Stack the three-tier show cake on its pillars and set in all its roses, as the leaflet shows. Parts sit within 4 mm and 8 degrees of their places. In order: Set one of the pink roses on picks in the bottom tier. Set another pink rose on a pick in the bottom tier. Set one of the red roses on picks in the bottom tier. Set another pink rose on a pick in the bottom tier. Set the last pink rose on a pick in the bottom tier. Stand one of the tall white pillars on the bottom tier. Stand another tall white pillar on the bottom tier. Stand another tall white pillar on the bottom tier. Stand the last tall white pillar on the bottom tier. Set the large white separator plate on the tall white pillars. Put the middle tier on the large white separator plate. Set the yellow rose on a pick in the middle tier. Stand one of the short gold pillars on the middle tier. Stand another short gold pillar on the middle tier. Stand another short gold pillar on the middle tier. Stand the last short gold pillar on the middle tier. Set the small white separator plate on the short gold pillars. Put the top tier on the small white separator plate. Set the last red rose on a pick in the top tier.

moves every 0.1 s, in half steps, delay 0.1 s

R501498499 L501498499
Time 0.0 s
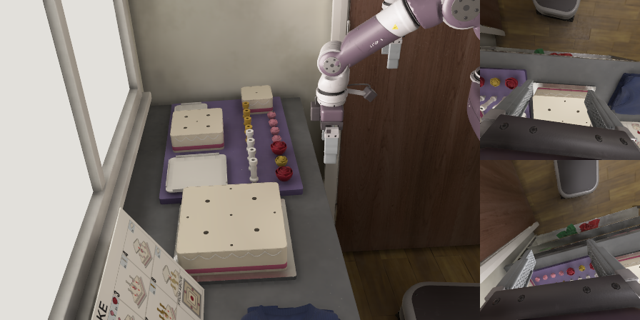C534 R602646589501600500491500400094e659551576 L547667508500600500491500400094e606575494

B503502503
B511507511
B522515521
B533522530
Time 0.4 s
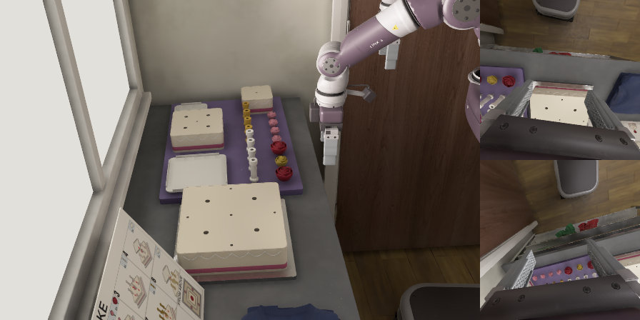C534 R598646586500600499494499400094e655551575 L546666503500600500494500400094e604575492

R492500491 B541527538
B547531545
B549534547
B550535548
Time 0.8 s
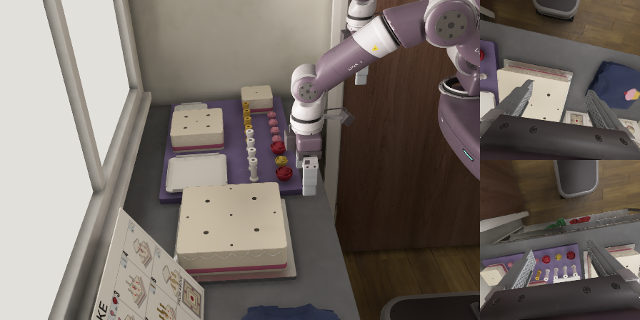C534 R570646563501600500506500400094e632551561 L528667474500600500506500400094e591575472

B549534547
B544530543
B538526537
B530520529
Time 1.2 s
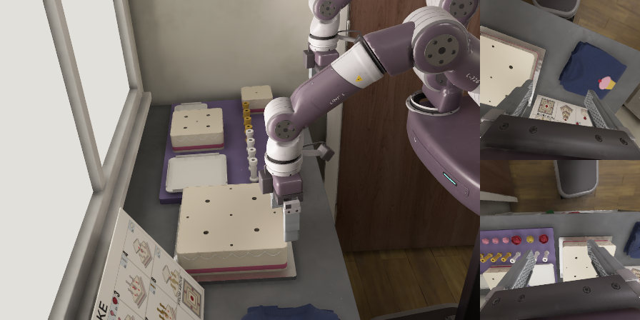C534 R544646533501600500520500402094e605551540 L515667440500600500520500402094e577575447

B520513519
B509506509
hold
hold
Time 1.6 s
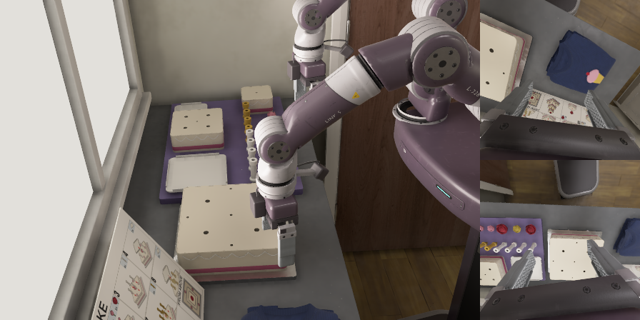C534 R537646522501600500525500403094e595551530 L512667428500600501525500403094e573575435

hold
hold
hold
hold
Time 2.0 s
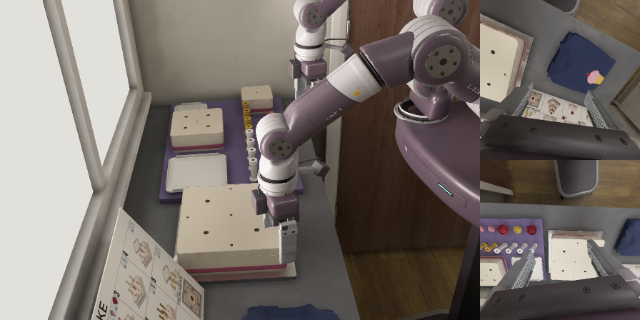C534 R537646523501600500524500403094e595551530 L512667429500600500524500403094e572575435

L504496501
hold
hold
R497512523500510503500 L523480492
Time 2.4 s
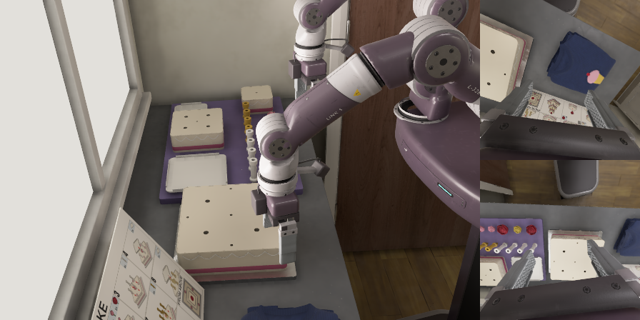C534 R537646523501600500525500403094e595551530 L512667429500600500525500403094e572575435

R492526547500520503493 L548464484
R491534568500528506500 L578468477
R490542582501536507495 L599480470500498500500
R489546589501538507500 L605490467500496500500
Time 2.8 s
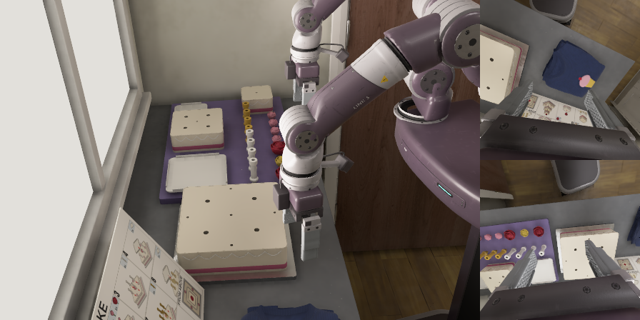C534 R535652534498600499508500400081e592552532 L525661425499600500525500403094e581568434

R486550592503536509494 L607498466500494497500
R485550593504536507500 L607508466500494497500
R485550596506536509495 L601518469499492499500
R484552599506534509500 L580534476499492499500
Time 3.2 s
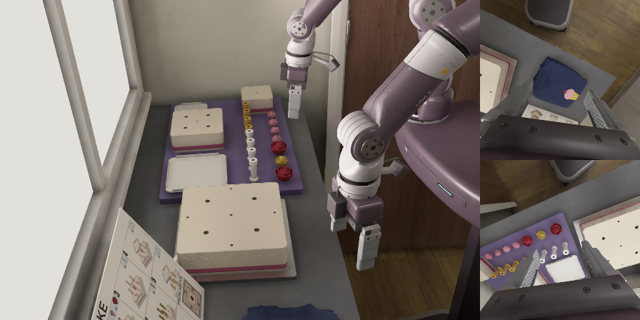C534 R531663554493600501480500402070e583555538 L547662417499600500529501404094e596559431

R486550597504532510494 L554542484500494497500
R486552597506530509500 L528528492
R484552599507528510494
R486550597507526510500
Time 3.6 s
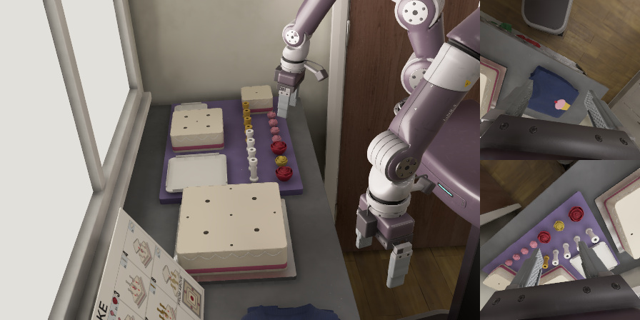C534 R527675575488599506457500410058e573562550 L557669415500600500532501405094e599558429

R487550599507526507494 L503498500
R487550599507524507500
R486552597508522509495
R486554595508520509500
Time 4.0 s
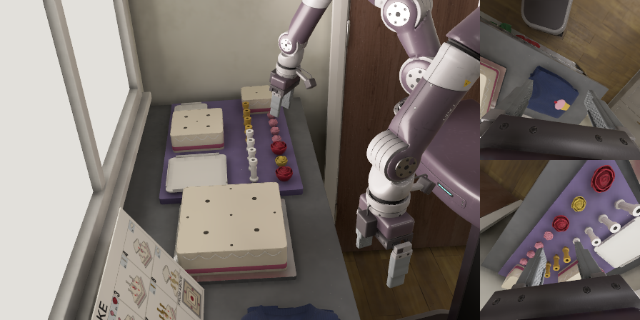C534 R524687597484598512441500419047e566573563 L557669415500600500532500405094e599558429

R487558590507520507495
R489564586507518507500
R490570576507514507500
R494568556506510506500
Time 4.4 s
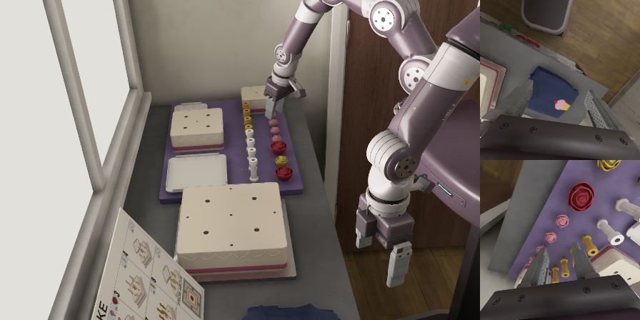C534 R520701616482597518430500428042e561587576 L557669415500600500532500405094e599558429

R498560533504506504500
R500536514
R503510503503500503497
R503498500
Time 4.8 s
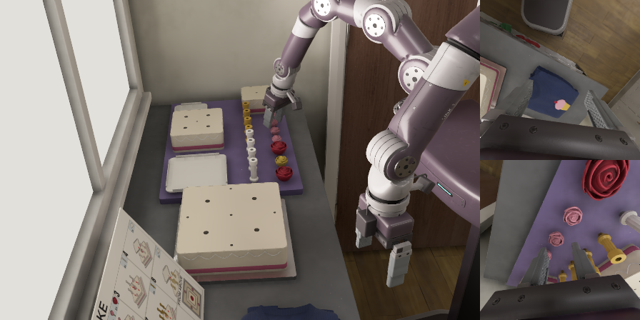C534 R519712623480596520428500431042e559599582 L557669415500600500532500405094e599558429

hold
hold
hold
hold
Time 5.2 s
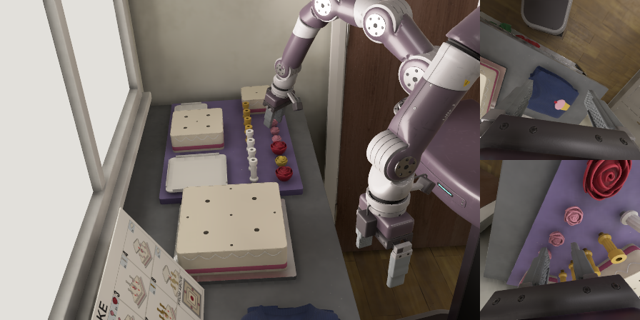C534 R520712623480596521428500431039e559599582 L557669415500600500532500405094e599558429

hold
R503494497 L504498496
R503494497
hold
hold
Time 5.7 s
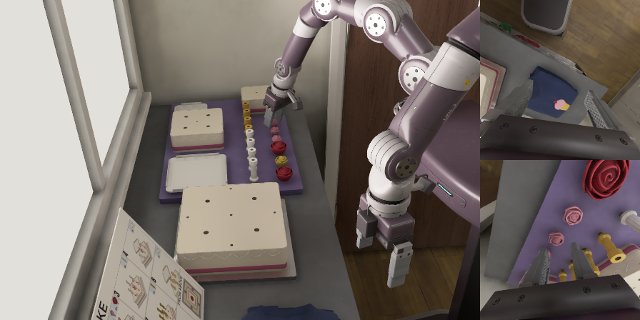C534 R520711623480596521428500431039e559599582 L557669415500600500532500405094e599558429

R506512500500502500500
R508524500
R508528500
R506530500
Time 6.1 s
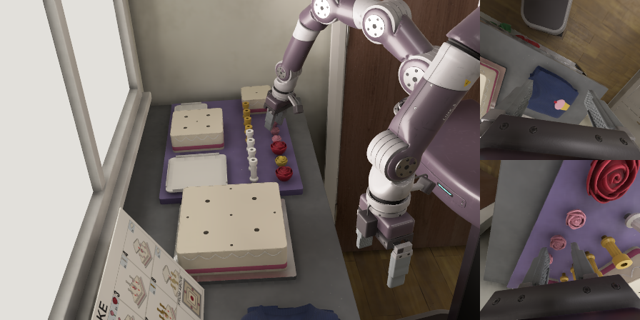C534 R520715623480596521427500431039e559601583 L557669415500600500532500405094e599558429

R504526499
R503520497
R501510499
hold
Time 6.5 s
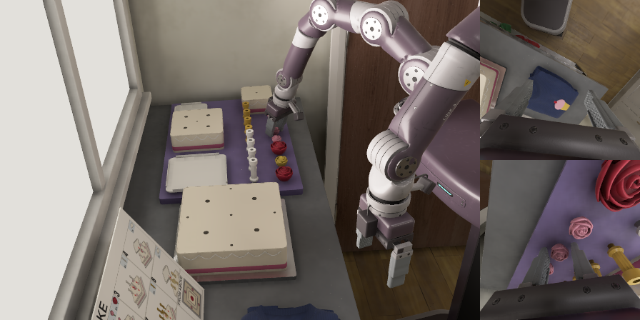C534 R521721623480596521427500431039e558606584 L557669415500600500532500405094e599558429

hold
R503496500500500500497
hold
R501498499500500500497
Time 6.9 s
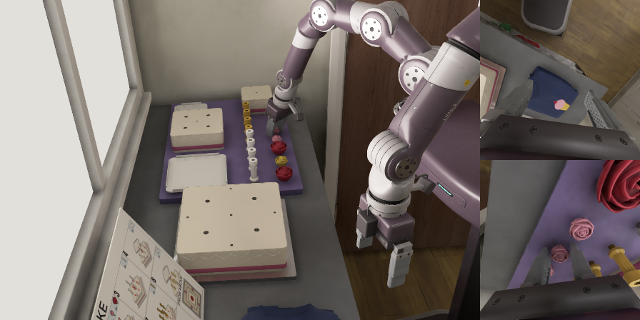C534 R521721623480596521427500431036e558606584 L557669415500600500532500405094e599558429

hold
R501498499500500500497
hold
R501496499501500501497
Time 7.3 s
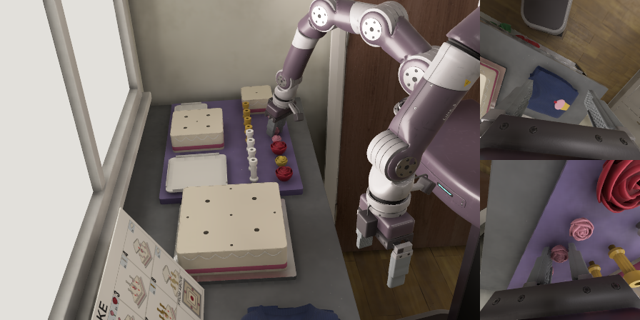C534 R521721623480596521427500431030e558607584 L557669415500600500532500405094e599558429

hold
R501498499500500500497
hold
hold
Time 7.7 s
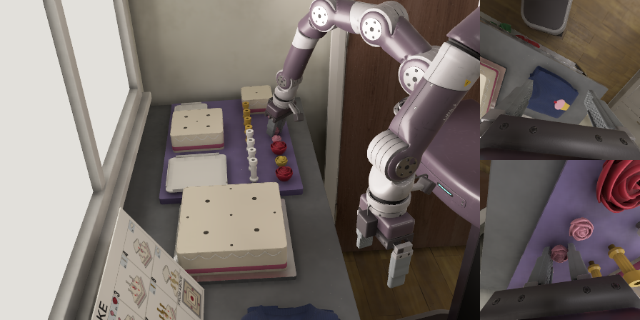C534 R521721623480596521427500431028e558607584 L557669415500600500532500405094e599558429

R503496500
hold
hold
hold
R501474499
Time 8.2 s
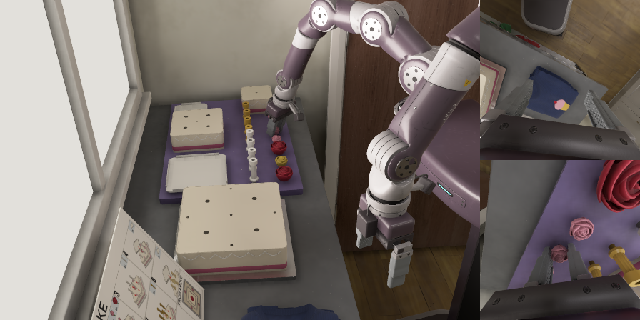C534 R521721623480596521427500431028e558606584 L557669415500600500532500405094e599558429

R501446496
R499420490500498500500
R493406479500494500500
R484408460500490500500
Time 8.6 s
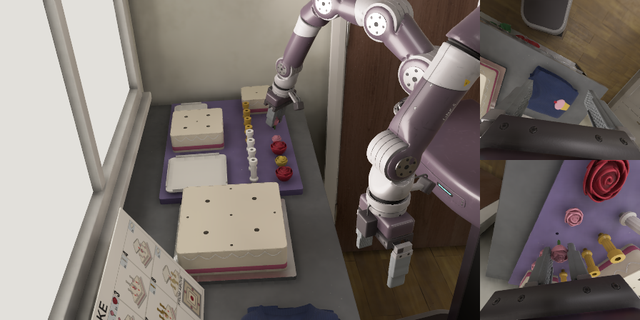C534 R520708622480596521428500430028e559598582 L557669415500600500532500405094e599558429

R472422443499486499500
R463438427499482499500
R457456413500478500500
R456472406499476501500
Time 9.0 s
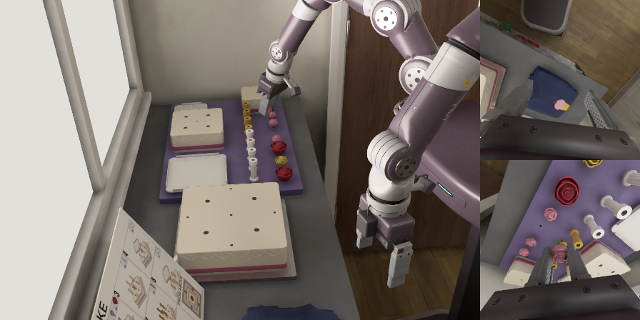C534 R513693609478596519437501423028e560584572 L557669415500600500532500405094e599558429

R453482403497474500500
R453492403499474499500
R455498402500474500500
R453500400499474501500
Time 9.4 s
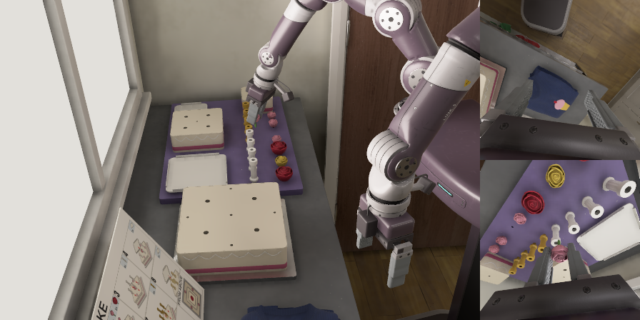C534 R503690588475596515452501412028e557580561 L557669415500600500532500405094e599558429

R453498400497474500500
R455498402497474500500
R455500402499474501500
R453498403499474501500
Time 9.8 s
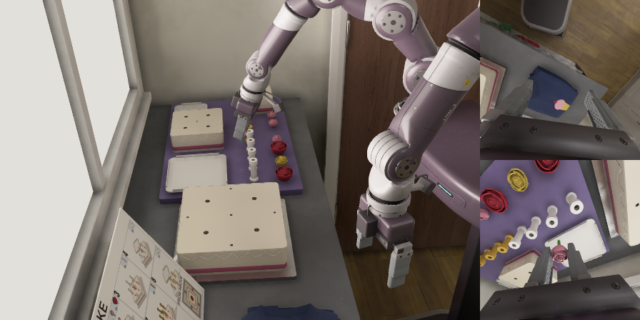C534 R492690567472596509470500404028e551581550 L557669414500600500532500405094e599558429

R453498403500476500500
R453498400500476500500
R453498400499476501500
R455500402499476501500
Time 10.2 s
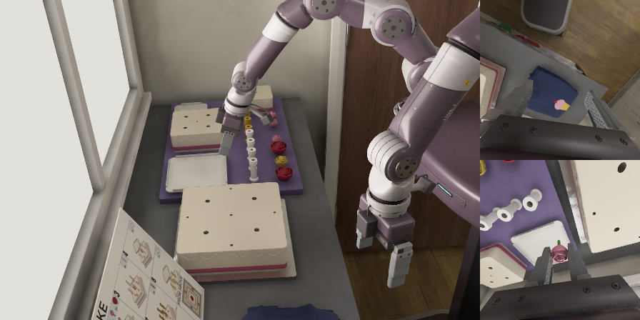C534 R482690546472596504488501401028e546583540 L557669414500600500532500405094e599558429

R455498402499478501500
R455498405499480501500
R455500405499480501500
R456504403499480501500
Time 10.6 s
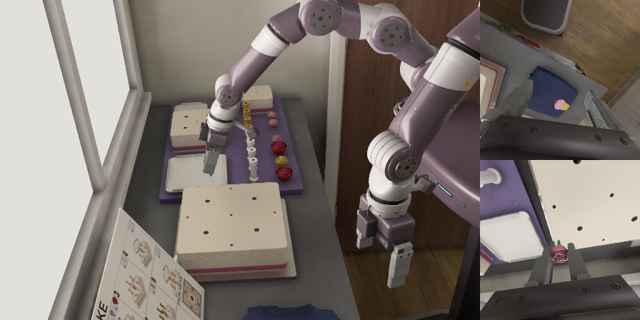C534 R471690525471596499504501400028e542588529 L557669414500600500532500405094e600558429

R455506405499482501500
R457512407499482501500
R462520415499484501500
R474526442499490501500
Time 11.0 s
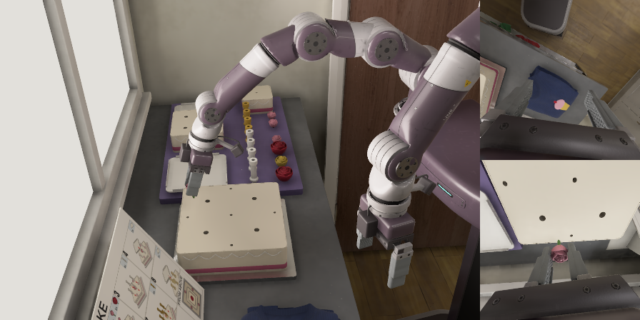C534 R461692505471596495518501402028e536598519 L557669414500600500532500405094e600558429

R486528469499494501500
R494518489 L504498501
hold
hold
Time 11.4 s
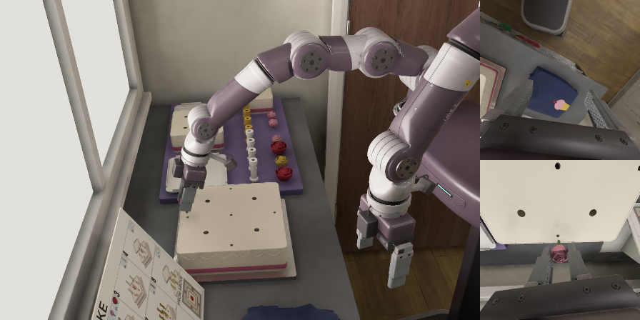C534 R458697499471596494521500402028e534607515 L557669414500600500532500405094e600558429

hold
hold
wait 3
R501500501
hold
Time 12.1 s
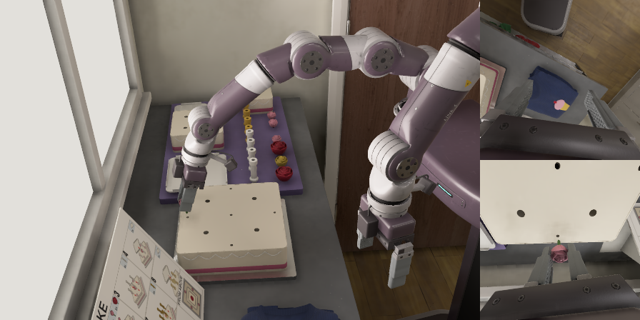C534 R458697499471596494521500402028e534607515 L557669414500600500532500405094e600558429

hold
R503496500
R503500500
R504504501
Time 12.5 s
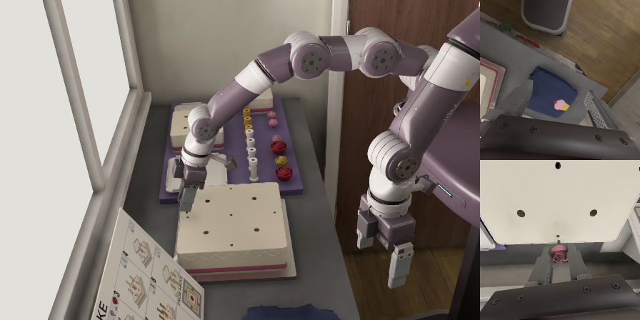C534 R458697499471596494521500402028e534607515 L557669414500600500532500405094e600558429

R503508503
R501508501
R503510500
R503508500
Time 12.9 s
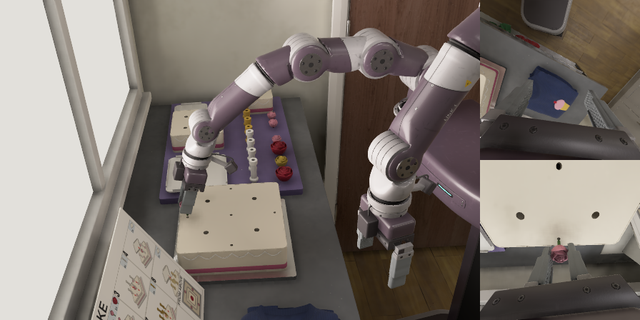C534 R458700499471596494521500402028e533609515 L557669414500600500532500405094e600558429

R501508501
R501508501
R503510500
R503510500
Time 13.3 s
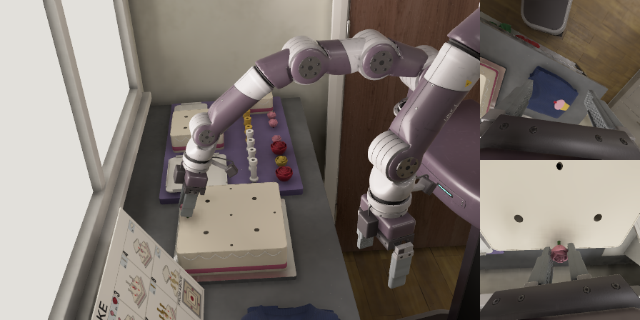C534 R458702499471596494521500402028e533610515 L557669414500600500532500405094e600558429

R503508500
R501508501
R501508501
R503510500
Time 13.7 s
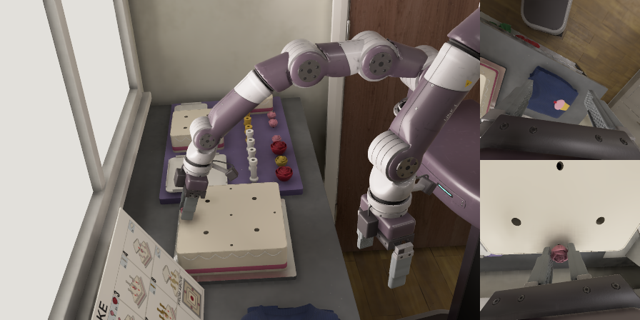C534 R458705499471596494521500402028e533612515 L557669414500600500532500405094e600558429

R503508500
hold
hold
R501498501500502500512
hold
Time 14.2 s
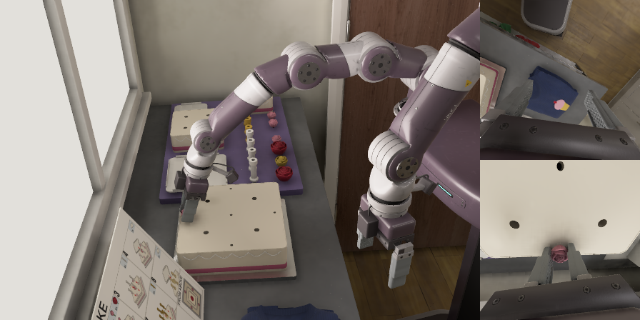C534 R458706499471596494521500402028e532613515 L557669414500600500532500405094e600558429

R501498499
hold
hold
hold
R501474501
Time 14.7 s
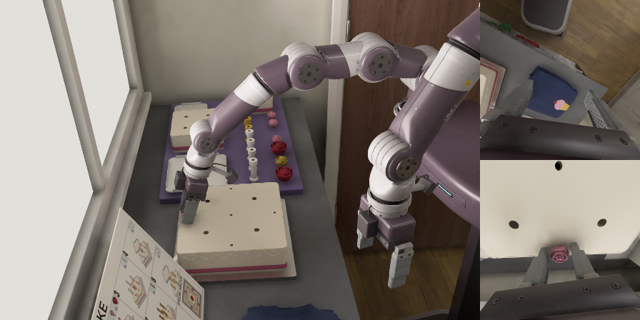C534 R458706499471596494521500402040e532614515 L557669414500600500532500405094e600558429

R504450507
R521450538501506499500
R534464573500512497500
R541476591500516497500
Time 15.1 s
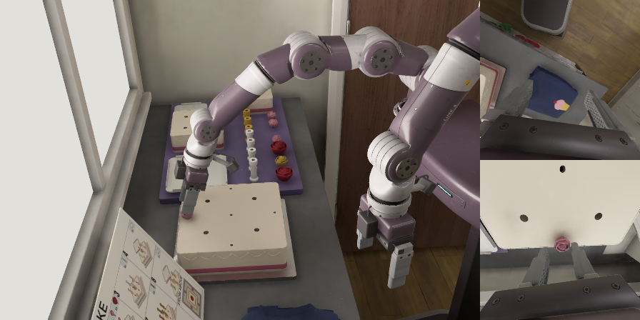C534 R460699503471596495519500402040e534606517 L557669414500600500532500405094e600558429

R543486595500518497500
R545492598501518496500
R545494598501520496500
R545494598501522496500
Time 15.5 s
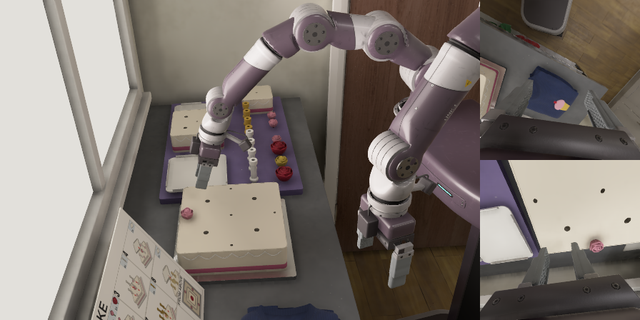C534 R469695523472596498506500400040e538595527 L557669414500600500532500405094e600558429

R545496598500522494500
R545496601500522494500
R547498600501522496500
R547500600501524496500
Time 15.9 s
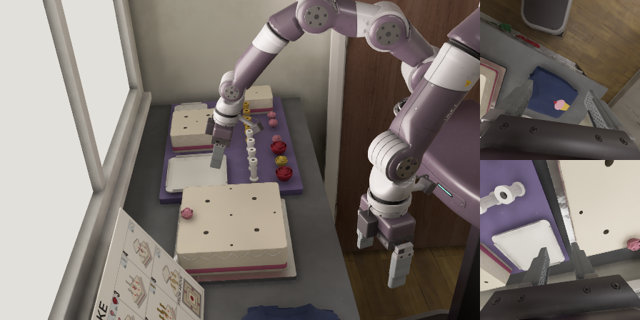C534 R478694544475597502490499400040e542589538 L557669414500600500532500405094e600558429

R545500595500524497500
R547498597500524497500
R547498597500524494500
R545500598500524494500
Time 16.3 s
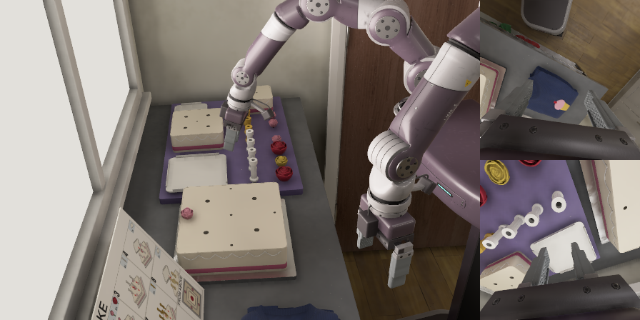C534 R488694565478597506473499404040e546587549 L557669414500600500532500405094e600558429

R547500600500526497500
R545502595500524497500
R547502597500524497500
R545504598500526497500
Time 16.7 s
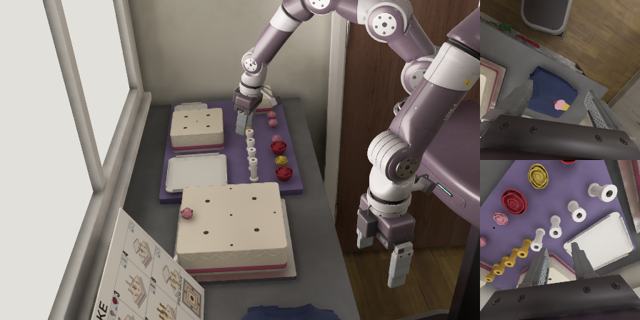C534 R497694586482598508456499410040e550587560 L557669415500600500532500405094e600558429

R545508595500524497500
R545510595500524497500
R547512594499524496500
R545516595499522496500
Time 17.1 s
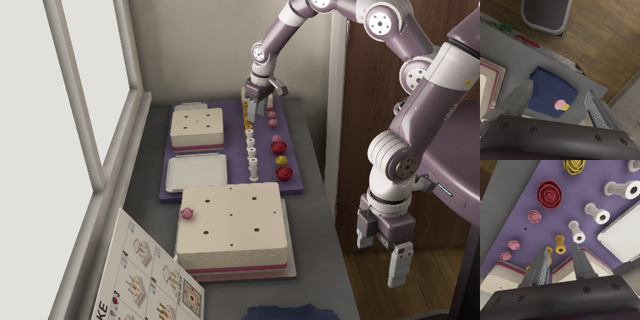C534 R507696608486598510440499420040e555590572 L557669415500600500532500405094e600558429

R545524595500522497500
R544534588501520499500
R540542578501518499500
R528550557501514499500
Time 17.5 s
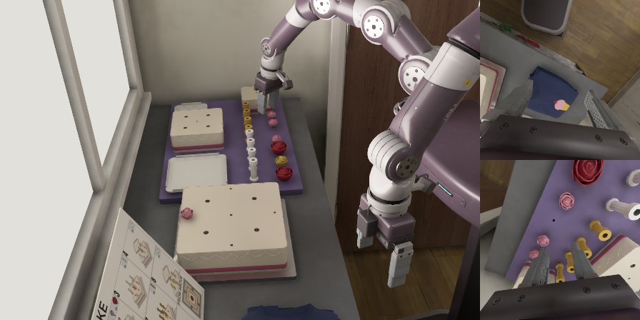C534 R516702628490599510428500431040e559599584 L557668415500600500532500405094e600558429

R518550533500508500500
R510530513
hold
R501500499
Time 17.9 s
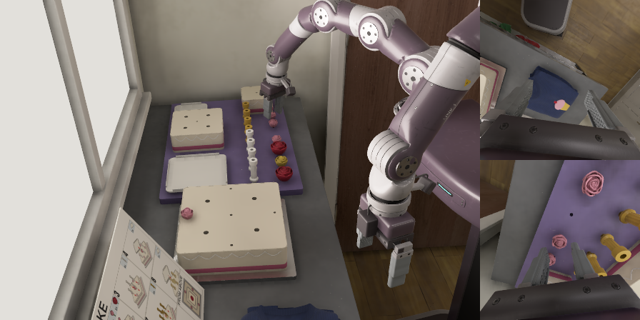C534 R520712637491599510423500436040e560609590 L557668415500600500532500405094e599558429

R501498499
hold
hold
R501512499
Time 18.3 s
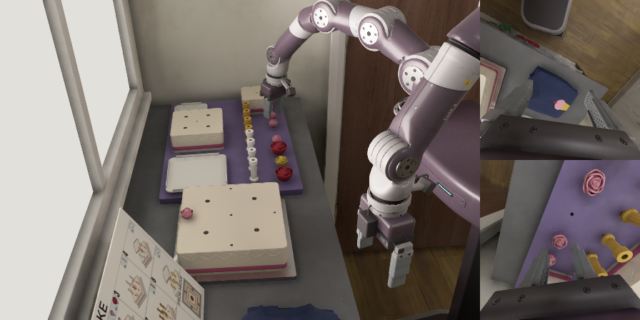C534 R520712637491599511423500436040e560610590 L557669415500600500532500405094e599558429

R501526499
R501530499
R503530497
R503524497
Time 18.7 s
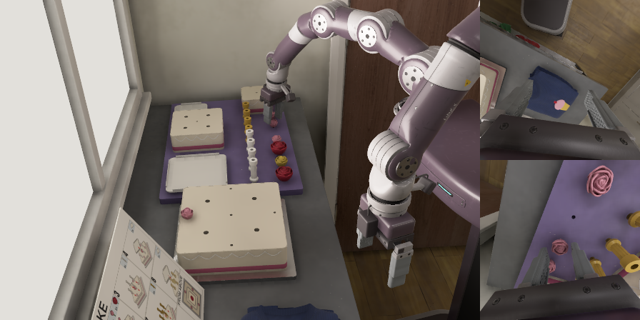C534 R520718637491599511423500436040e559614590 L557669415500600500532500405094e599558429

R501516499
R501508499
hold
hold
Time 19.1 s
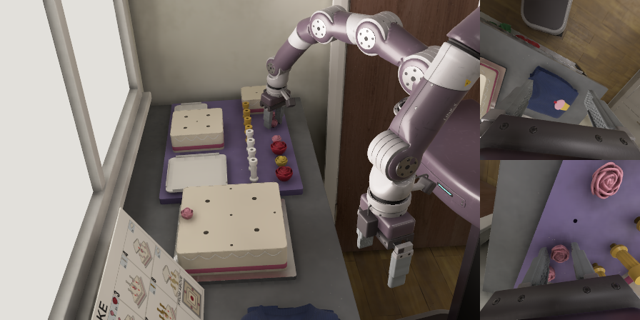C534 R520721637491599511423500436040e559617591 L557669415500600500532500405094e599558429

R503496500501500499497
hold
R501496499500500500497
hold
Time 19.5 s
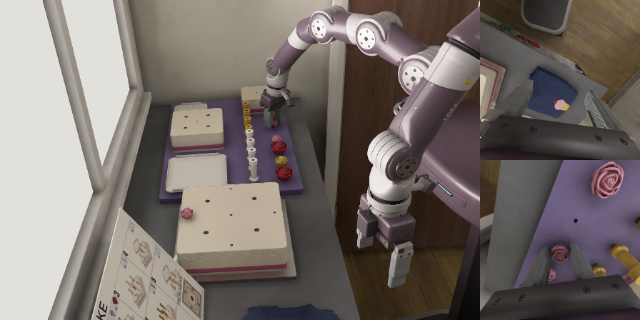C534 R520721637492599511423501436035e559617591 L557669415500600500532500405094e599558429

R501498499500500500497
hold
R501498499500500500497
hold
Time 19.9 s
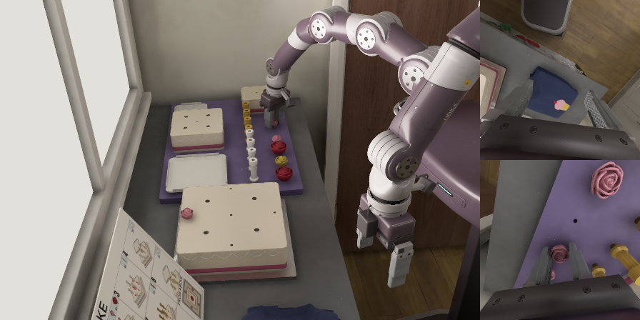C534 R520721637492599511423501436029e559618591 L557669415500600500532500405094e599558429

R503496500500500500497
hold
R501496499500500500497
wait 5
R503496497
hold
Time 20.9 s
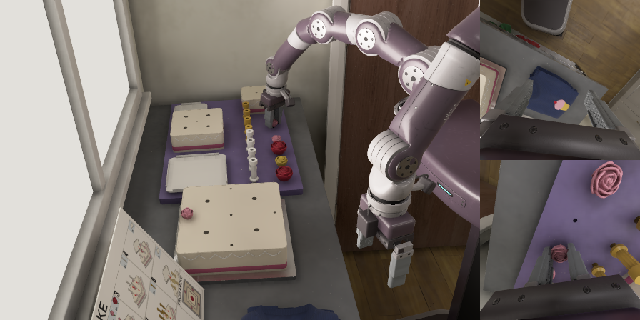C534 R520721637492599511423501436028e558618591 L557669415500600500532500405094e599558429

hold
hold
R503474497
R503446494
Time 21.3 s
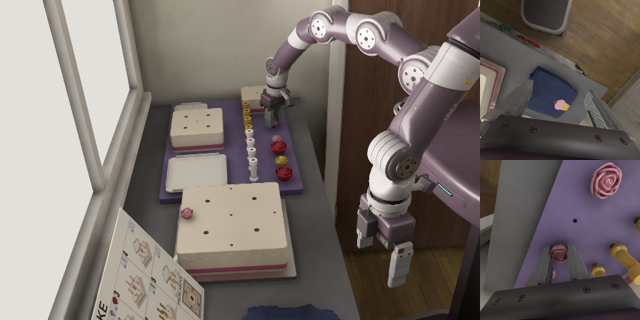C534 R520721636492599511423501436028e559617591 L557669415500600500532500405094e599558429

R500424480500496500500
R495414460500492500500
R488422436499490501500
R484440418499486501500
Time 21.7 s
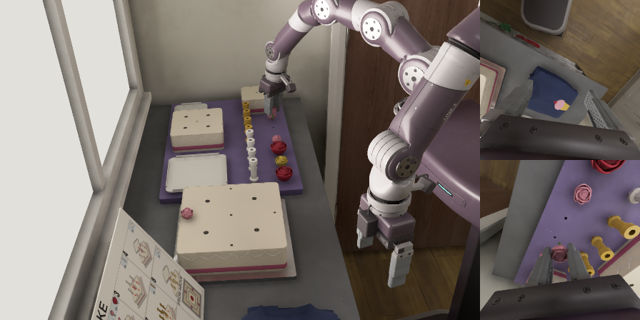C534 R519704631491599511426501433028e560603587 L557669415500600500532500405094e599558429

R481452406499482499500
R483464402499480499500e488444450 Le500502500
R482472398500478500500
R480478396497478500500
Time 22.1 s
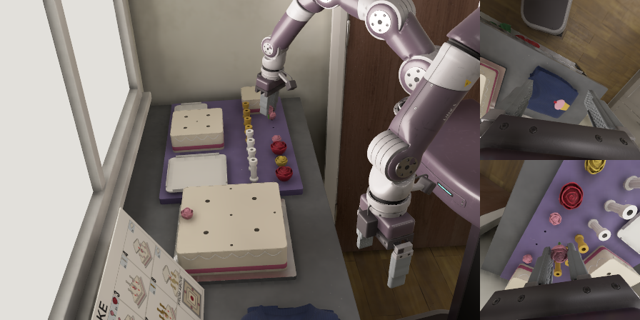C534 R515695610489599510435501424028e558588575 L557669414500600500532500405094e600558429

R480482394497476500500
R482486392499476499500
R480488394499474499500
R480490394499474501500
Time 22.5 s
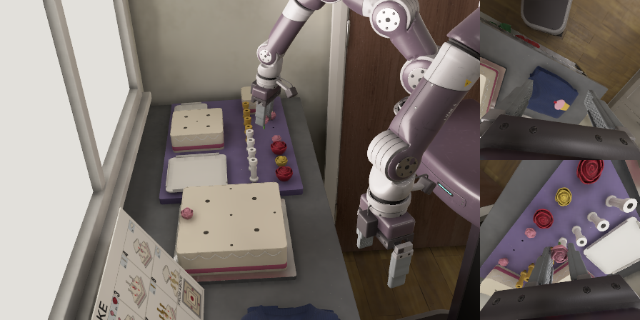C534 R511691588488599508450501413028e556581563 L557669415500600500532500405094e600558429

R480494394499474501500
R480494394497472500500
R480496394497472500500
R482498392497470500500
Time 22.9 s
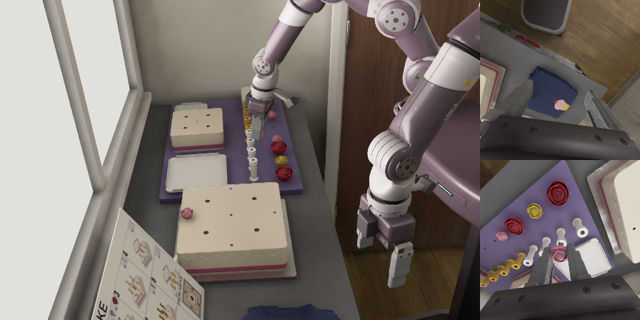C534 R506690565487599505469501405028e554578551 L557669414500600500532500405094e600558429

R479498392499470501500
R480498394500472500500
R480500394499472499500
R479500392497470500500
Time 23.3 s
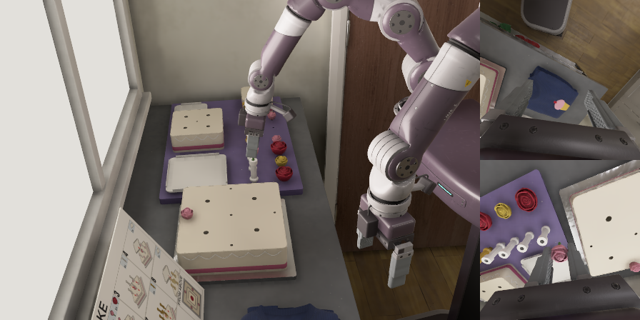C534 R501690542487599503490501401028e551577538 L557669414500600500532500405094e600558429

R482500392499472501500
R482502392499472501500
R480502394497472500500
R480502394497474500500
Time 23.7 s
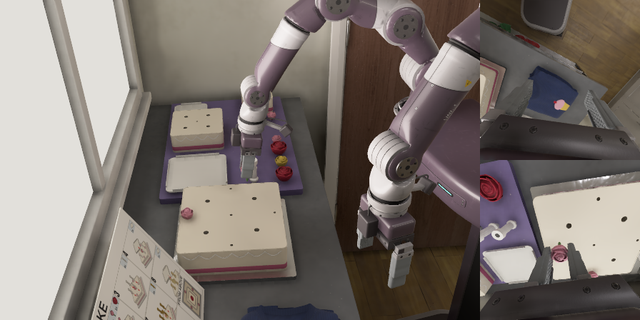C534 R497690519486599499511501401028e549579526 L557669414500600500532500405094e600558429

R480502394499476501500
R482504395499476501500
R482506395499478501500
R482508395499478501500
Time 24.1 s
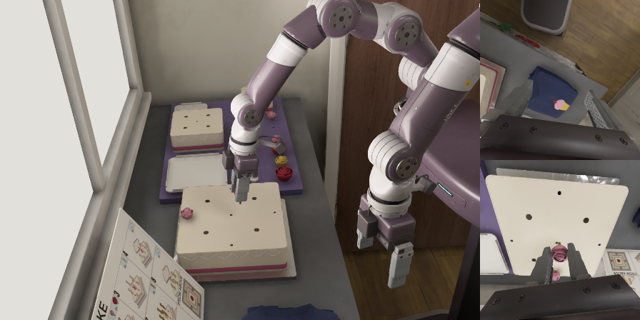C534 R492691496487599497529501404028e547584514 L557669414500600500532500405094e600558429

R480510396497480500500
R483516405497482500500
R488522433499486501500
R495522463
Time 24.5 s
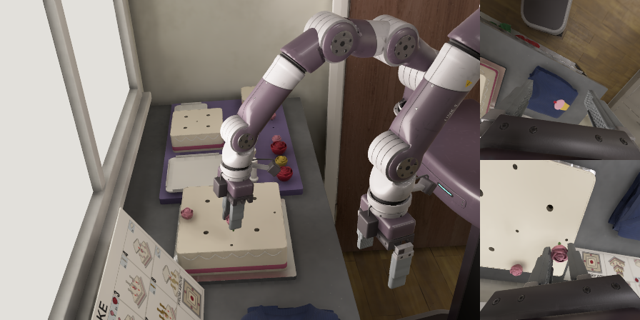C534 R488695475488599495542500409028e545593502 L557669414500600500532500405094e600558429

R499514484
R501504496
hold
hold
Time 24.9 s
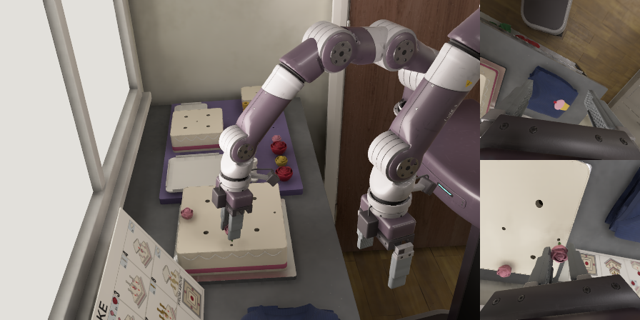C534 R487697472487599494544500410028e544597499 L557669414500600500532500405094e600558429

hold
R501500501500498500500
R501502501
R500504503
R499506504
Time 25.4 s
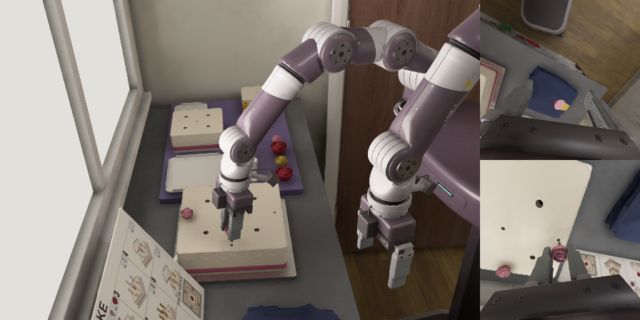C534 R487698472488599494544500410028e544597499 L557669414500600500532500405094e600558429

R500508503
R501510501
R501510501
R503510503
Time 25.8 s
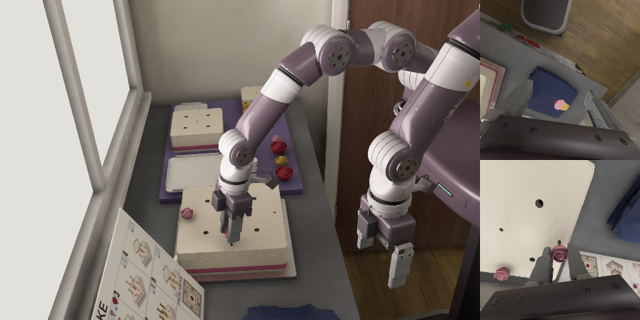C534 R487700472487599494544500410028e543599499 L557669414500600500532500405094e600558429

R503510503
R503510500
R503508500
R501508501
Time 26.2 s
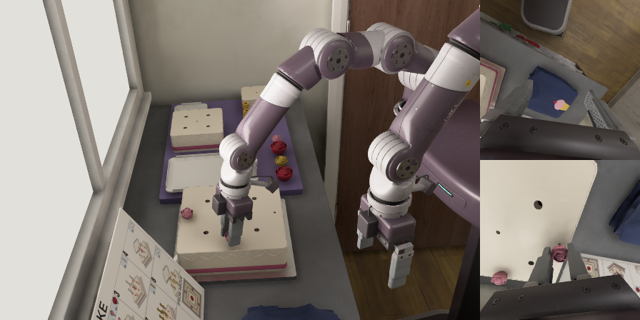C534 R487703472487599494544500410028e542601499 L557669414500600500532500405094e600558429

R501510501
R501510501
R501510501
R501506501
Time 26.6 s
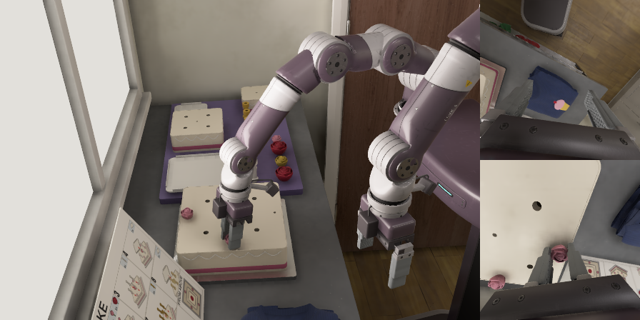C534 R487705472487599494544500410028e542602499 L557669414500600500532500405094e600558429

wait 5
R501500504
hold
hold
hold
R503498503500502500513
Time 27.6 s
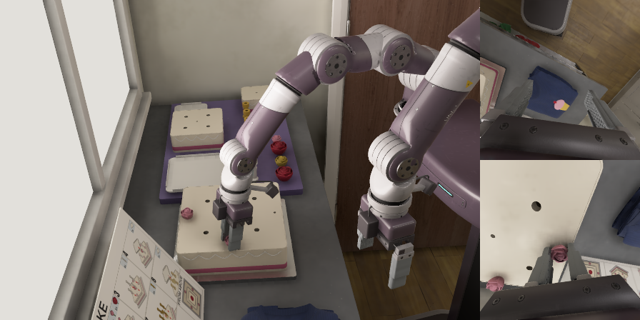C534 R487706472487599494544500410028e541603499 L557669414500600500532500405094e600558429

hold
R503498503500500500500
hold
hold
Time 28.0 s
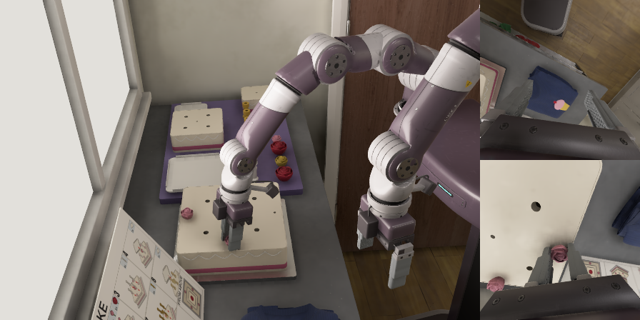C534 R487706472487599494544500410028e541603499 L557669414500600500532500405094e600558429

hold
hold
R500498500
hold
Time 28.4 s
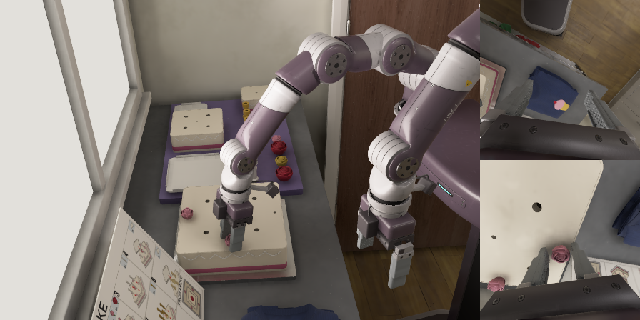C534 R487706473487599494544500410041e541603499 L557669414500600500532500405094e600558429

hold
R501474501
R504452507
R514450540499508501500
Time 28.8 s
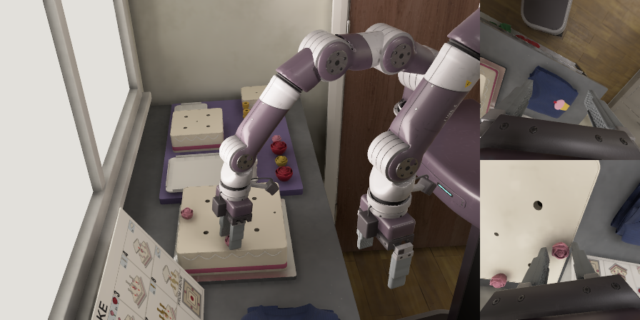C534 R487702473487599494544500410041e542602499 L557669414500600500532500405094e600558429

R523460575499518501503
R528474595499522501500
R530486599499524501500
R530492602499526501500
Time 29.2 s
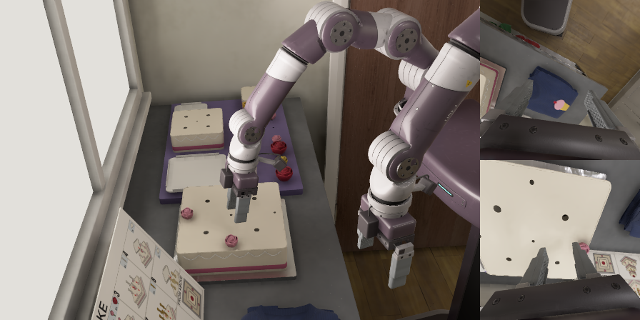C534 R492695489485599494532499405044e546589507 L557669414500600500532500405094e600558429

R530494602500528503503
R530496602500530503500
R531496601500530503500
R531496601500530503500
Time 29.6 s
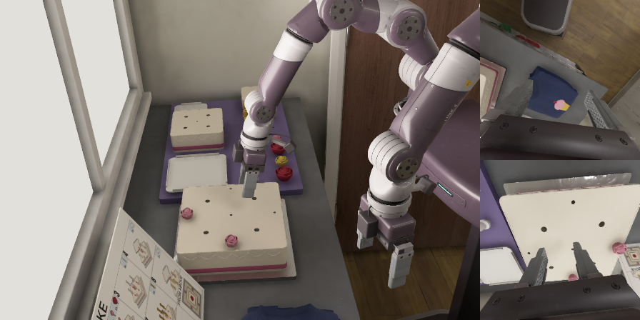C534 R498694511481598496511498401047e549582519 L557669414500600500532500405094e600558429

R530498602500532503504
R531500604500534503500
R531500604500534503500
R531500604500536503500
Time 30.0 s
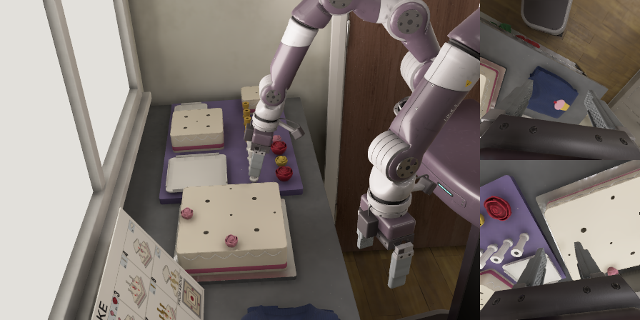C534 R504694533478598500486497401051e552578531 L557669414500600500532500405094e600558429

R530500602500536503503
R530504602500536503500
R533506602501536504500
R531508601501536504500
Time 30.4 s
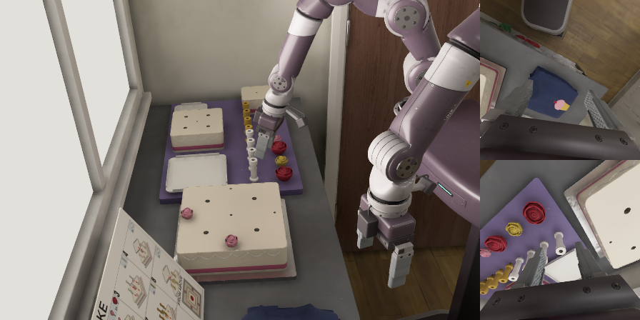C534 R510694555477597505460495408054e555577543 L557669414500600500532500405094e600558429

R530510602501536504503
R533514605500536503500
R531520604501534504500
R531530601501532504500e499526565 Le500502500
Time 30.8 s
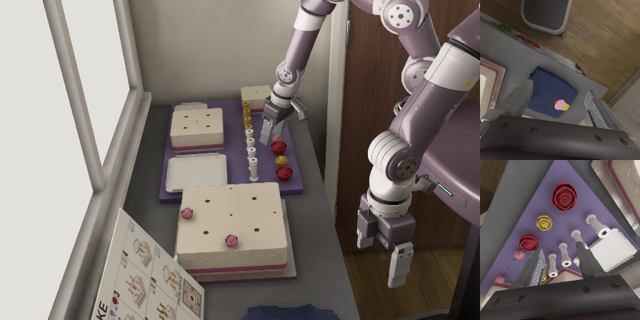C534 R517697576476596512437494422057e558579555 L557669414500600500532500405094e600558429

R531540592501530504500
R523550570500522503500
R516550545501514501503
R511530523
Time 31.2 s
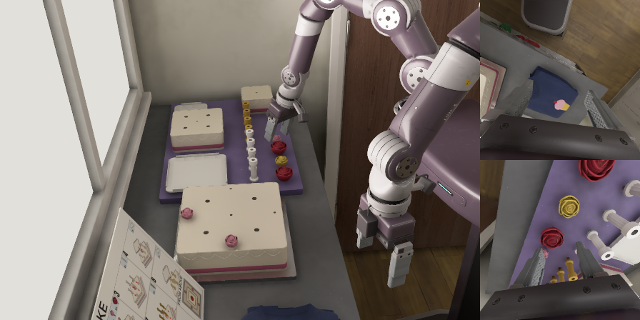C534 R521707592477596516424493436057e557586567 L557669415500600500532500405094e600558429

R507508507501502501500
hold
hold
hold
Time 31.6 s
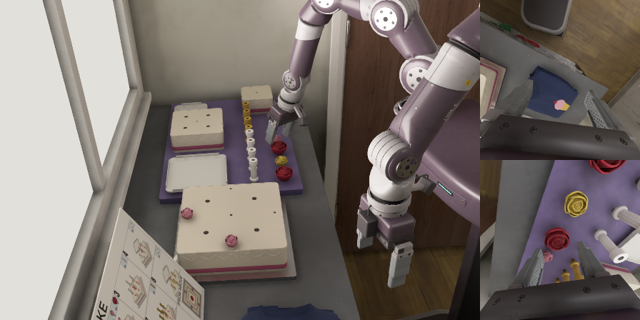C534 R522710594477596517423493437060e556590569 L557669414500600500532500405094e600558429

R501500501
hold
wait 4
R503496497
hold
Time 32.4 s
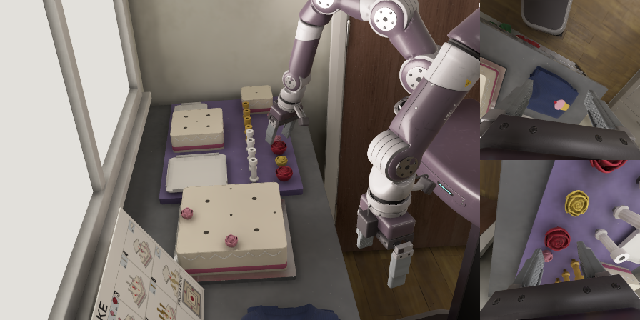C534 R522710595477596517423493437060e556590570 L557669415500600500532500405094e600558429

R503498497
hold
hold
R503512500
R501526501
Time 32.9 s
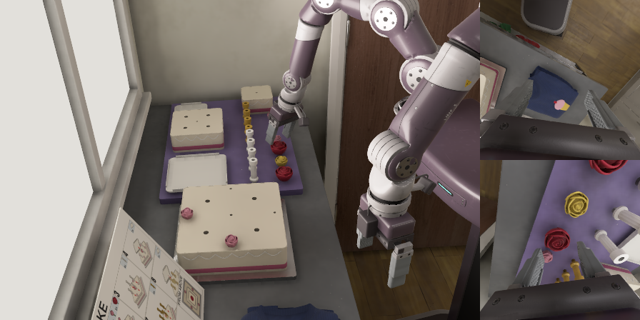C534 R522710594477596517423493437060e556590569 L557669415500600500532500405094e600558429

R501532501
R500532500
R503530497
R503522497
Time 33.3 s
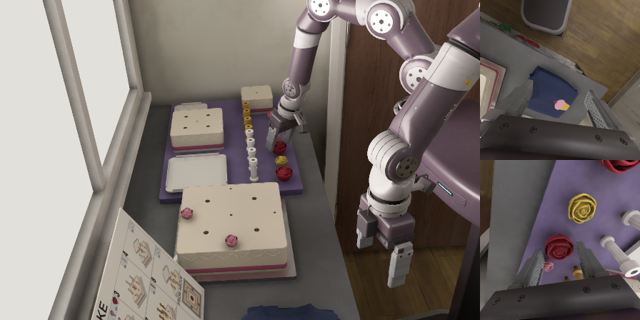C534 R522717594477596517423493437060e554596571 L557669415500600500532500405094e600558429

R504510499
R503502500
hold
R501498499501500501497
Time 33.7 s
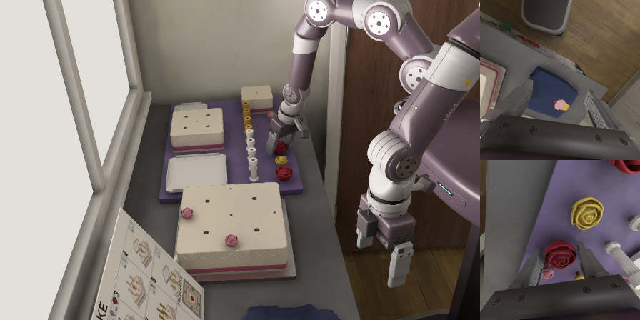C534 R522720594477596517423493437060e553599572 L557669415500600500532500405094e600558429

hold
R501496499500500500497
hold
R503498500500500500497
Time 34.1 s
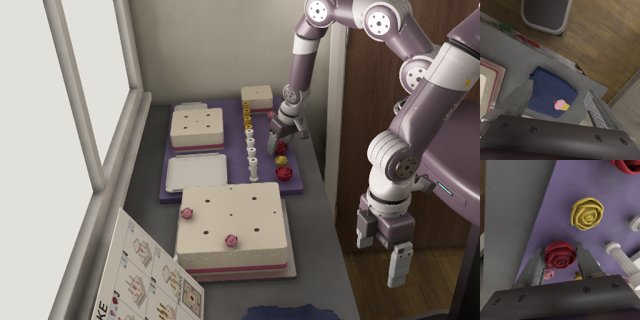C534 R522720594477596517423493437054e553599572 L557669415500600500532500405094e600558429

R503498500
R501498499500500500497
hold
R501496499500500500497
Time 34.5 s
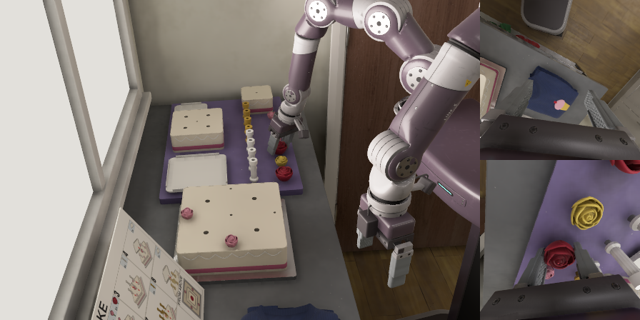C534 R522720594477596517423493437049e553599572 L557669415500600500532500405094e600558429

hold
hold
R501498499
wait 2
R501470499
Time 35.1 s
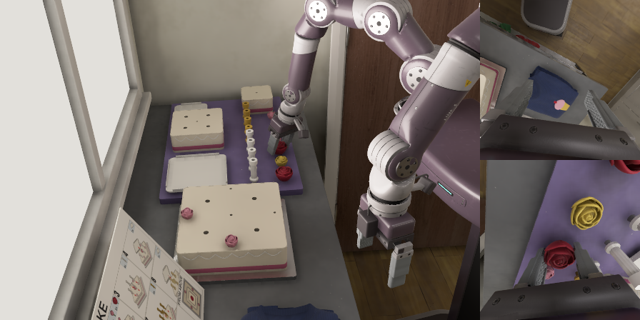C534 R522720594477596517423493437048e553599572 L557669415500600500532500405094e600558429

R500442497501498501500
R499418484501496501500
R492404469500492500500
R481410446499484499500
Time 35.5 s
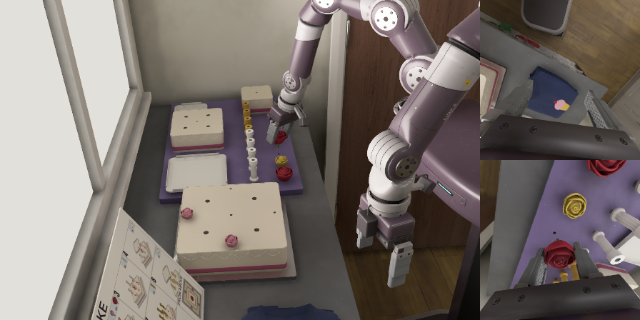C534 R521707592476595517424493435048e556589568 L557669415500600500532500405094e600558429

R473426423499478499500e518446438
R466444408500474500500e515462432 Le499500501
R463458399500472500500
R460470393500470500500
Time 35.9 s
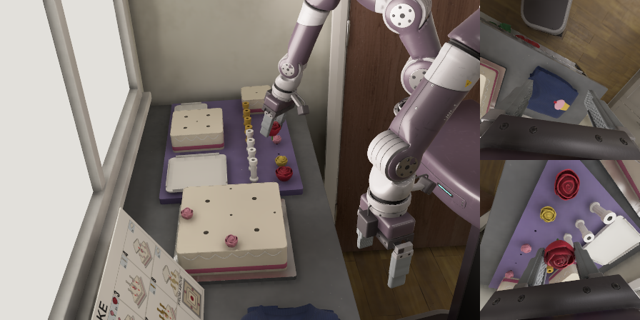C534 R515692576473595513436493423048e561577556 L557668414500600500532500405094e600559429

R459480392500468500500
R460488391497468500500
R461492388497468500500
R462496389500470500500
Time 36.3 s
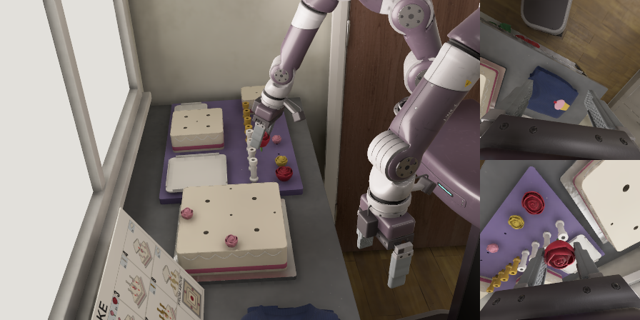C534 R506689554471596507456493411048e559574543 L557669414500600500532500405094e600558429

R461498388499470501500
R462500389499470501500
R462502389499472501500
R462504392497474500500
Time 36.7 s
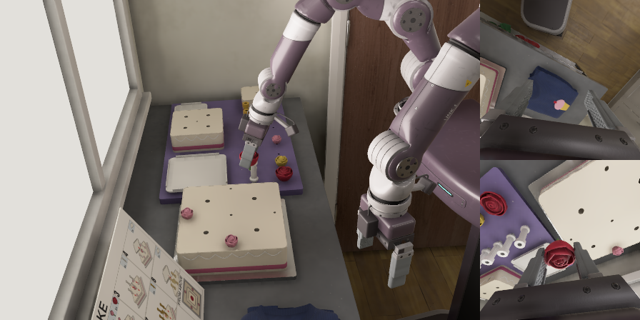C534 R497689530471596501477494403048e555576532 L557669414500600500532500405094e600558429

R463506393497474500500
R465512395499476501500
R466518402499478501500
R477524430499484501500
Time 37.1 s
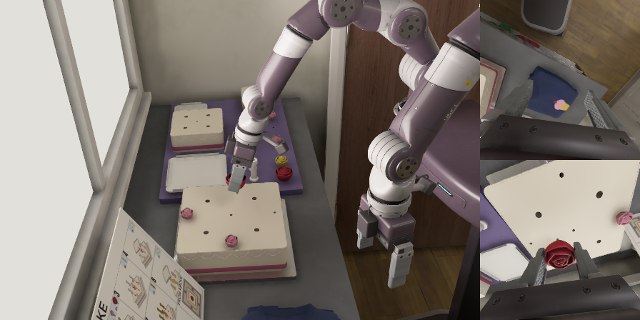C534 R489691507471596495494493400048e550581521 L557669414500600500532500405094e600558429

R488526462499492501500
R497516483
R501504496
hold
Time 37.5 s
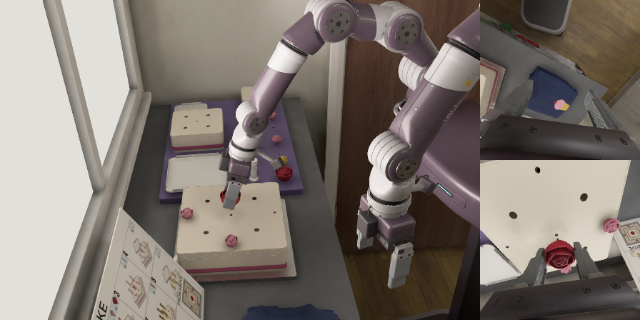C534 R486696500471596493500493400048e546587515 L557669414500600500532500405094e600558429

hold
hold
hold
R501500501
R500500503
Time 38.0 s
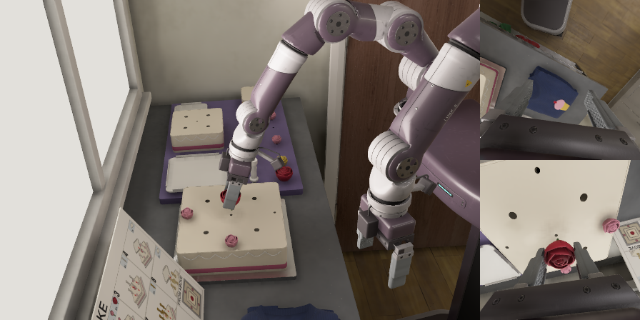C534 R486696500471595493500493400048e546587515 L557669414500600500532500405094e600558429

hold
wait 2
R503500500
R501504501
R501508501
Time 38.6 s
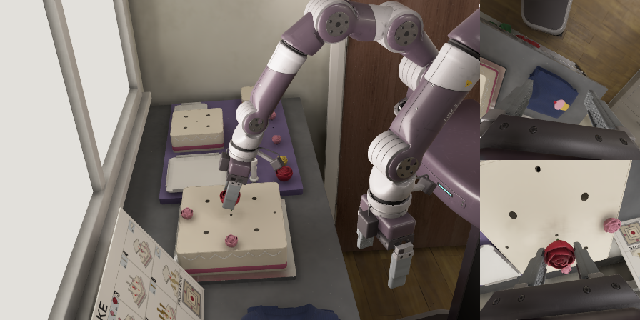C534 R486696500471595493500493400048e546587515 L557669414500600500532500405094e600558429

R501510501
R501508501
R501508501
R501510501
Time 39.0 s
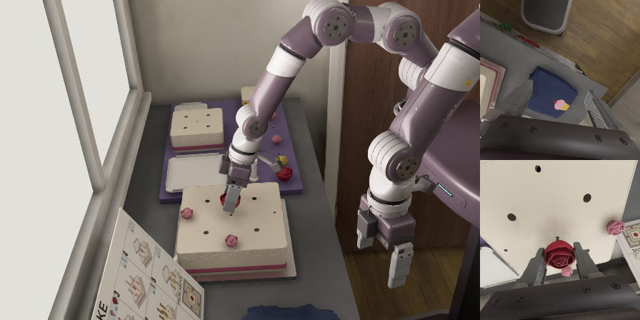C534 R486699500471596493500493400048e545589515 L557669414500600500532500405094e600558429

R500510500
R501508499
R503508500
R503510500
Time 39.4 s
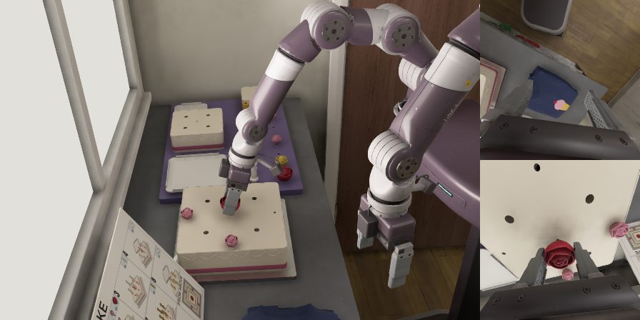C534 R486701500471595493500493400048e544591515 L557669414500600500532500405094e600558429

R503510500
R501508501
R501508501
R503510500
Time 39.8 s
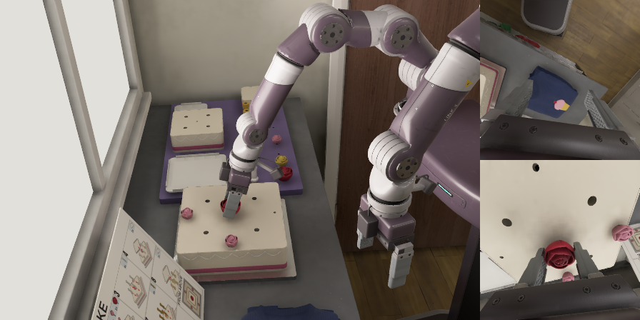C534 R486703500471595493500493400048e543593515 L557669414500600500532500405094e600558429

R503506500
hold
hold
R501498501499500499512
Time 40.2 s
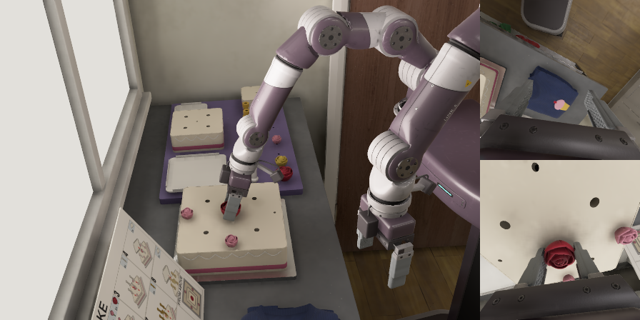C534 R486705500471595493500493400048e543594515 L557669414500600500532500405094e600558429

hold
hold
R503498500
hold
hold
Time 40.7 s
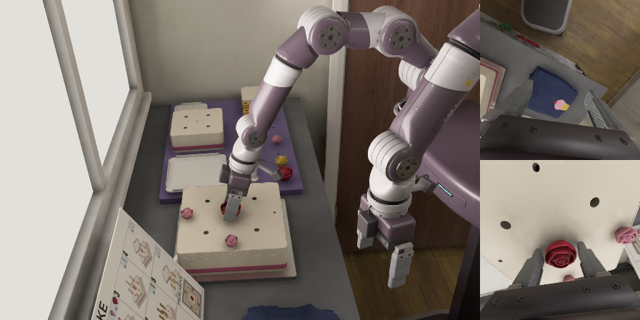C534 R486705500472596492500492400060e542594515 L557669414500600500532500405094e600558429

R501494501
R501474501
R503452506
R514446534501504499500
R525454568503510497497
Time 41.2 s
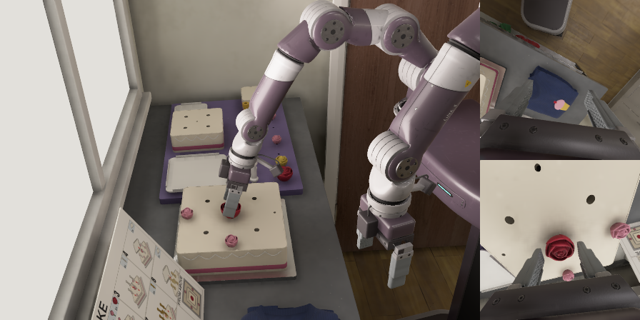C534 R486700501472596492500492400060e544590516 L557669414500600500532500405094e600558429

R530468591503516497500
R531484601503518497500
R533490605504518496500
R534494604503518494497
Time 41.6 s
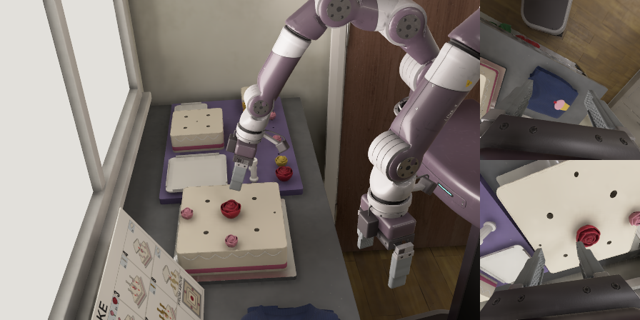C534 R492693519472596497490493401057e549582525 L557669414500600500532500405094e600558429

R535496605503520494500
R535496605503522494497
R534496604503522494500
R537500604503522494500
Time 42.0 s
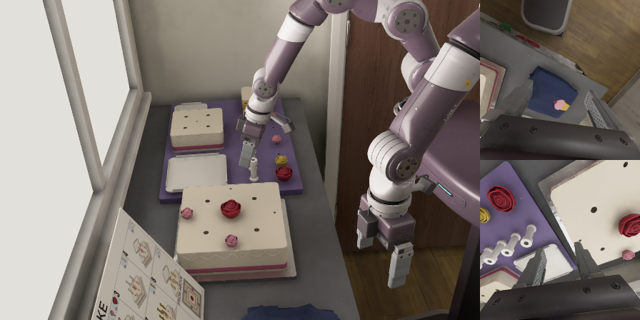C534 R499692541476597502475495403051e552578537 L557669414500600500532500405094e600558429

R535500605501522496500
R537500607501522496497
R537504607503522494500
R535506602503522494497
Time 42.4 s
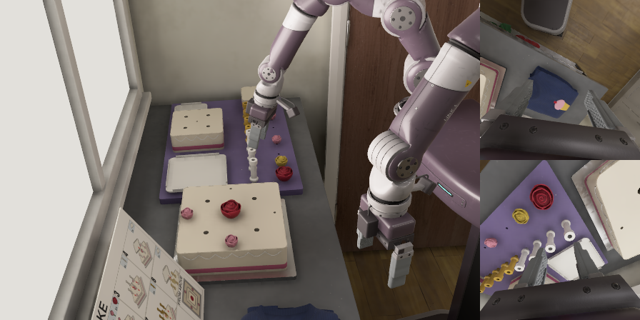C534 R506692564480598505459497409048e555578549 L557669414500600500532500405094e600558429

R535510602501522496500
R535514602501522496497
R535520602501522496500
R534530598501520496500
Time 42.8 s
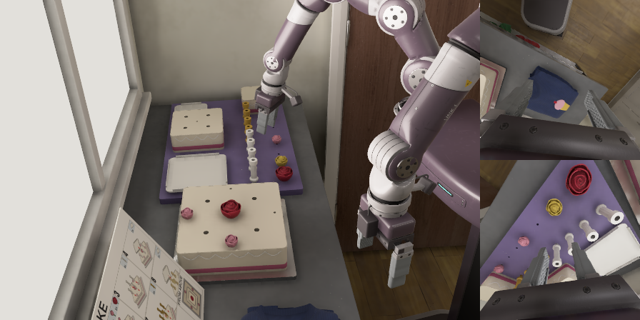C534 R514694586485598508445498417042e558581561 L557669414500600500532500405094e600558429

R533544591500516497500
R529554578500514497500
R520560555500510497500
R512558530501504499497
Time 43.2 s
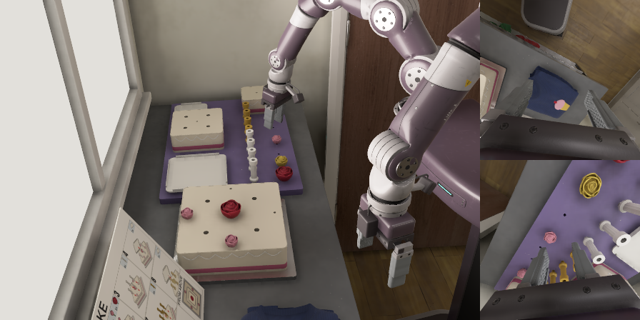C534 R520704606489599509435499424042e558590574 L557669415500600500532500405094e600558429

R507536510
R504510501
R504500499
hold
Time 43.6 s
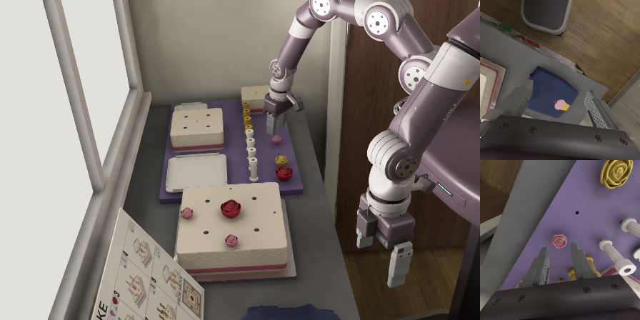C534 R521712610489599509433500425039e557597578 L557669415500600500532500405094e600558429

hold
hold
hold
hold
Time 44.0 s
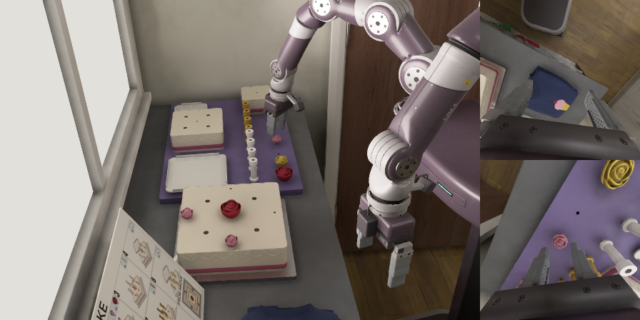C534 R522712610489599509433500426039e557597578 L557669415500600500532500405094e600558429

hold
R503496497
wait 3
R503510497
R504524496
R503530497500500500500
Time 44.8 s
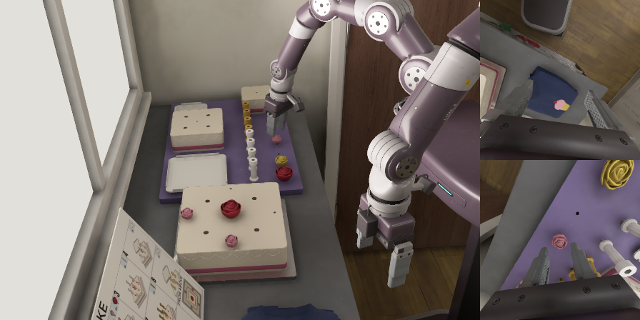C534 R522713609489599509433500426039e557598578 L557669415500600500532500405094e600558429

R503530497
R503524497
R503516497
R501506499
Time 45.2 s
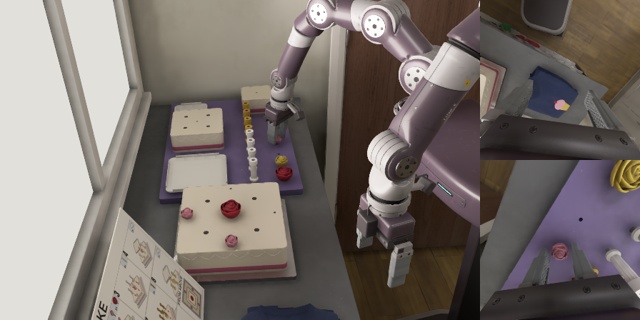C534 R522720609490599509433500426039e555603579 L557669415500600500532500405094e600558429

hold
hold
R501498499500500500497
hold
hold
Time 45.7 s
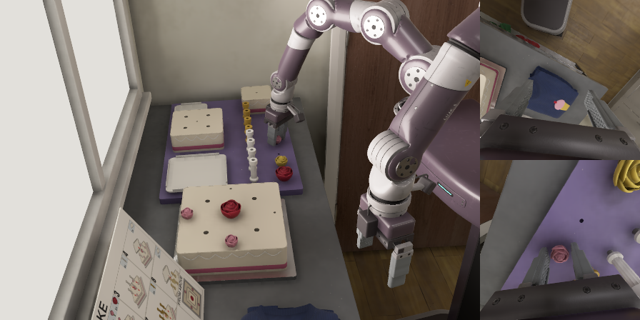C534 R522721609490599509433500426039e555604579 L557669415500600500532500405094e600558429

R503496500500500500497
hold
R501498499500500500497
hold
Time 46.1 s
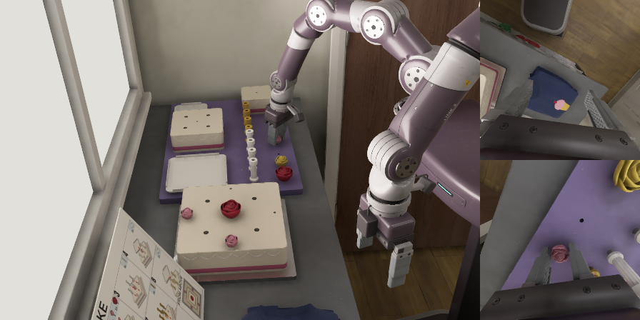C534 R522721609490599509433500426033e555604579 L557669415500600500532500405094e600558429

R501496499500500500497
hold
R504496499501500501497
R504498499
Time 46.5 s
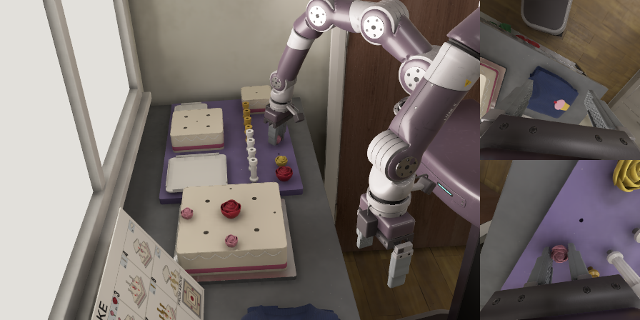C534 R522721609490599509433500426029e555604579 L557669415500600500532500405094e600558429

R501498499500500500500
hold
hold
hold
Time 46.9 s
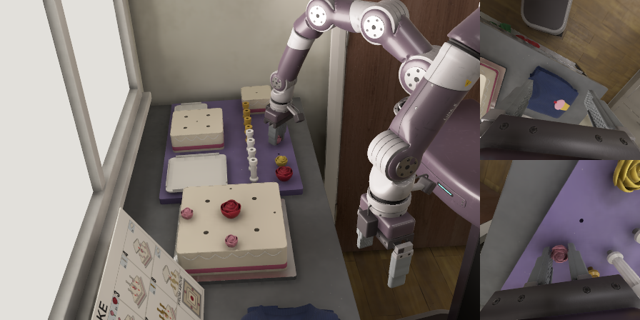C534 R522721609490599509433500426029e555604579 L557669415500600500532500405094e600558429

R503470500
R501440496
R496416484500496500500
R491404470500492500500
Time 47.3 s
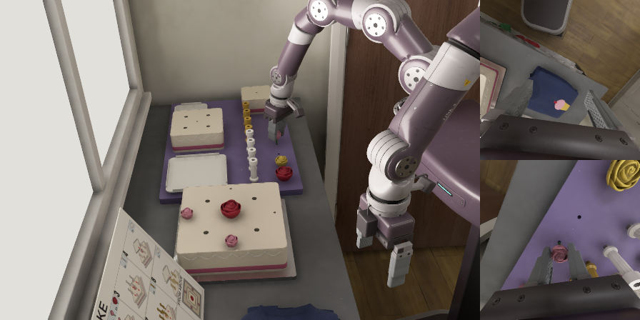C534 R522715609490599509433500426029e556599578 L557669415500600500532500405094e600558429

R480410447500486500500
R470426426499482499500
R462444412499476499500
R459460403500472500500
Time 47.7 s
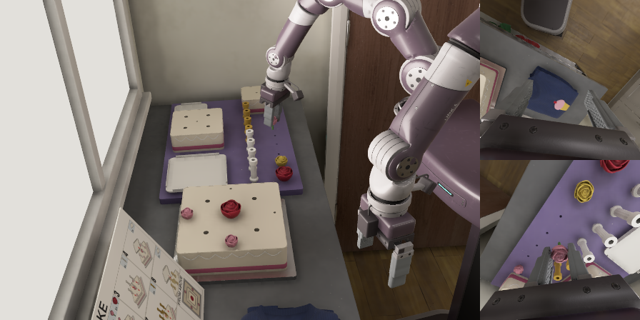C534 R517696598489599509441501419029e558585568 L557669415500600500532500405094e600558429

R458474399500472500500
R458484396497472500500
R456492395497470500500
R456496395497470500500
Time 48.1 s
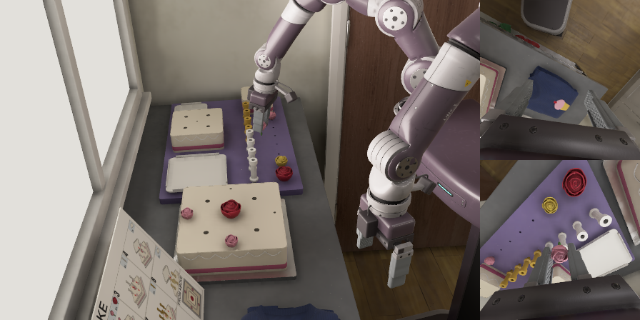C534 R507690577488599507459501409029e555580555 L557669414500600500532500405094e600558429

R458498396497472500500
R456500395499472501500
R456504395499472501500
R456506395499472501500
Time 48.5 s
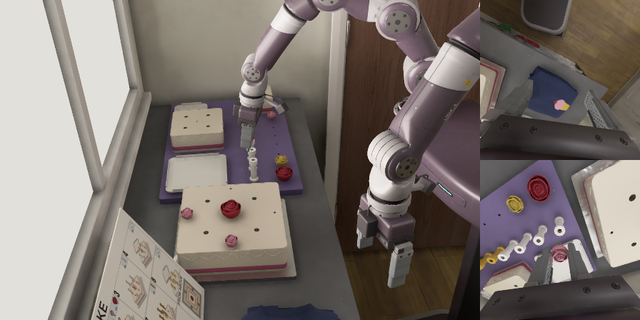C534 R497690554487599503480501402029e550581543 L557669414500600500532500405094e600558429

R458512399499474501500
R462518406499478501500
R473526432499484501500
R486528463499490501500
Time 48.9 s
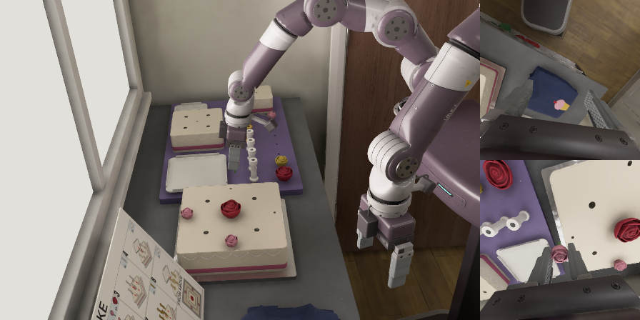C534 R488693533486599501499501400029e544586532 L557669414500600500532500405094e600558429

R495518483
hold
hold
hold
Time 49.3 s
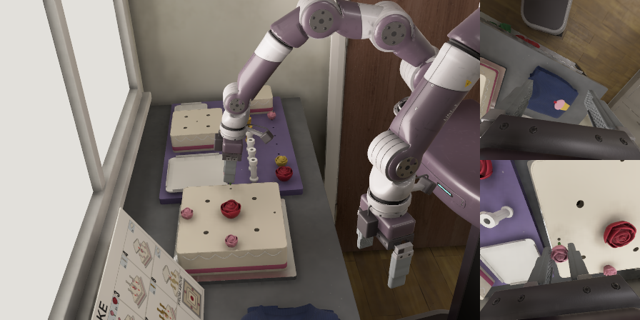C534 R486697527486599500503500400029e542590529 L557669414500600500532500405094e600558429

hold
hold
R501500501
hold
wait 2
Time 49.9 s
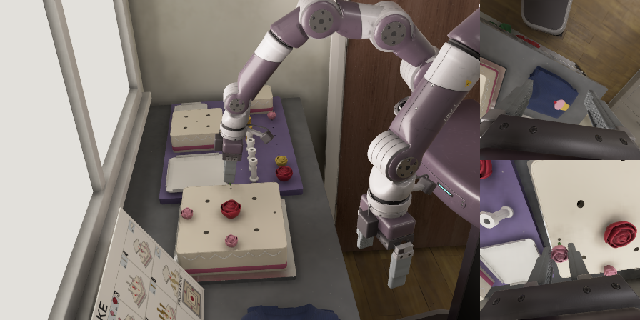C534 R486698528486599500503500400029e542590529 L557669414500600500532500405094e600558429

R501500501
R501504501
R503508500
R501510499
R501510499
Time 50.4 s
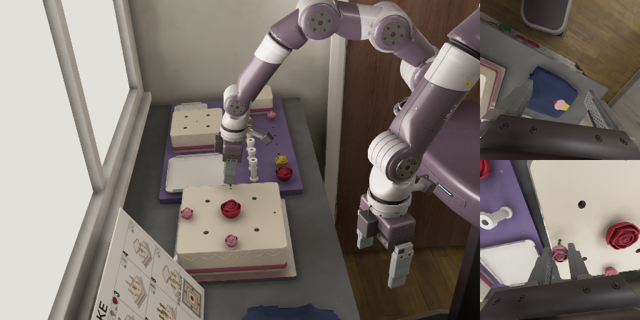C534 R486699528486599500503500400029e541591529 L557669414500600500532500405094e600558429

R503508500500500500500
R503508500
R500508500
R500510500
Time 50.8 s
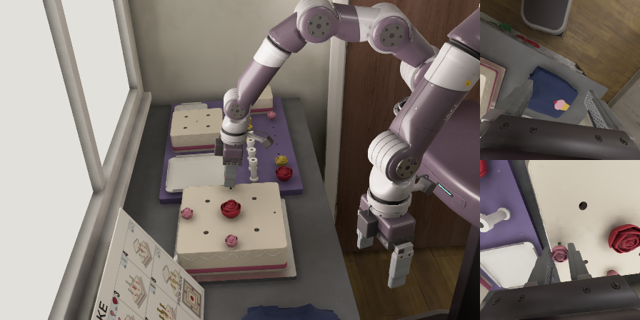C534 R486702528486599500503500400029e541593529 L557669414500600500532500405094e600558429

R503510500
R503508500
R503508500
R503510500
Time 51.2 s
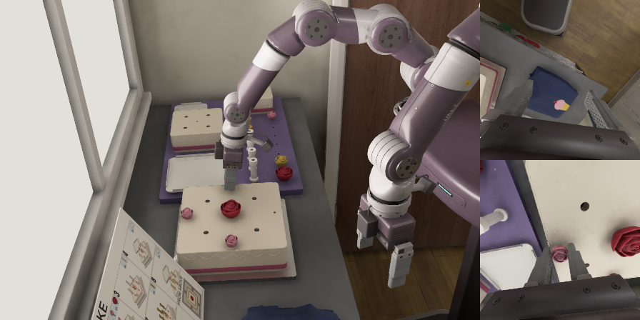C534 R486704528486599500503500400029e540594529 L557669414500600500532500405094e600558429

R503510500
R501506501
R500502500
hold
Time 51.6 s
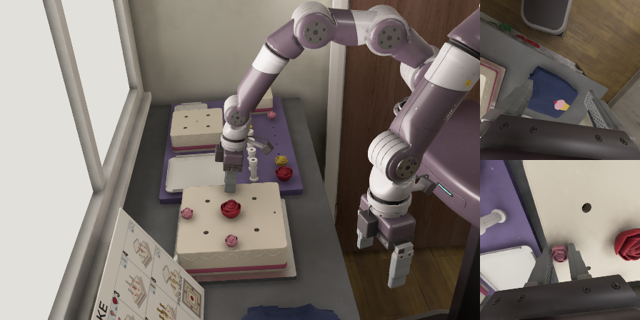C534 R486706528486599500503500400029e539596529 L557669414500600500532500405094e600558429

hold
R503500500500500500512
hold
hold
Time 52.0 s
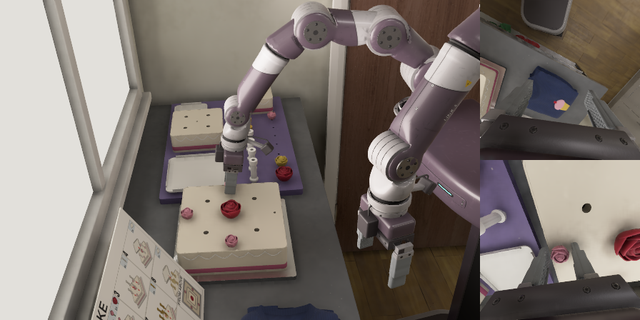C534 R486706528486599500503500400041e539596529 L557669414500600500532500405094e600558429

hold
hold
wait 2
R500474500
R503450506
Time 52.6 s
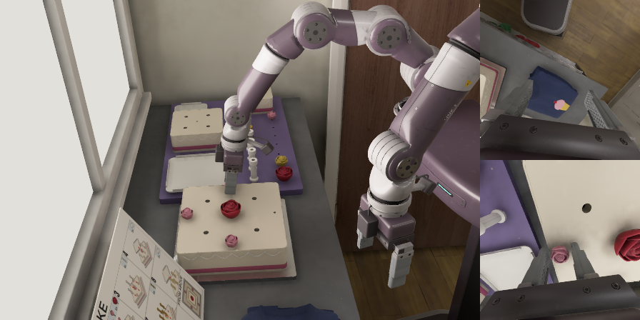C534 R486706528486599500503500400041e539596529 L557669414500600500532500405094e600558429

R514450540500508500500
R523462575500518500500
R527476594500524500500
R528486601500526500500
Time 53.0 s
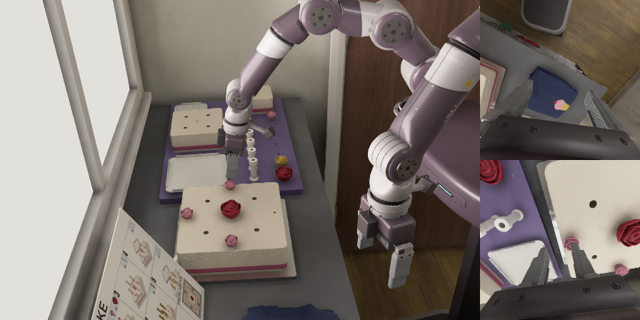C534 R488697536486599500497500400041e543588534 L557669414500600500532500405094e600558429

R530490602501526501500
R530492602501526501500
R531494604501526501500
R530496605503526500500
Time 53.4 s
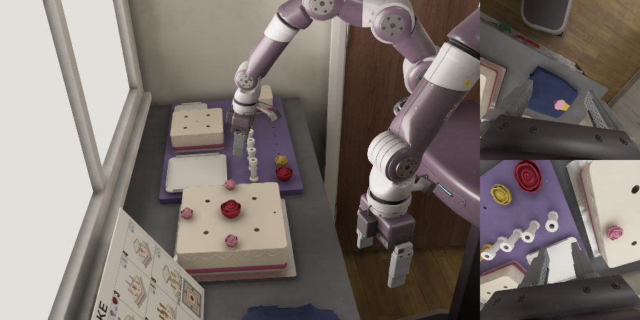C534 R494694558485599503477499403041e547585546 L557669414500600500532500405094e600558429

R530496602503526500500
R531496604501526501500
R530498602501526501500
R530500602503526500500
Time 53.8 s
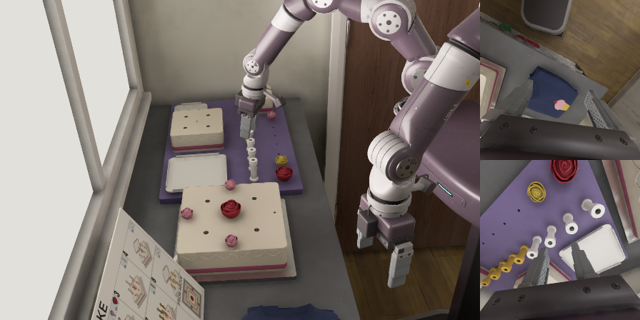C534 R500694581485599506459499409041e551585558 L557669415500600500532500405094e600558429

R531500601503524500500
R531500604501524501500
R531502604501524501500
R530506602503522500500
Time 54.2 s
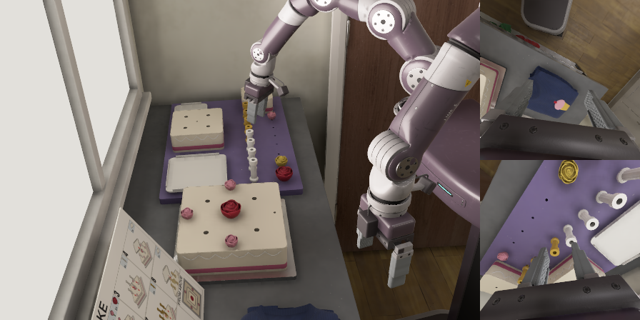C534 R506694603486599509442499418041e555588569 L557669415500600500532500405094e600558429

R531508601503522500500
R531510601504520501500
R531518598504520501500
R530524597503518500500
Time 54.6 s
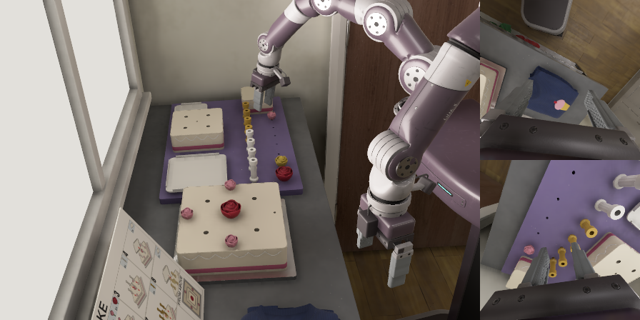C534 R513696626487598512430500429041e558596581 L557669415500600500532500405094e600558429

R527534594503516500500
R527546585501516501500
R520554561503512503500
R512554533
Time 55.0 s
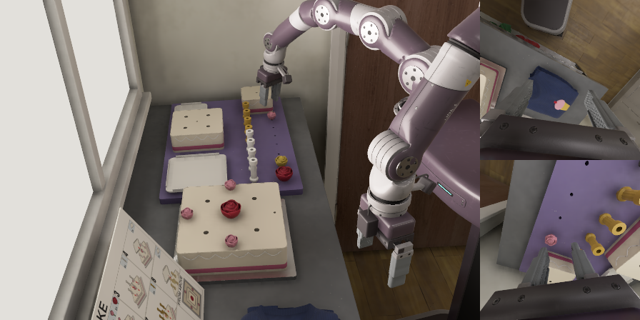C534 R518704646489598514421500438041e561610592 L557669415500600500532500405094e600558429

R506532511503502500500
R503508503
hold
hold
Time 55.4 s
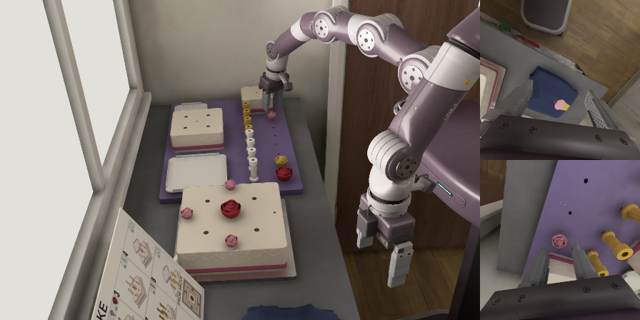C534 R520712650489598515420500440041e562619594 L557669415500600500532500405094e600558429

R501520499
R501540499
R501542499
R501534499
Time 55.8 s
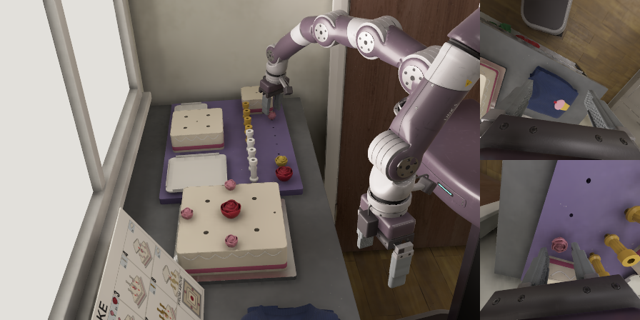C534 R520716650489598515420500440041e561623594 L557669415500600500532500405094e600558429

R501518499
R504504499
hold
R501496499501500501497
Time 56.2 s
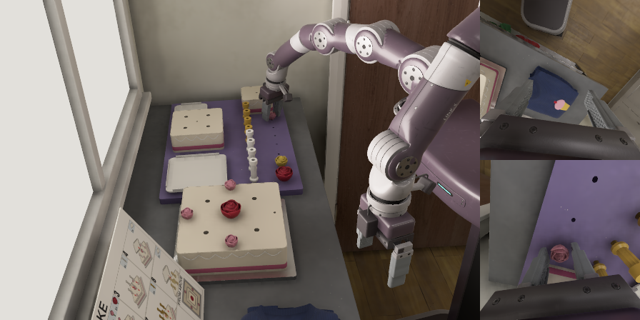C534 R520722650489598515420500440041e561627595 L557669415500600500532500405094e600558429

hold
R501498499500500500497
hold
R503498497500500500497
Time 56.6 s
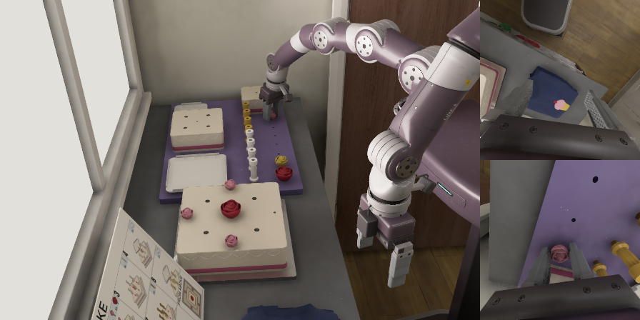C534 R520721650489598516420500440035e561627595 L557669415500600500532500405094e600558429

hold
R501496499500500500497
hold
R503498500500500500497
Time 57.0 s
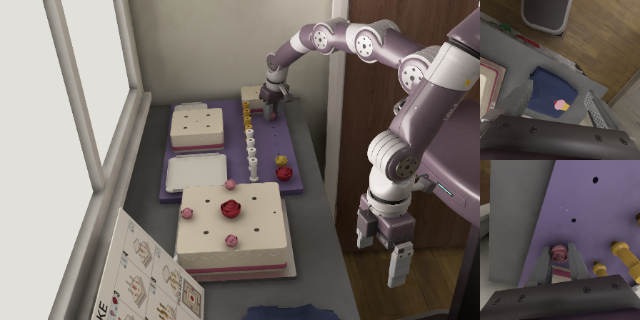C534 R520721650489598516420500440029e561627595 L557669415500600500532500405094e600558429

hold
R501496499500500500497
R501496499
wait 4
R503496497
hold
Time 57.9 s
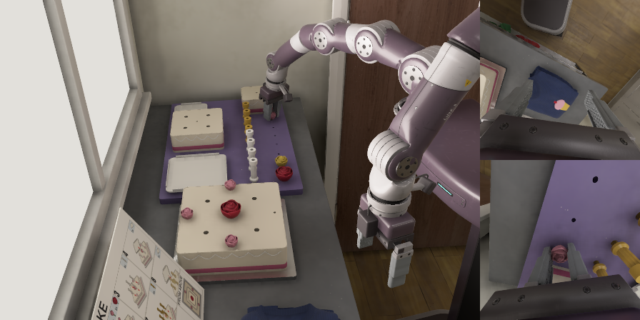C534 R520721650489598515420500440028e561627595 L557669415500600500532500405094e600558429

hold
hold
R501472499
R503442494
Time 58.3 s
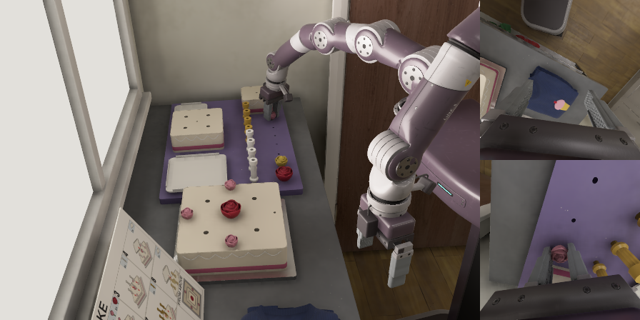C534 R520721650489598515420500440028e561627595 L557669415500600500532500405094e600558429

R502420479501498501500
R502410459500494500500
R499418434499490499500
R498436412497488500500
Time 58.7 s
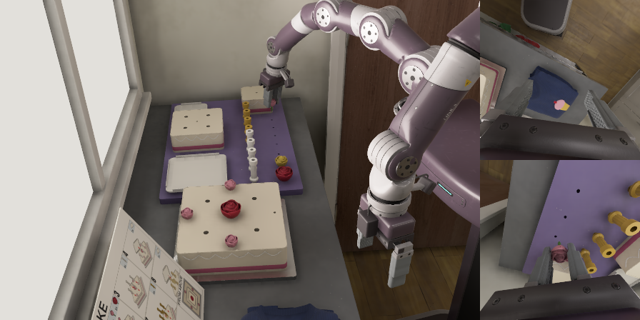C534 R520704644488598516422501438028e562610591 L557669415500600500532500405094e600558429

R499452401499486501500
R499464398499484499500
R497472391499484499500
R497478391497482500500
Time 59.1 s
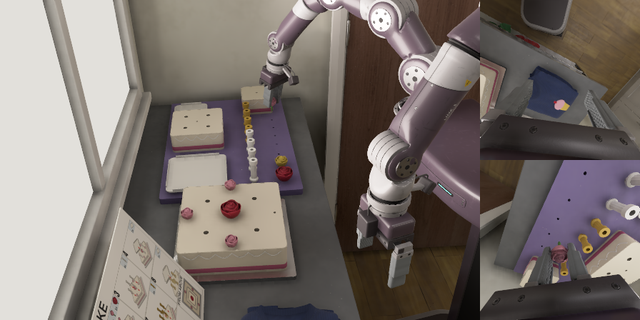C534 R519694623486598515429501430028e562591580 L557669415500600500532500405094e600558429

R497482388497480500500
R499486387499478499500
R499490390499476499500
R497492388497476500500
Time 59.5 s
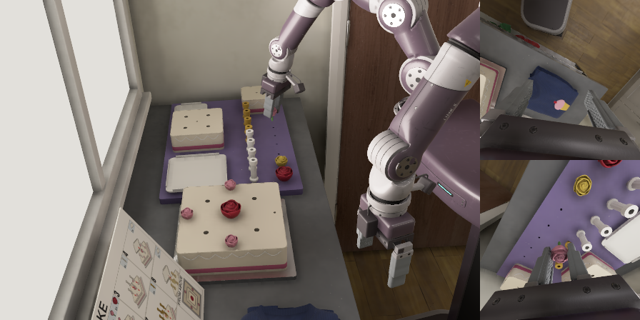C534 R518691599485598512440501420028e562581567 L557669415500600500532500405094e600558429

R496496387499474501500
R497498385500472500500
R499498387499472499500
R499498387497470500500
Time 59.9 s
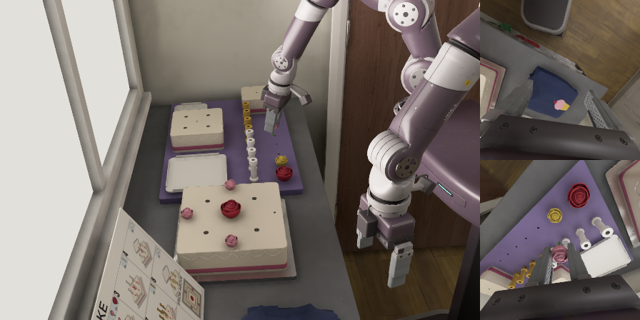C534 R517690575483598509457501410028e562576555 L557669414500600500532500405094e600558429

R497500385497468500500e488486448 Le500502500
R499502387497468500500
R497502385499466499500
R496500387500466500500
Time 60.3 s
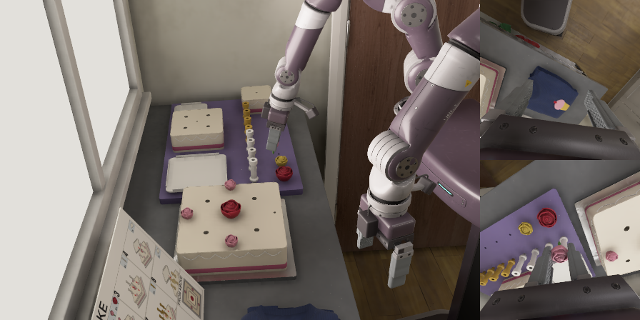C534 R516691551481598505480501402028e560573543 L557669414500600500532500405094e600558429

R499502384499466501500
R499504387497466500500
R499506387497464500500
R497508385497466500500
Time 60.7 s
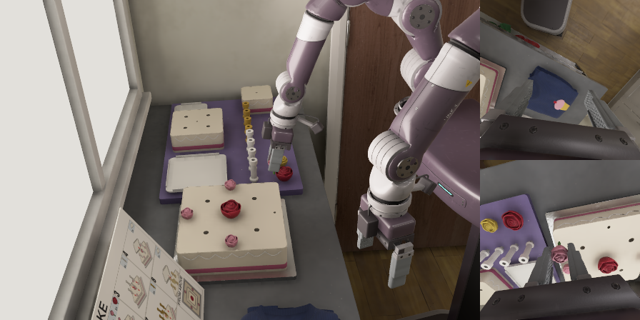C534 R515691526481598500505501400028e559573530 L557669414500600500532500405094e600558429

R499512387497468500500
R500516397497470500500
R501522426500478500500
R501524458499488501500
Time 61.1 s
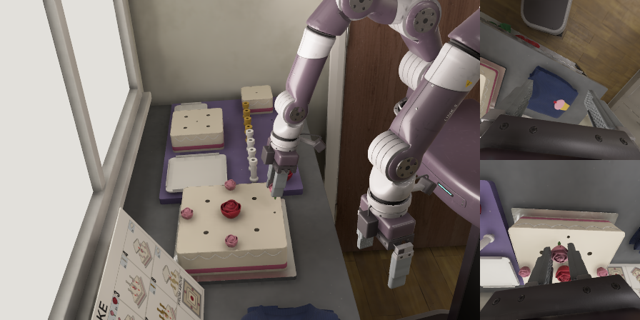C534 R515695504482598495528501404028e557576517 L557669414500600500532500405094e600558429

R502514482
R503504494
hold
hold
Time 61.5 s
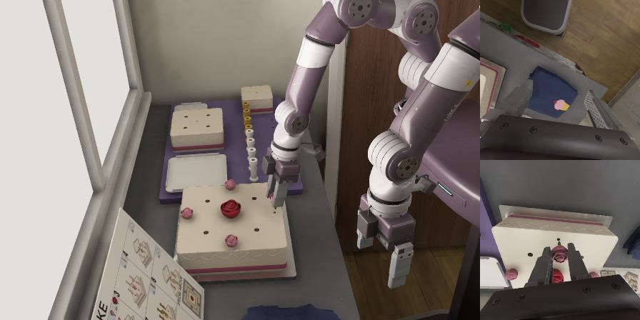C534 R515698500481598494531500405028e556579514 L557669414500600500532500405094e600558429

hold
hold
R500500503
hold
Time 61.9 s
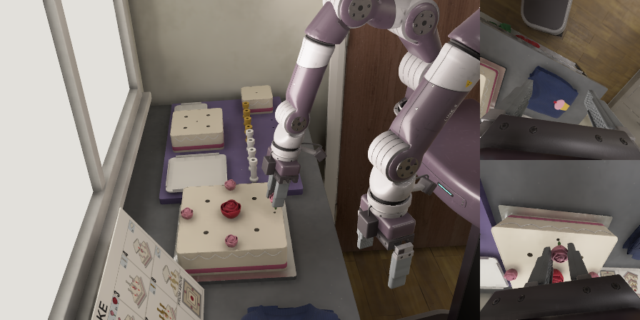C534 R515698500481598494531500405028e556579514 L557669414500600500532500405094e600558429

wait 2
R501500501
R499504501
R499508501
R501508501501500499500
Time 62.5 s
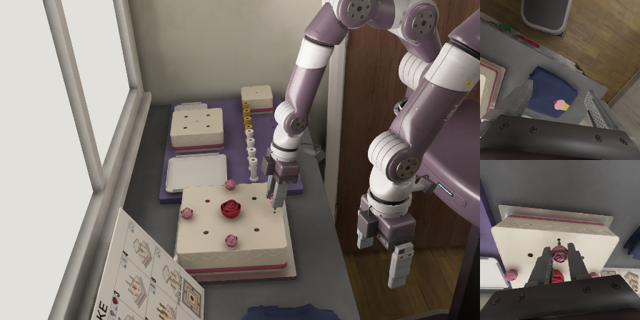C534 R514698500481598494531500405028e555580514 L557669414500600500532500405094e600558429

R501508501
R500510500
R501510501
R503510500
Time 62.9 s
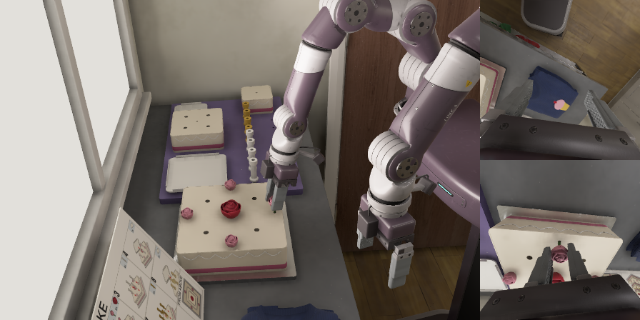C534 R514701501482598495531501405028e554582513 L557669414500600500532500405094e600558429

R503510500
R501508501
R501508501
R501510501
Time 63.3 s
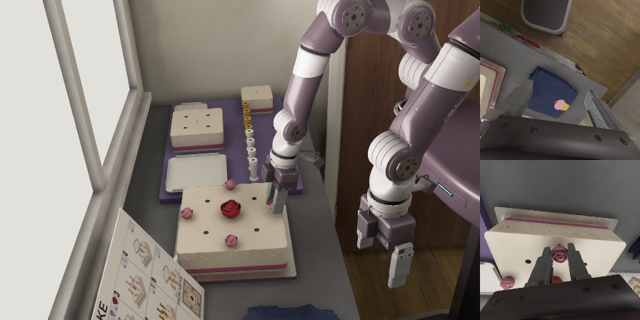C534 R514703501482598495531501405028e552583513 L557669414500600500532500405094e600558429

R501510501
R503508500
R503506500
hold
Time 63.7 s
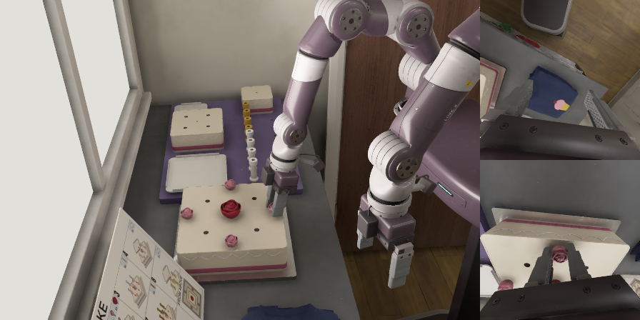C534 R514706501482598495531501405028e551585513 L557669414500600500532500405094e600558429

hold
R501500501500500500513
hold
hold
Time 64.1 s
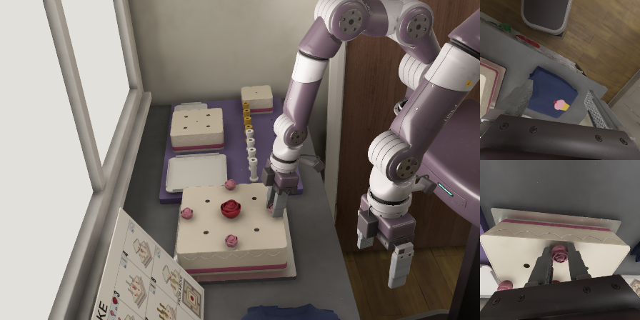C534 R514706501482598495531501405028e551586513 L557669414500600500532500405094e600558429

hold
hold
hold
R501476501
R500454506499502501500
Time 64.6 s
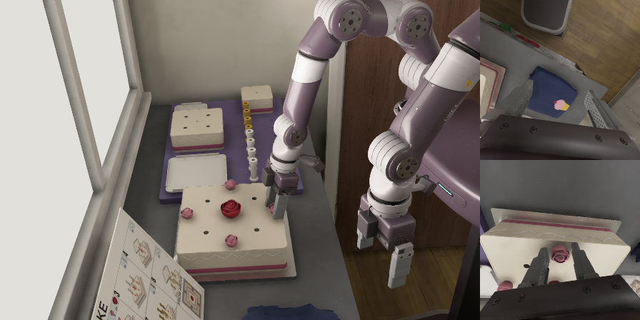C534 R514706501482598495531501405041e551586513 L557669414500600500532500405094e600558429

R494446531499510501500
R488450559500518500497
R481464580499524501500
R479482593500526503500
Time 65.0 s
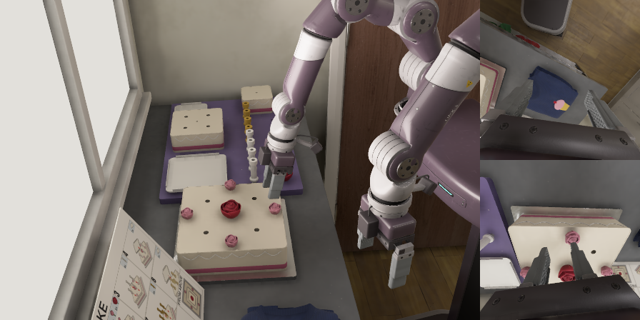C534 R512695509481598495522500402038e555578518 L557669414500600500532500405094e600558429

R477490600500528503500
R477494600500528503500
R479498599503528503500
R480502600503528503497
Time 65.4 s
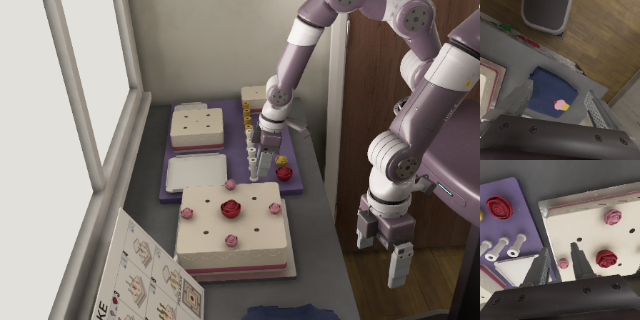C534 R507693530478598499501499400038e555576530 L557669414500600500532500405094e600558429

R479508599501526504500
R480516594503526503500
R485524576501520501500
R489530552501512501500
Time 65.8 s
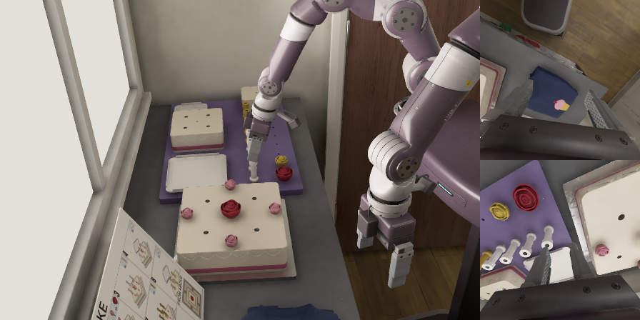C534 R502696551477597504482499402035e552580541 L557669414500600500532500405094e600558429

R497520525501506501500
hold
hold
R503498500
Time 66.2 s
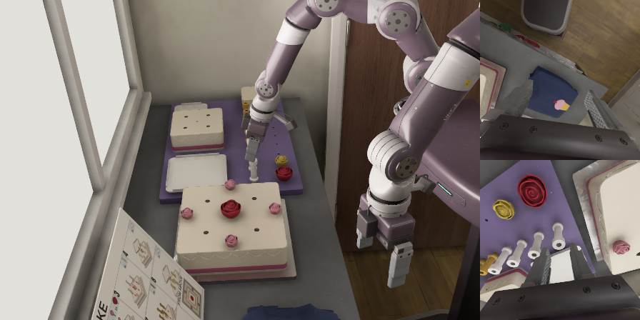C534 R501699555477597505478499402035e550584545 L557669414500600500532500405094e600558429

hold
R500502500
R500516500
R503530500
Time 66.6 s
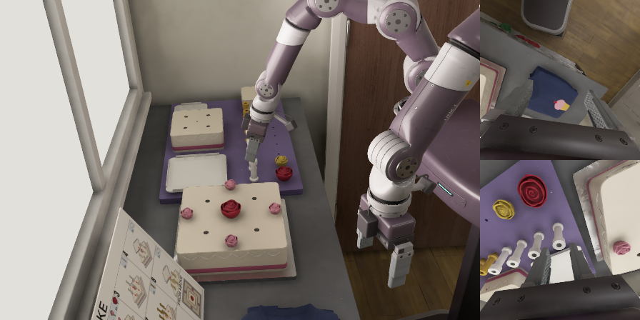C534 R501700556477597505478500402035e550584545 L557669414500600500532500405094e600558429

R503534500501502501500
R503530500
R501516501
R503502500
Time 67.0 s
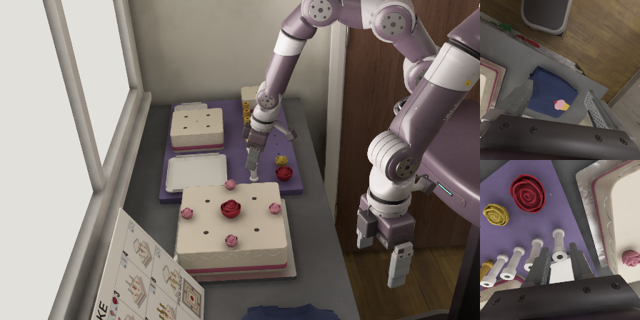C534 R501708556477597505477500403035e546589545 L557669414500600500532500405094e600558429

hold
R501496499500498500494
hold
R501498501500500500494
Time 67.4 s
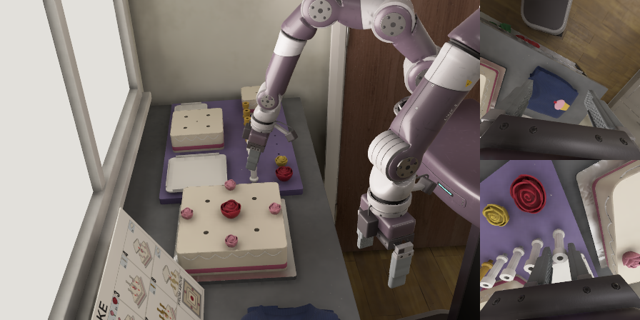C534 R501707556477597505478500402029e546590546 L557669414500600500532500405094e600558429

hold
R501498499500500500494
R501498499
hold
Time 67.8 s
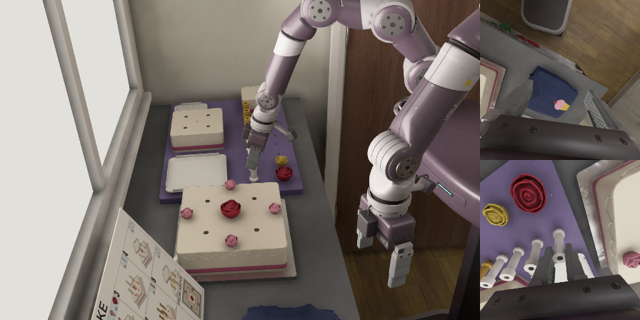C534 R501708556477597505478500402022e546590546 L557669414500600500532500405094e600558429

hold
R503474500500500500494
R503448500
R503422500
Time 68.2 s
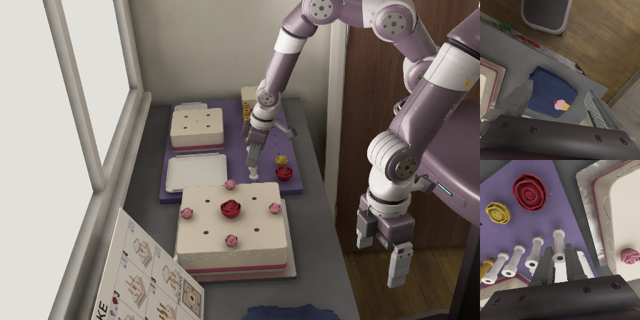C534 R501704556477597505478500402022e547588545 L557669415500600500532500405094e600558429

R503406497500500500500
R499400487500498500500
R493404476500494500500
R482418456500488500500
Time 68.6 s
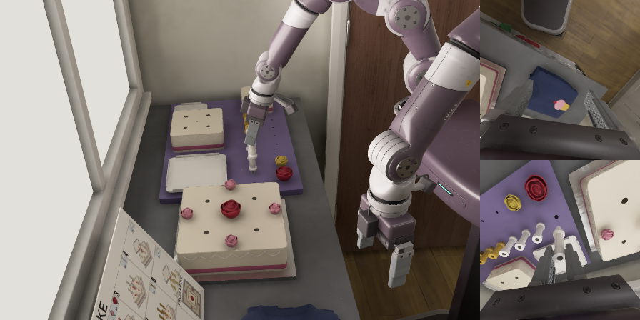C534 R501684554476597505479500402022e556575543 L557669414500600500532500405094e600558429

R474436433499482499500
R466460416499478499500
R462482409500476500500
R460492405499476501500
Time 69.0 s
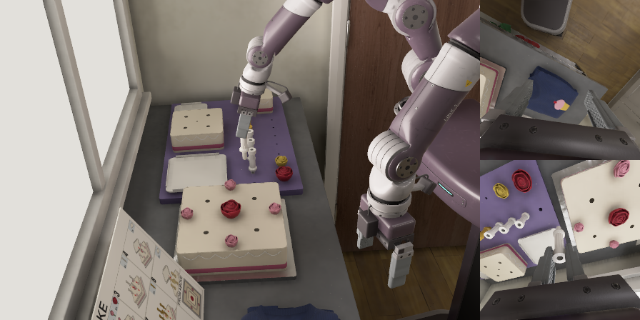C534 R494672539476597502493501400022e560569536 L557669414500600500532500405094e600558429

R460496402499476501500
R462500403499476501500
R462500403499478501500
R462498403499480501500
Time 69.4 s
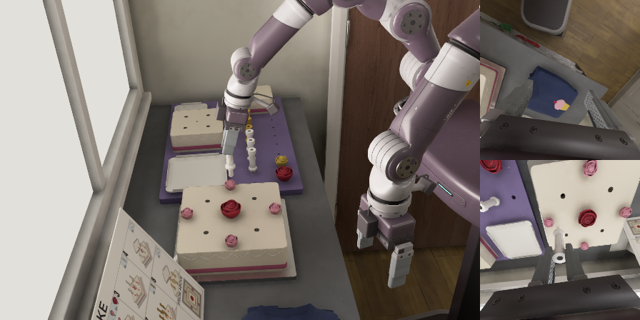C534 R485672518476597498511501401022e555573527 L557669414500600500532500405094e600558429

R460498405499480501500
R462502406499480501500
R462508406499482501500
R466526413499486501500
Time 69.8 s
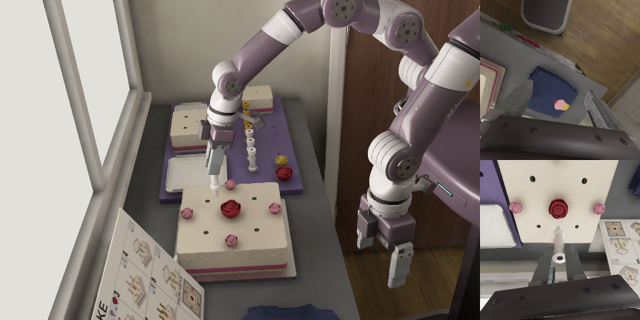C534 R476672497477597494525500403022e549580517 L557669414500600500532500405094e600558429

R470542426499488501500
R482544456499492501500
R495540483499496501500
R500524497
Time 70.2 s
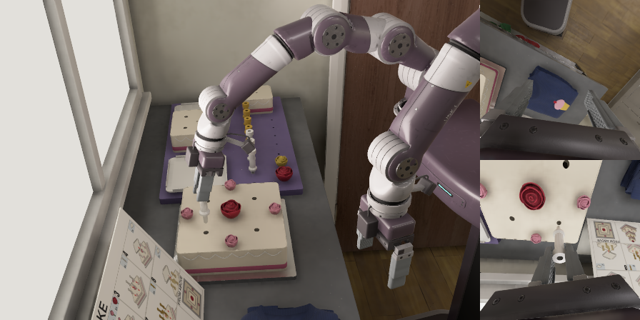C534 R471681484477597493532500405022e543591509 L557669414500600500532500405094e600558429

hold
hold
hold
R501500499
R501504499
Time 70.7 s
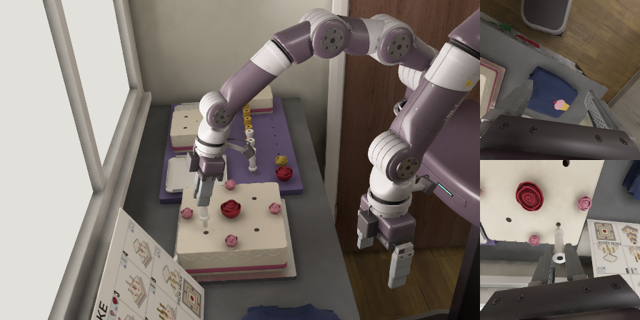C534 R471683484477597492532500405022e542593509 L557669414500600500532500405094e600558429

R501508501
R501508501
R501508501
R501508501
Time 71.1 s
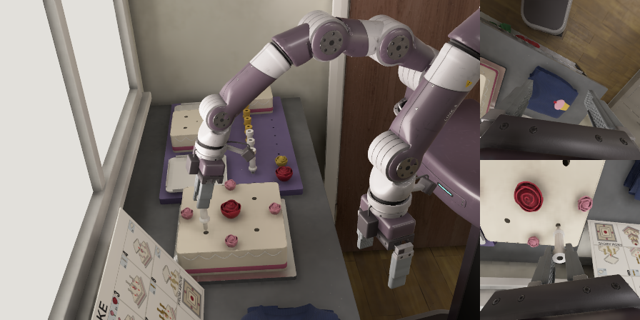C534 R471685484477597492532500405022e541594508 L557669414500600500532500405094e600558429

R501510501
R501510501
R503508500
R503508500
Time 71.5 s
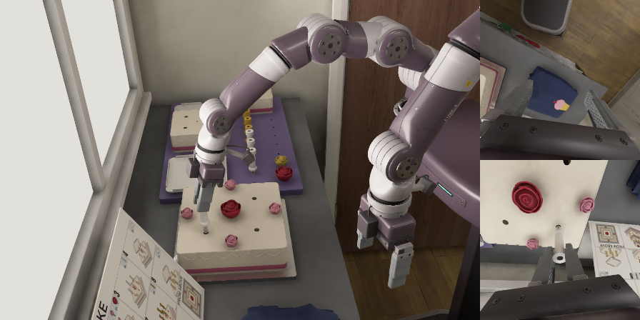C534 R470687484477597492532500405022e541596508 L557669414500600500532500405094e600558429

R501510501
R501510501
R501510501
R503508500
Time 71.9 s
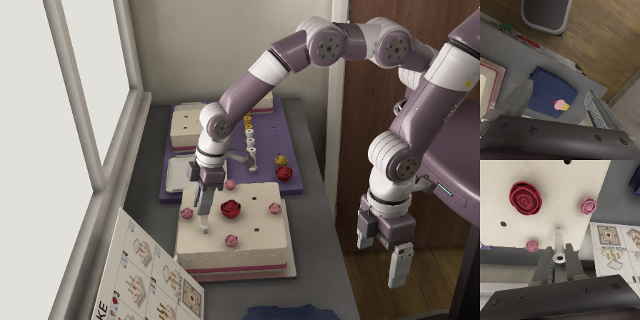C534 R470690484477597492532500405022e540597508 L557669414500600500532500405094e600558429

R503508500
R503508500
R501508501
R501510501
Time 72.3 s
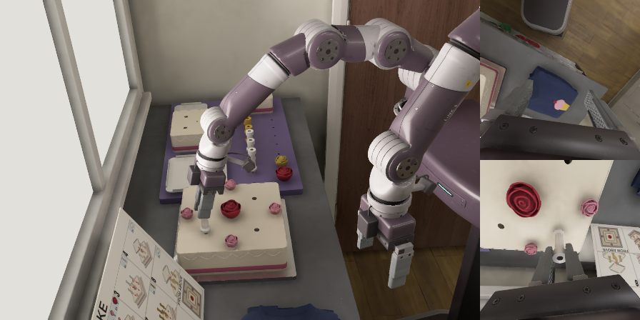C534 R470692484477597492532500405022e539599508 L557669414500600500532500405094e600558429

R501510501
R501508501
hold
hold
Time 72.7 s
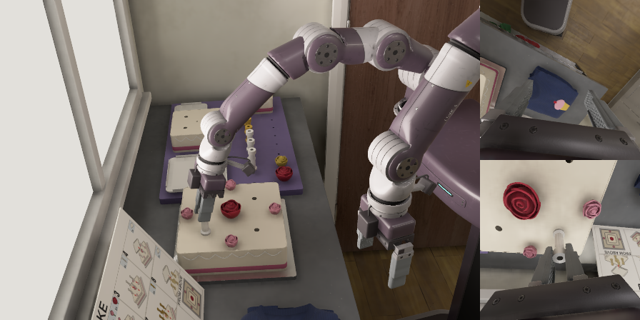C534 R470695484477597492532500405022e539601508 L557669414500600500532500405094e600558429

R503500500500500500514
hold
hold
hold
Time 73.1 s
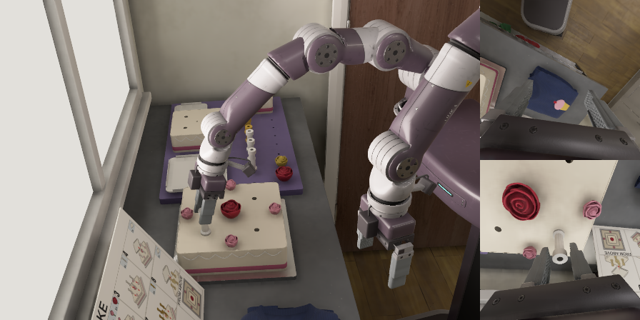C534 R470695484477597492532500405036e539601508 L557669414500600500532500405094e600558429

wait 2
R501474501
R504454510500502500500
R516452540500506500500
R529462573501512499500
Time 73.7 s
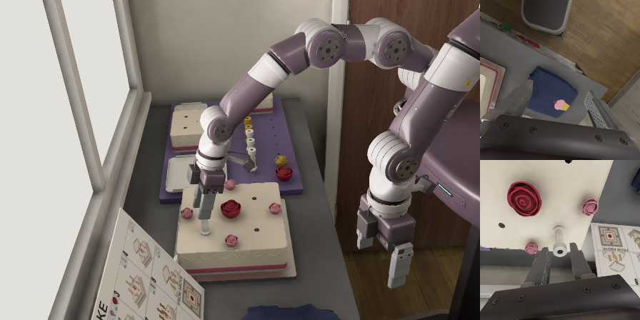C534 R471690485477597492532500405036e540597508 L557669414500600500532500405094e600558429

R533474591500516497500
R534486598500518497500
R535492599501520499500
R537496598501520499500
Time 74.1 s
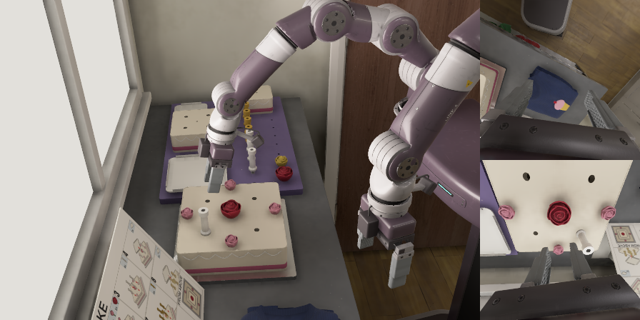C534 R477684503477597495521500402036e545586518 L557669414500600500532500405094e600558429

R537496598501522496500
R535498597501522496500
R535500599501522499500
R537502601501524499500
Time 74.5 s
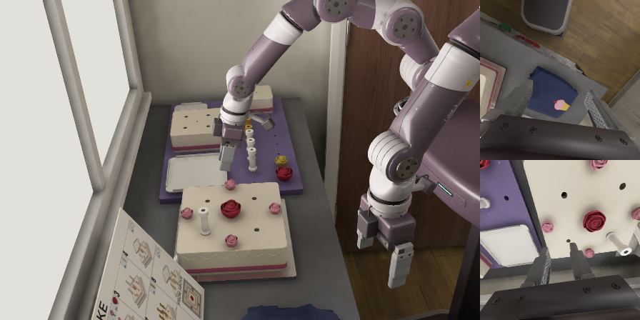C534 R485683524478598498506500400036e549580528 L557669414500600500532500405094e600558429

R538506600501524496500
R537508598500524497500
R535514597501524499500
R535520597503526497500
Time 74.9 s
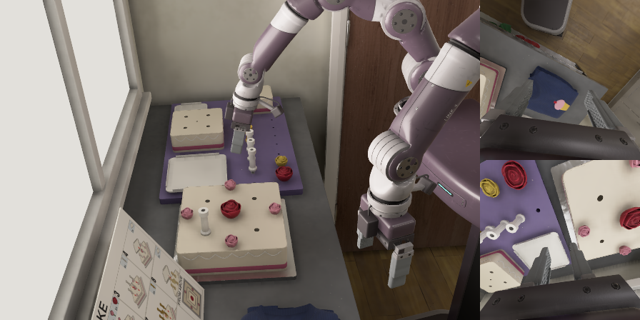C534 R492684546479598502488499401036e552577539 L557669414500600500532500405094e600558429

R533532591500524497500
R531544584500522497500
R523554558501516499500
R514554531503510500500
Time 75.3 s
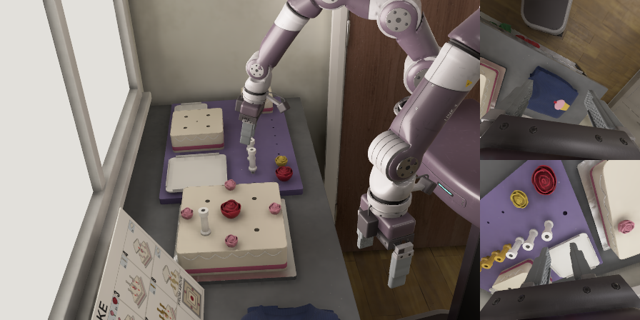C534 R499691565482598505470499404036e552581549 L557669414500600500532500405094e600558429

R507532513
hold
R503498500500500500500
R503498500
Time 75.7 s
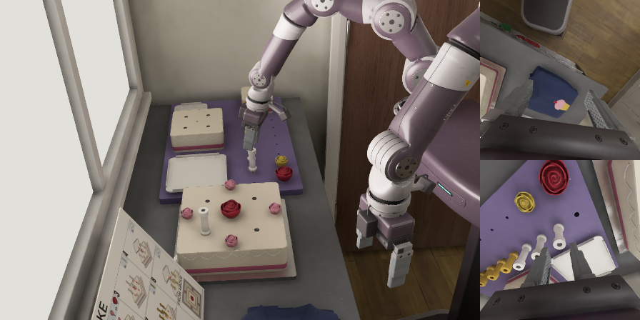C534 R501699569482598507466500406036e550586552 L557669414500600500532500405094e600558429

hold
R503502500
R501518499
R501534499
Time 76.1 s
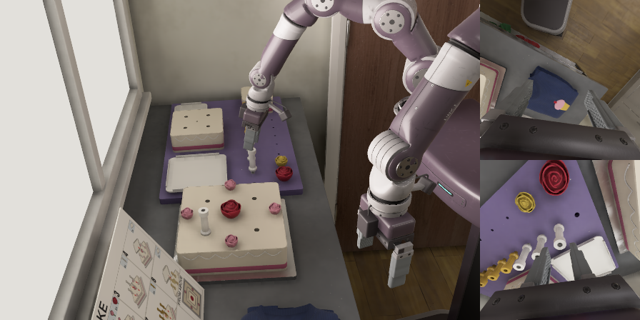C534 R501699570482598506466500406036e550586552 L557669415500600500532500405094e600558429

R501536499
R503530500
R503516500
hold
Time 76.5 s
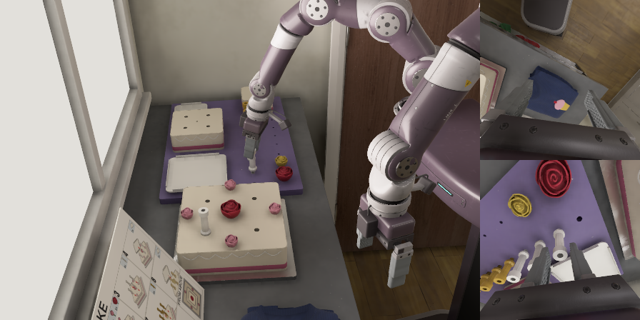C534 R501707569482598506466500406036e547592553 L557669415500600500532500405094e600558429

hold
R501496499500500500494
hold
R501498499500500500494
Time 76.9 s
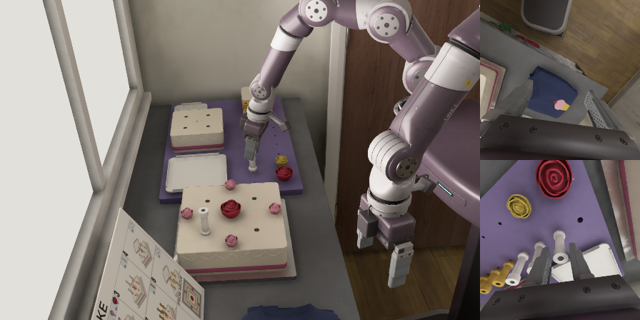C534 R501708569482598506466500406030e546592553 L557669414500600500532500405094e600558429

hold
R503498500501500501494
hold
R503498500500500500494
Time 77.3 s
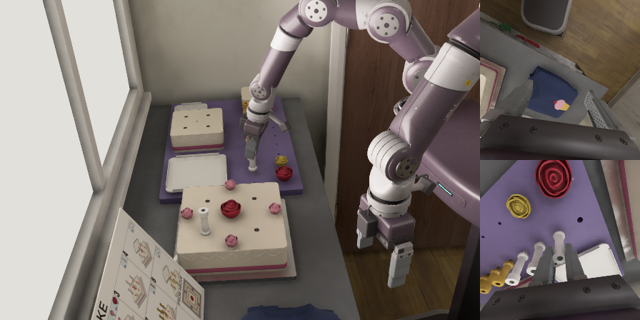C534 R501708569482598507466500406021e546592553 L557669414500600500532500405094e600558429

hold
hold
hold
R501472499
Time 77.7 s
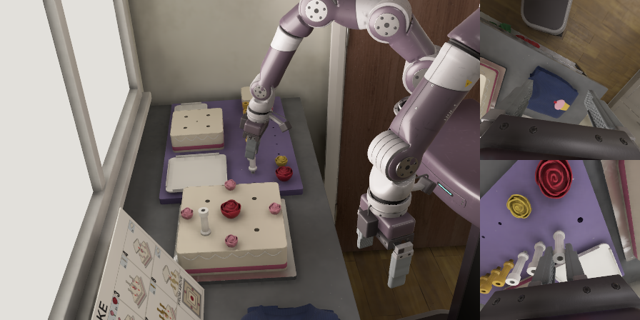C534 R501708569482598507466500406021e547592553 L557669414500600500532500405094e600558429

R501444499
R503420500
R501404496500498500500
R495400483499496499500
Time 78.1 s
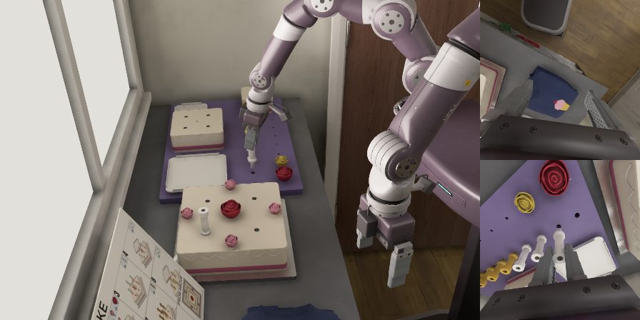C534 R501697570482598507466500406021e551584552 L557669415500600500532500405094e600558429

R485406467499492499500
R470432443500484500500
R457456422500478500500
R450480412500476500500
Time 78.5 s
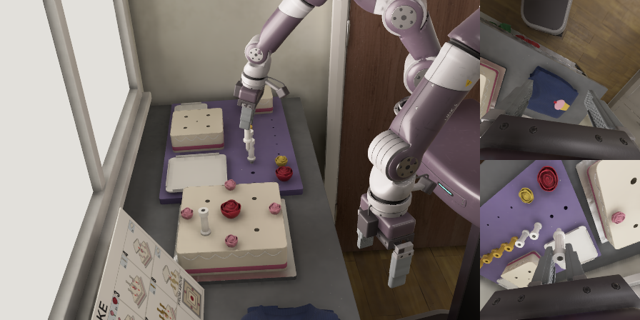C534 R497678562481598506473500404021e557574546 L557668415500600500532500405094e600558429

R452494407499476499500
R452496407499476501500
R450498406499476501500
R449498405499478501500
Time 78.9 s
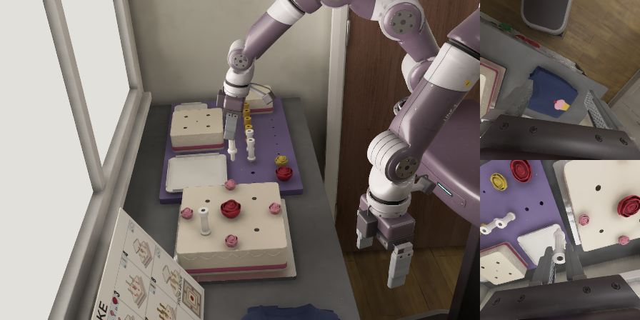C534 R486676543482598503491501400021e552576536 L557669414500600500532500405094e600558429

R450502406499480501500
R452510410499480501500
R457520419499482501500
R471530447499490501500
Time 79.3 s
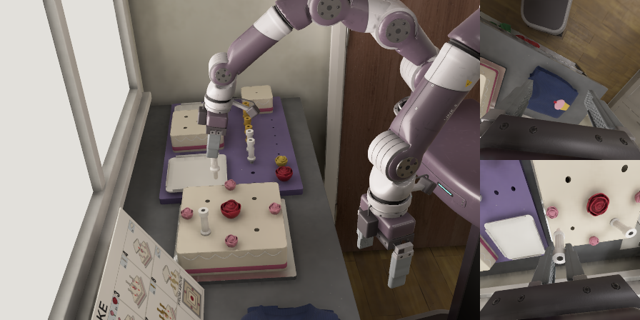C534 R475677523482598500507501400021e544584527 L557669414500600500532500405094e600558429

R486534474499494501500
R497522491
hold
hold
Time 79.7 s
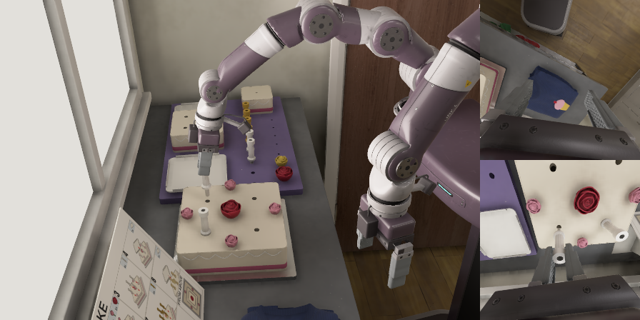C534 R470683515482598498512500401021e540590523 L557669414500600500532500405094e600558429

hold
R501500499
R501504499
R500506500
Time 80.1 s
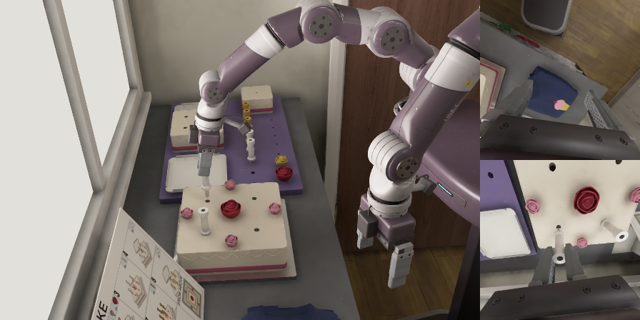C534 R470684515481598498512500401021e540591523 L557669414500600500532500405094e600558429

R501508501
R501510501
R503510500
R501508499
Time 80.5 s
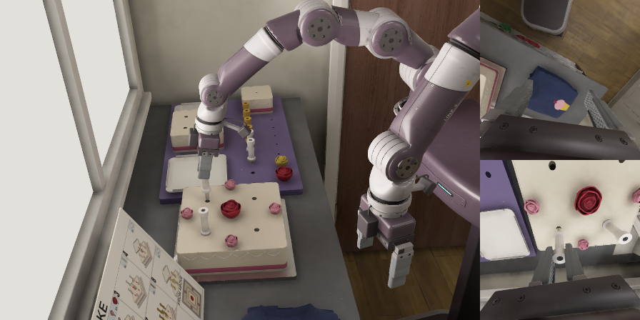C534 R470686515482598498512500401021e540592523 L557669414500600500532500405094e600558429

R501508499
R501508501
R501508501
R503510500
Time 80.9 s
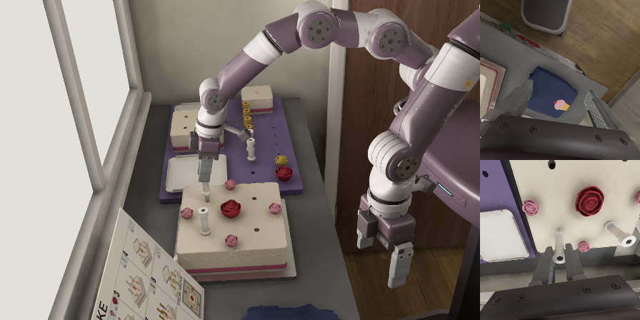C534 R470688515481598498512500401021e539593523 L557669414500600500532500405094e600558429

R503510500
R503510500
R503508500
R503508500
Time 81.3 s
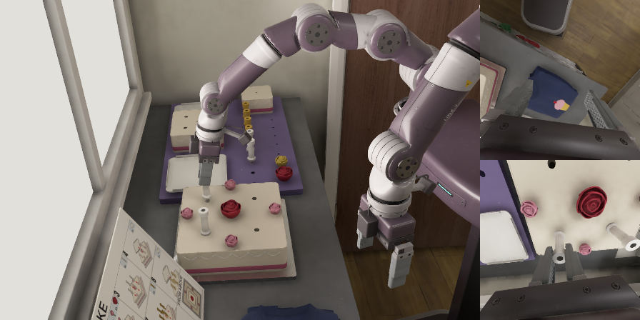C534 R470691515481598498512500401021e538595523 L557669414500600500532500405094e600558429

R501508501
R501508501
R503510500
R503510500
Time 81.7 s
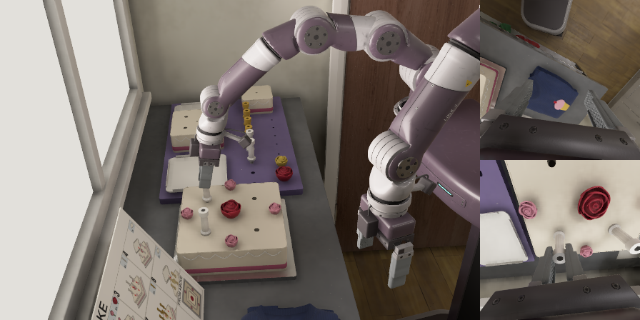C534 R470693515481598498512500401021e538596523 L557669414500600500532500405094e600558429

R503506500
R503502500
hold
hold
R501500499500502500514
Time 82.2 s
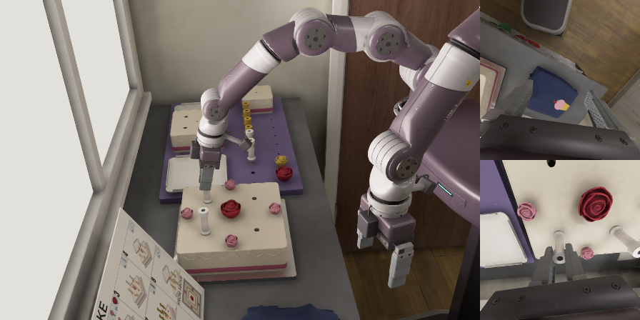C534 R470695515481598498512500401021e537597523 L557669414500600500532500405094e600558429

hold
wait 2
R501496501
hold
hold
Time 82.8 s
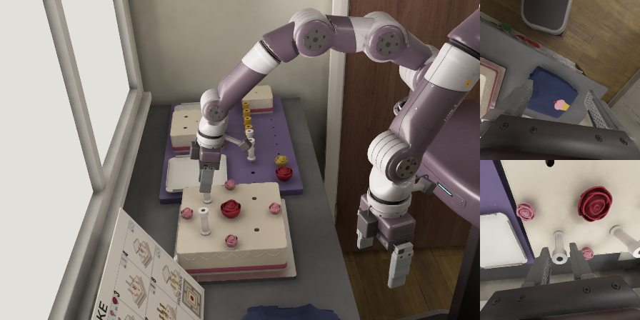C534 R470695515481598498511500401035e537598523 L557669414500600500532500405094e600558429

hold
R503474503
R508450511
R523450544500508500500
R537462578499516499500
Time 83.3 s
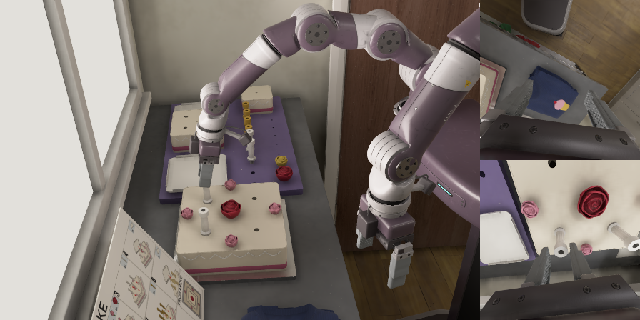C534 R471690516481598498511500401035e539594524 L557669414500600500532500405094e600558429

R544476597500520497500
R545488604500522497500
R545494604500524497500
R547496602500526497500
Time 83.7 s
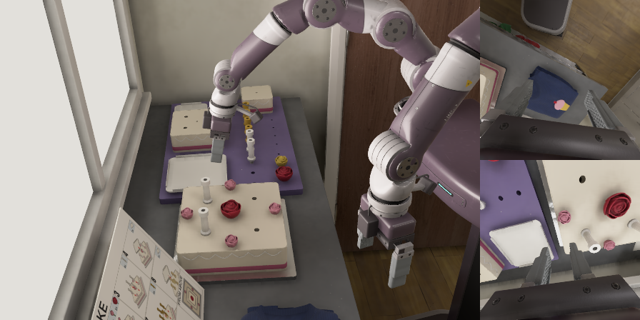C534 R479684536482598500497499400035e545585534 L557669414500600500532500405094e600558429

R547498602501526496500
R548504601501524496500
R548510601500526497500
R545516601500526497500
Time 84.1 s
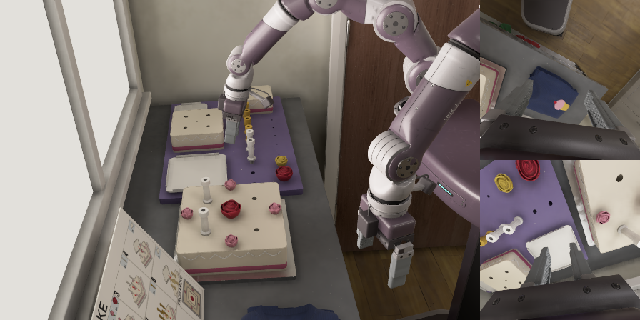C534 R489684558484599503478499402035e549581545 L557669414500600500532500405094e600558429

R544532597500524497500
R540548587501522499500
R529558561501516499500
R518558533501510499500
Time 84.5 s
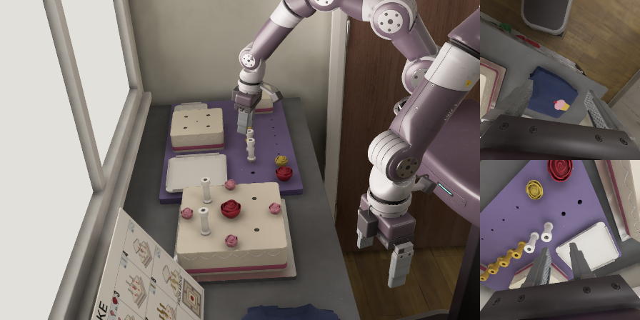C534 R498691579486599505461499408035e551585556 L557669415500600500532500405094e600558429

R510536513
hold
R501498499
hold
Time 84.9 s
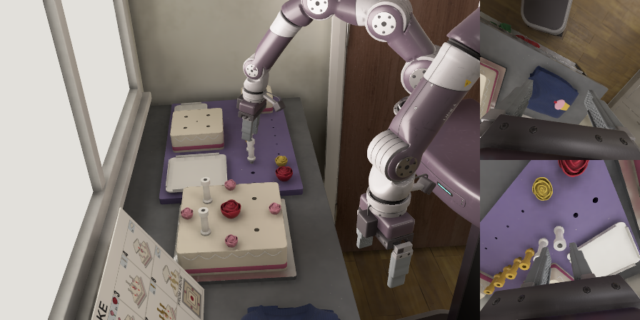C534 R500700583487599505457499410035e549590560 L557669415500600500532500405094e600558429

hold
hold
R501516499
R501532499
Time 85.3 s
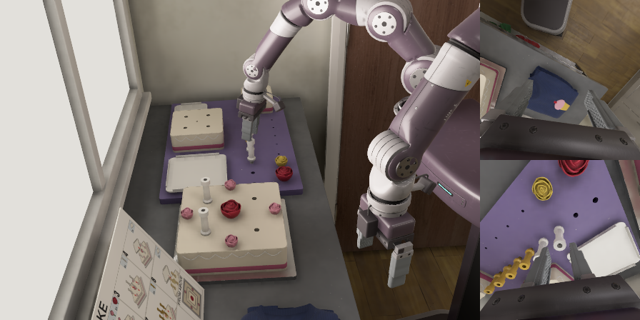C534 R500700583487599506457500410035e549590560 L557669415500600500532500405094e600558429

R501536499
R503530500
R503516500
hold
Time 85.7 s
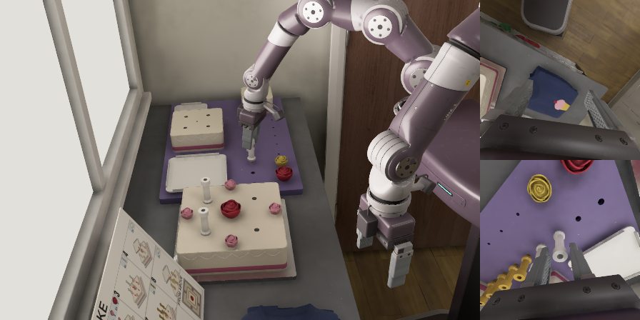C534 R500708583487599506457500410035e547595561 L557669415500600500532500405094e600558429

hold
R501496499500500500494
hold
R501498499500500500494
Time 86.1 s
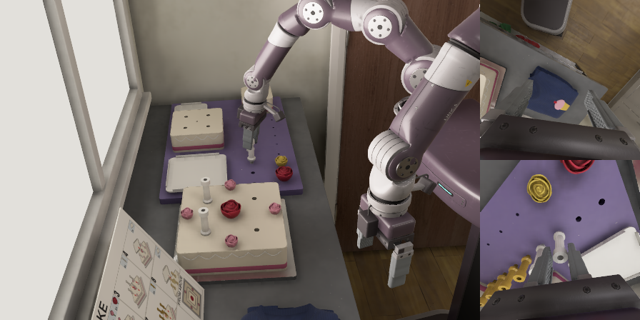C534 R500708583487599506457500410029e547596561 L557669415500600500532500405094e600558429

hold
R501498499500500500493
hold
hold
hold
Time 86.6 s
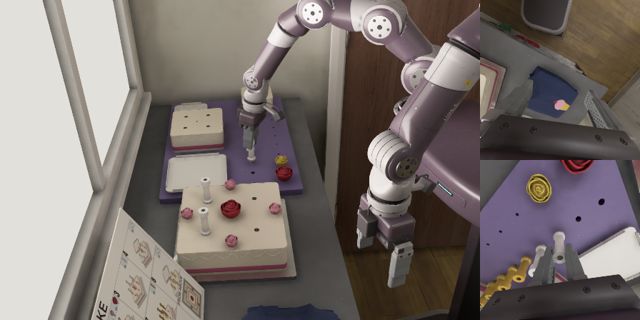C534 R500708583488599506457500410021e547596561 L557669415500600500532500405094e600558429

R503498500501500501494
R503492500
R503472497500500500500
R501446496
R503420486500498500500
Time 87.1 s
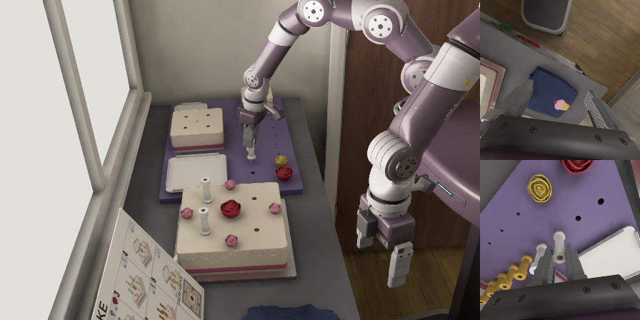C534 R500705583487599506457500410021e547594561 L557669415500600500532500405094e600558429

R505406470500494500500
R505410445499488499500
R502424422499482499500
R503444408501478499500
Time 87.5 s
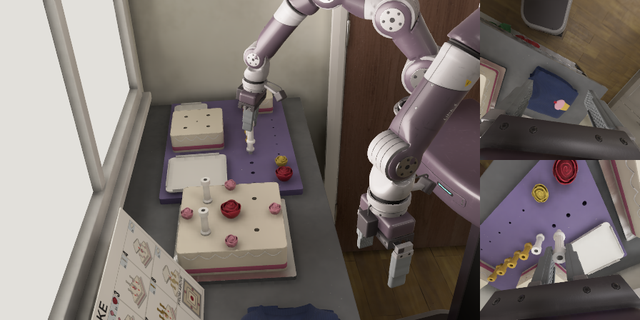C534 R501687576486599506461500408021e554581554 L557669415500600500532500405094e600558429

R504460398499476499500
R504472393499474499500
R503480391499472499500
R504486387497470500500
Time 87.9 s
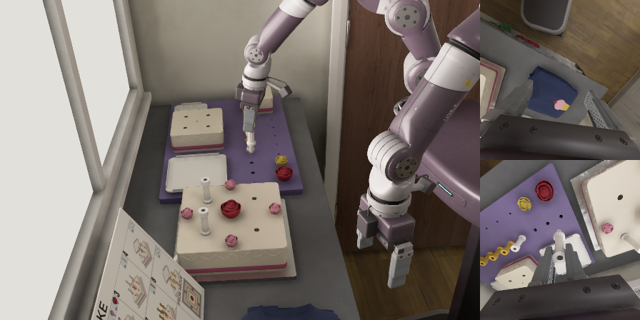C534 R501678555486599504478501402021e558572542 L557669414500600500532500405094e600558429

R506492388497470500500
R506496388500470500500
R504500387500470500500
R503502388497470500500
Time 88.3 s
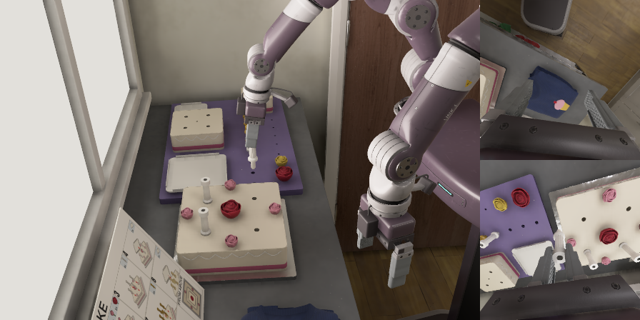C534 R501676531486599501500501400021e559570531 L557669414500600500532500405094e600558429

R503502388497470500500
R504504387497470500500
R504508390497472500500
R506512391499472501500
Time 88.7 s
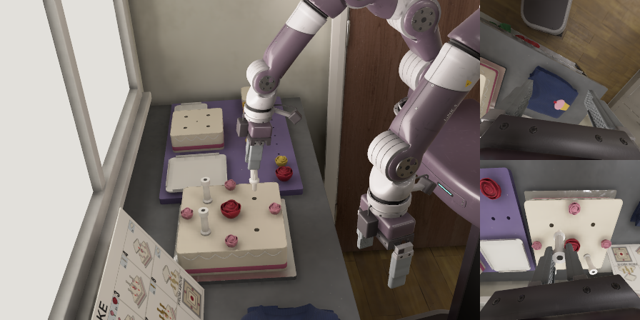C534 R502677507486599498522501403021e559572520 L557669414500600500532500405094e600558429

R506518400499476501500
R504526429497484500500
R502528462497490500500
R502518484
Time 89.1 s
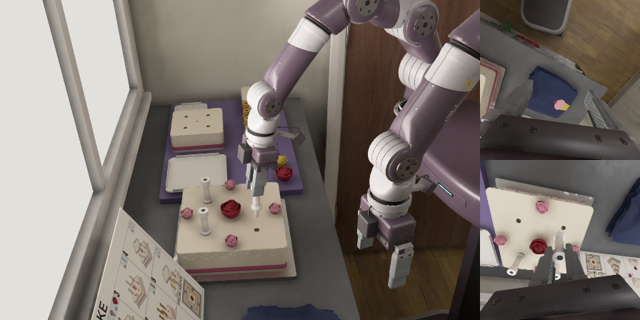C534 R502681487487599495538501408021e557576510 L557669414500600500532500405094e600558429

R501504496500498500500
hold
hold
R501500501
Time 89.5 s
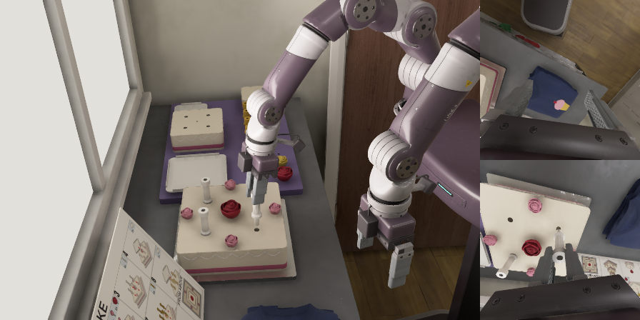C534 R502683484487599495541500409021e556578508 L557669414500600500532500405094e600558429

R500504503
R500508503
R500510503
R500510503
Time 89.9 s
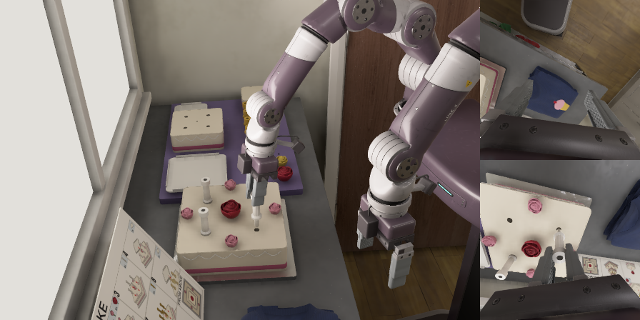C534 R502685485487599495541500409021e555579508 L557669414500600500532500405094e600558429

R501508501
R501508501
R503510500
R503510500
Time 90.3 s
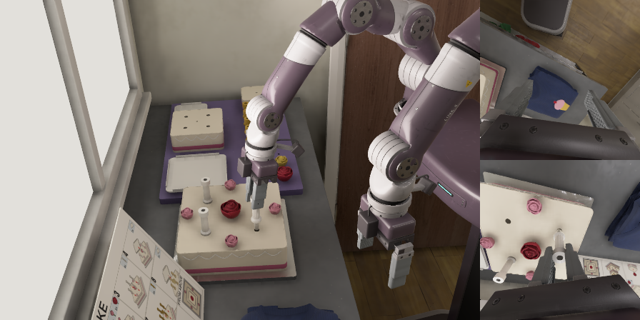C534 R502687485487599495541500409021e554580508 L557669414500600500532500405094e600558429

R501508501
R501508501
R501508501
R501510501
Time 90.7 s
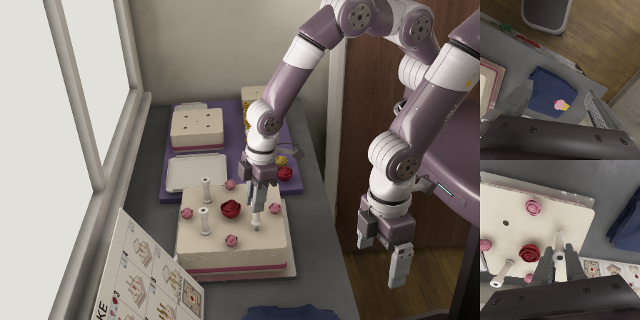C534 R502690485487599495541500409021e553582507 L557669414500600500532500405094e600558429

R501510501
R501508501
R501508501
R501510501
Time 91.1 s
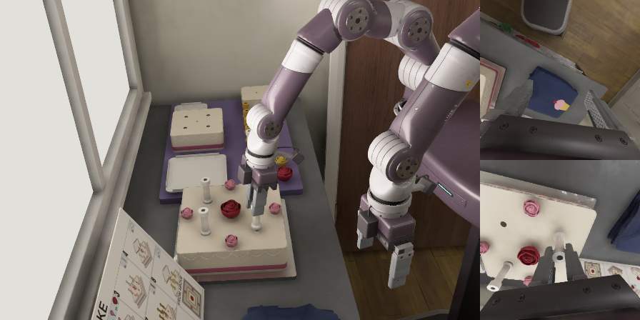C534 R502692485487599495541500409021e552583507 L557669414500600500532500405094e600558429

R503510500
R503510500
R501506501
hold
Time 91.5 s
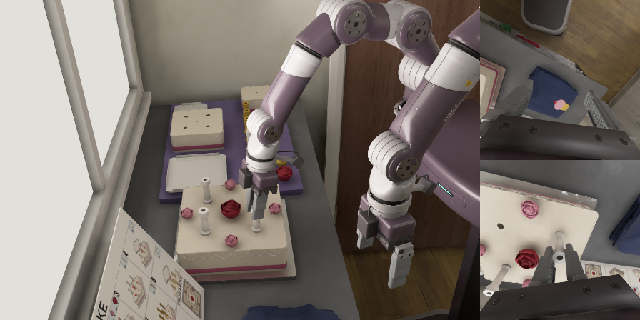C534 R502695485487599495540500409021e552585506 L557669414500600500532500405094e600558429

hold
hold
R501500501500500500514
hold
hold
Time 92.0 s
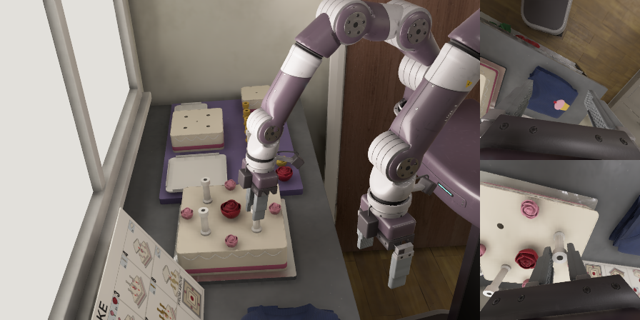C534 R502695485487599495541500409035e551585506 L557669414500600500532500405094e600558429

hold
R503472503500502500500
R503450514500504500500
R501454552500512500500
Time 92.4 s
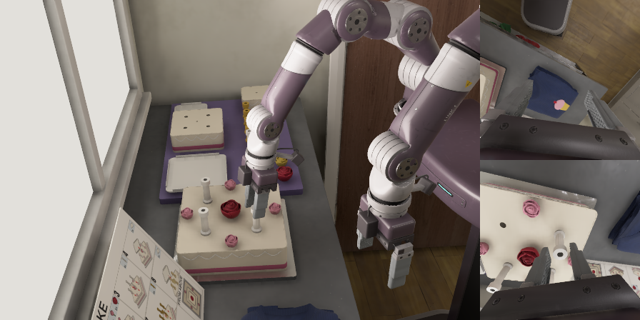C534 R502691485487599495540500408035e552584507 L557669414500600500532500405094e600558429

R500466589500520497500
R500478606501526496500
R498488610501528496500
R500492615501530496500
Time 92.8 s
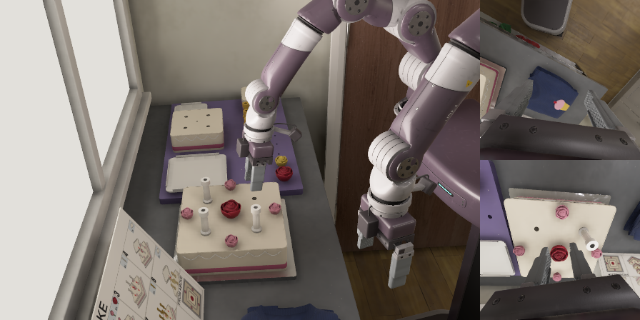C534 R502685504488599497525500403035e555577516 L557669414500600500532500405094e600558429

R500494615501530496500
R500496612501530496500
R501498613501530496500
R500498612501530496500
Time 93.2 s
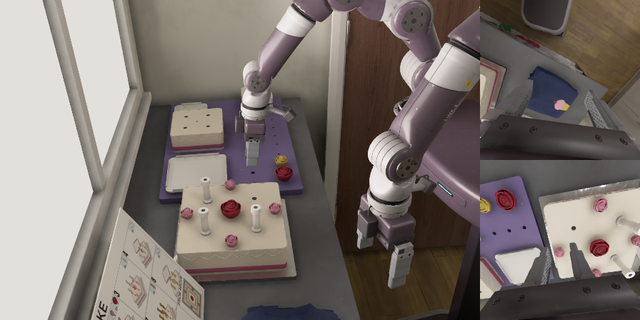C534 R501684529491600499502499400035e554575529 L557669414500600500532500405094e600558429

R500498615501530496500
R500500612501530496500
R500504612501528496500
R500506612501528496500
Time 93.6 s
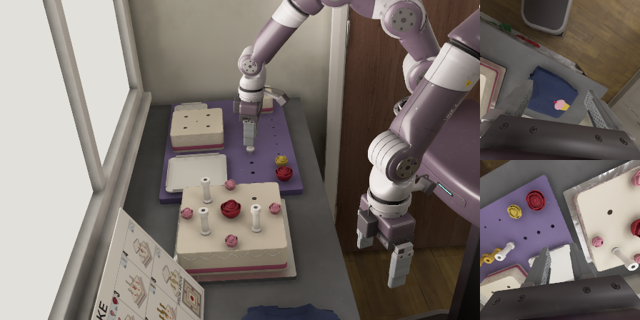C534 R501684553494600500480499402035e553577542 L557669414500600500532500405094e600558429

R500508612501528496500
R500512612501526496500
R501520610500524497500
R500530603501522499500
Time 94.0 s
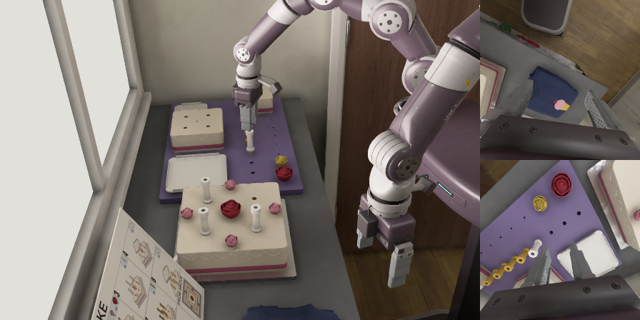C534 R501686578498600500461499408035e551583555 L557669414500600500532500405094e600558429

R500542595501520499500
R500552572501516499500
R501554541501510499500
R501534518
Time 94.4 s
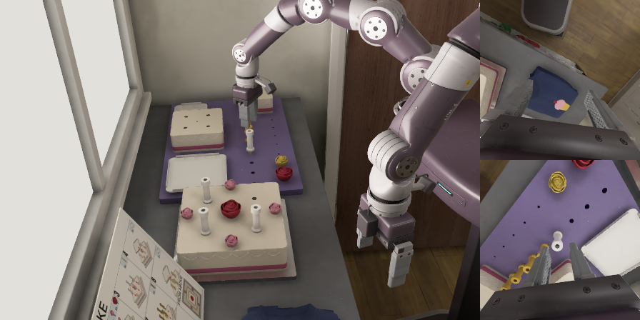C534 R500697596500600499449499414035e548595567 L557668415500600500532500405094e600558429

hold
hold
hold
hold
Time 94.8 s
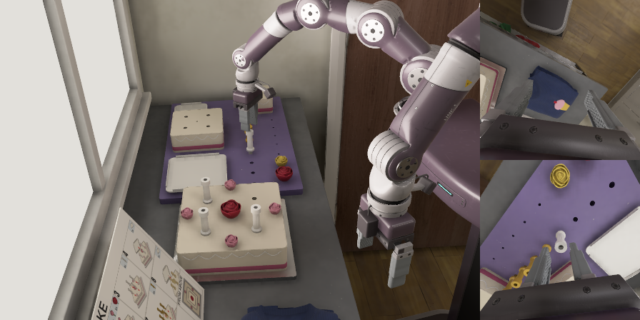C534 R500699597500600500448500415035e547599569 L557669414500600500532500405094e600558429

hold
R500516497
R501534496
R501536496
R501528499
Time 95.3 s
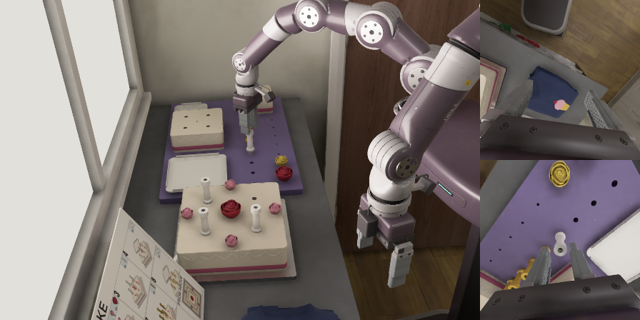C534 R500704597500600500448500415035e546602569 L557669415500600500532500405094e600558429

R501516499
hold
hold
R501496499500498500494
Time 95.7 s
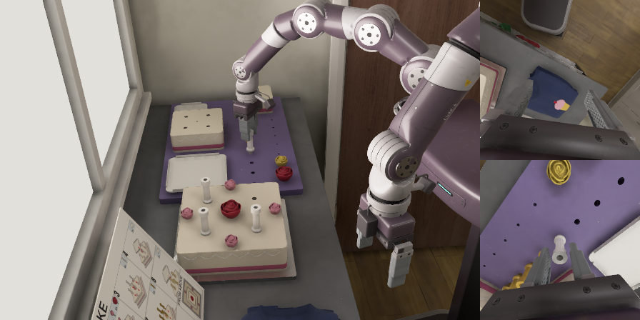C534 R500708597500600500448500415035e545605569 L557669415500600500532500405094e600558429

hold
hold
R503498500500500500494
hold
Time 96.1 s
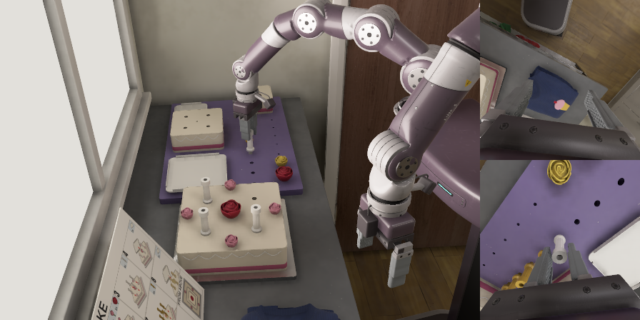C534 R500708597500600500449500414029e545605569 L557669415500600500532500405094e600558429

R503496497500500500494
hold
R501498499
hold
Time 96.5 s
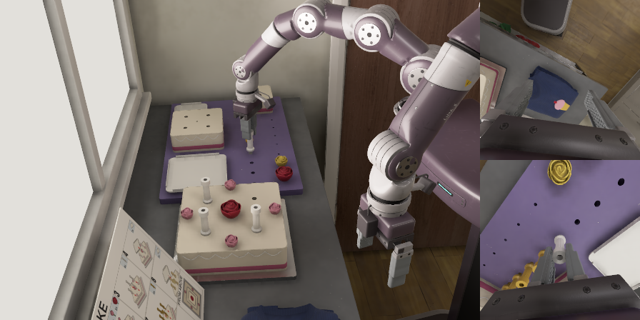C534 R500708597500600500449500414022e545605569 L557669415500600500532500405094e600558429

R503498500500500500494
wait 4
R503496497
hold
R503496497
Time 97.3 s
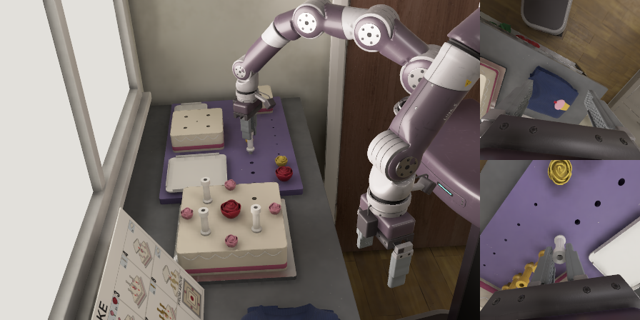C534 R500708597500600500449500414022e545605569 L557669415500600500532500405094e600558429

hold
hold
R503472497
R504444496
R503420489
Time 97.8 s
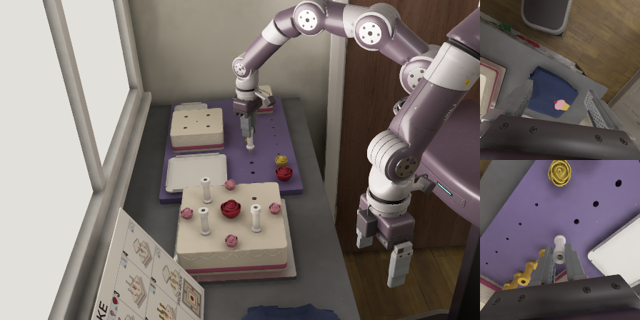C534 R500704596500600500449500414022e546603569 L557669415500600500532500405094e600558429

R502408476500496500500
R503408455500490500500
R505420434500486500500
R505438417499484499500
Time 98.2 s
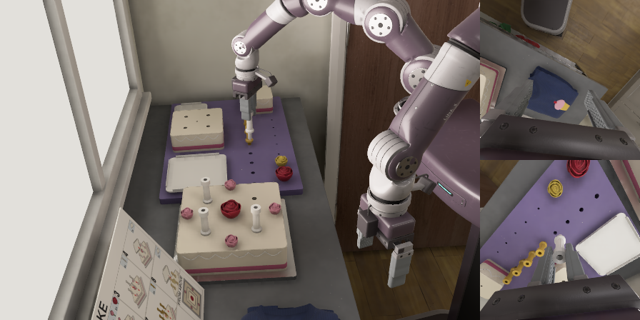C534 R500686589500600501453500412022e550589564 L557669415500600500532500405094e600558429

R503454405499480499500
R503470400497476500500
R504480395497476500500
R506488394500476500500
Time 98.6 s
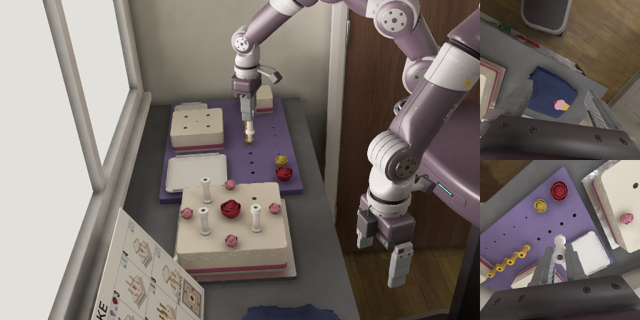C534 R501677569500600500468500405022e553578552 L557669414500600500532500405094e600558429

R506494391500474500500
R504498393499472499500
R503502394497472500500
R504504393497472500500
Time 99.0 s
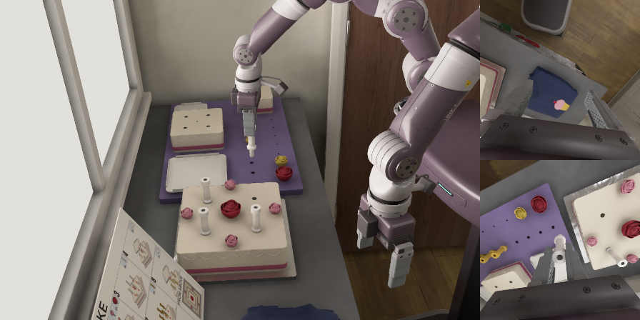C534 R501676545500600501487501401022e555574540 L557669414500600500532500405094e600558429

R506506394500472500500
R504514398500472500500
R503520405497474500500
R502526434497482500500
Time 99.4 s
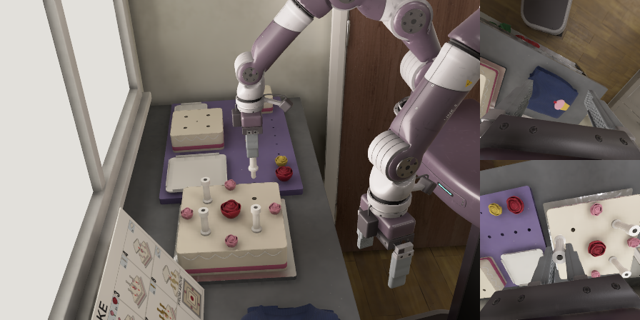C534 R502678523500600501508501400022e554574528 L557669414500600500532500405094e600558429

R502528465499490501500
R502518487
hold
hold
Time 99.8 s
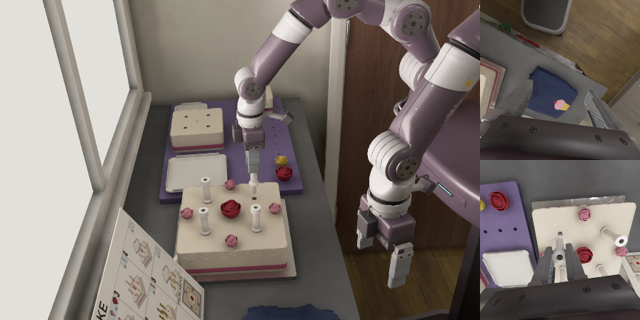C534 R502683516500600500514500401022e552577523 L557669414500600500532500405094e600558429

hold
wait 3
R501500501
hold
hold
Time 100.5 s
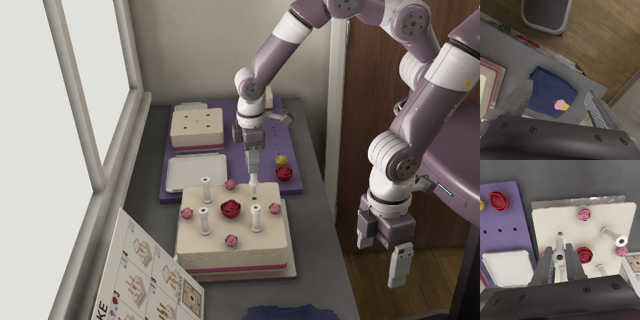C534 R502683516500600500514500401022e552577523 L557669414500600500532500405094e600558429

hold
R503500500
R501504499
R501508499
R501510501
R501510501
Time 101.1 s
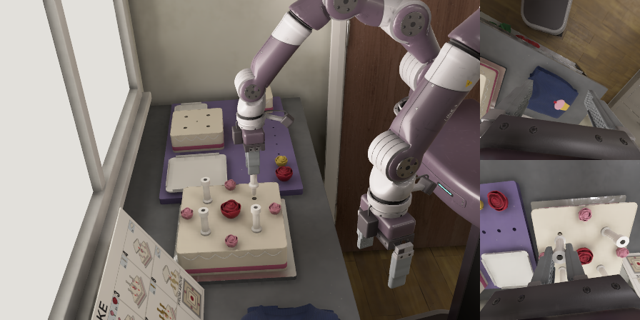C534 R502684516500600500514500401022e552578523 L557669414500600500532500405094e600558429

R503510500
R503510500
R503508500
R500508500
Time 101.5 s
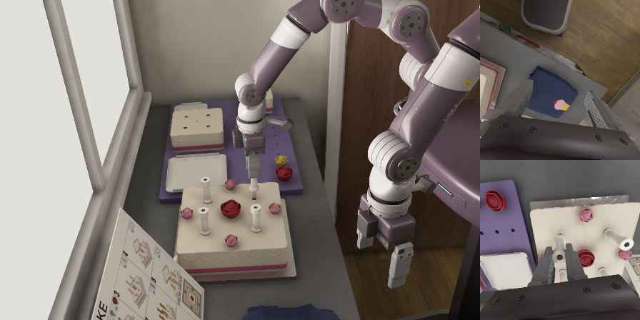C534 R502687516500600500514500401022e551580523 L557669414500600500532500405094e600558429

R500508500
R501510501
R503510500
R503508500
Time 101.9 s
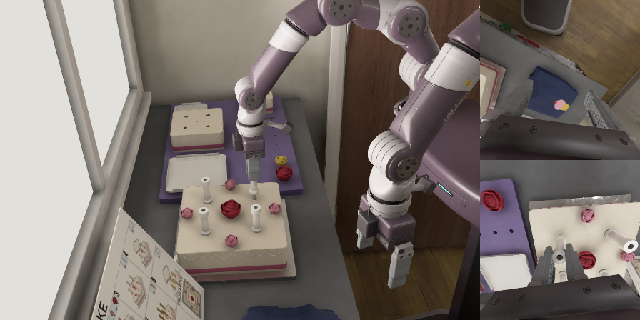C534 R502689516500600500514500401022e550581523 L557669414500600500532500405094e600558429

R503508500
R501510501
R500510500
R501508499
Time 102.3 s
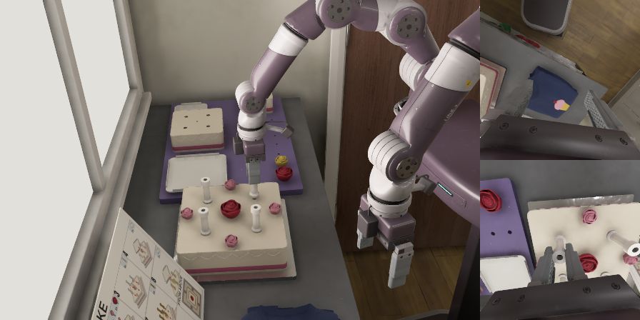C534 R502692516500600500514500401022e549583523 L557669414500600500532500405094e600558429

R503510500
R503508500
R501504501
hold
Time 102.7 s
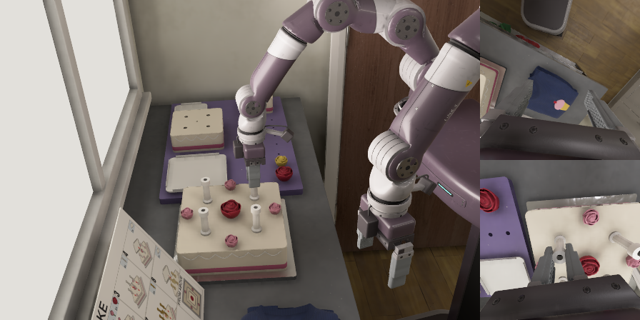C534 R502694516500600500514500401022e548584523 L557669414500600500532500405094e600558429

hold
R503498500500500500513
hold
hold
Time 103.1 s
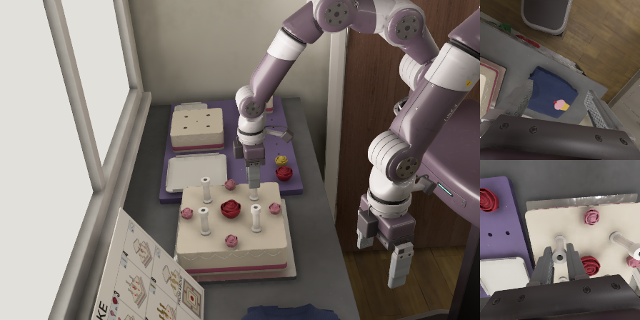C534 R502695516500600500514500401035e547584523 L557669414500600500532500405094e600558429

hold
R501476501
R501456501
R503448500
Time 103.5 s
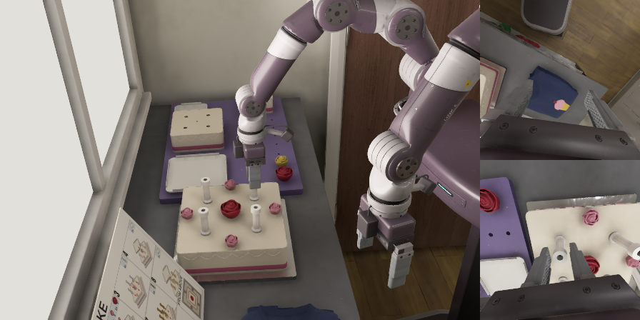C534 R502693516500600500514500401035e548583523 L557669414500600500532500405094e600558429

R503452500
R501470499
hold
hold
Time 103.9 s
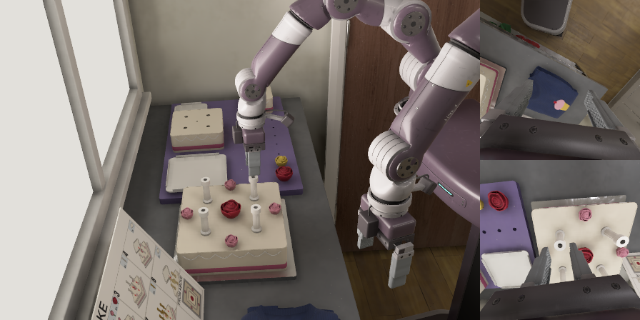C534 R502684516499600500514500401035e552578523 L557669414500600500532500405094e600558429

hold
hold
B500494497
B500482492
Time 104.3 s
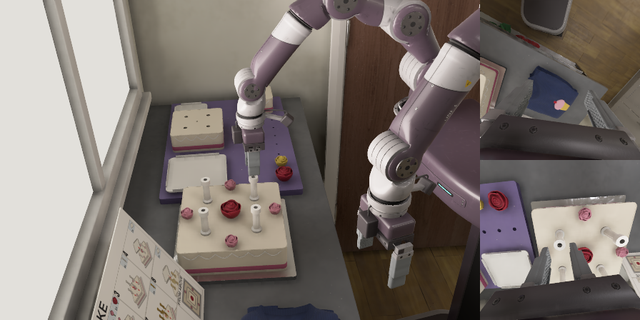C534 R502684516500600500514500401035e552578523 L557669414500600500532500405094e600558429

B500470487
B501459483
R500500511 B501450479
B500444475
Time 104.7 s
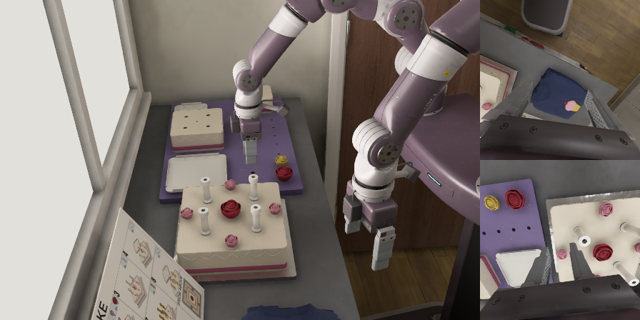C534 R500684532500600500511500401035e550578538 L552669429500600501529500404094e595558443

B499440473
B499438473
B500439474
B500442475
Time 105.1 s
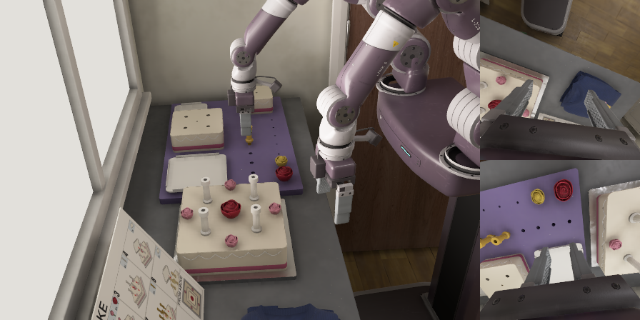C534 R498684569500600500503500400035e549578570 L541669462500600500521500402094e585558471

B500447477
B500456480
B500466485
B500478490
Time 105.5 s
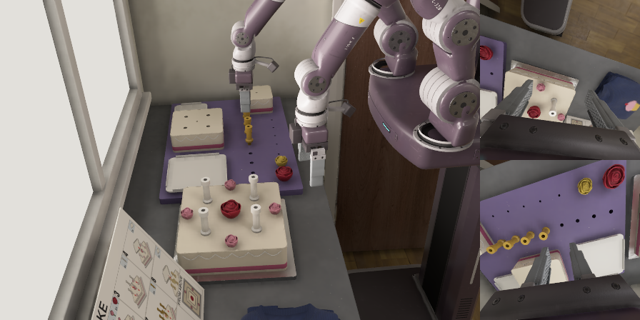C534 R499684602500600500496500400035e549578599 L534668492500600500514500401094e579558498

B500490495
hold
hold
hold
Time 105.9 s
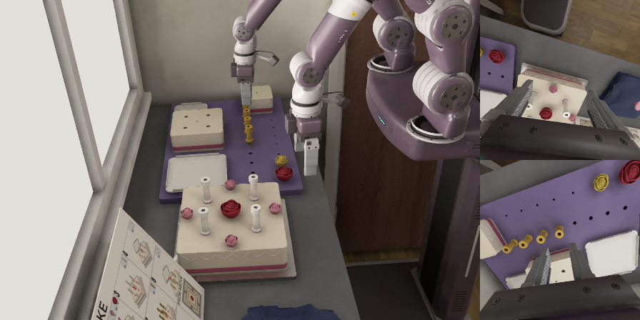C534 R500684610500600500494500400035e550578606 L533669499500600500512500401094e577558504

hold
hold
hold
hold
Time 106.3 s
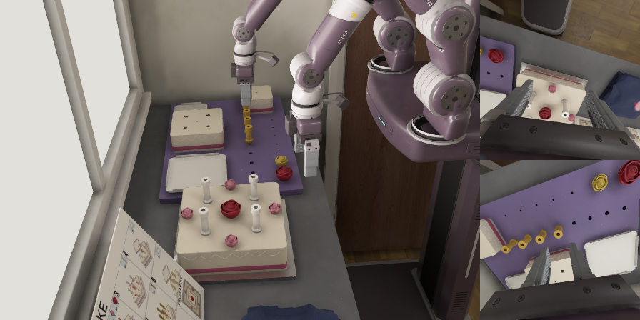C534 R500684609500600500494500400035e550578606 L533669499500600500512500401094e578558504

hold
R496502496500500503500 L484504515500504503496
R486506491501498504497 L464512532500508506486
R476510487500496506500 L443518547500510508500
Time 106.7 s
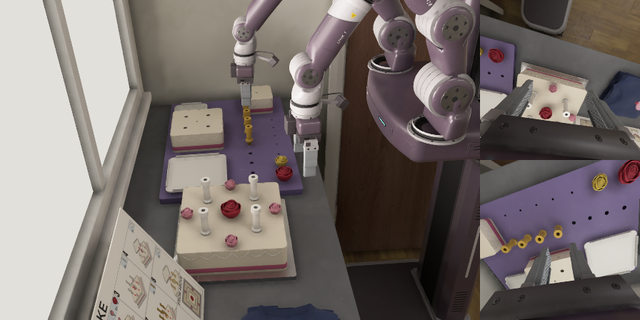C534 R499684609499600500494500400035e550578606 L531669500500600500511500401094e577559505

R471512484500496508497 L428524558501510510490
R464514480500496511500 L424526563501508513500
R461516477500494514497 L424524563501506513490
R459518475501494516500 L424524565503506514500
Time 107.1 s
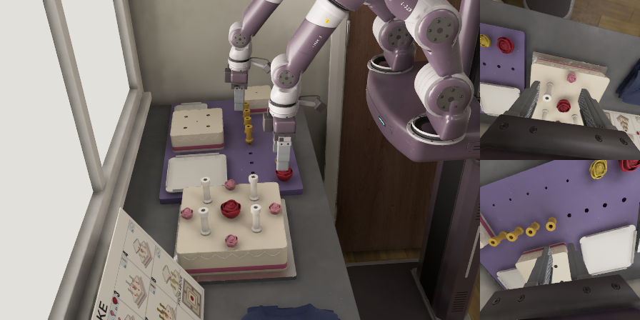C534 R492687605493600500497500400029e547581604 L516674511493600500504500400070e567564510

R459520475501496516497 L421524565504504516489
R459522475500496517500 L423524564505502514500
R458522477500496517497 L423526564505500514489
R461524477498496516500 L423528564505500514500
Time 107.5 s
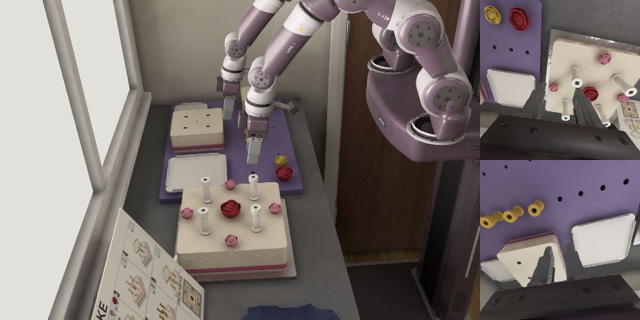C534 R483692600482598501501501400023e543587601 L499680525484599502501502400049e556573517

R461526477498496516497 L424532563504500516490
R462530478498496516500 L428540558501498516500
R468532481498498516500 L434548553498498516491
R476534484500498514500 L441562546497496517500
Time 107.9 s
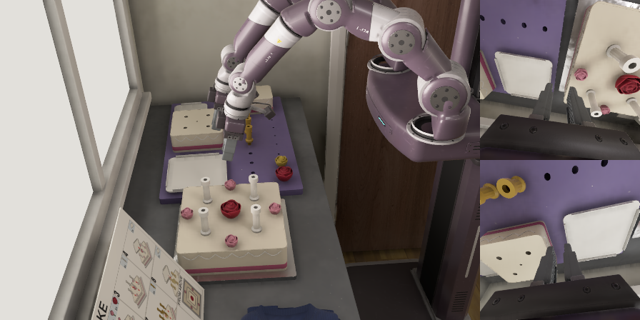C534 R473699595471596499504500400017e539594599 L482688539475597503502504400028e547586525

R482532487500498511500 L451574539494496517496
R490528493500498508500 L470572524496496513500
R497522497500500506497 L487560510498498510500
R501512499 L497534503
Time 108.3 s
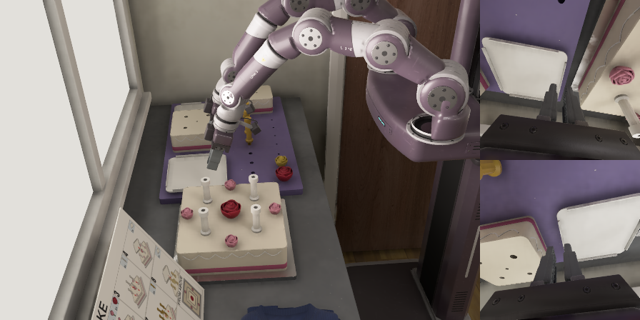C534 R469706593463593498505500400017e537600597 L471703547466594499505500400015e541602532

L500510500
L503500500500500503500
hold
L501498499
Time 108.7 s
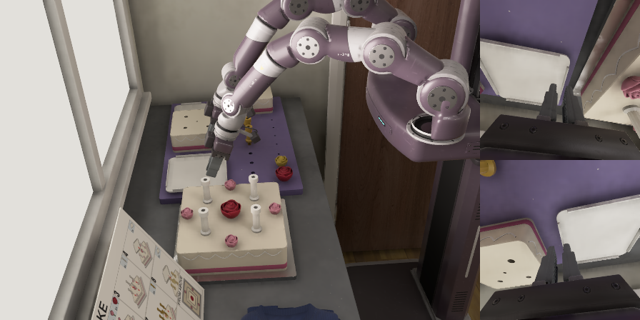C534 R469708592463593498505500400014e536602597 L471708548463593499504500400015e540606533

hold
hold
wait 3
L503496500
hold
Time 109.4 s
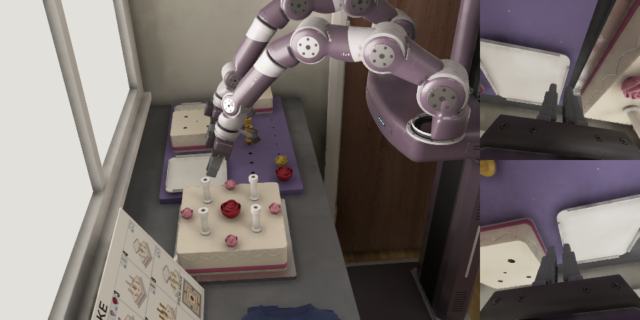C534 R469708593463593498505500400014e536602597 L470708548463593498505500400015e540606533

hold
hold
R485502496 L485502496500498500500
R468506492 L466506491
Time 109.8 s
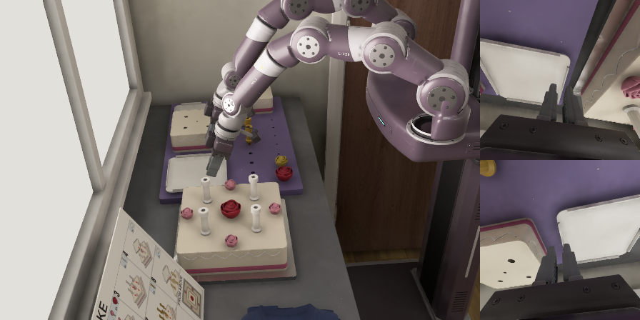C534 R468708592463593498505500400014e536602597 L470708548463593498505500400015e540606533

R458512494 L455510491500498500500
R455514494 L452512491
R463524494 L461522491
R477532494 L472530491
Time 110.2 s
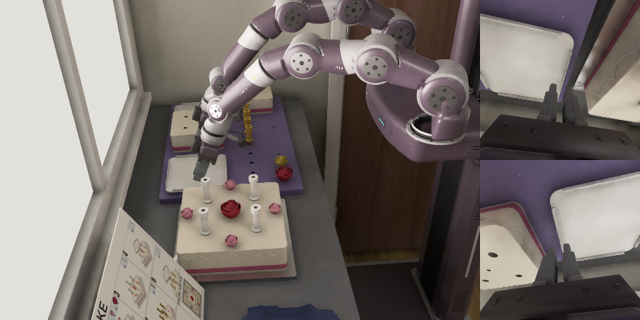C534 R458711591463593499505500400014e533610596 L460711546463593498506500400015e536615532

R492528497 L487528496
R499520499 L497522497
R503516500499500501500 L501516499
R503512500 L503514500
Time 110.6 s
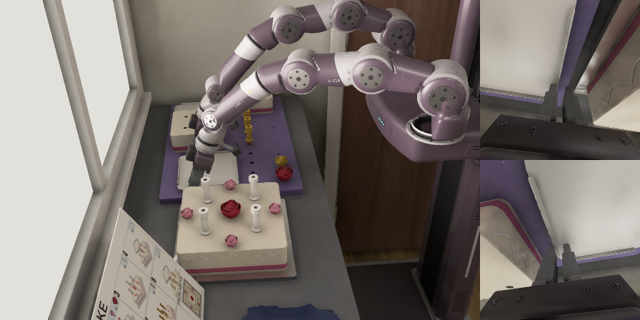C534 R456717591463593498505500400014e530618596 L457717545463593498506500400015e534624531

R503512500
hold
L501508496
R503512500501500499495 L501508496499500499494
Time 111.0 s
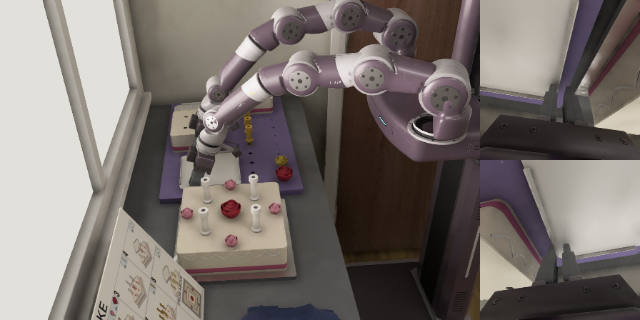C534 R456717591462592498505500400014e530619596 L457717545462593498506501400016e534626531

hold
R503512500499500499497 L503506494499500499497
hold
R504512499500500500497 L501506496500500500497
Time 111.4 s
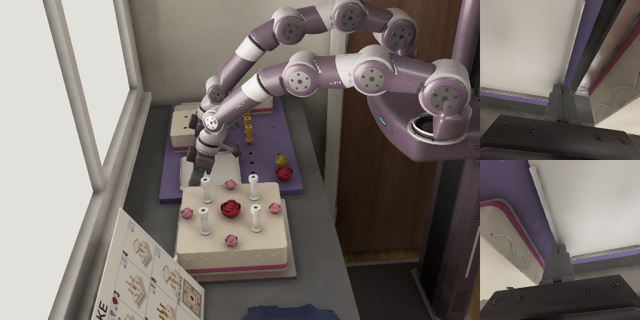C534 R456717591462593498505500400001e530619596 L457718545463593498506501400004e534626531

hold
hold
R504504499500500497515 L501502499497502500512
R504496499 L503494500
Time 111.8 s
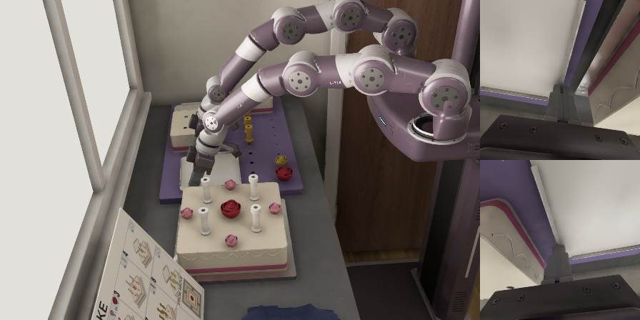C534 R456717591462592498505500400000e530619596 L457718545462593498506501400003e534626531

R510488502 L510484502500500500500
R521482502499498501500 L521476502500498500500
R533484502 L535482502
R538494502500498500500 L542492503500498500500
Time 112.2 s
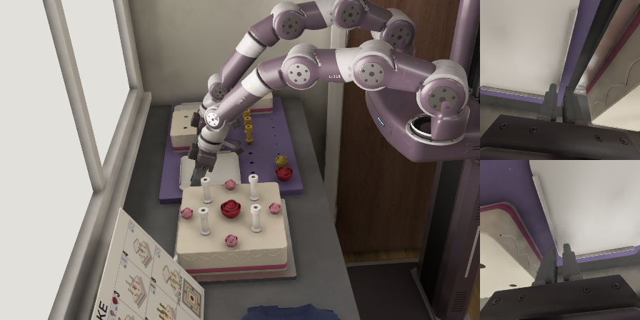C534 R458715591462593498506500400015e531615596 L459715545463593498506500400015e535621531

R535504502 L541502502
R527510502500498500500 L531508500
R517506500 L518508499
L508502500
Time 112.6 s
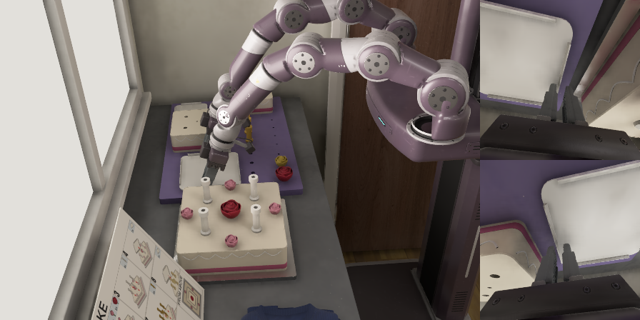C534 R465717592462593497507500400015e533611597 L467716546463593497507500400015e537615533

hold
R503498500
hold
R503502503 L501502501
R501506507 L499506504
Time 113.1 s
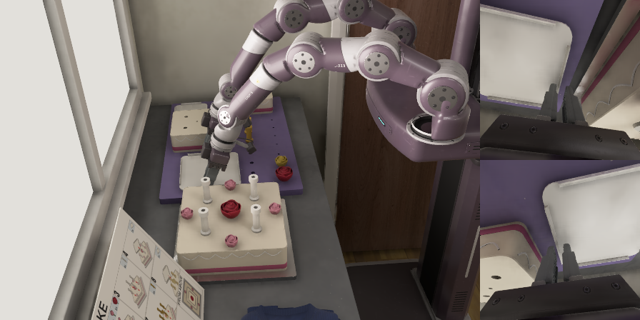C534 R465717592462593497507500400015e533610597 L467716546463593497507500400015e537615533

R501508504 L500508503
R503510500 L501510501
R501506499500502500500 L503506500
hold
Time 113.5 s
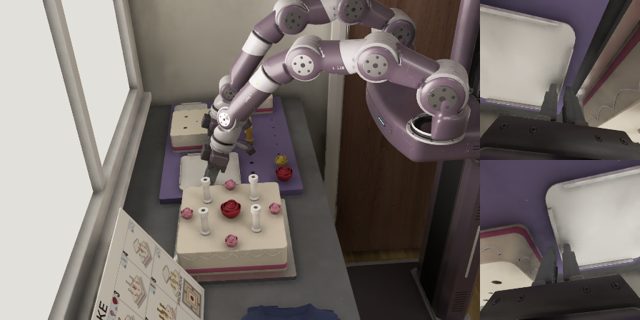C534 R466719593462593497507500400015e533612597 L467718547463593497507500400015e537617533

hold
L501500499
R501498499500500500495 L501500499500500500495
hold
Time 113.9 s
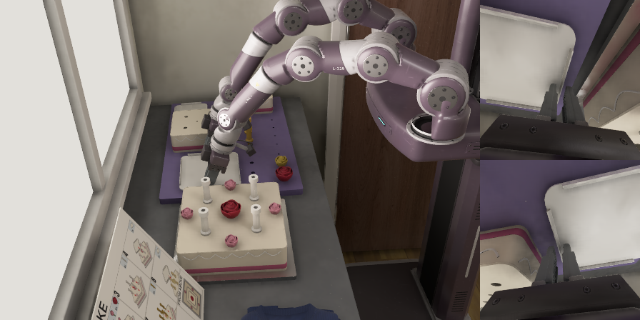C534 R465719593463593497506500400014e533613597 L467718547463593497507500400015e537617533

R501498499500500500496 L501500499500500500497
hold
R503498500500500500497 L501500499500500500497
hold
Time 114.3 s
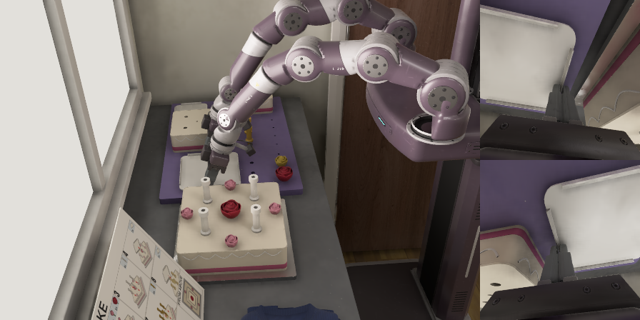C534 R465719593463593497506500400004e533613597 L467718547463593498507500400004e537617533

hold
R503498500501500501504 L503500497500500500504
hold
hold
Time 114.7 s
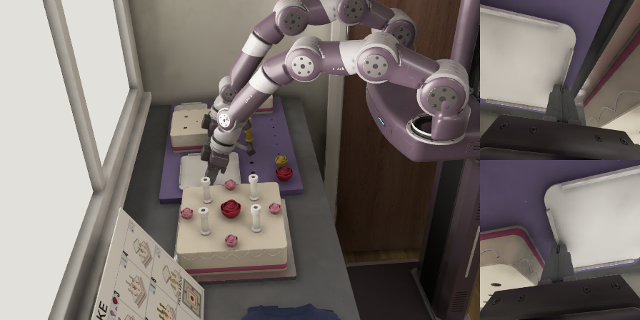C534 R466719593463593498506500400003e533613597 L467718547463593498507500400004e537617533

R500498500500498500500
hold
hold
L501500499499500501500
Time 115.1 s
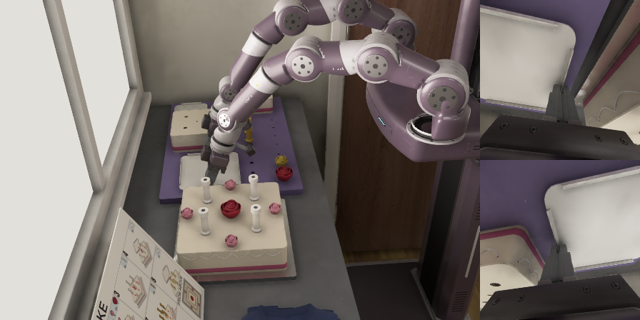C534 R465719593463593497506499400003e533613597 L467718547463593498507500400004e537617533

hold
hold
R503480500 L501480499
R503458500 L501458499
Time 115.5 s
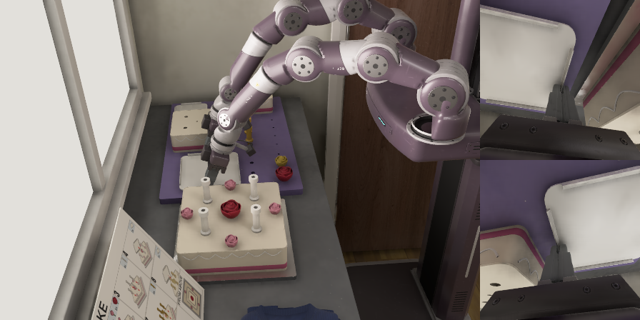C534 R465719593463593497506499400003e533613597 L467718547463593497507500400004e537617533

R503430500 L501432499
R504412499501502499500 L503412497
R509404492 L507404490
R516404482 L513402479500502500500
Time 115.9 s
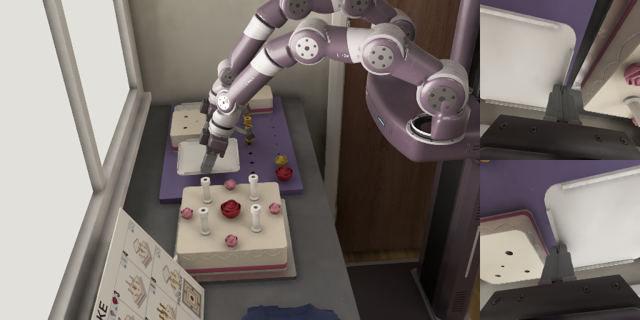C534 R466703592463593498506500400003e536602597 L467702547462593497507500400004e539606533

R529414461500502500500 L525412459
R540426441 L535424441499502499500
R551448426500502500500 L546448424499502499500
R555466416 L551466414
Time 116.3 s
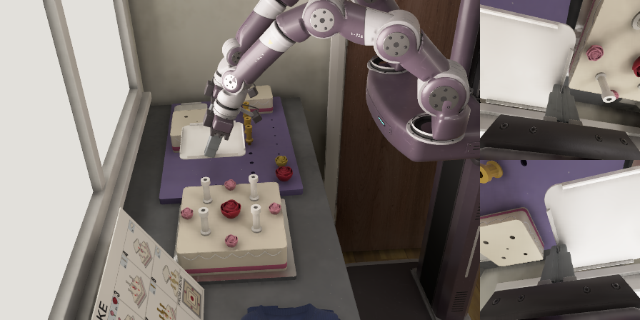C534 R472686583462593498504500400003e544587593 L473685537462592498505500400004e546589527

R556478414500502500500 L552476413499502499500
R558480413 L552480413
R556482417 L552482416
R553484423499500499500 L549482421499500499500
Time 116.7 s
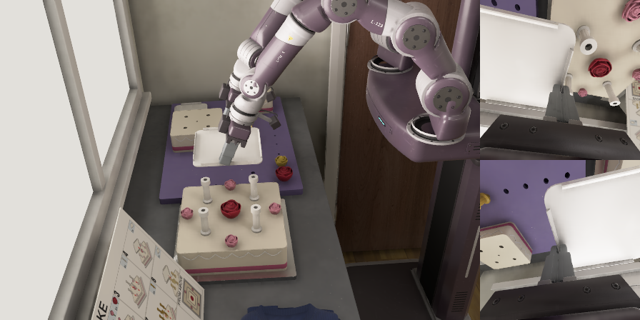C534 R484681564462593499502500400003e553580584 L484681519462592499503500400004e553577516

R543488438 L539486437
R529492458500500500500 L526490458499500499500
R516496479 L513494479
L504496493
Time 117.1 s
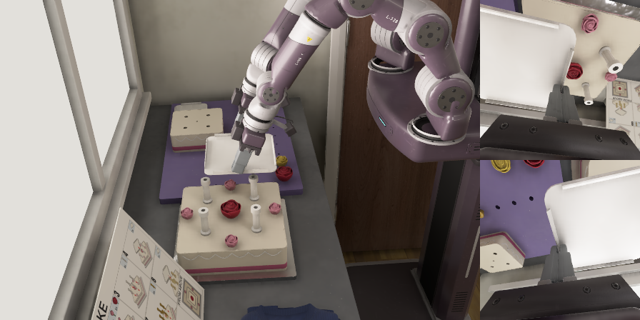C534 R492679552462593500501500400003e559578577 L492678507462593499503500400004e558572509

L501498499500500500500
hold
L503498500
R501498499 L503498497
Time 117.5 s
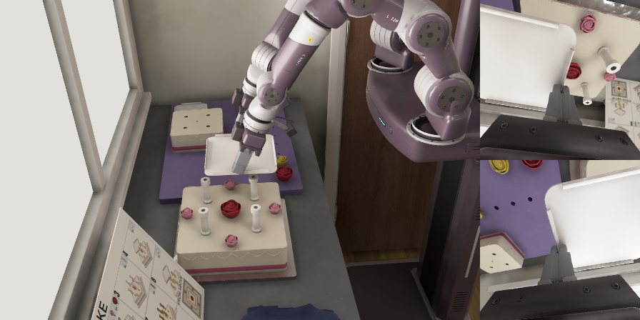C534 R492679552462593499502500400003e559578577 L492678506462593499502500400004e559572508

R497498483 L497498480
R493498462 L492498460
R487500435500498500500 L487500435
R481500415 L481500415500498500500
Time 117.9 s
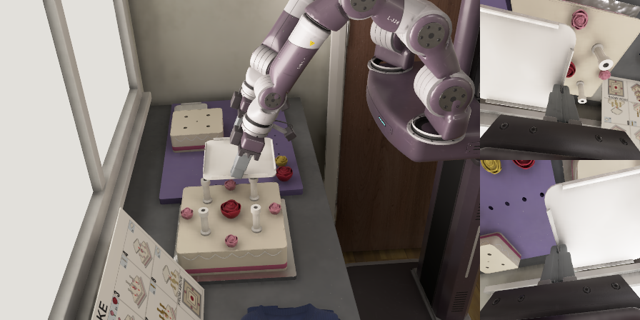C534 R491679546463593499502500400003e558580574 L490678500463593500502500400004e558572506

R480502408 L480502405
R481502409 L481504409499498501500
R488508433 L487510432496496501500
R493514459499496501500 L492514457
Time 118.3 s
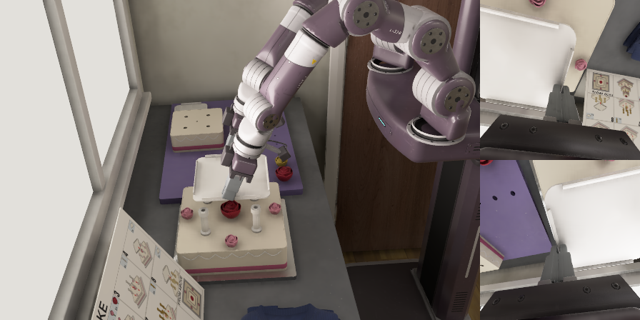C534 R486680526463593500502500400003e555589564 L486680480463593500503501400004e555576495

R497518483 L499516482
R500516497 L501514496
R501508501
L501500501
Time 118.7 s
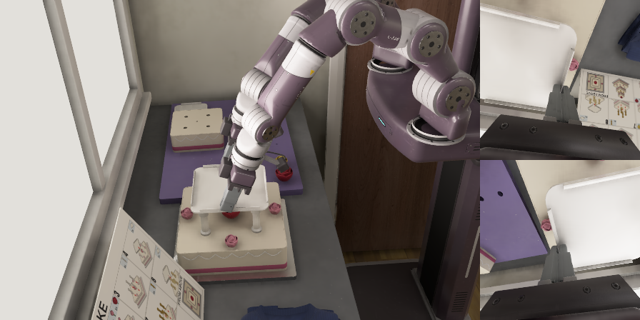C534 R485684522463593498503499400003e553594560 L485683477463593498504500400004e553580492

hold
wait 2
R503500503 L501500501
R501502504 L501502501
R501504504 L501504501
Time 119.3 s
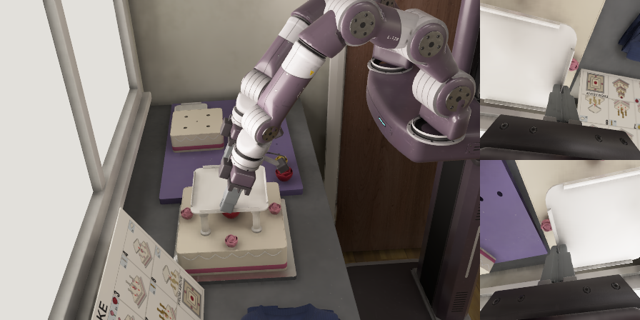C534 R485684522463593498503500400003e553594560 L485684477463593498504500400004e553580492

R503506503 L501506501
R503508503 L501508501
R503510503 L501510501
R503510503 L503510500
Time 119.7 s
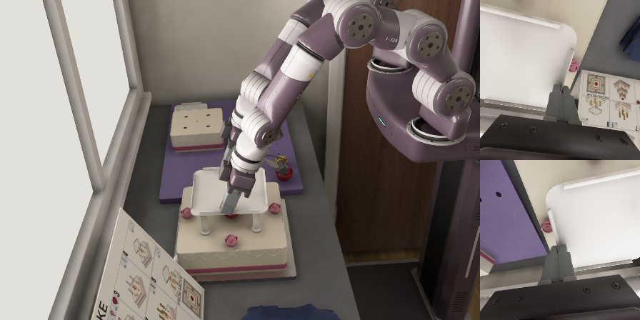C534 R484686522463593498503499400003e553595560 L485686477463593498504500400004e552581492

hold
R503496503 L503496503
hold
hold
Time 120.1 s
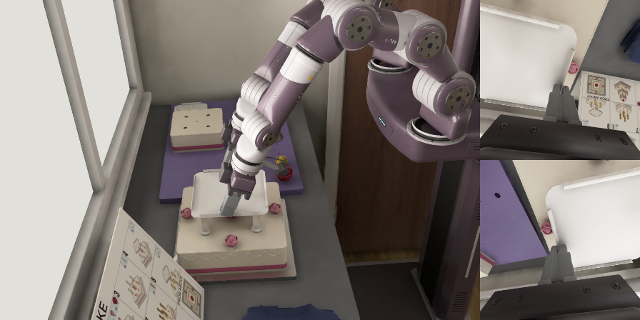C534 R485687522463593498503499400003e552596560 L485687477463593498504500400004e552582492

hold
hold
hold
R503498503500500500511 L501498501500500500511
hold
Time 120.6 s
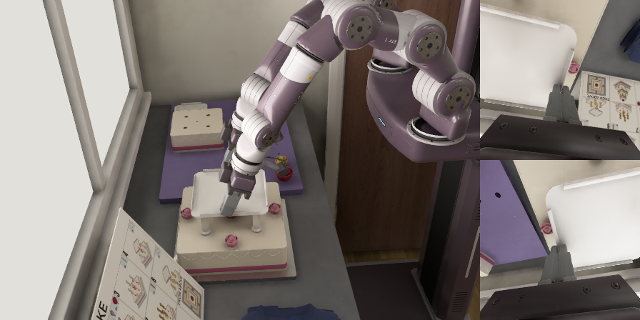C534 R485687522463593498503500400003e552596560 L485686477463593498504500400004e552582492

L503498500
hold
hold
R503486500 L503486503
R504472501 L504472501
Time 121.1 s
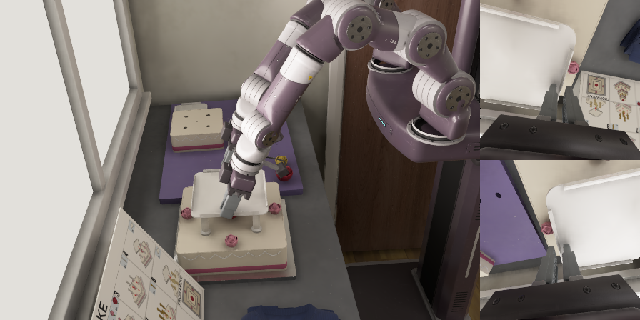C534 R485687523463593499503500400014e552596560 L485687477463593498504500400015e552582492

R517462503 L517462503
R531456503 L531456503
R531460503 L533460502
R525470503 L524470502
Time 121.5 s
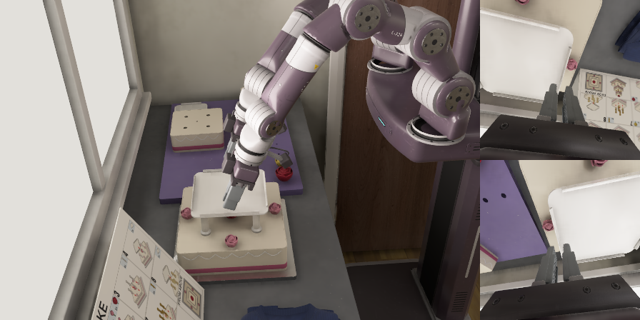C534 R488680522462593498503500400014e556590561 L488679477462593498504500400015e557576493

R513484502 L513484502
hold
R501498501
hold
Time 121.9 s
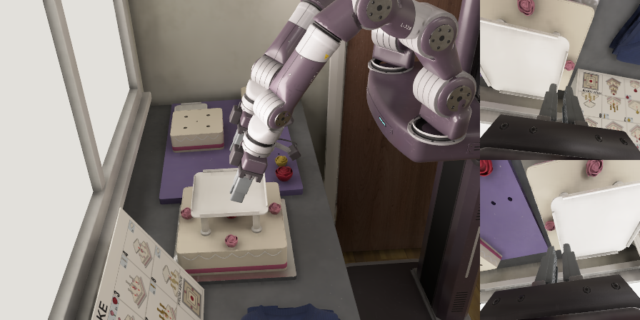C534 R491676523463593499503500400014e558587562 L491675477463593498504500400015e560573493

L503496503
hold
hold
R501498504 L501496504
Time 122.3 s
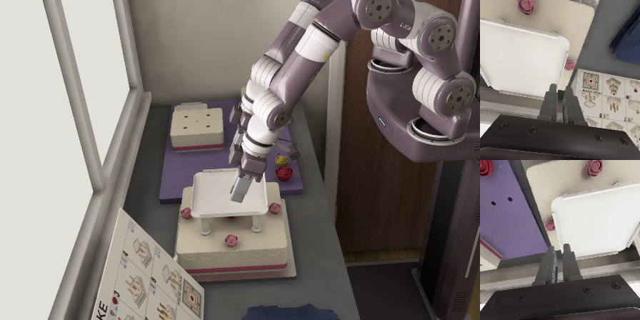C534 R491676523463593499503500400014e558586562 L491675477463593498504500400015e560573493

hold
hold
L503498503
hold
B500497500
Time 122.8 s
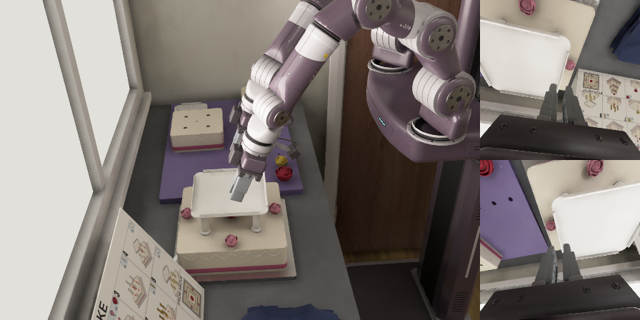C534 R491676523463593499503500400014e558586562 L491675477463593498504500400015e560573493

B500486500
B501471499
B501458499
B502449499
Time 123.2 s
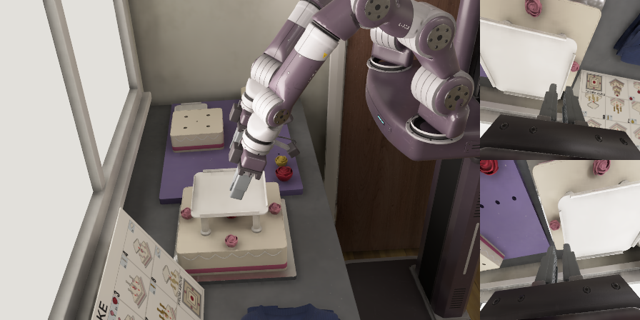C534 R491676528463593499503500400014e558586568 L491676482463593499504501400015e560572500

B502447499
B501449499
B501458500
B501472500
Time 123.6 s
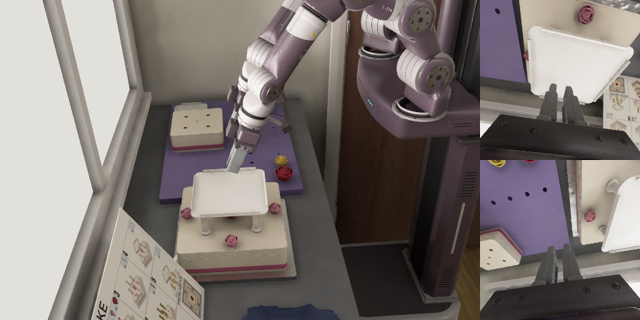C534 R489676553463593498503499400014e557586591 L489675507463593498504499400015e558573523

B500487499
hold
hold
hold
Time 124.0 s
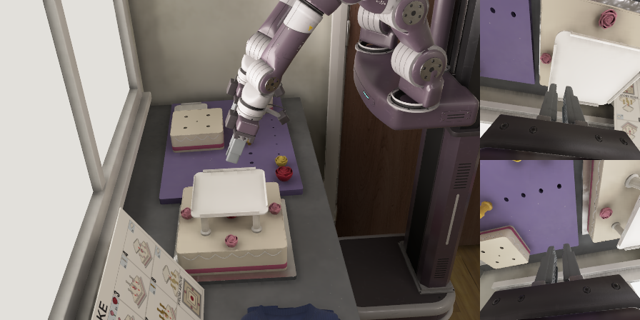C534 R489676561463593498503499400014e556586599 L489675515463593498504499400015e557573530

hold
hold
R501500504 L501500504
R503510500e499514499 L503510500e499514499
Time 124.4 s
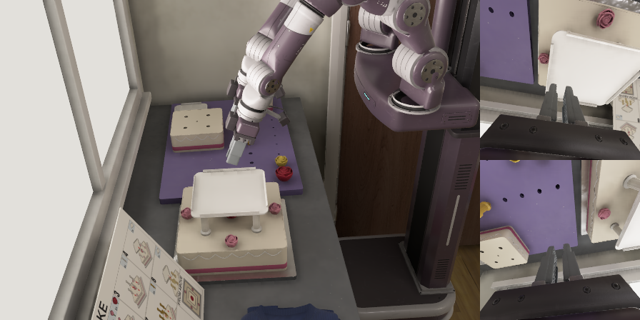C534 R489676560463593499503500400014e556586599 L489675514463593498504500400015e557573530

R503520500e500524500 L503520500e500524500
R501520501e500524500 L501518501e500524500
R501508501 L501508501
R503500503 L503500503
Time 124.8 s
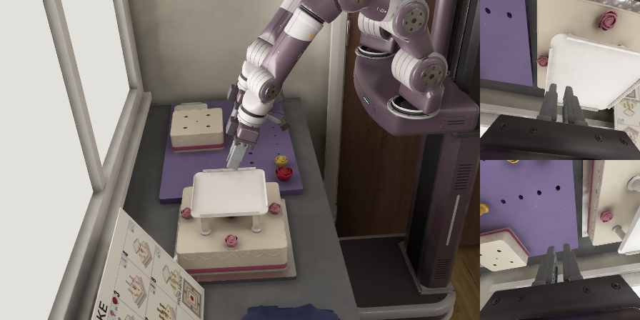C534 R489680560463593499503500400014e556590599 L489679514463593499504500400015e557576530

hold
hold
hold
R495500524499500499500 L497498523500502500500
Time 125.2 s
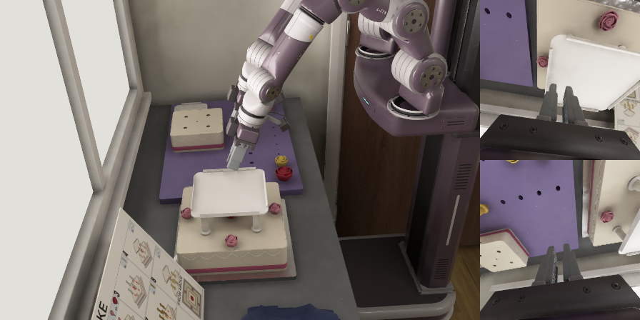C534 R489680560463593499503500400014e556590599 L489679514463593499504500400015e557577530

R488504548494500497497 L489500547499504501497
R483506572492500494500 L482500570499506501500
R479508587492500494500 L479500587499506501500
R476510593490498496500 L477502594499506501500
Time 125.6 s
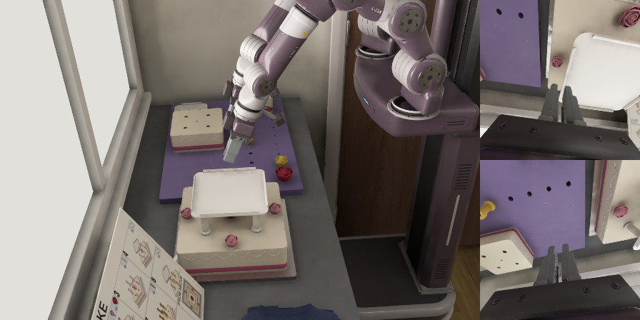C534 R485681571466594495503495400011e554588604 L485680525462593499500499400012e556577535

R476510596492498497500 L477502594500506503500
R475508594496498499500 L476500593501506504500
R475508594499498501497 L475500594504504504497
R475508594504496504500 L476502596507504504500
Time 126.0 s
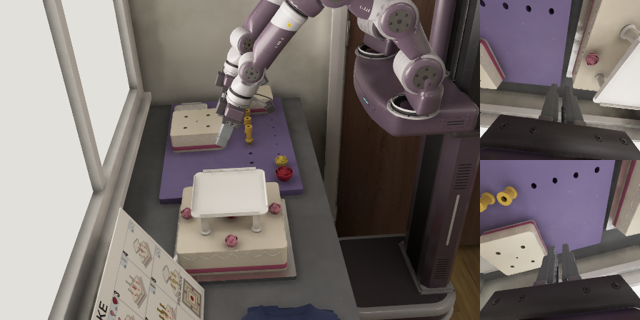C534 R479684592467594489504489401007e550586617 L480681546461592500496499400012e553578545

R473508596508496506500 L477502594508502503500
R475510597510498507500 L477502594510502502500
R473508596508498506500 L477504594511502503500
R473508596507496504500 L476506596510502504500
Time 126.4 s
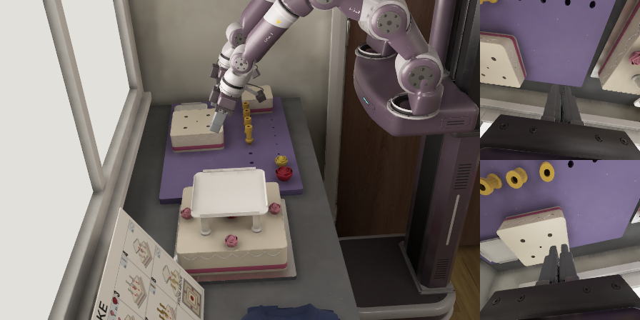C534 R473686614464593492507494400007e547587627 L474682567459591506495505400008e549582554

R475510594501498504503 L476510593508500503503
R473514593496498504503 L478520592507500502503
R473520590491498506497 L480532586507500502497
R476530587490498507497 L481548575508498503500
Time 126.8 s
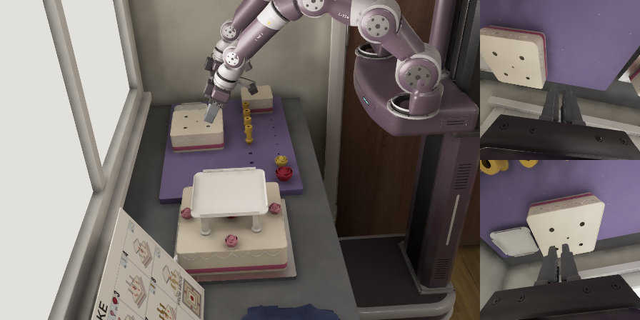C534 R467690635462592490509493401000e543590638 L468686588458590511495510401005e546589564

R479538576491498506500 L485562559507496504497
R485546554493496507497 L492564535506496503500
R493546527494496506500 L497554514504496501500
R498528510 L501532501
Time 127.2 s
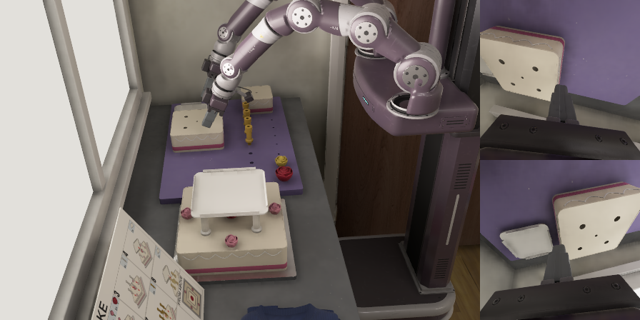C534 R462699649458589483511486402000e539601650 L465699599456589513498513401000e541602572

L503510497
hold
hold
hold
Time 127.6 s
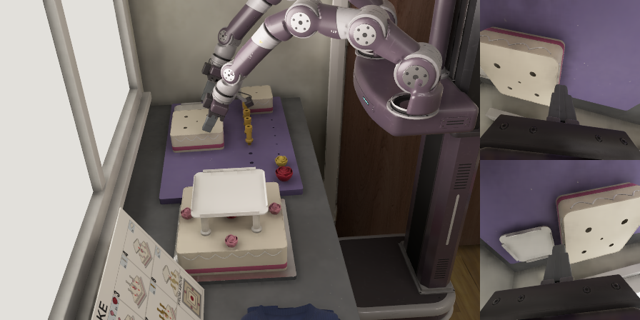C534 R462701650458589482512486402000e539604651 L465702599456589513498514401000e540605573

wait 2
R503498497 L503498497
R503498494 L503498494
R502498493 L502500493
hold
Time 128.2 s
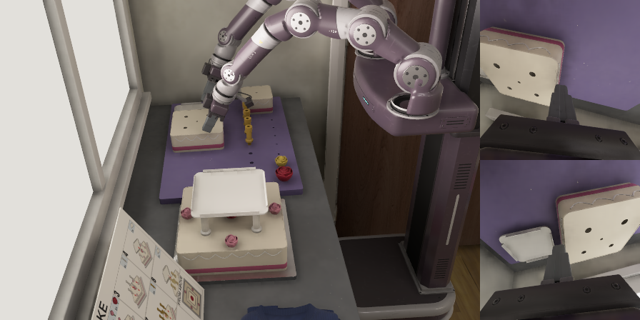C534 R462702650458589482512486402000e539604651 L465702599456589513498514401000e540605572

hold
hold
R486506500 L484504498500498500500
R469516500 L463512497
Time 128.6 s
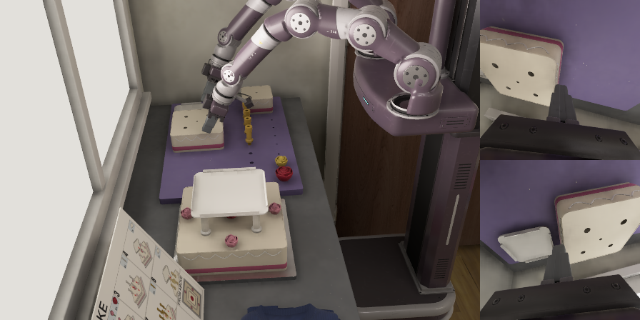C534 R462702649458589482512486402000e538604651 L464702598456589513498514401000e540605572

R462528498 L455522497500498500500
R465536498500502500500 L459530498500496500500
R482542498 L476540498
R496544499500502503500 L492544500
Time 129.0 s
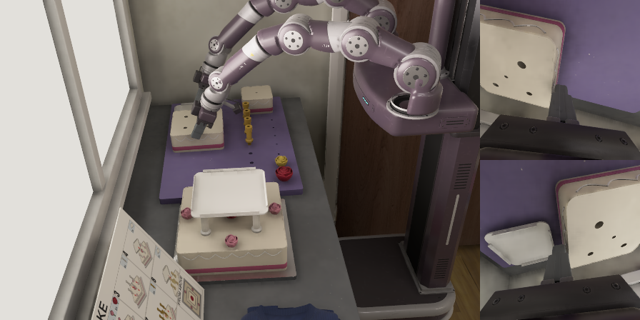C534 R454709650458589482511485402000e533614651 L455708598456589512501514401000e536616572

R502530493 L500532503500502503500
R504514487 L503516509
R504502485 L503506511501502501500
R503498486501498501500 L503500511
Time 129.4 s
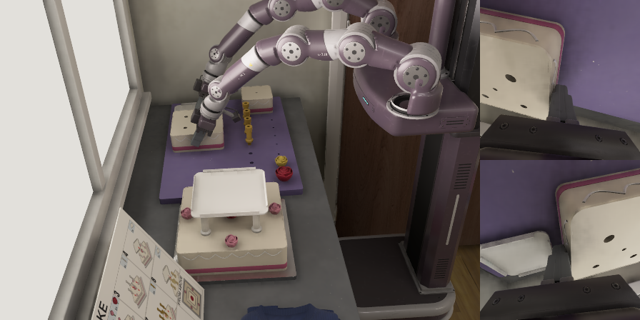C534 R454716648457589482511486402000e532620650 L454715599456589512500514401000e534624573

R502498487 L501498510500502500500
hold
hold
R503480489 L503482509
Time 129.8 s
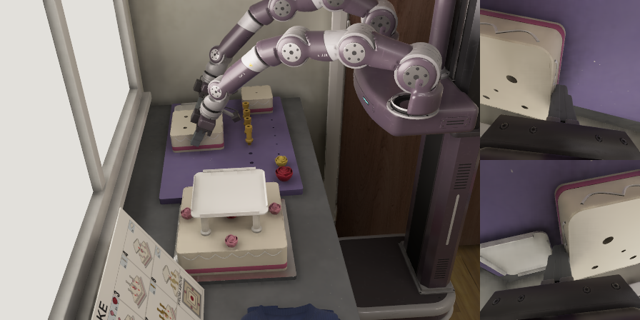C534 R453716648457589483511487401000e532620650 L454715600456589512499513401000e534625573

R503460486 L503462509
R507438479 L506436500
R513426468 L511422489
R519426445 L517422466503502500500
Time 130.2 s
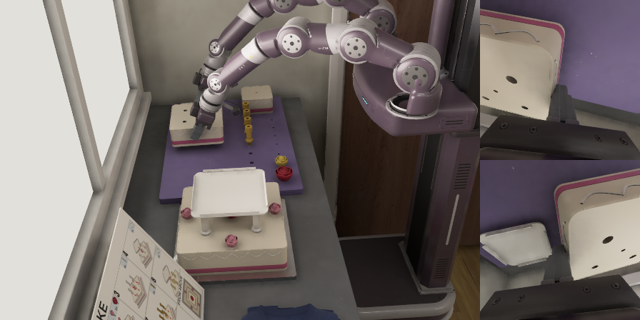C534 R454707647457589484511487401000e533613649 L455706598456589512499513401000e535618572

R527438424497500500500 L522436445503502500500
R530452410 L525448431
R531462403 L528458425
R532464401 L529462424501502499500
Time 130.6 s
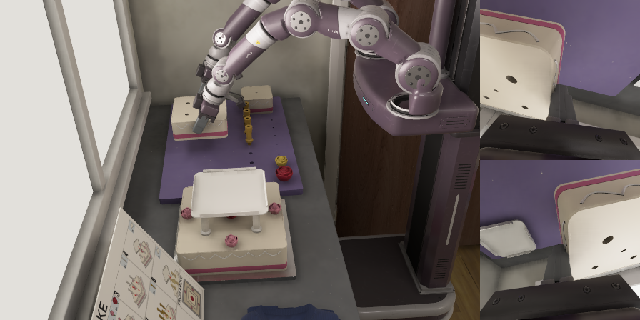C534 R459695632457589484510487401000e538600642 L460694584456589513498513401000e539602565

R534464403 L529464424
R535464401497500500500 L531464423
R535464401 L531464423
R534464403 L529464424503502500500
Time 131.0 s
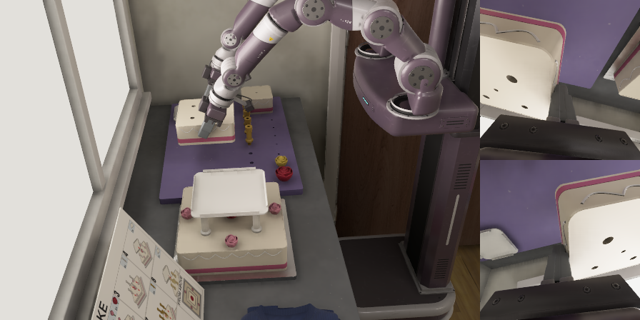C534 R466688614457589485509488401000e542591631 L466688565456589513498513401000e543591554

R532464404 L529466424
R532462401496500501500 L531466423501502499500
R534462403 L532466424
R532462404 L532466424
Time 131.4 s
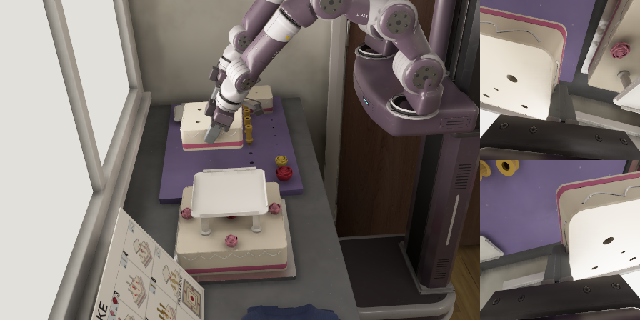C534 R473682595457589485508487401000e548585622 L472681547456589514496513401000e550584543

R532464404497498500500 L532466424
R532466410 L531468431501502499500
R529466418 L528472440
R524470432 L522478454
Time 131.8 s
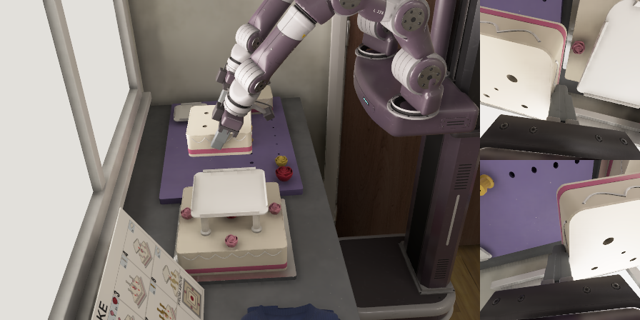C534 R480675577457589486508488401000e553582613 L479674529456589514495513401000e556579534

R516478448 L516482471
R509486469 L510490490
hold
hold
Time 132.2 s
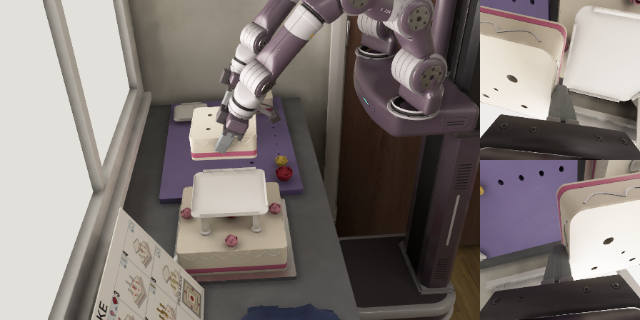C534 R482673569457589486508488401000e556582609 L481672521456589514495513401000e559578530

R502492493496500501500
B500501500
R502492490 B499502500
B498504500
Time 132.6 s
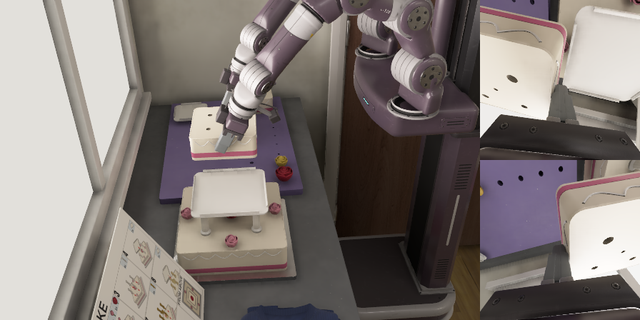C534 R482673569458589485507487401000e556582609 L481672521456589514496513401000e559578530

B497505500
R504492490497498503500 B497506500
B496506501
B496507501
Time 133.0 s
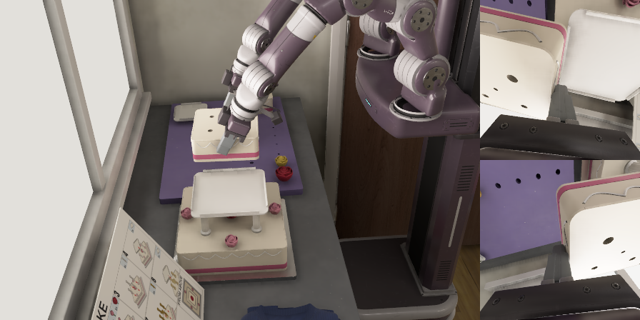C534 R484673567457589485507487401000e557582606 L483672519456589514496513401000e560578528

B495508500
R500492492 B495509500
B495509500
B495509501
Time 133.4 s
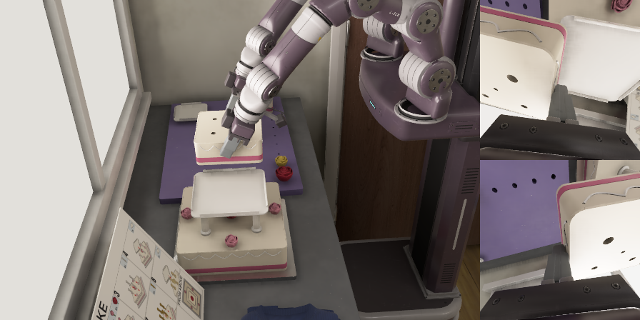C534 R486673563457589485508487401000e559582603 L485672515456589513496513401000e563578525

B495508501
B496508500
B496507500
B496506500
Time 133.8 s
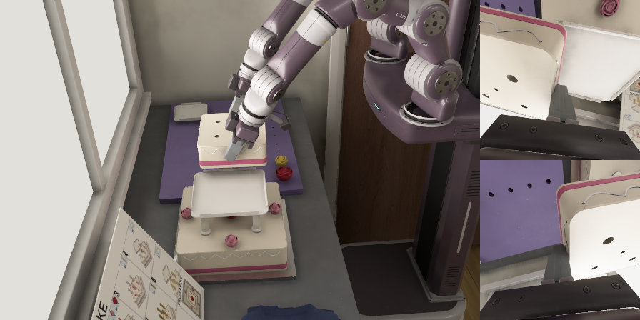C534 R488673559457589485508487401000e562582599 L487672511456589513496513401000e565578521

B497506500
B498505500
L503496511 B498503501
hold
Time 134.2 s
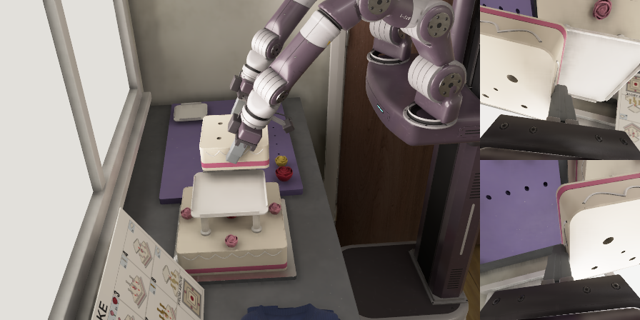C534 R489673557457589485508487401000e563582597 L489672509456589513496513401000e566578518

B499501500
B499502500
B498504500
B497506500
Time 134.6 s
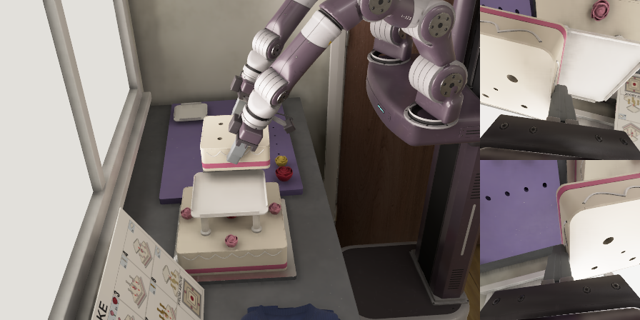C534 R490673556457589485508487401000e563582596 L489672508456589513496513401000e567578517

B496507500
B496507500
B496507501
B496507501
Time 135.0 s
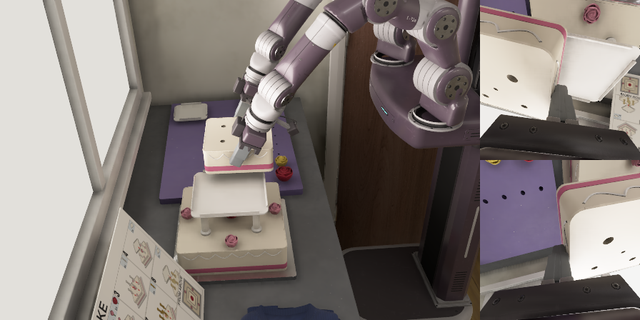C534 R492673553457589485508487401000e565582593 L491672505456589513496513401000e569578515

B497505500
B498503500
hold
hold
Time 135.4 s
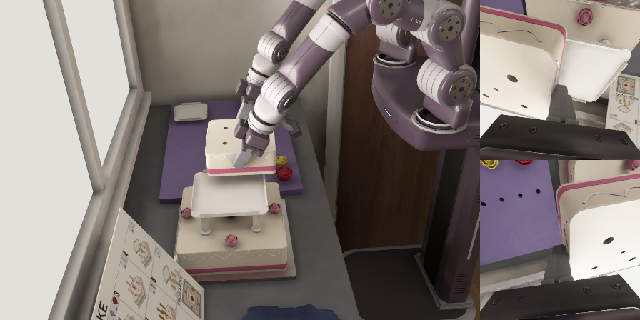C534 R493673551457589485508487401000e567582591 L492672502456589513496513401000e570578512

hold
hold
hold
R497492477 L500496497
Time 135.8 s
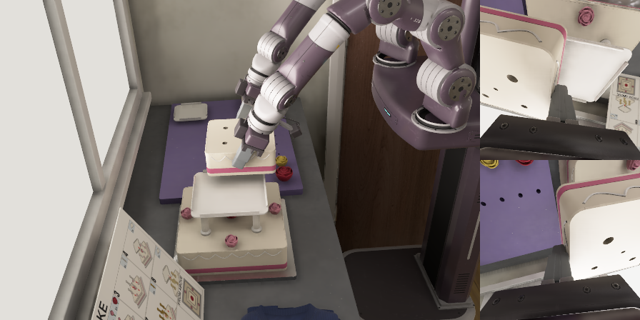C534 R493673551457589485508487401000e567582591 L492672503456589513496513401000e570578512

R493492462 L495498483
R489494446 L491500467503500500500
R483494433497496503500 L488500453503498500500
R480494422496494501500 L485500442
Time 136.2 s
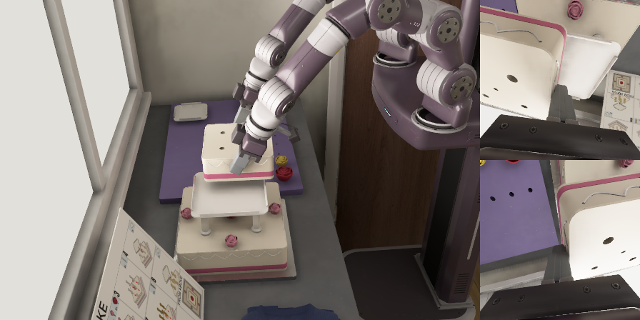C534 R491673544457589485508488401000e565585587 L490672495456589513496513401000e569579509

R480494416 L484500438503498500500
R483496422 L484500443
R484496432497496503500 L486500455500498500500
R491502450 L492508472
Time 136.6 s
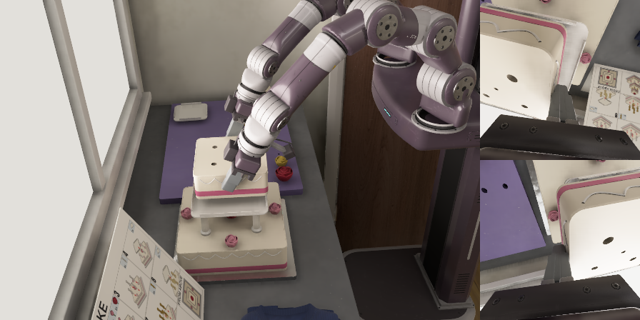C534 R486674528458590485510488401000e561595579 L486673480456589513498513401000e566585501

R496508467 L497514489
R500508480 L500514503503500500500
R502506487 L501512510
R503502492
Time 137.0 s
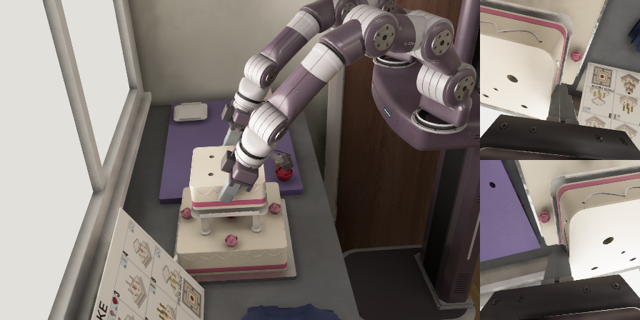C534 R484677524458589484510488401000e559602575 L485676475456589512498513401000e564589498

L504500513
hold
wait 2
R502492493 L501500513
R502496493 L500502514
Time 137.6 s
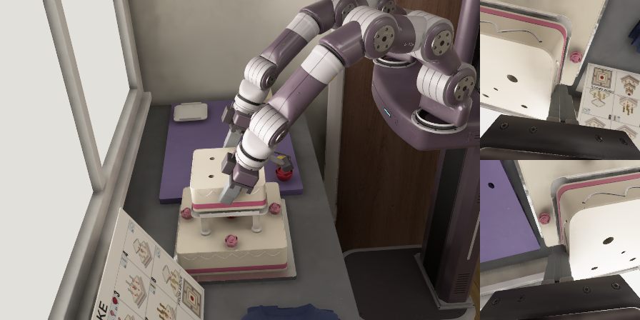C534 R485678524458589484511488401000e559602575 L485677475456589512499513401000e563589498

R502498493 L501504516
R502500493 L503506514
R503502492 L503508514
R503502492 L504508513
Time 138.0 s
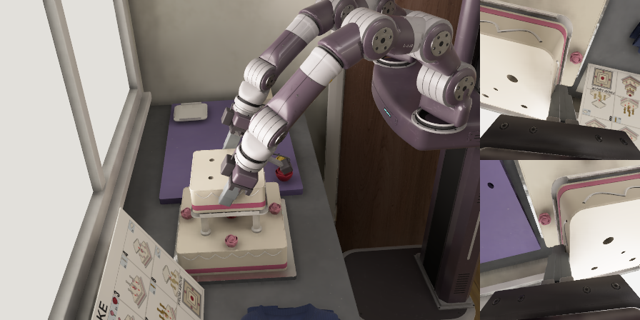C534 R484680524458589484511488401000e559603575 L485678475456589512499513401000e563590497

R503498492 L504506513
R503498503500500500500 L503494503500500500500
hold
L500494503
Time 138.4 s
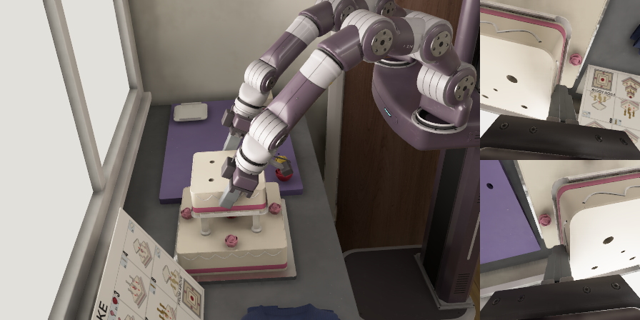C534 R484680524458589485510488401000e559604575 L485679475456589512498513401000e562591497

hold
hold
hold
R501498507 L501498499
R501494513 L502494493
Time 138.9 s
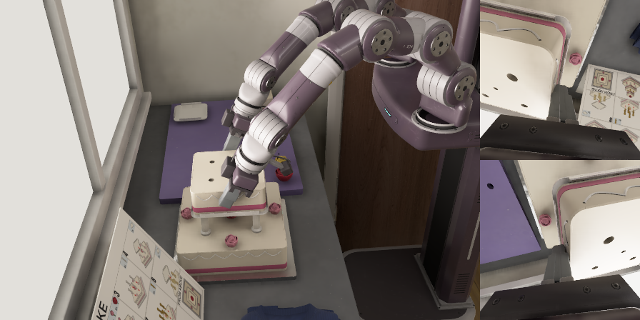C534 R484680524458589484510487401000e559604575 L485679475456589512498513401000e562591497

R503482514 L503482492
R508466511 L509466494
R521452513 L521452493
R531446512 L531446495
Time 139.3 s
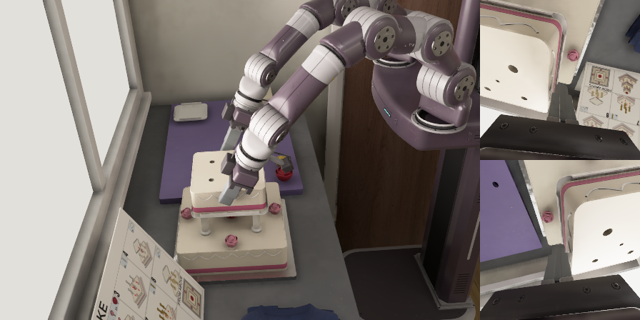C534 R485676526458589484511487401000e560600576 L486674473456589512499513401000e564589497

R530452510 L531452498
R523464509 L523464497
R513482504 L511480497
L503494500
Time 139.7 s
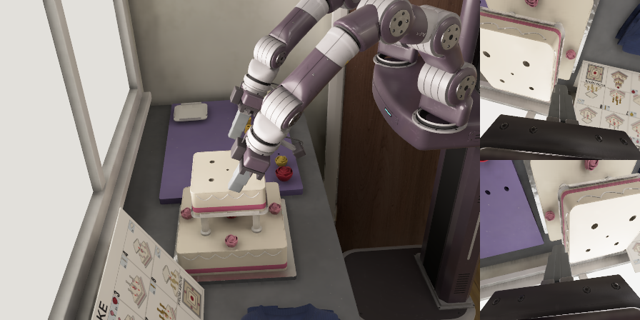C534 R491667528458589484511487401000e564591579 L491665472455589512499513401000e569582498

hold
hold
hold
hold
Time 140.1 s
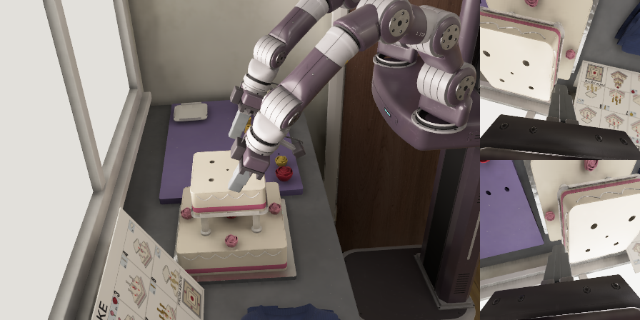C534 R490667528458589484511488401000e565590579 L491665472456589512499513401000e569582498

R501496504 L503498506
R501498507 L503496509
hold
hold
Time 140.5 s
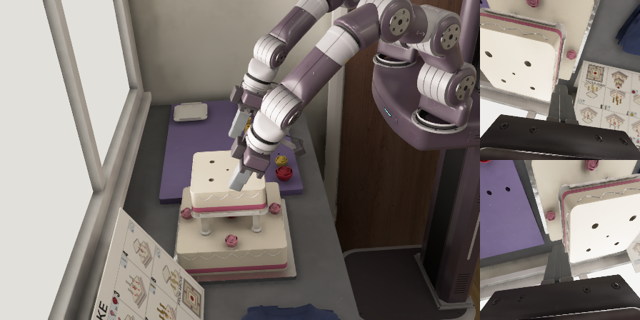C534 R490667528458589484511488401000e565590579 L491665473456589512499513401000e570582498

R503496503
hold
hold
R503492503e499496499 L503490503e499494499
R503478503e499484499 L503478503e499482499
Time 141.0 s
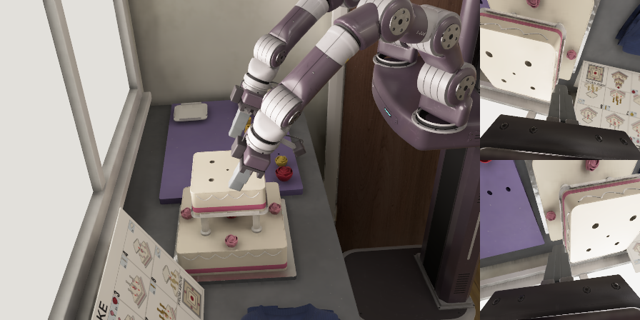C534 R491667529458589484511488401000e565590579 L491665473456589512499513401000e570582498

R503464503e499470499 L501466501e499470499
R503456503e499462499 L501456501e499464499
R501448501e499458499 L503446503e500458500
R501450501e499460499 L503448503e500456500
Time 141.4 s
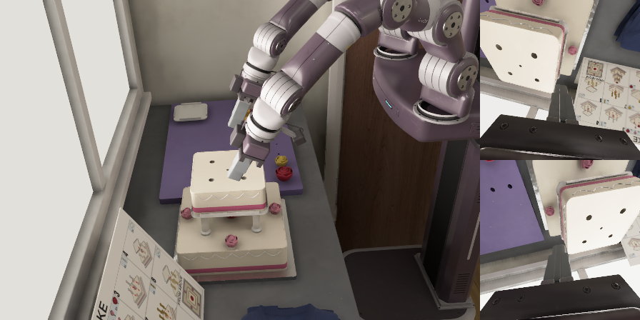C534 R491658529458589484511488401000e565583580 L491657473456589512499513401000e570575498

R501450501e499458499 L503452503e499458499
R503456503e499460499 L501456501e499460499
R503458503e499462499 L501456501e499462499
R501458501e499462499 L503458503e499462499
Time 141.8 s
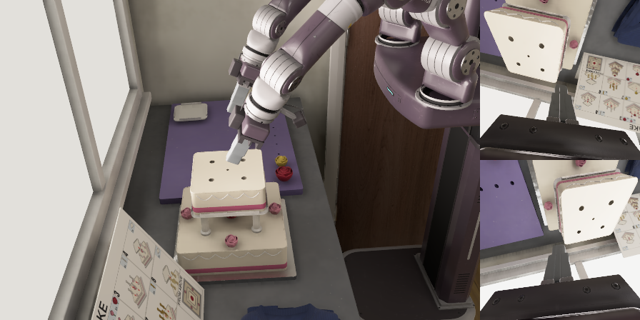C534 R491648529458589484511488401000e565573580 L491647473456589512499513401000e570565498

R503458503e499462499 L503458503e499460499
R503456503e499462499 L503458503e499460499
R503456503e499462499 L503456503e499460499
R503460503e499464499 L501458501e499462499
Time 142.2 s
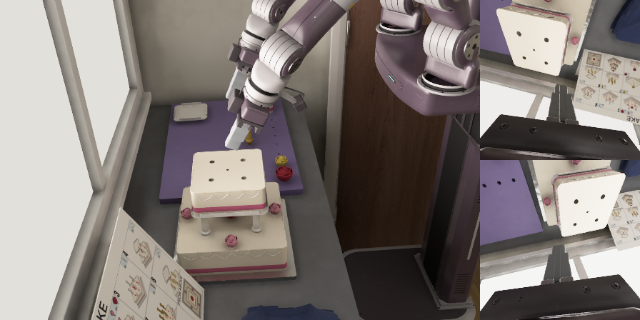C534 R491639528458589484511488401000e565564580 L491637473456589512499513401000e570556498

R503460503e499464499 L501458501e499464499
R501462501e497464497 L503460503e499464499
R501468501e496466496 L503468503e496466499
R503482503e497480497 L503480503e494478497
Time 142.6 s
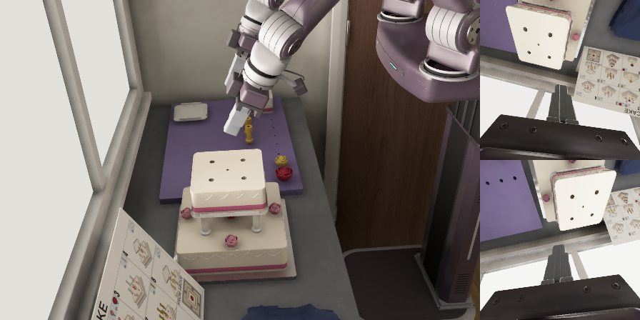C534 R490631528458589484511488401000e565555580 L491629473456589512499513401000e570547498

hold
hold
hold
L501496501
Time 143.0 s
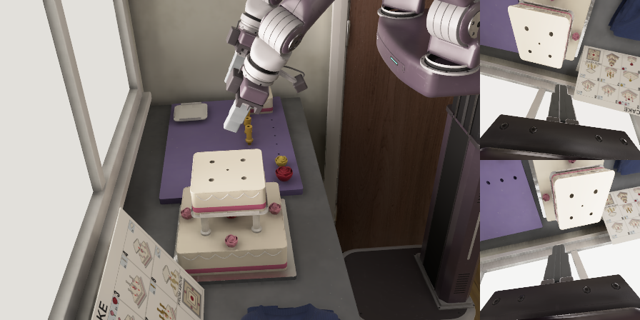C534 R490630528458589484511488401000e565553579 L491628473456589512499513401000e570544498

hold
R503496503 B500502501
B501510506
B503522512
B505533518
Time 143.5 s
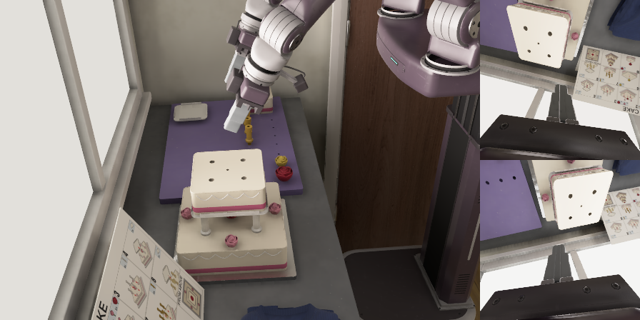C534 R491629527458589484511487401000e565553577 L492627471456589511499512401000e570544496

B506543523
B506550527
B507555530
B507556531
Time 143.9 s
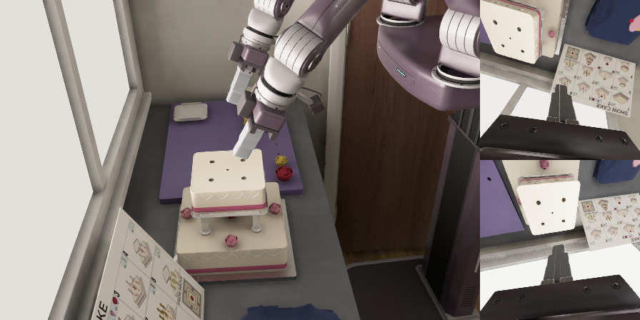C534 R493630498459589481518487402000e563553554 L498628443455589509506513401000e574545474

B507555530
B506550528
B505543525
B504535520
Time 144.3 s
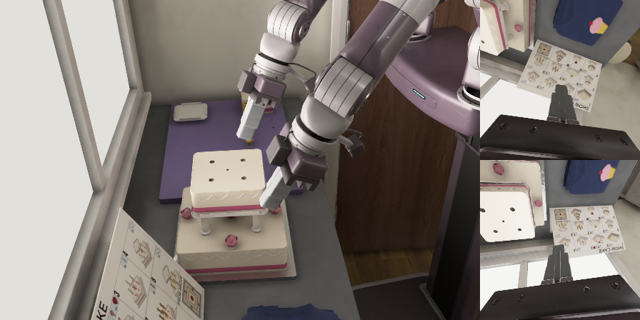C534 R499629461461589478527488404000e564552524 L509628406454589505515513402000e582544445

B503525513
B502512506
hold
hold
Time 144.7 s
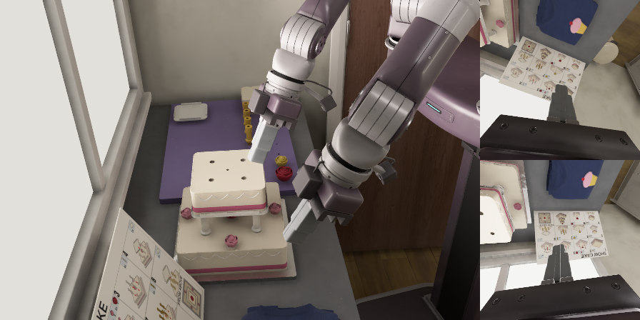C534 R503629443462589476531488406000e565552510 L516628389454589503519513403000e587544432

hold
hold
hold
hold
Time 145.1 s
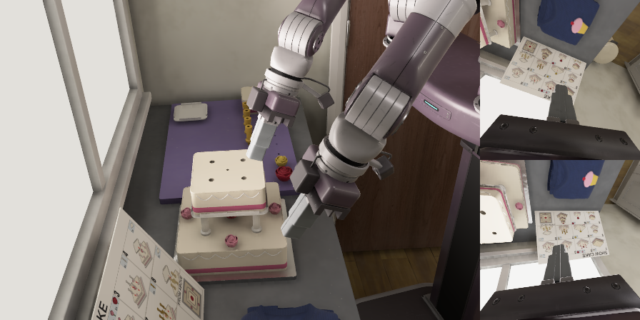C534 R503629446462589476531487406000e565552510 L515628391454589502519513403000e587544432

hold
hold
hold
R501500507
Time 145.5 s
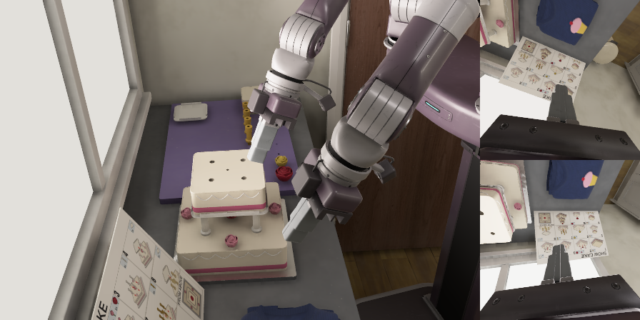C534 R503629445462589476531488406000e565552510 L516628390454589503519513403000e587544432

R505510523
R509522547500500497507
R513536571500502494500
R514544589502502493505
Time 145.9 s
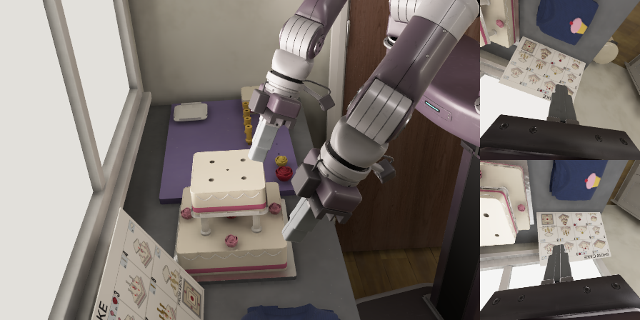C534 R504632450463590476531487406003e565550513 L516628390454589503519513403000e587544431

R517548598502502493500
R517550598502502493504
R514550595502504493500
R514550595502504493504
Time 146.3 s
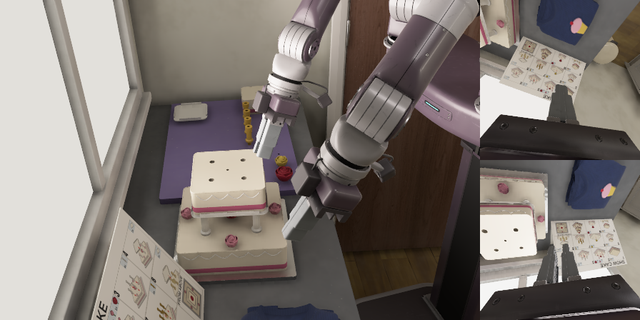C534 R507643470467592477529486405011e564546521 L515628390454589503519513403000e587544431

R516548594503504494500
R516548596503504494504
R514550598506504494500
R514550598507506496504
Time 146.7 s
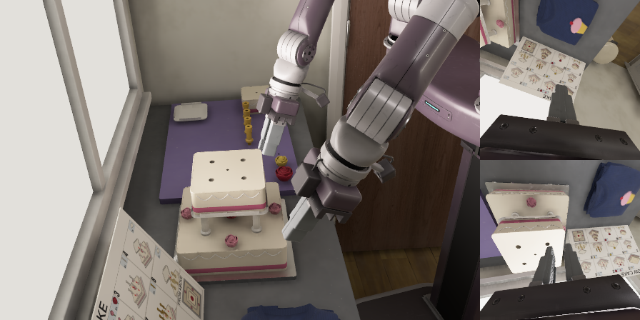C534 R510654490471593479525486404019e561545529 L515628390454589503519513403000e587544431

R514550598507508499500
R513550599507508499504
R514550601507510496500
R511548601507510496504
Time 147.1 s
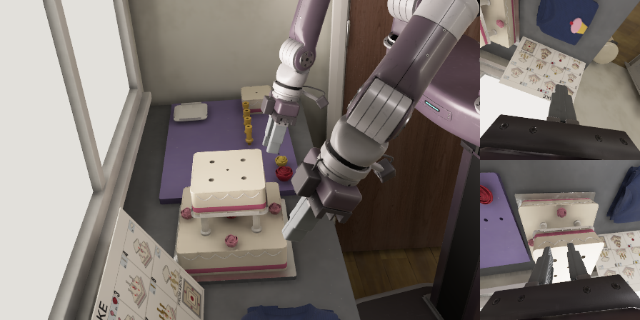C534 R513666511472595485520490403027e557548535 L516628390454589503519513403000e587544431

R511548601506512497500
R511548601506514497504
R511548601506516497500
R513550602506516497503
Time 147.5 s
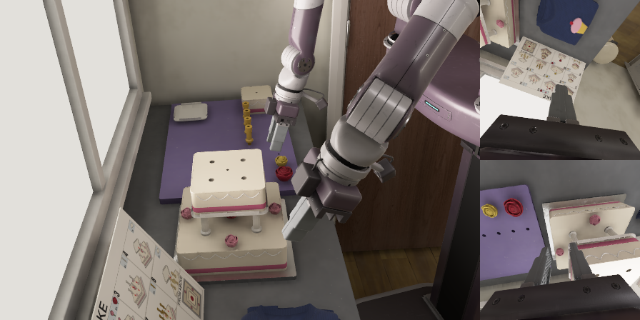C534 R516677532474596491511494401035e551555544 L515628390454589503519513403000e587544431

R513550599504518496500
R513550599506520494504
R514552595506518494500
R513558591504518496503
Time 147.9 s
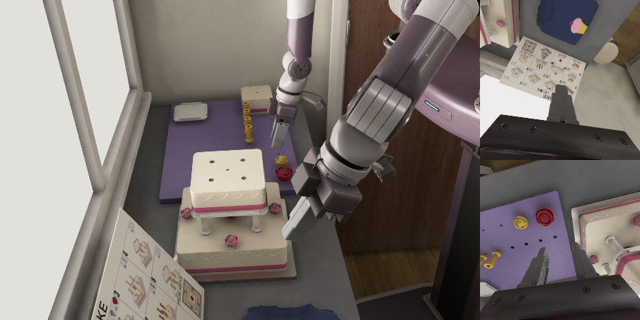C534 R519688554477597497497497400042e545563557 L515628390454589503519513403000e587544431

R513566588503518497500
R512570578503516497500
R508568554503512497500
R504562533
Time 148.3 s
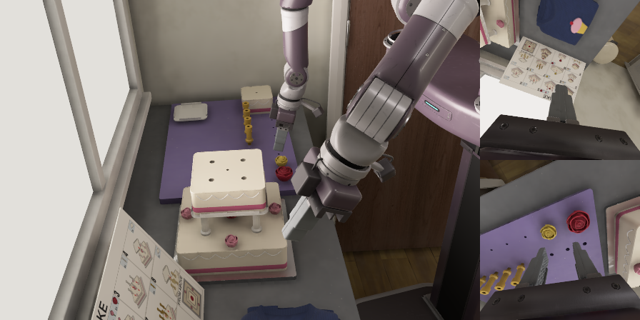C534 R522702572480598502485498401045e540577571 L515628390454589503519513403000e587544431

R503536514503502500500
hold
R500498500
R500498500500500500500
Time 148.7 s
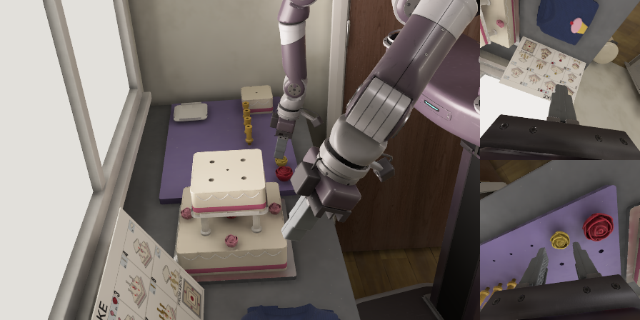C534 R523711576481598503482500402045e539585574 L515628390454589503519513403000e587544431

hold
R500502500
R503512500
R504524499
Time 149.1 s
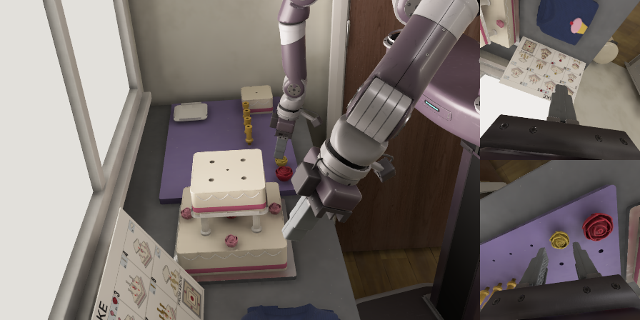C534 R523711576481598503482500402045e539585574 L515628390454589503519513403000e587544431

R504530499
R503530500
R503524500
R503518500
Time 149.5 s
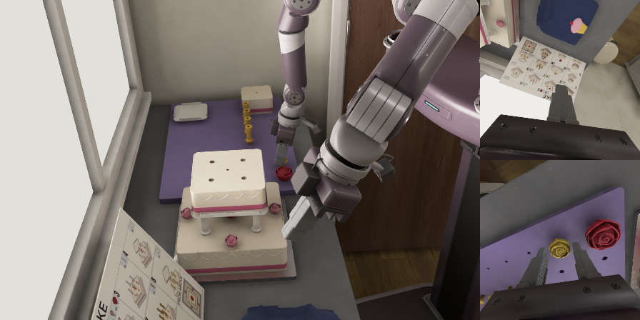C534 R523718576481598503482500402045e538592574 L515628390454589503519513403000e587544431

R501508501
R501502501
hold
R503498500500500500497
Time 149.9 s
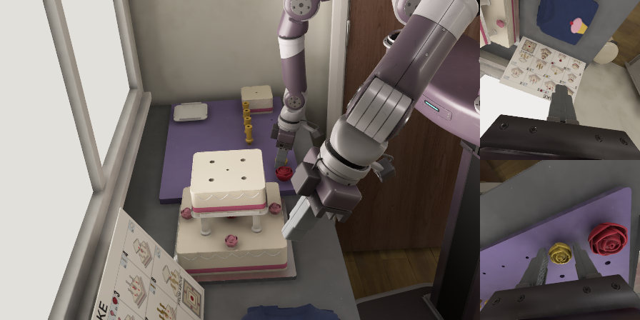C534 R523721576481598503482500402045e538594574 L515628390454589503519513403000e587544431

hold
R500498500500500500497
R500498500500500500497
R503498500500500500497
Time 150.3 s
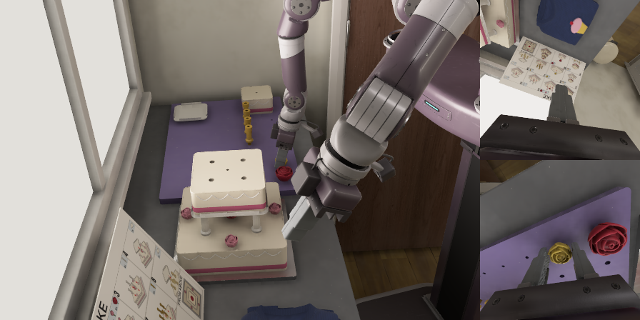C534 R523720576481598503482500402039e538594574 L515628390454589503519513403000e587544431

R503498500500500500497
R501500501500500500497
R501500501500500500497
hold
R501500501500500500497
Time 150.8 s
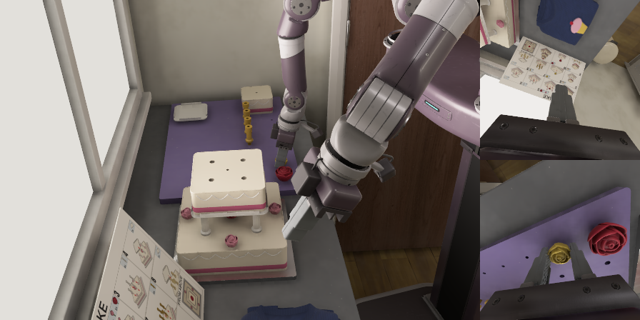C534 R523720576481598504482500402036e538594574 L515628390454589503519513403000e587544431

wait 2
R501476501
R501448501
R503422500
R503406500
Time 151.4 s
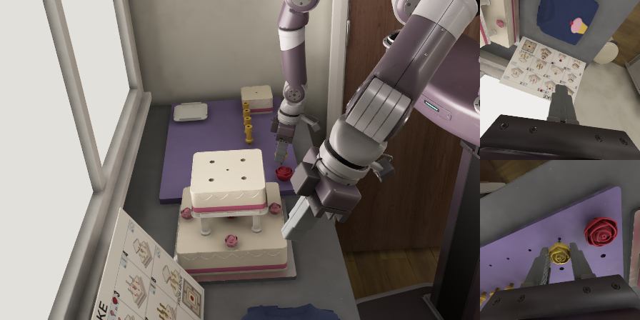C534 R523713576481598504482500402036e538589574 L515628390454589503519513403000e587544431

R500398500
R499398499500498500500
R497398494500496500500
R495398486499494499500
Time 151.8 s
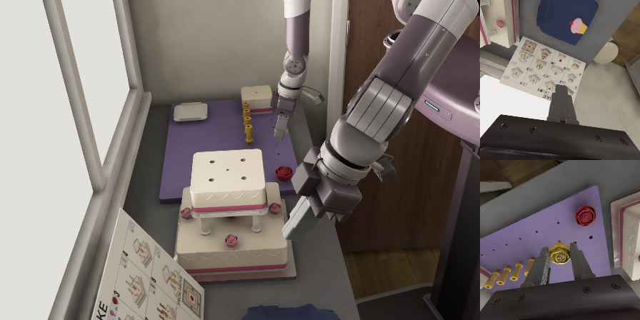C534 R523691576481598504483500401036e544568572 L516628390454589503519513403000e587544431

R489400474499492499500
R482404464500488500500e530420471 Le499504499
R477414450500482500500e533434465
R471426439499478499500e533454459
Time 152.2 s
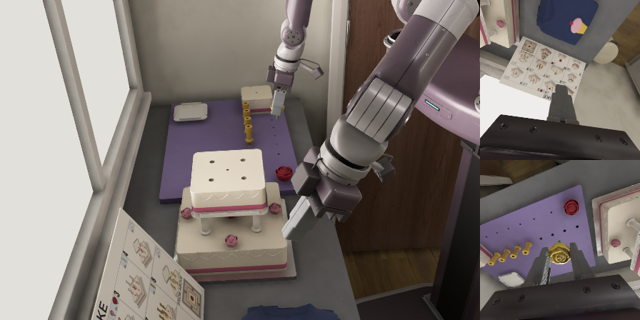C534 R520669569480598502491500400036e552549568 L516628390454589503519513403000e587545431

R464440426499476499500
R459450415500474500500
R457466410500474500500
R453476406499474501500
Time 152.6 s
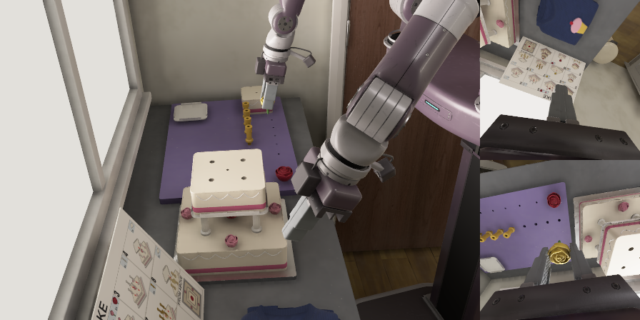C534 R512658553481598499509501400036e557541558 L515628390454589502519513403000e587545432

R455486405497476500500
R456494406497476500500
R455498407499478501500
R453500406499480501500
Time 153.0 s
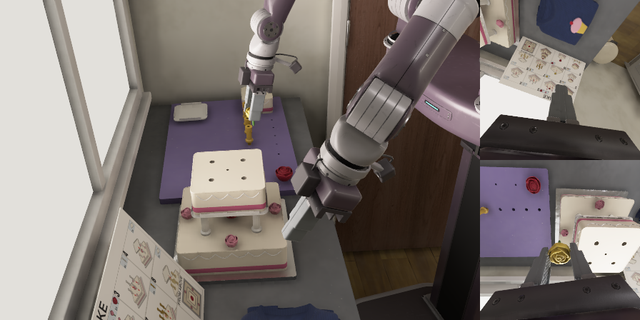C534 R501656533482598495527500404036e554543549 L515628390454589502519513403000e587545432

R456502406499482501500
R457506407499482501500
R457512413497484500500
R460518419497486500500
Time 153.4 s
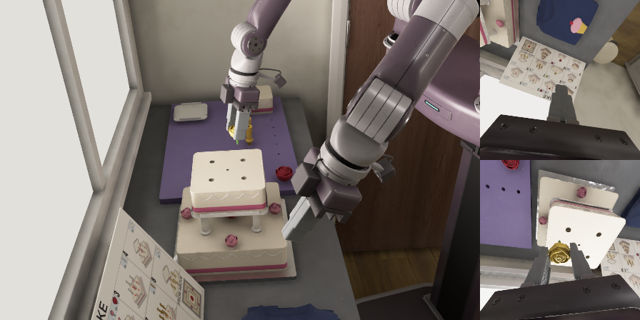C534 R491657512483598493539501408036e548551538 L515628390454589502519513403000e587545432

R472524443499490501500
R486526472
R494516489
hold
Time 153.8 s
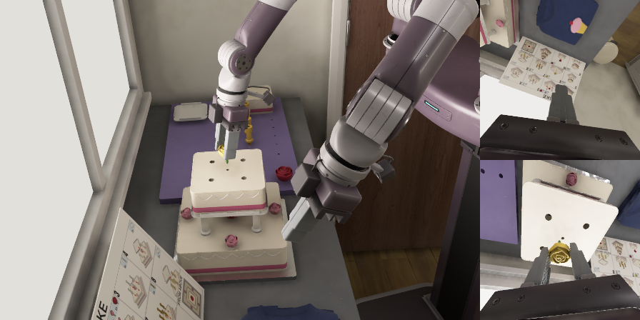C534 R486663502483598492545500410036e544561531 L515628390454589503519513403000e587545432

hold
hold
hold
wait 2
R501498501
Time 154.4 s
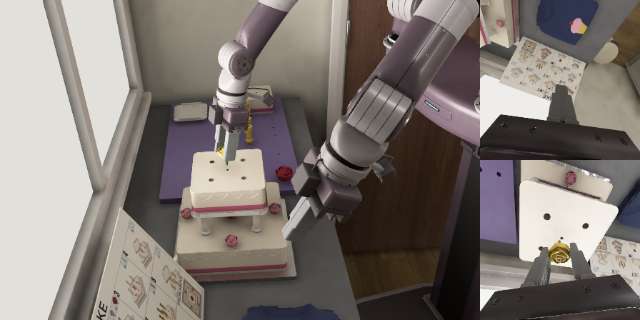C534 R486663501483598492545500410036e544561531 L515628390454589503519513403000e587545432

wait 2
R501500501
R501502499500498500500
R504504496
R504506496
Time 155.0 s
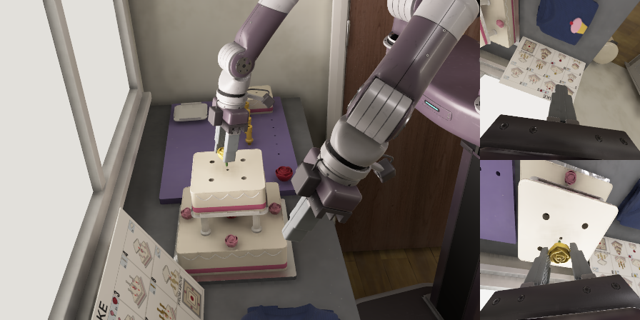C534 R486663501483598491545500411036e543562530 L515628390454589503519513403000e587545432

R503508500
R501508501
R503510503
R503510503
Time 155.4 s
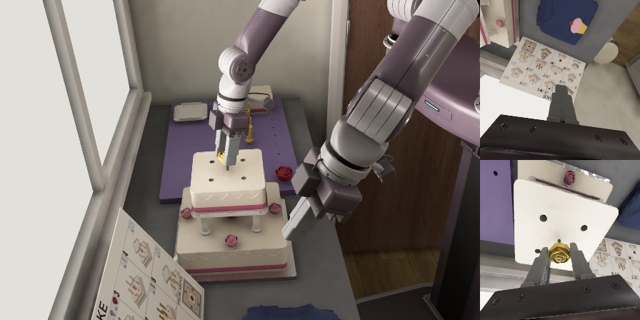C534 R486666500483598492545500411036e543563530 L516628390454589503519513403000e587545432

R500508503
R500508503
R503510503
R503510503
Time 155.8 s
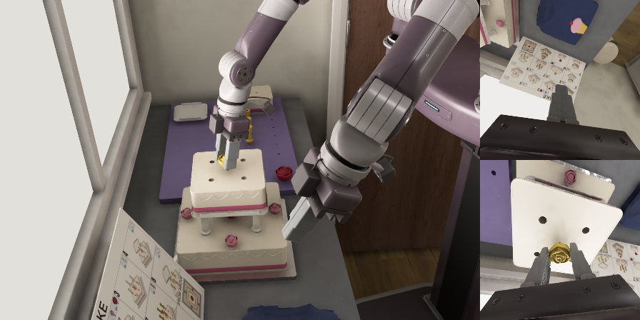C534 R486668500483598491545500411036e543565529 L515628390454589503519513403000e587545432

R501510501
R500508503
R501508504
R503504503
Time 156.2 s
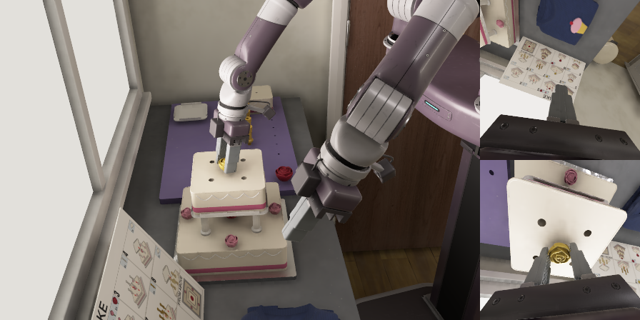C534 R486671500483598492545500411036e542567529 L515628390454589503519513403000e587545432

hold
hold
R501500501500498500512
hold
hold
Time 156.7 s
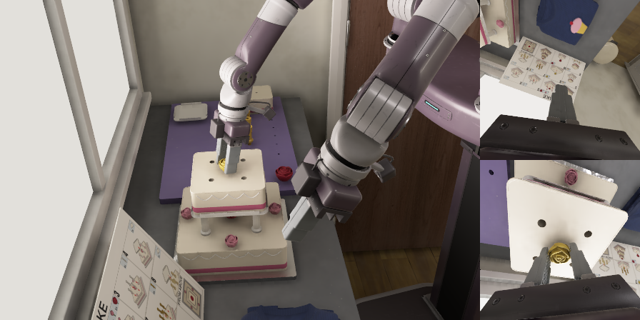C534 R486671500483598492546500411036e542567529 L516628390454589503519513403000e587545432

hold
hold
hold
R503474503
R503450511500502500500
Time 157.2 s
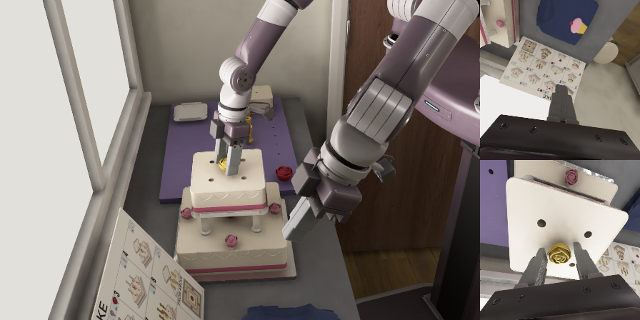C534 R486670500483598492546500411048e542567529 L515628390454589503519513403000e587545432

R506448544499508501500
R510458579499514501497
R514472601500520500500
R513484608500522500500
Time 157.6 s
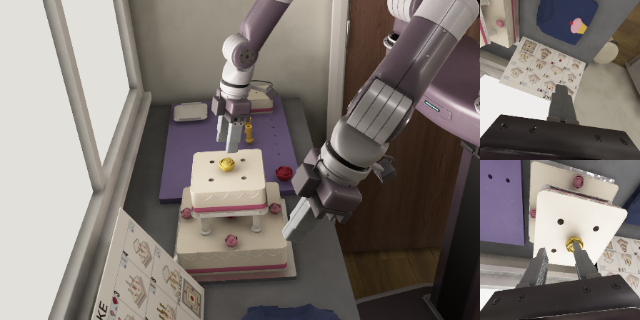C534 R487660512481598492539500408045e545557535 L516628390454589503519513403000e587545432

R511492609500522500500
R514496609500524500500
R515496611500526500500
R515498611501526499497
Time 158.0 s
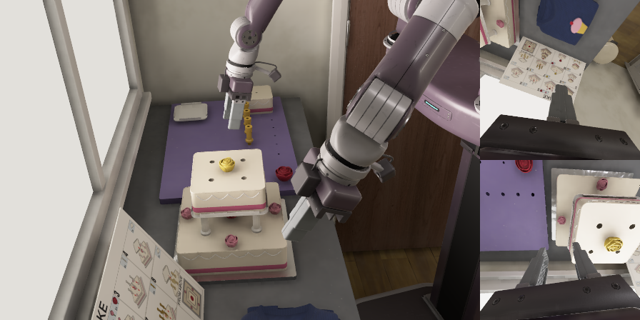C534 R490659535480598494522499403045e547550547 L515628390454589503519513403000e587545432

R514498612503526500500
R514500612501526501500
R513504610501528501500
R514508609501528501500
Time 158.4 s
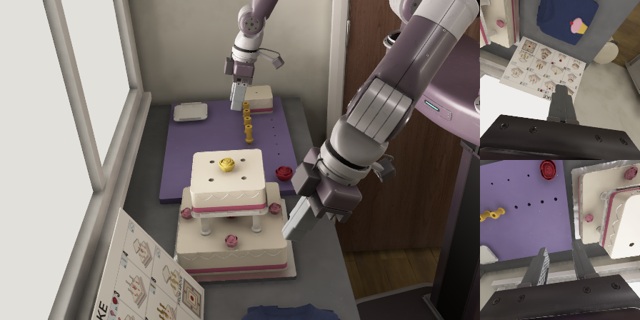C534 R493658559478598498503499400042e548547559 L516628390454589503519513403000e587545432

R515514608501528501500
R515520608501528501497
R514528606501528501500
R513538602503526500500
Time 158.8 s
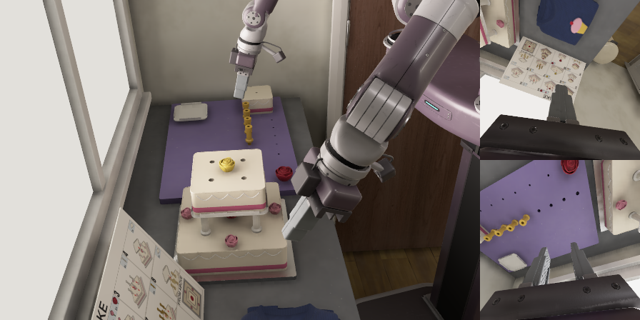C534 R495662582477597503482499402039e549549571 L515628390454589503519513403000e587545432

R513552596503524500500
R513566588501522501497
R510578574501518501500
R510588562501514501500
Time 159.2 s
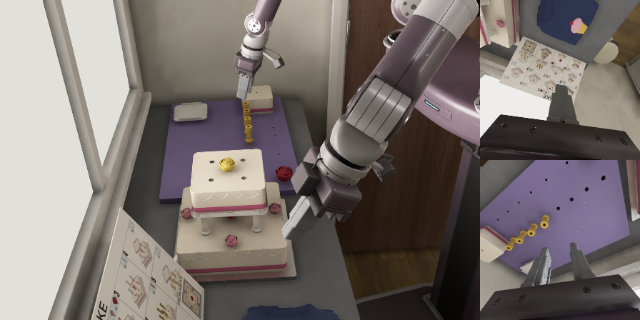C534 R498675602478597507465499406036e546558583 L515628390454589503519513403000e587545432

R509596547501512501500
R507598533503508503500
R504586518503504503500
R504572507501502501497
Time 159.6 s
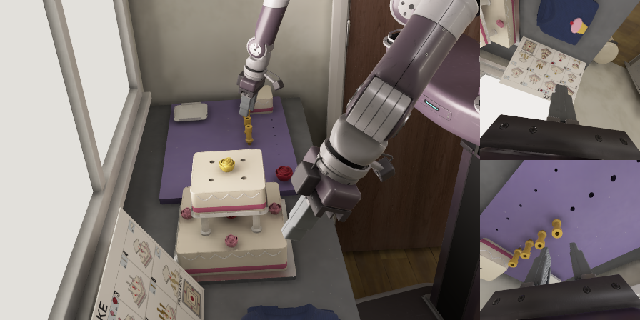C534 R499696610478597509458500409036e541575591 L515628391454589502519513403000e587545432

R503540503501502501497
hold
hold
hold
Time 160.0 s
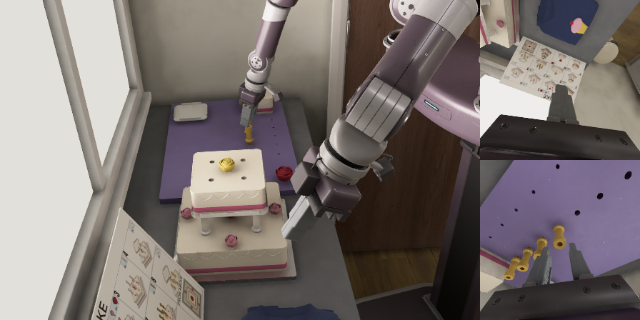C534 R499703611478597510457500410033e539584593 L515628391454589502519513403000e587545432

hold
hold
R501518499500498500500
R501534499
R501536499
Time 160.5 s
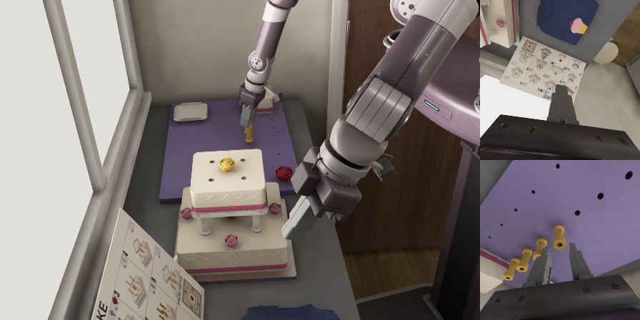C534 R499705611478597510458500409033e539586593 L515628390454589502519513403000e587545432

R501528499
R503516500
R503504500
hold
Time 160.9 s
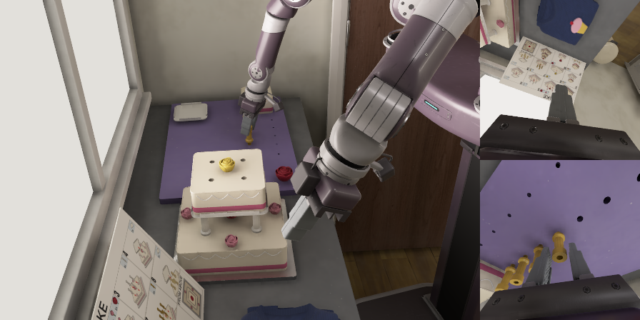C534 R499711611478597510458500409033e538592593 L515628391454589502519513403000e587545432

R503498500500500500494
hold
R501498501500500500494
hold
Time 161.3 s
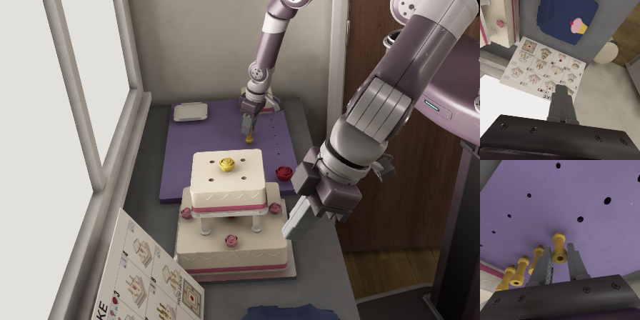C534 R499712611478597510458500409027e538592593 L515628390454589502519513403000e587545432

R501498499500500500494
hold
R503498500499500501494
hold
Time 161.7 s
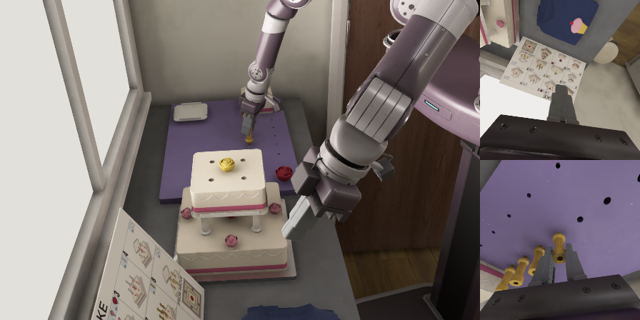C534 R499712610478597510458500409021e538592593 L515628390454589502519513403000e587545432

hold
hold
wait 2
R501496499
hold
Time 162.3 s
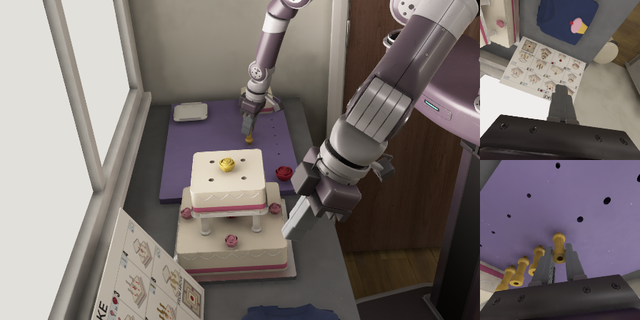C534 R499711611478597510458499409021e539592593 L515628390454589502519513403000e587545432

R501498499
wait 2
R501474499
R501446499
R503418500
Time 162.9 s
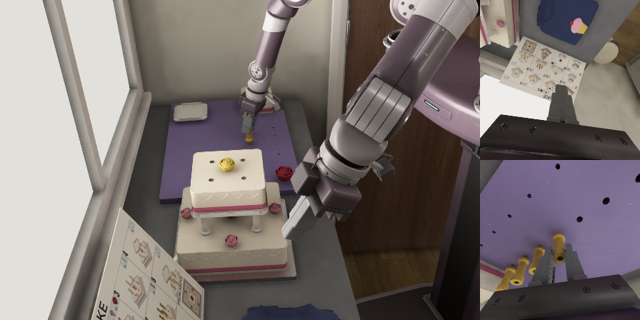C534 R499709610478597510458499409021e539590593 L515628391454589502519513403000e587545432

R503402500
R503396500501500499500
R503394500
R503392500
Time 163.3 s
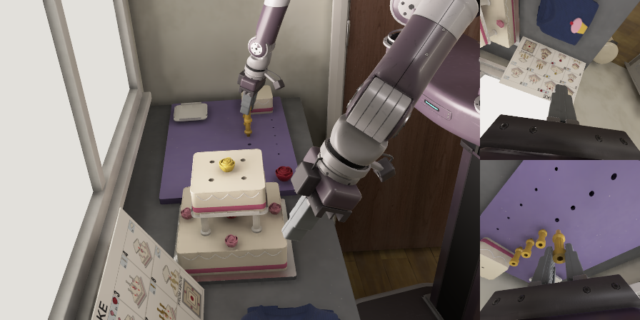C534 R499690610477597510458500409021e542572591 L516628390454589502519513403000e587545432

R503392500
R500392494499498499500
R500396486499496499500
R498400469499492499500
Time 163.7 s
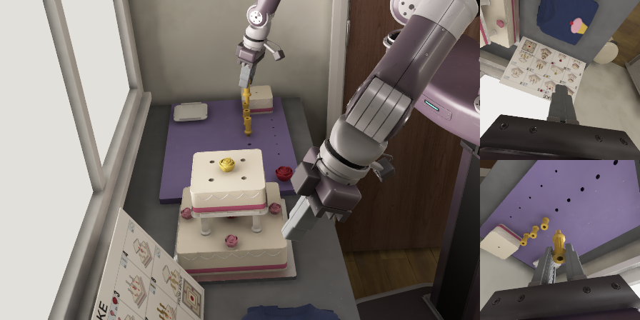C534 R499666610478597510459500409021e549554587 L515628390454589502519513403000e587545432

R494410450500488500500
R490424432500484500500
R486440416499478499500
R483460405499474499500
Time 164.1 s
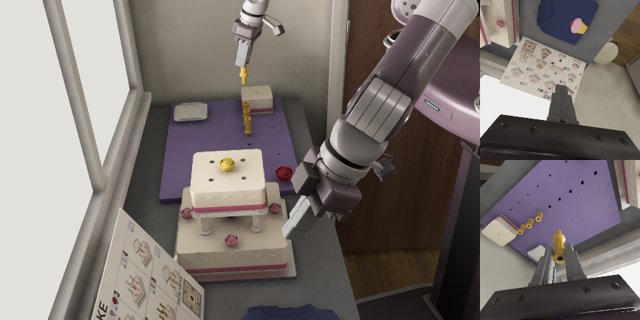C534 R497647600477597509467500406021e556541579 L515628390454589502519513403000e587545432

R482476398499474499500
R483488394499474501500
R483496394499472501500
R483498394497472500500
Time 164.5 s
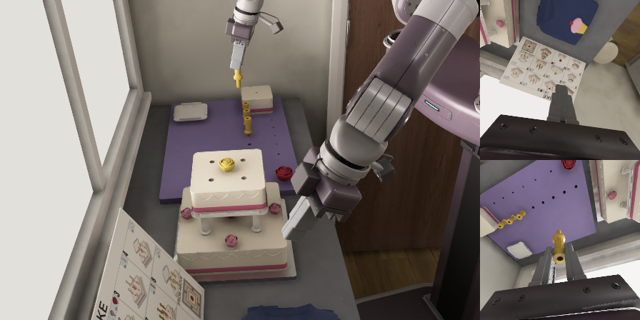C534 R493641578476597504485501401021e557538569 L515628390454589502519513403000e587545432

R482498395497472500500
R483500394500474500500
R485500392500474500500
R483498394497474500500
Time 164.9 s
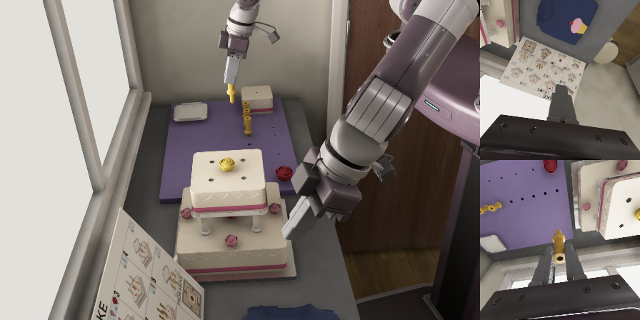C534 R489641555476597500506501400021e555539558 L515628390454589502519513403000e587545432

R484498395497474500500
R483498394499476501500
R483498397499478501500
R484498395499478501500
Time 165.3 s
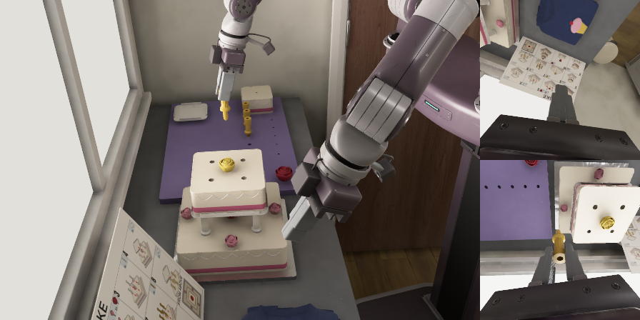C534 R485641532477597495524501403021e552543548 L515628390454589502519513403000e587545432

R483500394499478501500
R482504395497480500500
R484510398497482500500
R484524404499482501500
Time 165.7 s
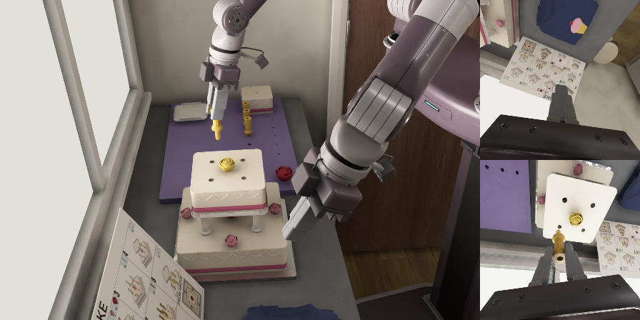C534 R480642508478597491539500408021e548550537 L516628390454589502519513403000e587545432

R487536415499484501500
R492540446499490501500
R497538477
R500522494
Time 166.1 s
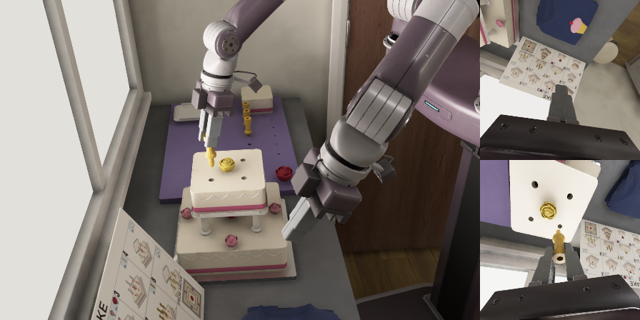C534 R477649491479597489548500412021e544561528 L515628390454589503519513403000e587545432

hold
R503498503
hold
hold
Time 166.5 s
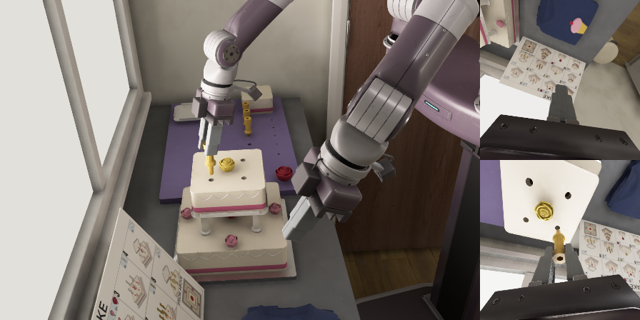C534 R477652490479597488549500413021e543563527 L516628390454589503519513403000e587545432

hold
R501498504
R500498506
hold
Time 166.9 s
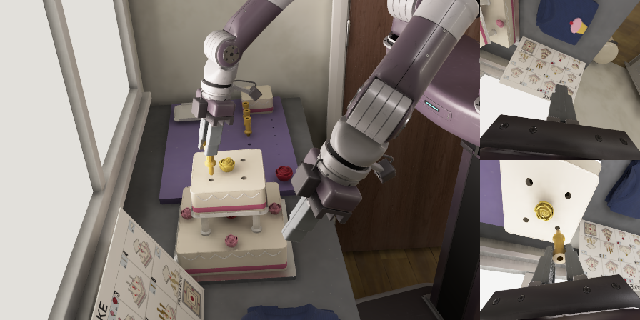C534 R477652490479597489549500413021e543563527 L515628390454589503519513403000e587545432

hold
R503498503
hold
R503500503
R503506503
R500508503
R500508503
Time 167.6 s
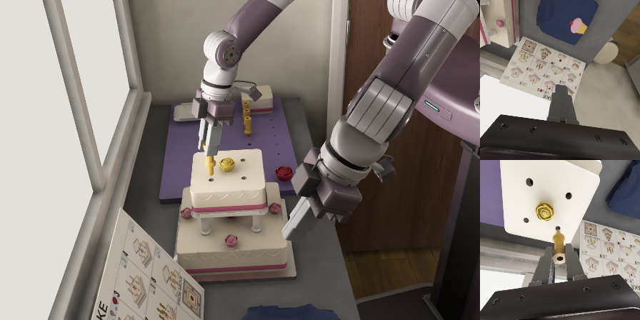C534 R477653490479597489549500413021e543564527 L516628390454589503519513403000e587545432

R503510503
R503510503
R503510503
R501510501
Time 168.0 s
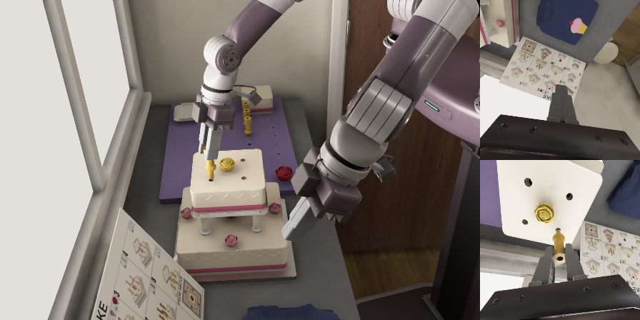C534 R477656490479597489549500413021e542565527 L515628390454589503519513403000e587545432

R501508501499500501500
R501508504
R501510504
R503510503
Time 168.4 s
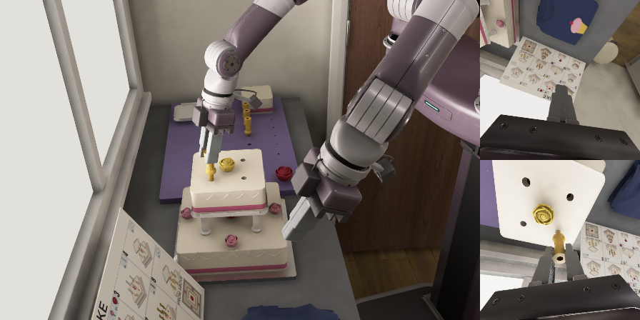C534 R477658490479597488549500413021e542567526 L515628390454589503519513403000e587545432

R501508501
R501508501
R503508503
R503510503
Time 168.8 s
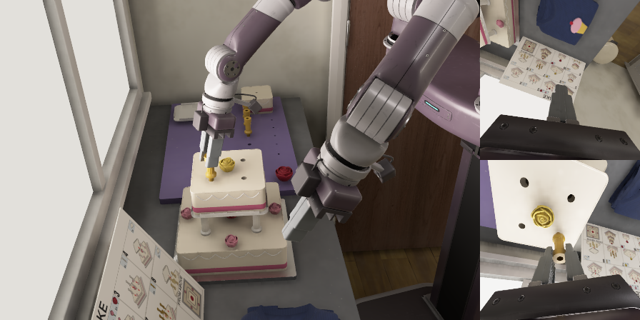C534 R477661490479597488549500413021e541568526 L515628390454589503519513403000e587545432

R503510503
R503508503
R503508503
hold
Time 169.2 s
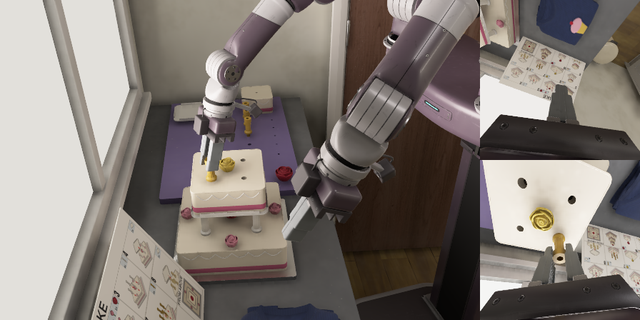C534 R477663490478597488549500413021e541570526 L515628390454589503519513403000e587545432

hold
R503500503500500500514
hold
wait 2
R500498503
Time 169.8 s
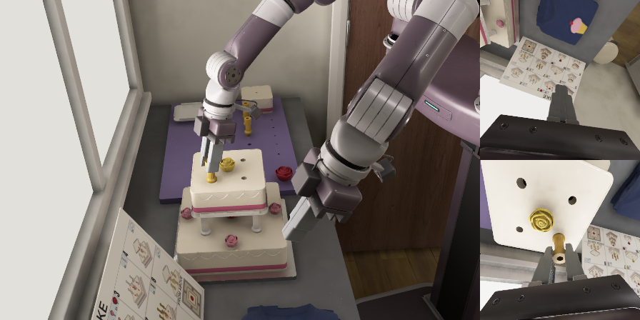C534 R477664490478597488549500413030e541570526 L516628390454589503519513403000e587545432

R500496503
hold
hold
R503474506
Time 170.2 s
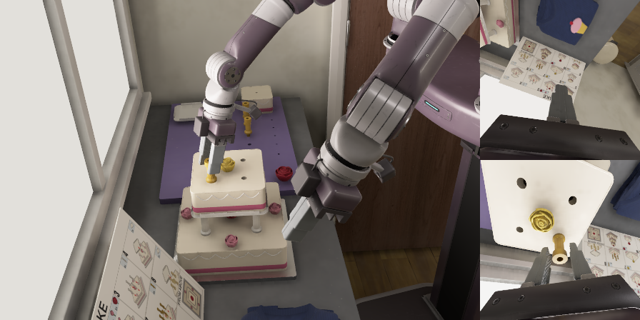C534 R477664490478597488549500413035e541571526 L515628390454589503519513403000e587545432

R504452516500502500500
R509452550500508500500
R514468586500514497500
R517478606500518497500
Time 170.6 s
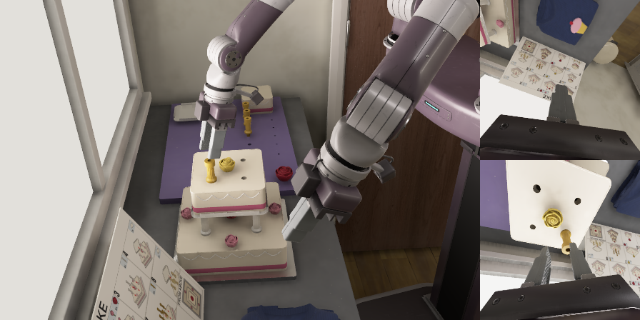C534 R478656497478597489545500411035e543563529 L515628390454589503519513403000e587545432

R518488611501520499500
R518492611501520499500
R518494611501522499500
R518496611501524499500
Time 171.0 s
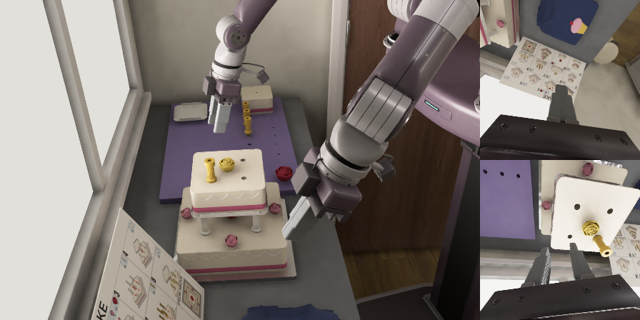C534 R482653521477597492531500405035e545553541 L515628390454589503519513403000e587545432

R518496611501522499500
R518498613501524499500
R518498613501526499500
R518498611500526497500
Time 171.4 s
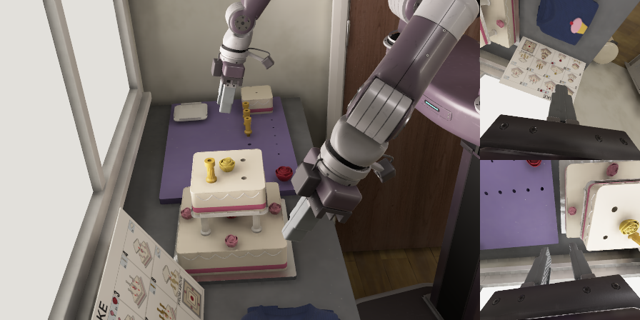C534 R485653545477597496514500401035e548548552 L516628390454589503519513403000e587545432

R518500611500526497500
R518504611501526499500
R520506612501528499500
R520510609501528499500
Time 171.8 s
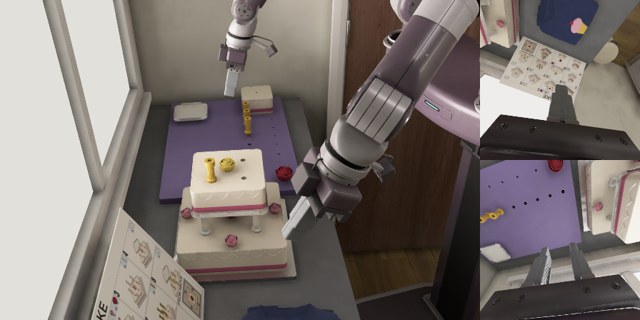C534 R489653568478598500494499400035e549546564 L515628390454589503519513403000e587545432

R520516609503528497500
R518524608501526499500
R518530608501526499500
R518540602501526499500
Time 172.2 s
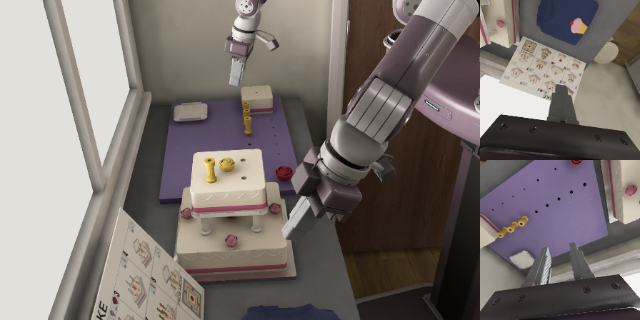C534 R493658592480598504474499403035e549548576 L515628390454589503519513403000e587545432

R516548596501524499500
R516562591501522499500
R514572581503518500500
R513582568503516500500
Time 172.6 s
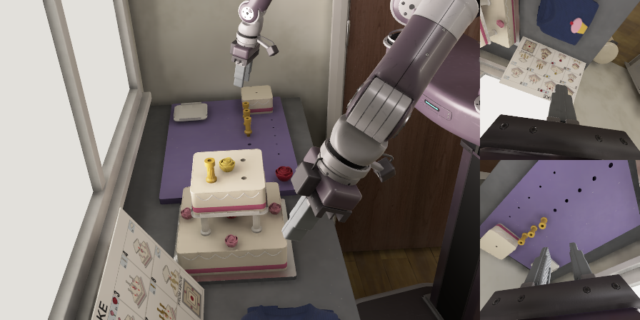C534 R496670612482598508458499409035e547557588 L515628390454589503519513403000e587545432

R512590555500514500500
R509596541500510500500
R507600530501506501500
R505592517
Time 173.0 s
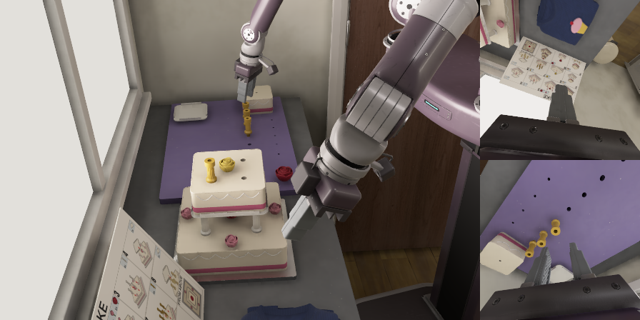C534 R498690623484598509450500413035e543574597 L515628391454589502519513403000e587545432

R504572507501502501500
R503538500
R503512500
hold
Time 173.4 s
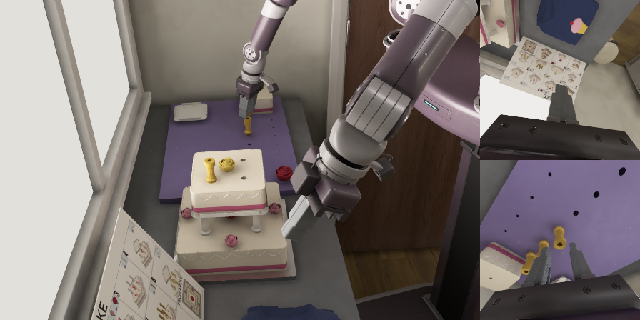C534 R498703625484598509449500414035e541588600 L515628391454589502519513403000e587545432

hold
hold
hold
R501498496
R501498496
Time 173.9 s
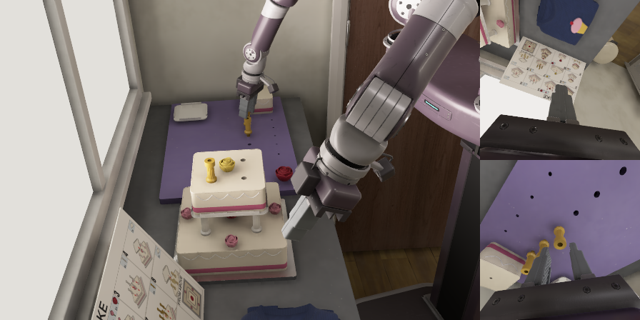C534 R498703625483598510449500414035e541588600 L515628391454589502519513403000e587545432

hold
hold
R503516500
R501534501
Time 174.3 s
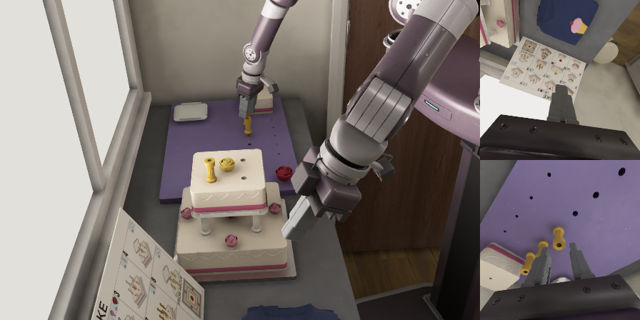C534 R498703624483598510449500414035e541588600 L515628390454589502519513403000e587545432

R500538500
R501530499
R503516500
R503502500
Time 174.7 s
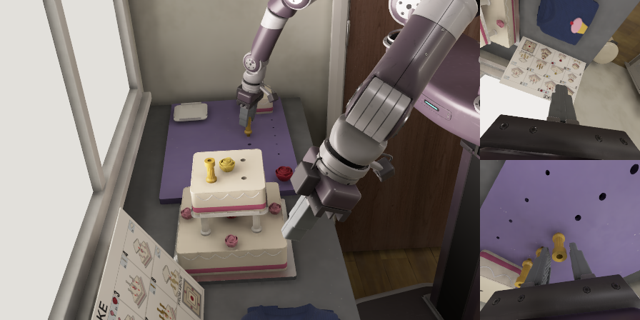C534 R498711624484598509449500414035e541595600 L515628391454589502519513403000e587545432

hold
R501498499500498500494
R501498499
R503498500500500500494
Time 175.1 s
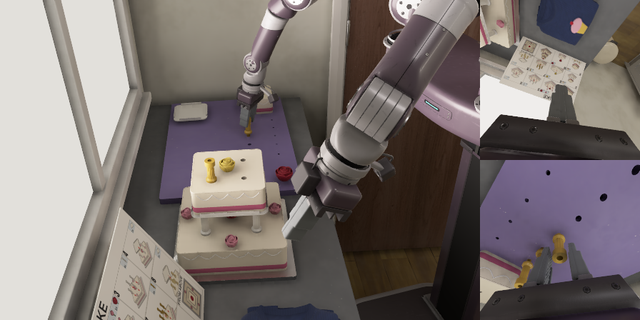C534 R498711624484598509450500414029e541596600 L515628390454589502519513403000e587545432

hold
R503498500500500500494
hold
R500496500500500500494
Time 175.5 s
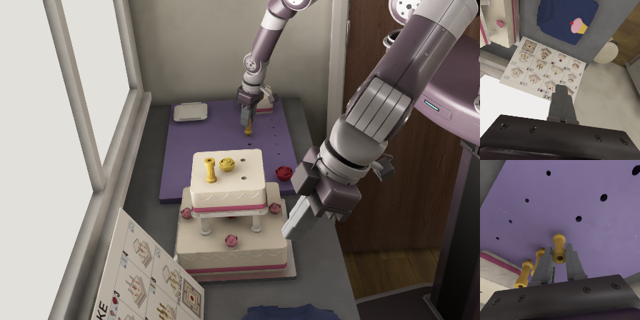C534 R498711624484598509450500414022e541596600 L515628391454589502519513403000e587545432

hold
R501498499500500500494
hold
hold
R503472500
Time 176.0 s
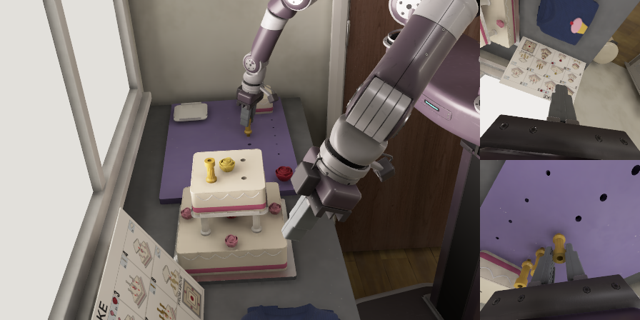C534 R498711624484598509450500414022e540596600 L515628391454589502519513403000e587545432

R503444500
R503420497
R503402494
R500394489500498500500
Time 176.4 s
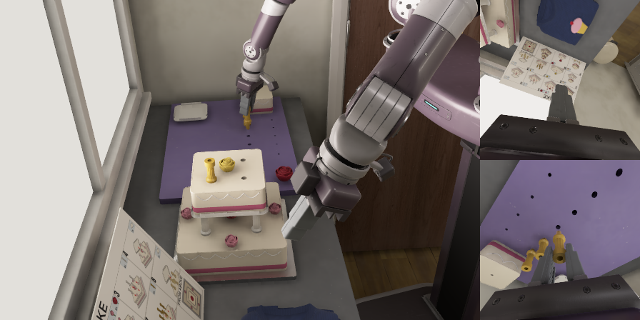C534 R498698624483598510450500414022e541586599 L515628391454589502519513403000e587545432

R499394482499496499500
R498396475499494499500
R496400465499492499500
R494404453500490497500
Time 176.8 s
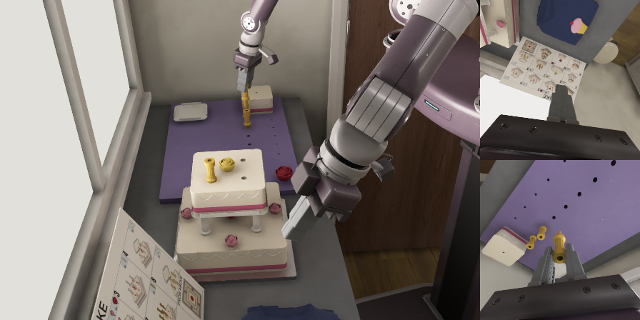C534 R497675620483598509453500412022e545566595 L515628391454589502519513403000e587545432

R491408442500486500500
R488420431499484499500
R488430422499482499500
R486442414499478499500
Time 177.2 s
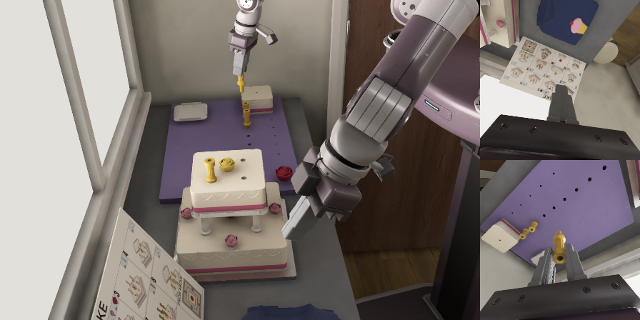C534 R495657606482598508462501407022e549551585 L515628390454589502519513403000e587545432

R483450405499476499500
R483462399499476499500
R483472397497474500500
R483482397499474501500
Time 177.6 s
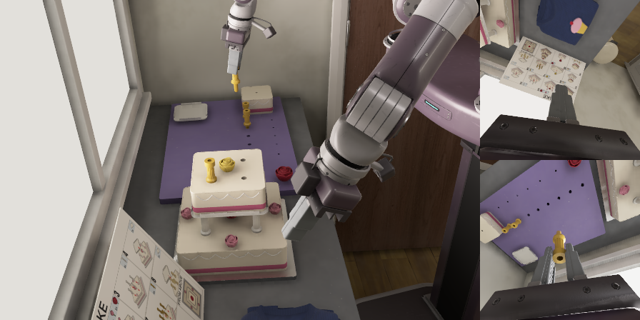C534 R491647585482598505479501402022e552544574 L515628390454589502519513403000e587545432

R483488394499474501500
R482492392497472500500
R480496394499472499500
R482500395500474500500
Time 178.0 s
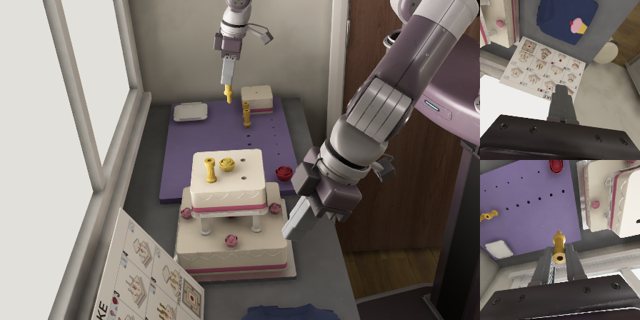C534 R486645562481598501499501400022e551543563 L515628390454589502519513403000e587545432

R483502394499476501500
R483502394497476500500
R483502394497476500500
R483506394499476501500
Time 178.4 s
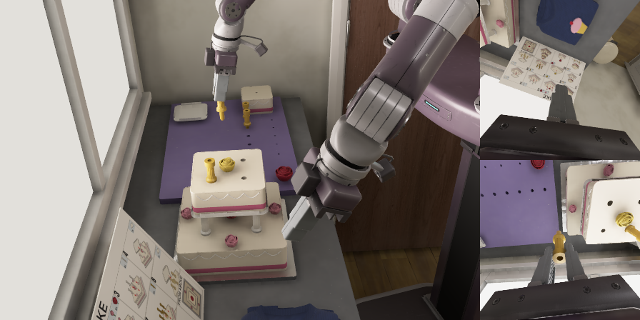C534 R482645539482598497517501402022e548546552 L515628390454589502519513403000e587545432

R483508394499478501500
R483512399499480501500
R484516406499482501500
R491524433497486500500
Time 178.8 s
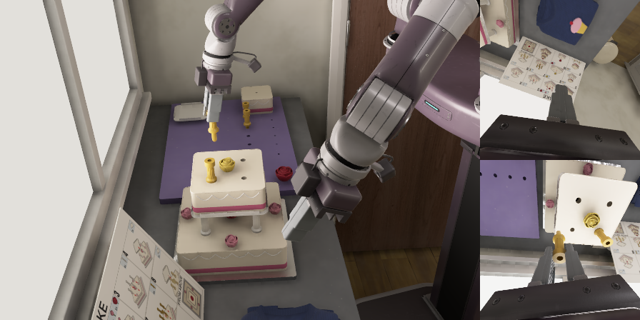C534 R478648517482598495533501406022e544553541 L515628390454589502519513403000e587545432

R496526465497492500500
R499516487
R501504499
hold
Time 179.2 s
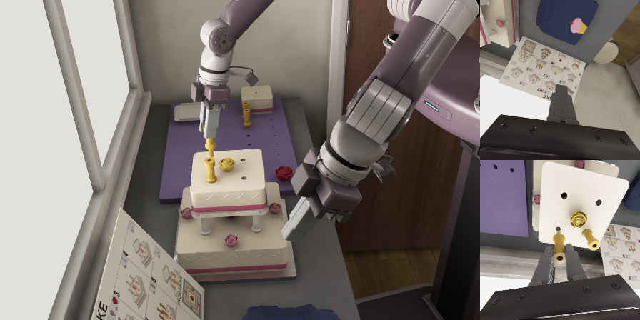C534 R476652509482598493538500407022e542559536 L515628390454589503519513403000e587545432

hold
hold
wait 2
R501498504
hold
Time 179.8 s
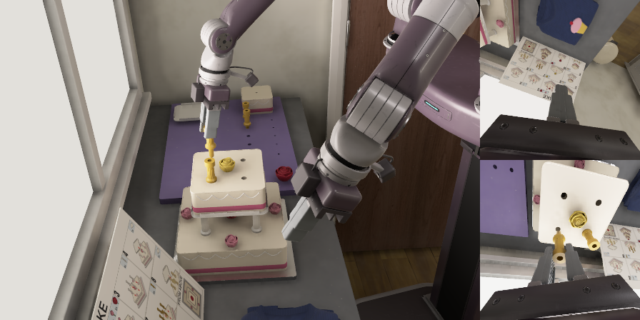C534 R476652509483598493538500407022e542559536 L515628390454589503519513403000e587545432

hold
R503498503
hold
R503500503
R503506503
R501510501
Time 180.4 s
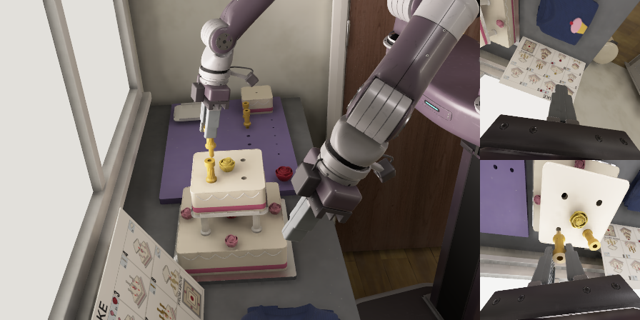C534 R476653509482598493538500407022e542559536 L515628390454589503519513403000e587545432

R500510503
R500508503
R503510503
R503510503
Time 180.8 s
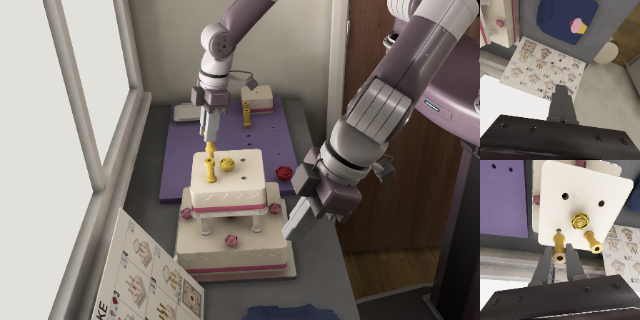C534 R476655509483598493538500407022e541561536 L515628390454589503519513403000e587545432

R503510503
R501508501
R501508501
R501508501
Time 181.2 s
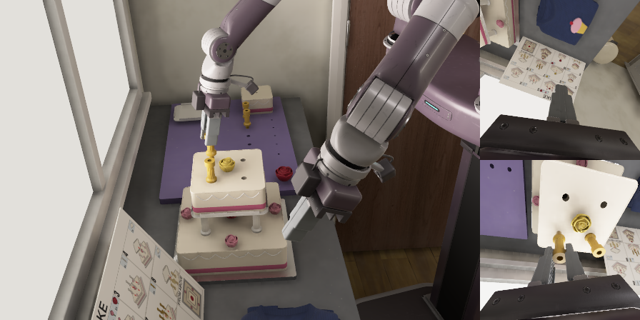C534 R476658509483598493538500407022e540562536 L515628390454589503519513403000e587545432

R503510503
R503510503
R503510503
R501508501
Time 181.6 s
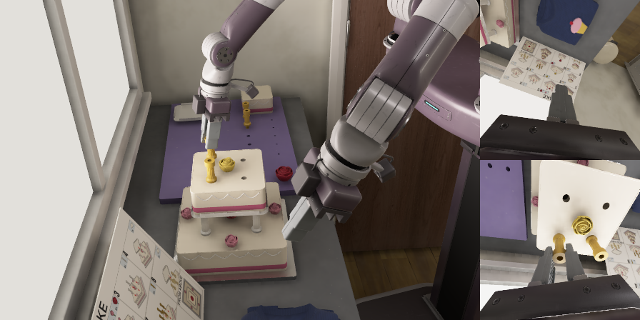C534 R476660509483598493538500407022e540564535 L515628390454589503519513403000e587545432

R501508501
R503508503
R503510503
R503508503
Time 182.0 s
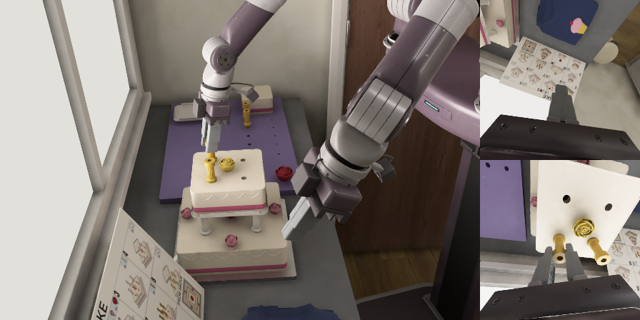C534 R476663509483598493538500407022e539565535 L515628390454589503519513403000e587545432

hold
R501500501
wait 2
R501500504500500500513
hold
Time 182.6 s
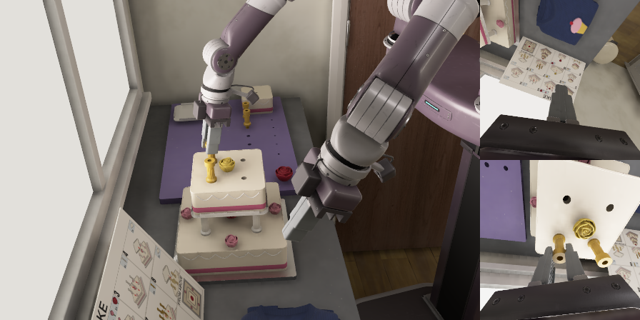C534 R476664509482598493538500407022e539566535 L516628390454589503519513403000e587545432

hold
hold
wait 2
R503474503
R503452511500502500500
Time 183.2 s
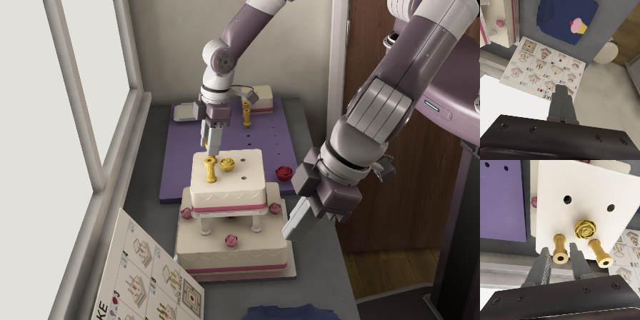C534 R476664509483598493538500407035e539566535 L516628390454589503519513403000e587545432

R509454547500508500500
R516468582500516500500
R518478602501520499500
R518486608501520499500
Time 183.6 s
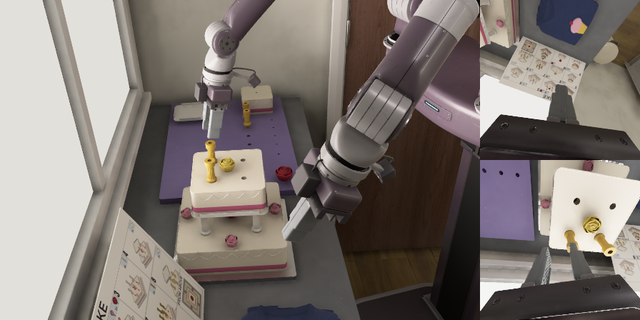C534 R478655519482598494531500405035e542557541 L516628390454589503519513403000e587545432

R518492608501522499500
R518494608500522497500
R518496608500522497500
R520496606501524499500
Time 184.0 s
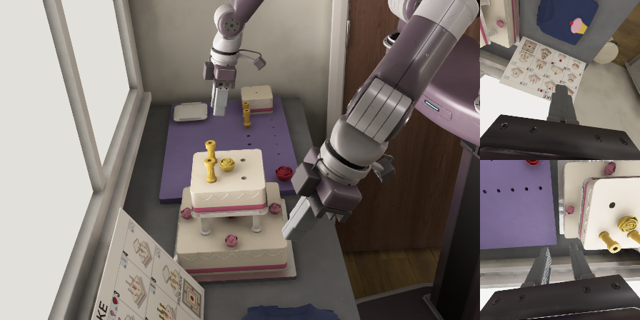C534 R482653542482598497516500401035e544551552 L515628390454589503519513403000e587545432

R520498606501526499500
R518498608501526499500
R518498608501526499500
R520500609501526499500
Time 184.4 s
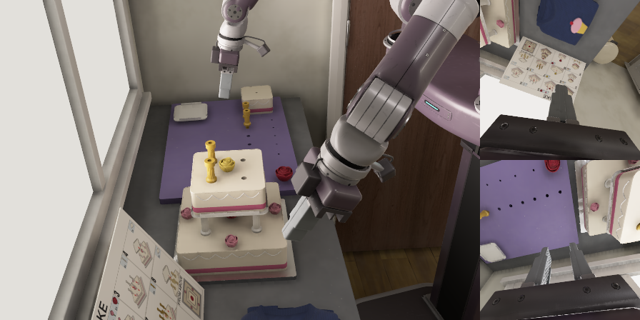C534 R485652565482598500497499400035e546548564 L516628390454589503519513403000e587545432

R520504606501526499500
R520506606501526499500
R520512606501526499500
R520518606501526499500
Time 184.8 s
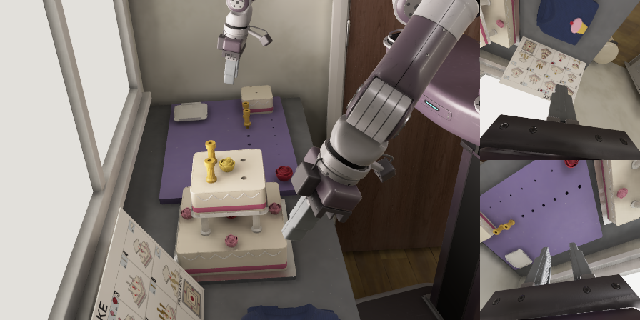C534 R489653588484599503478499403035e548548575 L515628390454589503519513403000e587545432

R520524604501524499500
R518530602501524499500
R518542596501522499500
R517552592501520499500
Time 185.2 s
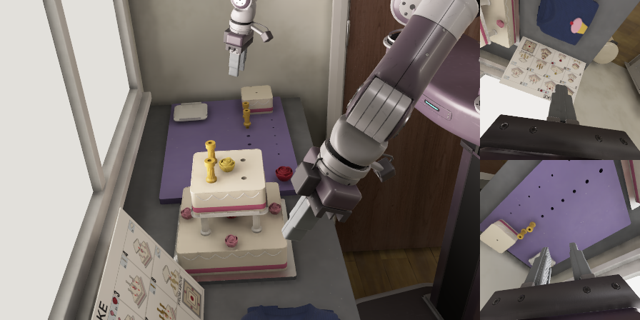C534 R493659610486599506460499408035e548553587 L515628390454589503519513403000e587545432

R516562585500518500500
R515572575501516501500
R512582564503514500500
R509590550501510499500
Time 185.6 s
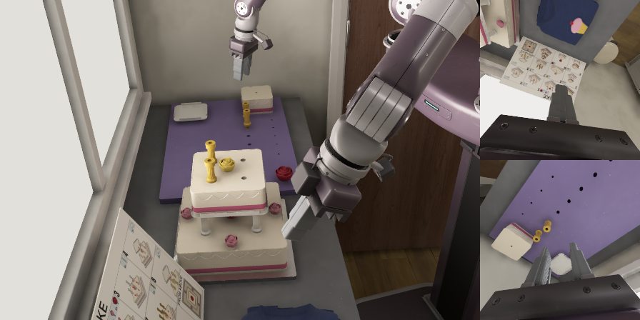C534 R496672629487599507448499415035e546566599 L515628391454589503519513403000e587545432

R508596534500508500500
R507598524501506501500
R504586516
R504570507
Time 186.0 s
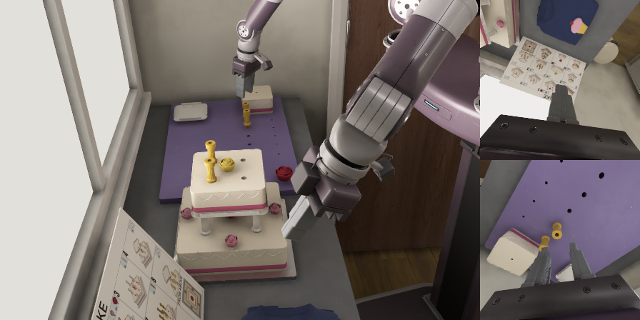C534 R497693637489599507442500418035e543585605 L515628391454589502519513403000e587545432

R503540500
hold
hold
hold
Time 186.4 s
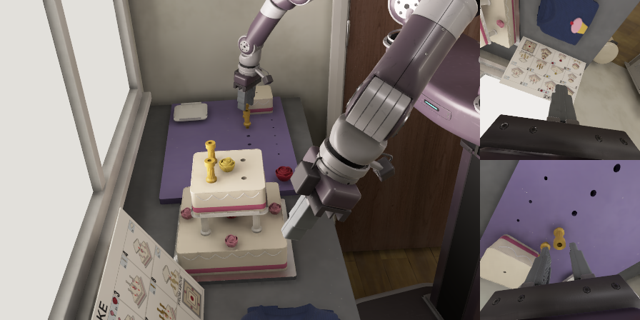C534 R498703638488599508442500418035e543595606 L515628391454589502519513403000e587545432

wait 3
R501498499
hold
hold
R503516500
R504534499
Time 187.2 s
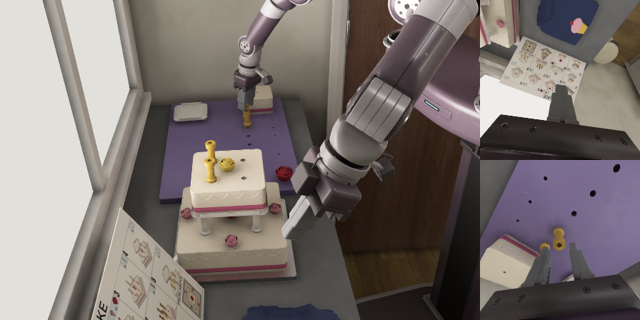C534 R498703638488599508442500418035e543595606 L515628391454589502519513403000e587545432

R504538499
R501530499
R501514499
R501502499500500500500
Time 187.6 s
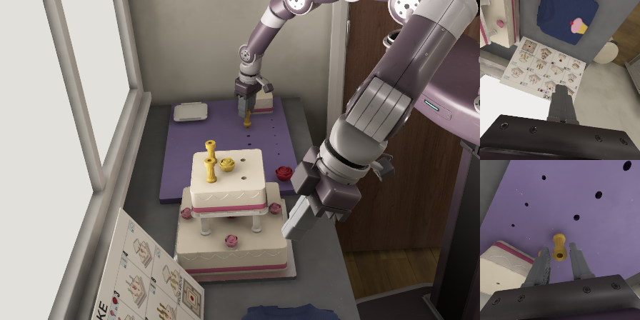C534 R498711638488599508442500418035e543602606 L515628391454589502519513403000e587545432

hold
R503498500500500500494
hold
R503498500500500500494
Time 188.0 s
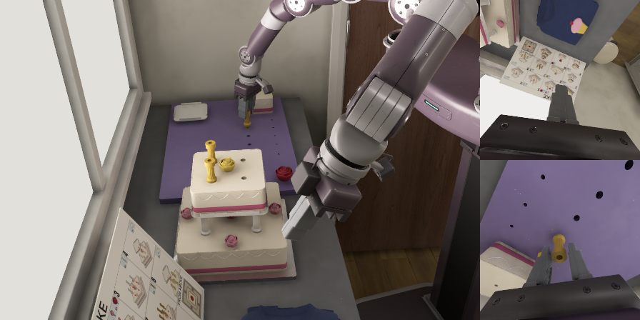C534 R498711638489599508442500418029e543603606 L515628391454589502519513403000e587545432

hold
R501498499500500500494
hold
R501498499500500500494
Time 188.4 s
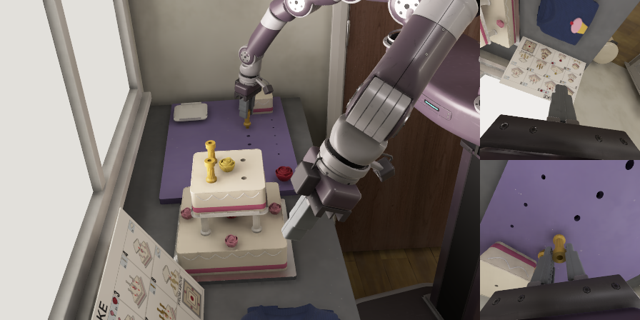C534 R498711638489599508442500418023e543603606 L515628391454589502519513403000e587545432

hold
hold
R503472500
R504442499
R503414500
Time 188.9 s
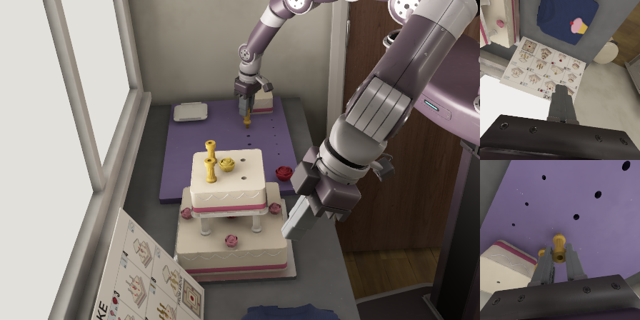C534 R498708638489599508442500418022e543601606 L515628391454589502519513403000e587545432

R501398499
R501390499
R503388497
R503388494
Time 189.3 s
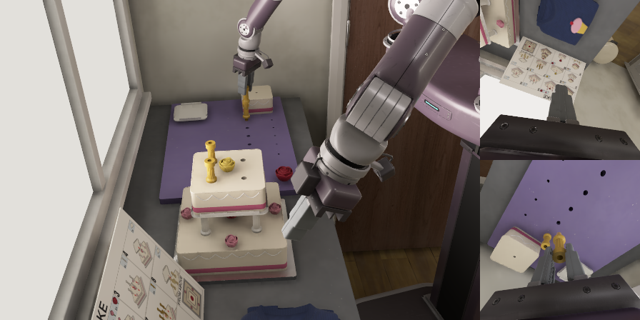C534 R498686638488599508442500418022e544582605 L515628391454589502519513403000e587545432

R503390489
R502392476500496500500
R501398460500492500500
R501408441499488499500
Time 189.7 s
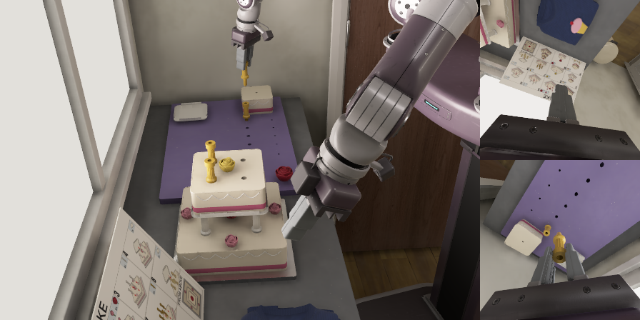C534 R498663634488599509444500417022e548563601 L515628391454589502519513403000e587545432

R501422426499486499500
R500438411499482499500
R500454400499478499500
R501472395497476500500
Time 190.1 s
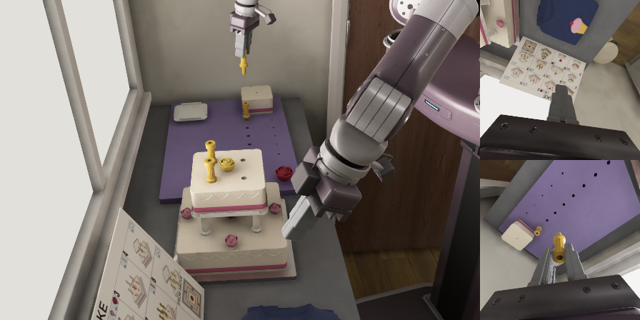C534 R497648617488599507454501411022e553548590 L515628390454589502519513403000e587545432

R500484391497476500500
R500492391500474500500
R499496390500472500500
R500498388497472500500
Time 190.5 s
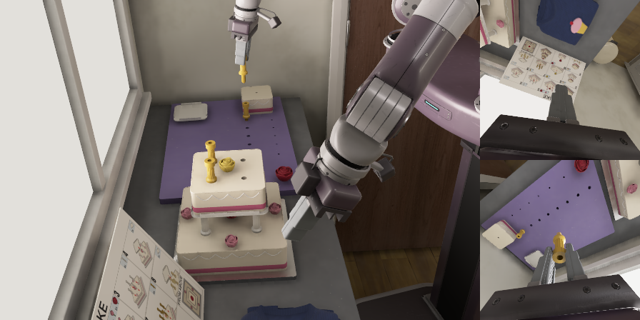C534 R497645594486599505472501404022e555542578 L515628390454589502519513403000e587545432

R500498388497472500500
R502498390497472500500
R502498390497470500500
R502498390500470500500
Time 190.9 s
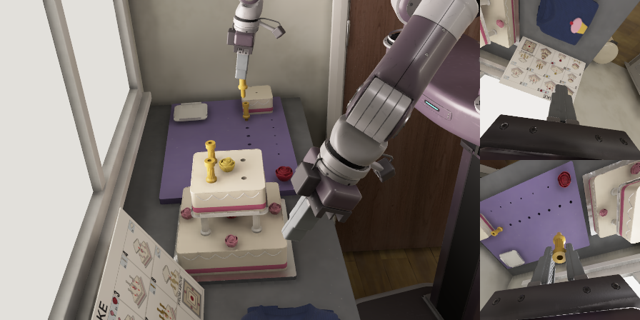C534 R497645569486599501493500400022e555540567 L515628390454589502519513403000e587545432

R500498391500472500500
R499498390497472500500
R500500388497470500500
R500498391497470500500
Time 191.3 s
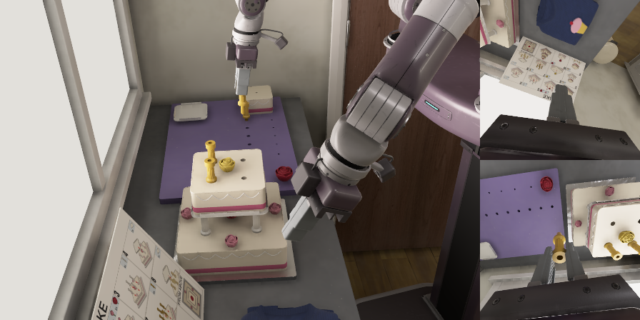C534 R496645545486599499514501401022e555540555 L515628390454589502519513403000e587545432

R500496391499472501500
R502498390499474501500
R502500390497474500500
R500502391497474500500
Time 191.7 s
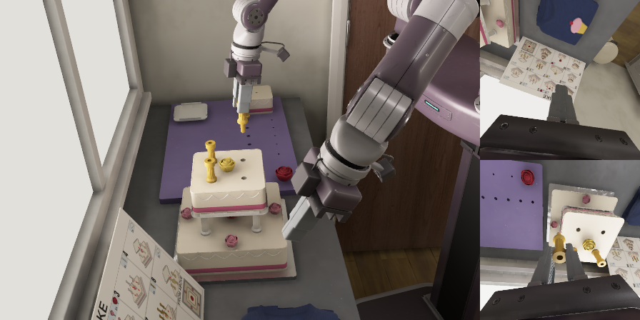C534 R496645521487599496534501406022e554542544 L515628390454589502519513403000e587545432

R501506393499476501500
R501512395499478501500
R501518404497480500500
R501524432497486500500
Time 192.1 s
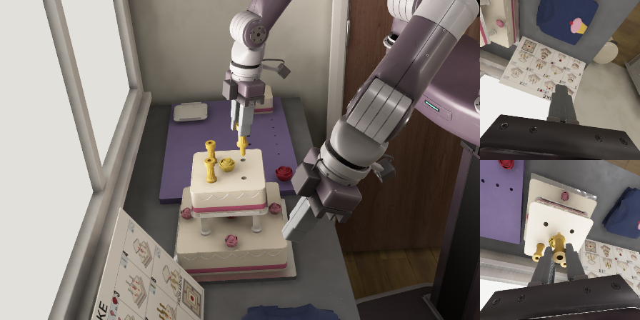C534 R496647498488599494550501413022e552549532 L515628390454589502519513403000e587545432

R502528465499492501500
R502518487
hold
hold
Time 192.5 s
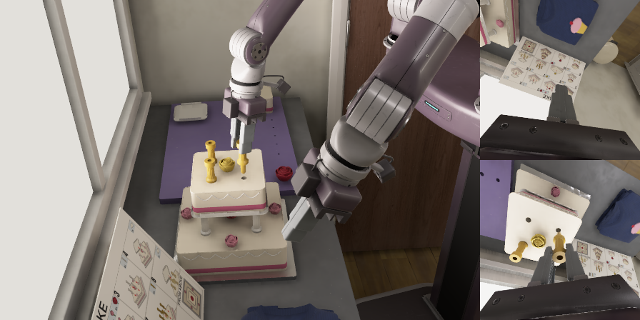C534 R496652490488599493555500416022e551555526 L515628390454589503519513403000e587545432

hold
hold
hold
hold
hold
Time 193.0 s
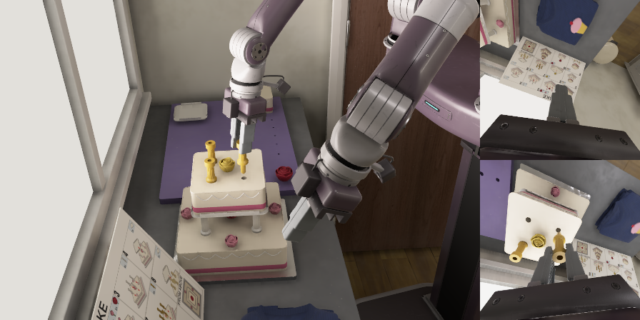C534 R496652490488599493555500416022e551555526 L515628390454589503519513403000e587545432

hold
R501500504
R503506506
R503510506
R503508506
R501508504
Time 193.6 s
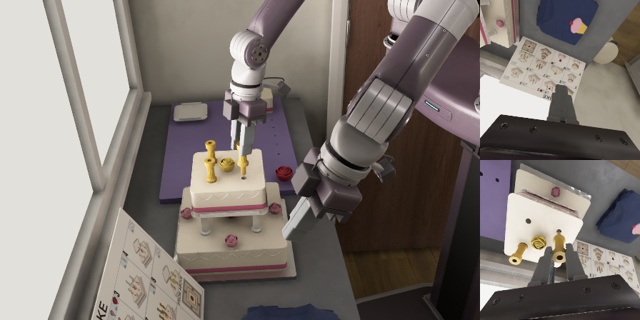C534 R496654491488599493555500416022e550555526 L515628390454589503519513403000e587545432

R503510503
R503510503
R501508501
R501508501
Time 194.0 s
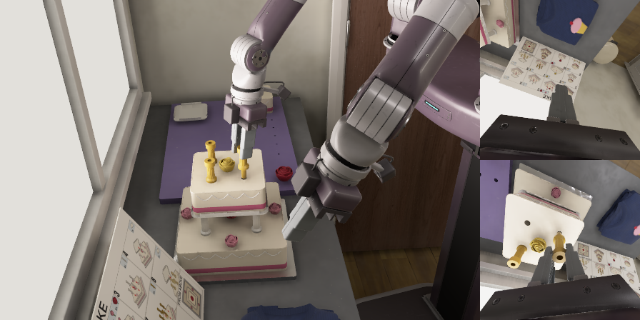C534 R496656491488599493555500416022e550557526 L515628390454589503519513403000e587545432

R503510503
R501510504
R501510504
R503510503
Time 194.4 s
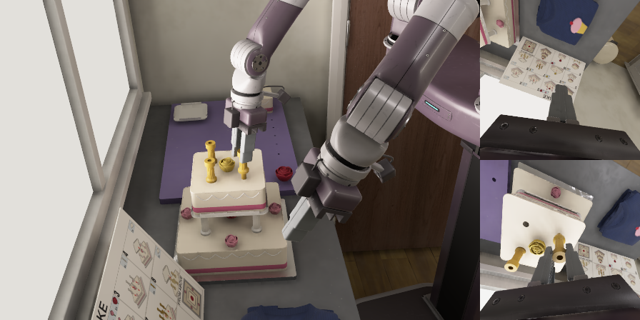C534 R496659491488599493555500416022e549558525 L516628390454589503519513403000e587545432

R503508503
R501508501500502500500
R500508503
R501510504
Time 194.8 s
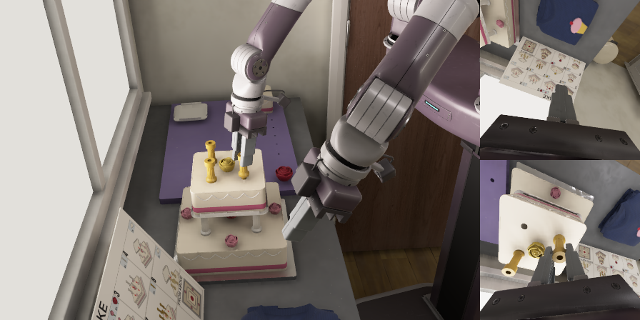C534 R496661491488599493554500416022e548560525 L516628390454589503519513403000e587545432

R503510503
R503508503
R501504501
hold
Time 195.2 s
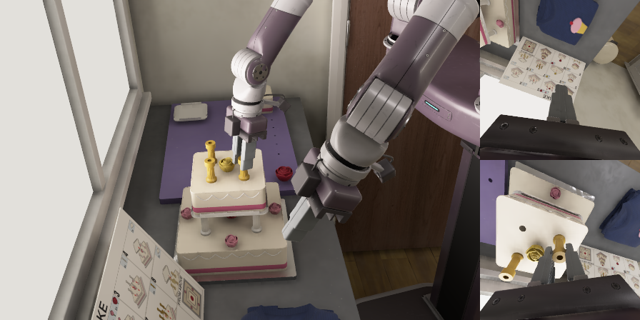C534 R496663491488599493554500416022e548561525 L515628390454589503519513403000e587545432

hold
R500500503500500500513
hold
hold
R503498503
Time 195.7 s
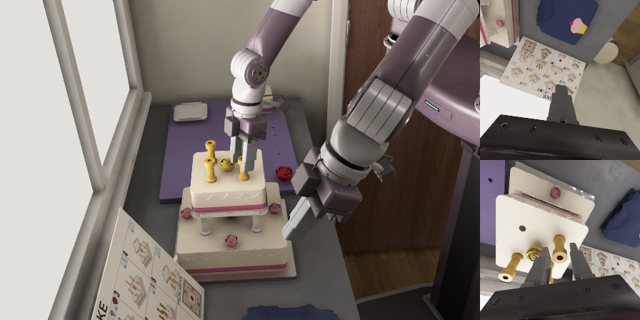C534 R496664491488599493554500416035e548562524 L515628390454589503519513403000e587545432

hold
hold
hold
R501474504
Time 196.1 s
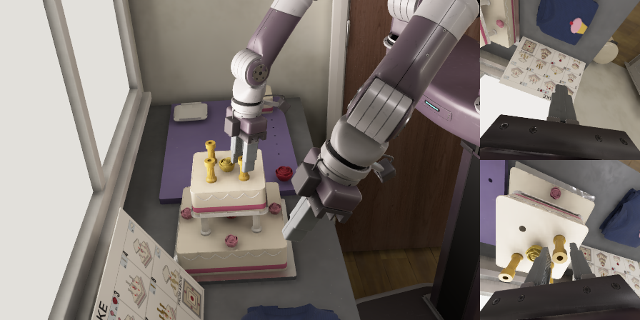C534 R496664491488599493554500416035e548562524 L516628390454589503519513403000e587545432

R501452516499502501500
R502456554499510501500
R503470589499516499500
R501480608499520499500
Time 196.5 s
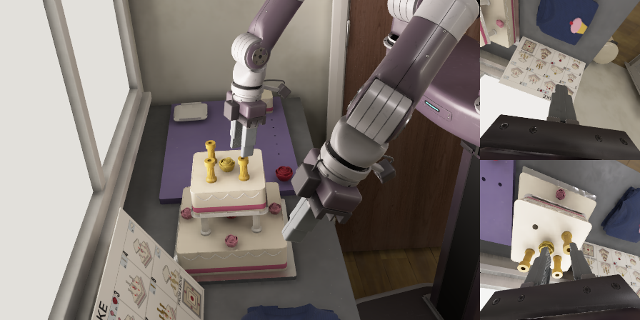C534 R496656498487599493550500413035e550555528 L516628390454589503519513403000e587545432

R500486612500524500500
R501492610503524500500
R501494610503524500500
R501496610500526500500
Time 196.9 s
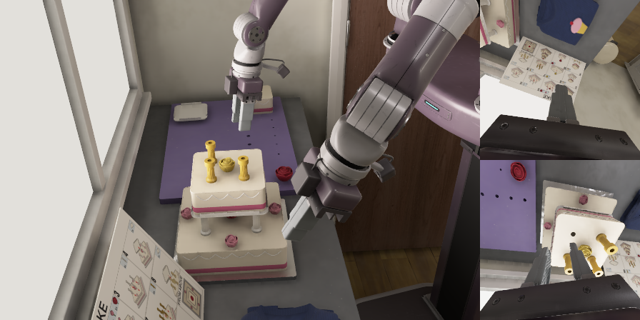C534 R496653522486599495534500406035e551548541 L515628390454589503519513403000e587545432

R503496612500528500500
R503498612501528501500
R501498613501528501500
R503498612501528499500
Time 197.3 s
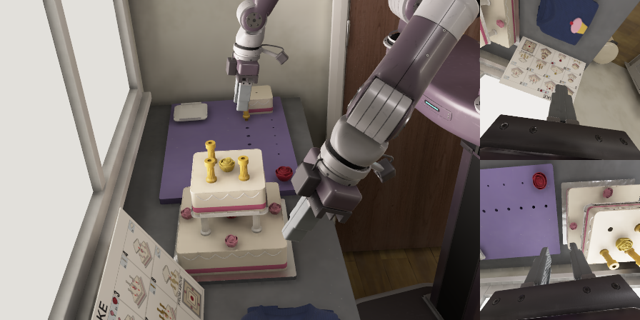C534 R496653546484599497514499401035e552544553 L516628390454589503519513403000e587545432

R503500612503528500500
R501500610501528501500
R501500610501530501500
R503502612501530501500
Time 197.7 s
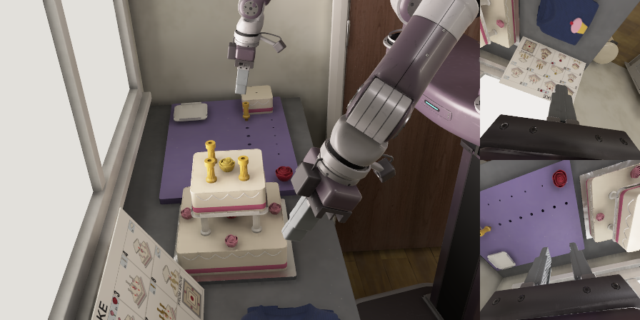C534 R496653570484599500492499400035e552544565 L515628390454589503519513403000e587545432

R501504613501528501500
R503506612503526500500
R503510612503528500500
R503516609501526501500
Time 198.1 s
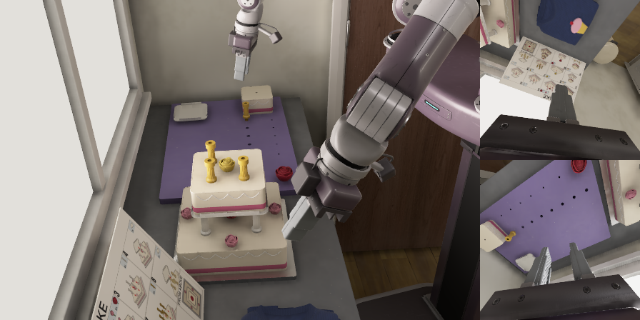C534 R496654594484599504471499404035e552546577 L515628390454589503519513403000e587545432

R501520608501524501500
R501526608503524500500
R504532605503522500500
R504540602503520503500
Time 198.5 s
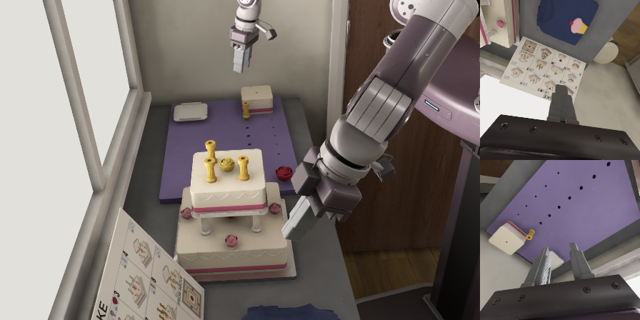C534 R496659618485599507454499411035e550552589 L515628390454589503519513403000e587545432

R501548599503520503500
R503558592501518501500
R503568583503516500500
R502580571504512501500
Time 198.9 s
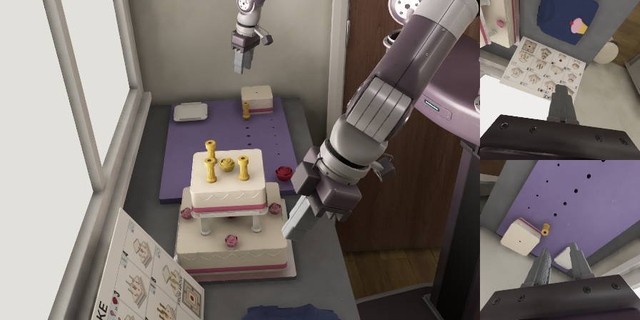C534 R497671638486599509442499418035e548565602 L515628391454589503519513403000e587545432

R502588559503510503500
R502594545501508501500
R502598531501506501500
R503590517
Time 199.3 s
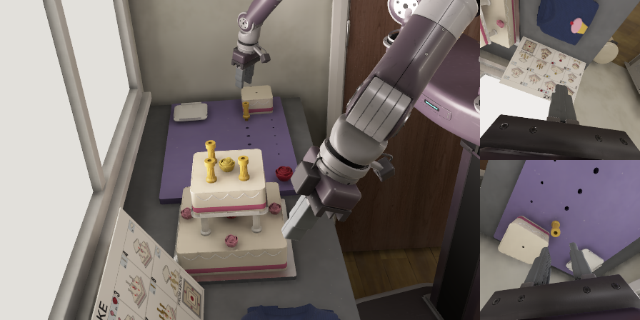C534 R497691650486599510437499423035e546586610 L515628391454589502519513403000e587545432

R501572507
R501540501
R503514500
R501500499
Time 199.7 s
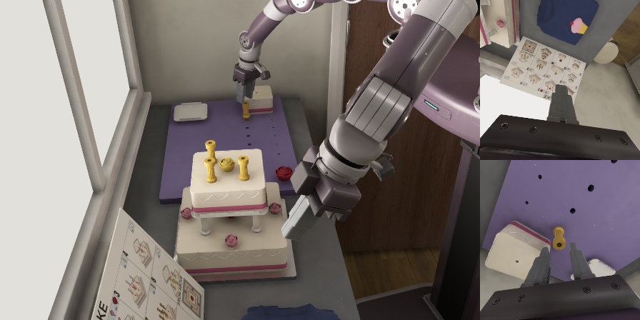C534 R497704652486598511436499423035e546602612 L515628391454589502519513403000e587545432

R501498499501500501500
hold
R501500499
R503514497
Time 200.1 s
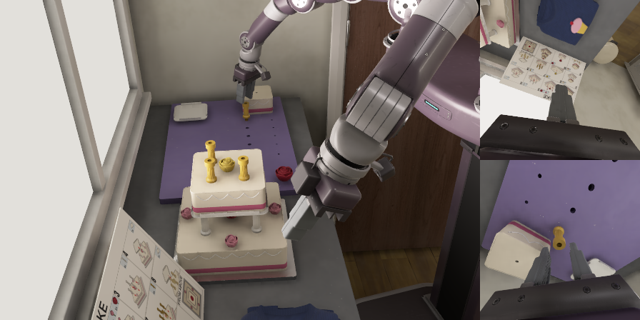C534 R497704652485598512436500423035e546602612 L515628391454589502519513403000e587545432

R503528497
R503534497
R503530497
R504516499
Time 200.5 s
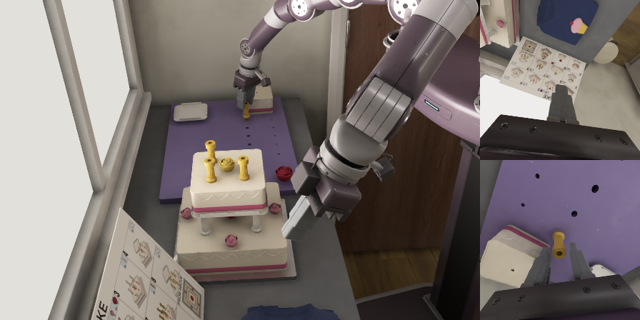C534 R497710652486598511436500423035e546608611 L515628391454589502519513403000e587545432

R503502500501500501500
hold
R501496499500500500494
hold
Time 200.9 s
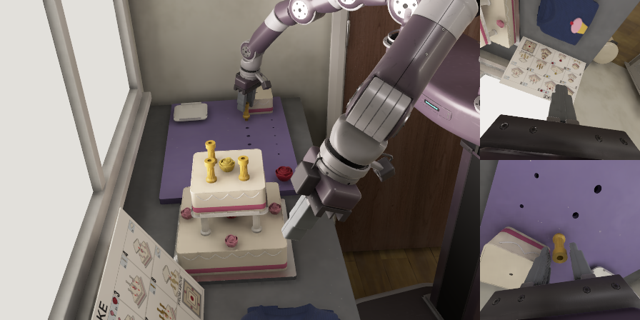C534 R497712652485598512436500423033e547610611 L515628391454589502519513403000e587545432

R501498499500500500494
hold
R503498500500500500494
hold
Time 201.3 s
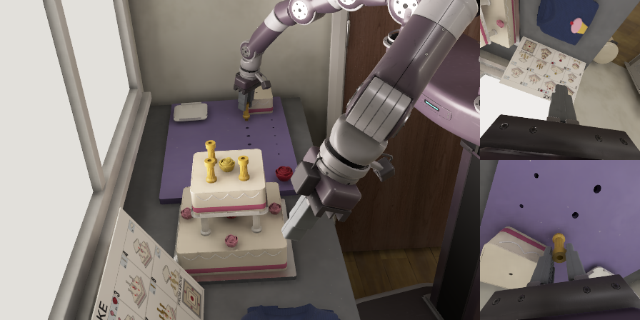C534 R497711652485598512436500423023e546610611 L515628391454589502519513403000e587545432

R501498499501500501494
hold
R503498497500500500500
hold
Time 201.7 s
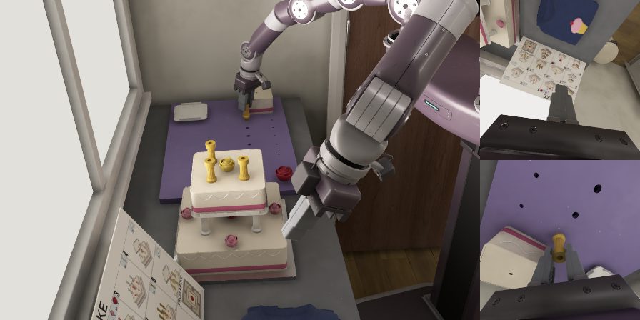C534 R497711652485598512436500423023e546610611 L515628391454589502519513403000e587545432

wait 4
R503498497
hold
hold
R503474497
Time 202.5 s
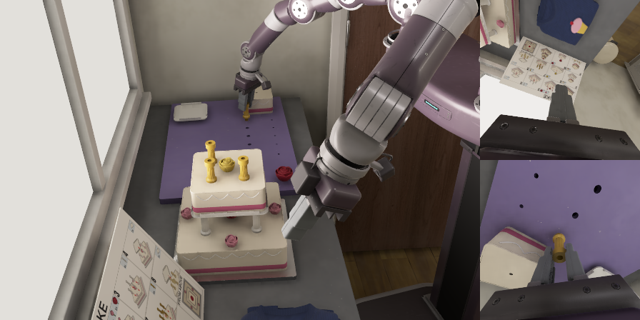C534 R497711652485598513436500423023e546610611 L515628391454589502519513403000e587545432

R504444496
R503416494
R503400492
R503394486499498499500
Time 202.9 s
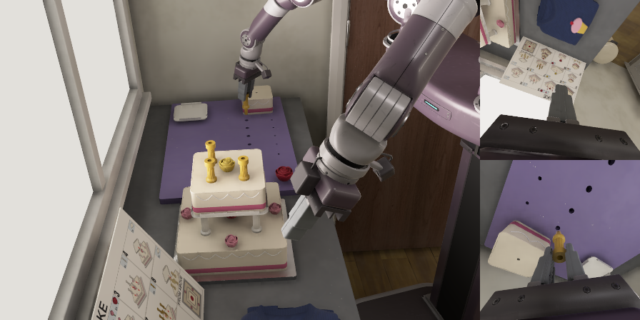C534 R497699651485598513436500423023e546598611 L515628391454589502519513403000e587545432

R502394479499496499500
R500396469499494499500
R501400458499492499500
R501408446500490500500
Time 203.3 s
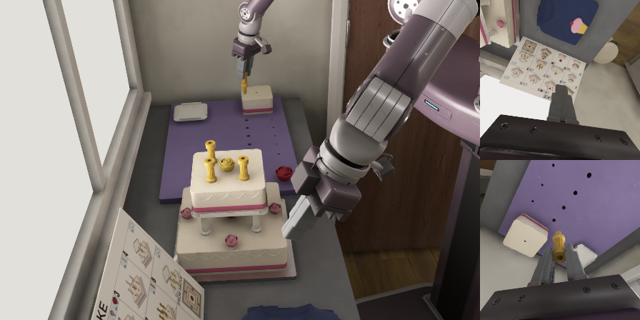C534 R497676645485598512439500421023e547576607 L515628391454589502519513403000e587545432

R501412438500490500500
R501420426499488499500
R501430418499484499500
R503442411499482499500
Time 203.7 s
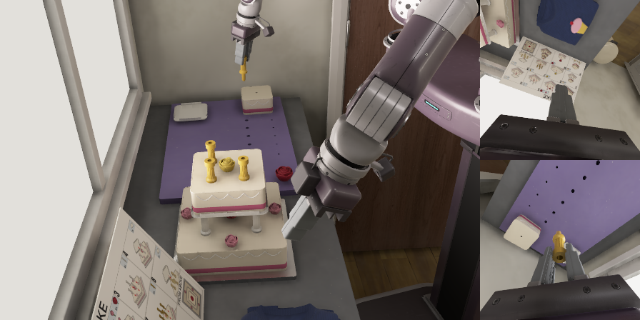C534 R497658631484598511446500416023e550558598 L515628391454589502519513403000e587545432

R501450407499482499500
R500458400499478499500
R500466397497476500500
R500474394497476500500
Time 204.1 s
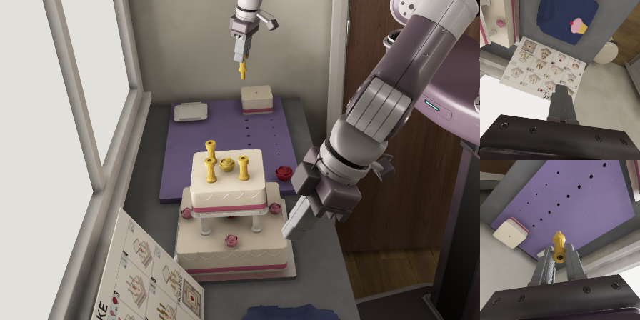C534 R496649610483598508460501409023e554546586 L515628390454589502519513403000e587545432

R501482395499476499500
R500488394500474500500
R500492394499472501500
R501494393497472500500
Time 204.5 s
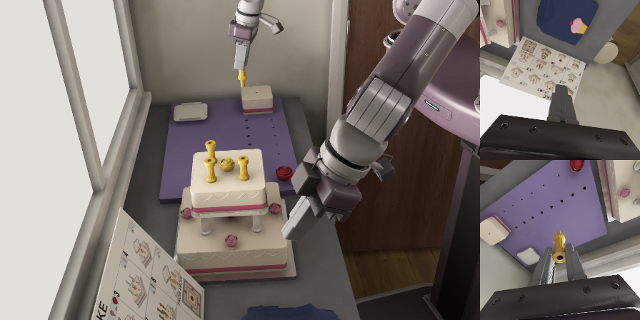C534 R496645587481598505478501403023e556541574 L515628390454589502519513403000e587545432

R501496393497472500500
R500498391497472500500
R500500394497472500500
R500500391500472500500
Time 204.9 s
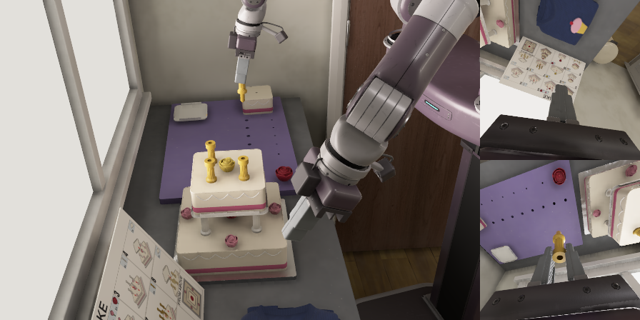C534 R496645563481598501498500400023e557539564 L515628390454589502519513403000e587545432

R500500394500472500500
R501502393497472500500
R501504393497472500500
R500504394499472501500
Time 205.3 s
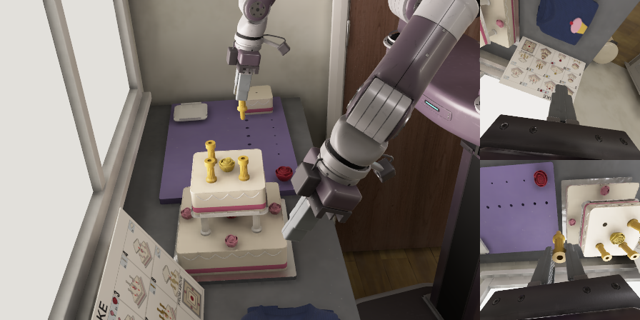C534 R496646540482598497519501402023e556540553 L515628390454589502519513403000e587545432

R500506394499474501500
R500510397497476500500
R501514404497478500500
R501520432497484500500
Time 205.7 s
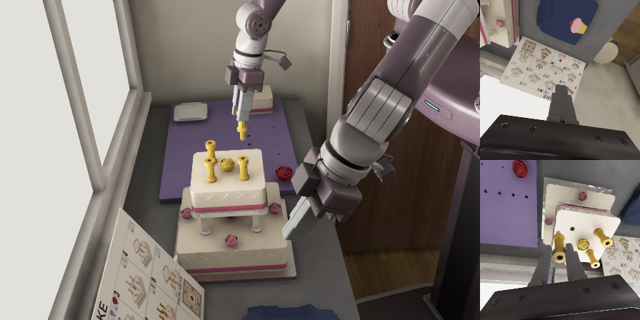C534 R496648517483598494537501407023e554544542 L516628390454589502519513403000e587545432

R501522463499490501500
R502514487
R501504499
hold
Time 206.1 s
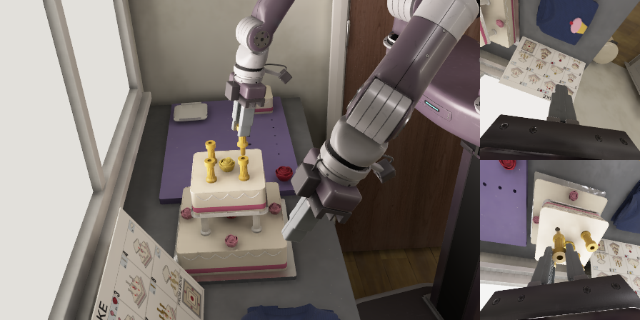C534 R496652509483598492543501410023e552548536 L515628390454589503519513403000e587545432

hold
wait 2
R501498504
R501498507
hold
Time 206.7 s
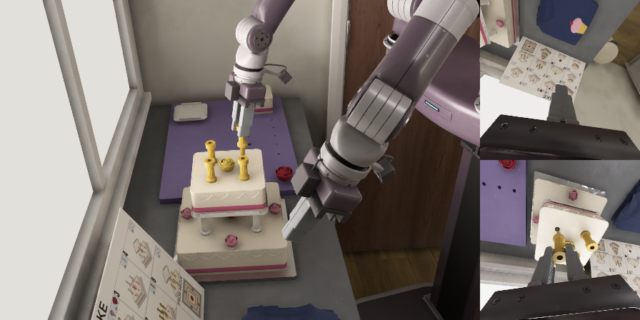C534 R496652509483598492543500410023e552548536 L515628390454589503519513403000e587545432

hold
hold
hold
R501502501
R501508501
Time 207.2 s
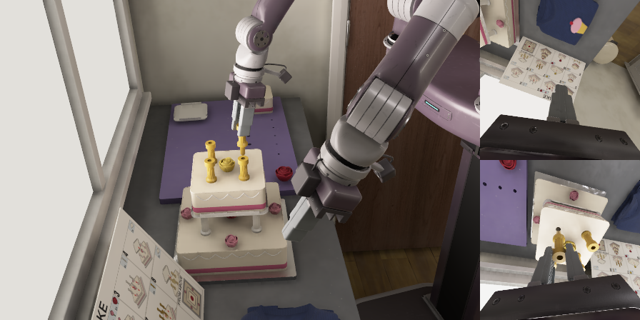C534 R496652509483598492543500410023e552548536 L515628390454589503519513403000e587545432

R500510503
R501510504
R503510503
R503510503
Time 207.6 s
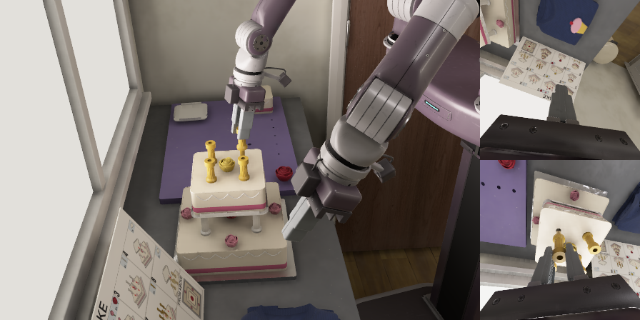C534 R495655510483598492543500410023e551550536 L515628390454589503519513403000e587545432

R503508503
R501508501
R501510501
R503510503
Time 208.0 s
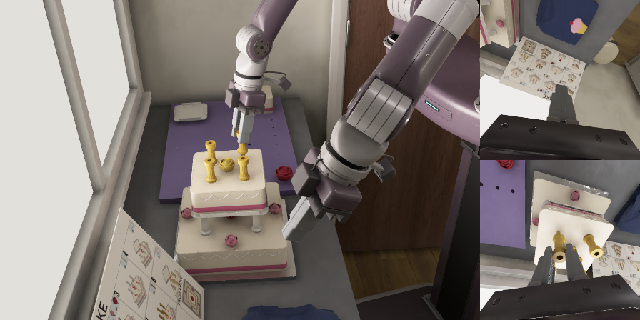C534 R495657509483598492543500410023e550551536 L516628390454589503519513403000e587545432

R503510503
R503510503
R501508501
R501508501
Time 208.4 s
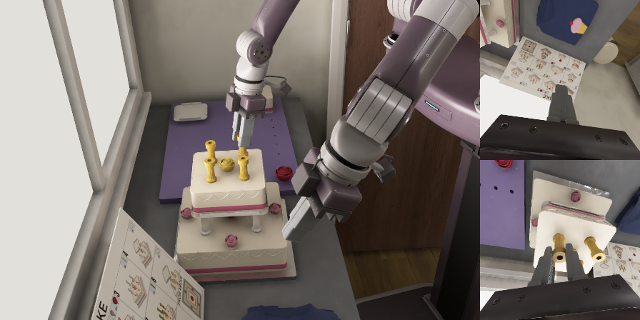C534 R496660510483598492543500410023e550553535 L515628390454589503519513403000e587545432

R500510503
R500510503
R503508503
R503508503
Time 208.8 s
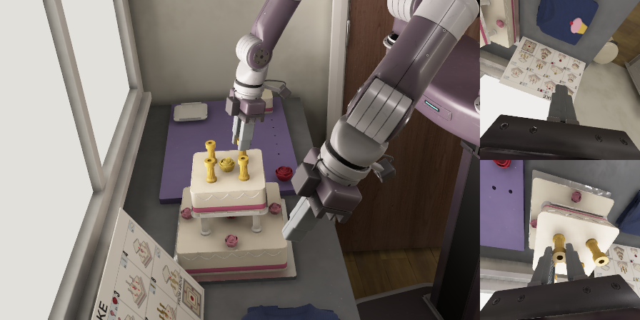C534 R495662510483598492543500410023e549555535 L515628390454589503519513403000e587545432

R501508501
hold
hold
hold
R503500503497500500513
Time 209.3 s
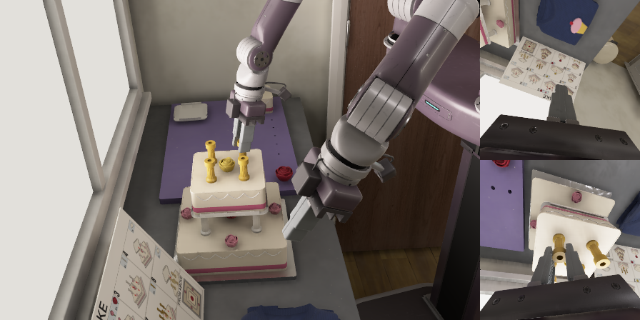C534 R495663510483598492543500410023e548556535 L516628390454589503519513403000e587545432

hold
R503500503500502500500
R501498501
hold
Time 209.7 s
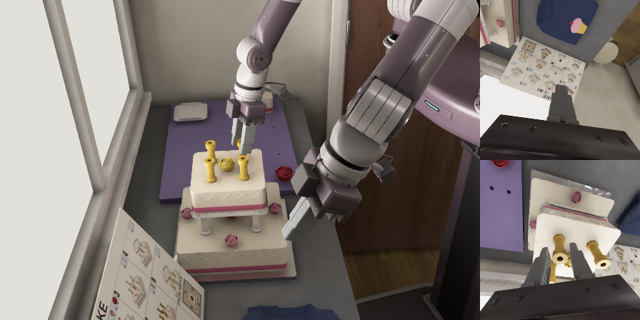C534 R496664510483598492543500410036e548556535 L515628390454589503519513403000e587545432

hold
hold
R501478504
R501456504
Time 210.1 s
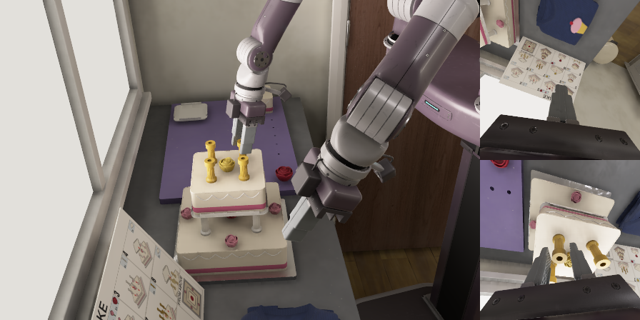C534 R496663510483598492542500409036e548556535 L515628390454589503519513403000e587545432

R503448503
R503452500
R501470501
hold
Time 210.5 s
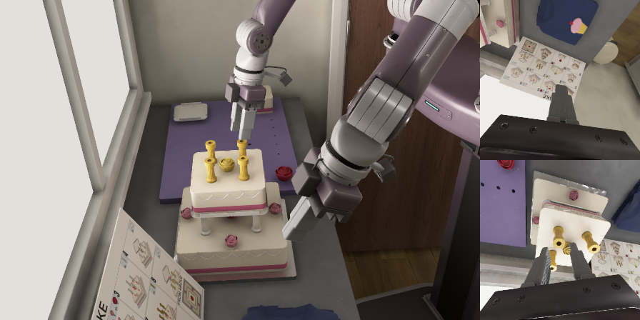C534 R496653509483598492542500409036e552549536 L516628390454589503519513403000e587545432

hold
hold
hold
B500492495
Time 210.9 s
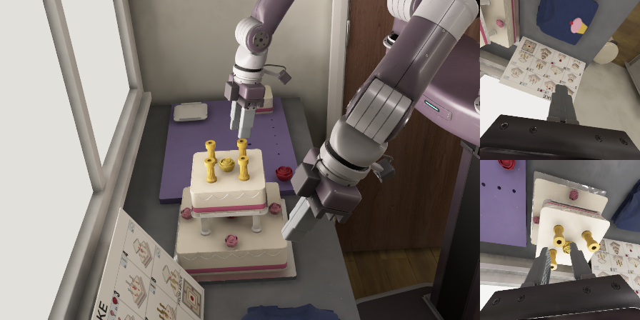C534 R495653510483598492542500409036e552549537 L515628390454589503519513403000e587545432

B501479487
B502465478
B502454470
B501446465
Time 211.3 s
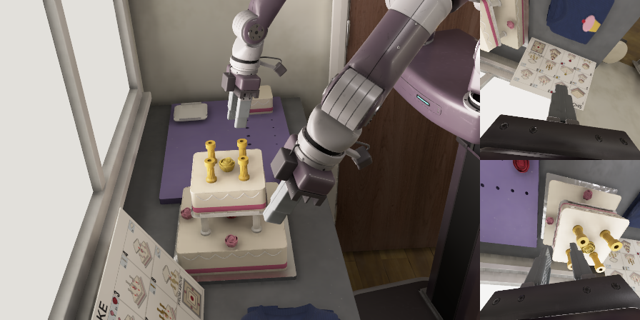C534 R492653526482598493538500407036e550549548 L506628406454589505514513402000e581545442

B501441462
B501442463
B501447466
B501455470
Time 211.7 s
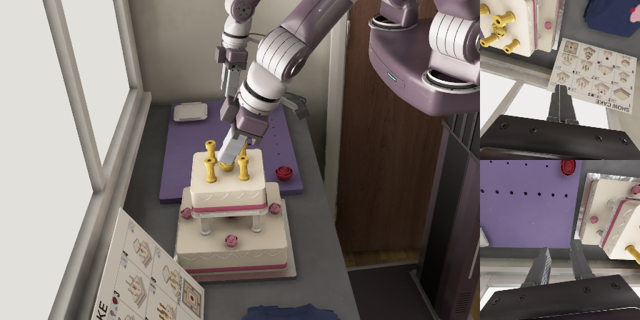C534 R487653568482598494527499404036e548549581 L488627447455589510503512401000e567545472

B502465477
B501479486
hold
hold
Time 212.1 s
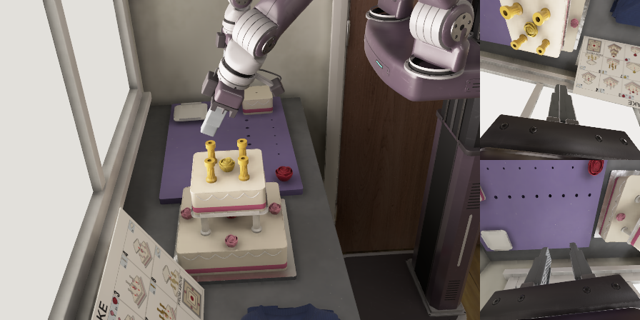C534 R487653590482598495521499402036e548549602 L480627469456589512497512401000e559545492

hold
hold
hold
hold
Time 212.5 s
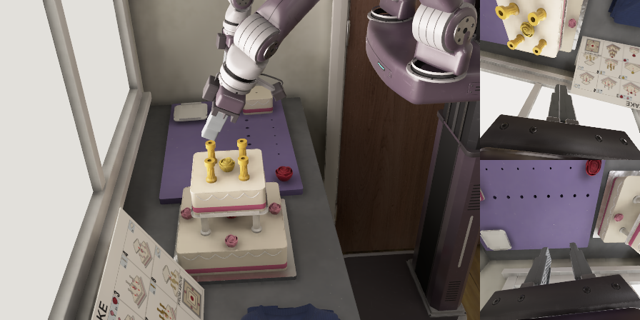C534 R487653587481598496521500402036e548549602 L481628466456589513497513401000e559545492

hold
hold
hold
hold
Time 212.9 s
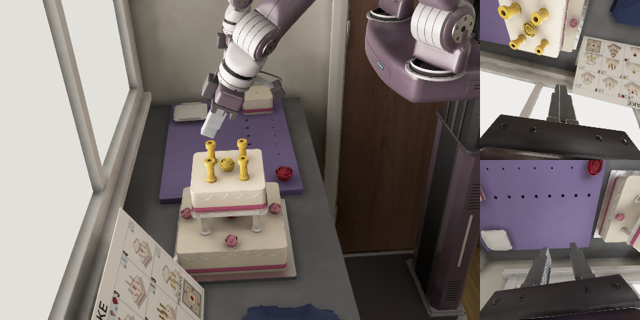C534 R487653588481598496521500402036e548549602 L480628467456589513497513401000e559545492

R501500501
R501508504e497510500 L501506504e497510500
R501520504e499522501 L501520504e497524500
R503532503e500536500 L503532503e499536499
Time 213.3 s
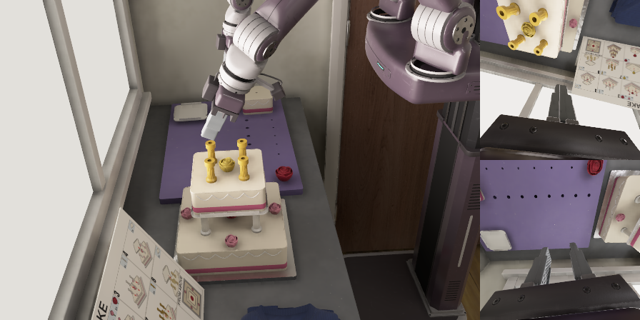C534 R487654588481598496521500402036e548550602 L480629467456589513497513401000e559546492

R503542500e499544499 L503540500e499544499
R503550500e496550499 L503550500e496548499
R501550501e496550499 L503548503e496548499
R501540501e497544500 L503540503e497544500
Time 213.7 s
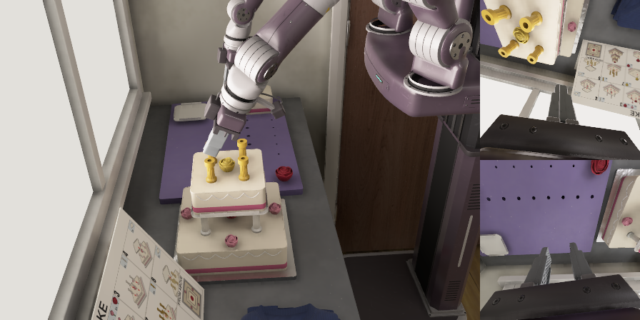C534 R487665588481598496521500402036e547559602 L481640467456589513498513401000e559555491

R503538503e500540500 L503536503e499542499
R503538503e499542501 L503536503e497542500
R503538503e499542501 L501536501e497542500
R503538503e500542500 L501538501e497542500
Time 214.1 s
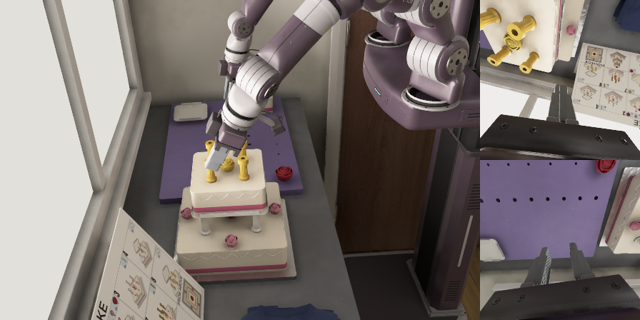C534 R487674588481598496521500402036e547568602 L480649467456589513497513401000e559564492

R501536501e500540500 L501536501e500542500
R503540500e497542500 L503538503e500544500
R504542501e497544500 L503540503e499544499
R501536501e500542500 L501536501e499540499
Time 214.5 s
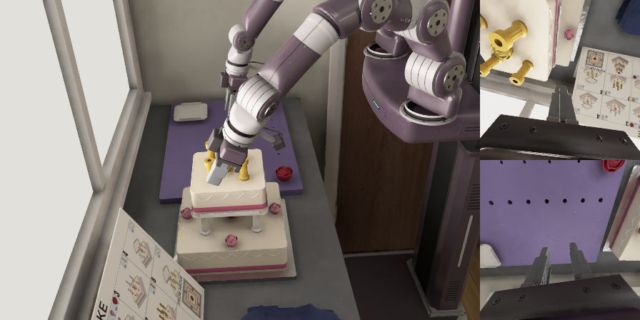C534 R487683588482598496521500402036e547577602 L480658467456589513497513401000e559573492

R501532501e500540500 L503532500e500540500
R501526501e503534500 L504526501e501536501
R503514503e501522501 L503514503e501524501
hold
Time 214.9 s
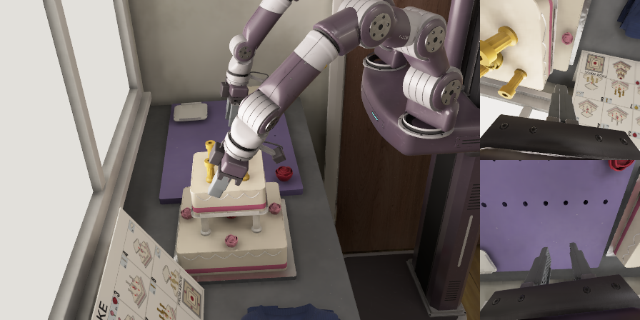C534 R487690588482598496521500402036e548586602 L481665467456589513497513401000e559582492

hold
R501500501
hold
hold
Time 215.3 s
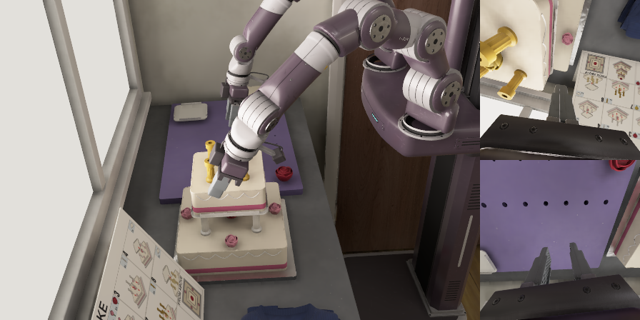C534 R487690588481598496521500402036e548586602 L480665467456589513497513401000e559583492

R491502525500504503497
R477504553501506504495
R466506577501508507500
R461508594501510507496
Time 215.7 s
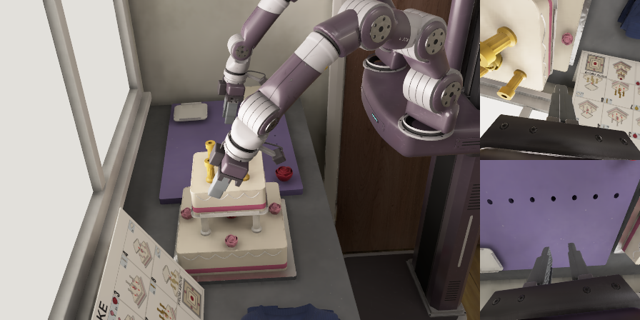C534 R483691596479598497518501402031e547587605 L481665467456589513497513401000e559583492

R458508603503510509500
R456510604504510510496
R455508605506508511500
R456508601506506511497
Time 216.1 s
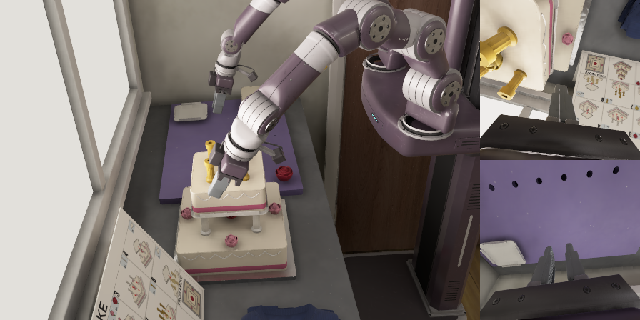C534 R473693618473596500511503401023e543591615 L480665467456589513497513401000e559583492

R456512601504506510500
R456516601500506511497
R456526598496504513500
R461538589493504513500
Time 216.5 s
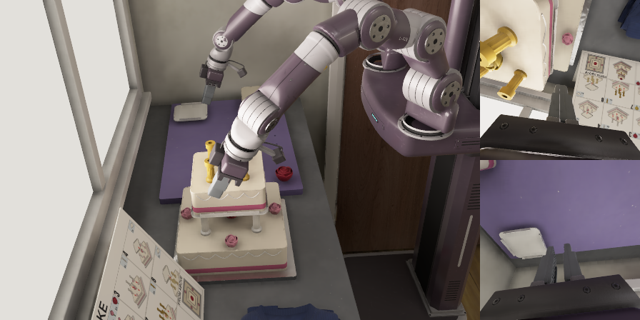C534 R463697640466594502507504400017e538599627 L480665467456589513497513401000e559583492

R471548565494502511500
R484552538497500508500
R494532517497500506500
R500510503500500503497
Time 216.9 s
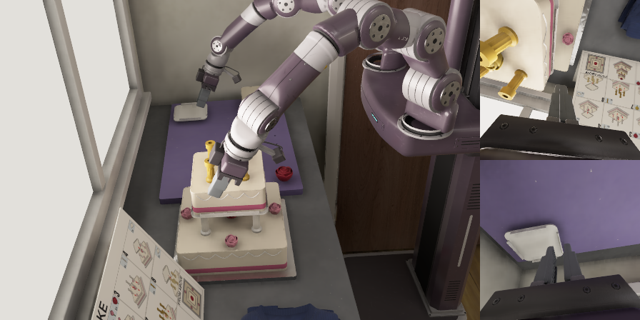C534 R458707652460592498506500400017e535612636 L480665467456589513497513401000e559583492

hold
R503498500500500500500
hold
hold
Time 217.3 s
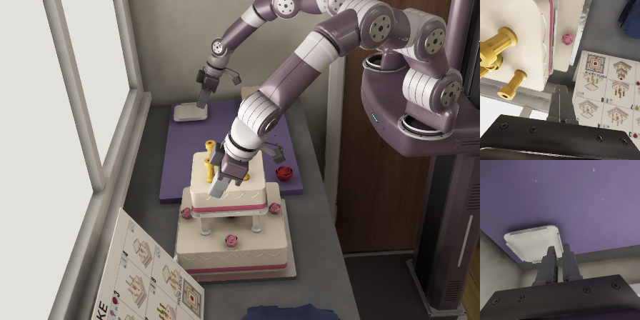C534 R457708652460591498505500400014e535614637 L480665467456589513497513401000e559583492

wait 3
R501498499
R503498497
hold
hold
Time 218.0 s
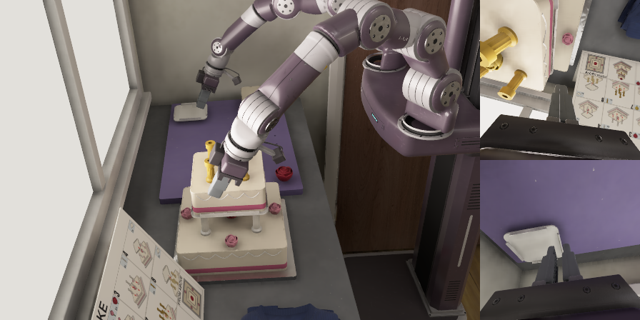C534 R457708652460591498505500400014e535614637 L480665467456589513497513401000e559583492

hold
R487508501
R473522501
R473534501
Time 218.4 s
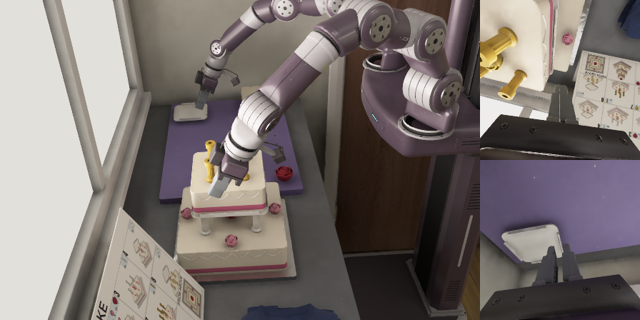C534 R455709652460591498506500400014e534616637 L481665467456589513497513401000e559583492

R480538500
R490530498
R499520499500502503500
R503516500
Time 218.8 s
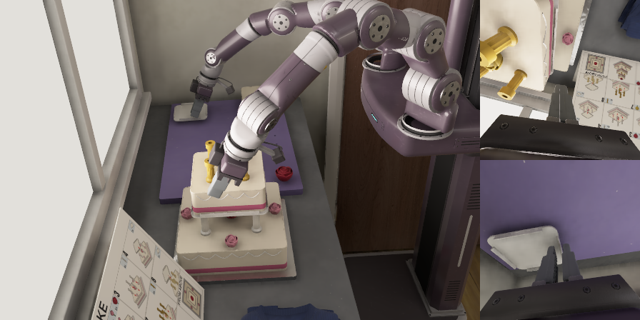C534 R451717652460592498505500400014e531626637 L480665467456589513497513401000e559583492

R503514500
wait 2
R503500500
R503500500500500500495
hold
R503500500500500500495
hold
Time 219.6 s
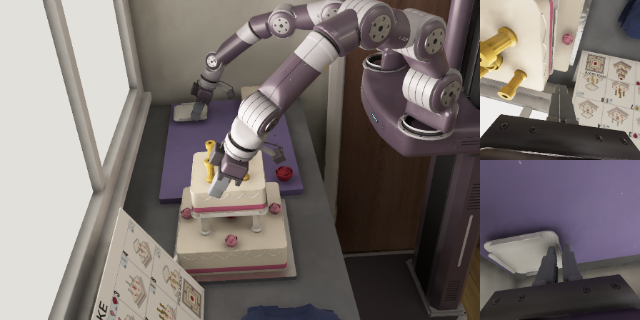C534 R451719652459591498505500400013e531629637 L480665467456589513497513401000e559583492

hold
hold
R503500500499500499497
hold
R503500500500500500497
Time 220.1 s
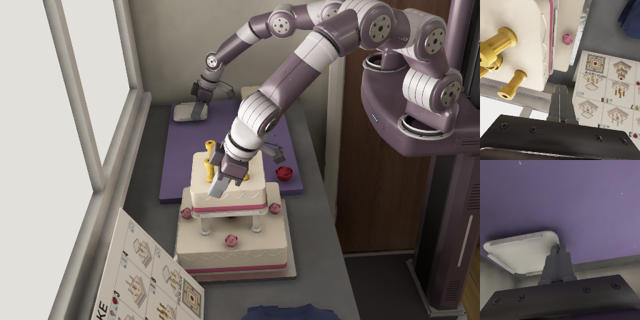C534 R451719652459591498505500400003e531629637 L480665467456589513497513401000e559583492

hold
hold
R503500500500500500504
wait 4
R506496483
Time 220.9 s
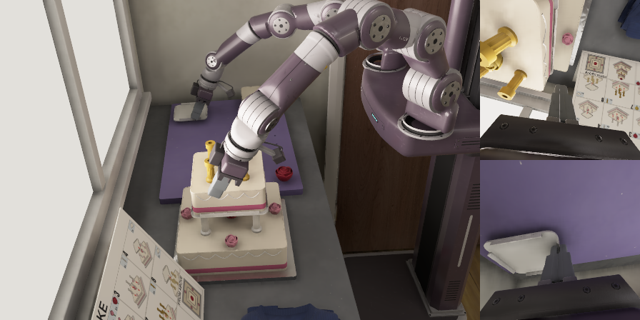C534 R451719652459591498505500400003e531629637 L480665467456589513497513401000e559583492

R509492461
R512492438
R515494418
R515494410
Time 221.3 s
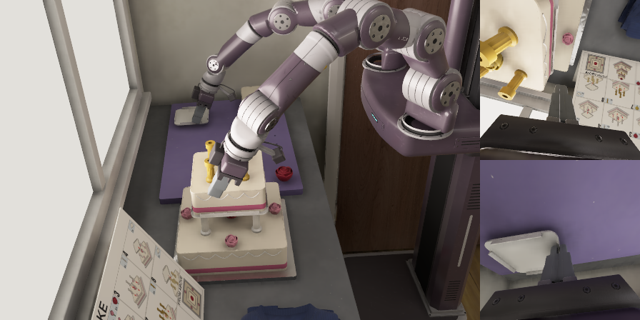C534 R453719642459591499504500400003e531624632 L480665467456589513497513401000e559583492

R515496404
R518498404
R520498406 L501494501
R521498404 L501474501
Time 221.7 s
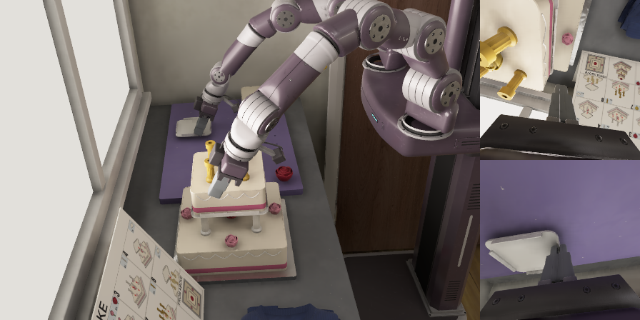C534 R457718620459591499504501400003e531618620 L480665467456589513497513401000e559583492

R523498406 L503452509
R524498407 L502446540494502497500
R525498406 L498448572490504493506
R525498408 L496462593489506491500
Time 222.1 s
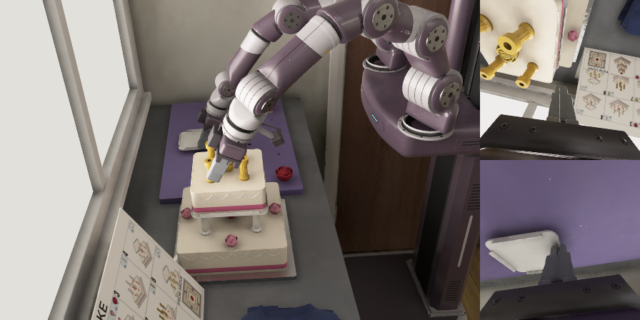C534 R462718599459591499505501400003e533615607 L480656473457590510497510401001e561578495

R525498411 L496476599487506493500
R524498418 L494484603487506493500
R522500434 L494490603489506494505
R516498454 L494492603489506497500
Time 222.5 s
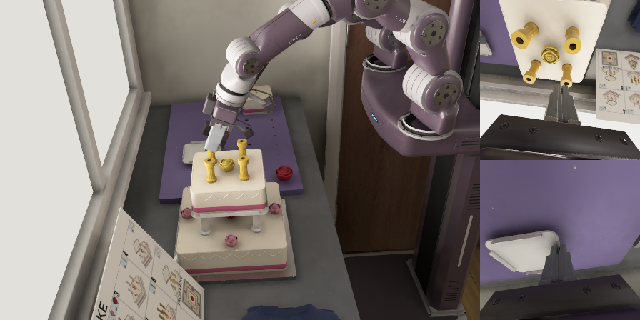C534 R466718580459591499505501400003e536615595 L478651495463593503493501400004e562573508

R512498469499500501512 L496494605490506498504
R507498485 L494496606496504499500
R504496499 L494498606504504499500
R501480501 L493504607507504499500
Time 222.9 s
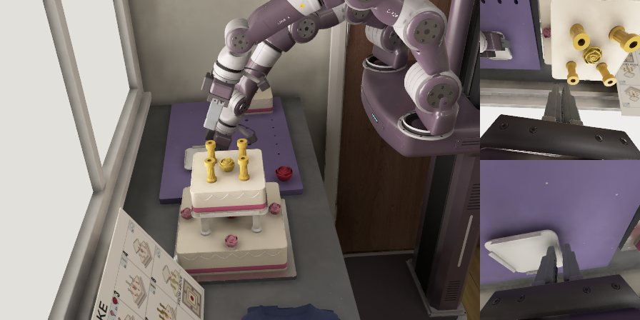C534 R468718574459591498505500400015e538616591 L477651518464593499489495401006e562571519

R501460504 L494510606507504499503
R503442520500498497500 L494516603508504500500
R507436541500496497500 L496524602510502499500
R505450565500498497500 L494534598510500499500
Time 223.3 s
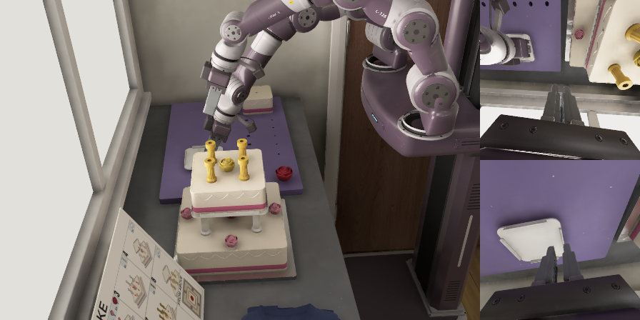C534 R468709577460592498506500400015e539609593 L475654541465594505487500401008e559574528

R506472584 L494546595508500500503
R504492591500502497500 L495560586506498500500
R503504589500504497500 L495572575503496500500
R505516571 L495582561500494500500
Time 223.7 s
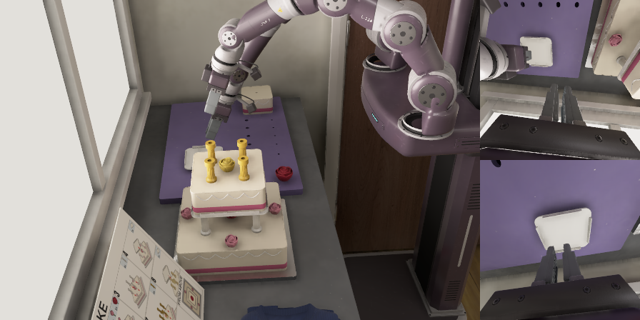C534 R469704595461592498505500400015e540600603 L473665561466594508488504401011e554581537

R504524547501502499500 L497588548499492501503
R503516523501502499500 L498594533499490504500
L500602523499490504500
L500600514499488504500
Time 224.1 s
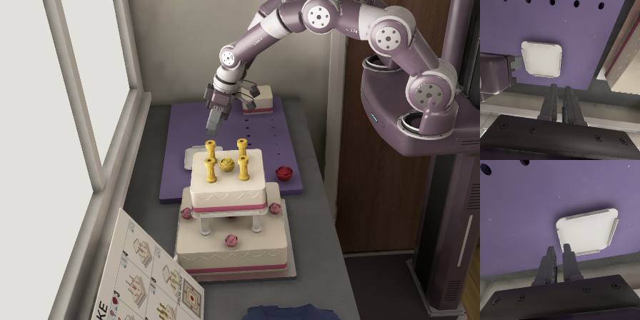C534 R469708604462593498504500400015e538602609 L472685571465594503495502400014e548594546

L500598506499486504500
L500580500499490504500
L500556497500494503500
L503528494
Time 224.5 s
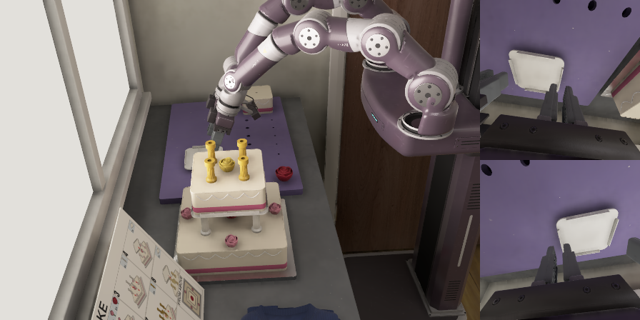C534 R470708604462593499504500400015e538602609 L471705573463593499503500400014e544608551

hold
L501498496
hold
hold
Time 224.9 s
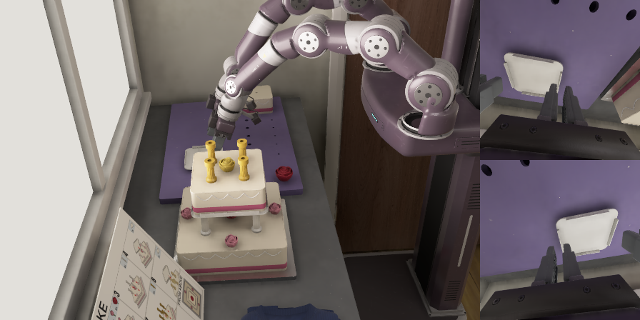C534 R470708604462593499504500400015e538602609 L471707573463593499504500400014e543610551

hold
hold
L500498497
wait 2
L503498497
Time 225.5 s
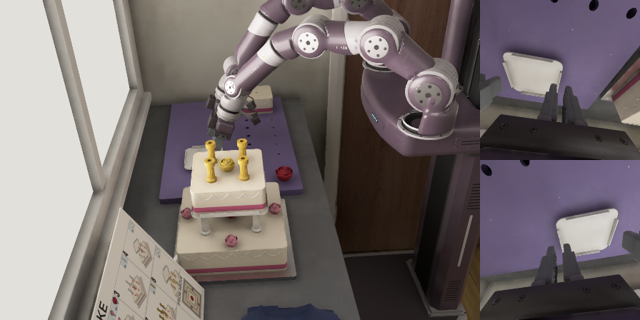C534 R470708604462593499504500400015e538602609 L471707572463593499503500400014e543610551

hold
R496500499 L494502500
R480506497 L477508500500498500500
R466514497 L465514498
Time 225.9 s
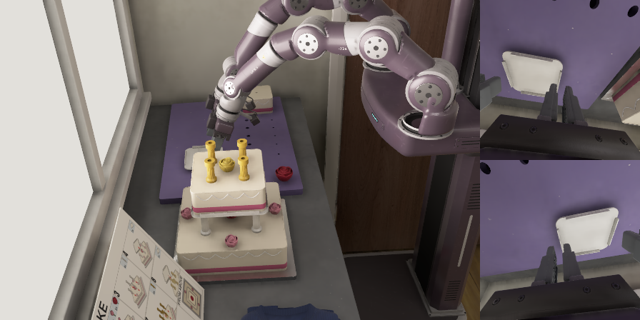C534 R469708604463593499504500400015e538603609 L470707572462593499504500400014e543611551

R460522497 L458520499499498501500
R469526497 L463524499
R484524498 L479528498
R496522499 L493526498
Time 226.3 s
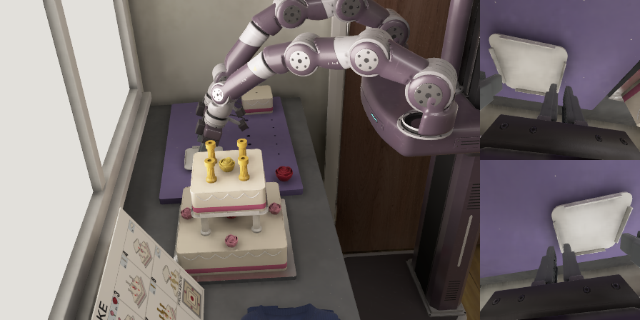C534 R461714603463593499504500400015e533611608 L461713572463593498505500400014e538622551

R501518499 L499518499
R504514499 L501516499
R501512499 L501514499
R501508499 L503510500
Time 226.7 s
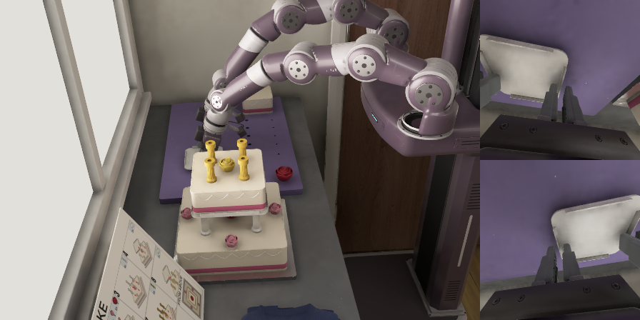C534 R461718603463593499504500400015e532615608 L460718572462593498505500400014e537627551

hold
hold
hold
R501500499500500500494 L503502497500502500495
hold
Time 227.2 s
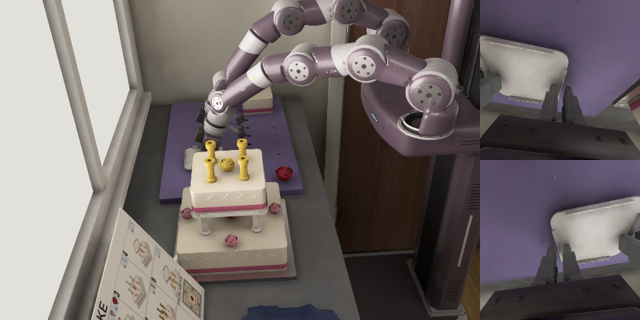C534 R461719603462593499504500400015e532616608 L460718572462592498505500400014e537629551

R500500500500500500497 L503502497500500500497
hold
R501500501500500500497 L503502497499500499497
hold
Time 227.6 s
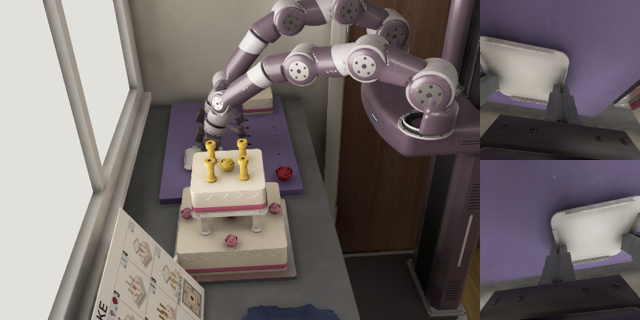C534 R460719603463593498504500400003e532617608 L460718572462592498505500400004e537628551

hold
R501500501500500500504 L503502497500500500504
hold
hold
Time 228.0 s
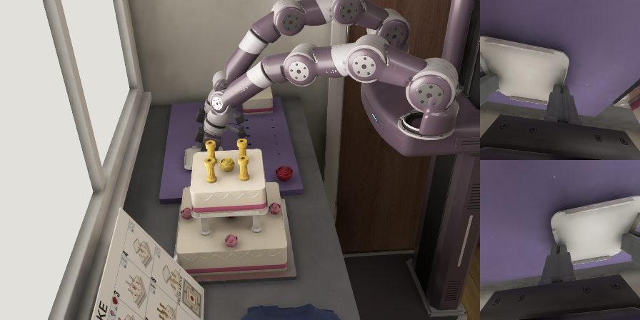C534 R460719603463593498504499400003e532617608 L460718572462592498505500400004e537629551

hold
hold
R501482501 L503484497
R503462500 L504464496
R506438494 L509440492499500499500
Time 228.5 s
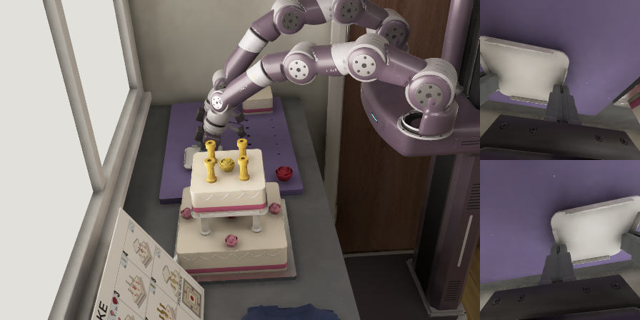C534 R460717603463593498504499400003e532616609 L460716572462592499505500400004e537627551

R513424487 L514424483
R522418471 L522420468
R530422457 L529424452
R538430444 L535432441499502499500
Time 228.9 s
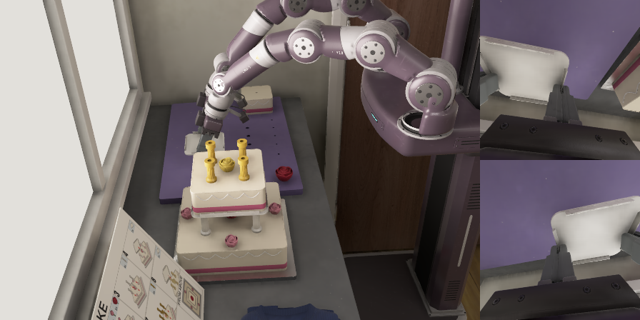C534 R464701599462593498504499400003e536603607 L463701568462592498504500400004e540612549

R543440436503502500500 L541440433
R543444433 L543444430
R545444431500500500500 L545444428500500497500
R546446433 L543446430500502497500
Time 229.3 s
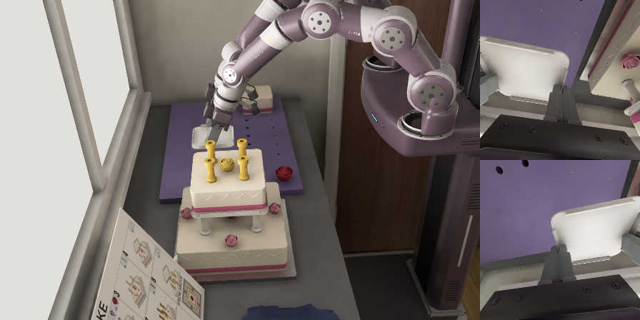C534 R472689585462593499502500400003e545591599 L472688554462592499503500400004e547595540

R545446434500500500500 L542446431
R545448437 L541448433
R540452441500500500500 L538452438
R532462455 L529464452
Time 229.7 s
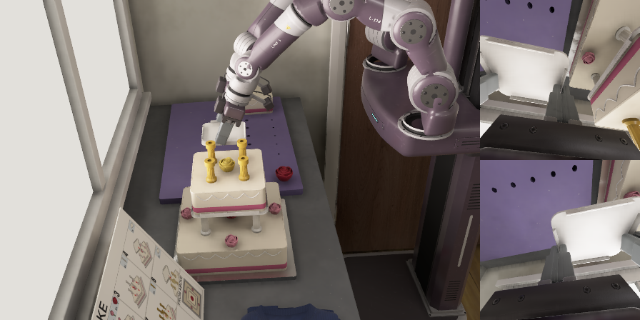C534 R481677570462593499502500400003e554583593 L481677539462593500502501400004e556581531

R522474471 L520474469
R512484486 L512486483
R506494497500500500500
L501498499
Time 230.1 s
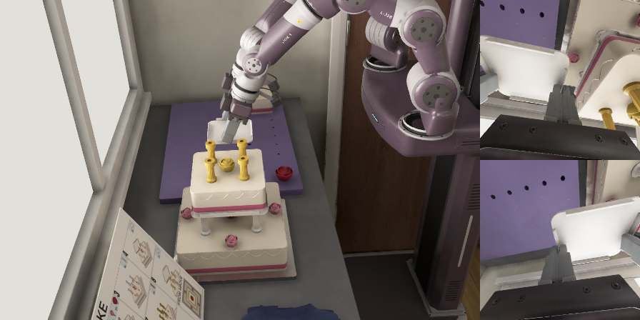C534 R485673564462593499502500400003e558580591 L485672534462593500502501400004e561576527

hold
L501496499
R503488503e500494500 L501488499e499492501
R503474503e500478500 L501474499e497478500
R503460503e497464500 L501462499e499466501
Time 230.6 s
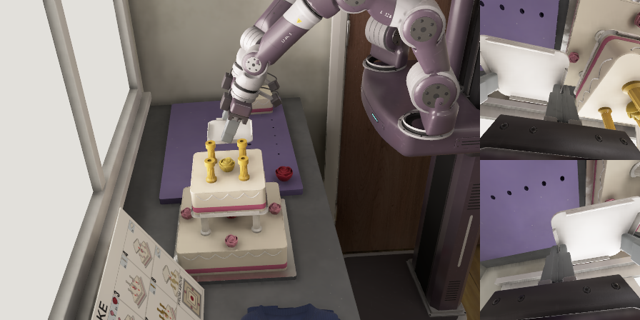C534 R485672564462593499501500400003e558579591 L484672534463593500502500400004e561575527

R503450503e500456500 L501450499e500458500
R503448503e501456501 L501448499e501456501
R503452503e500458500 L501452499e500458500
R503454503e500460500 L500454500e499460501
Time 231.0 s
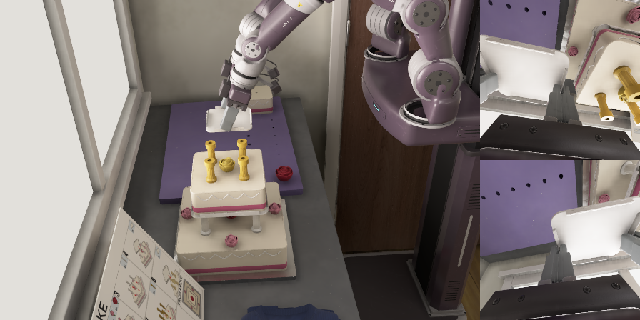C534 R485662564462593499501499400003e559570591 L485662534463593500502501400004e561566527

R503460503e497462500 L500460500e497462500
R503460503e497462500 L501460499499500501500e497462500
R501460501e497462500 L501460499e497462500
R503462503e496464499 L501462499e496464501
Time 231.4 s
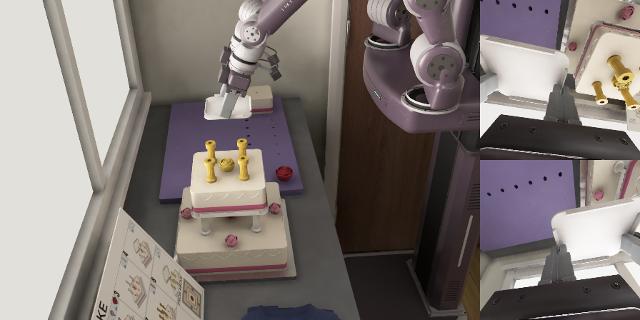C534 R485653564462593499501500400003e559561591 L485653534463593500502500400004e561557527

R503474503e493472498 L501474501e493472501
hold
hold
L501498499
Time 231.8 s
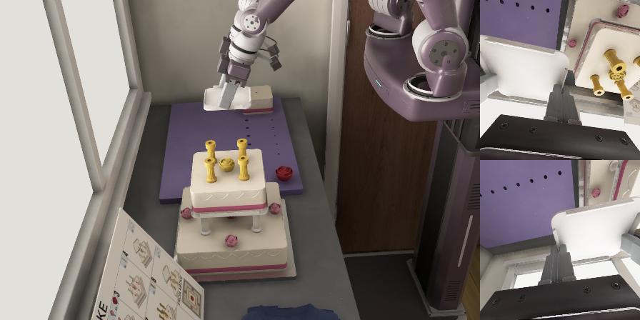C534 R485648564462593499501500400003e558555590 L485647534462593499502500400004e560551527

hold
hold
B500502500
B500512500
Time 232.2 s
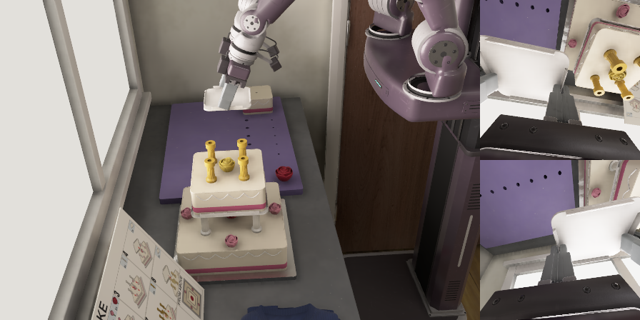C534 R485648564462593499501500400003e558555591 L485647534462593499502500400004e561551527

B500527501
B500540501
B500545501
B500542501
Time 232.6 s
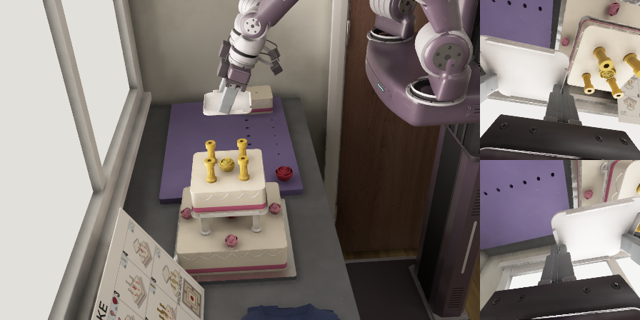C534 R485648555462593499502499400003e558555580 L485647524462593499502500400004e561551517

B500530501
B500514500
hold
hold
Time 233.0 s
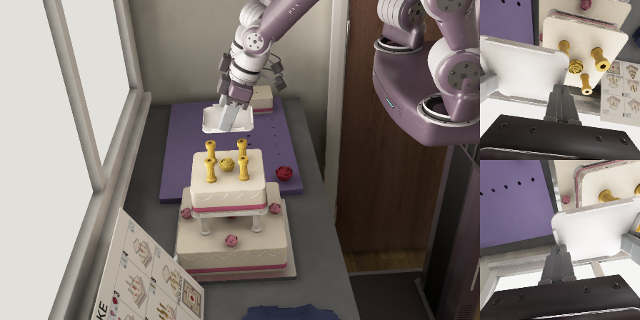C534 R486648538462593500502501400003e559555566 L485648507462593500503501400004e561551503

hold
R503498492
hold
hold
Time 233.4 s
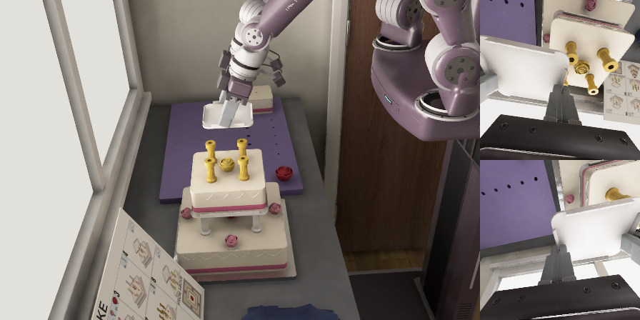C534 R486648541462593499502499400003e559555567 L485647511462593499502500400004e561551504

hold
hold
hold
R502498484 L502498484
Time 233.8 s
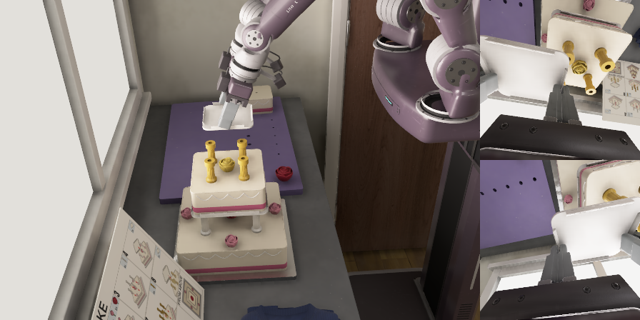C534 R486648540462593499502500400003e559555567 L485647509462593499503500400004e561551503

R501500463 L501500463
R501500441500498500500 L501502441500498500500
R500500425 L501502426
R498500421499498501500 L500500422500498500500
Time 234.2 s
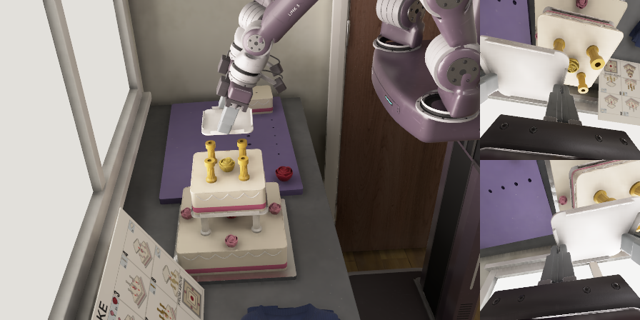C534 R485648533463593499502500400003e558557563 L485648502462593499503500400004e561551500

R498502426 L500502425
R499506445499496501500 L501508446
R502512467 L502512467497498500500
R502514484 L500514486497498500500
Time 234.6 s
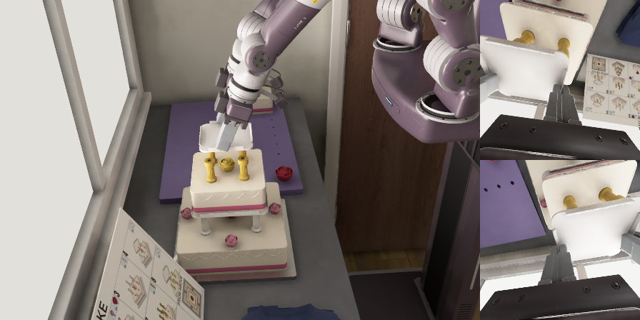C534 R485650517463593499503500400003e556563554 L485649487462593500504501400004e560552493

R503512497 L501512499
R503506503 L503506503
hold
hold
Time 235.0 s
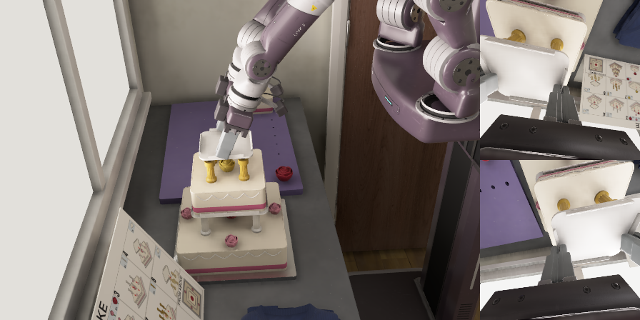C534 R484653515462593499504500400003e555566553 L485652484462593498504500400004e559553492

L501498501
hold
hold
R501498501
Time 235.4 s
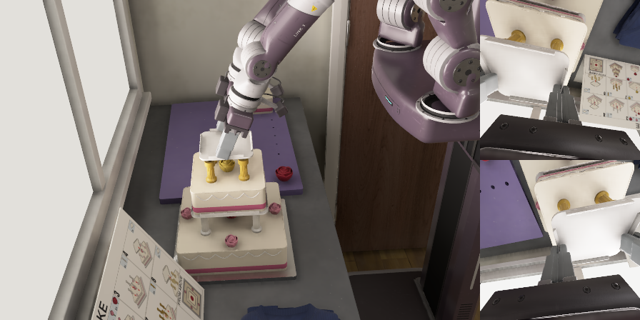C534 R484653515462593498504500400003e555566553 L485652484462593499504500400004e559553492

R501500501 L501500501
R503502500 L501504501
R503506500 L501508501
R503508500 L501508501
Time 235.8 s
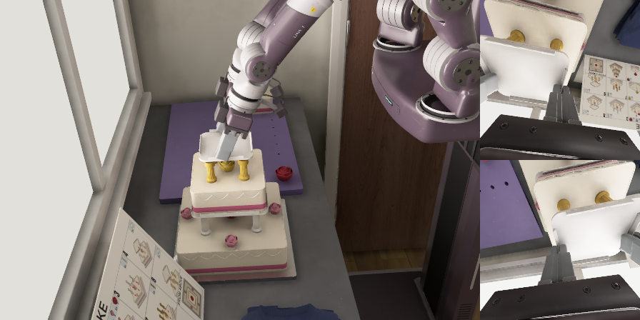C534 R484654515462593499504500400003e555566552 L485653484462593499504500400004e559554492

R501508501 L501508501
R501508501 L503508503
R503508503 L503508503
hold
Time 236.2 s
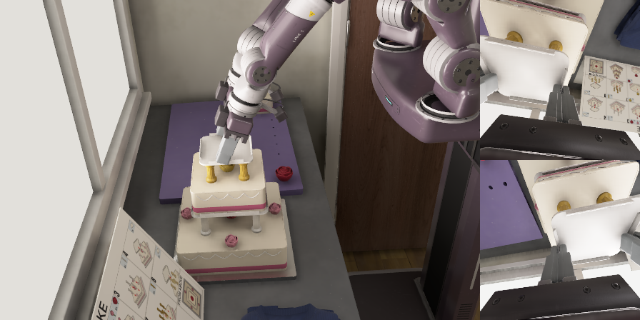C534 R484656515462593499504500400003e554568552 L485656484462593498505500400004e558555491

R503498503 L503498503
R501496501 L501498501
hold
hold
hold
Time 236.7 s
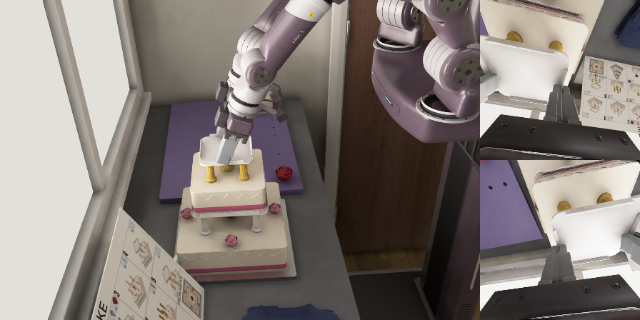C534 R484656515463593499504500400003e554568552 L485656484462593499504500400004e557555491

hold
R503498503500500500512 L503498503500500500512
hold
L501498501
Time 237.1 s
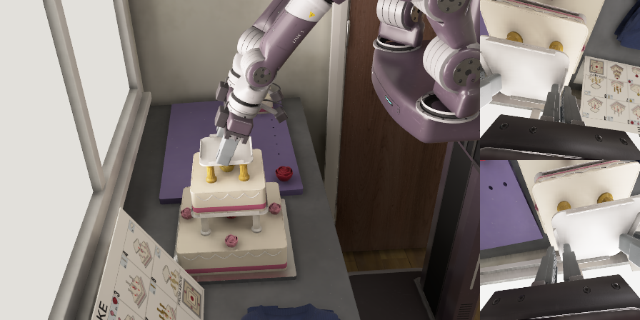C534 R484656515463593499504500400015e554568552 L485656484462593499504500400016e557555491

R503498500499500501500
hold
R503486503 L503486503
R504474504 L504474501
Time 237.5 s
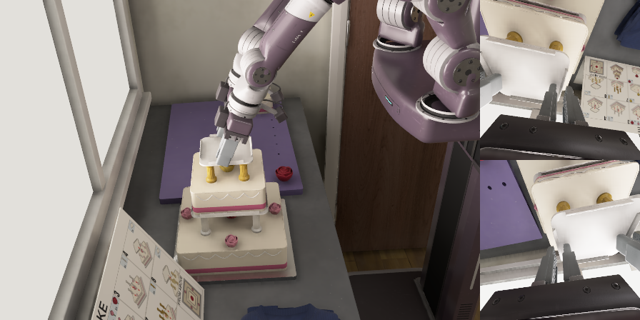C534 R484656515462593498504500400015e555568552 L485655484463593499504500400016e557555491

R517462503 L516462502
R530456502 L530454502
R532460505 L534458503
R527470505 L527470505
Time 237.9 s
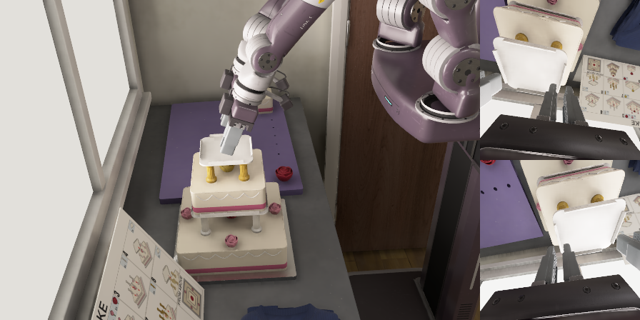C534 R488648515462592498504499400015e558562553 L488647484462592499504500400016e563550492

R514482503 L514484503
hold
hold
hold
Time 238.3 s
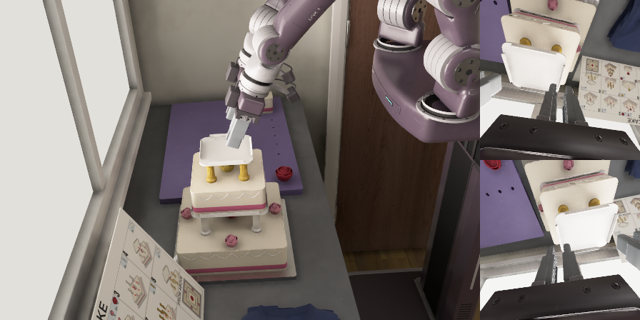C534 R491645515462592498504499400015e561559554 L491644484462593499504500400016e566547492

hold
hold
hold
R504498504 L504496504
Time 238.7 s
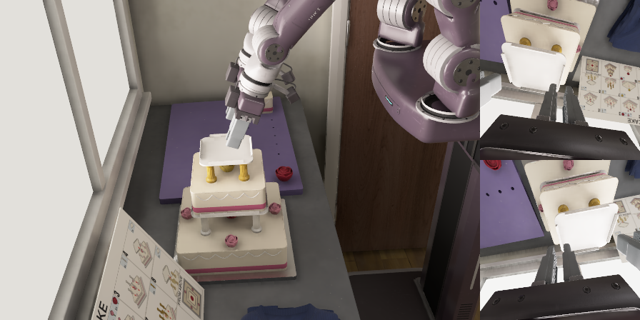C534 R491645515462592498504500400015e561559554 L491644484462593499504500400016e566547492

hold
L504498504
hold
hold
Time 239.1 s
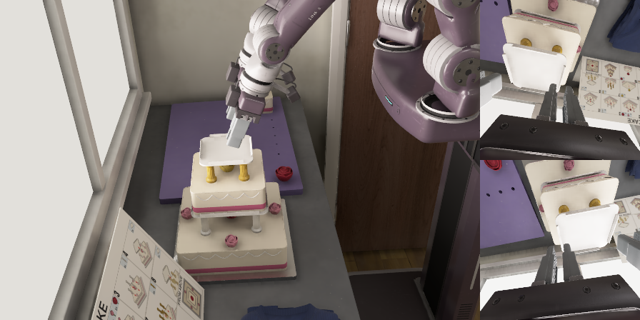C534 R491645515462593498504500400015e561559555 L491644485462593499504500400016e567547492

R507504524501498499503 L501498501
R512514552501496496507
R516520579502494493500
R520524595503492492505
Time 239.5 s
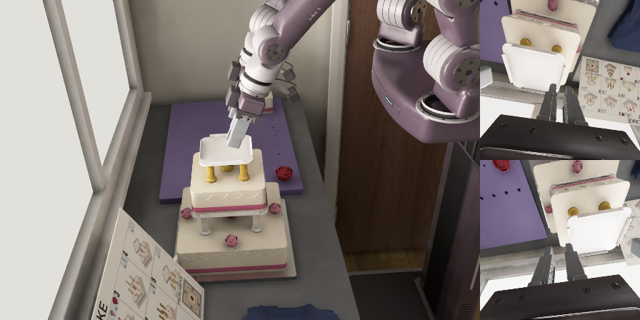C534 R492647523464593498506500400022e561557557 L491644485462593499504500400016e567547492

R521528602504490490500
R521528602504490490505
R520528601503490492500
R520528601503492492505
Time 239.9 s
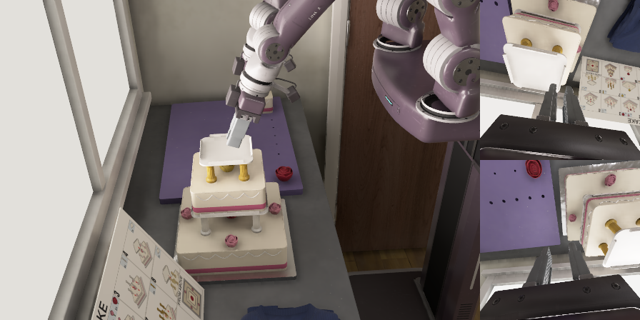C534 R496653545471596497514501401032e561553568 L491644485462593499504500400016e567547492

R521528602503492492500
R521526602502490493506
R520526601502492493500
R520528601504492493505
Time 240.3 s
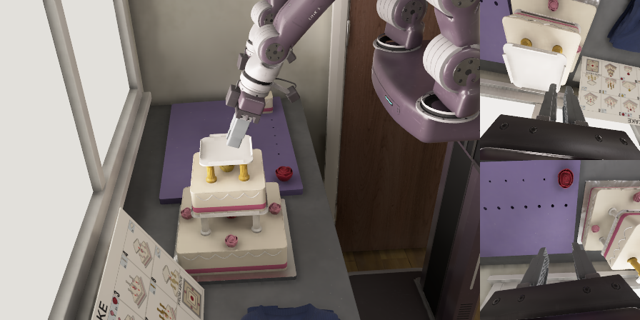C534 R501660567476597496521501402043e560552579 L491644485462593499504500400016e567547492

R520528601507492493500
R520528604509492494506
R520528604509494494500
R521528602509494494506
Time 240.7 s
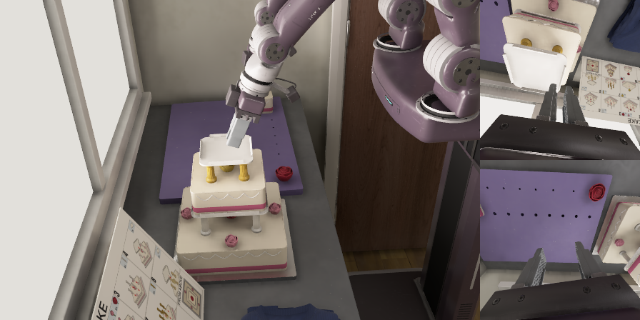C534 R505666589481598498527504404054e558553589 L491644485462593499504500400016e567547492

R521526602509494494500
R520526604507494493506
R518528602506494492500
R518528602506494492505
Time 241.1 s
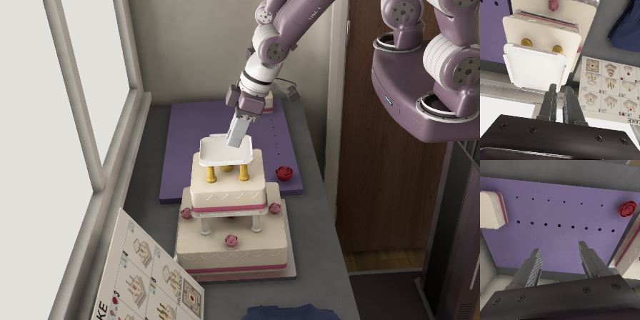C534 R509673612486599502532506405066e555557601 L491644485462593499504500400016e567547492

R521528602504494493500
R521526602504494493506
R520526604504492493500
R520526601503492494505
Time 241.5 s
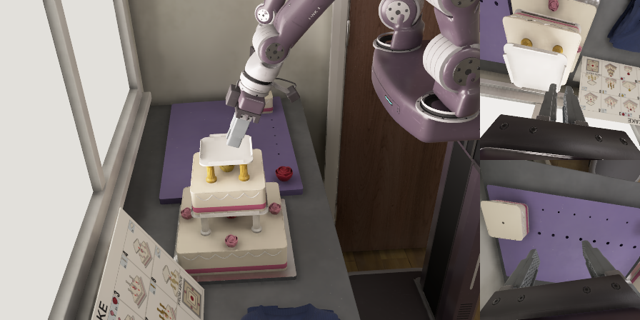C534 R513679634492600503537506407077e554563614 L491644485462593499504500400016e567547492

R520528601501492496500
R520528601500492494505
R518532599502492493500
R517536598500492494504
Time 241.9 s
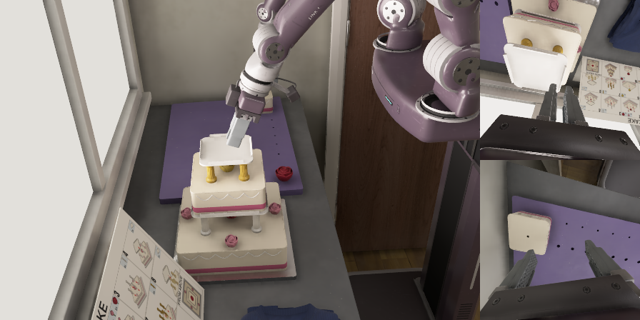C534 R518686656496600501543503410087e554571628 L491644485462593499504500400016e567547492

R517544592499490496500
R517554584500490497503
R512558558501490499500
R507554535501492499500
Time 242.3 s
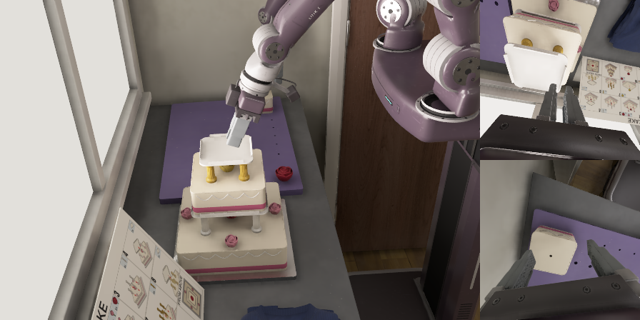C534 R521697675499600499550500413094e555585642 L491644485462593499504500400016e567547492

R503532514501494499500
R501510501503498500500
hold
hold
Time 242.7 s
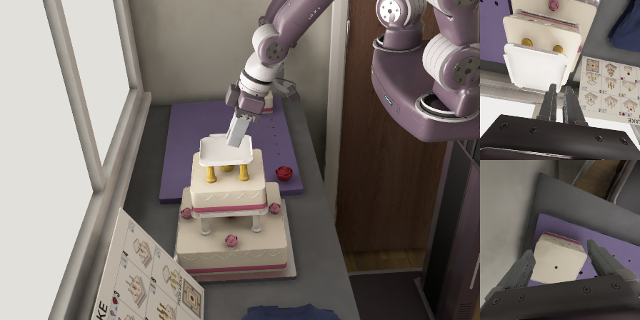C534 R521703678500600500553500415094e555594645 L491644485462593499504500400016e567547492

hold
hold
R500498497
R499498496
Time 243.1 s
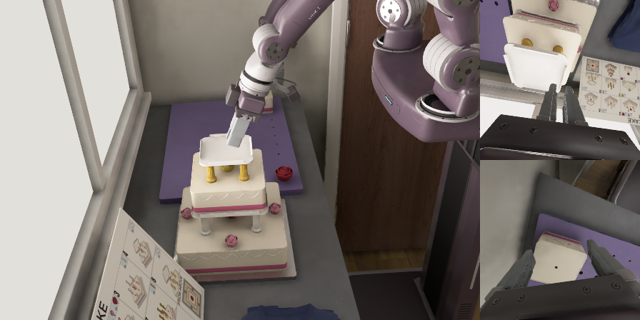C534 R521703678500600500553500415094e554594645 L491644485462593498504500400016e567547492

R499498496
hold
hold
R498498510
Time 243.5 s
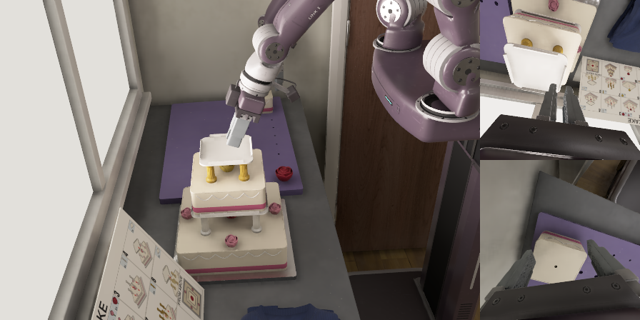C534 R521703678500600500553500415094e554594645 L491644485462593498504500400016e567547492

R494502523
R493506521
R497514511
R499522504
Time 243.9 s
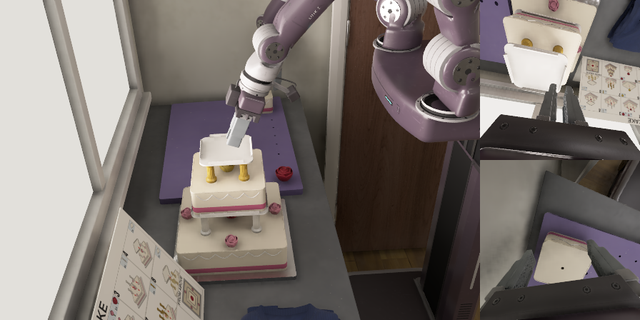C534 R520705682500600500553500415094e554597646 L491644485462593498504500400016e567547492

R501530499
R501534499
R501536499
R501534499
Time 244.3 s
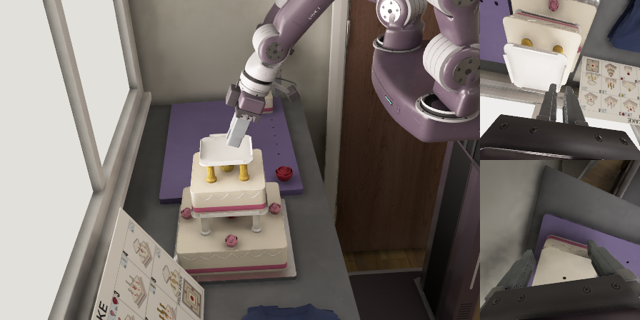C534 R519712682500600500553500415094e554604647 L491644485462593499504500400016e567547492

R501528499
R503520497
R503512497
R501504499
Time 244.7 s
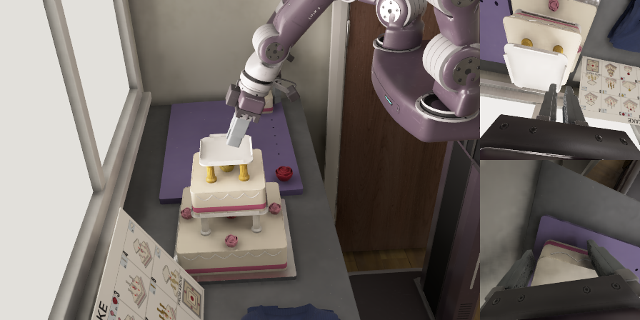C534 R519718682500600500553500415094e553611647 L491644485462593498504500400016e567547492

R501500499
hold
hold
R497496491
R492496483
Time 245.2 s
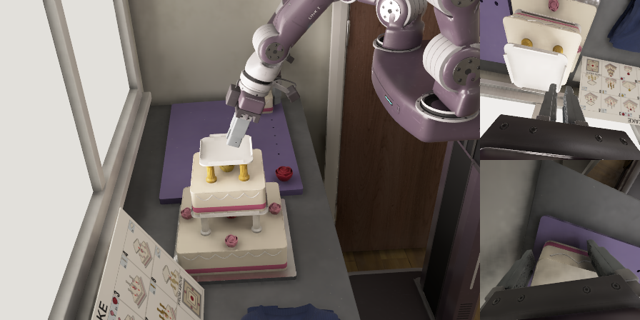C534 R519719682500600500553500415094e553612647 L491644485462593498504500400016e567547492

R490498473
R488498462
R481496443
R477498428
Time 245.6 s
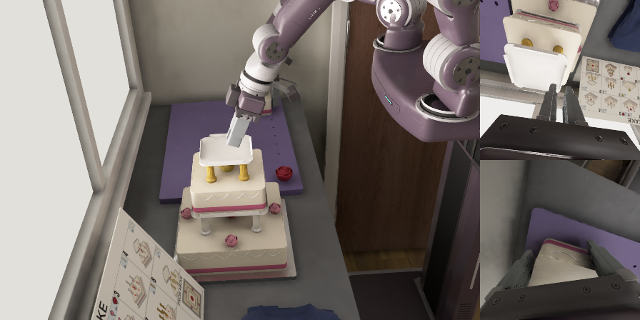C534 R517719677500600500553500415094e551610644 L491644485462593498504500400016e567547492

R474498419
R471498413
R470496412
R471496413
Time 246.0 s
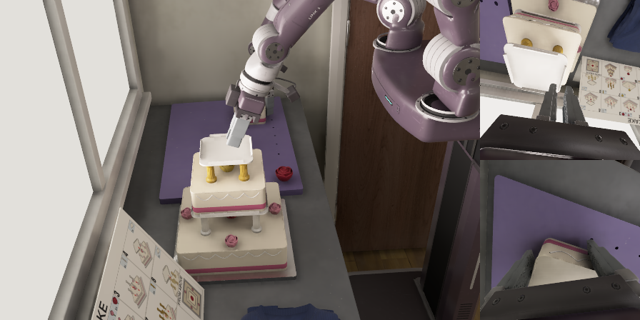C534 R511719660500600501553501415094e545605635 L491644485462593498504500400016e567547492

R471498413
R471498413
R472498411
R471498413
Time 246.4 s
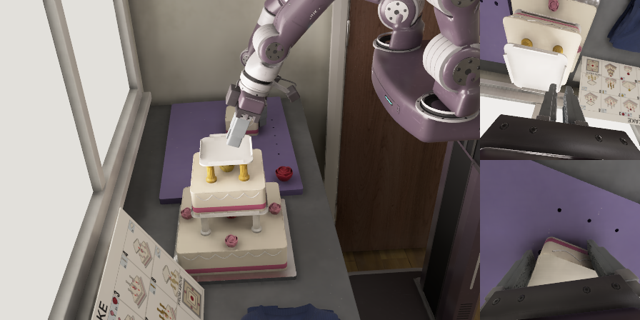C534 R504719641500600501553501415094e539603624 L491644485462593498504500400016e567547492

R471498413
R470498412
R470498412
R470496415 L503500503
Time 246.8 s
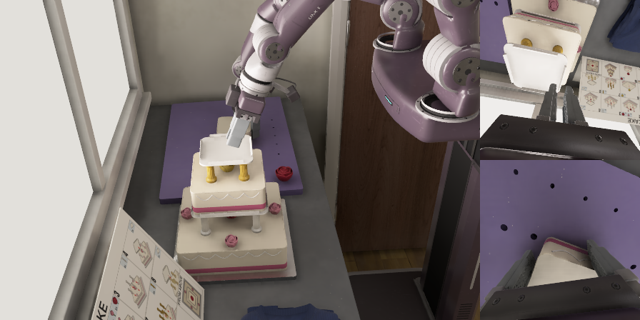C534 R497719622500600501553501415094e534603611 L491644485462593498504500400016e567547492

R471498413 L500502523500504500500
R471498413 L495506547501506501497
R471498416 L489510572503508500500
R471498416 L486512592503512500500
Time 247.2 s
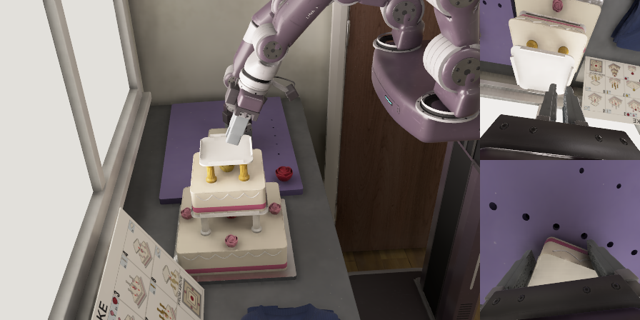C534 R490719603500600501553501415094e531604598 L490645490462593499502500400013e566547494

R476498423 L486512597504512501500
R478498432 L487514602504512501500
R484498452 L487514602504510501500
R491498467497498500500 L486514603506510500497
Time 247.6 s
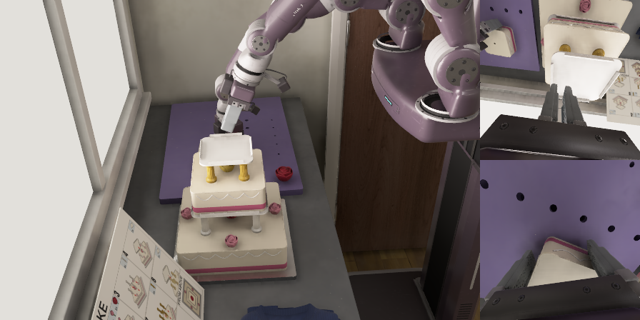C534 R484719586500600501553501415094e530608588 L487649511463593504494502400013e562551503

R502496490 L484514602506508500500
R510488507 L486520603507506502500
R508462509 L487530596508506500500
R504438504499502501485 L487540590508504500500
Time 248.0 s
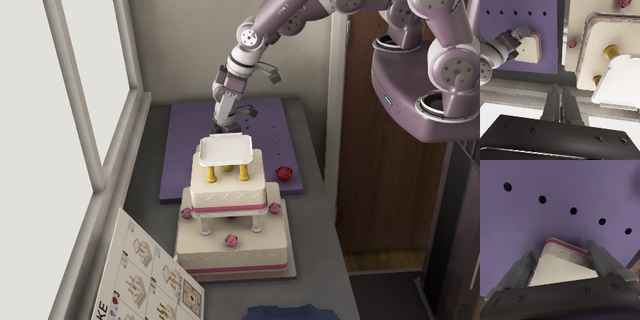C534 R484718583500600500553500415094e530608586 L483653534463592509488505401009e557556513

R501438504497508506500 L489554580508502500500
R497454508493514510480 L493568568508500500503
R491472514488520514500 L494580551506496500503
R488484520486524517479 L494590537504494501496
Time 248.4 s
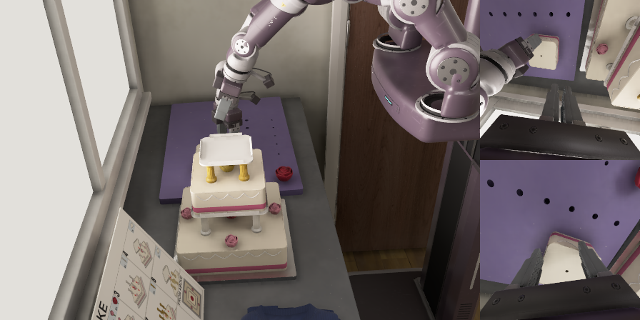C534 R484706584495600497548500412059e532595588 L480665552464592515487511401012e551568522

R490492521484526518500 L497596523504492501500
R491494523486526520481 L500596508504488501500
R491494523486526517500 L503598500504488501497
R491496523486526517481 L503594497504490501500
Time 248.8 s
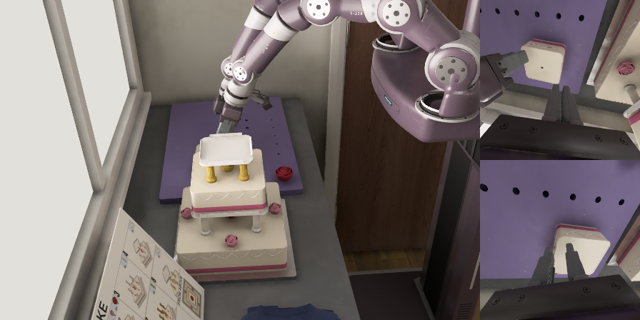C534 R481704589480597488530495405019e534592594 L479686557464592514493513401006e545584528

R490502521486524517500 L501574496501492501500
R491504517484522515500 L501552496501494501500
R497502508490514510500 L503526497
L503506497
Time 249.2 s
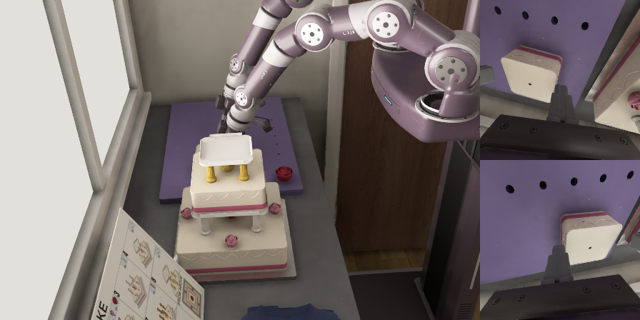C534 R478705594466592482513486402000e539595599 L479704557463592513500514401000e543599530

hold
hold
hold
R501498499
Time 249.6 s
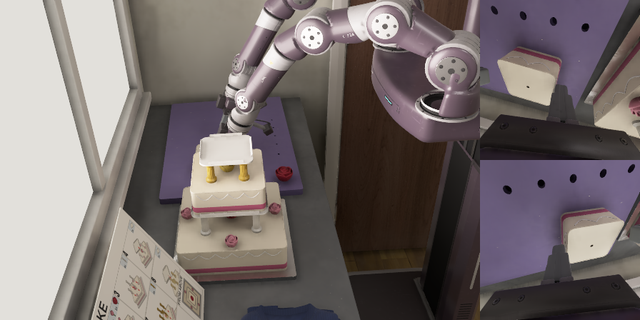C534 R478705594464592482512485402000e540596599 L479705557462592513500514401000e543600530

L500498497
L499498496
L501498496
hold
hold
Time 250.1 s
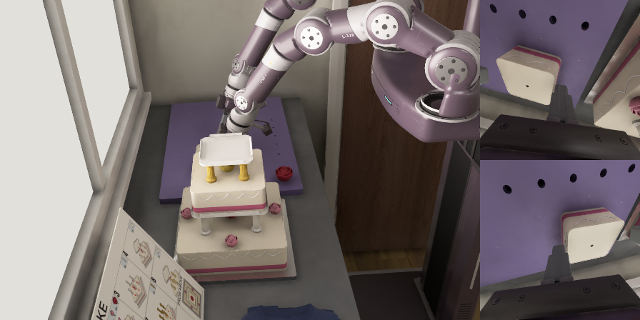C534 R478705594464592482512485402000e540596599 L479705557462592513500514401000e543600530

R486504497500502500500 L483504500
R469514494500504500500 L463510499500502500500
R469530494500506500500 L455520499
R475538494500508500500 L458530499501502501500
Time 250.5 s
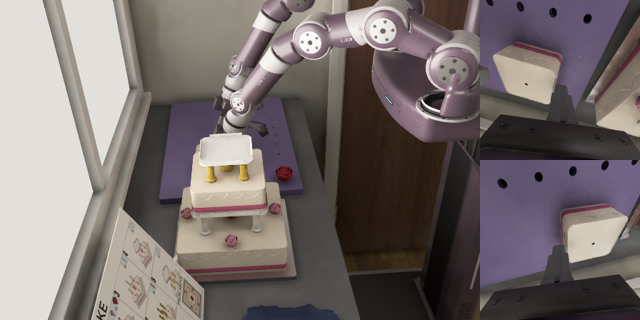C534 R475707594464592483510485402000e538598599 L475706557463592513499514401000e541603529

R487544496501510501500 L476540498501504501500
R499542499501508501500 L494546500500506503500
R503528494 L501534504500506503500
R503510489499502501500 L503518509
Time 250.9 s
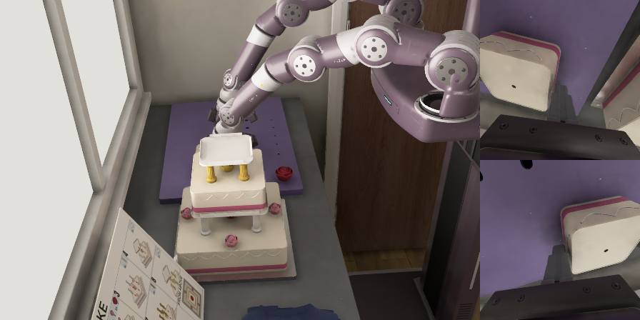C534 R471717593463592485504486401000e534608598 L468715557463592515496514401000e539617528

R503502486 L503506511500504500500
R502498487501500501500 L504500510500504500500
R502498487 L503496511
L501496510501502501500
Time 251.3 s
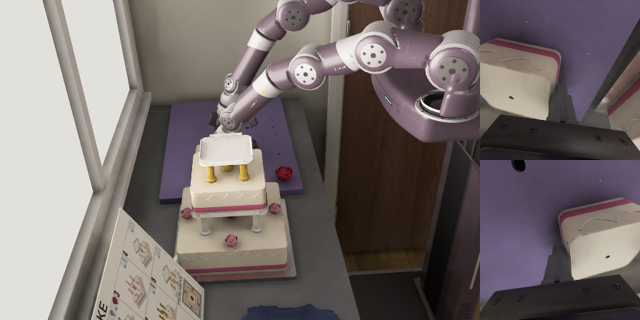C534 R471718592463592486503486401000e534609597 L468718558463592515493514401000e539620529

hold
hold
R503482489 L501480510
R503464489 L501462510
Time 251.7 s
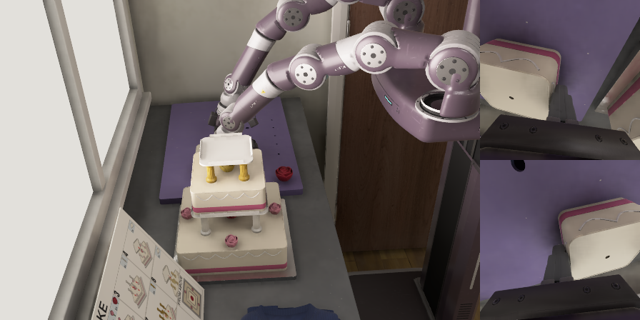C534 R471718592463592486503486401000e534609597 L468718558464592515493514401000e539621529

R503442489 L501438510
R504428487 L504424510
R503414486 L504410510
R502410487497496500500 L504406510501500499500
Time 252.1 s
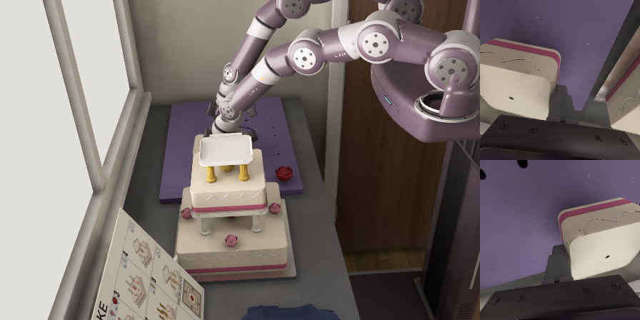C534 R471707592462592486503486401000e535599597 L468707559463592515493514401000e539609529

R502406487 L503404509
R504408482 L504406504501500499500
R509410472 L509406494500498500500
R513414462500496500500 L514410483
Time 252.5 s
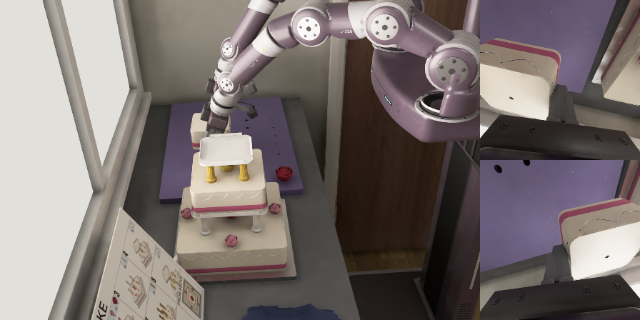C534 R471688591463592485504486401000e538582596 L469688558463592515494514401000e541592528

R521422447 L522418471
R526430435 L526426458501500499500
R531438425497496500500 L530436448
R534448417 L535446441501498499500
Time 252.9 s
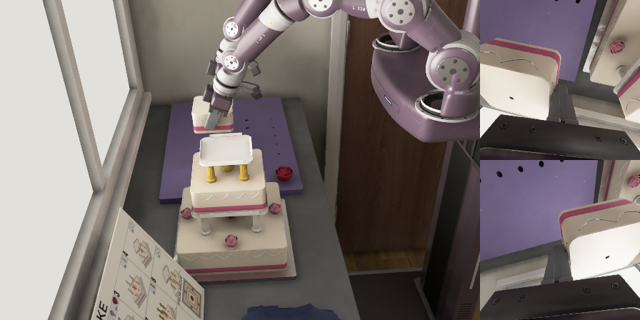C534 R475671583463592486505487401000e544567591 L473671550462591515495514401000e546574522

R537454414 L536450437
R538456413499496501500 L535452435
R537456414 L536454437
R537454414 L538454435501498499500
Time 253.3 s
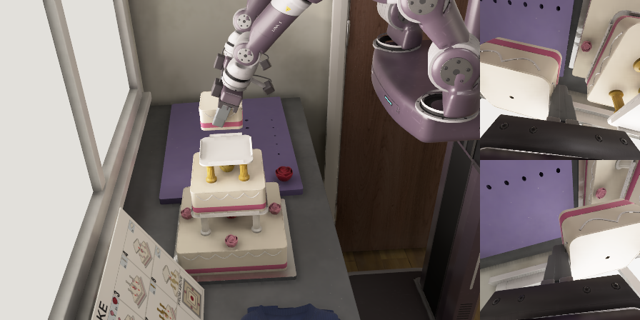C534 R482661568463592485506486401000e551557583 L480661535462591515496514401000e553562513

R537454414497496500500 L536454437
R535456416 L536456437
R534460420 L533460442
R531464428 L530462448500498497500
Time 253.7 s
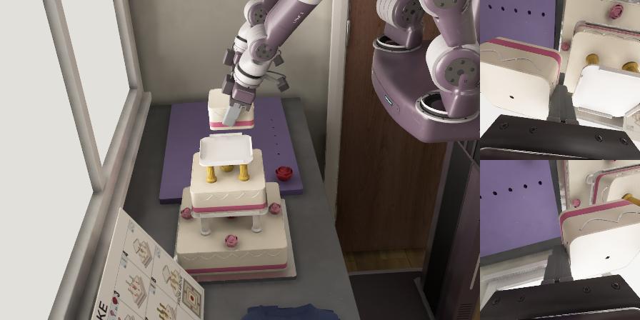C534 R489652552464592485507486401000e558550576 L488651519462591515497514401000e562552504

R523470441499496501500 L525470462
R518476455 L519478476
R510486470 L510488493
hold
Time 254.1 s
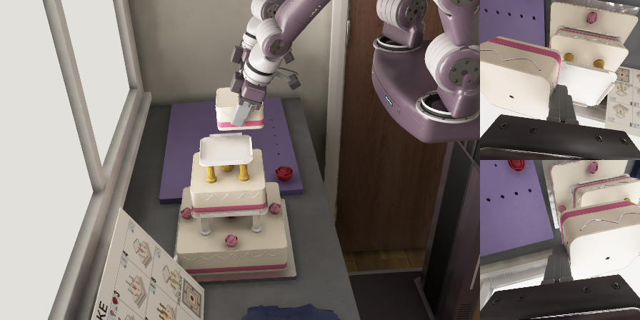C534 R494646541464592485507486401000e563547572 L493645508462592514497514401000e568547498

hold
L503496511
hold
R500494486 L501496507
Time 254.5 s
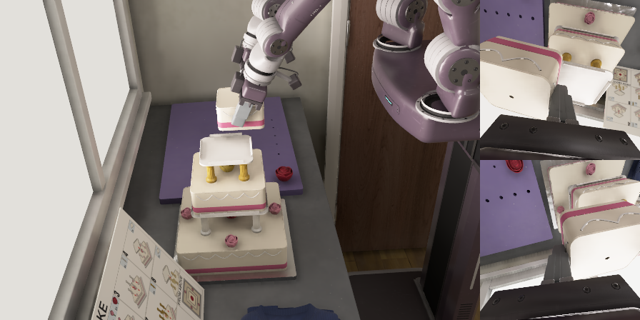C534 R494646540464592484507486401000e563547571 L493645507462592514497514401000e568547498

R496496473 L497496494
R489496455 L490498476
R481498435499496501500 L482500456503498500500
R474498422 L477500442503496500500
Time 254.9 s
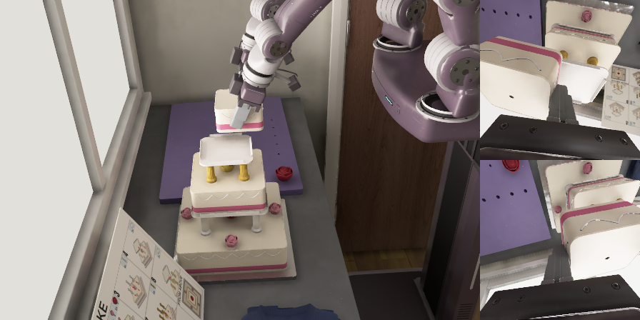C534 R493646536464592484507486401000e562548569 L492645503463592514497514401000e567548496

R473498415497494503500 L475500437500496500500
R476498420 L477500442500496500500
R482502436 L484502457
R491506453497496503500 L490508476
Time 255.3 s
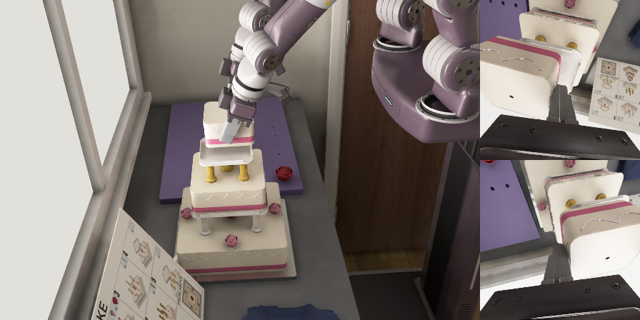C534 R486646521465592484509486401000e557555561 L486646488462591513500514401000e563551490

R496508470 L496510493
R500508483 L500510506
R503504489 L501506510
hold
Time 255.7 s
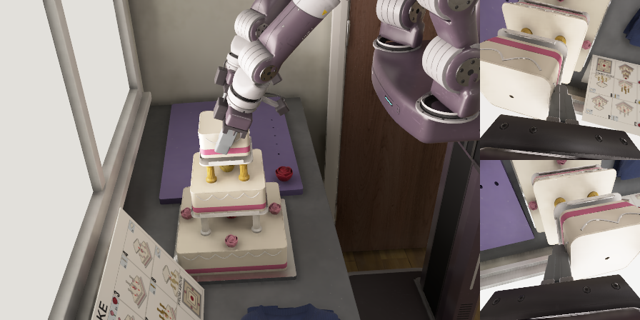C534 R485649516465592483510486402000e555559558 L485648483462591513500514401000e561553487

hold
L504498513
R503496492
R502498493 L504502516
R502502493 L504504516
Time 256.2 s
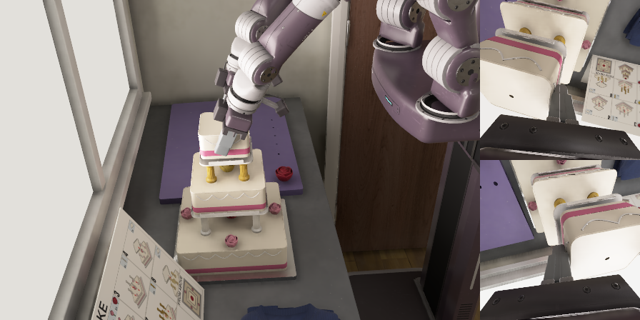C534 R485650516465592483510486402000e555559558 L484649482461591513500514401000e561553487

R503504492 L503506514
R503506492500498503500 L504508513
R503506492 L504510513
R503504492 L504508513
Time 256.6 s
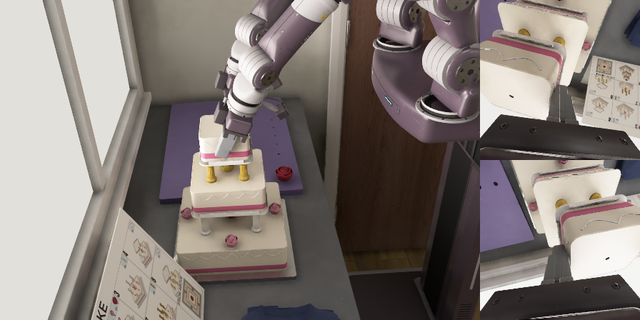C534 R485652516464592483510486401000e554560557 L485651483462591513500514401000e560554487

hold
R503500492
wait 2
R503500503 L503500503
R503498511 L503496494
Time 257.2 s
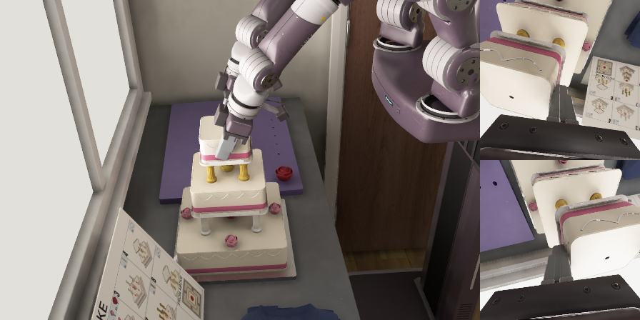C534 R485652516464592483510486401000e554560557 L485652483462591513500514401000e560555487

R503486514 L504484490
R506468511 L509468492
R520452509 L520452497
R532444508 L531444500
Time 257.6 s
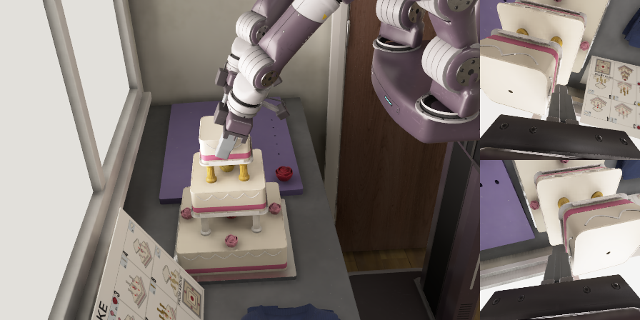C534 R485649518464592483511486402000e555558559 L485648481462592513500514401000e561553486

R532452505 L533452502
R523464503 L524466502
R510482504 L510482502
hold
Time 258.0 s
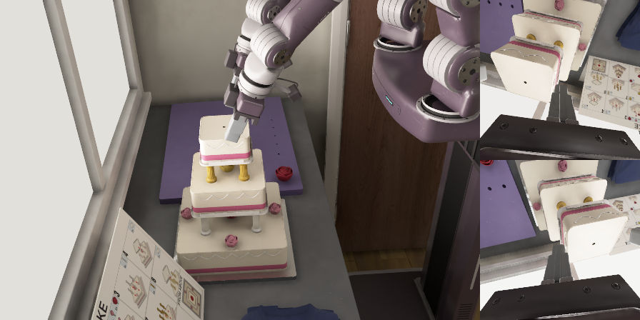C534 R491639519463591482511486402000e562551562 L491638481462591513500514401000e569547487

hold
hold
R504496501
hold
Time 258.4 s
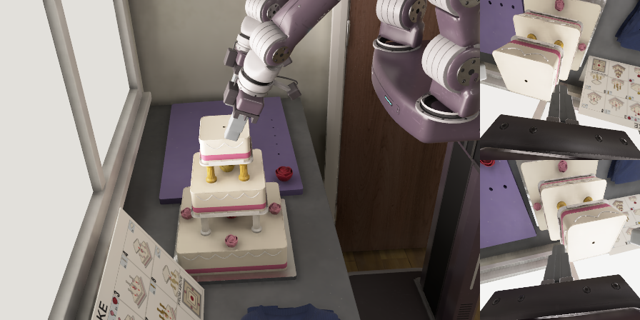C534 R490639519464592483511486402000e562550562 L491638481462592513500515401000e569547487

R504496501 L504496504
R504496504 L504496504
hold
L503498503
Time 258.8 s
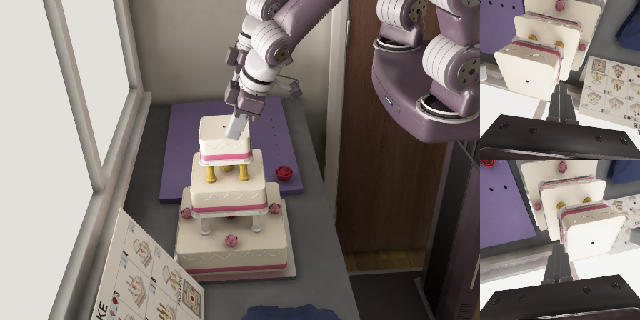C534 R491638519464592483511486402000e562550562 L491638481462592513500515401000e569546487

hold
hold
R515484524500500497500 L512482524497504500506
R532472550503500494500 L522468551493510498509
R546472576504500493500 L534470578490516498500
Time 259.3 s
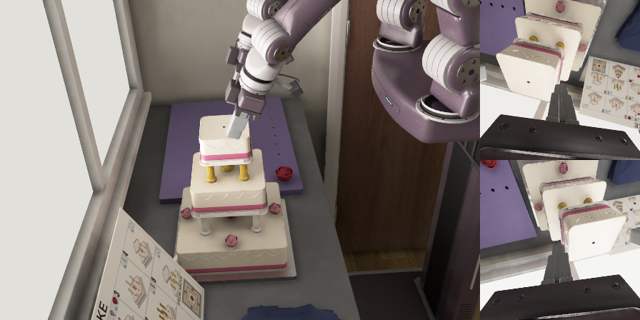C534 R492637521465592483511486402000e563549564 L492637483462592513499514401002e571545489

R554482593506500492500 L543480593489520497504
R558490600507502490500 L544488600487524498500
R558494597507504487500 L542494598487526498505
R557496596507504487500 L542498598490526498500
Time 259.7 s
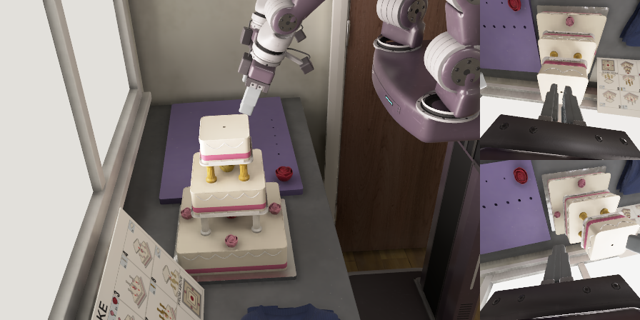C534 R503633539469594486510489401000e572540574 L500632502465593510485505401012e578540497

R557498598509504489500 L541498600490526498506
R559500598510506487500 L542504601493528498500
R559500598509508486500 L544510600497528500505
R559502598507512487500 L542522598500526497500
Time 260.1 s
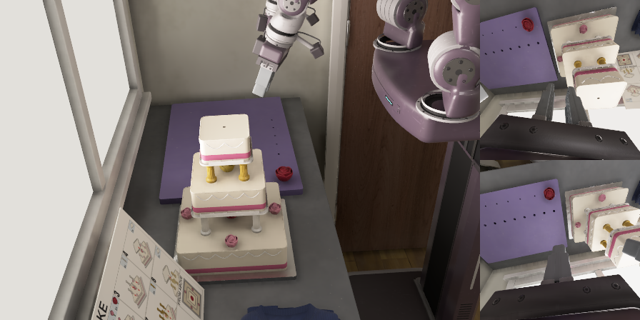C534 R515632560477597492506493400000e581535583 L509632524468594509465497406023e583539504

R559502598507514487500 L543536595501526496506
R558504597507516487500 L538552588503524497500
R558508597506518486500 L533566577503520497505
R560514596504522485500 L529580561501516499500
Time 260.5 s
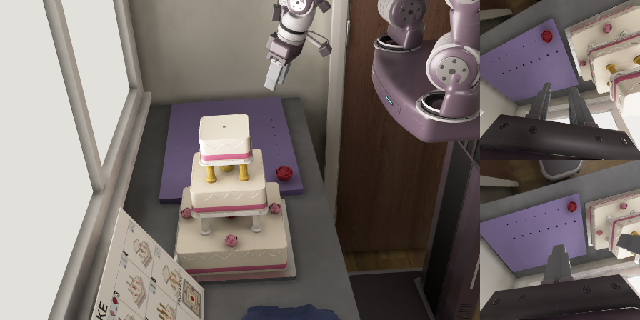C534 R528633582485599497495497400000e590532589 L517640544471595514448497415034e582541511

R558520594503524486500 L522592548501512499505
R557530590502526487500 L515600533503506497500
R553540583502526487500e480504522 L511604520503502497505
R537550561502520490500e464510524 L508608509
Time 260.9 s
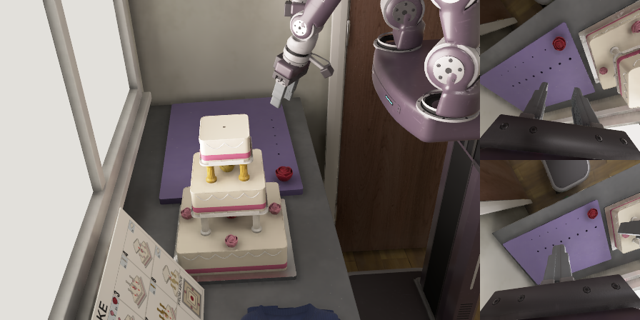C534 R540638602495600499478498402000e592532593 L522659556474595517441498420044e573551521

R525554537502512493500e459512523 L504608501501498499505
R513534516 L501608499
R506510503e491500503 L501608496500498500504e469590522
Re499498499 L504608496500496500500e483598511
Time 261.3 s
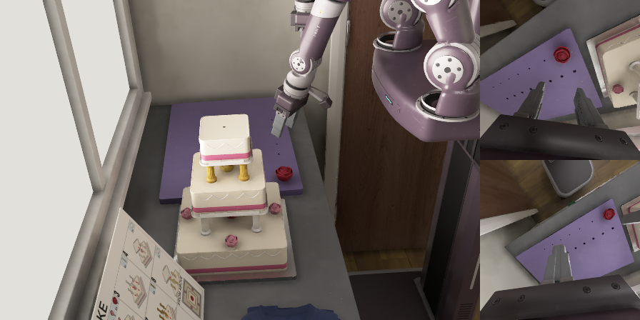C534 R545648612500600499468499405000e585534598 L522683557475595517441499419054e563566529

Re500498500 L504602496500496500500e491600506
Re500498500 L503582497e497582503
Re499498501 L503560497500498500500e500562500
L503532497
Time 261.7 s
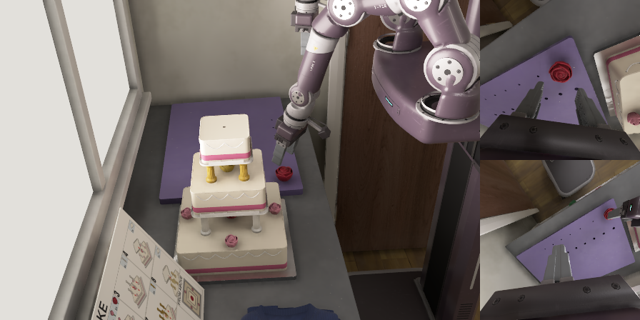C534 R545648612500600500468500405000e585534598 L522705557476596517442500418058e561587531

L501510496501500501503
hold
hold
L501498499
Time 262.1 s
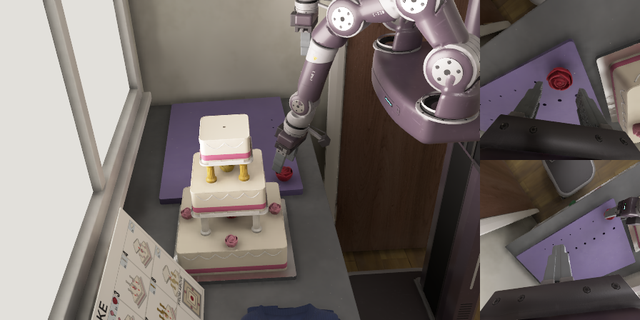C534 R545648612500600500468500405000e585534598 L522709557476596517443500418061e561591531

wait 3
R503498497
R501498496 L499500496
R500500494
hold
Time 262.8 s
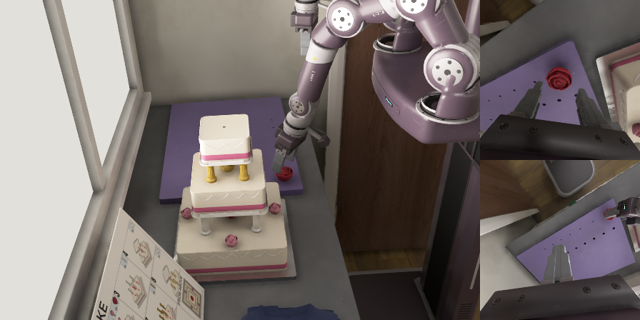C534 R545648611500600500468500405000e585534598 L522709557476596517443500418061e560591531

hold
hold
L503512500
L503526503
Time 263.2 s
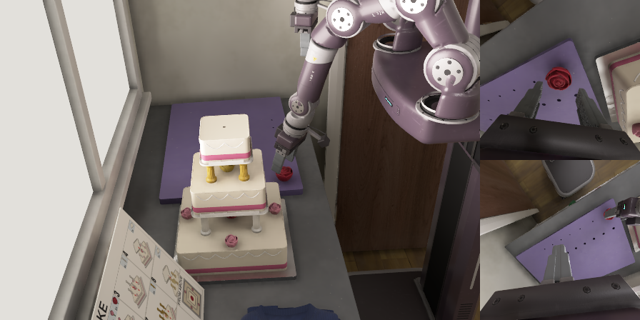C534 R545648611500600500468500405000e584534598 L522710557476596517443500418061e560591531

L504532504e489528511
L503534503e484526515
L503530500500500500500
L504522499
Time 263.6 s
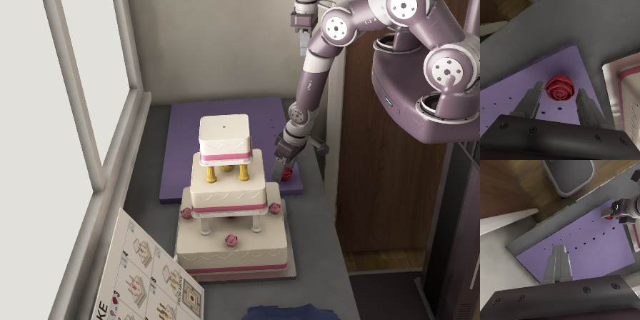C534 R545648611500600500468500405000e584534598 L522717558476596517443500418061e558597533

L501510499
L501502499
hold
L501498499500500500497
hold
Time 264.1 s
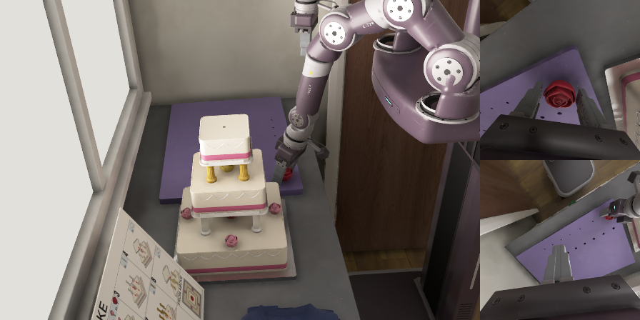C534 R545648611500600500468500405000e584534598 L522720558476596517443500418061e557600534

L501498499500500500497
hold
L503498500500500500497
hold
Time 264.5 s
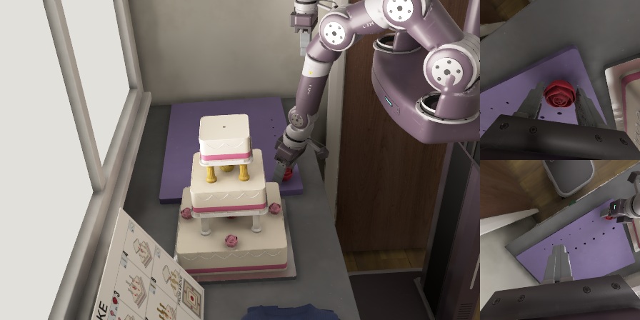C534 R545648611500600500468500405000e584534598 L522720558476596516443500418055e557600534

L503498497501500501497
hold
L501498499500500500497
hold
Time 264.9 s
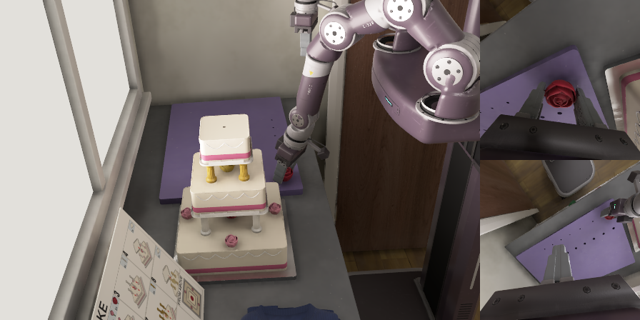C534 R545648611500600500468500405000e584534598 L522720558476596517443500418051e557600534

hold
hold
Re500502500 L501472499e497472503
Re500502500 L501444499e499444501
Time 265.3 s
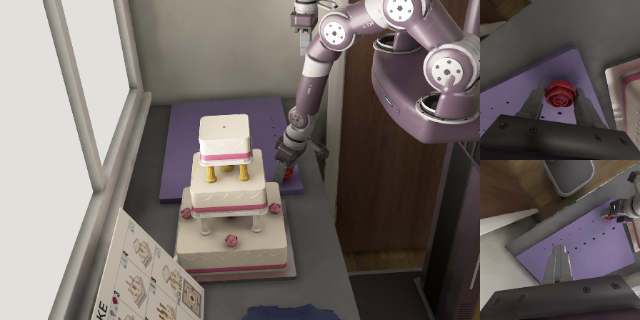C534 R545648611500600500468500405000e584534598 L522719558476596517443500418051e557600534

Re500502500 L501418499e501422499
Re500502500 L501400499e510408493
Re500502500 L503392497e514402492
L501390499
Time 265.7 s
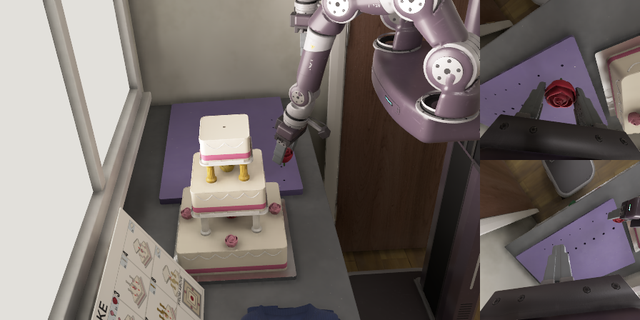C534 R545648611500600500468500405000e584534598 L522700558476596517443500418051e558583533

L501392499
L501390499
L503392497
L501390499
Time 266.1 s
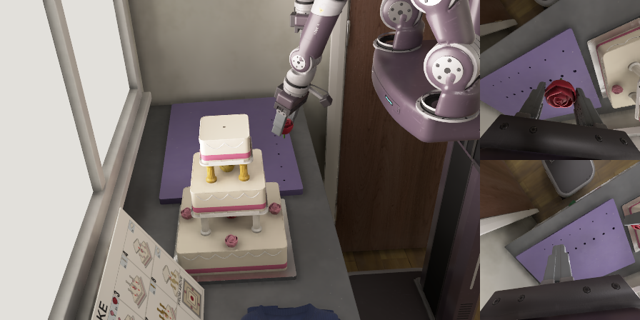C534 R545648611500600500468500405000e584535598 L522676558476595517443500418051e565563528

L501390499
L500392497
L494392491499498499500
L490392481499494499500
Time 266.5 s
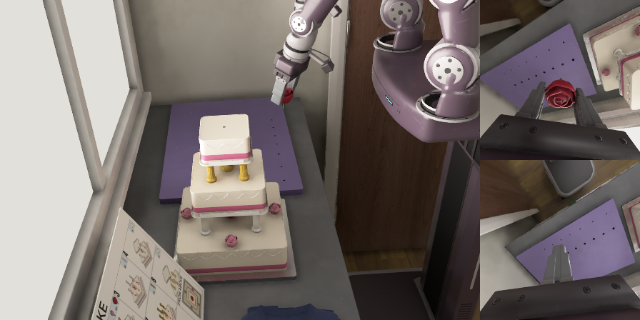C534 R545648611500600500468500405000e584534598 L522652557476596517443500418051e575549521

L481400466500488500500
L470406451500484500500
L461424437500480500500
L453440423500476500500
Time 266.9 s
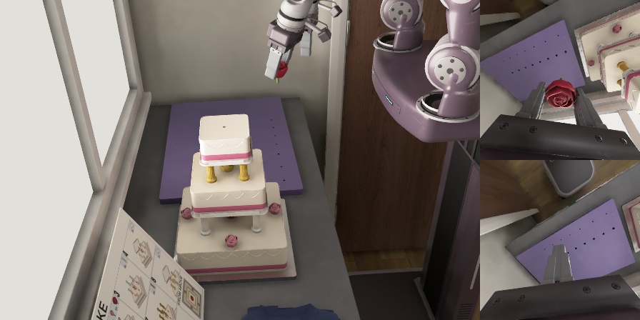C534 R545648611500600500468500405000e585534598 L517631549474595515451500413051e582540513

R501498499 L446458413499474499500
L442474409497472500500
L440488404499470501500
L440496404499470501500
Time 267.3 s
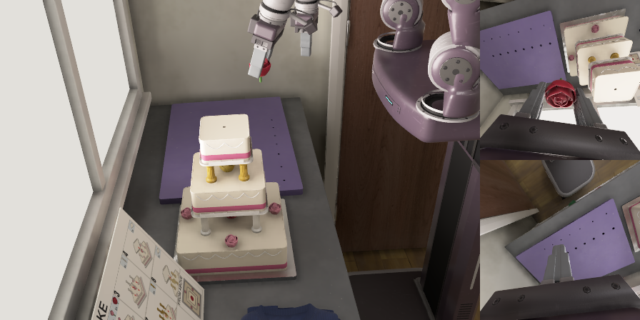C534 R545648611500600500468500405000e585534598 L505624531473596510469501405051e581538507

L439500403499472501500
L442506403499474501500
L445512409499476501500
L449518413499478501500
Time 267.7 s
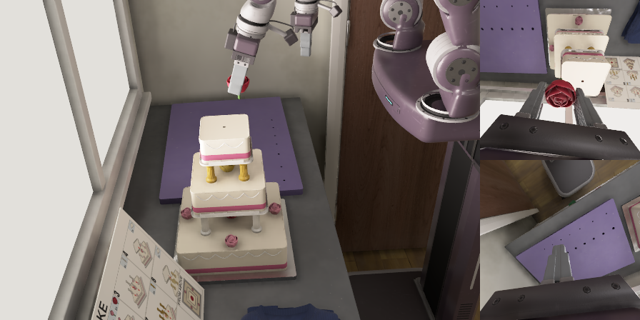C534 R545648611500600500468500405000e585534598 L492625510471596504488501401051e573541502

L465526439499484501500
L481528466499490501500
L493518484
hold
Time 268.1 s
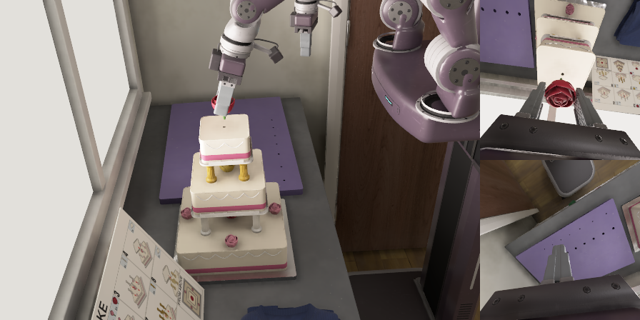C534 R545648611500600500468500405000e585534598 L485630499471596501499501400051e565546498

hold
hold
hold
L501504499
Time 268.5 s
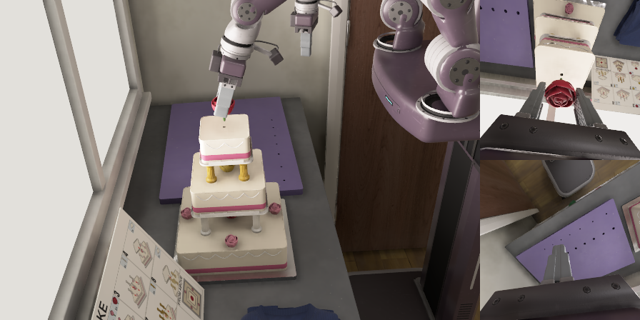C534 R545648611500600500468500405000e585534598 L485631499471596501499500400051e565546498

L503508500
L503508500
L503508500
L501510499
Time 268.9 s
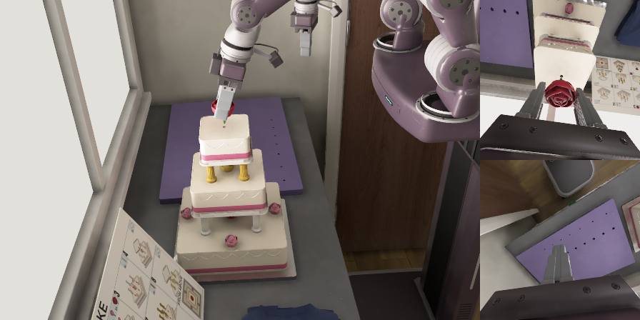C534 R545648611500600500468500405000e585534598 L485633499471596501499500400051e564546498

L501510499
L503510500
L503510500
L503508500
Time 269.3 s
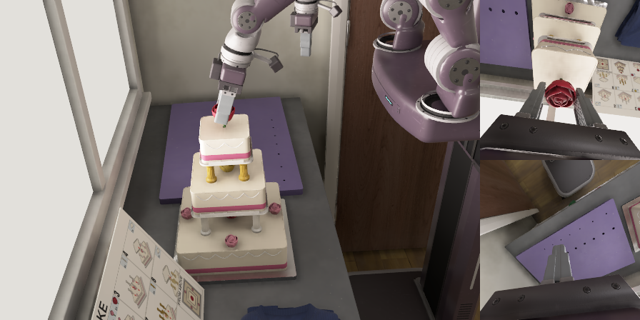C534 R545648611500600500468500405000e585534598 L485635499471596501499500400051e563547498

L503508500
L503508500
L501510499
L501510499
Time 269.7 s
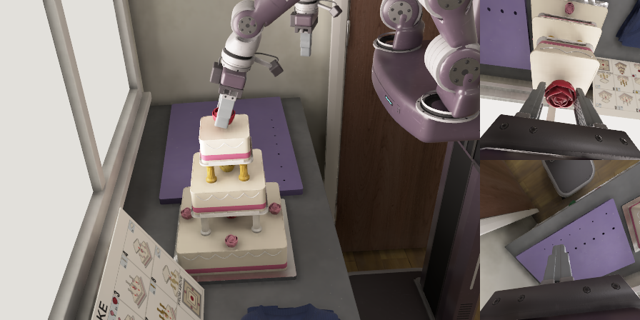C534 R545648611500600500468500405000e585534598 L485638499471596501499500400051e562548498

L503508500
L503508500
hold
hold
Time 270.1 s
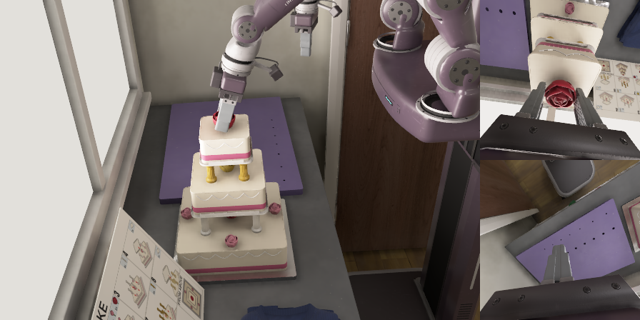C534 R545648611500600500468500405000e585534598 L485640499471596501499500400051e562549498

L503498500499500501510
hold
hold
hold
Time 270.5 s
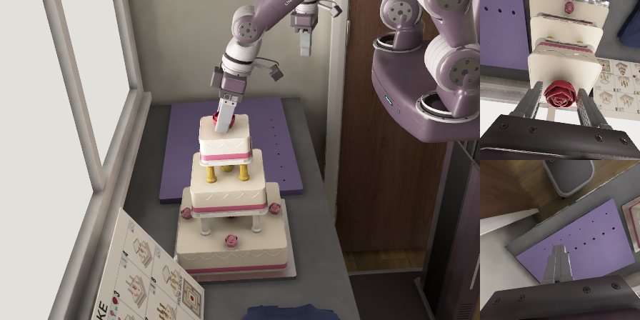C534 R545648611500600500468500405000e585534598 L485640499470596500499500400061e562549498

L501472499
L507448499500500500506
L534448498
L564458497501500499504
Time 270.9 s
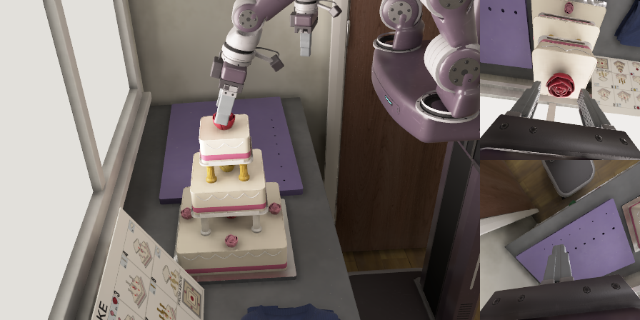C534 R545648611500600500468500405000e585534598 L486633499470595500499500400067e564547498

L583472497
L595484497500500500503
L598490497
L596492498
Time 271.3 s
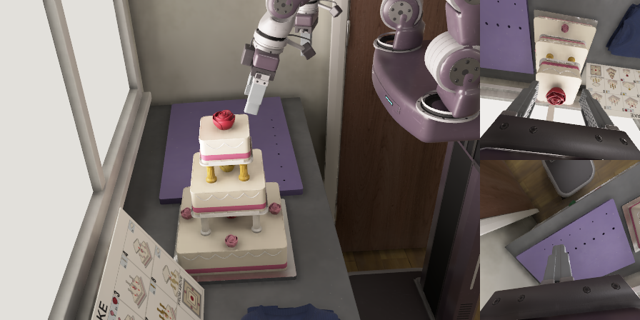C534 R545648611500600500468500405000e585534598 L505628498470595500499500400074e579539497

Re500502500 L579494498e561476499
L559496498e542482498
L534498498e523492497
L513500499500500497503e504498499
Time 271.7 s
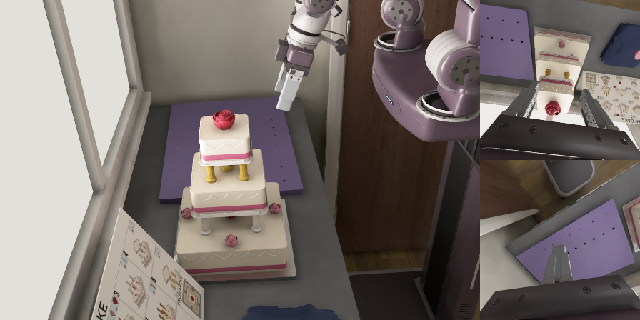C534 R545648611500600500468500405000e585534598 L520626498470595500499500400074e594533497

Le497500500
L500500500
hold
hold
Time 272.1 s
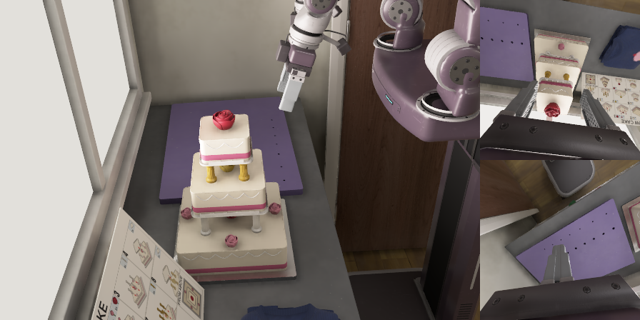C534 R545648611500600500468500405000e585534598 L520627498471596500499500400077e595533497

R503498500500500500540
R501498499500500500540
R501498499500500500540
R501498499500500500540
R501500501500500500530
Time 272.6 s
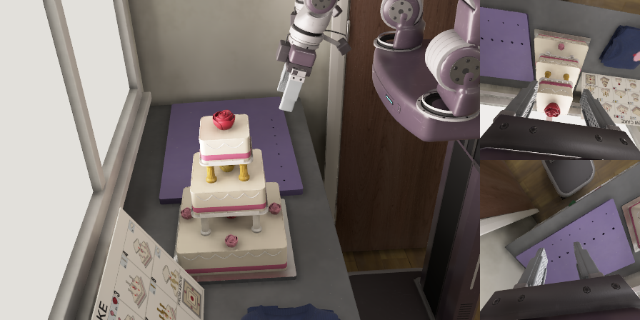C534 R545648611500600500468500405049e585534598 L520627498471596500499500400077e595533497

hold
R501498499
hold
hold
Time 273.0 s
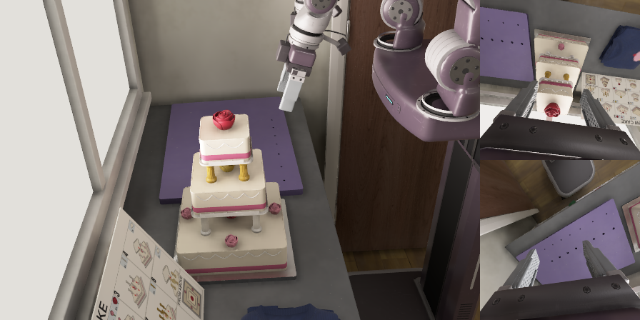C534 R545648611500600500468500405079e584534598 L520627498471596500499500400077e595533497

hold
hold
hold
hold
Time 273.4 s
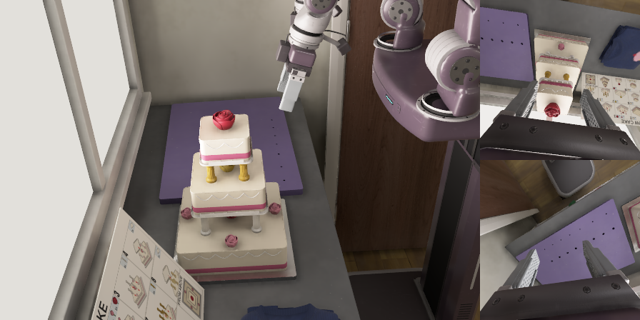C534 R545648611500600500468500405079e585534598 L520627498471596500499500400077e595533497

hold
hold
hold
hold
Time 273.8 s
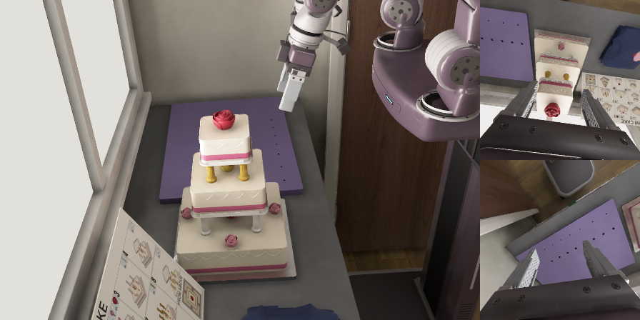C534 R545648611500600500468500405079e585534598 L520627498471596500499500400077e595533497

done
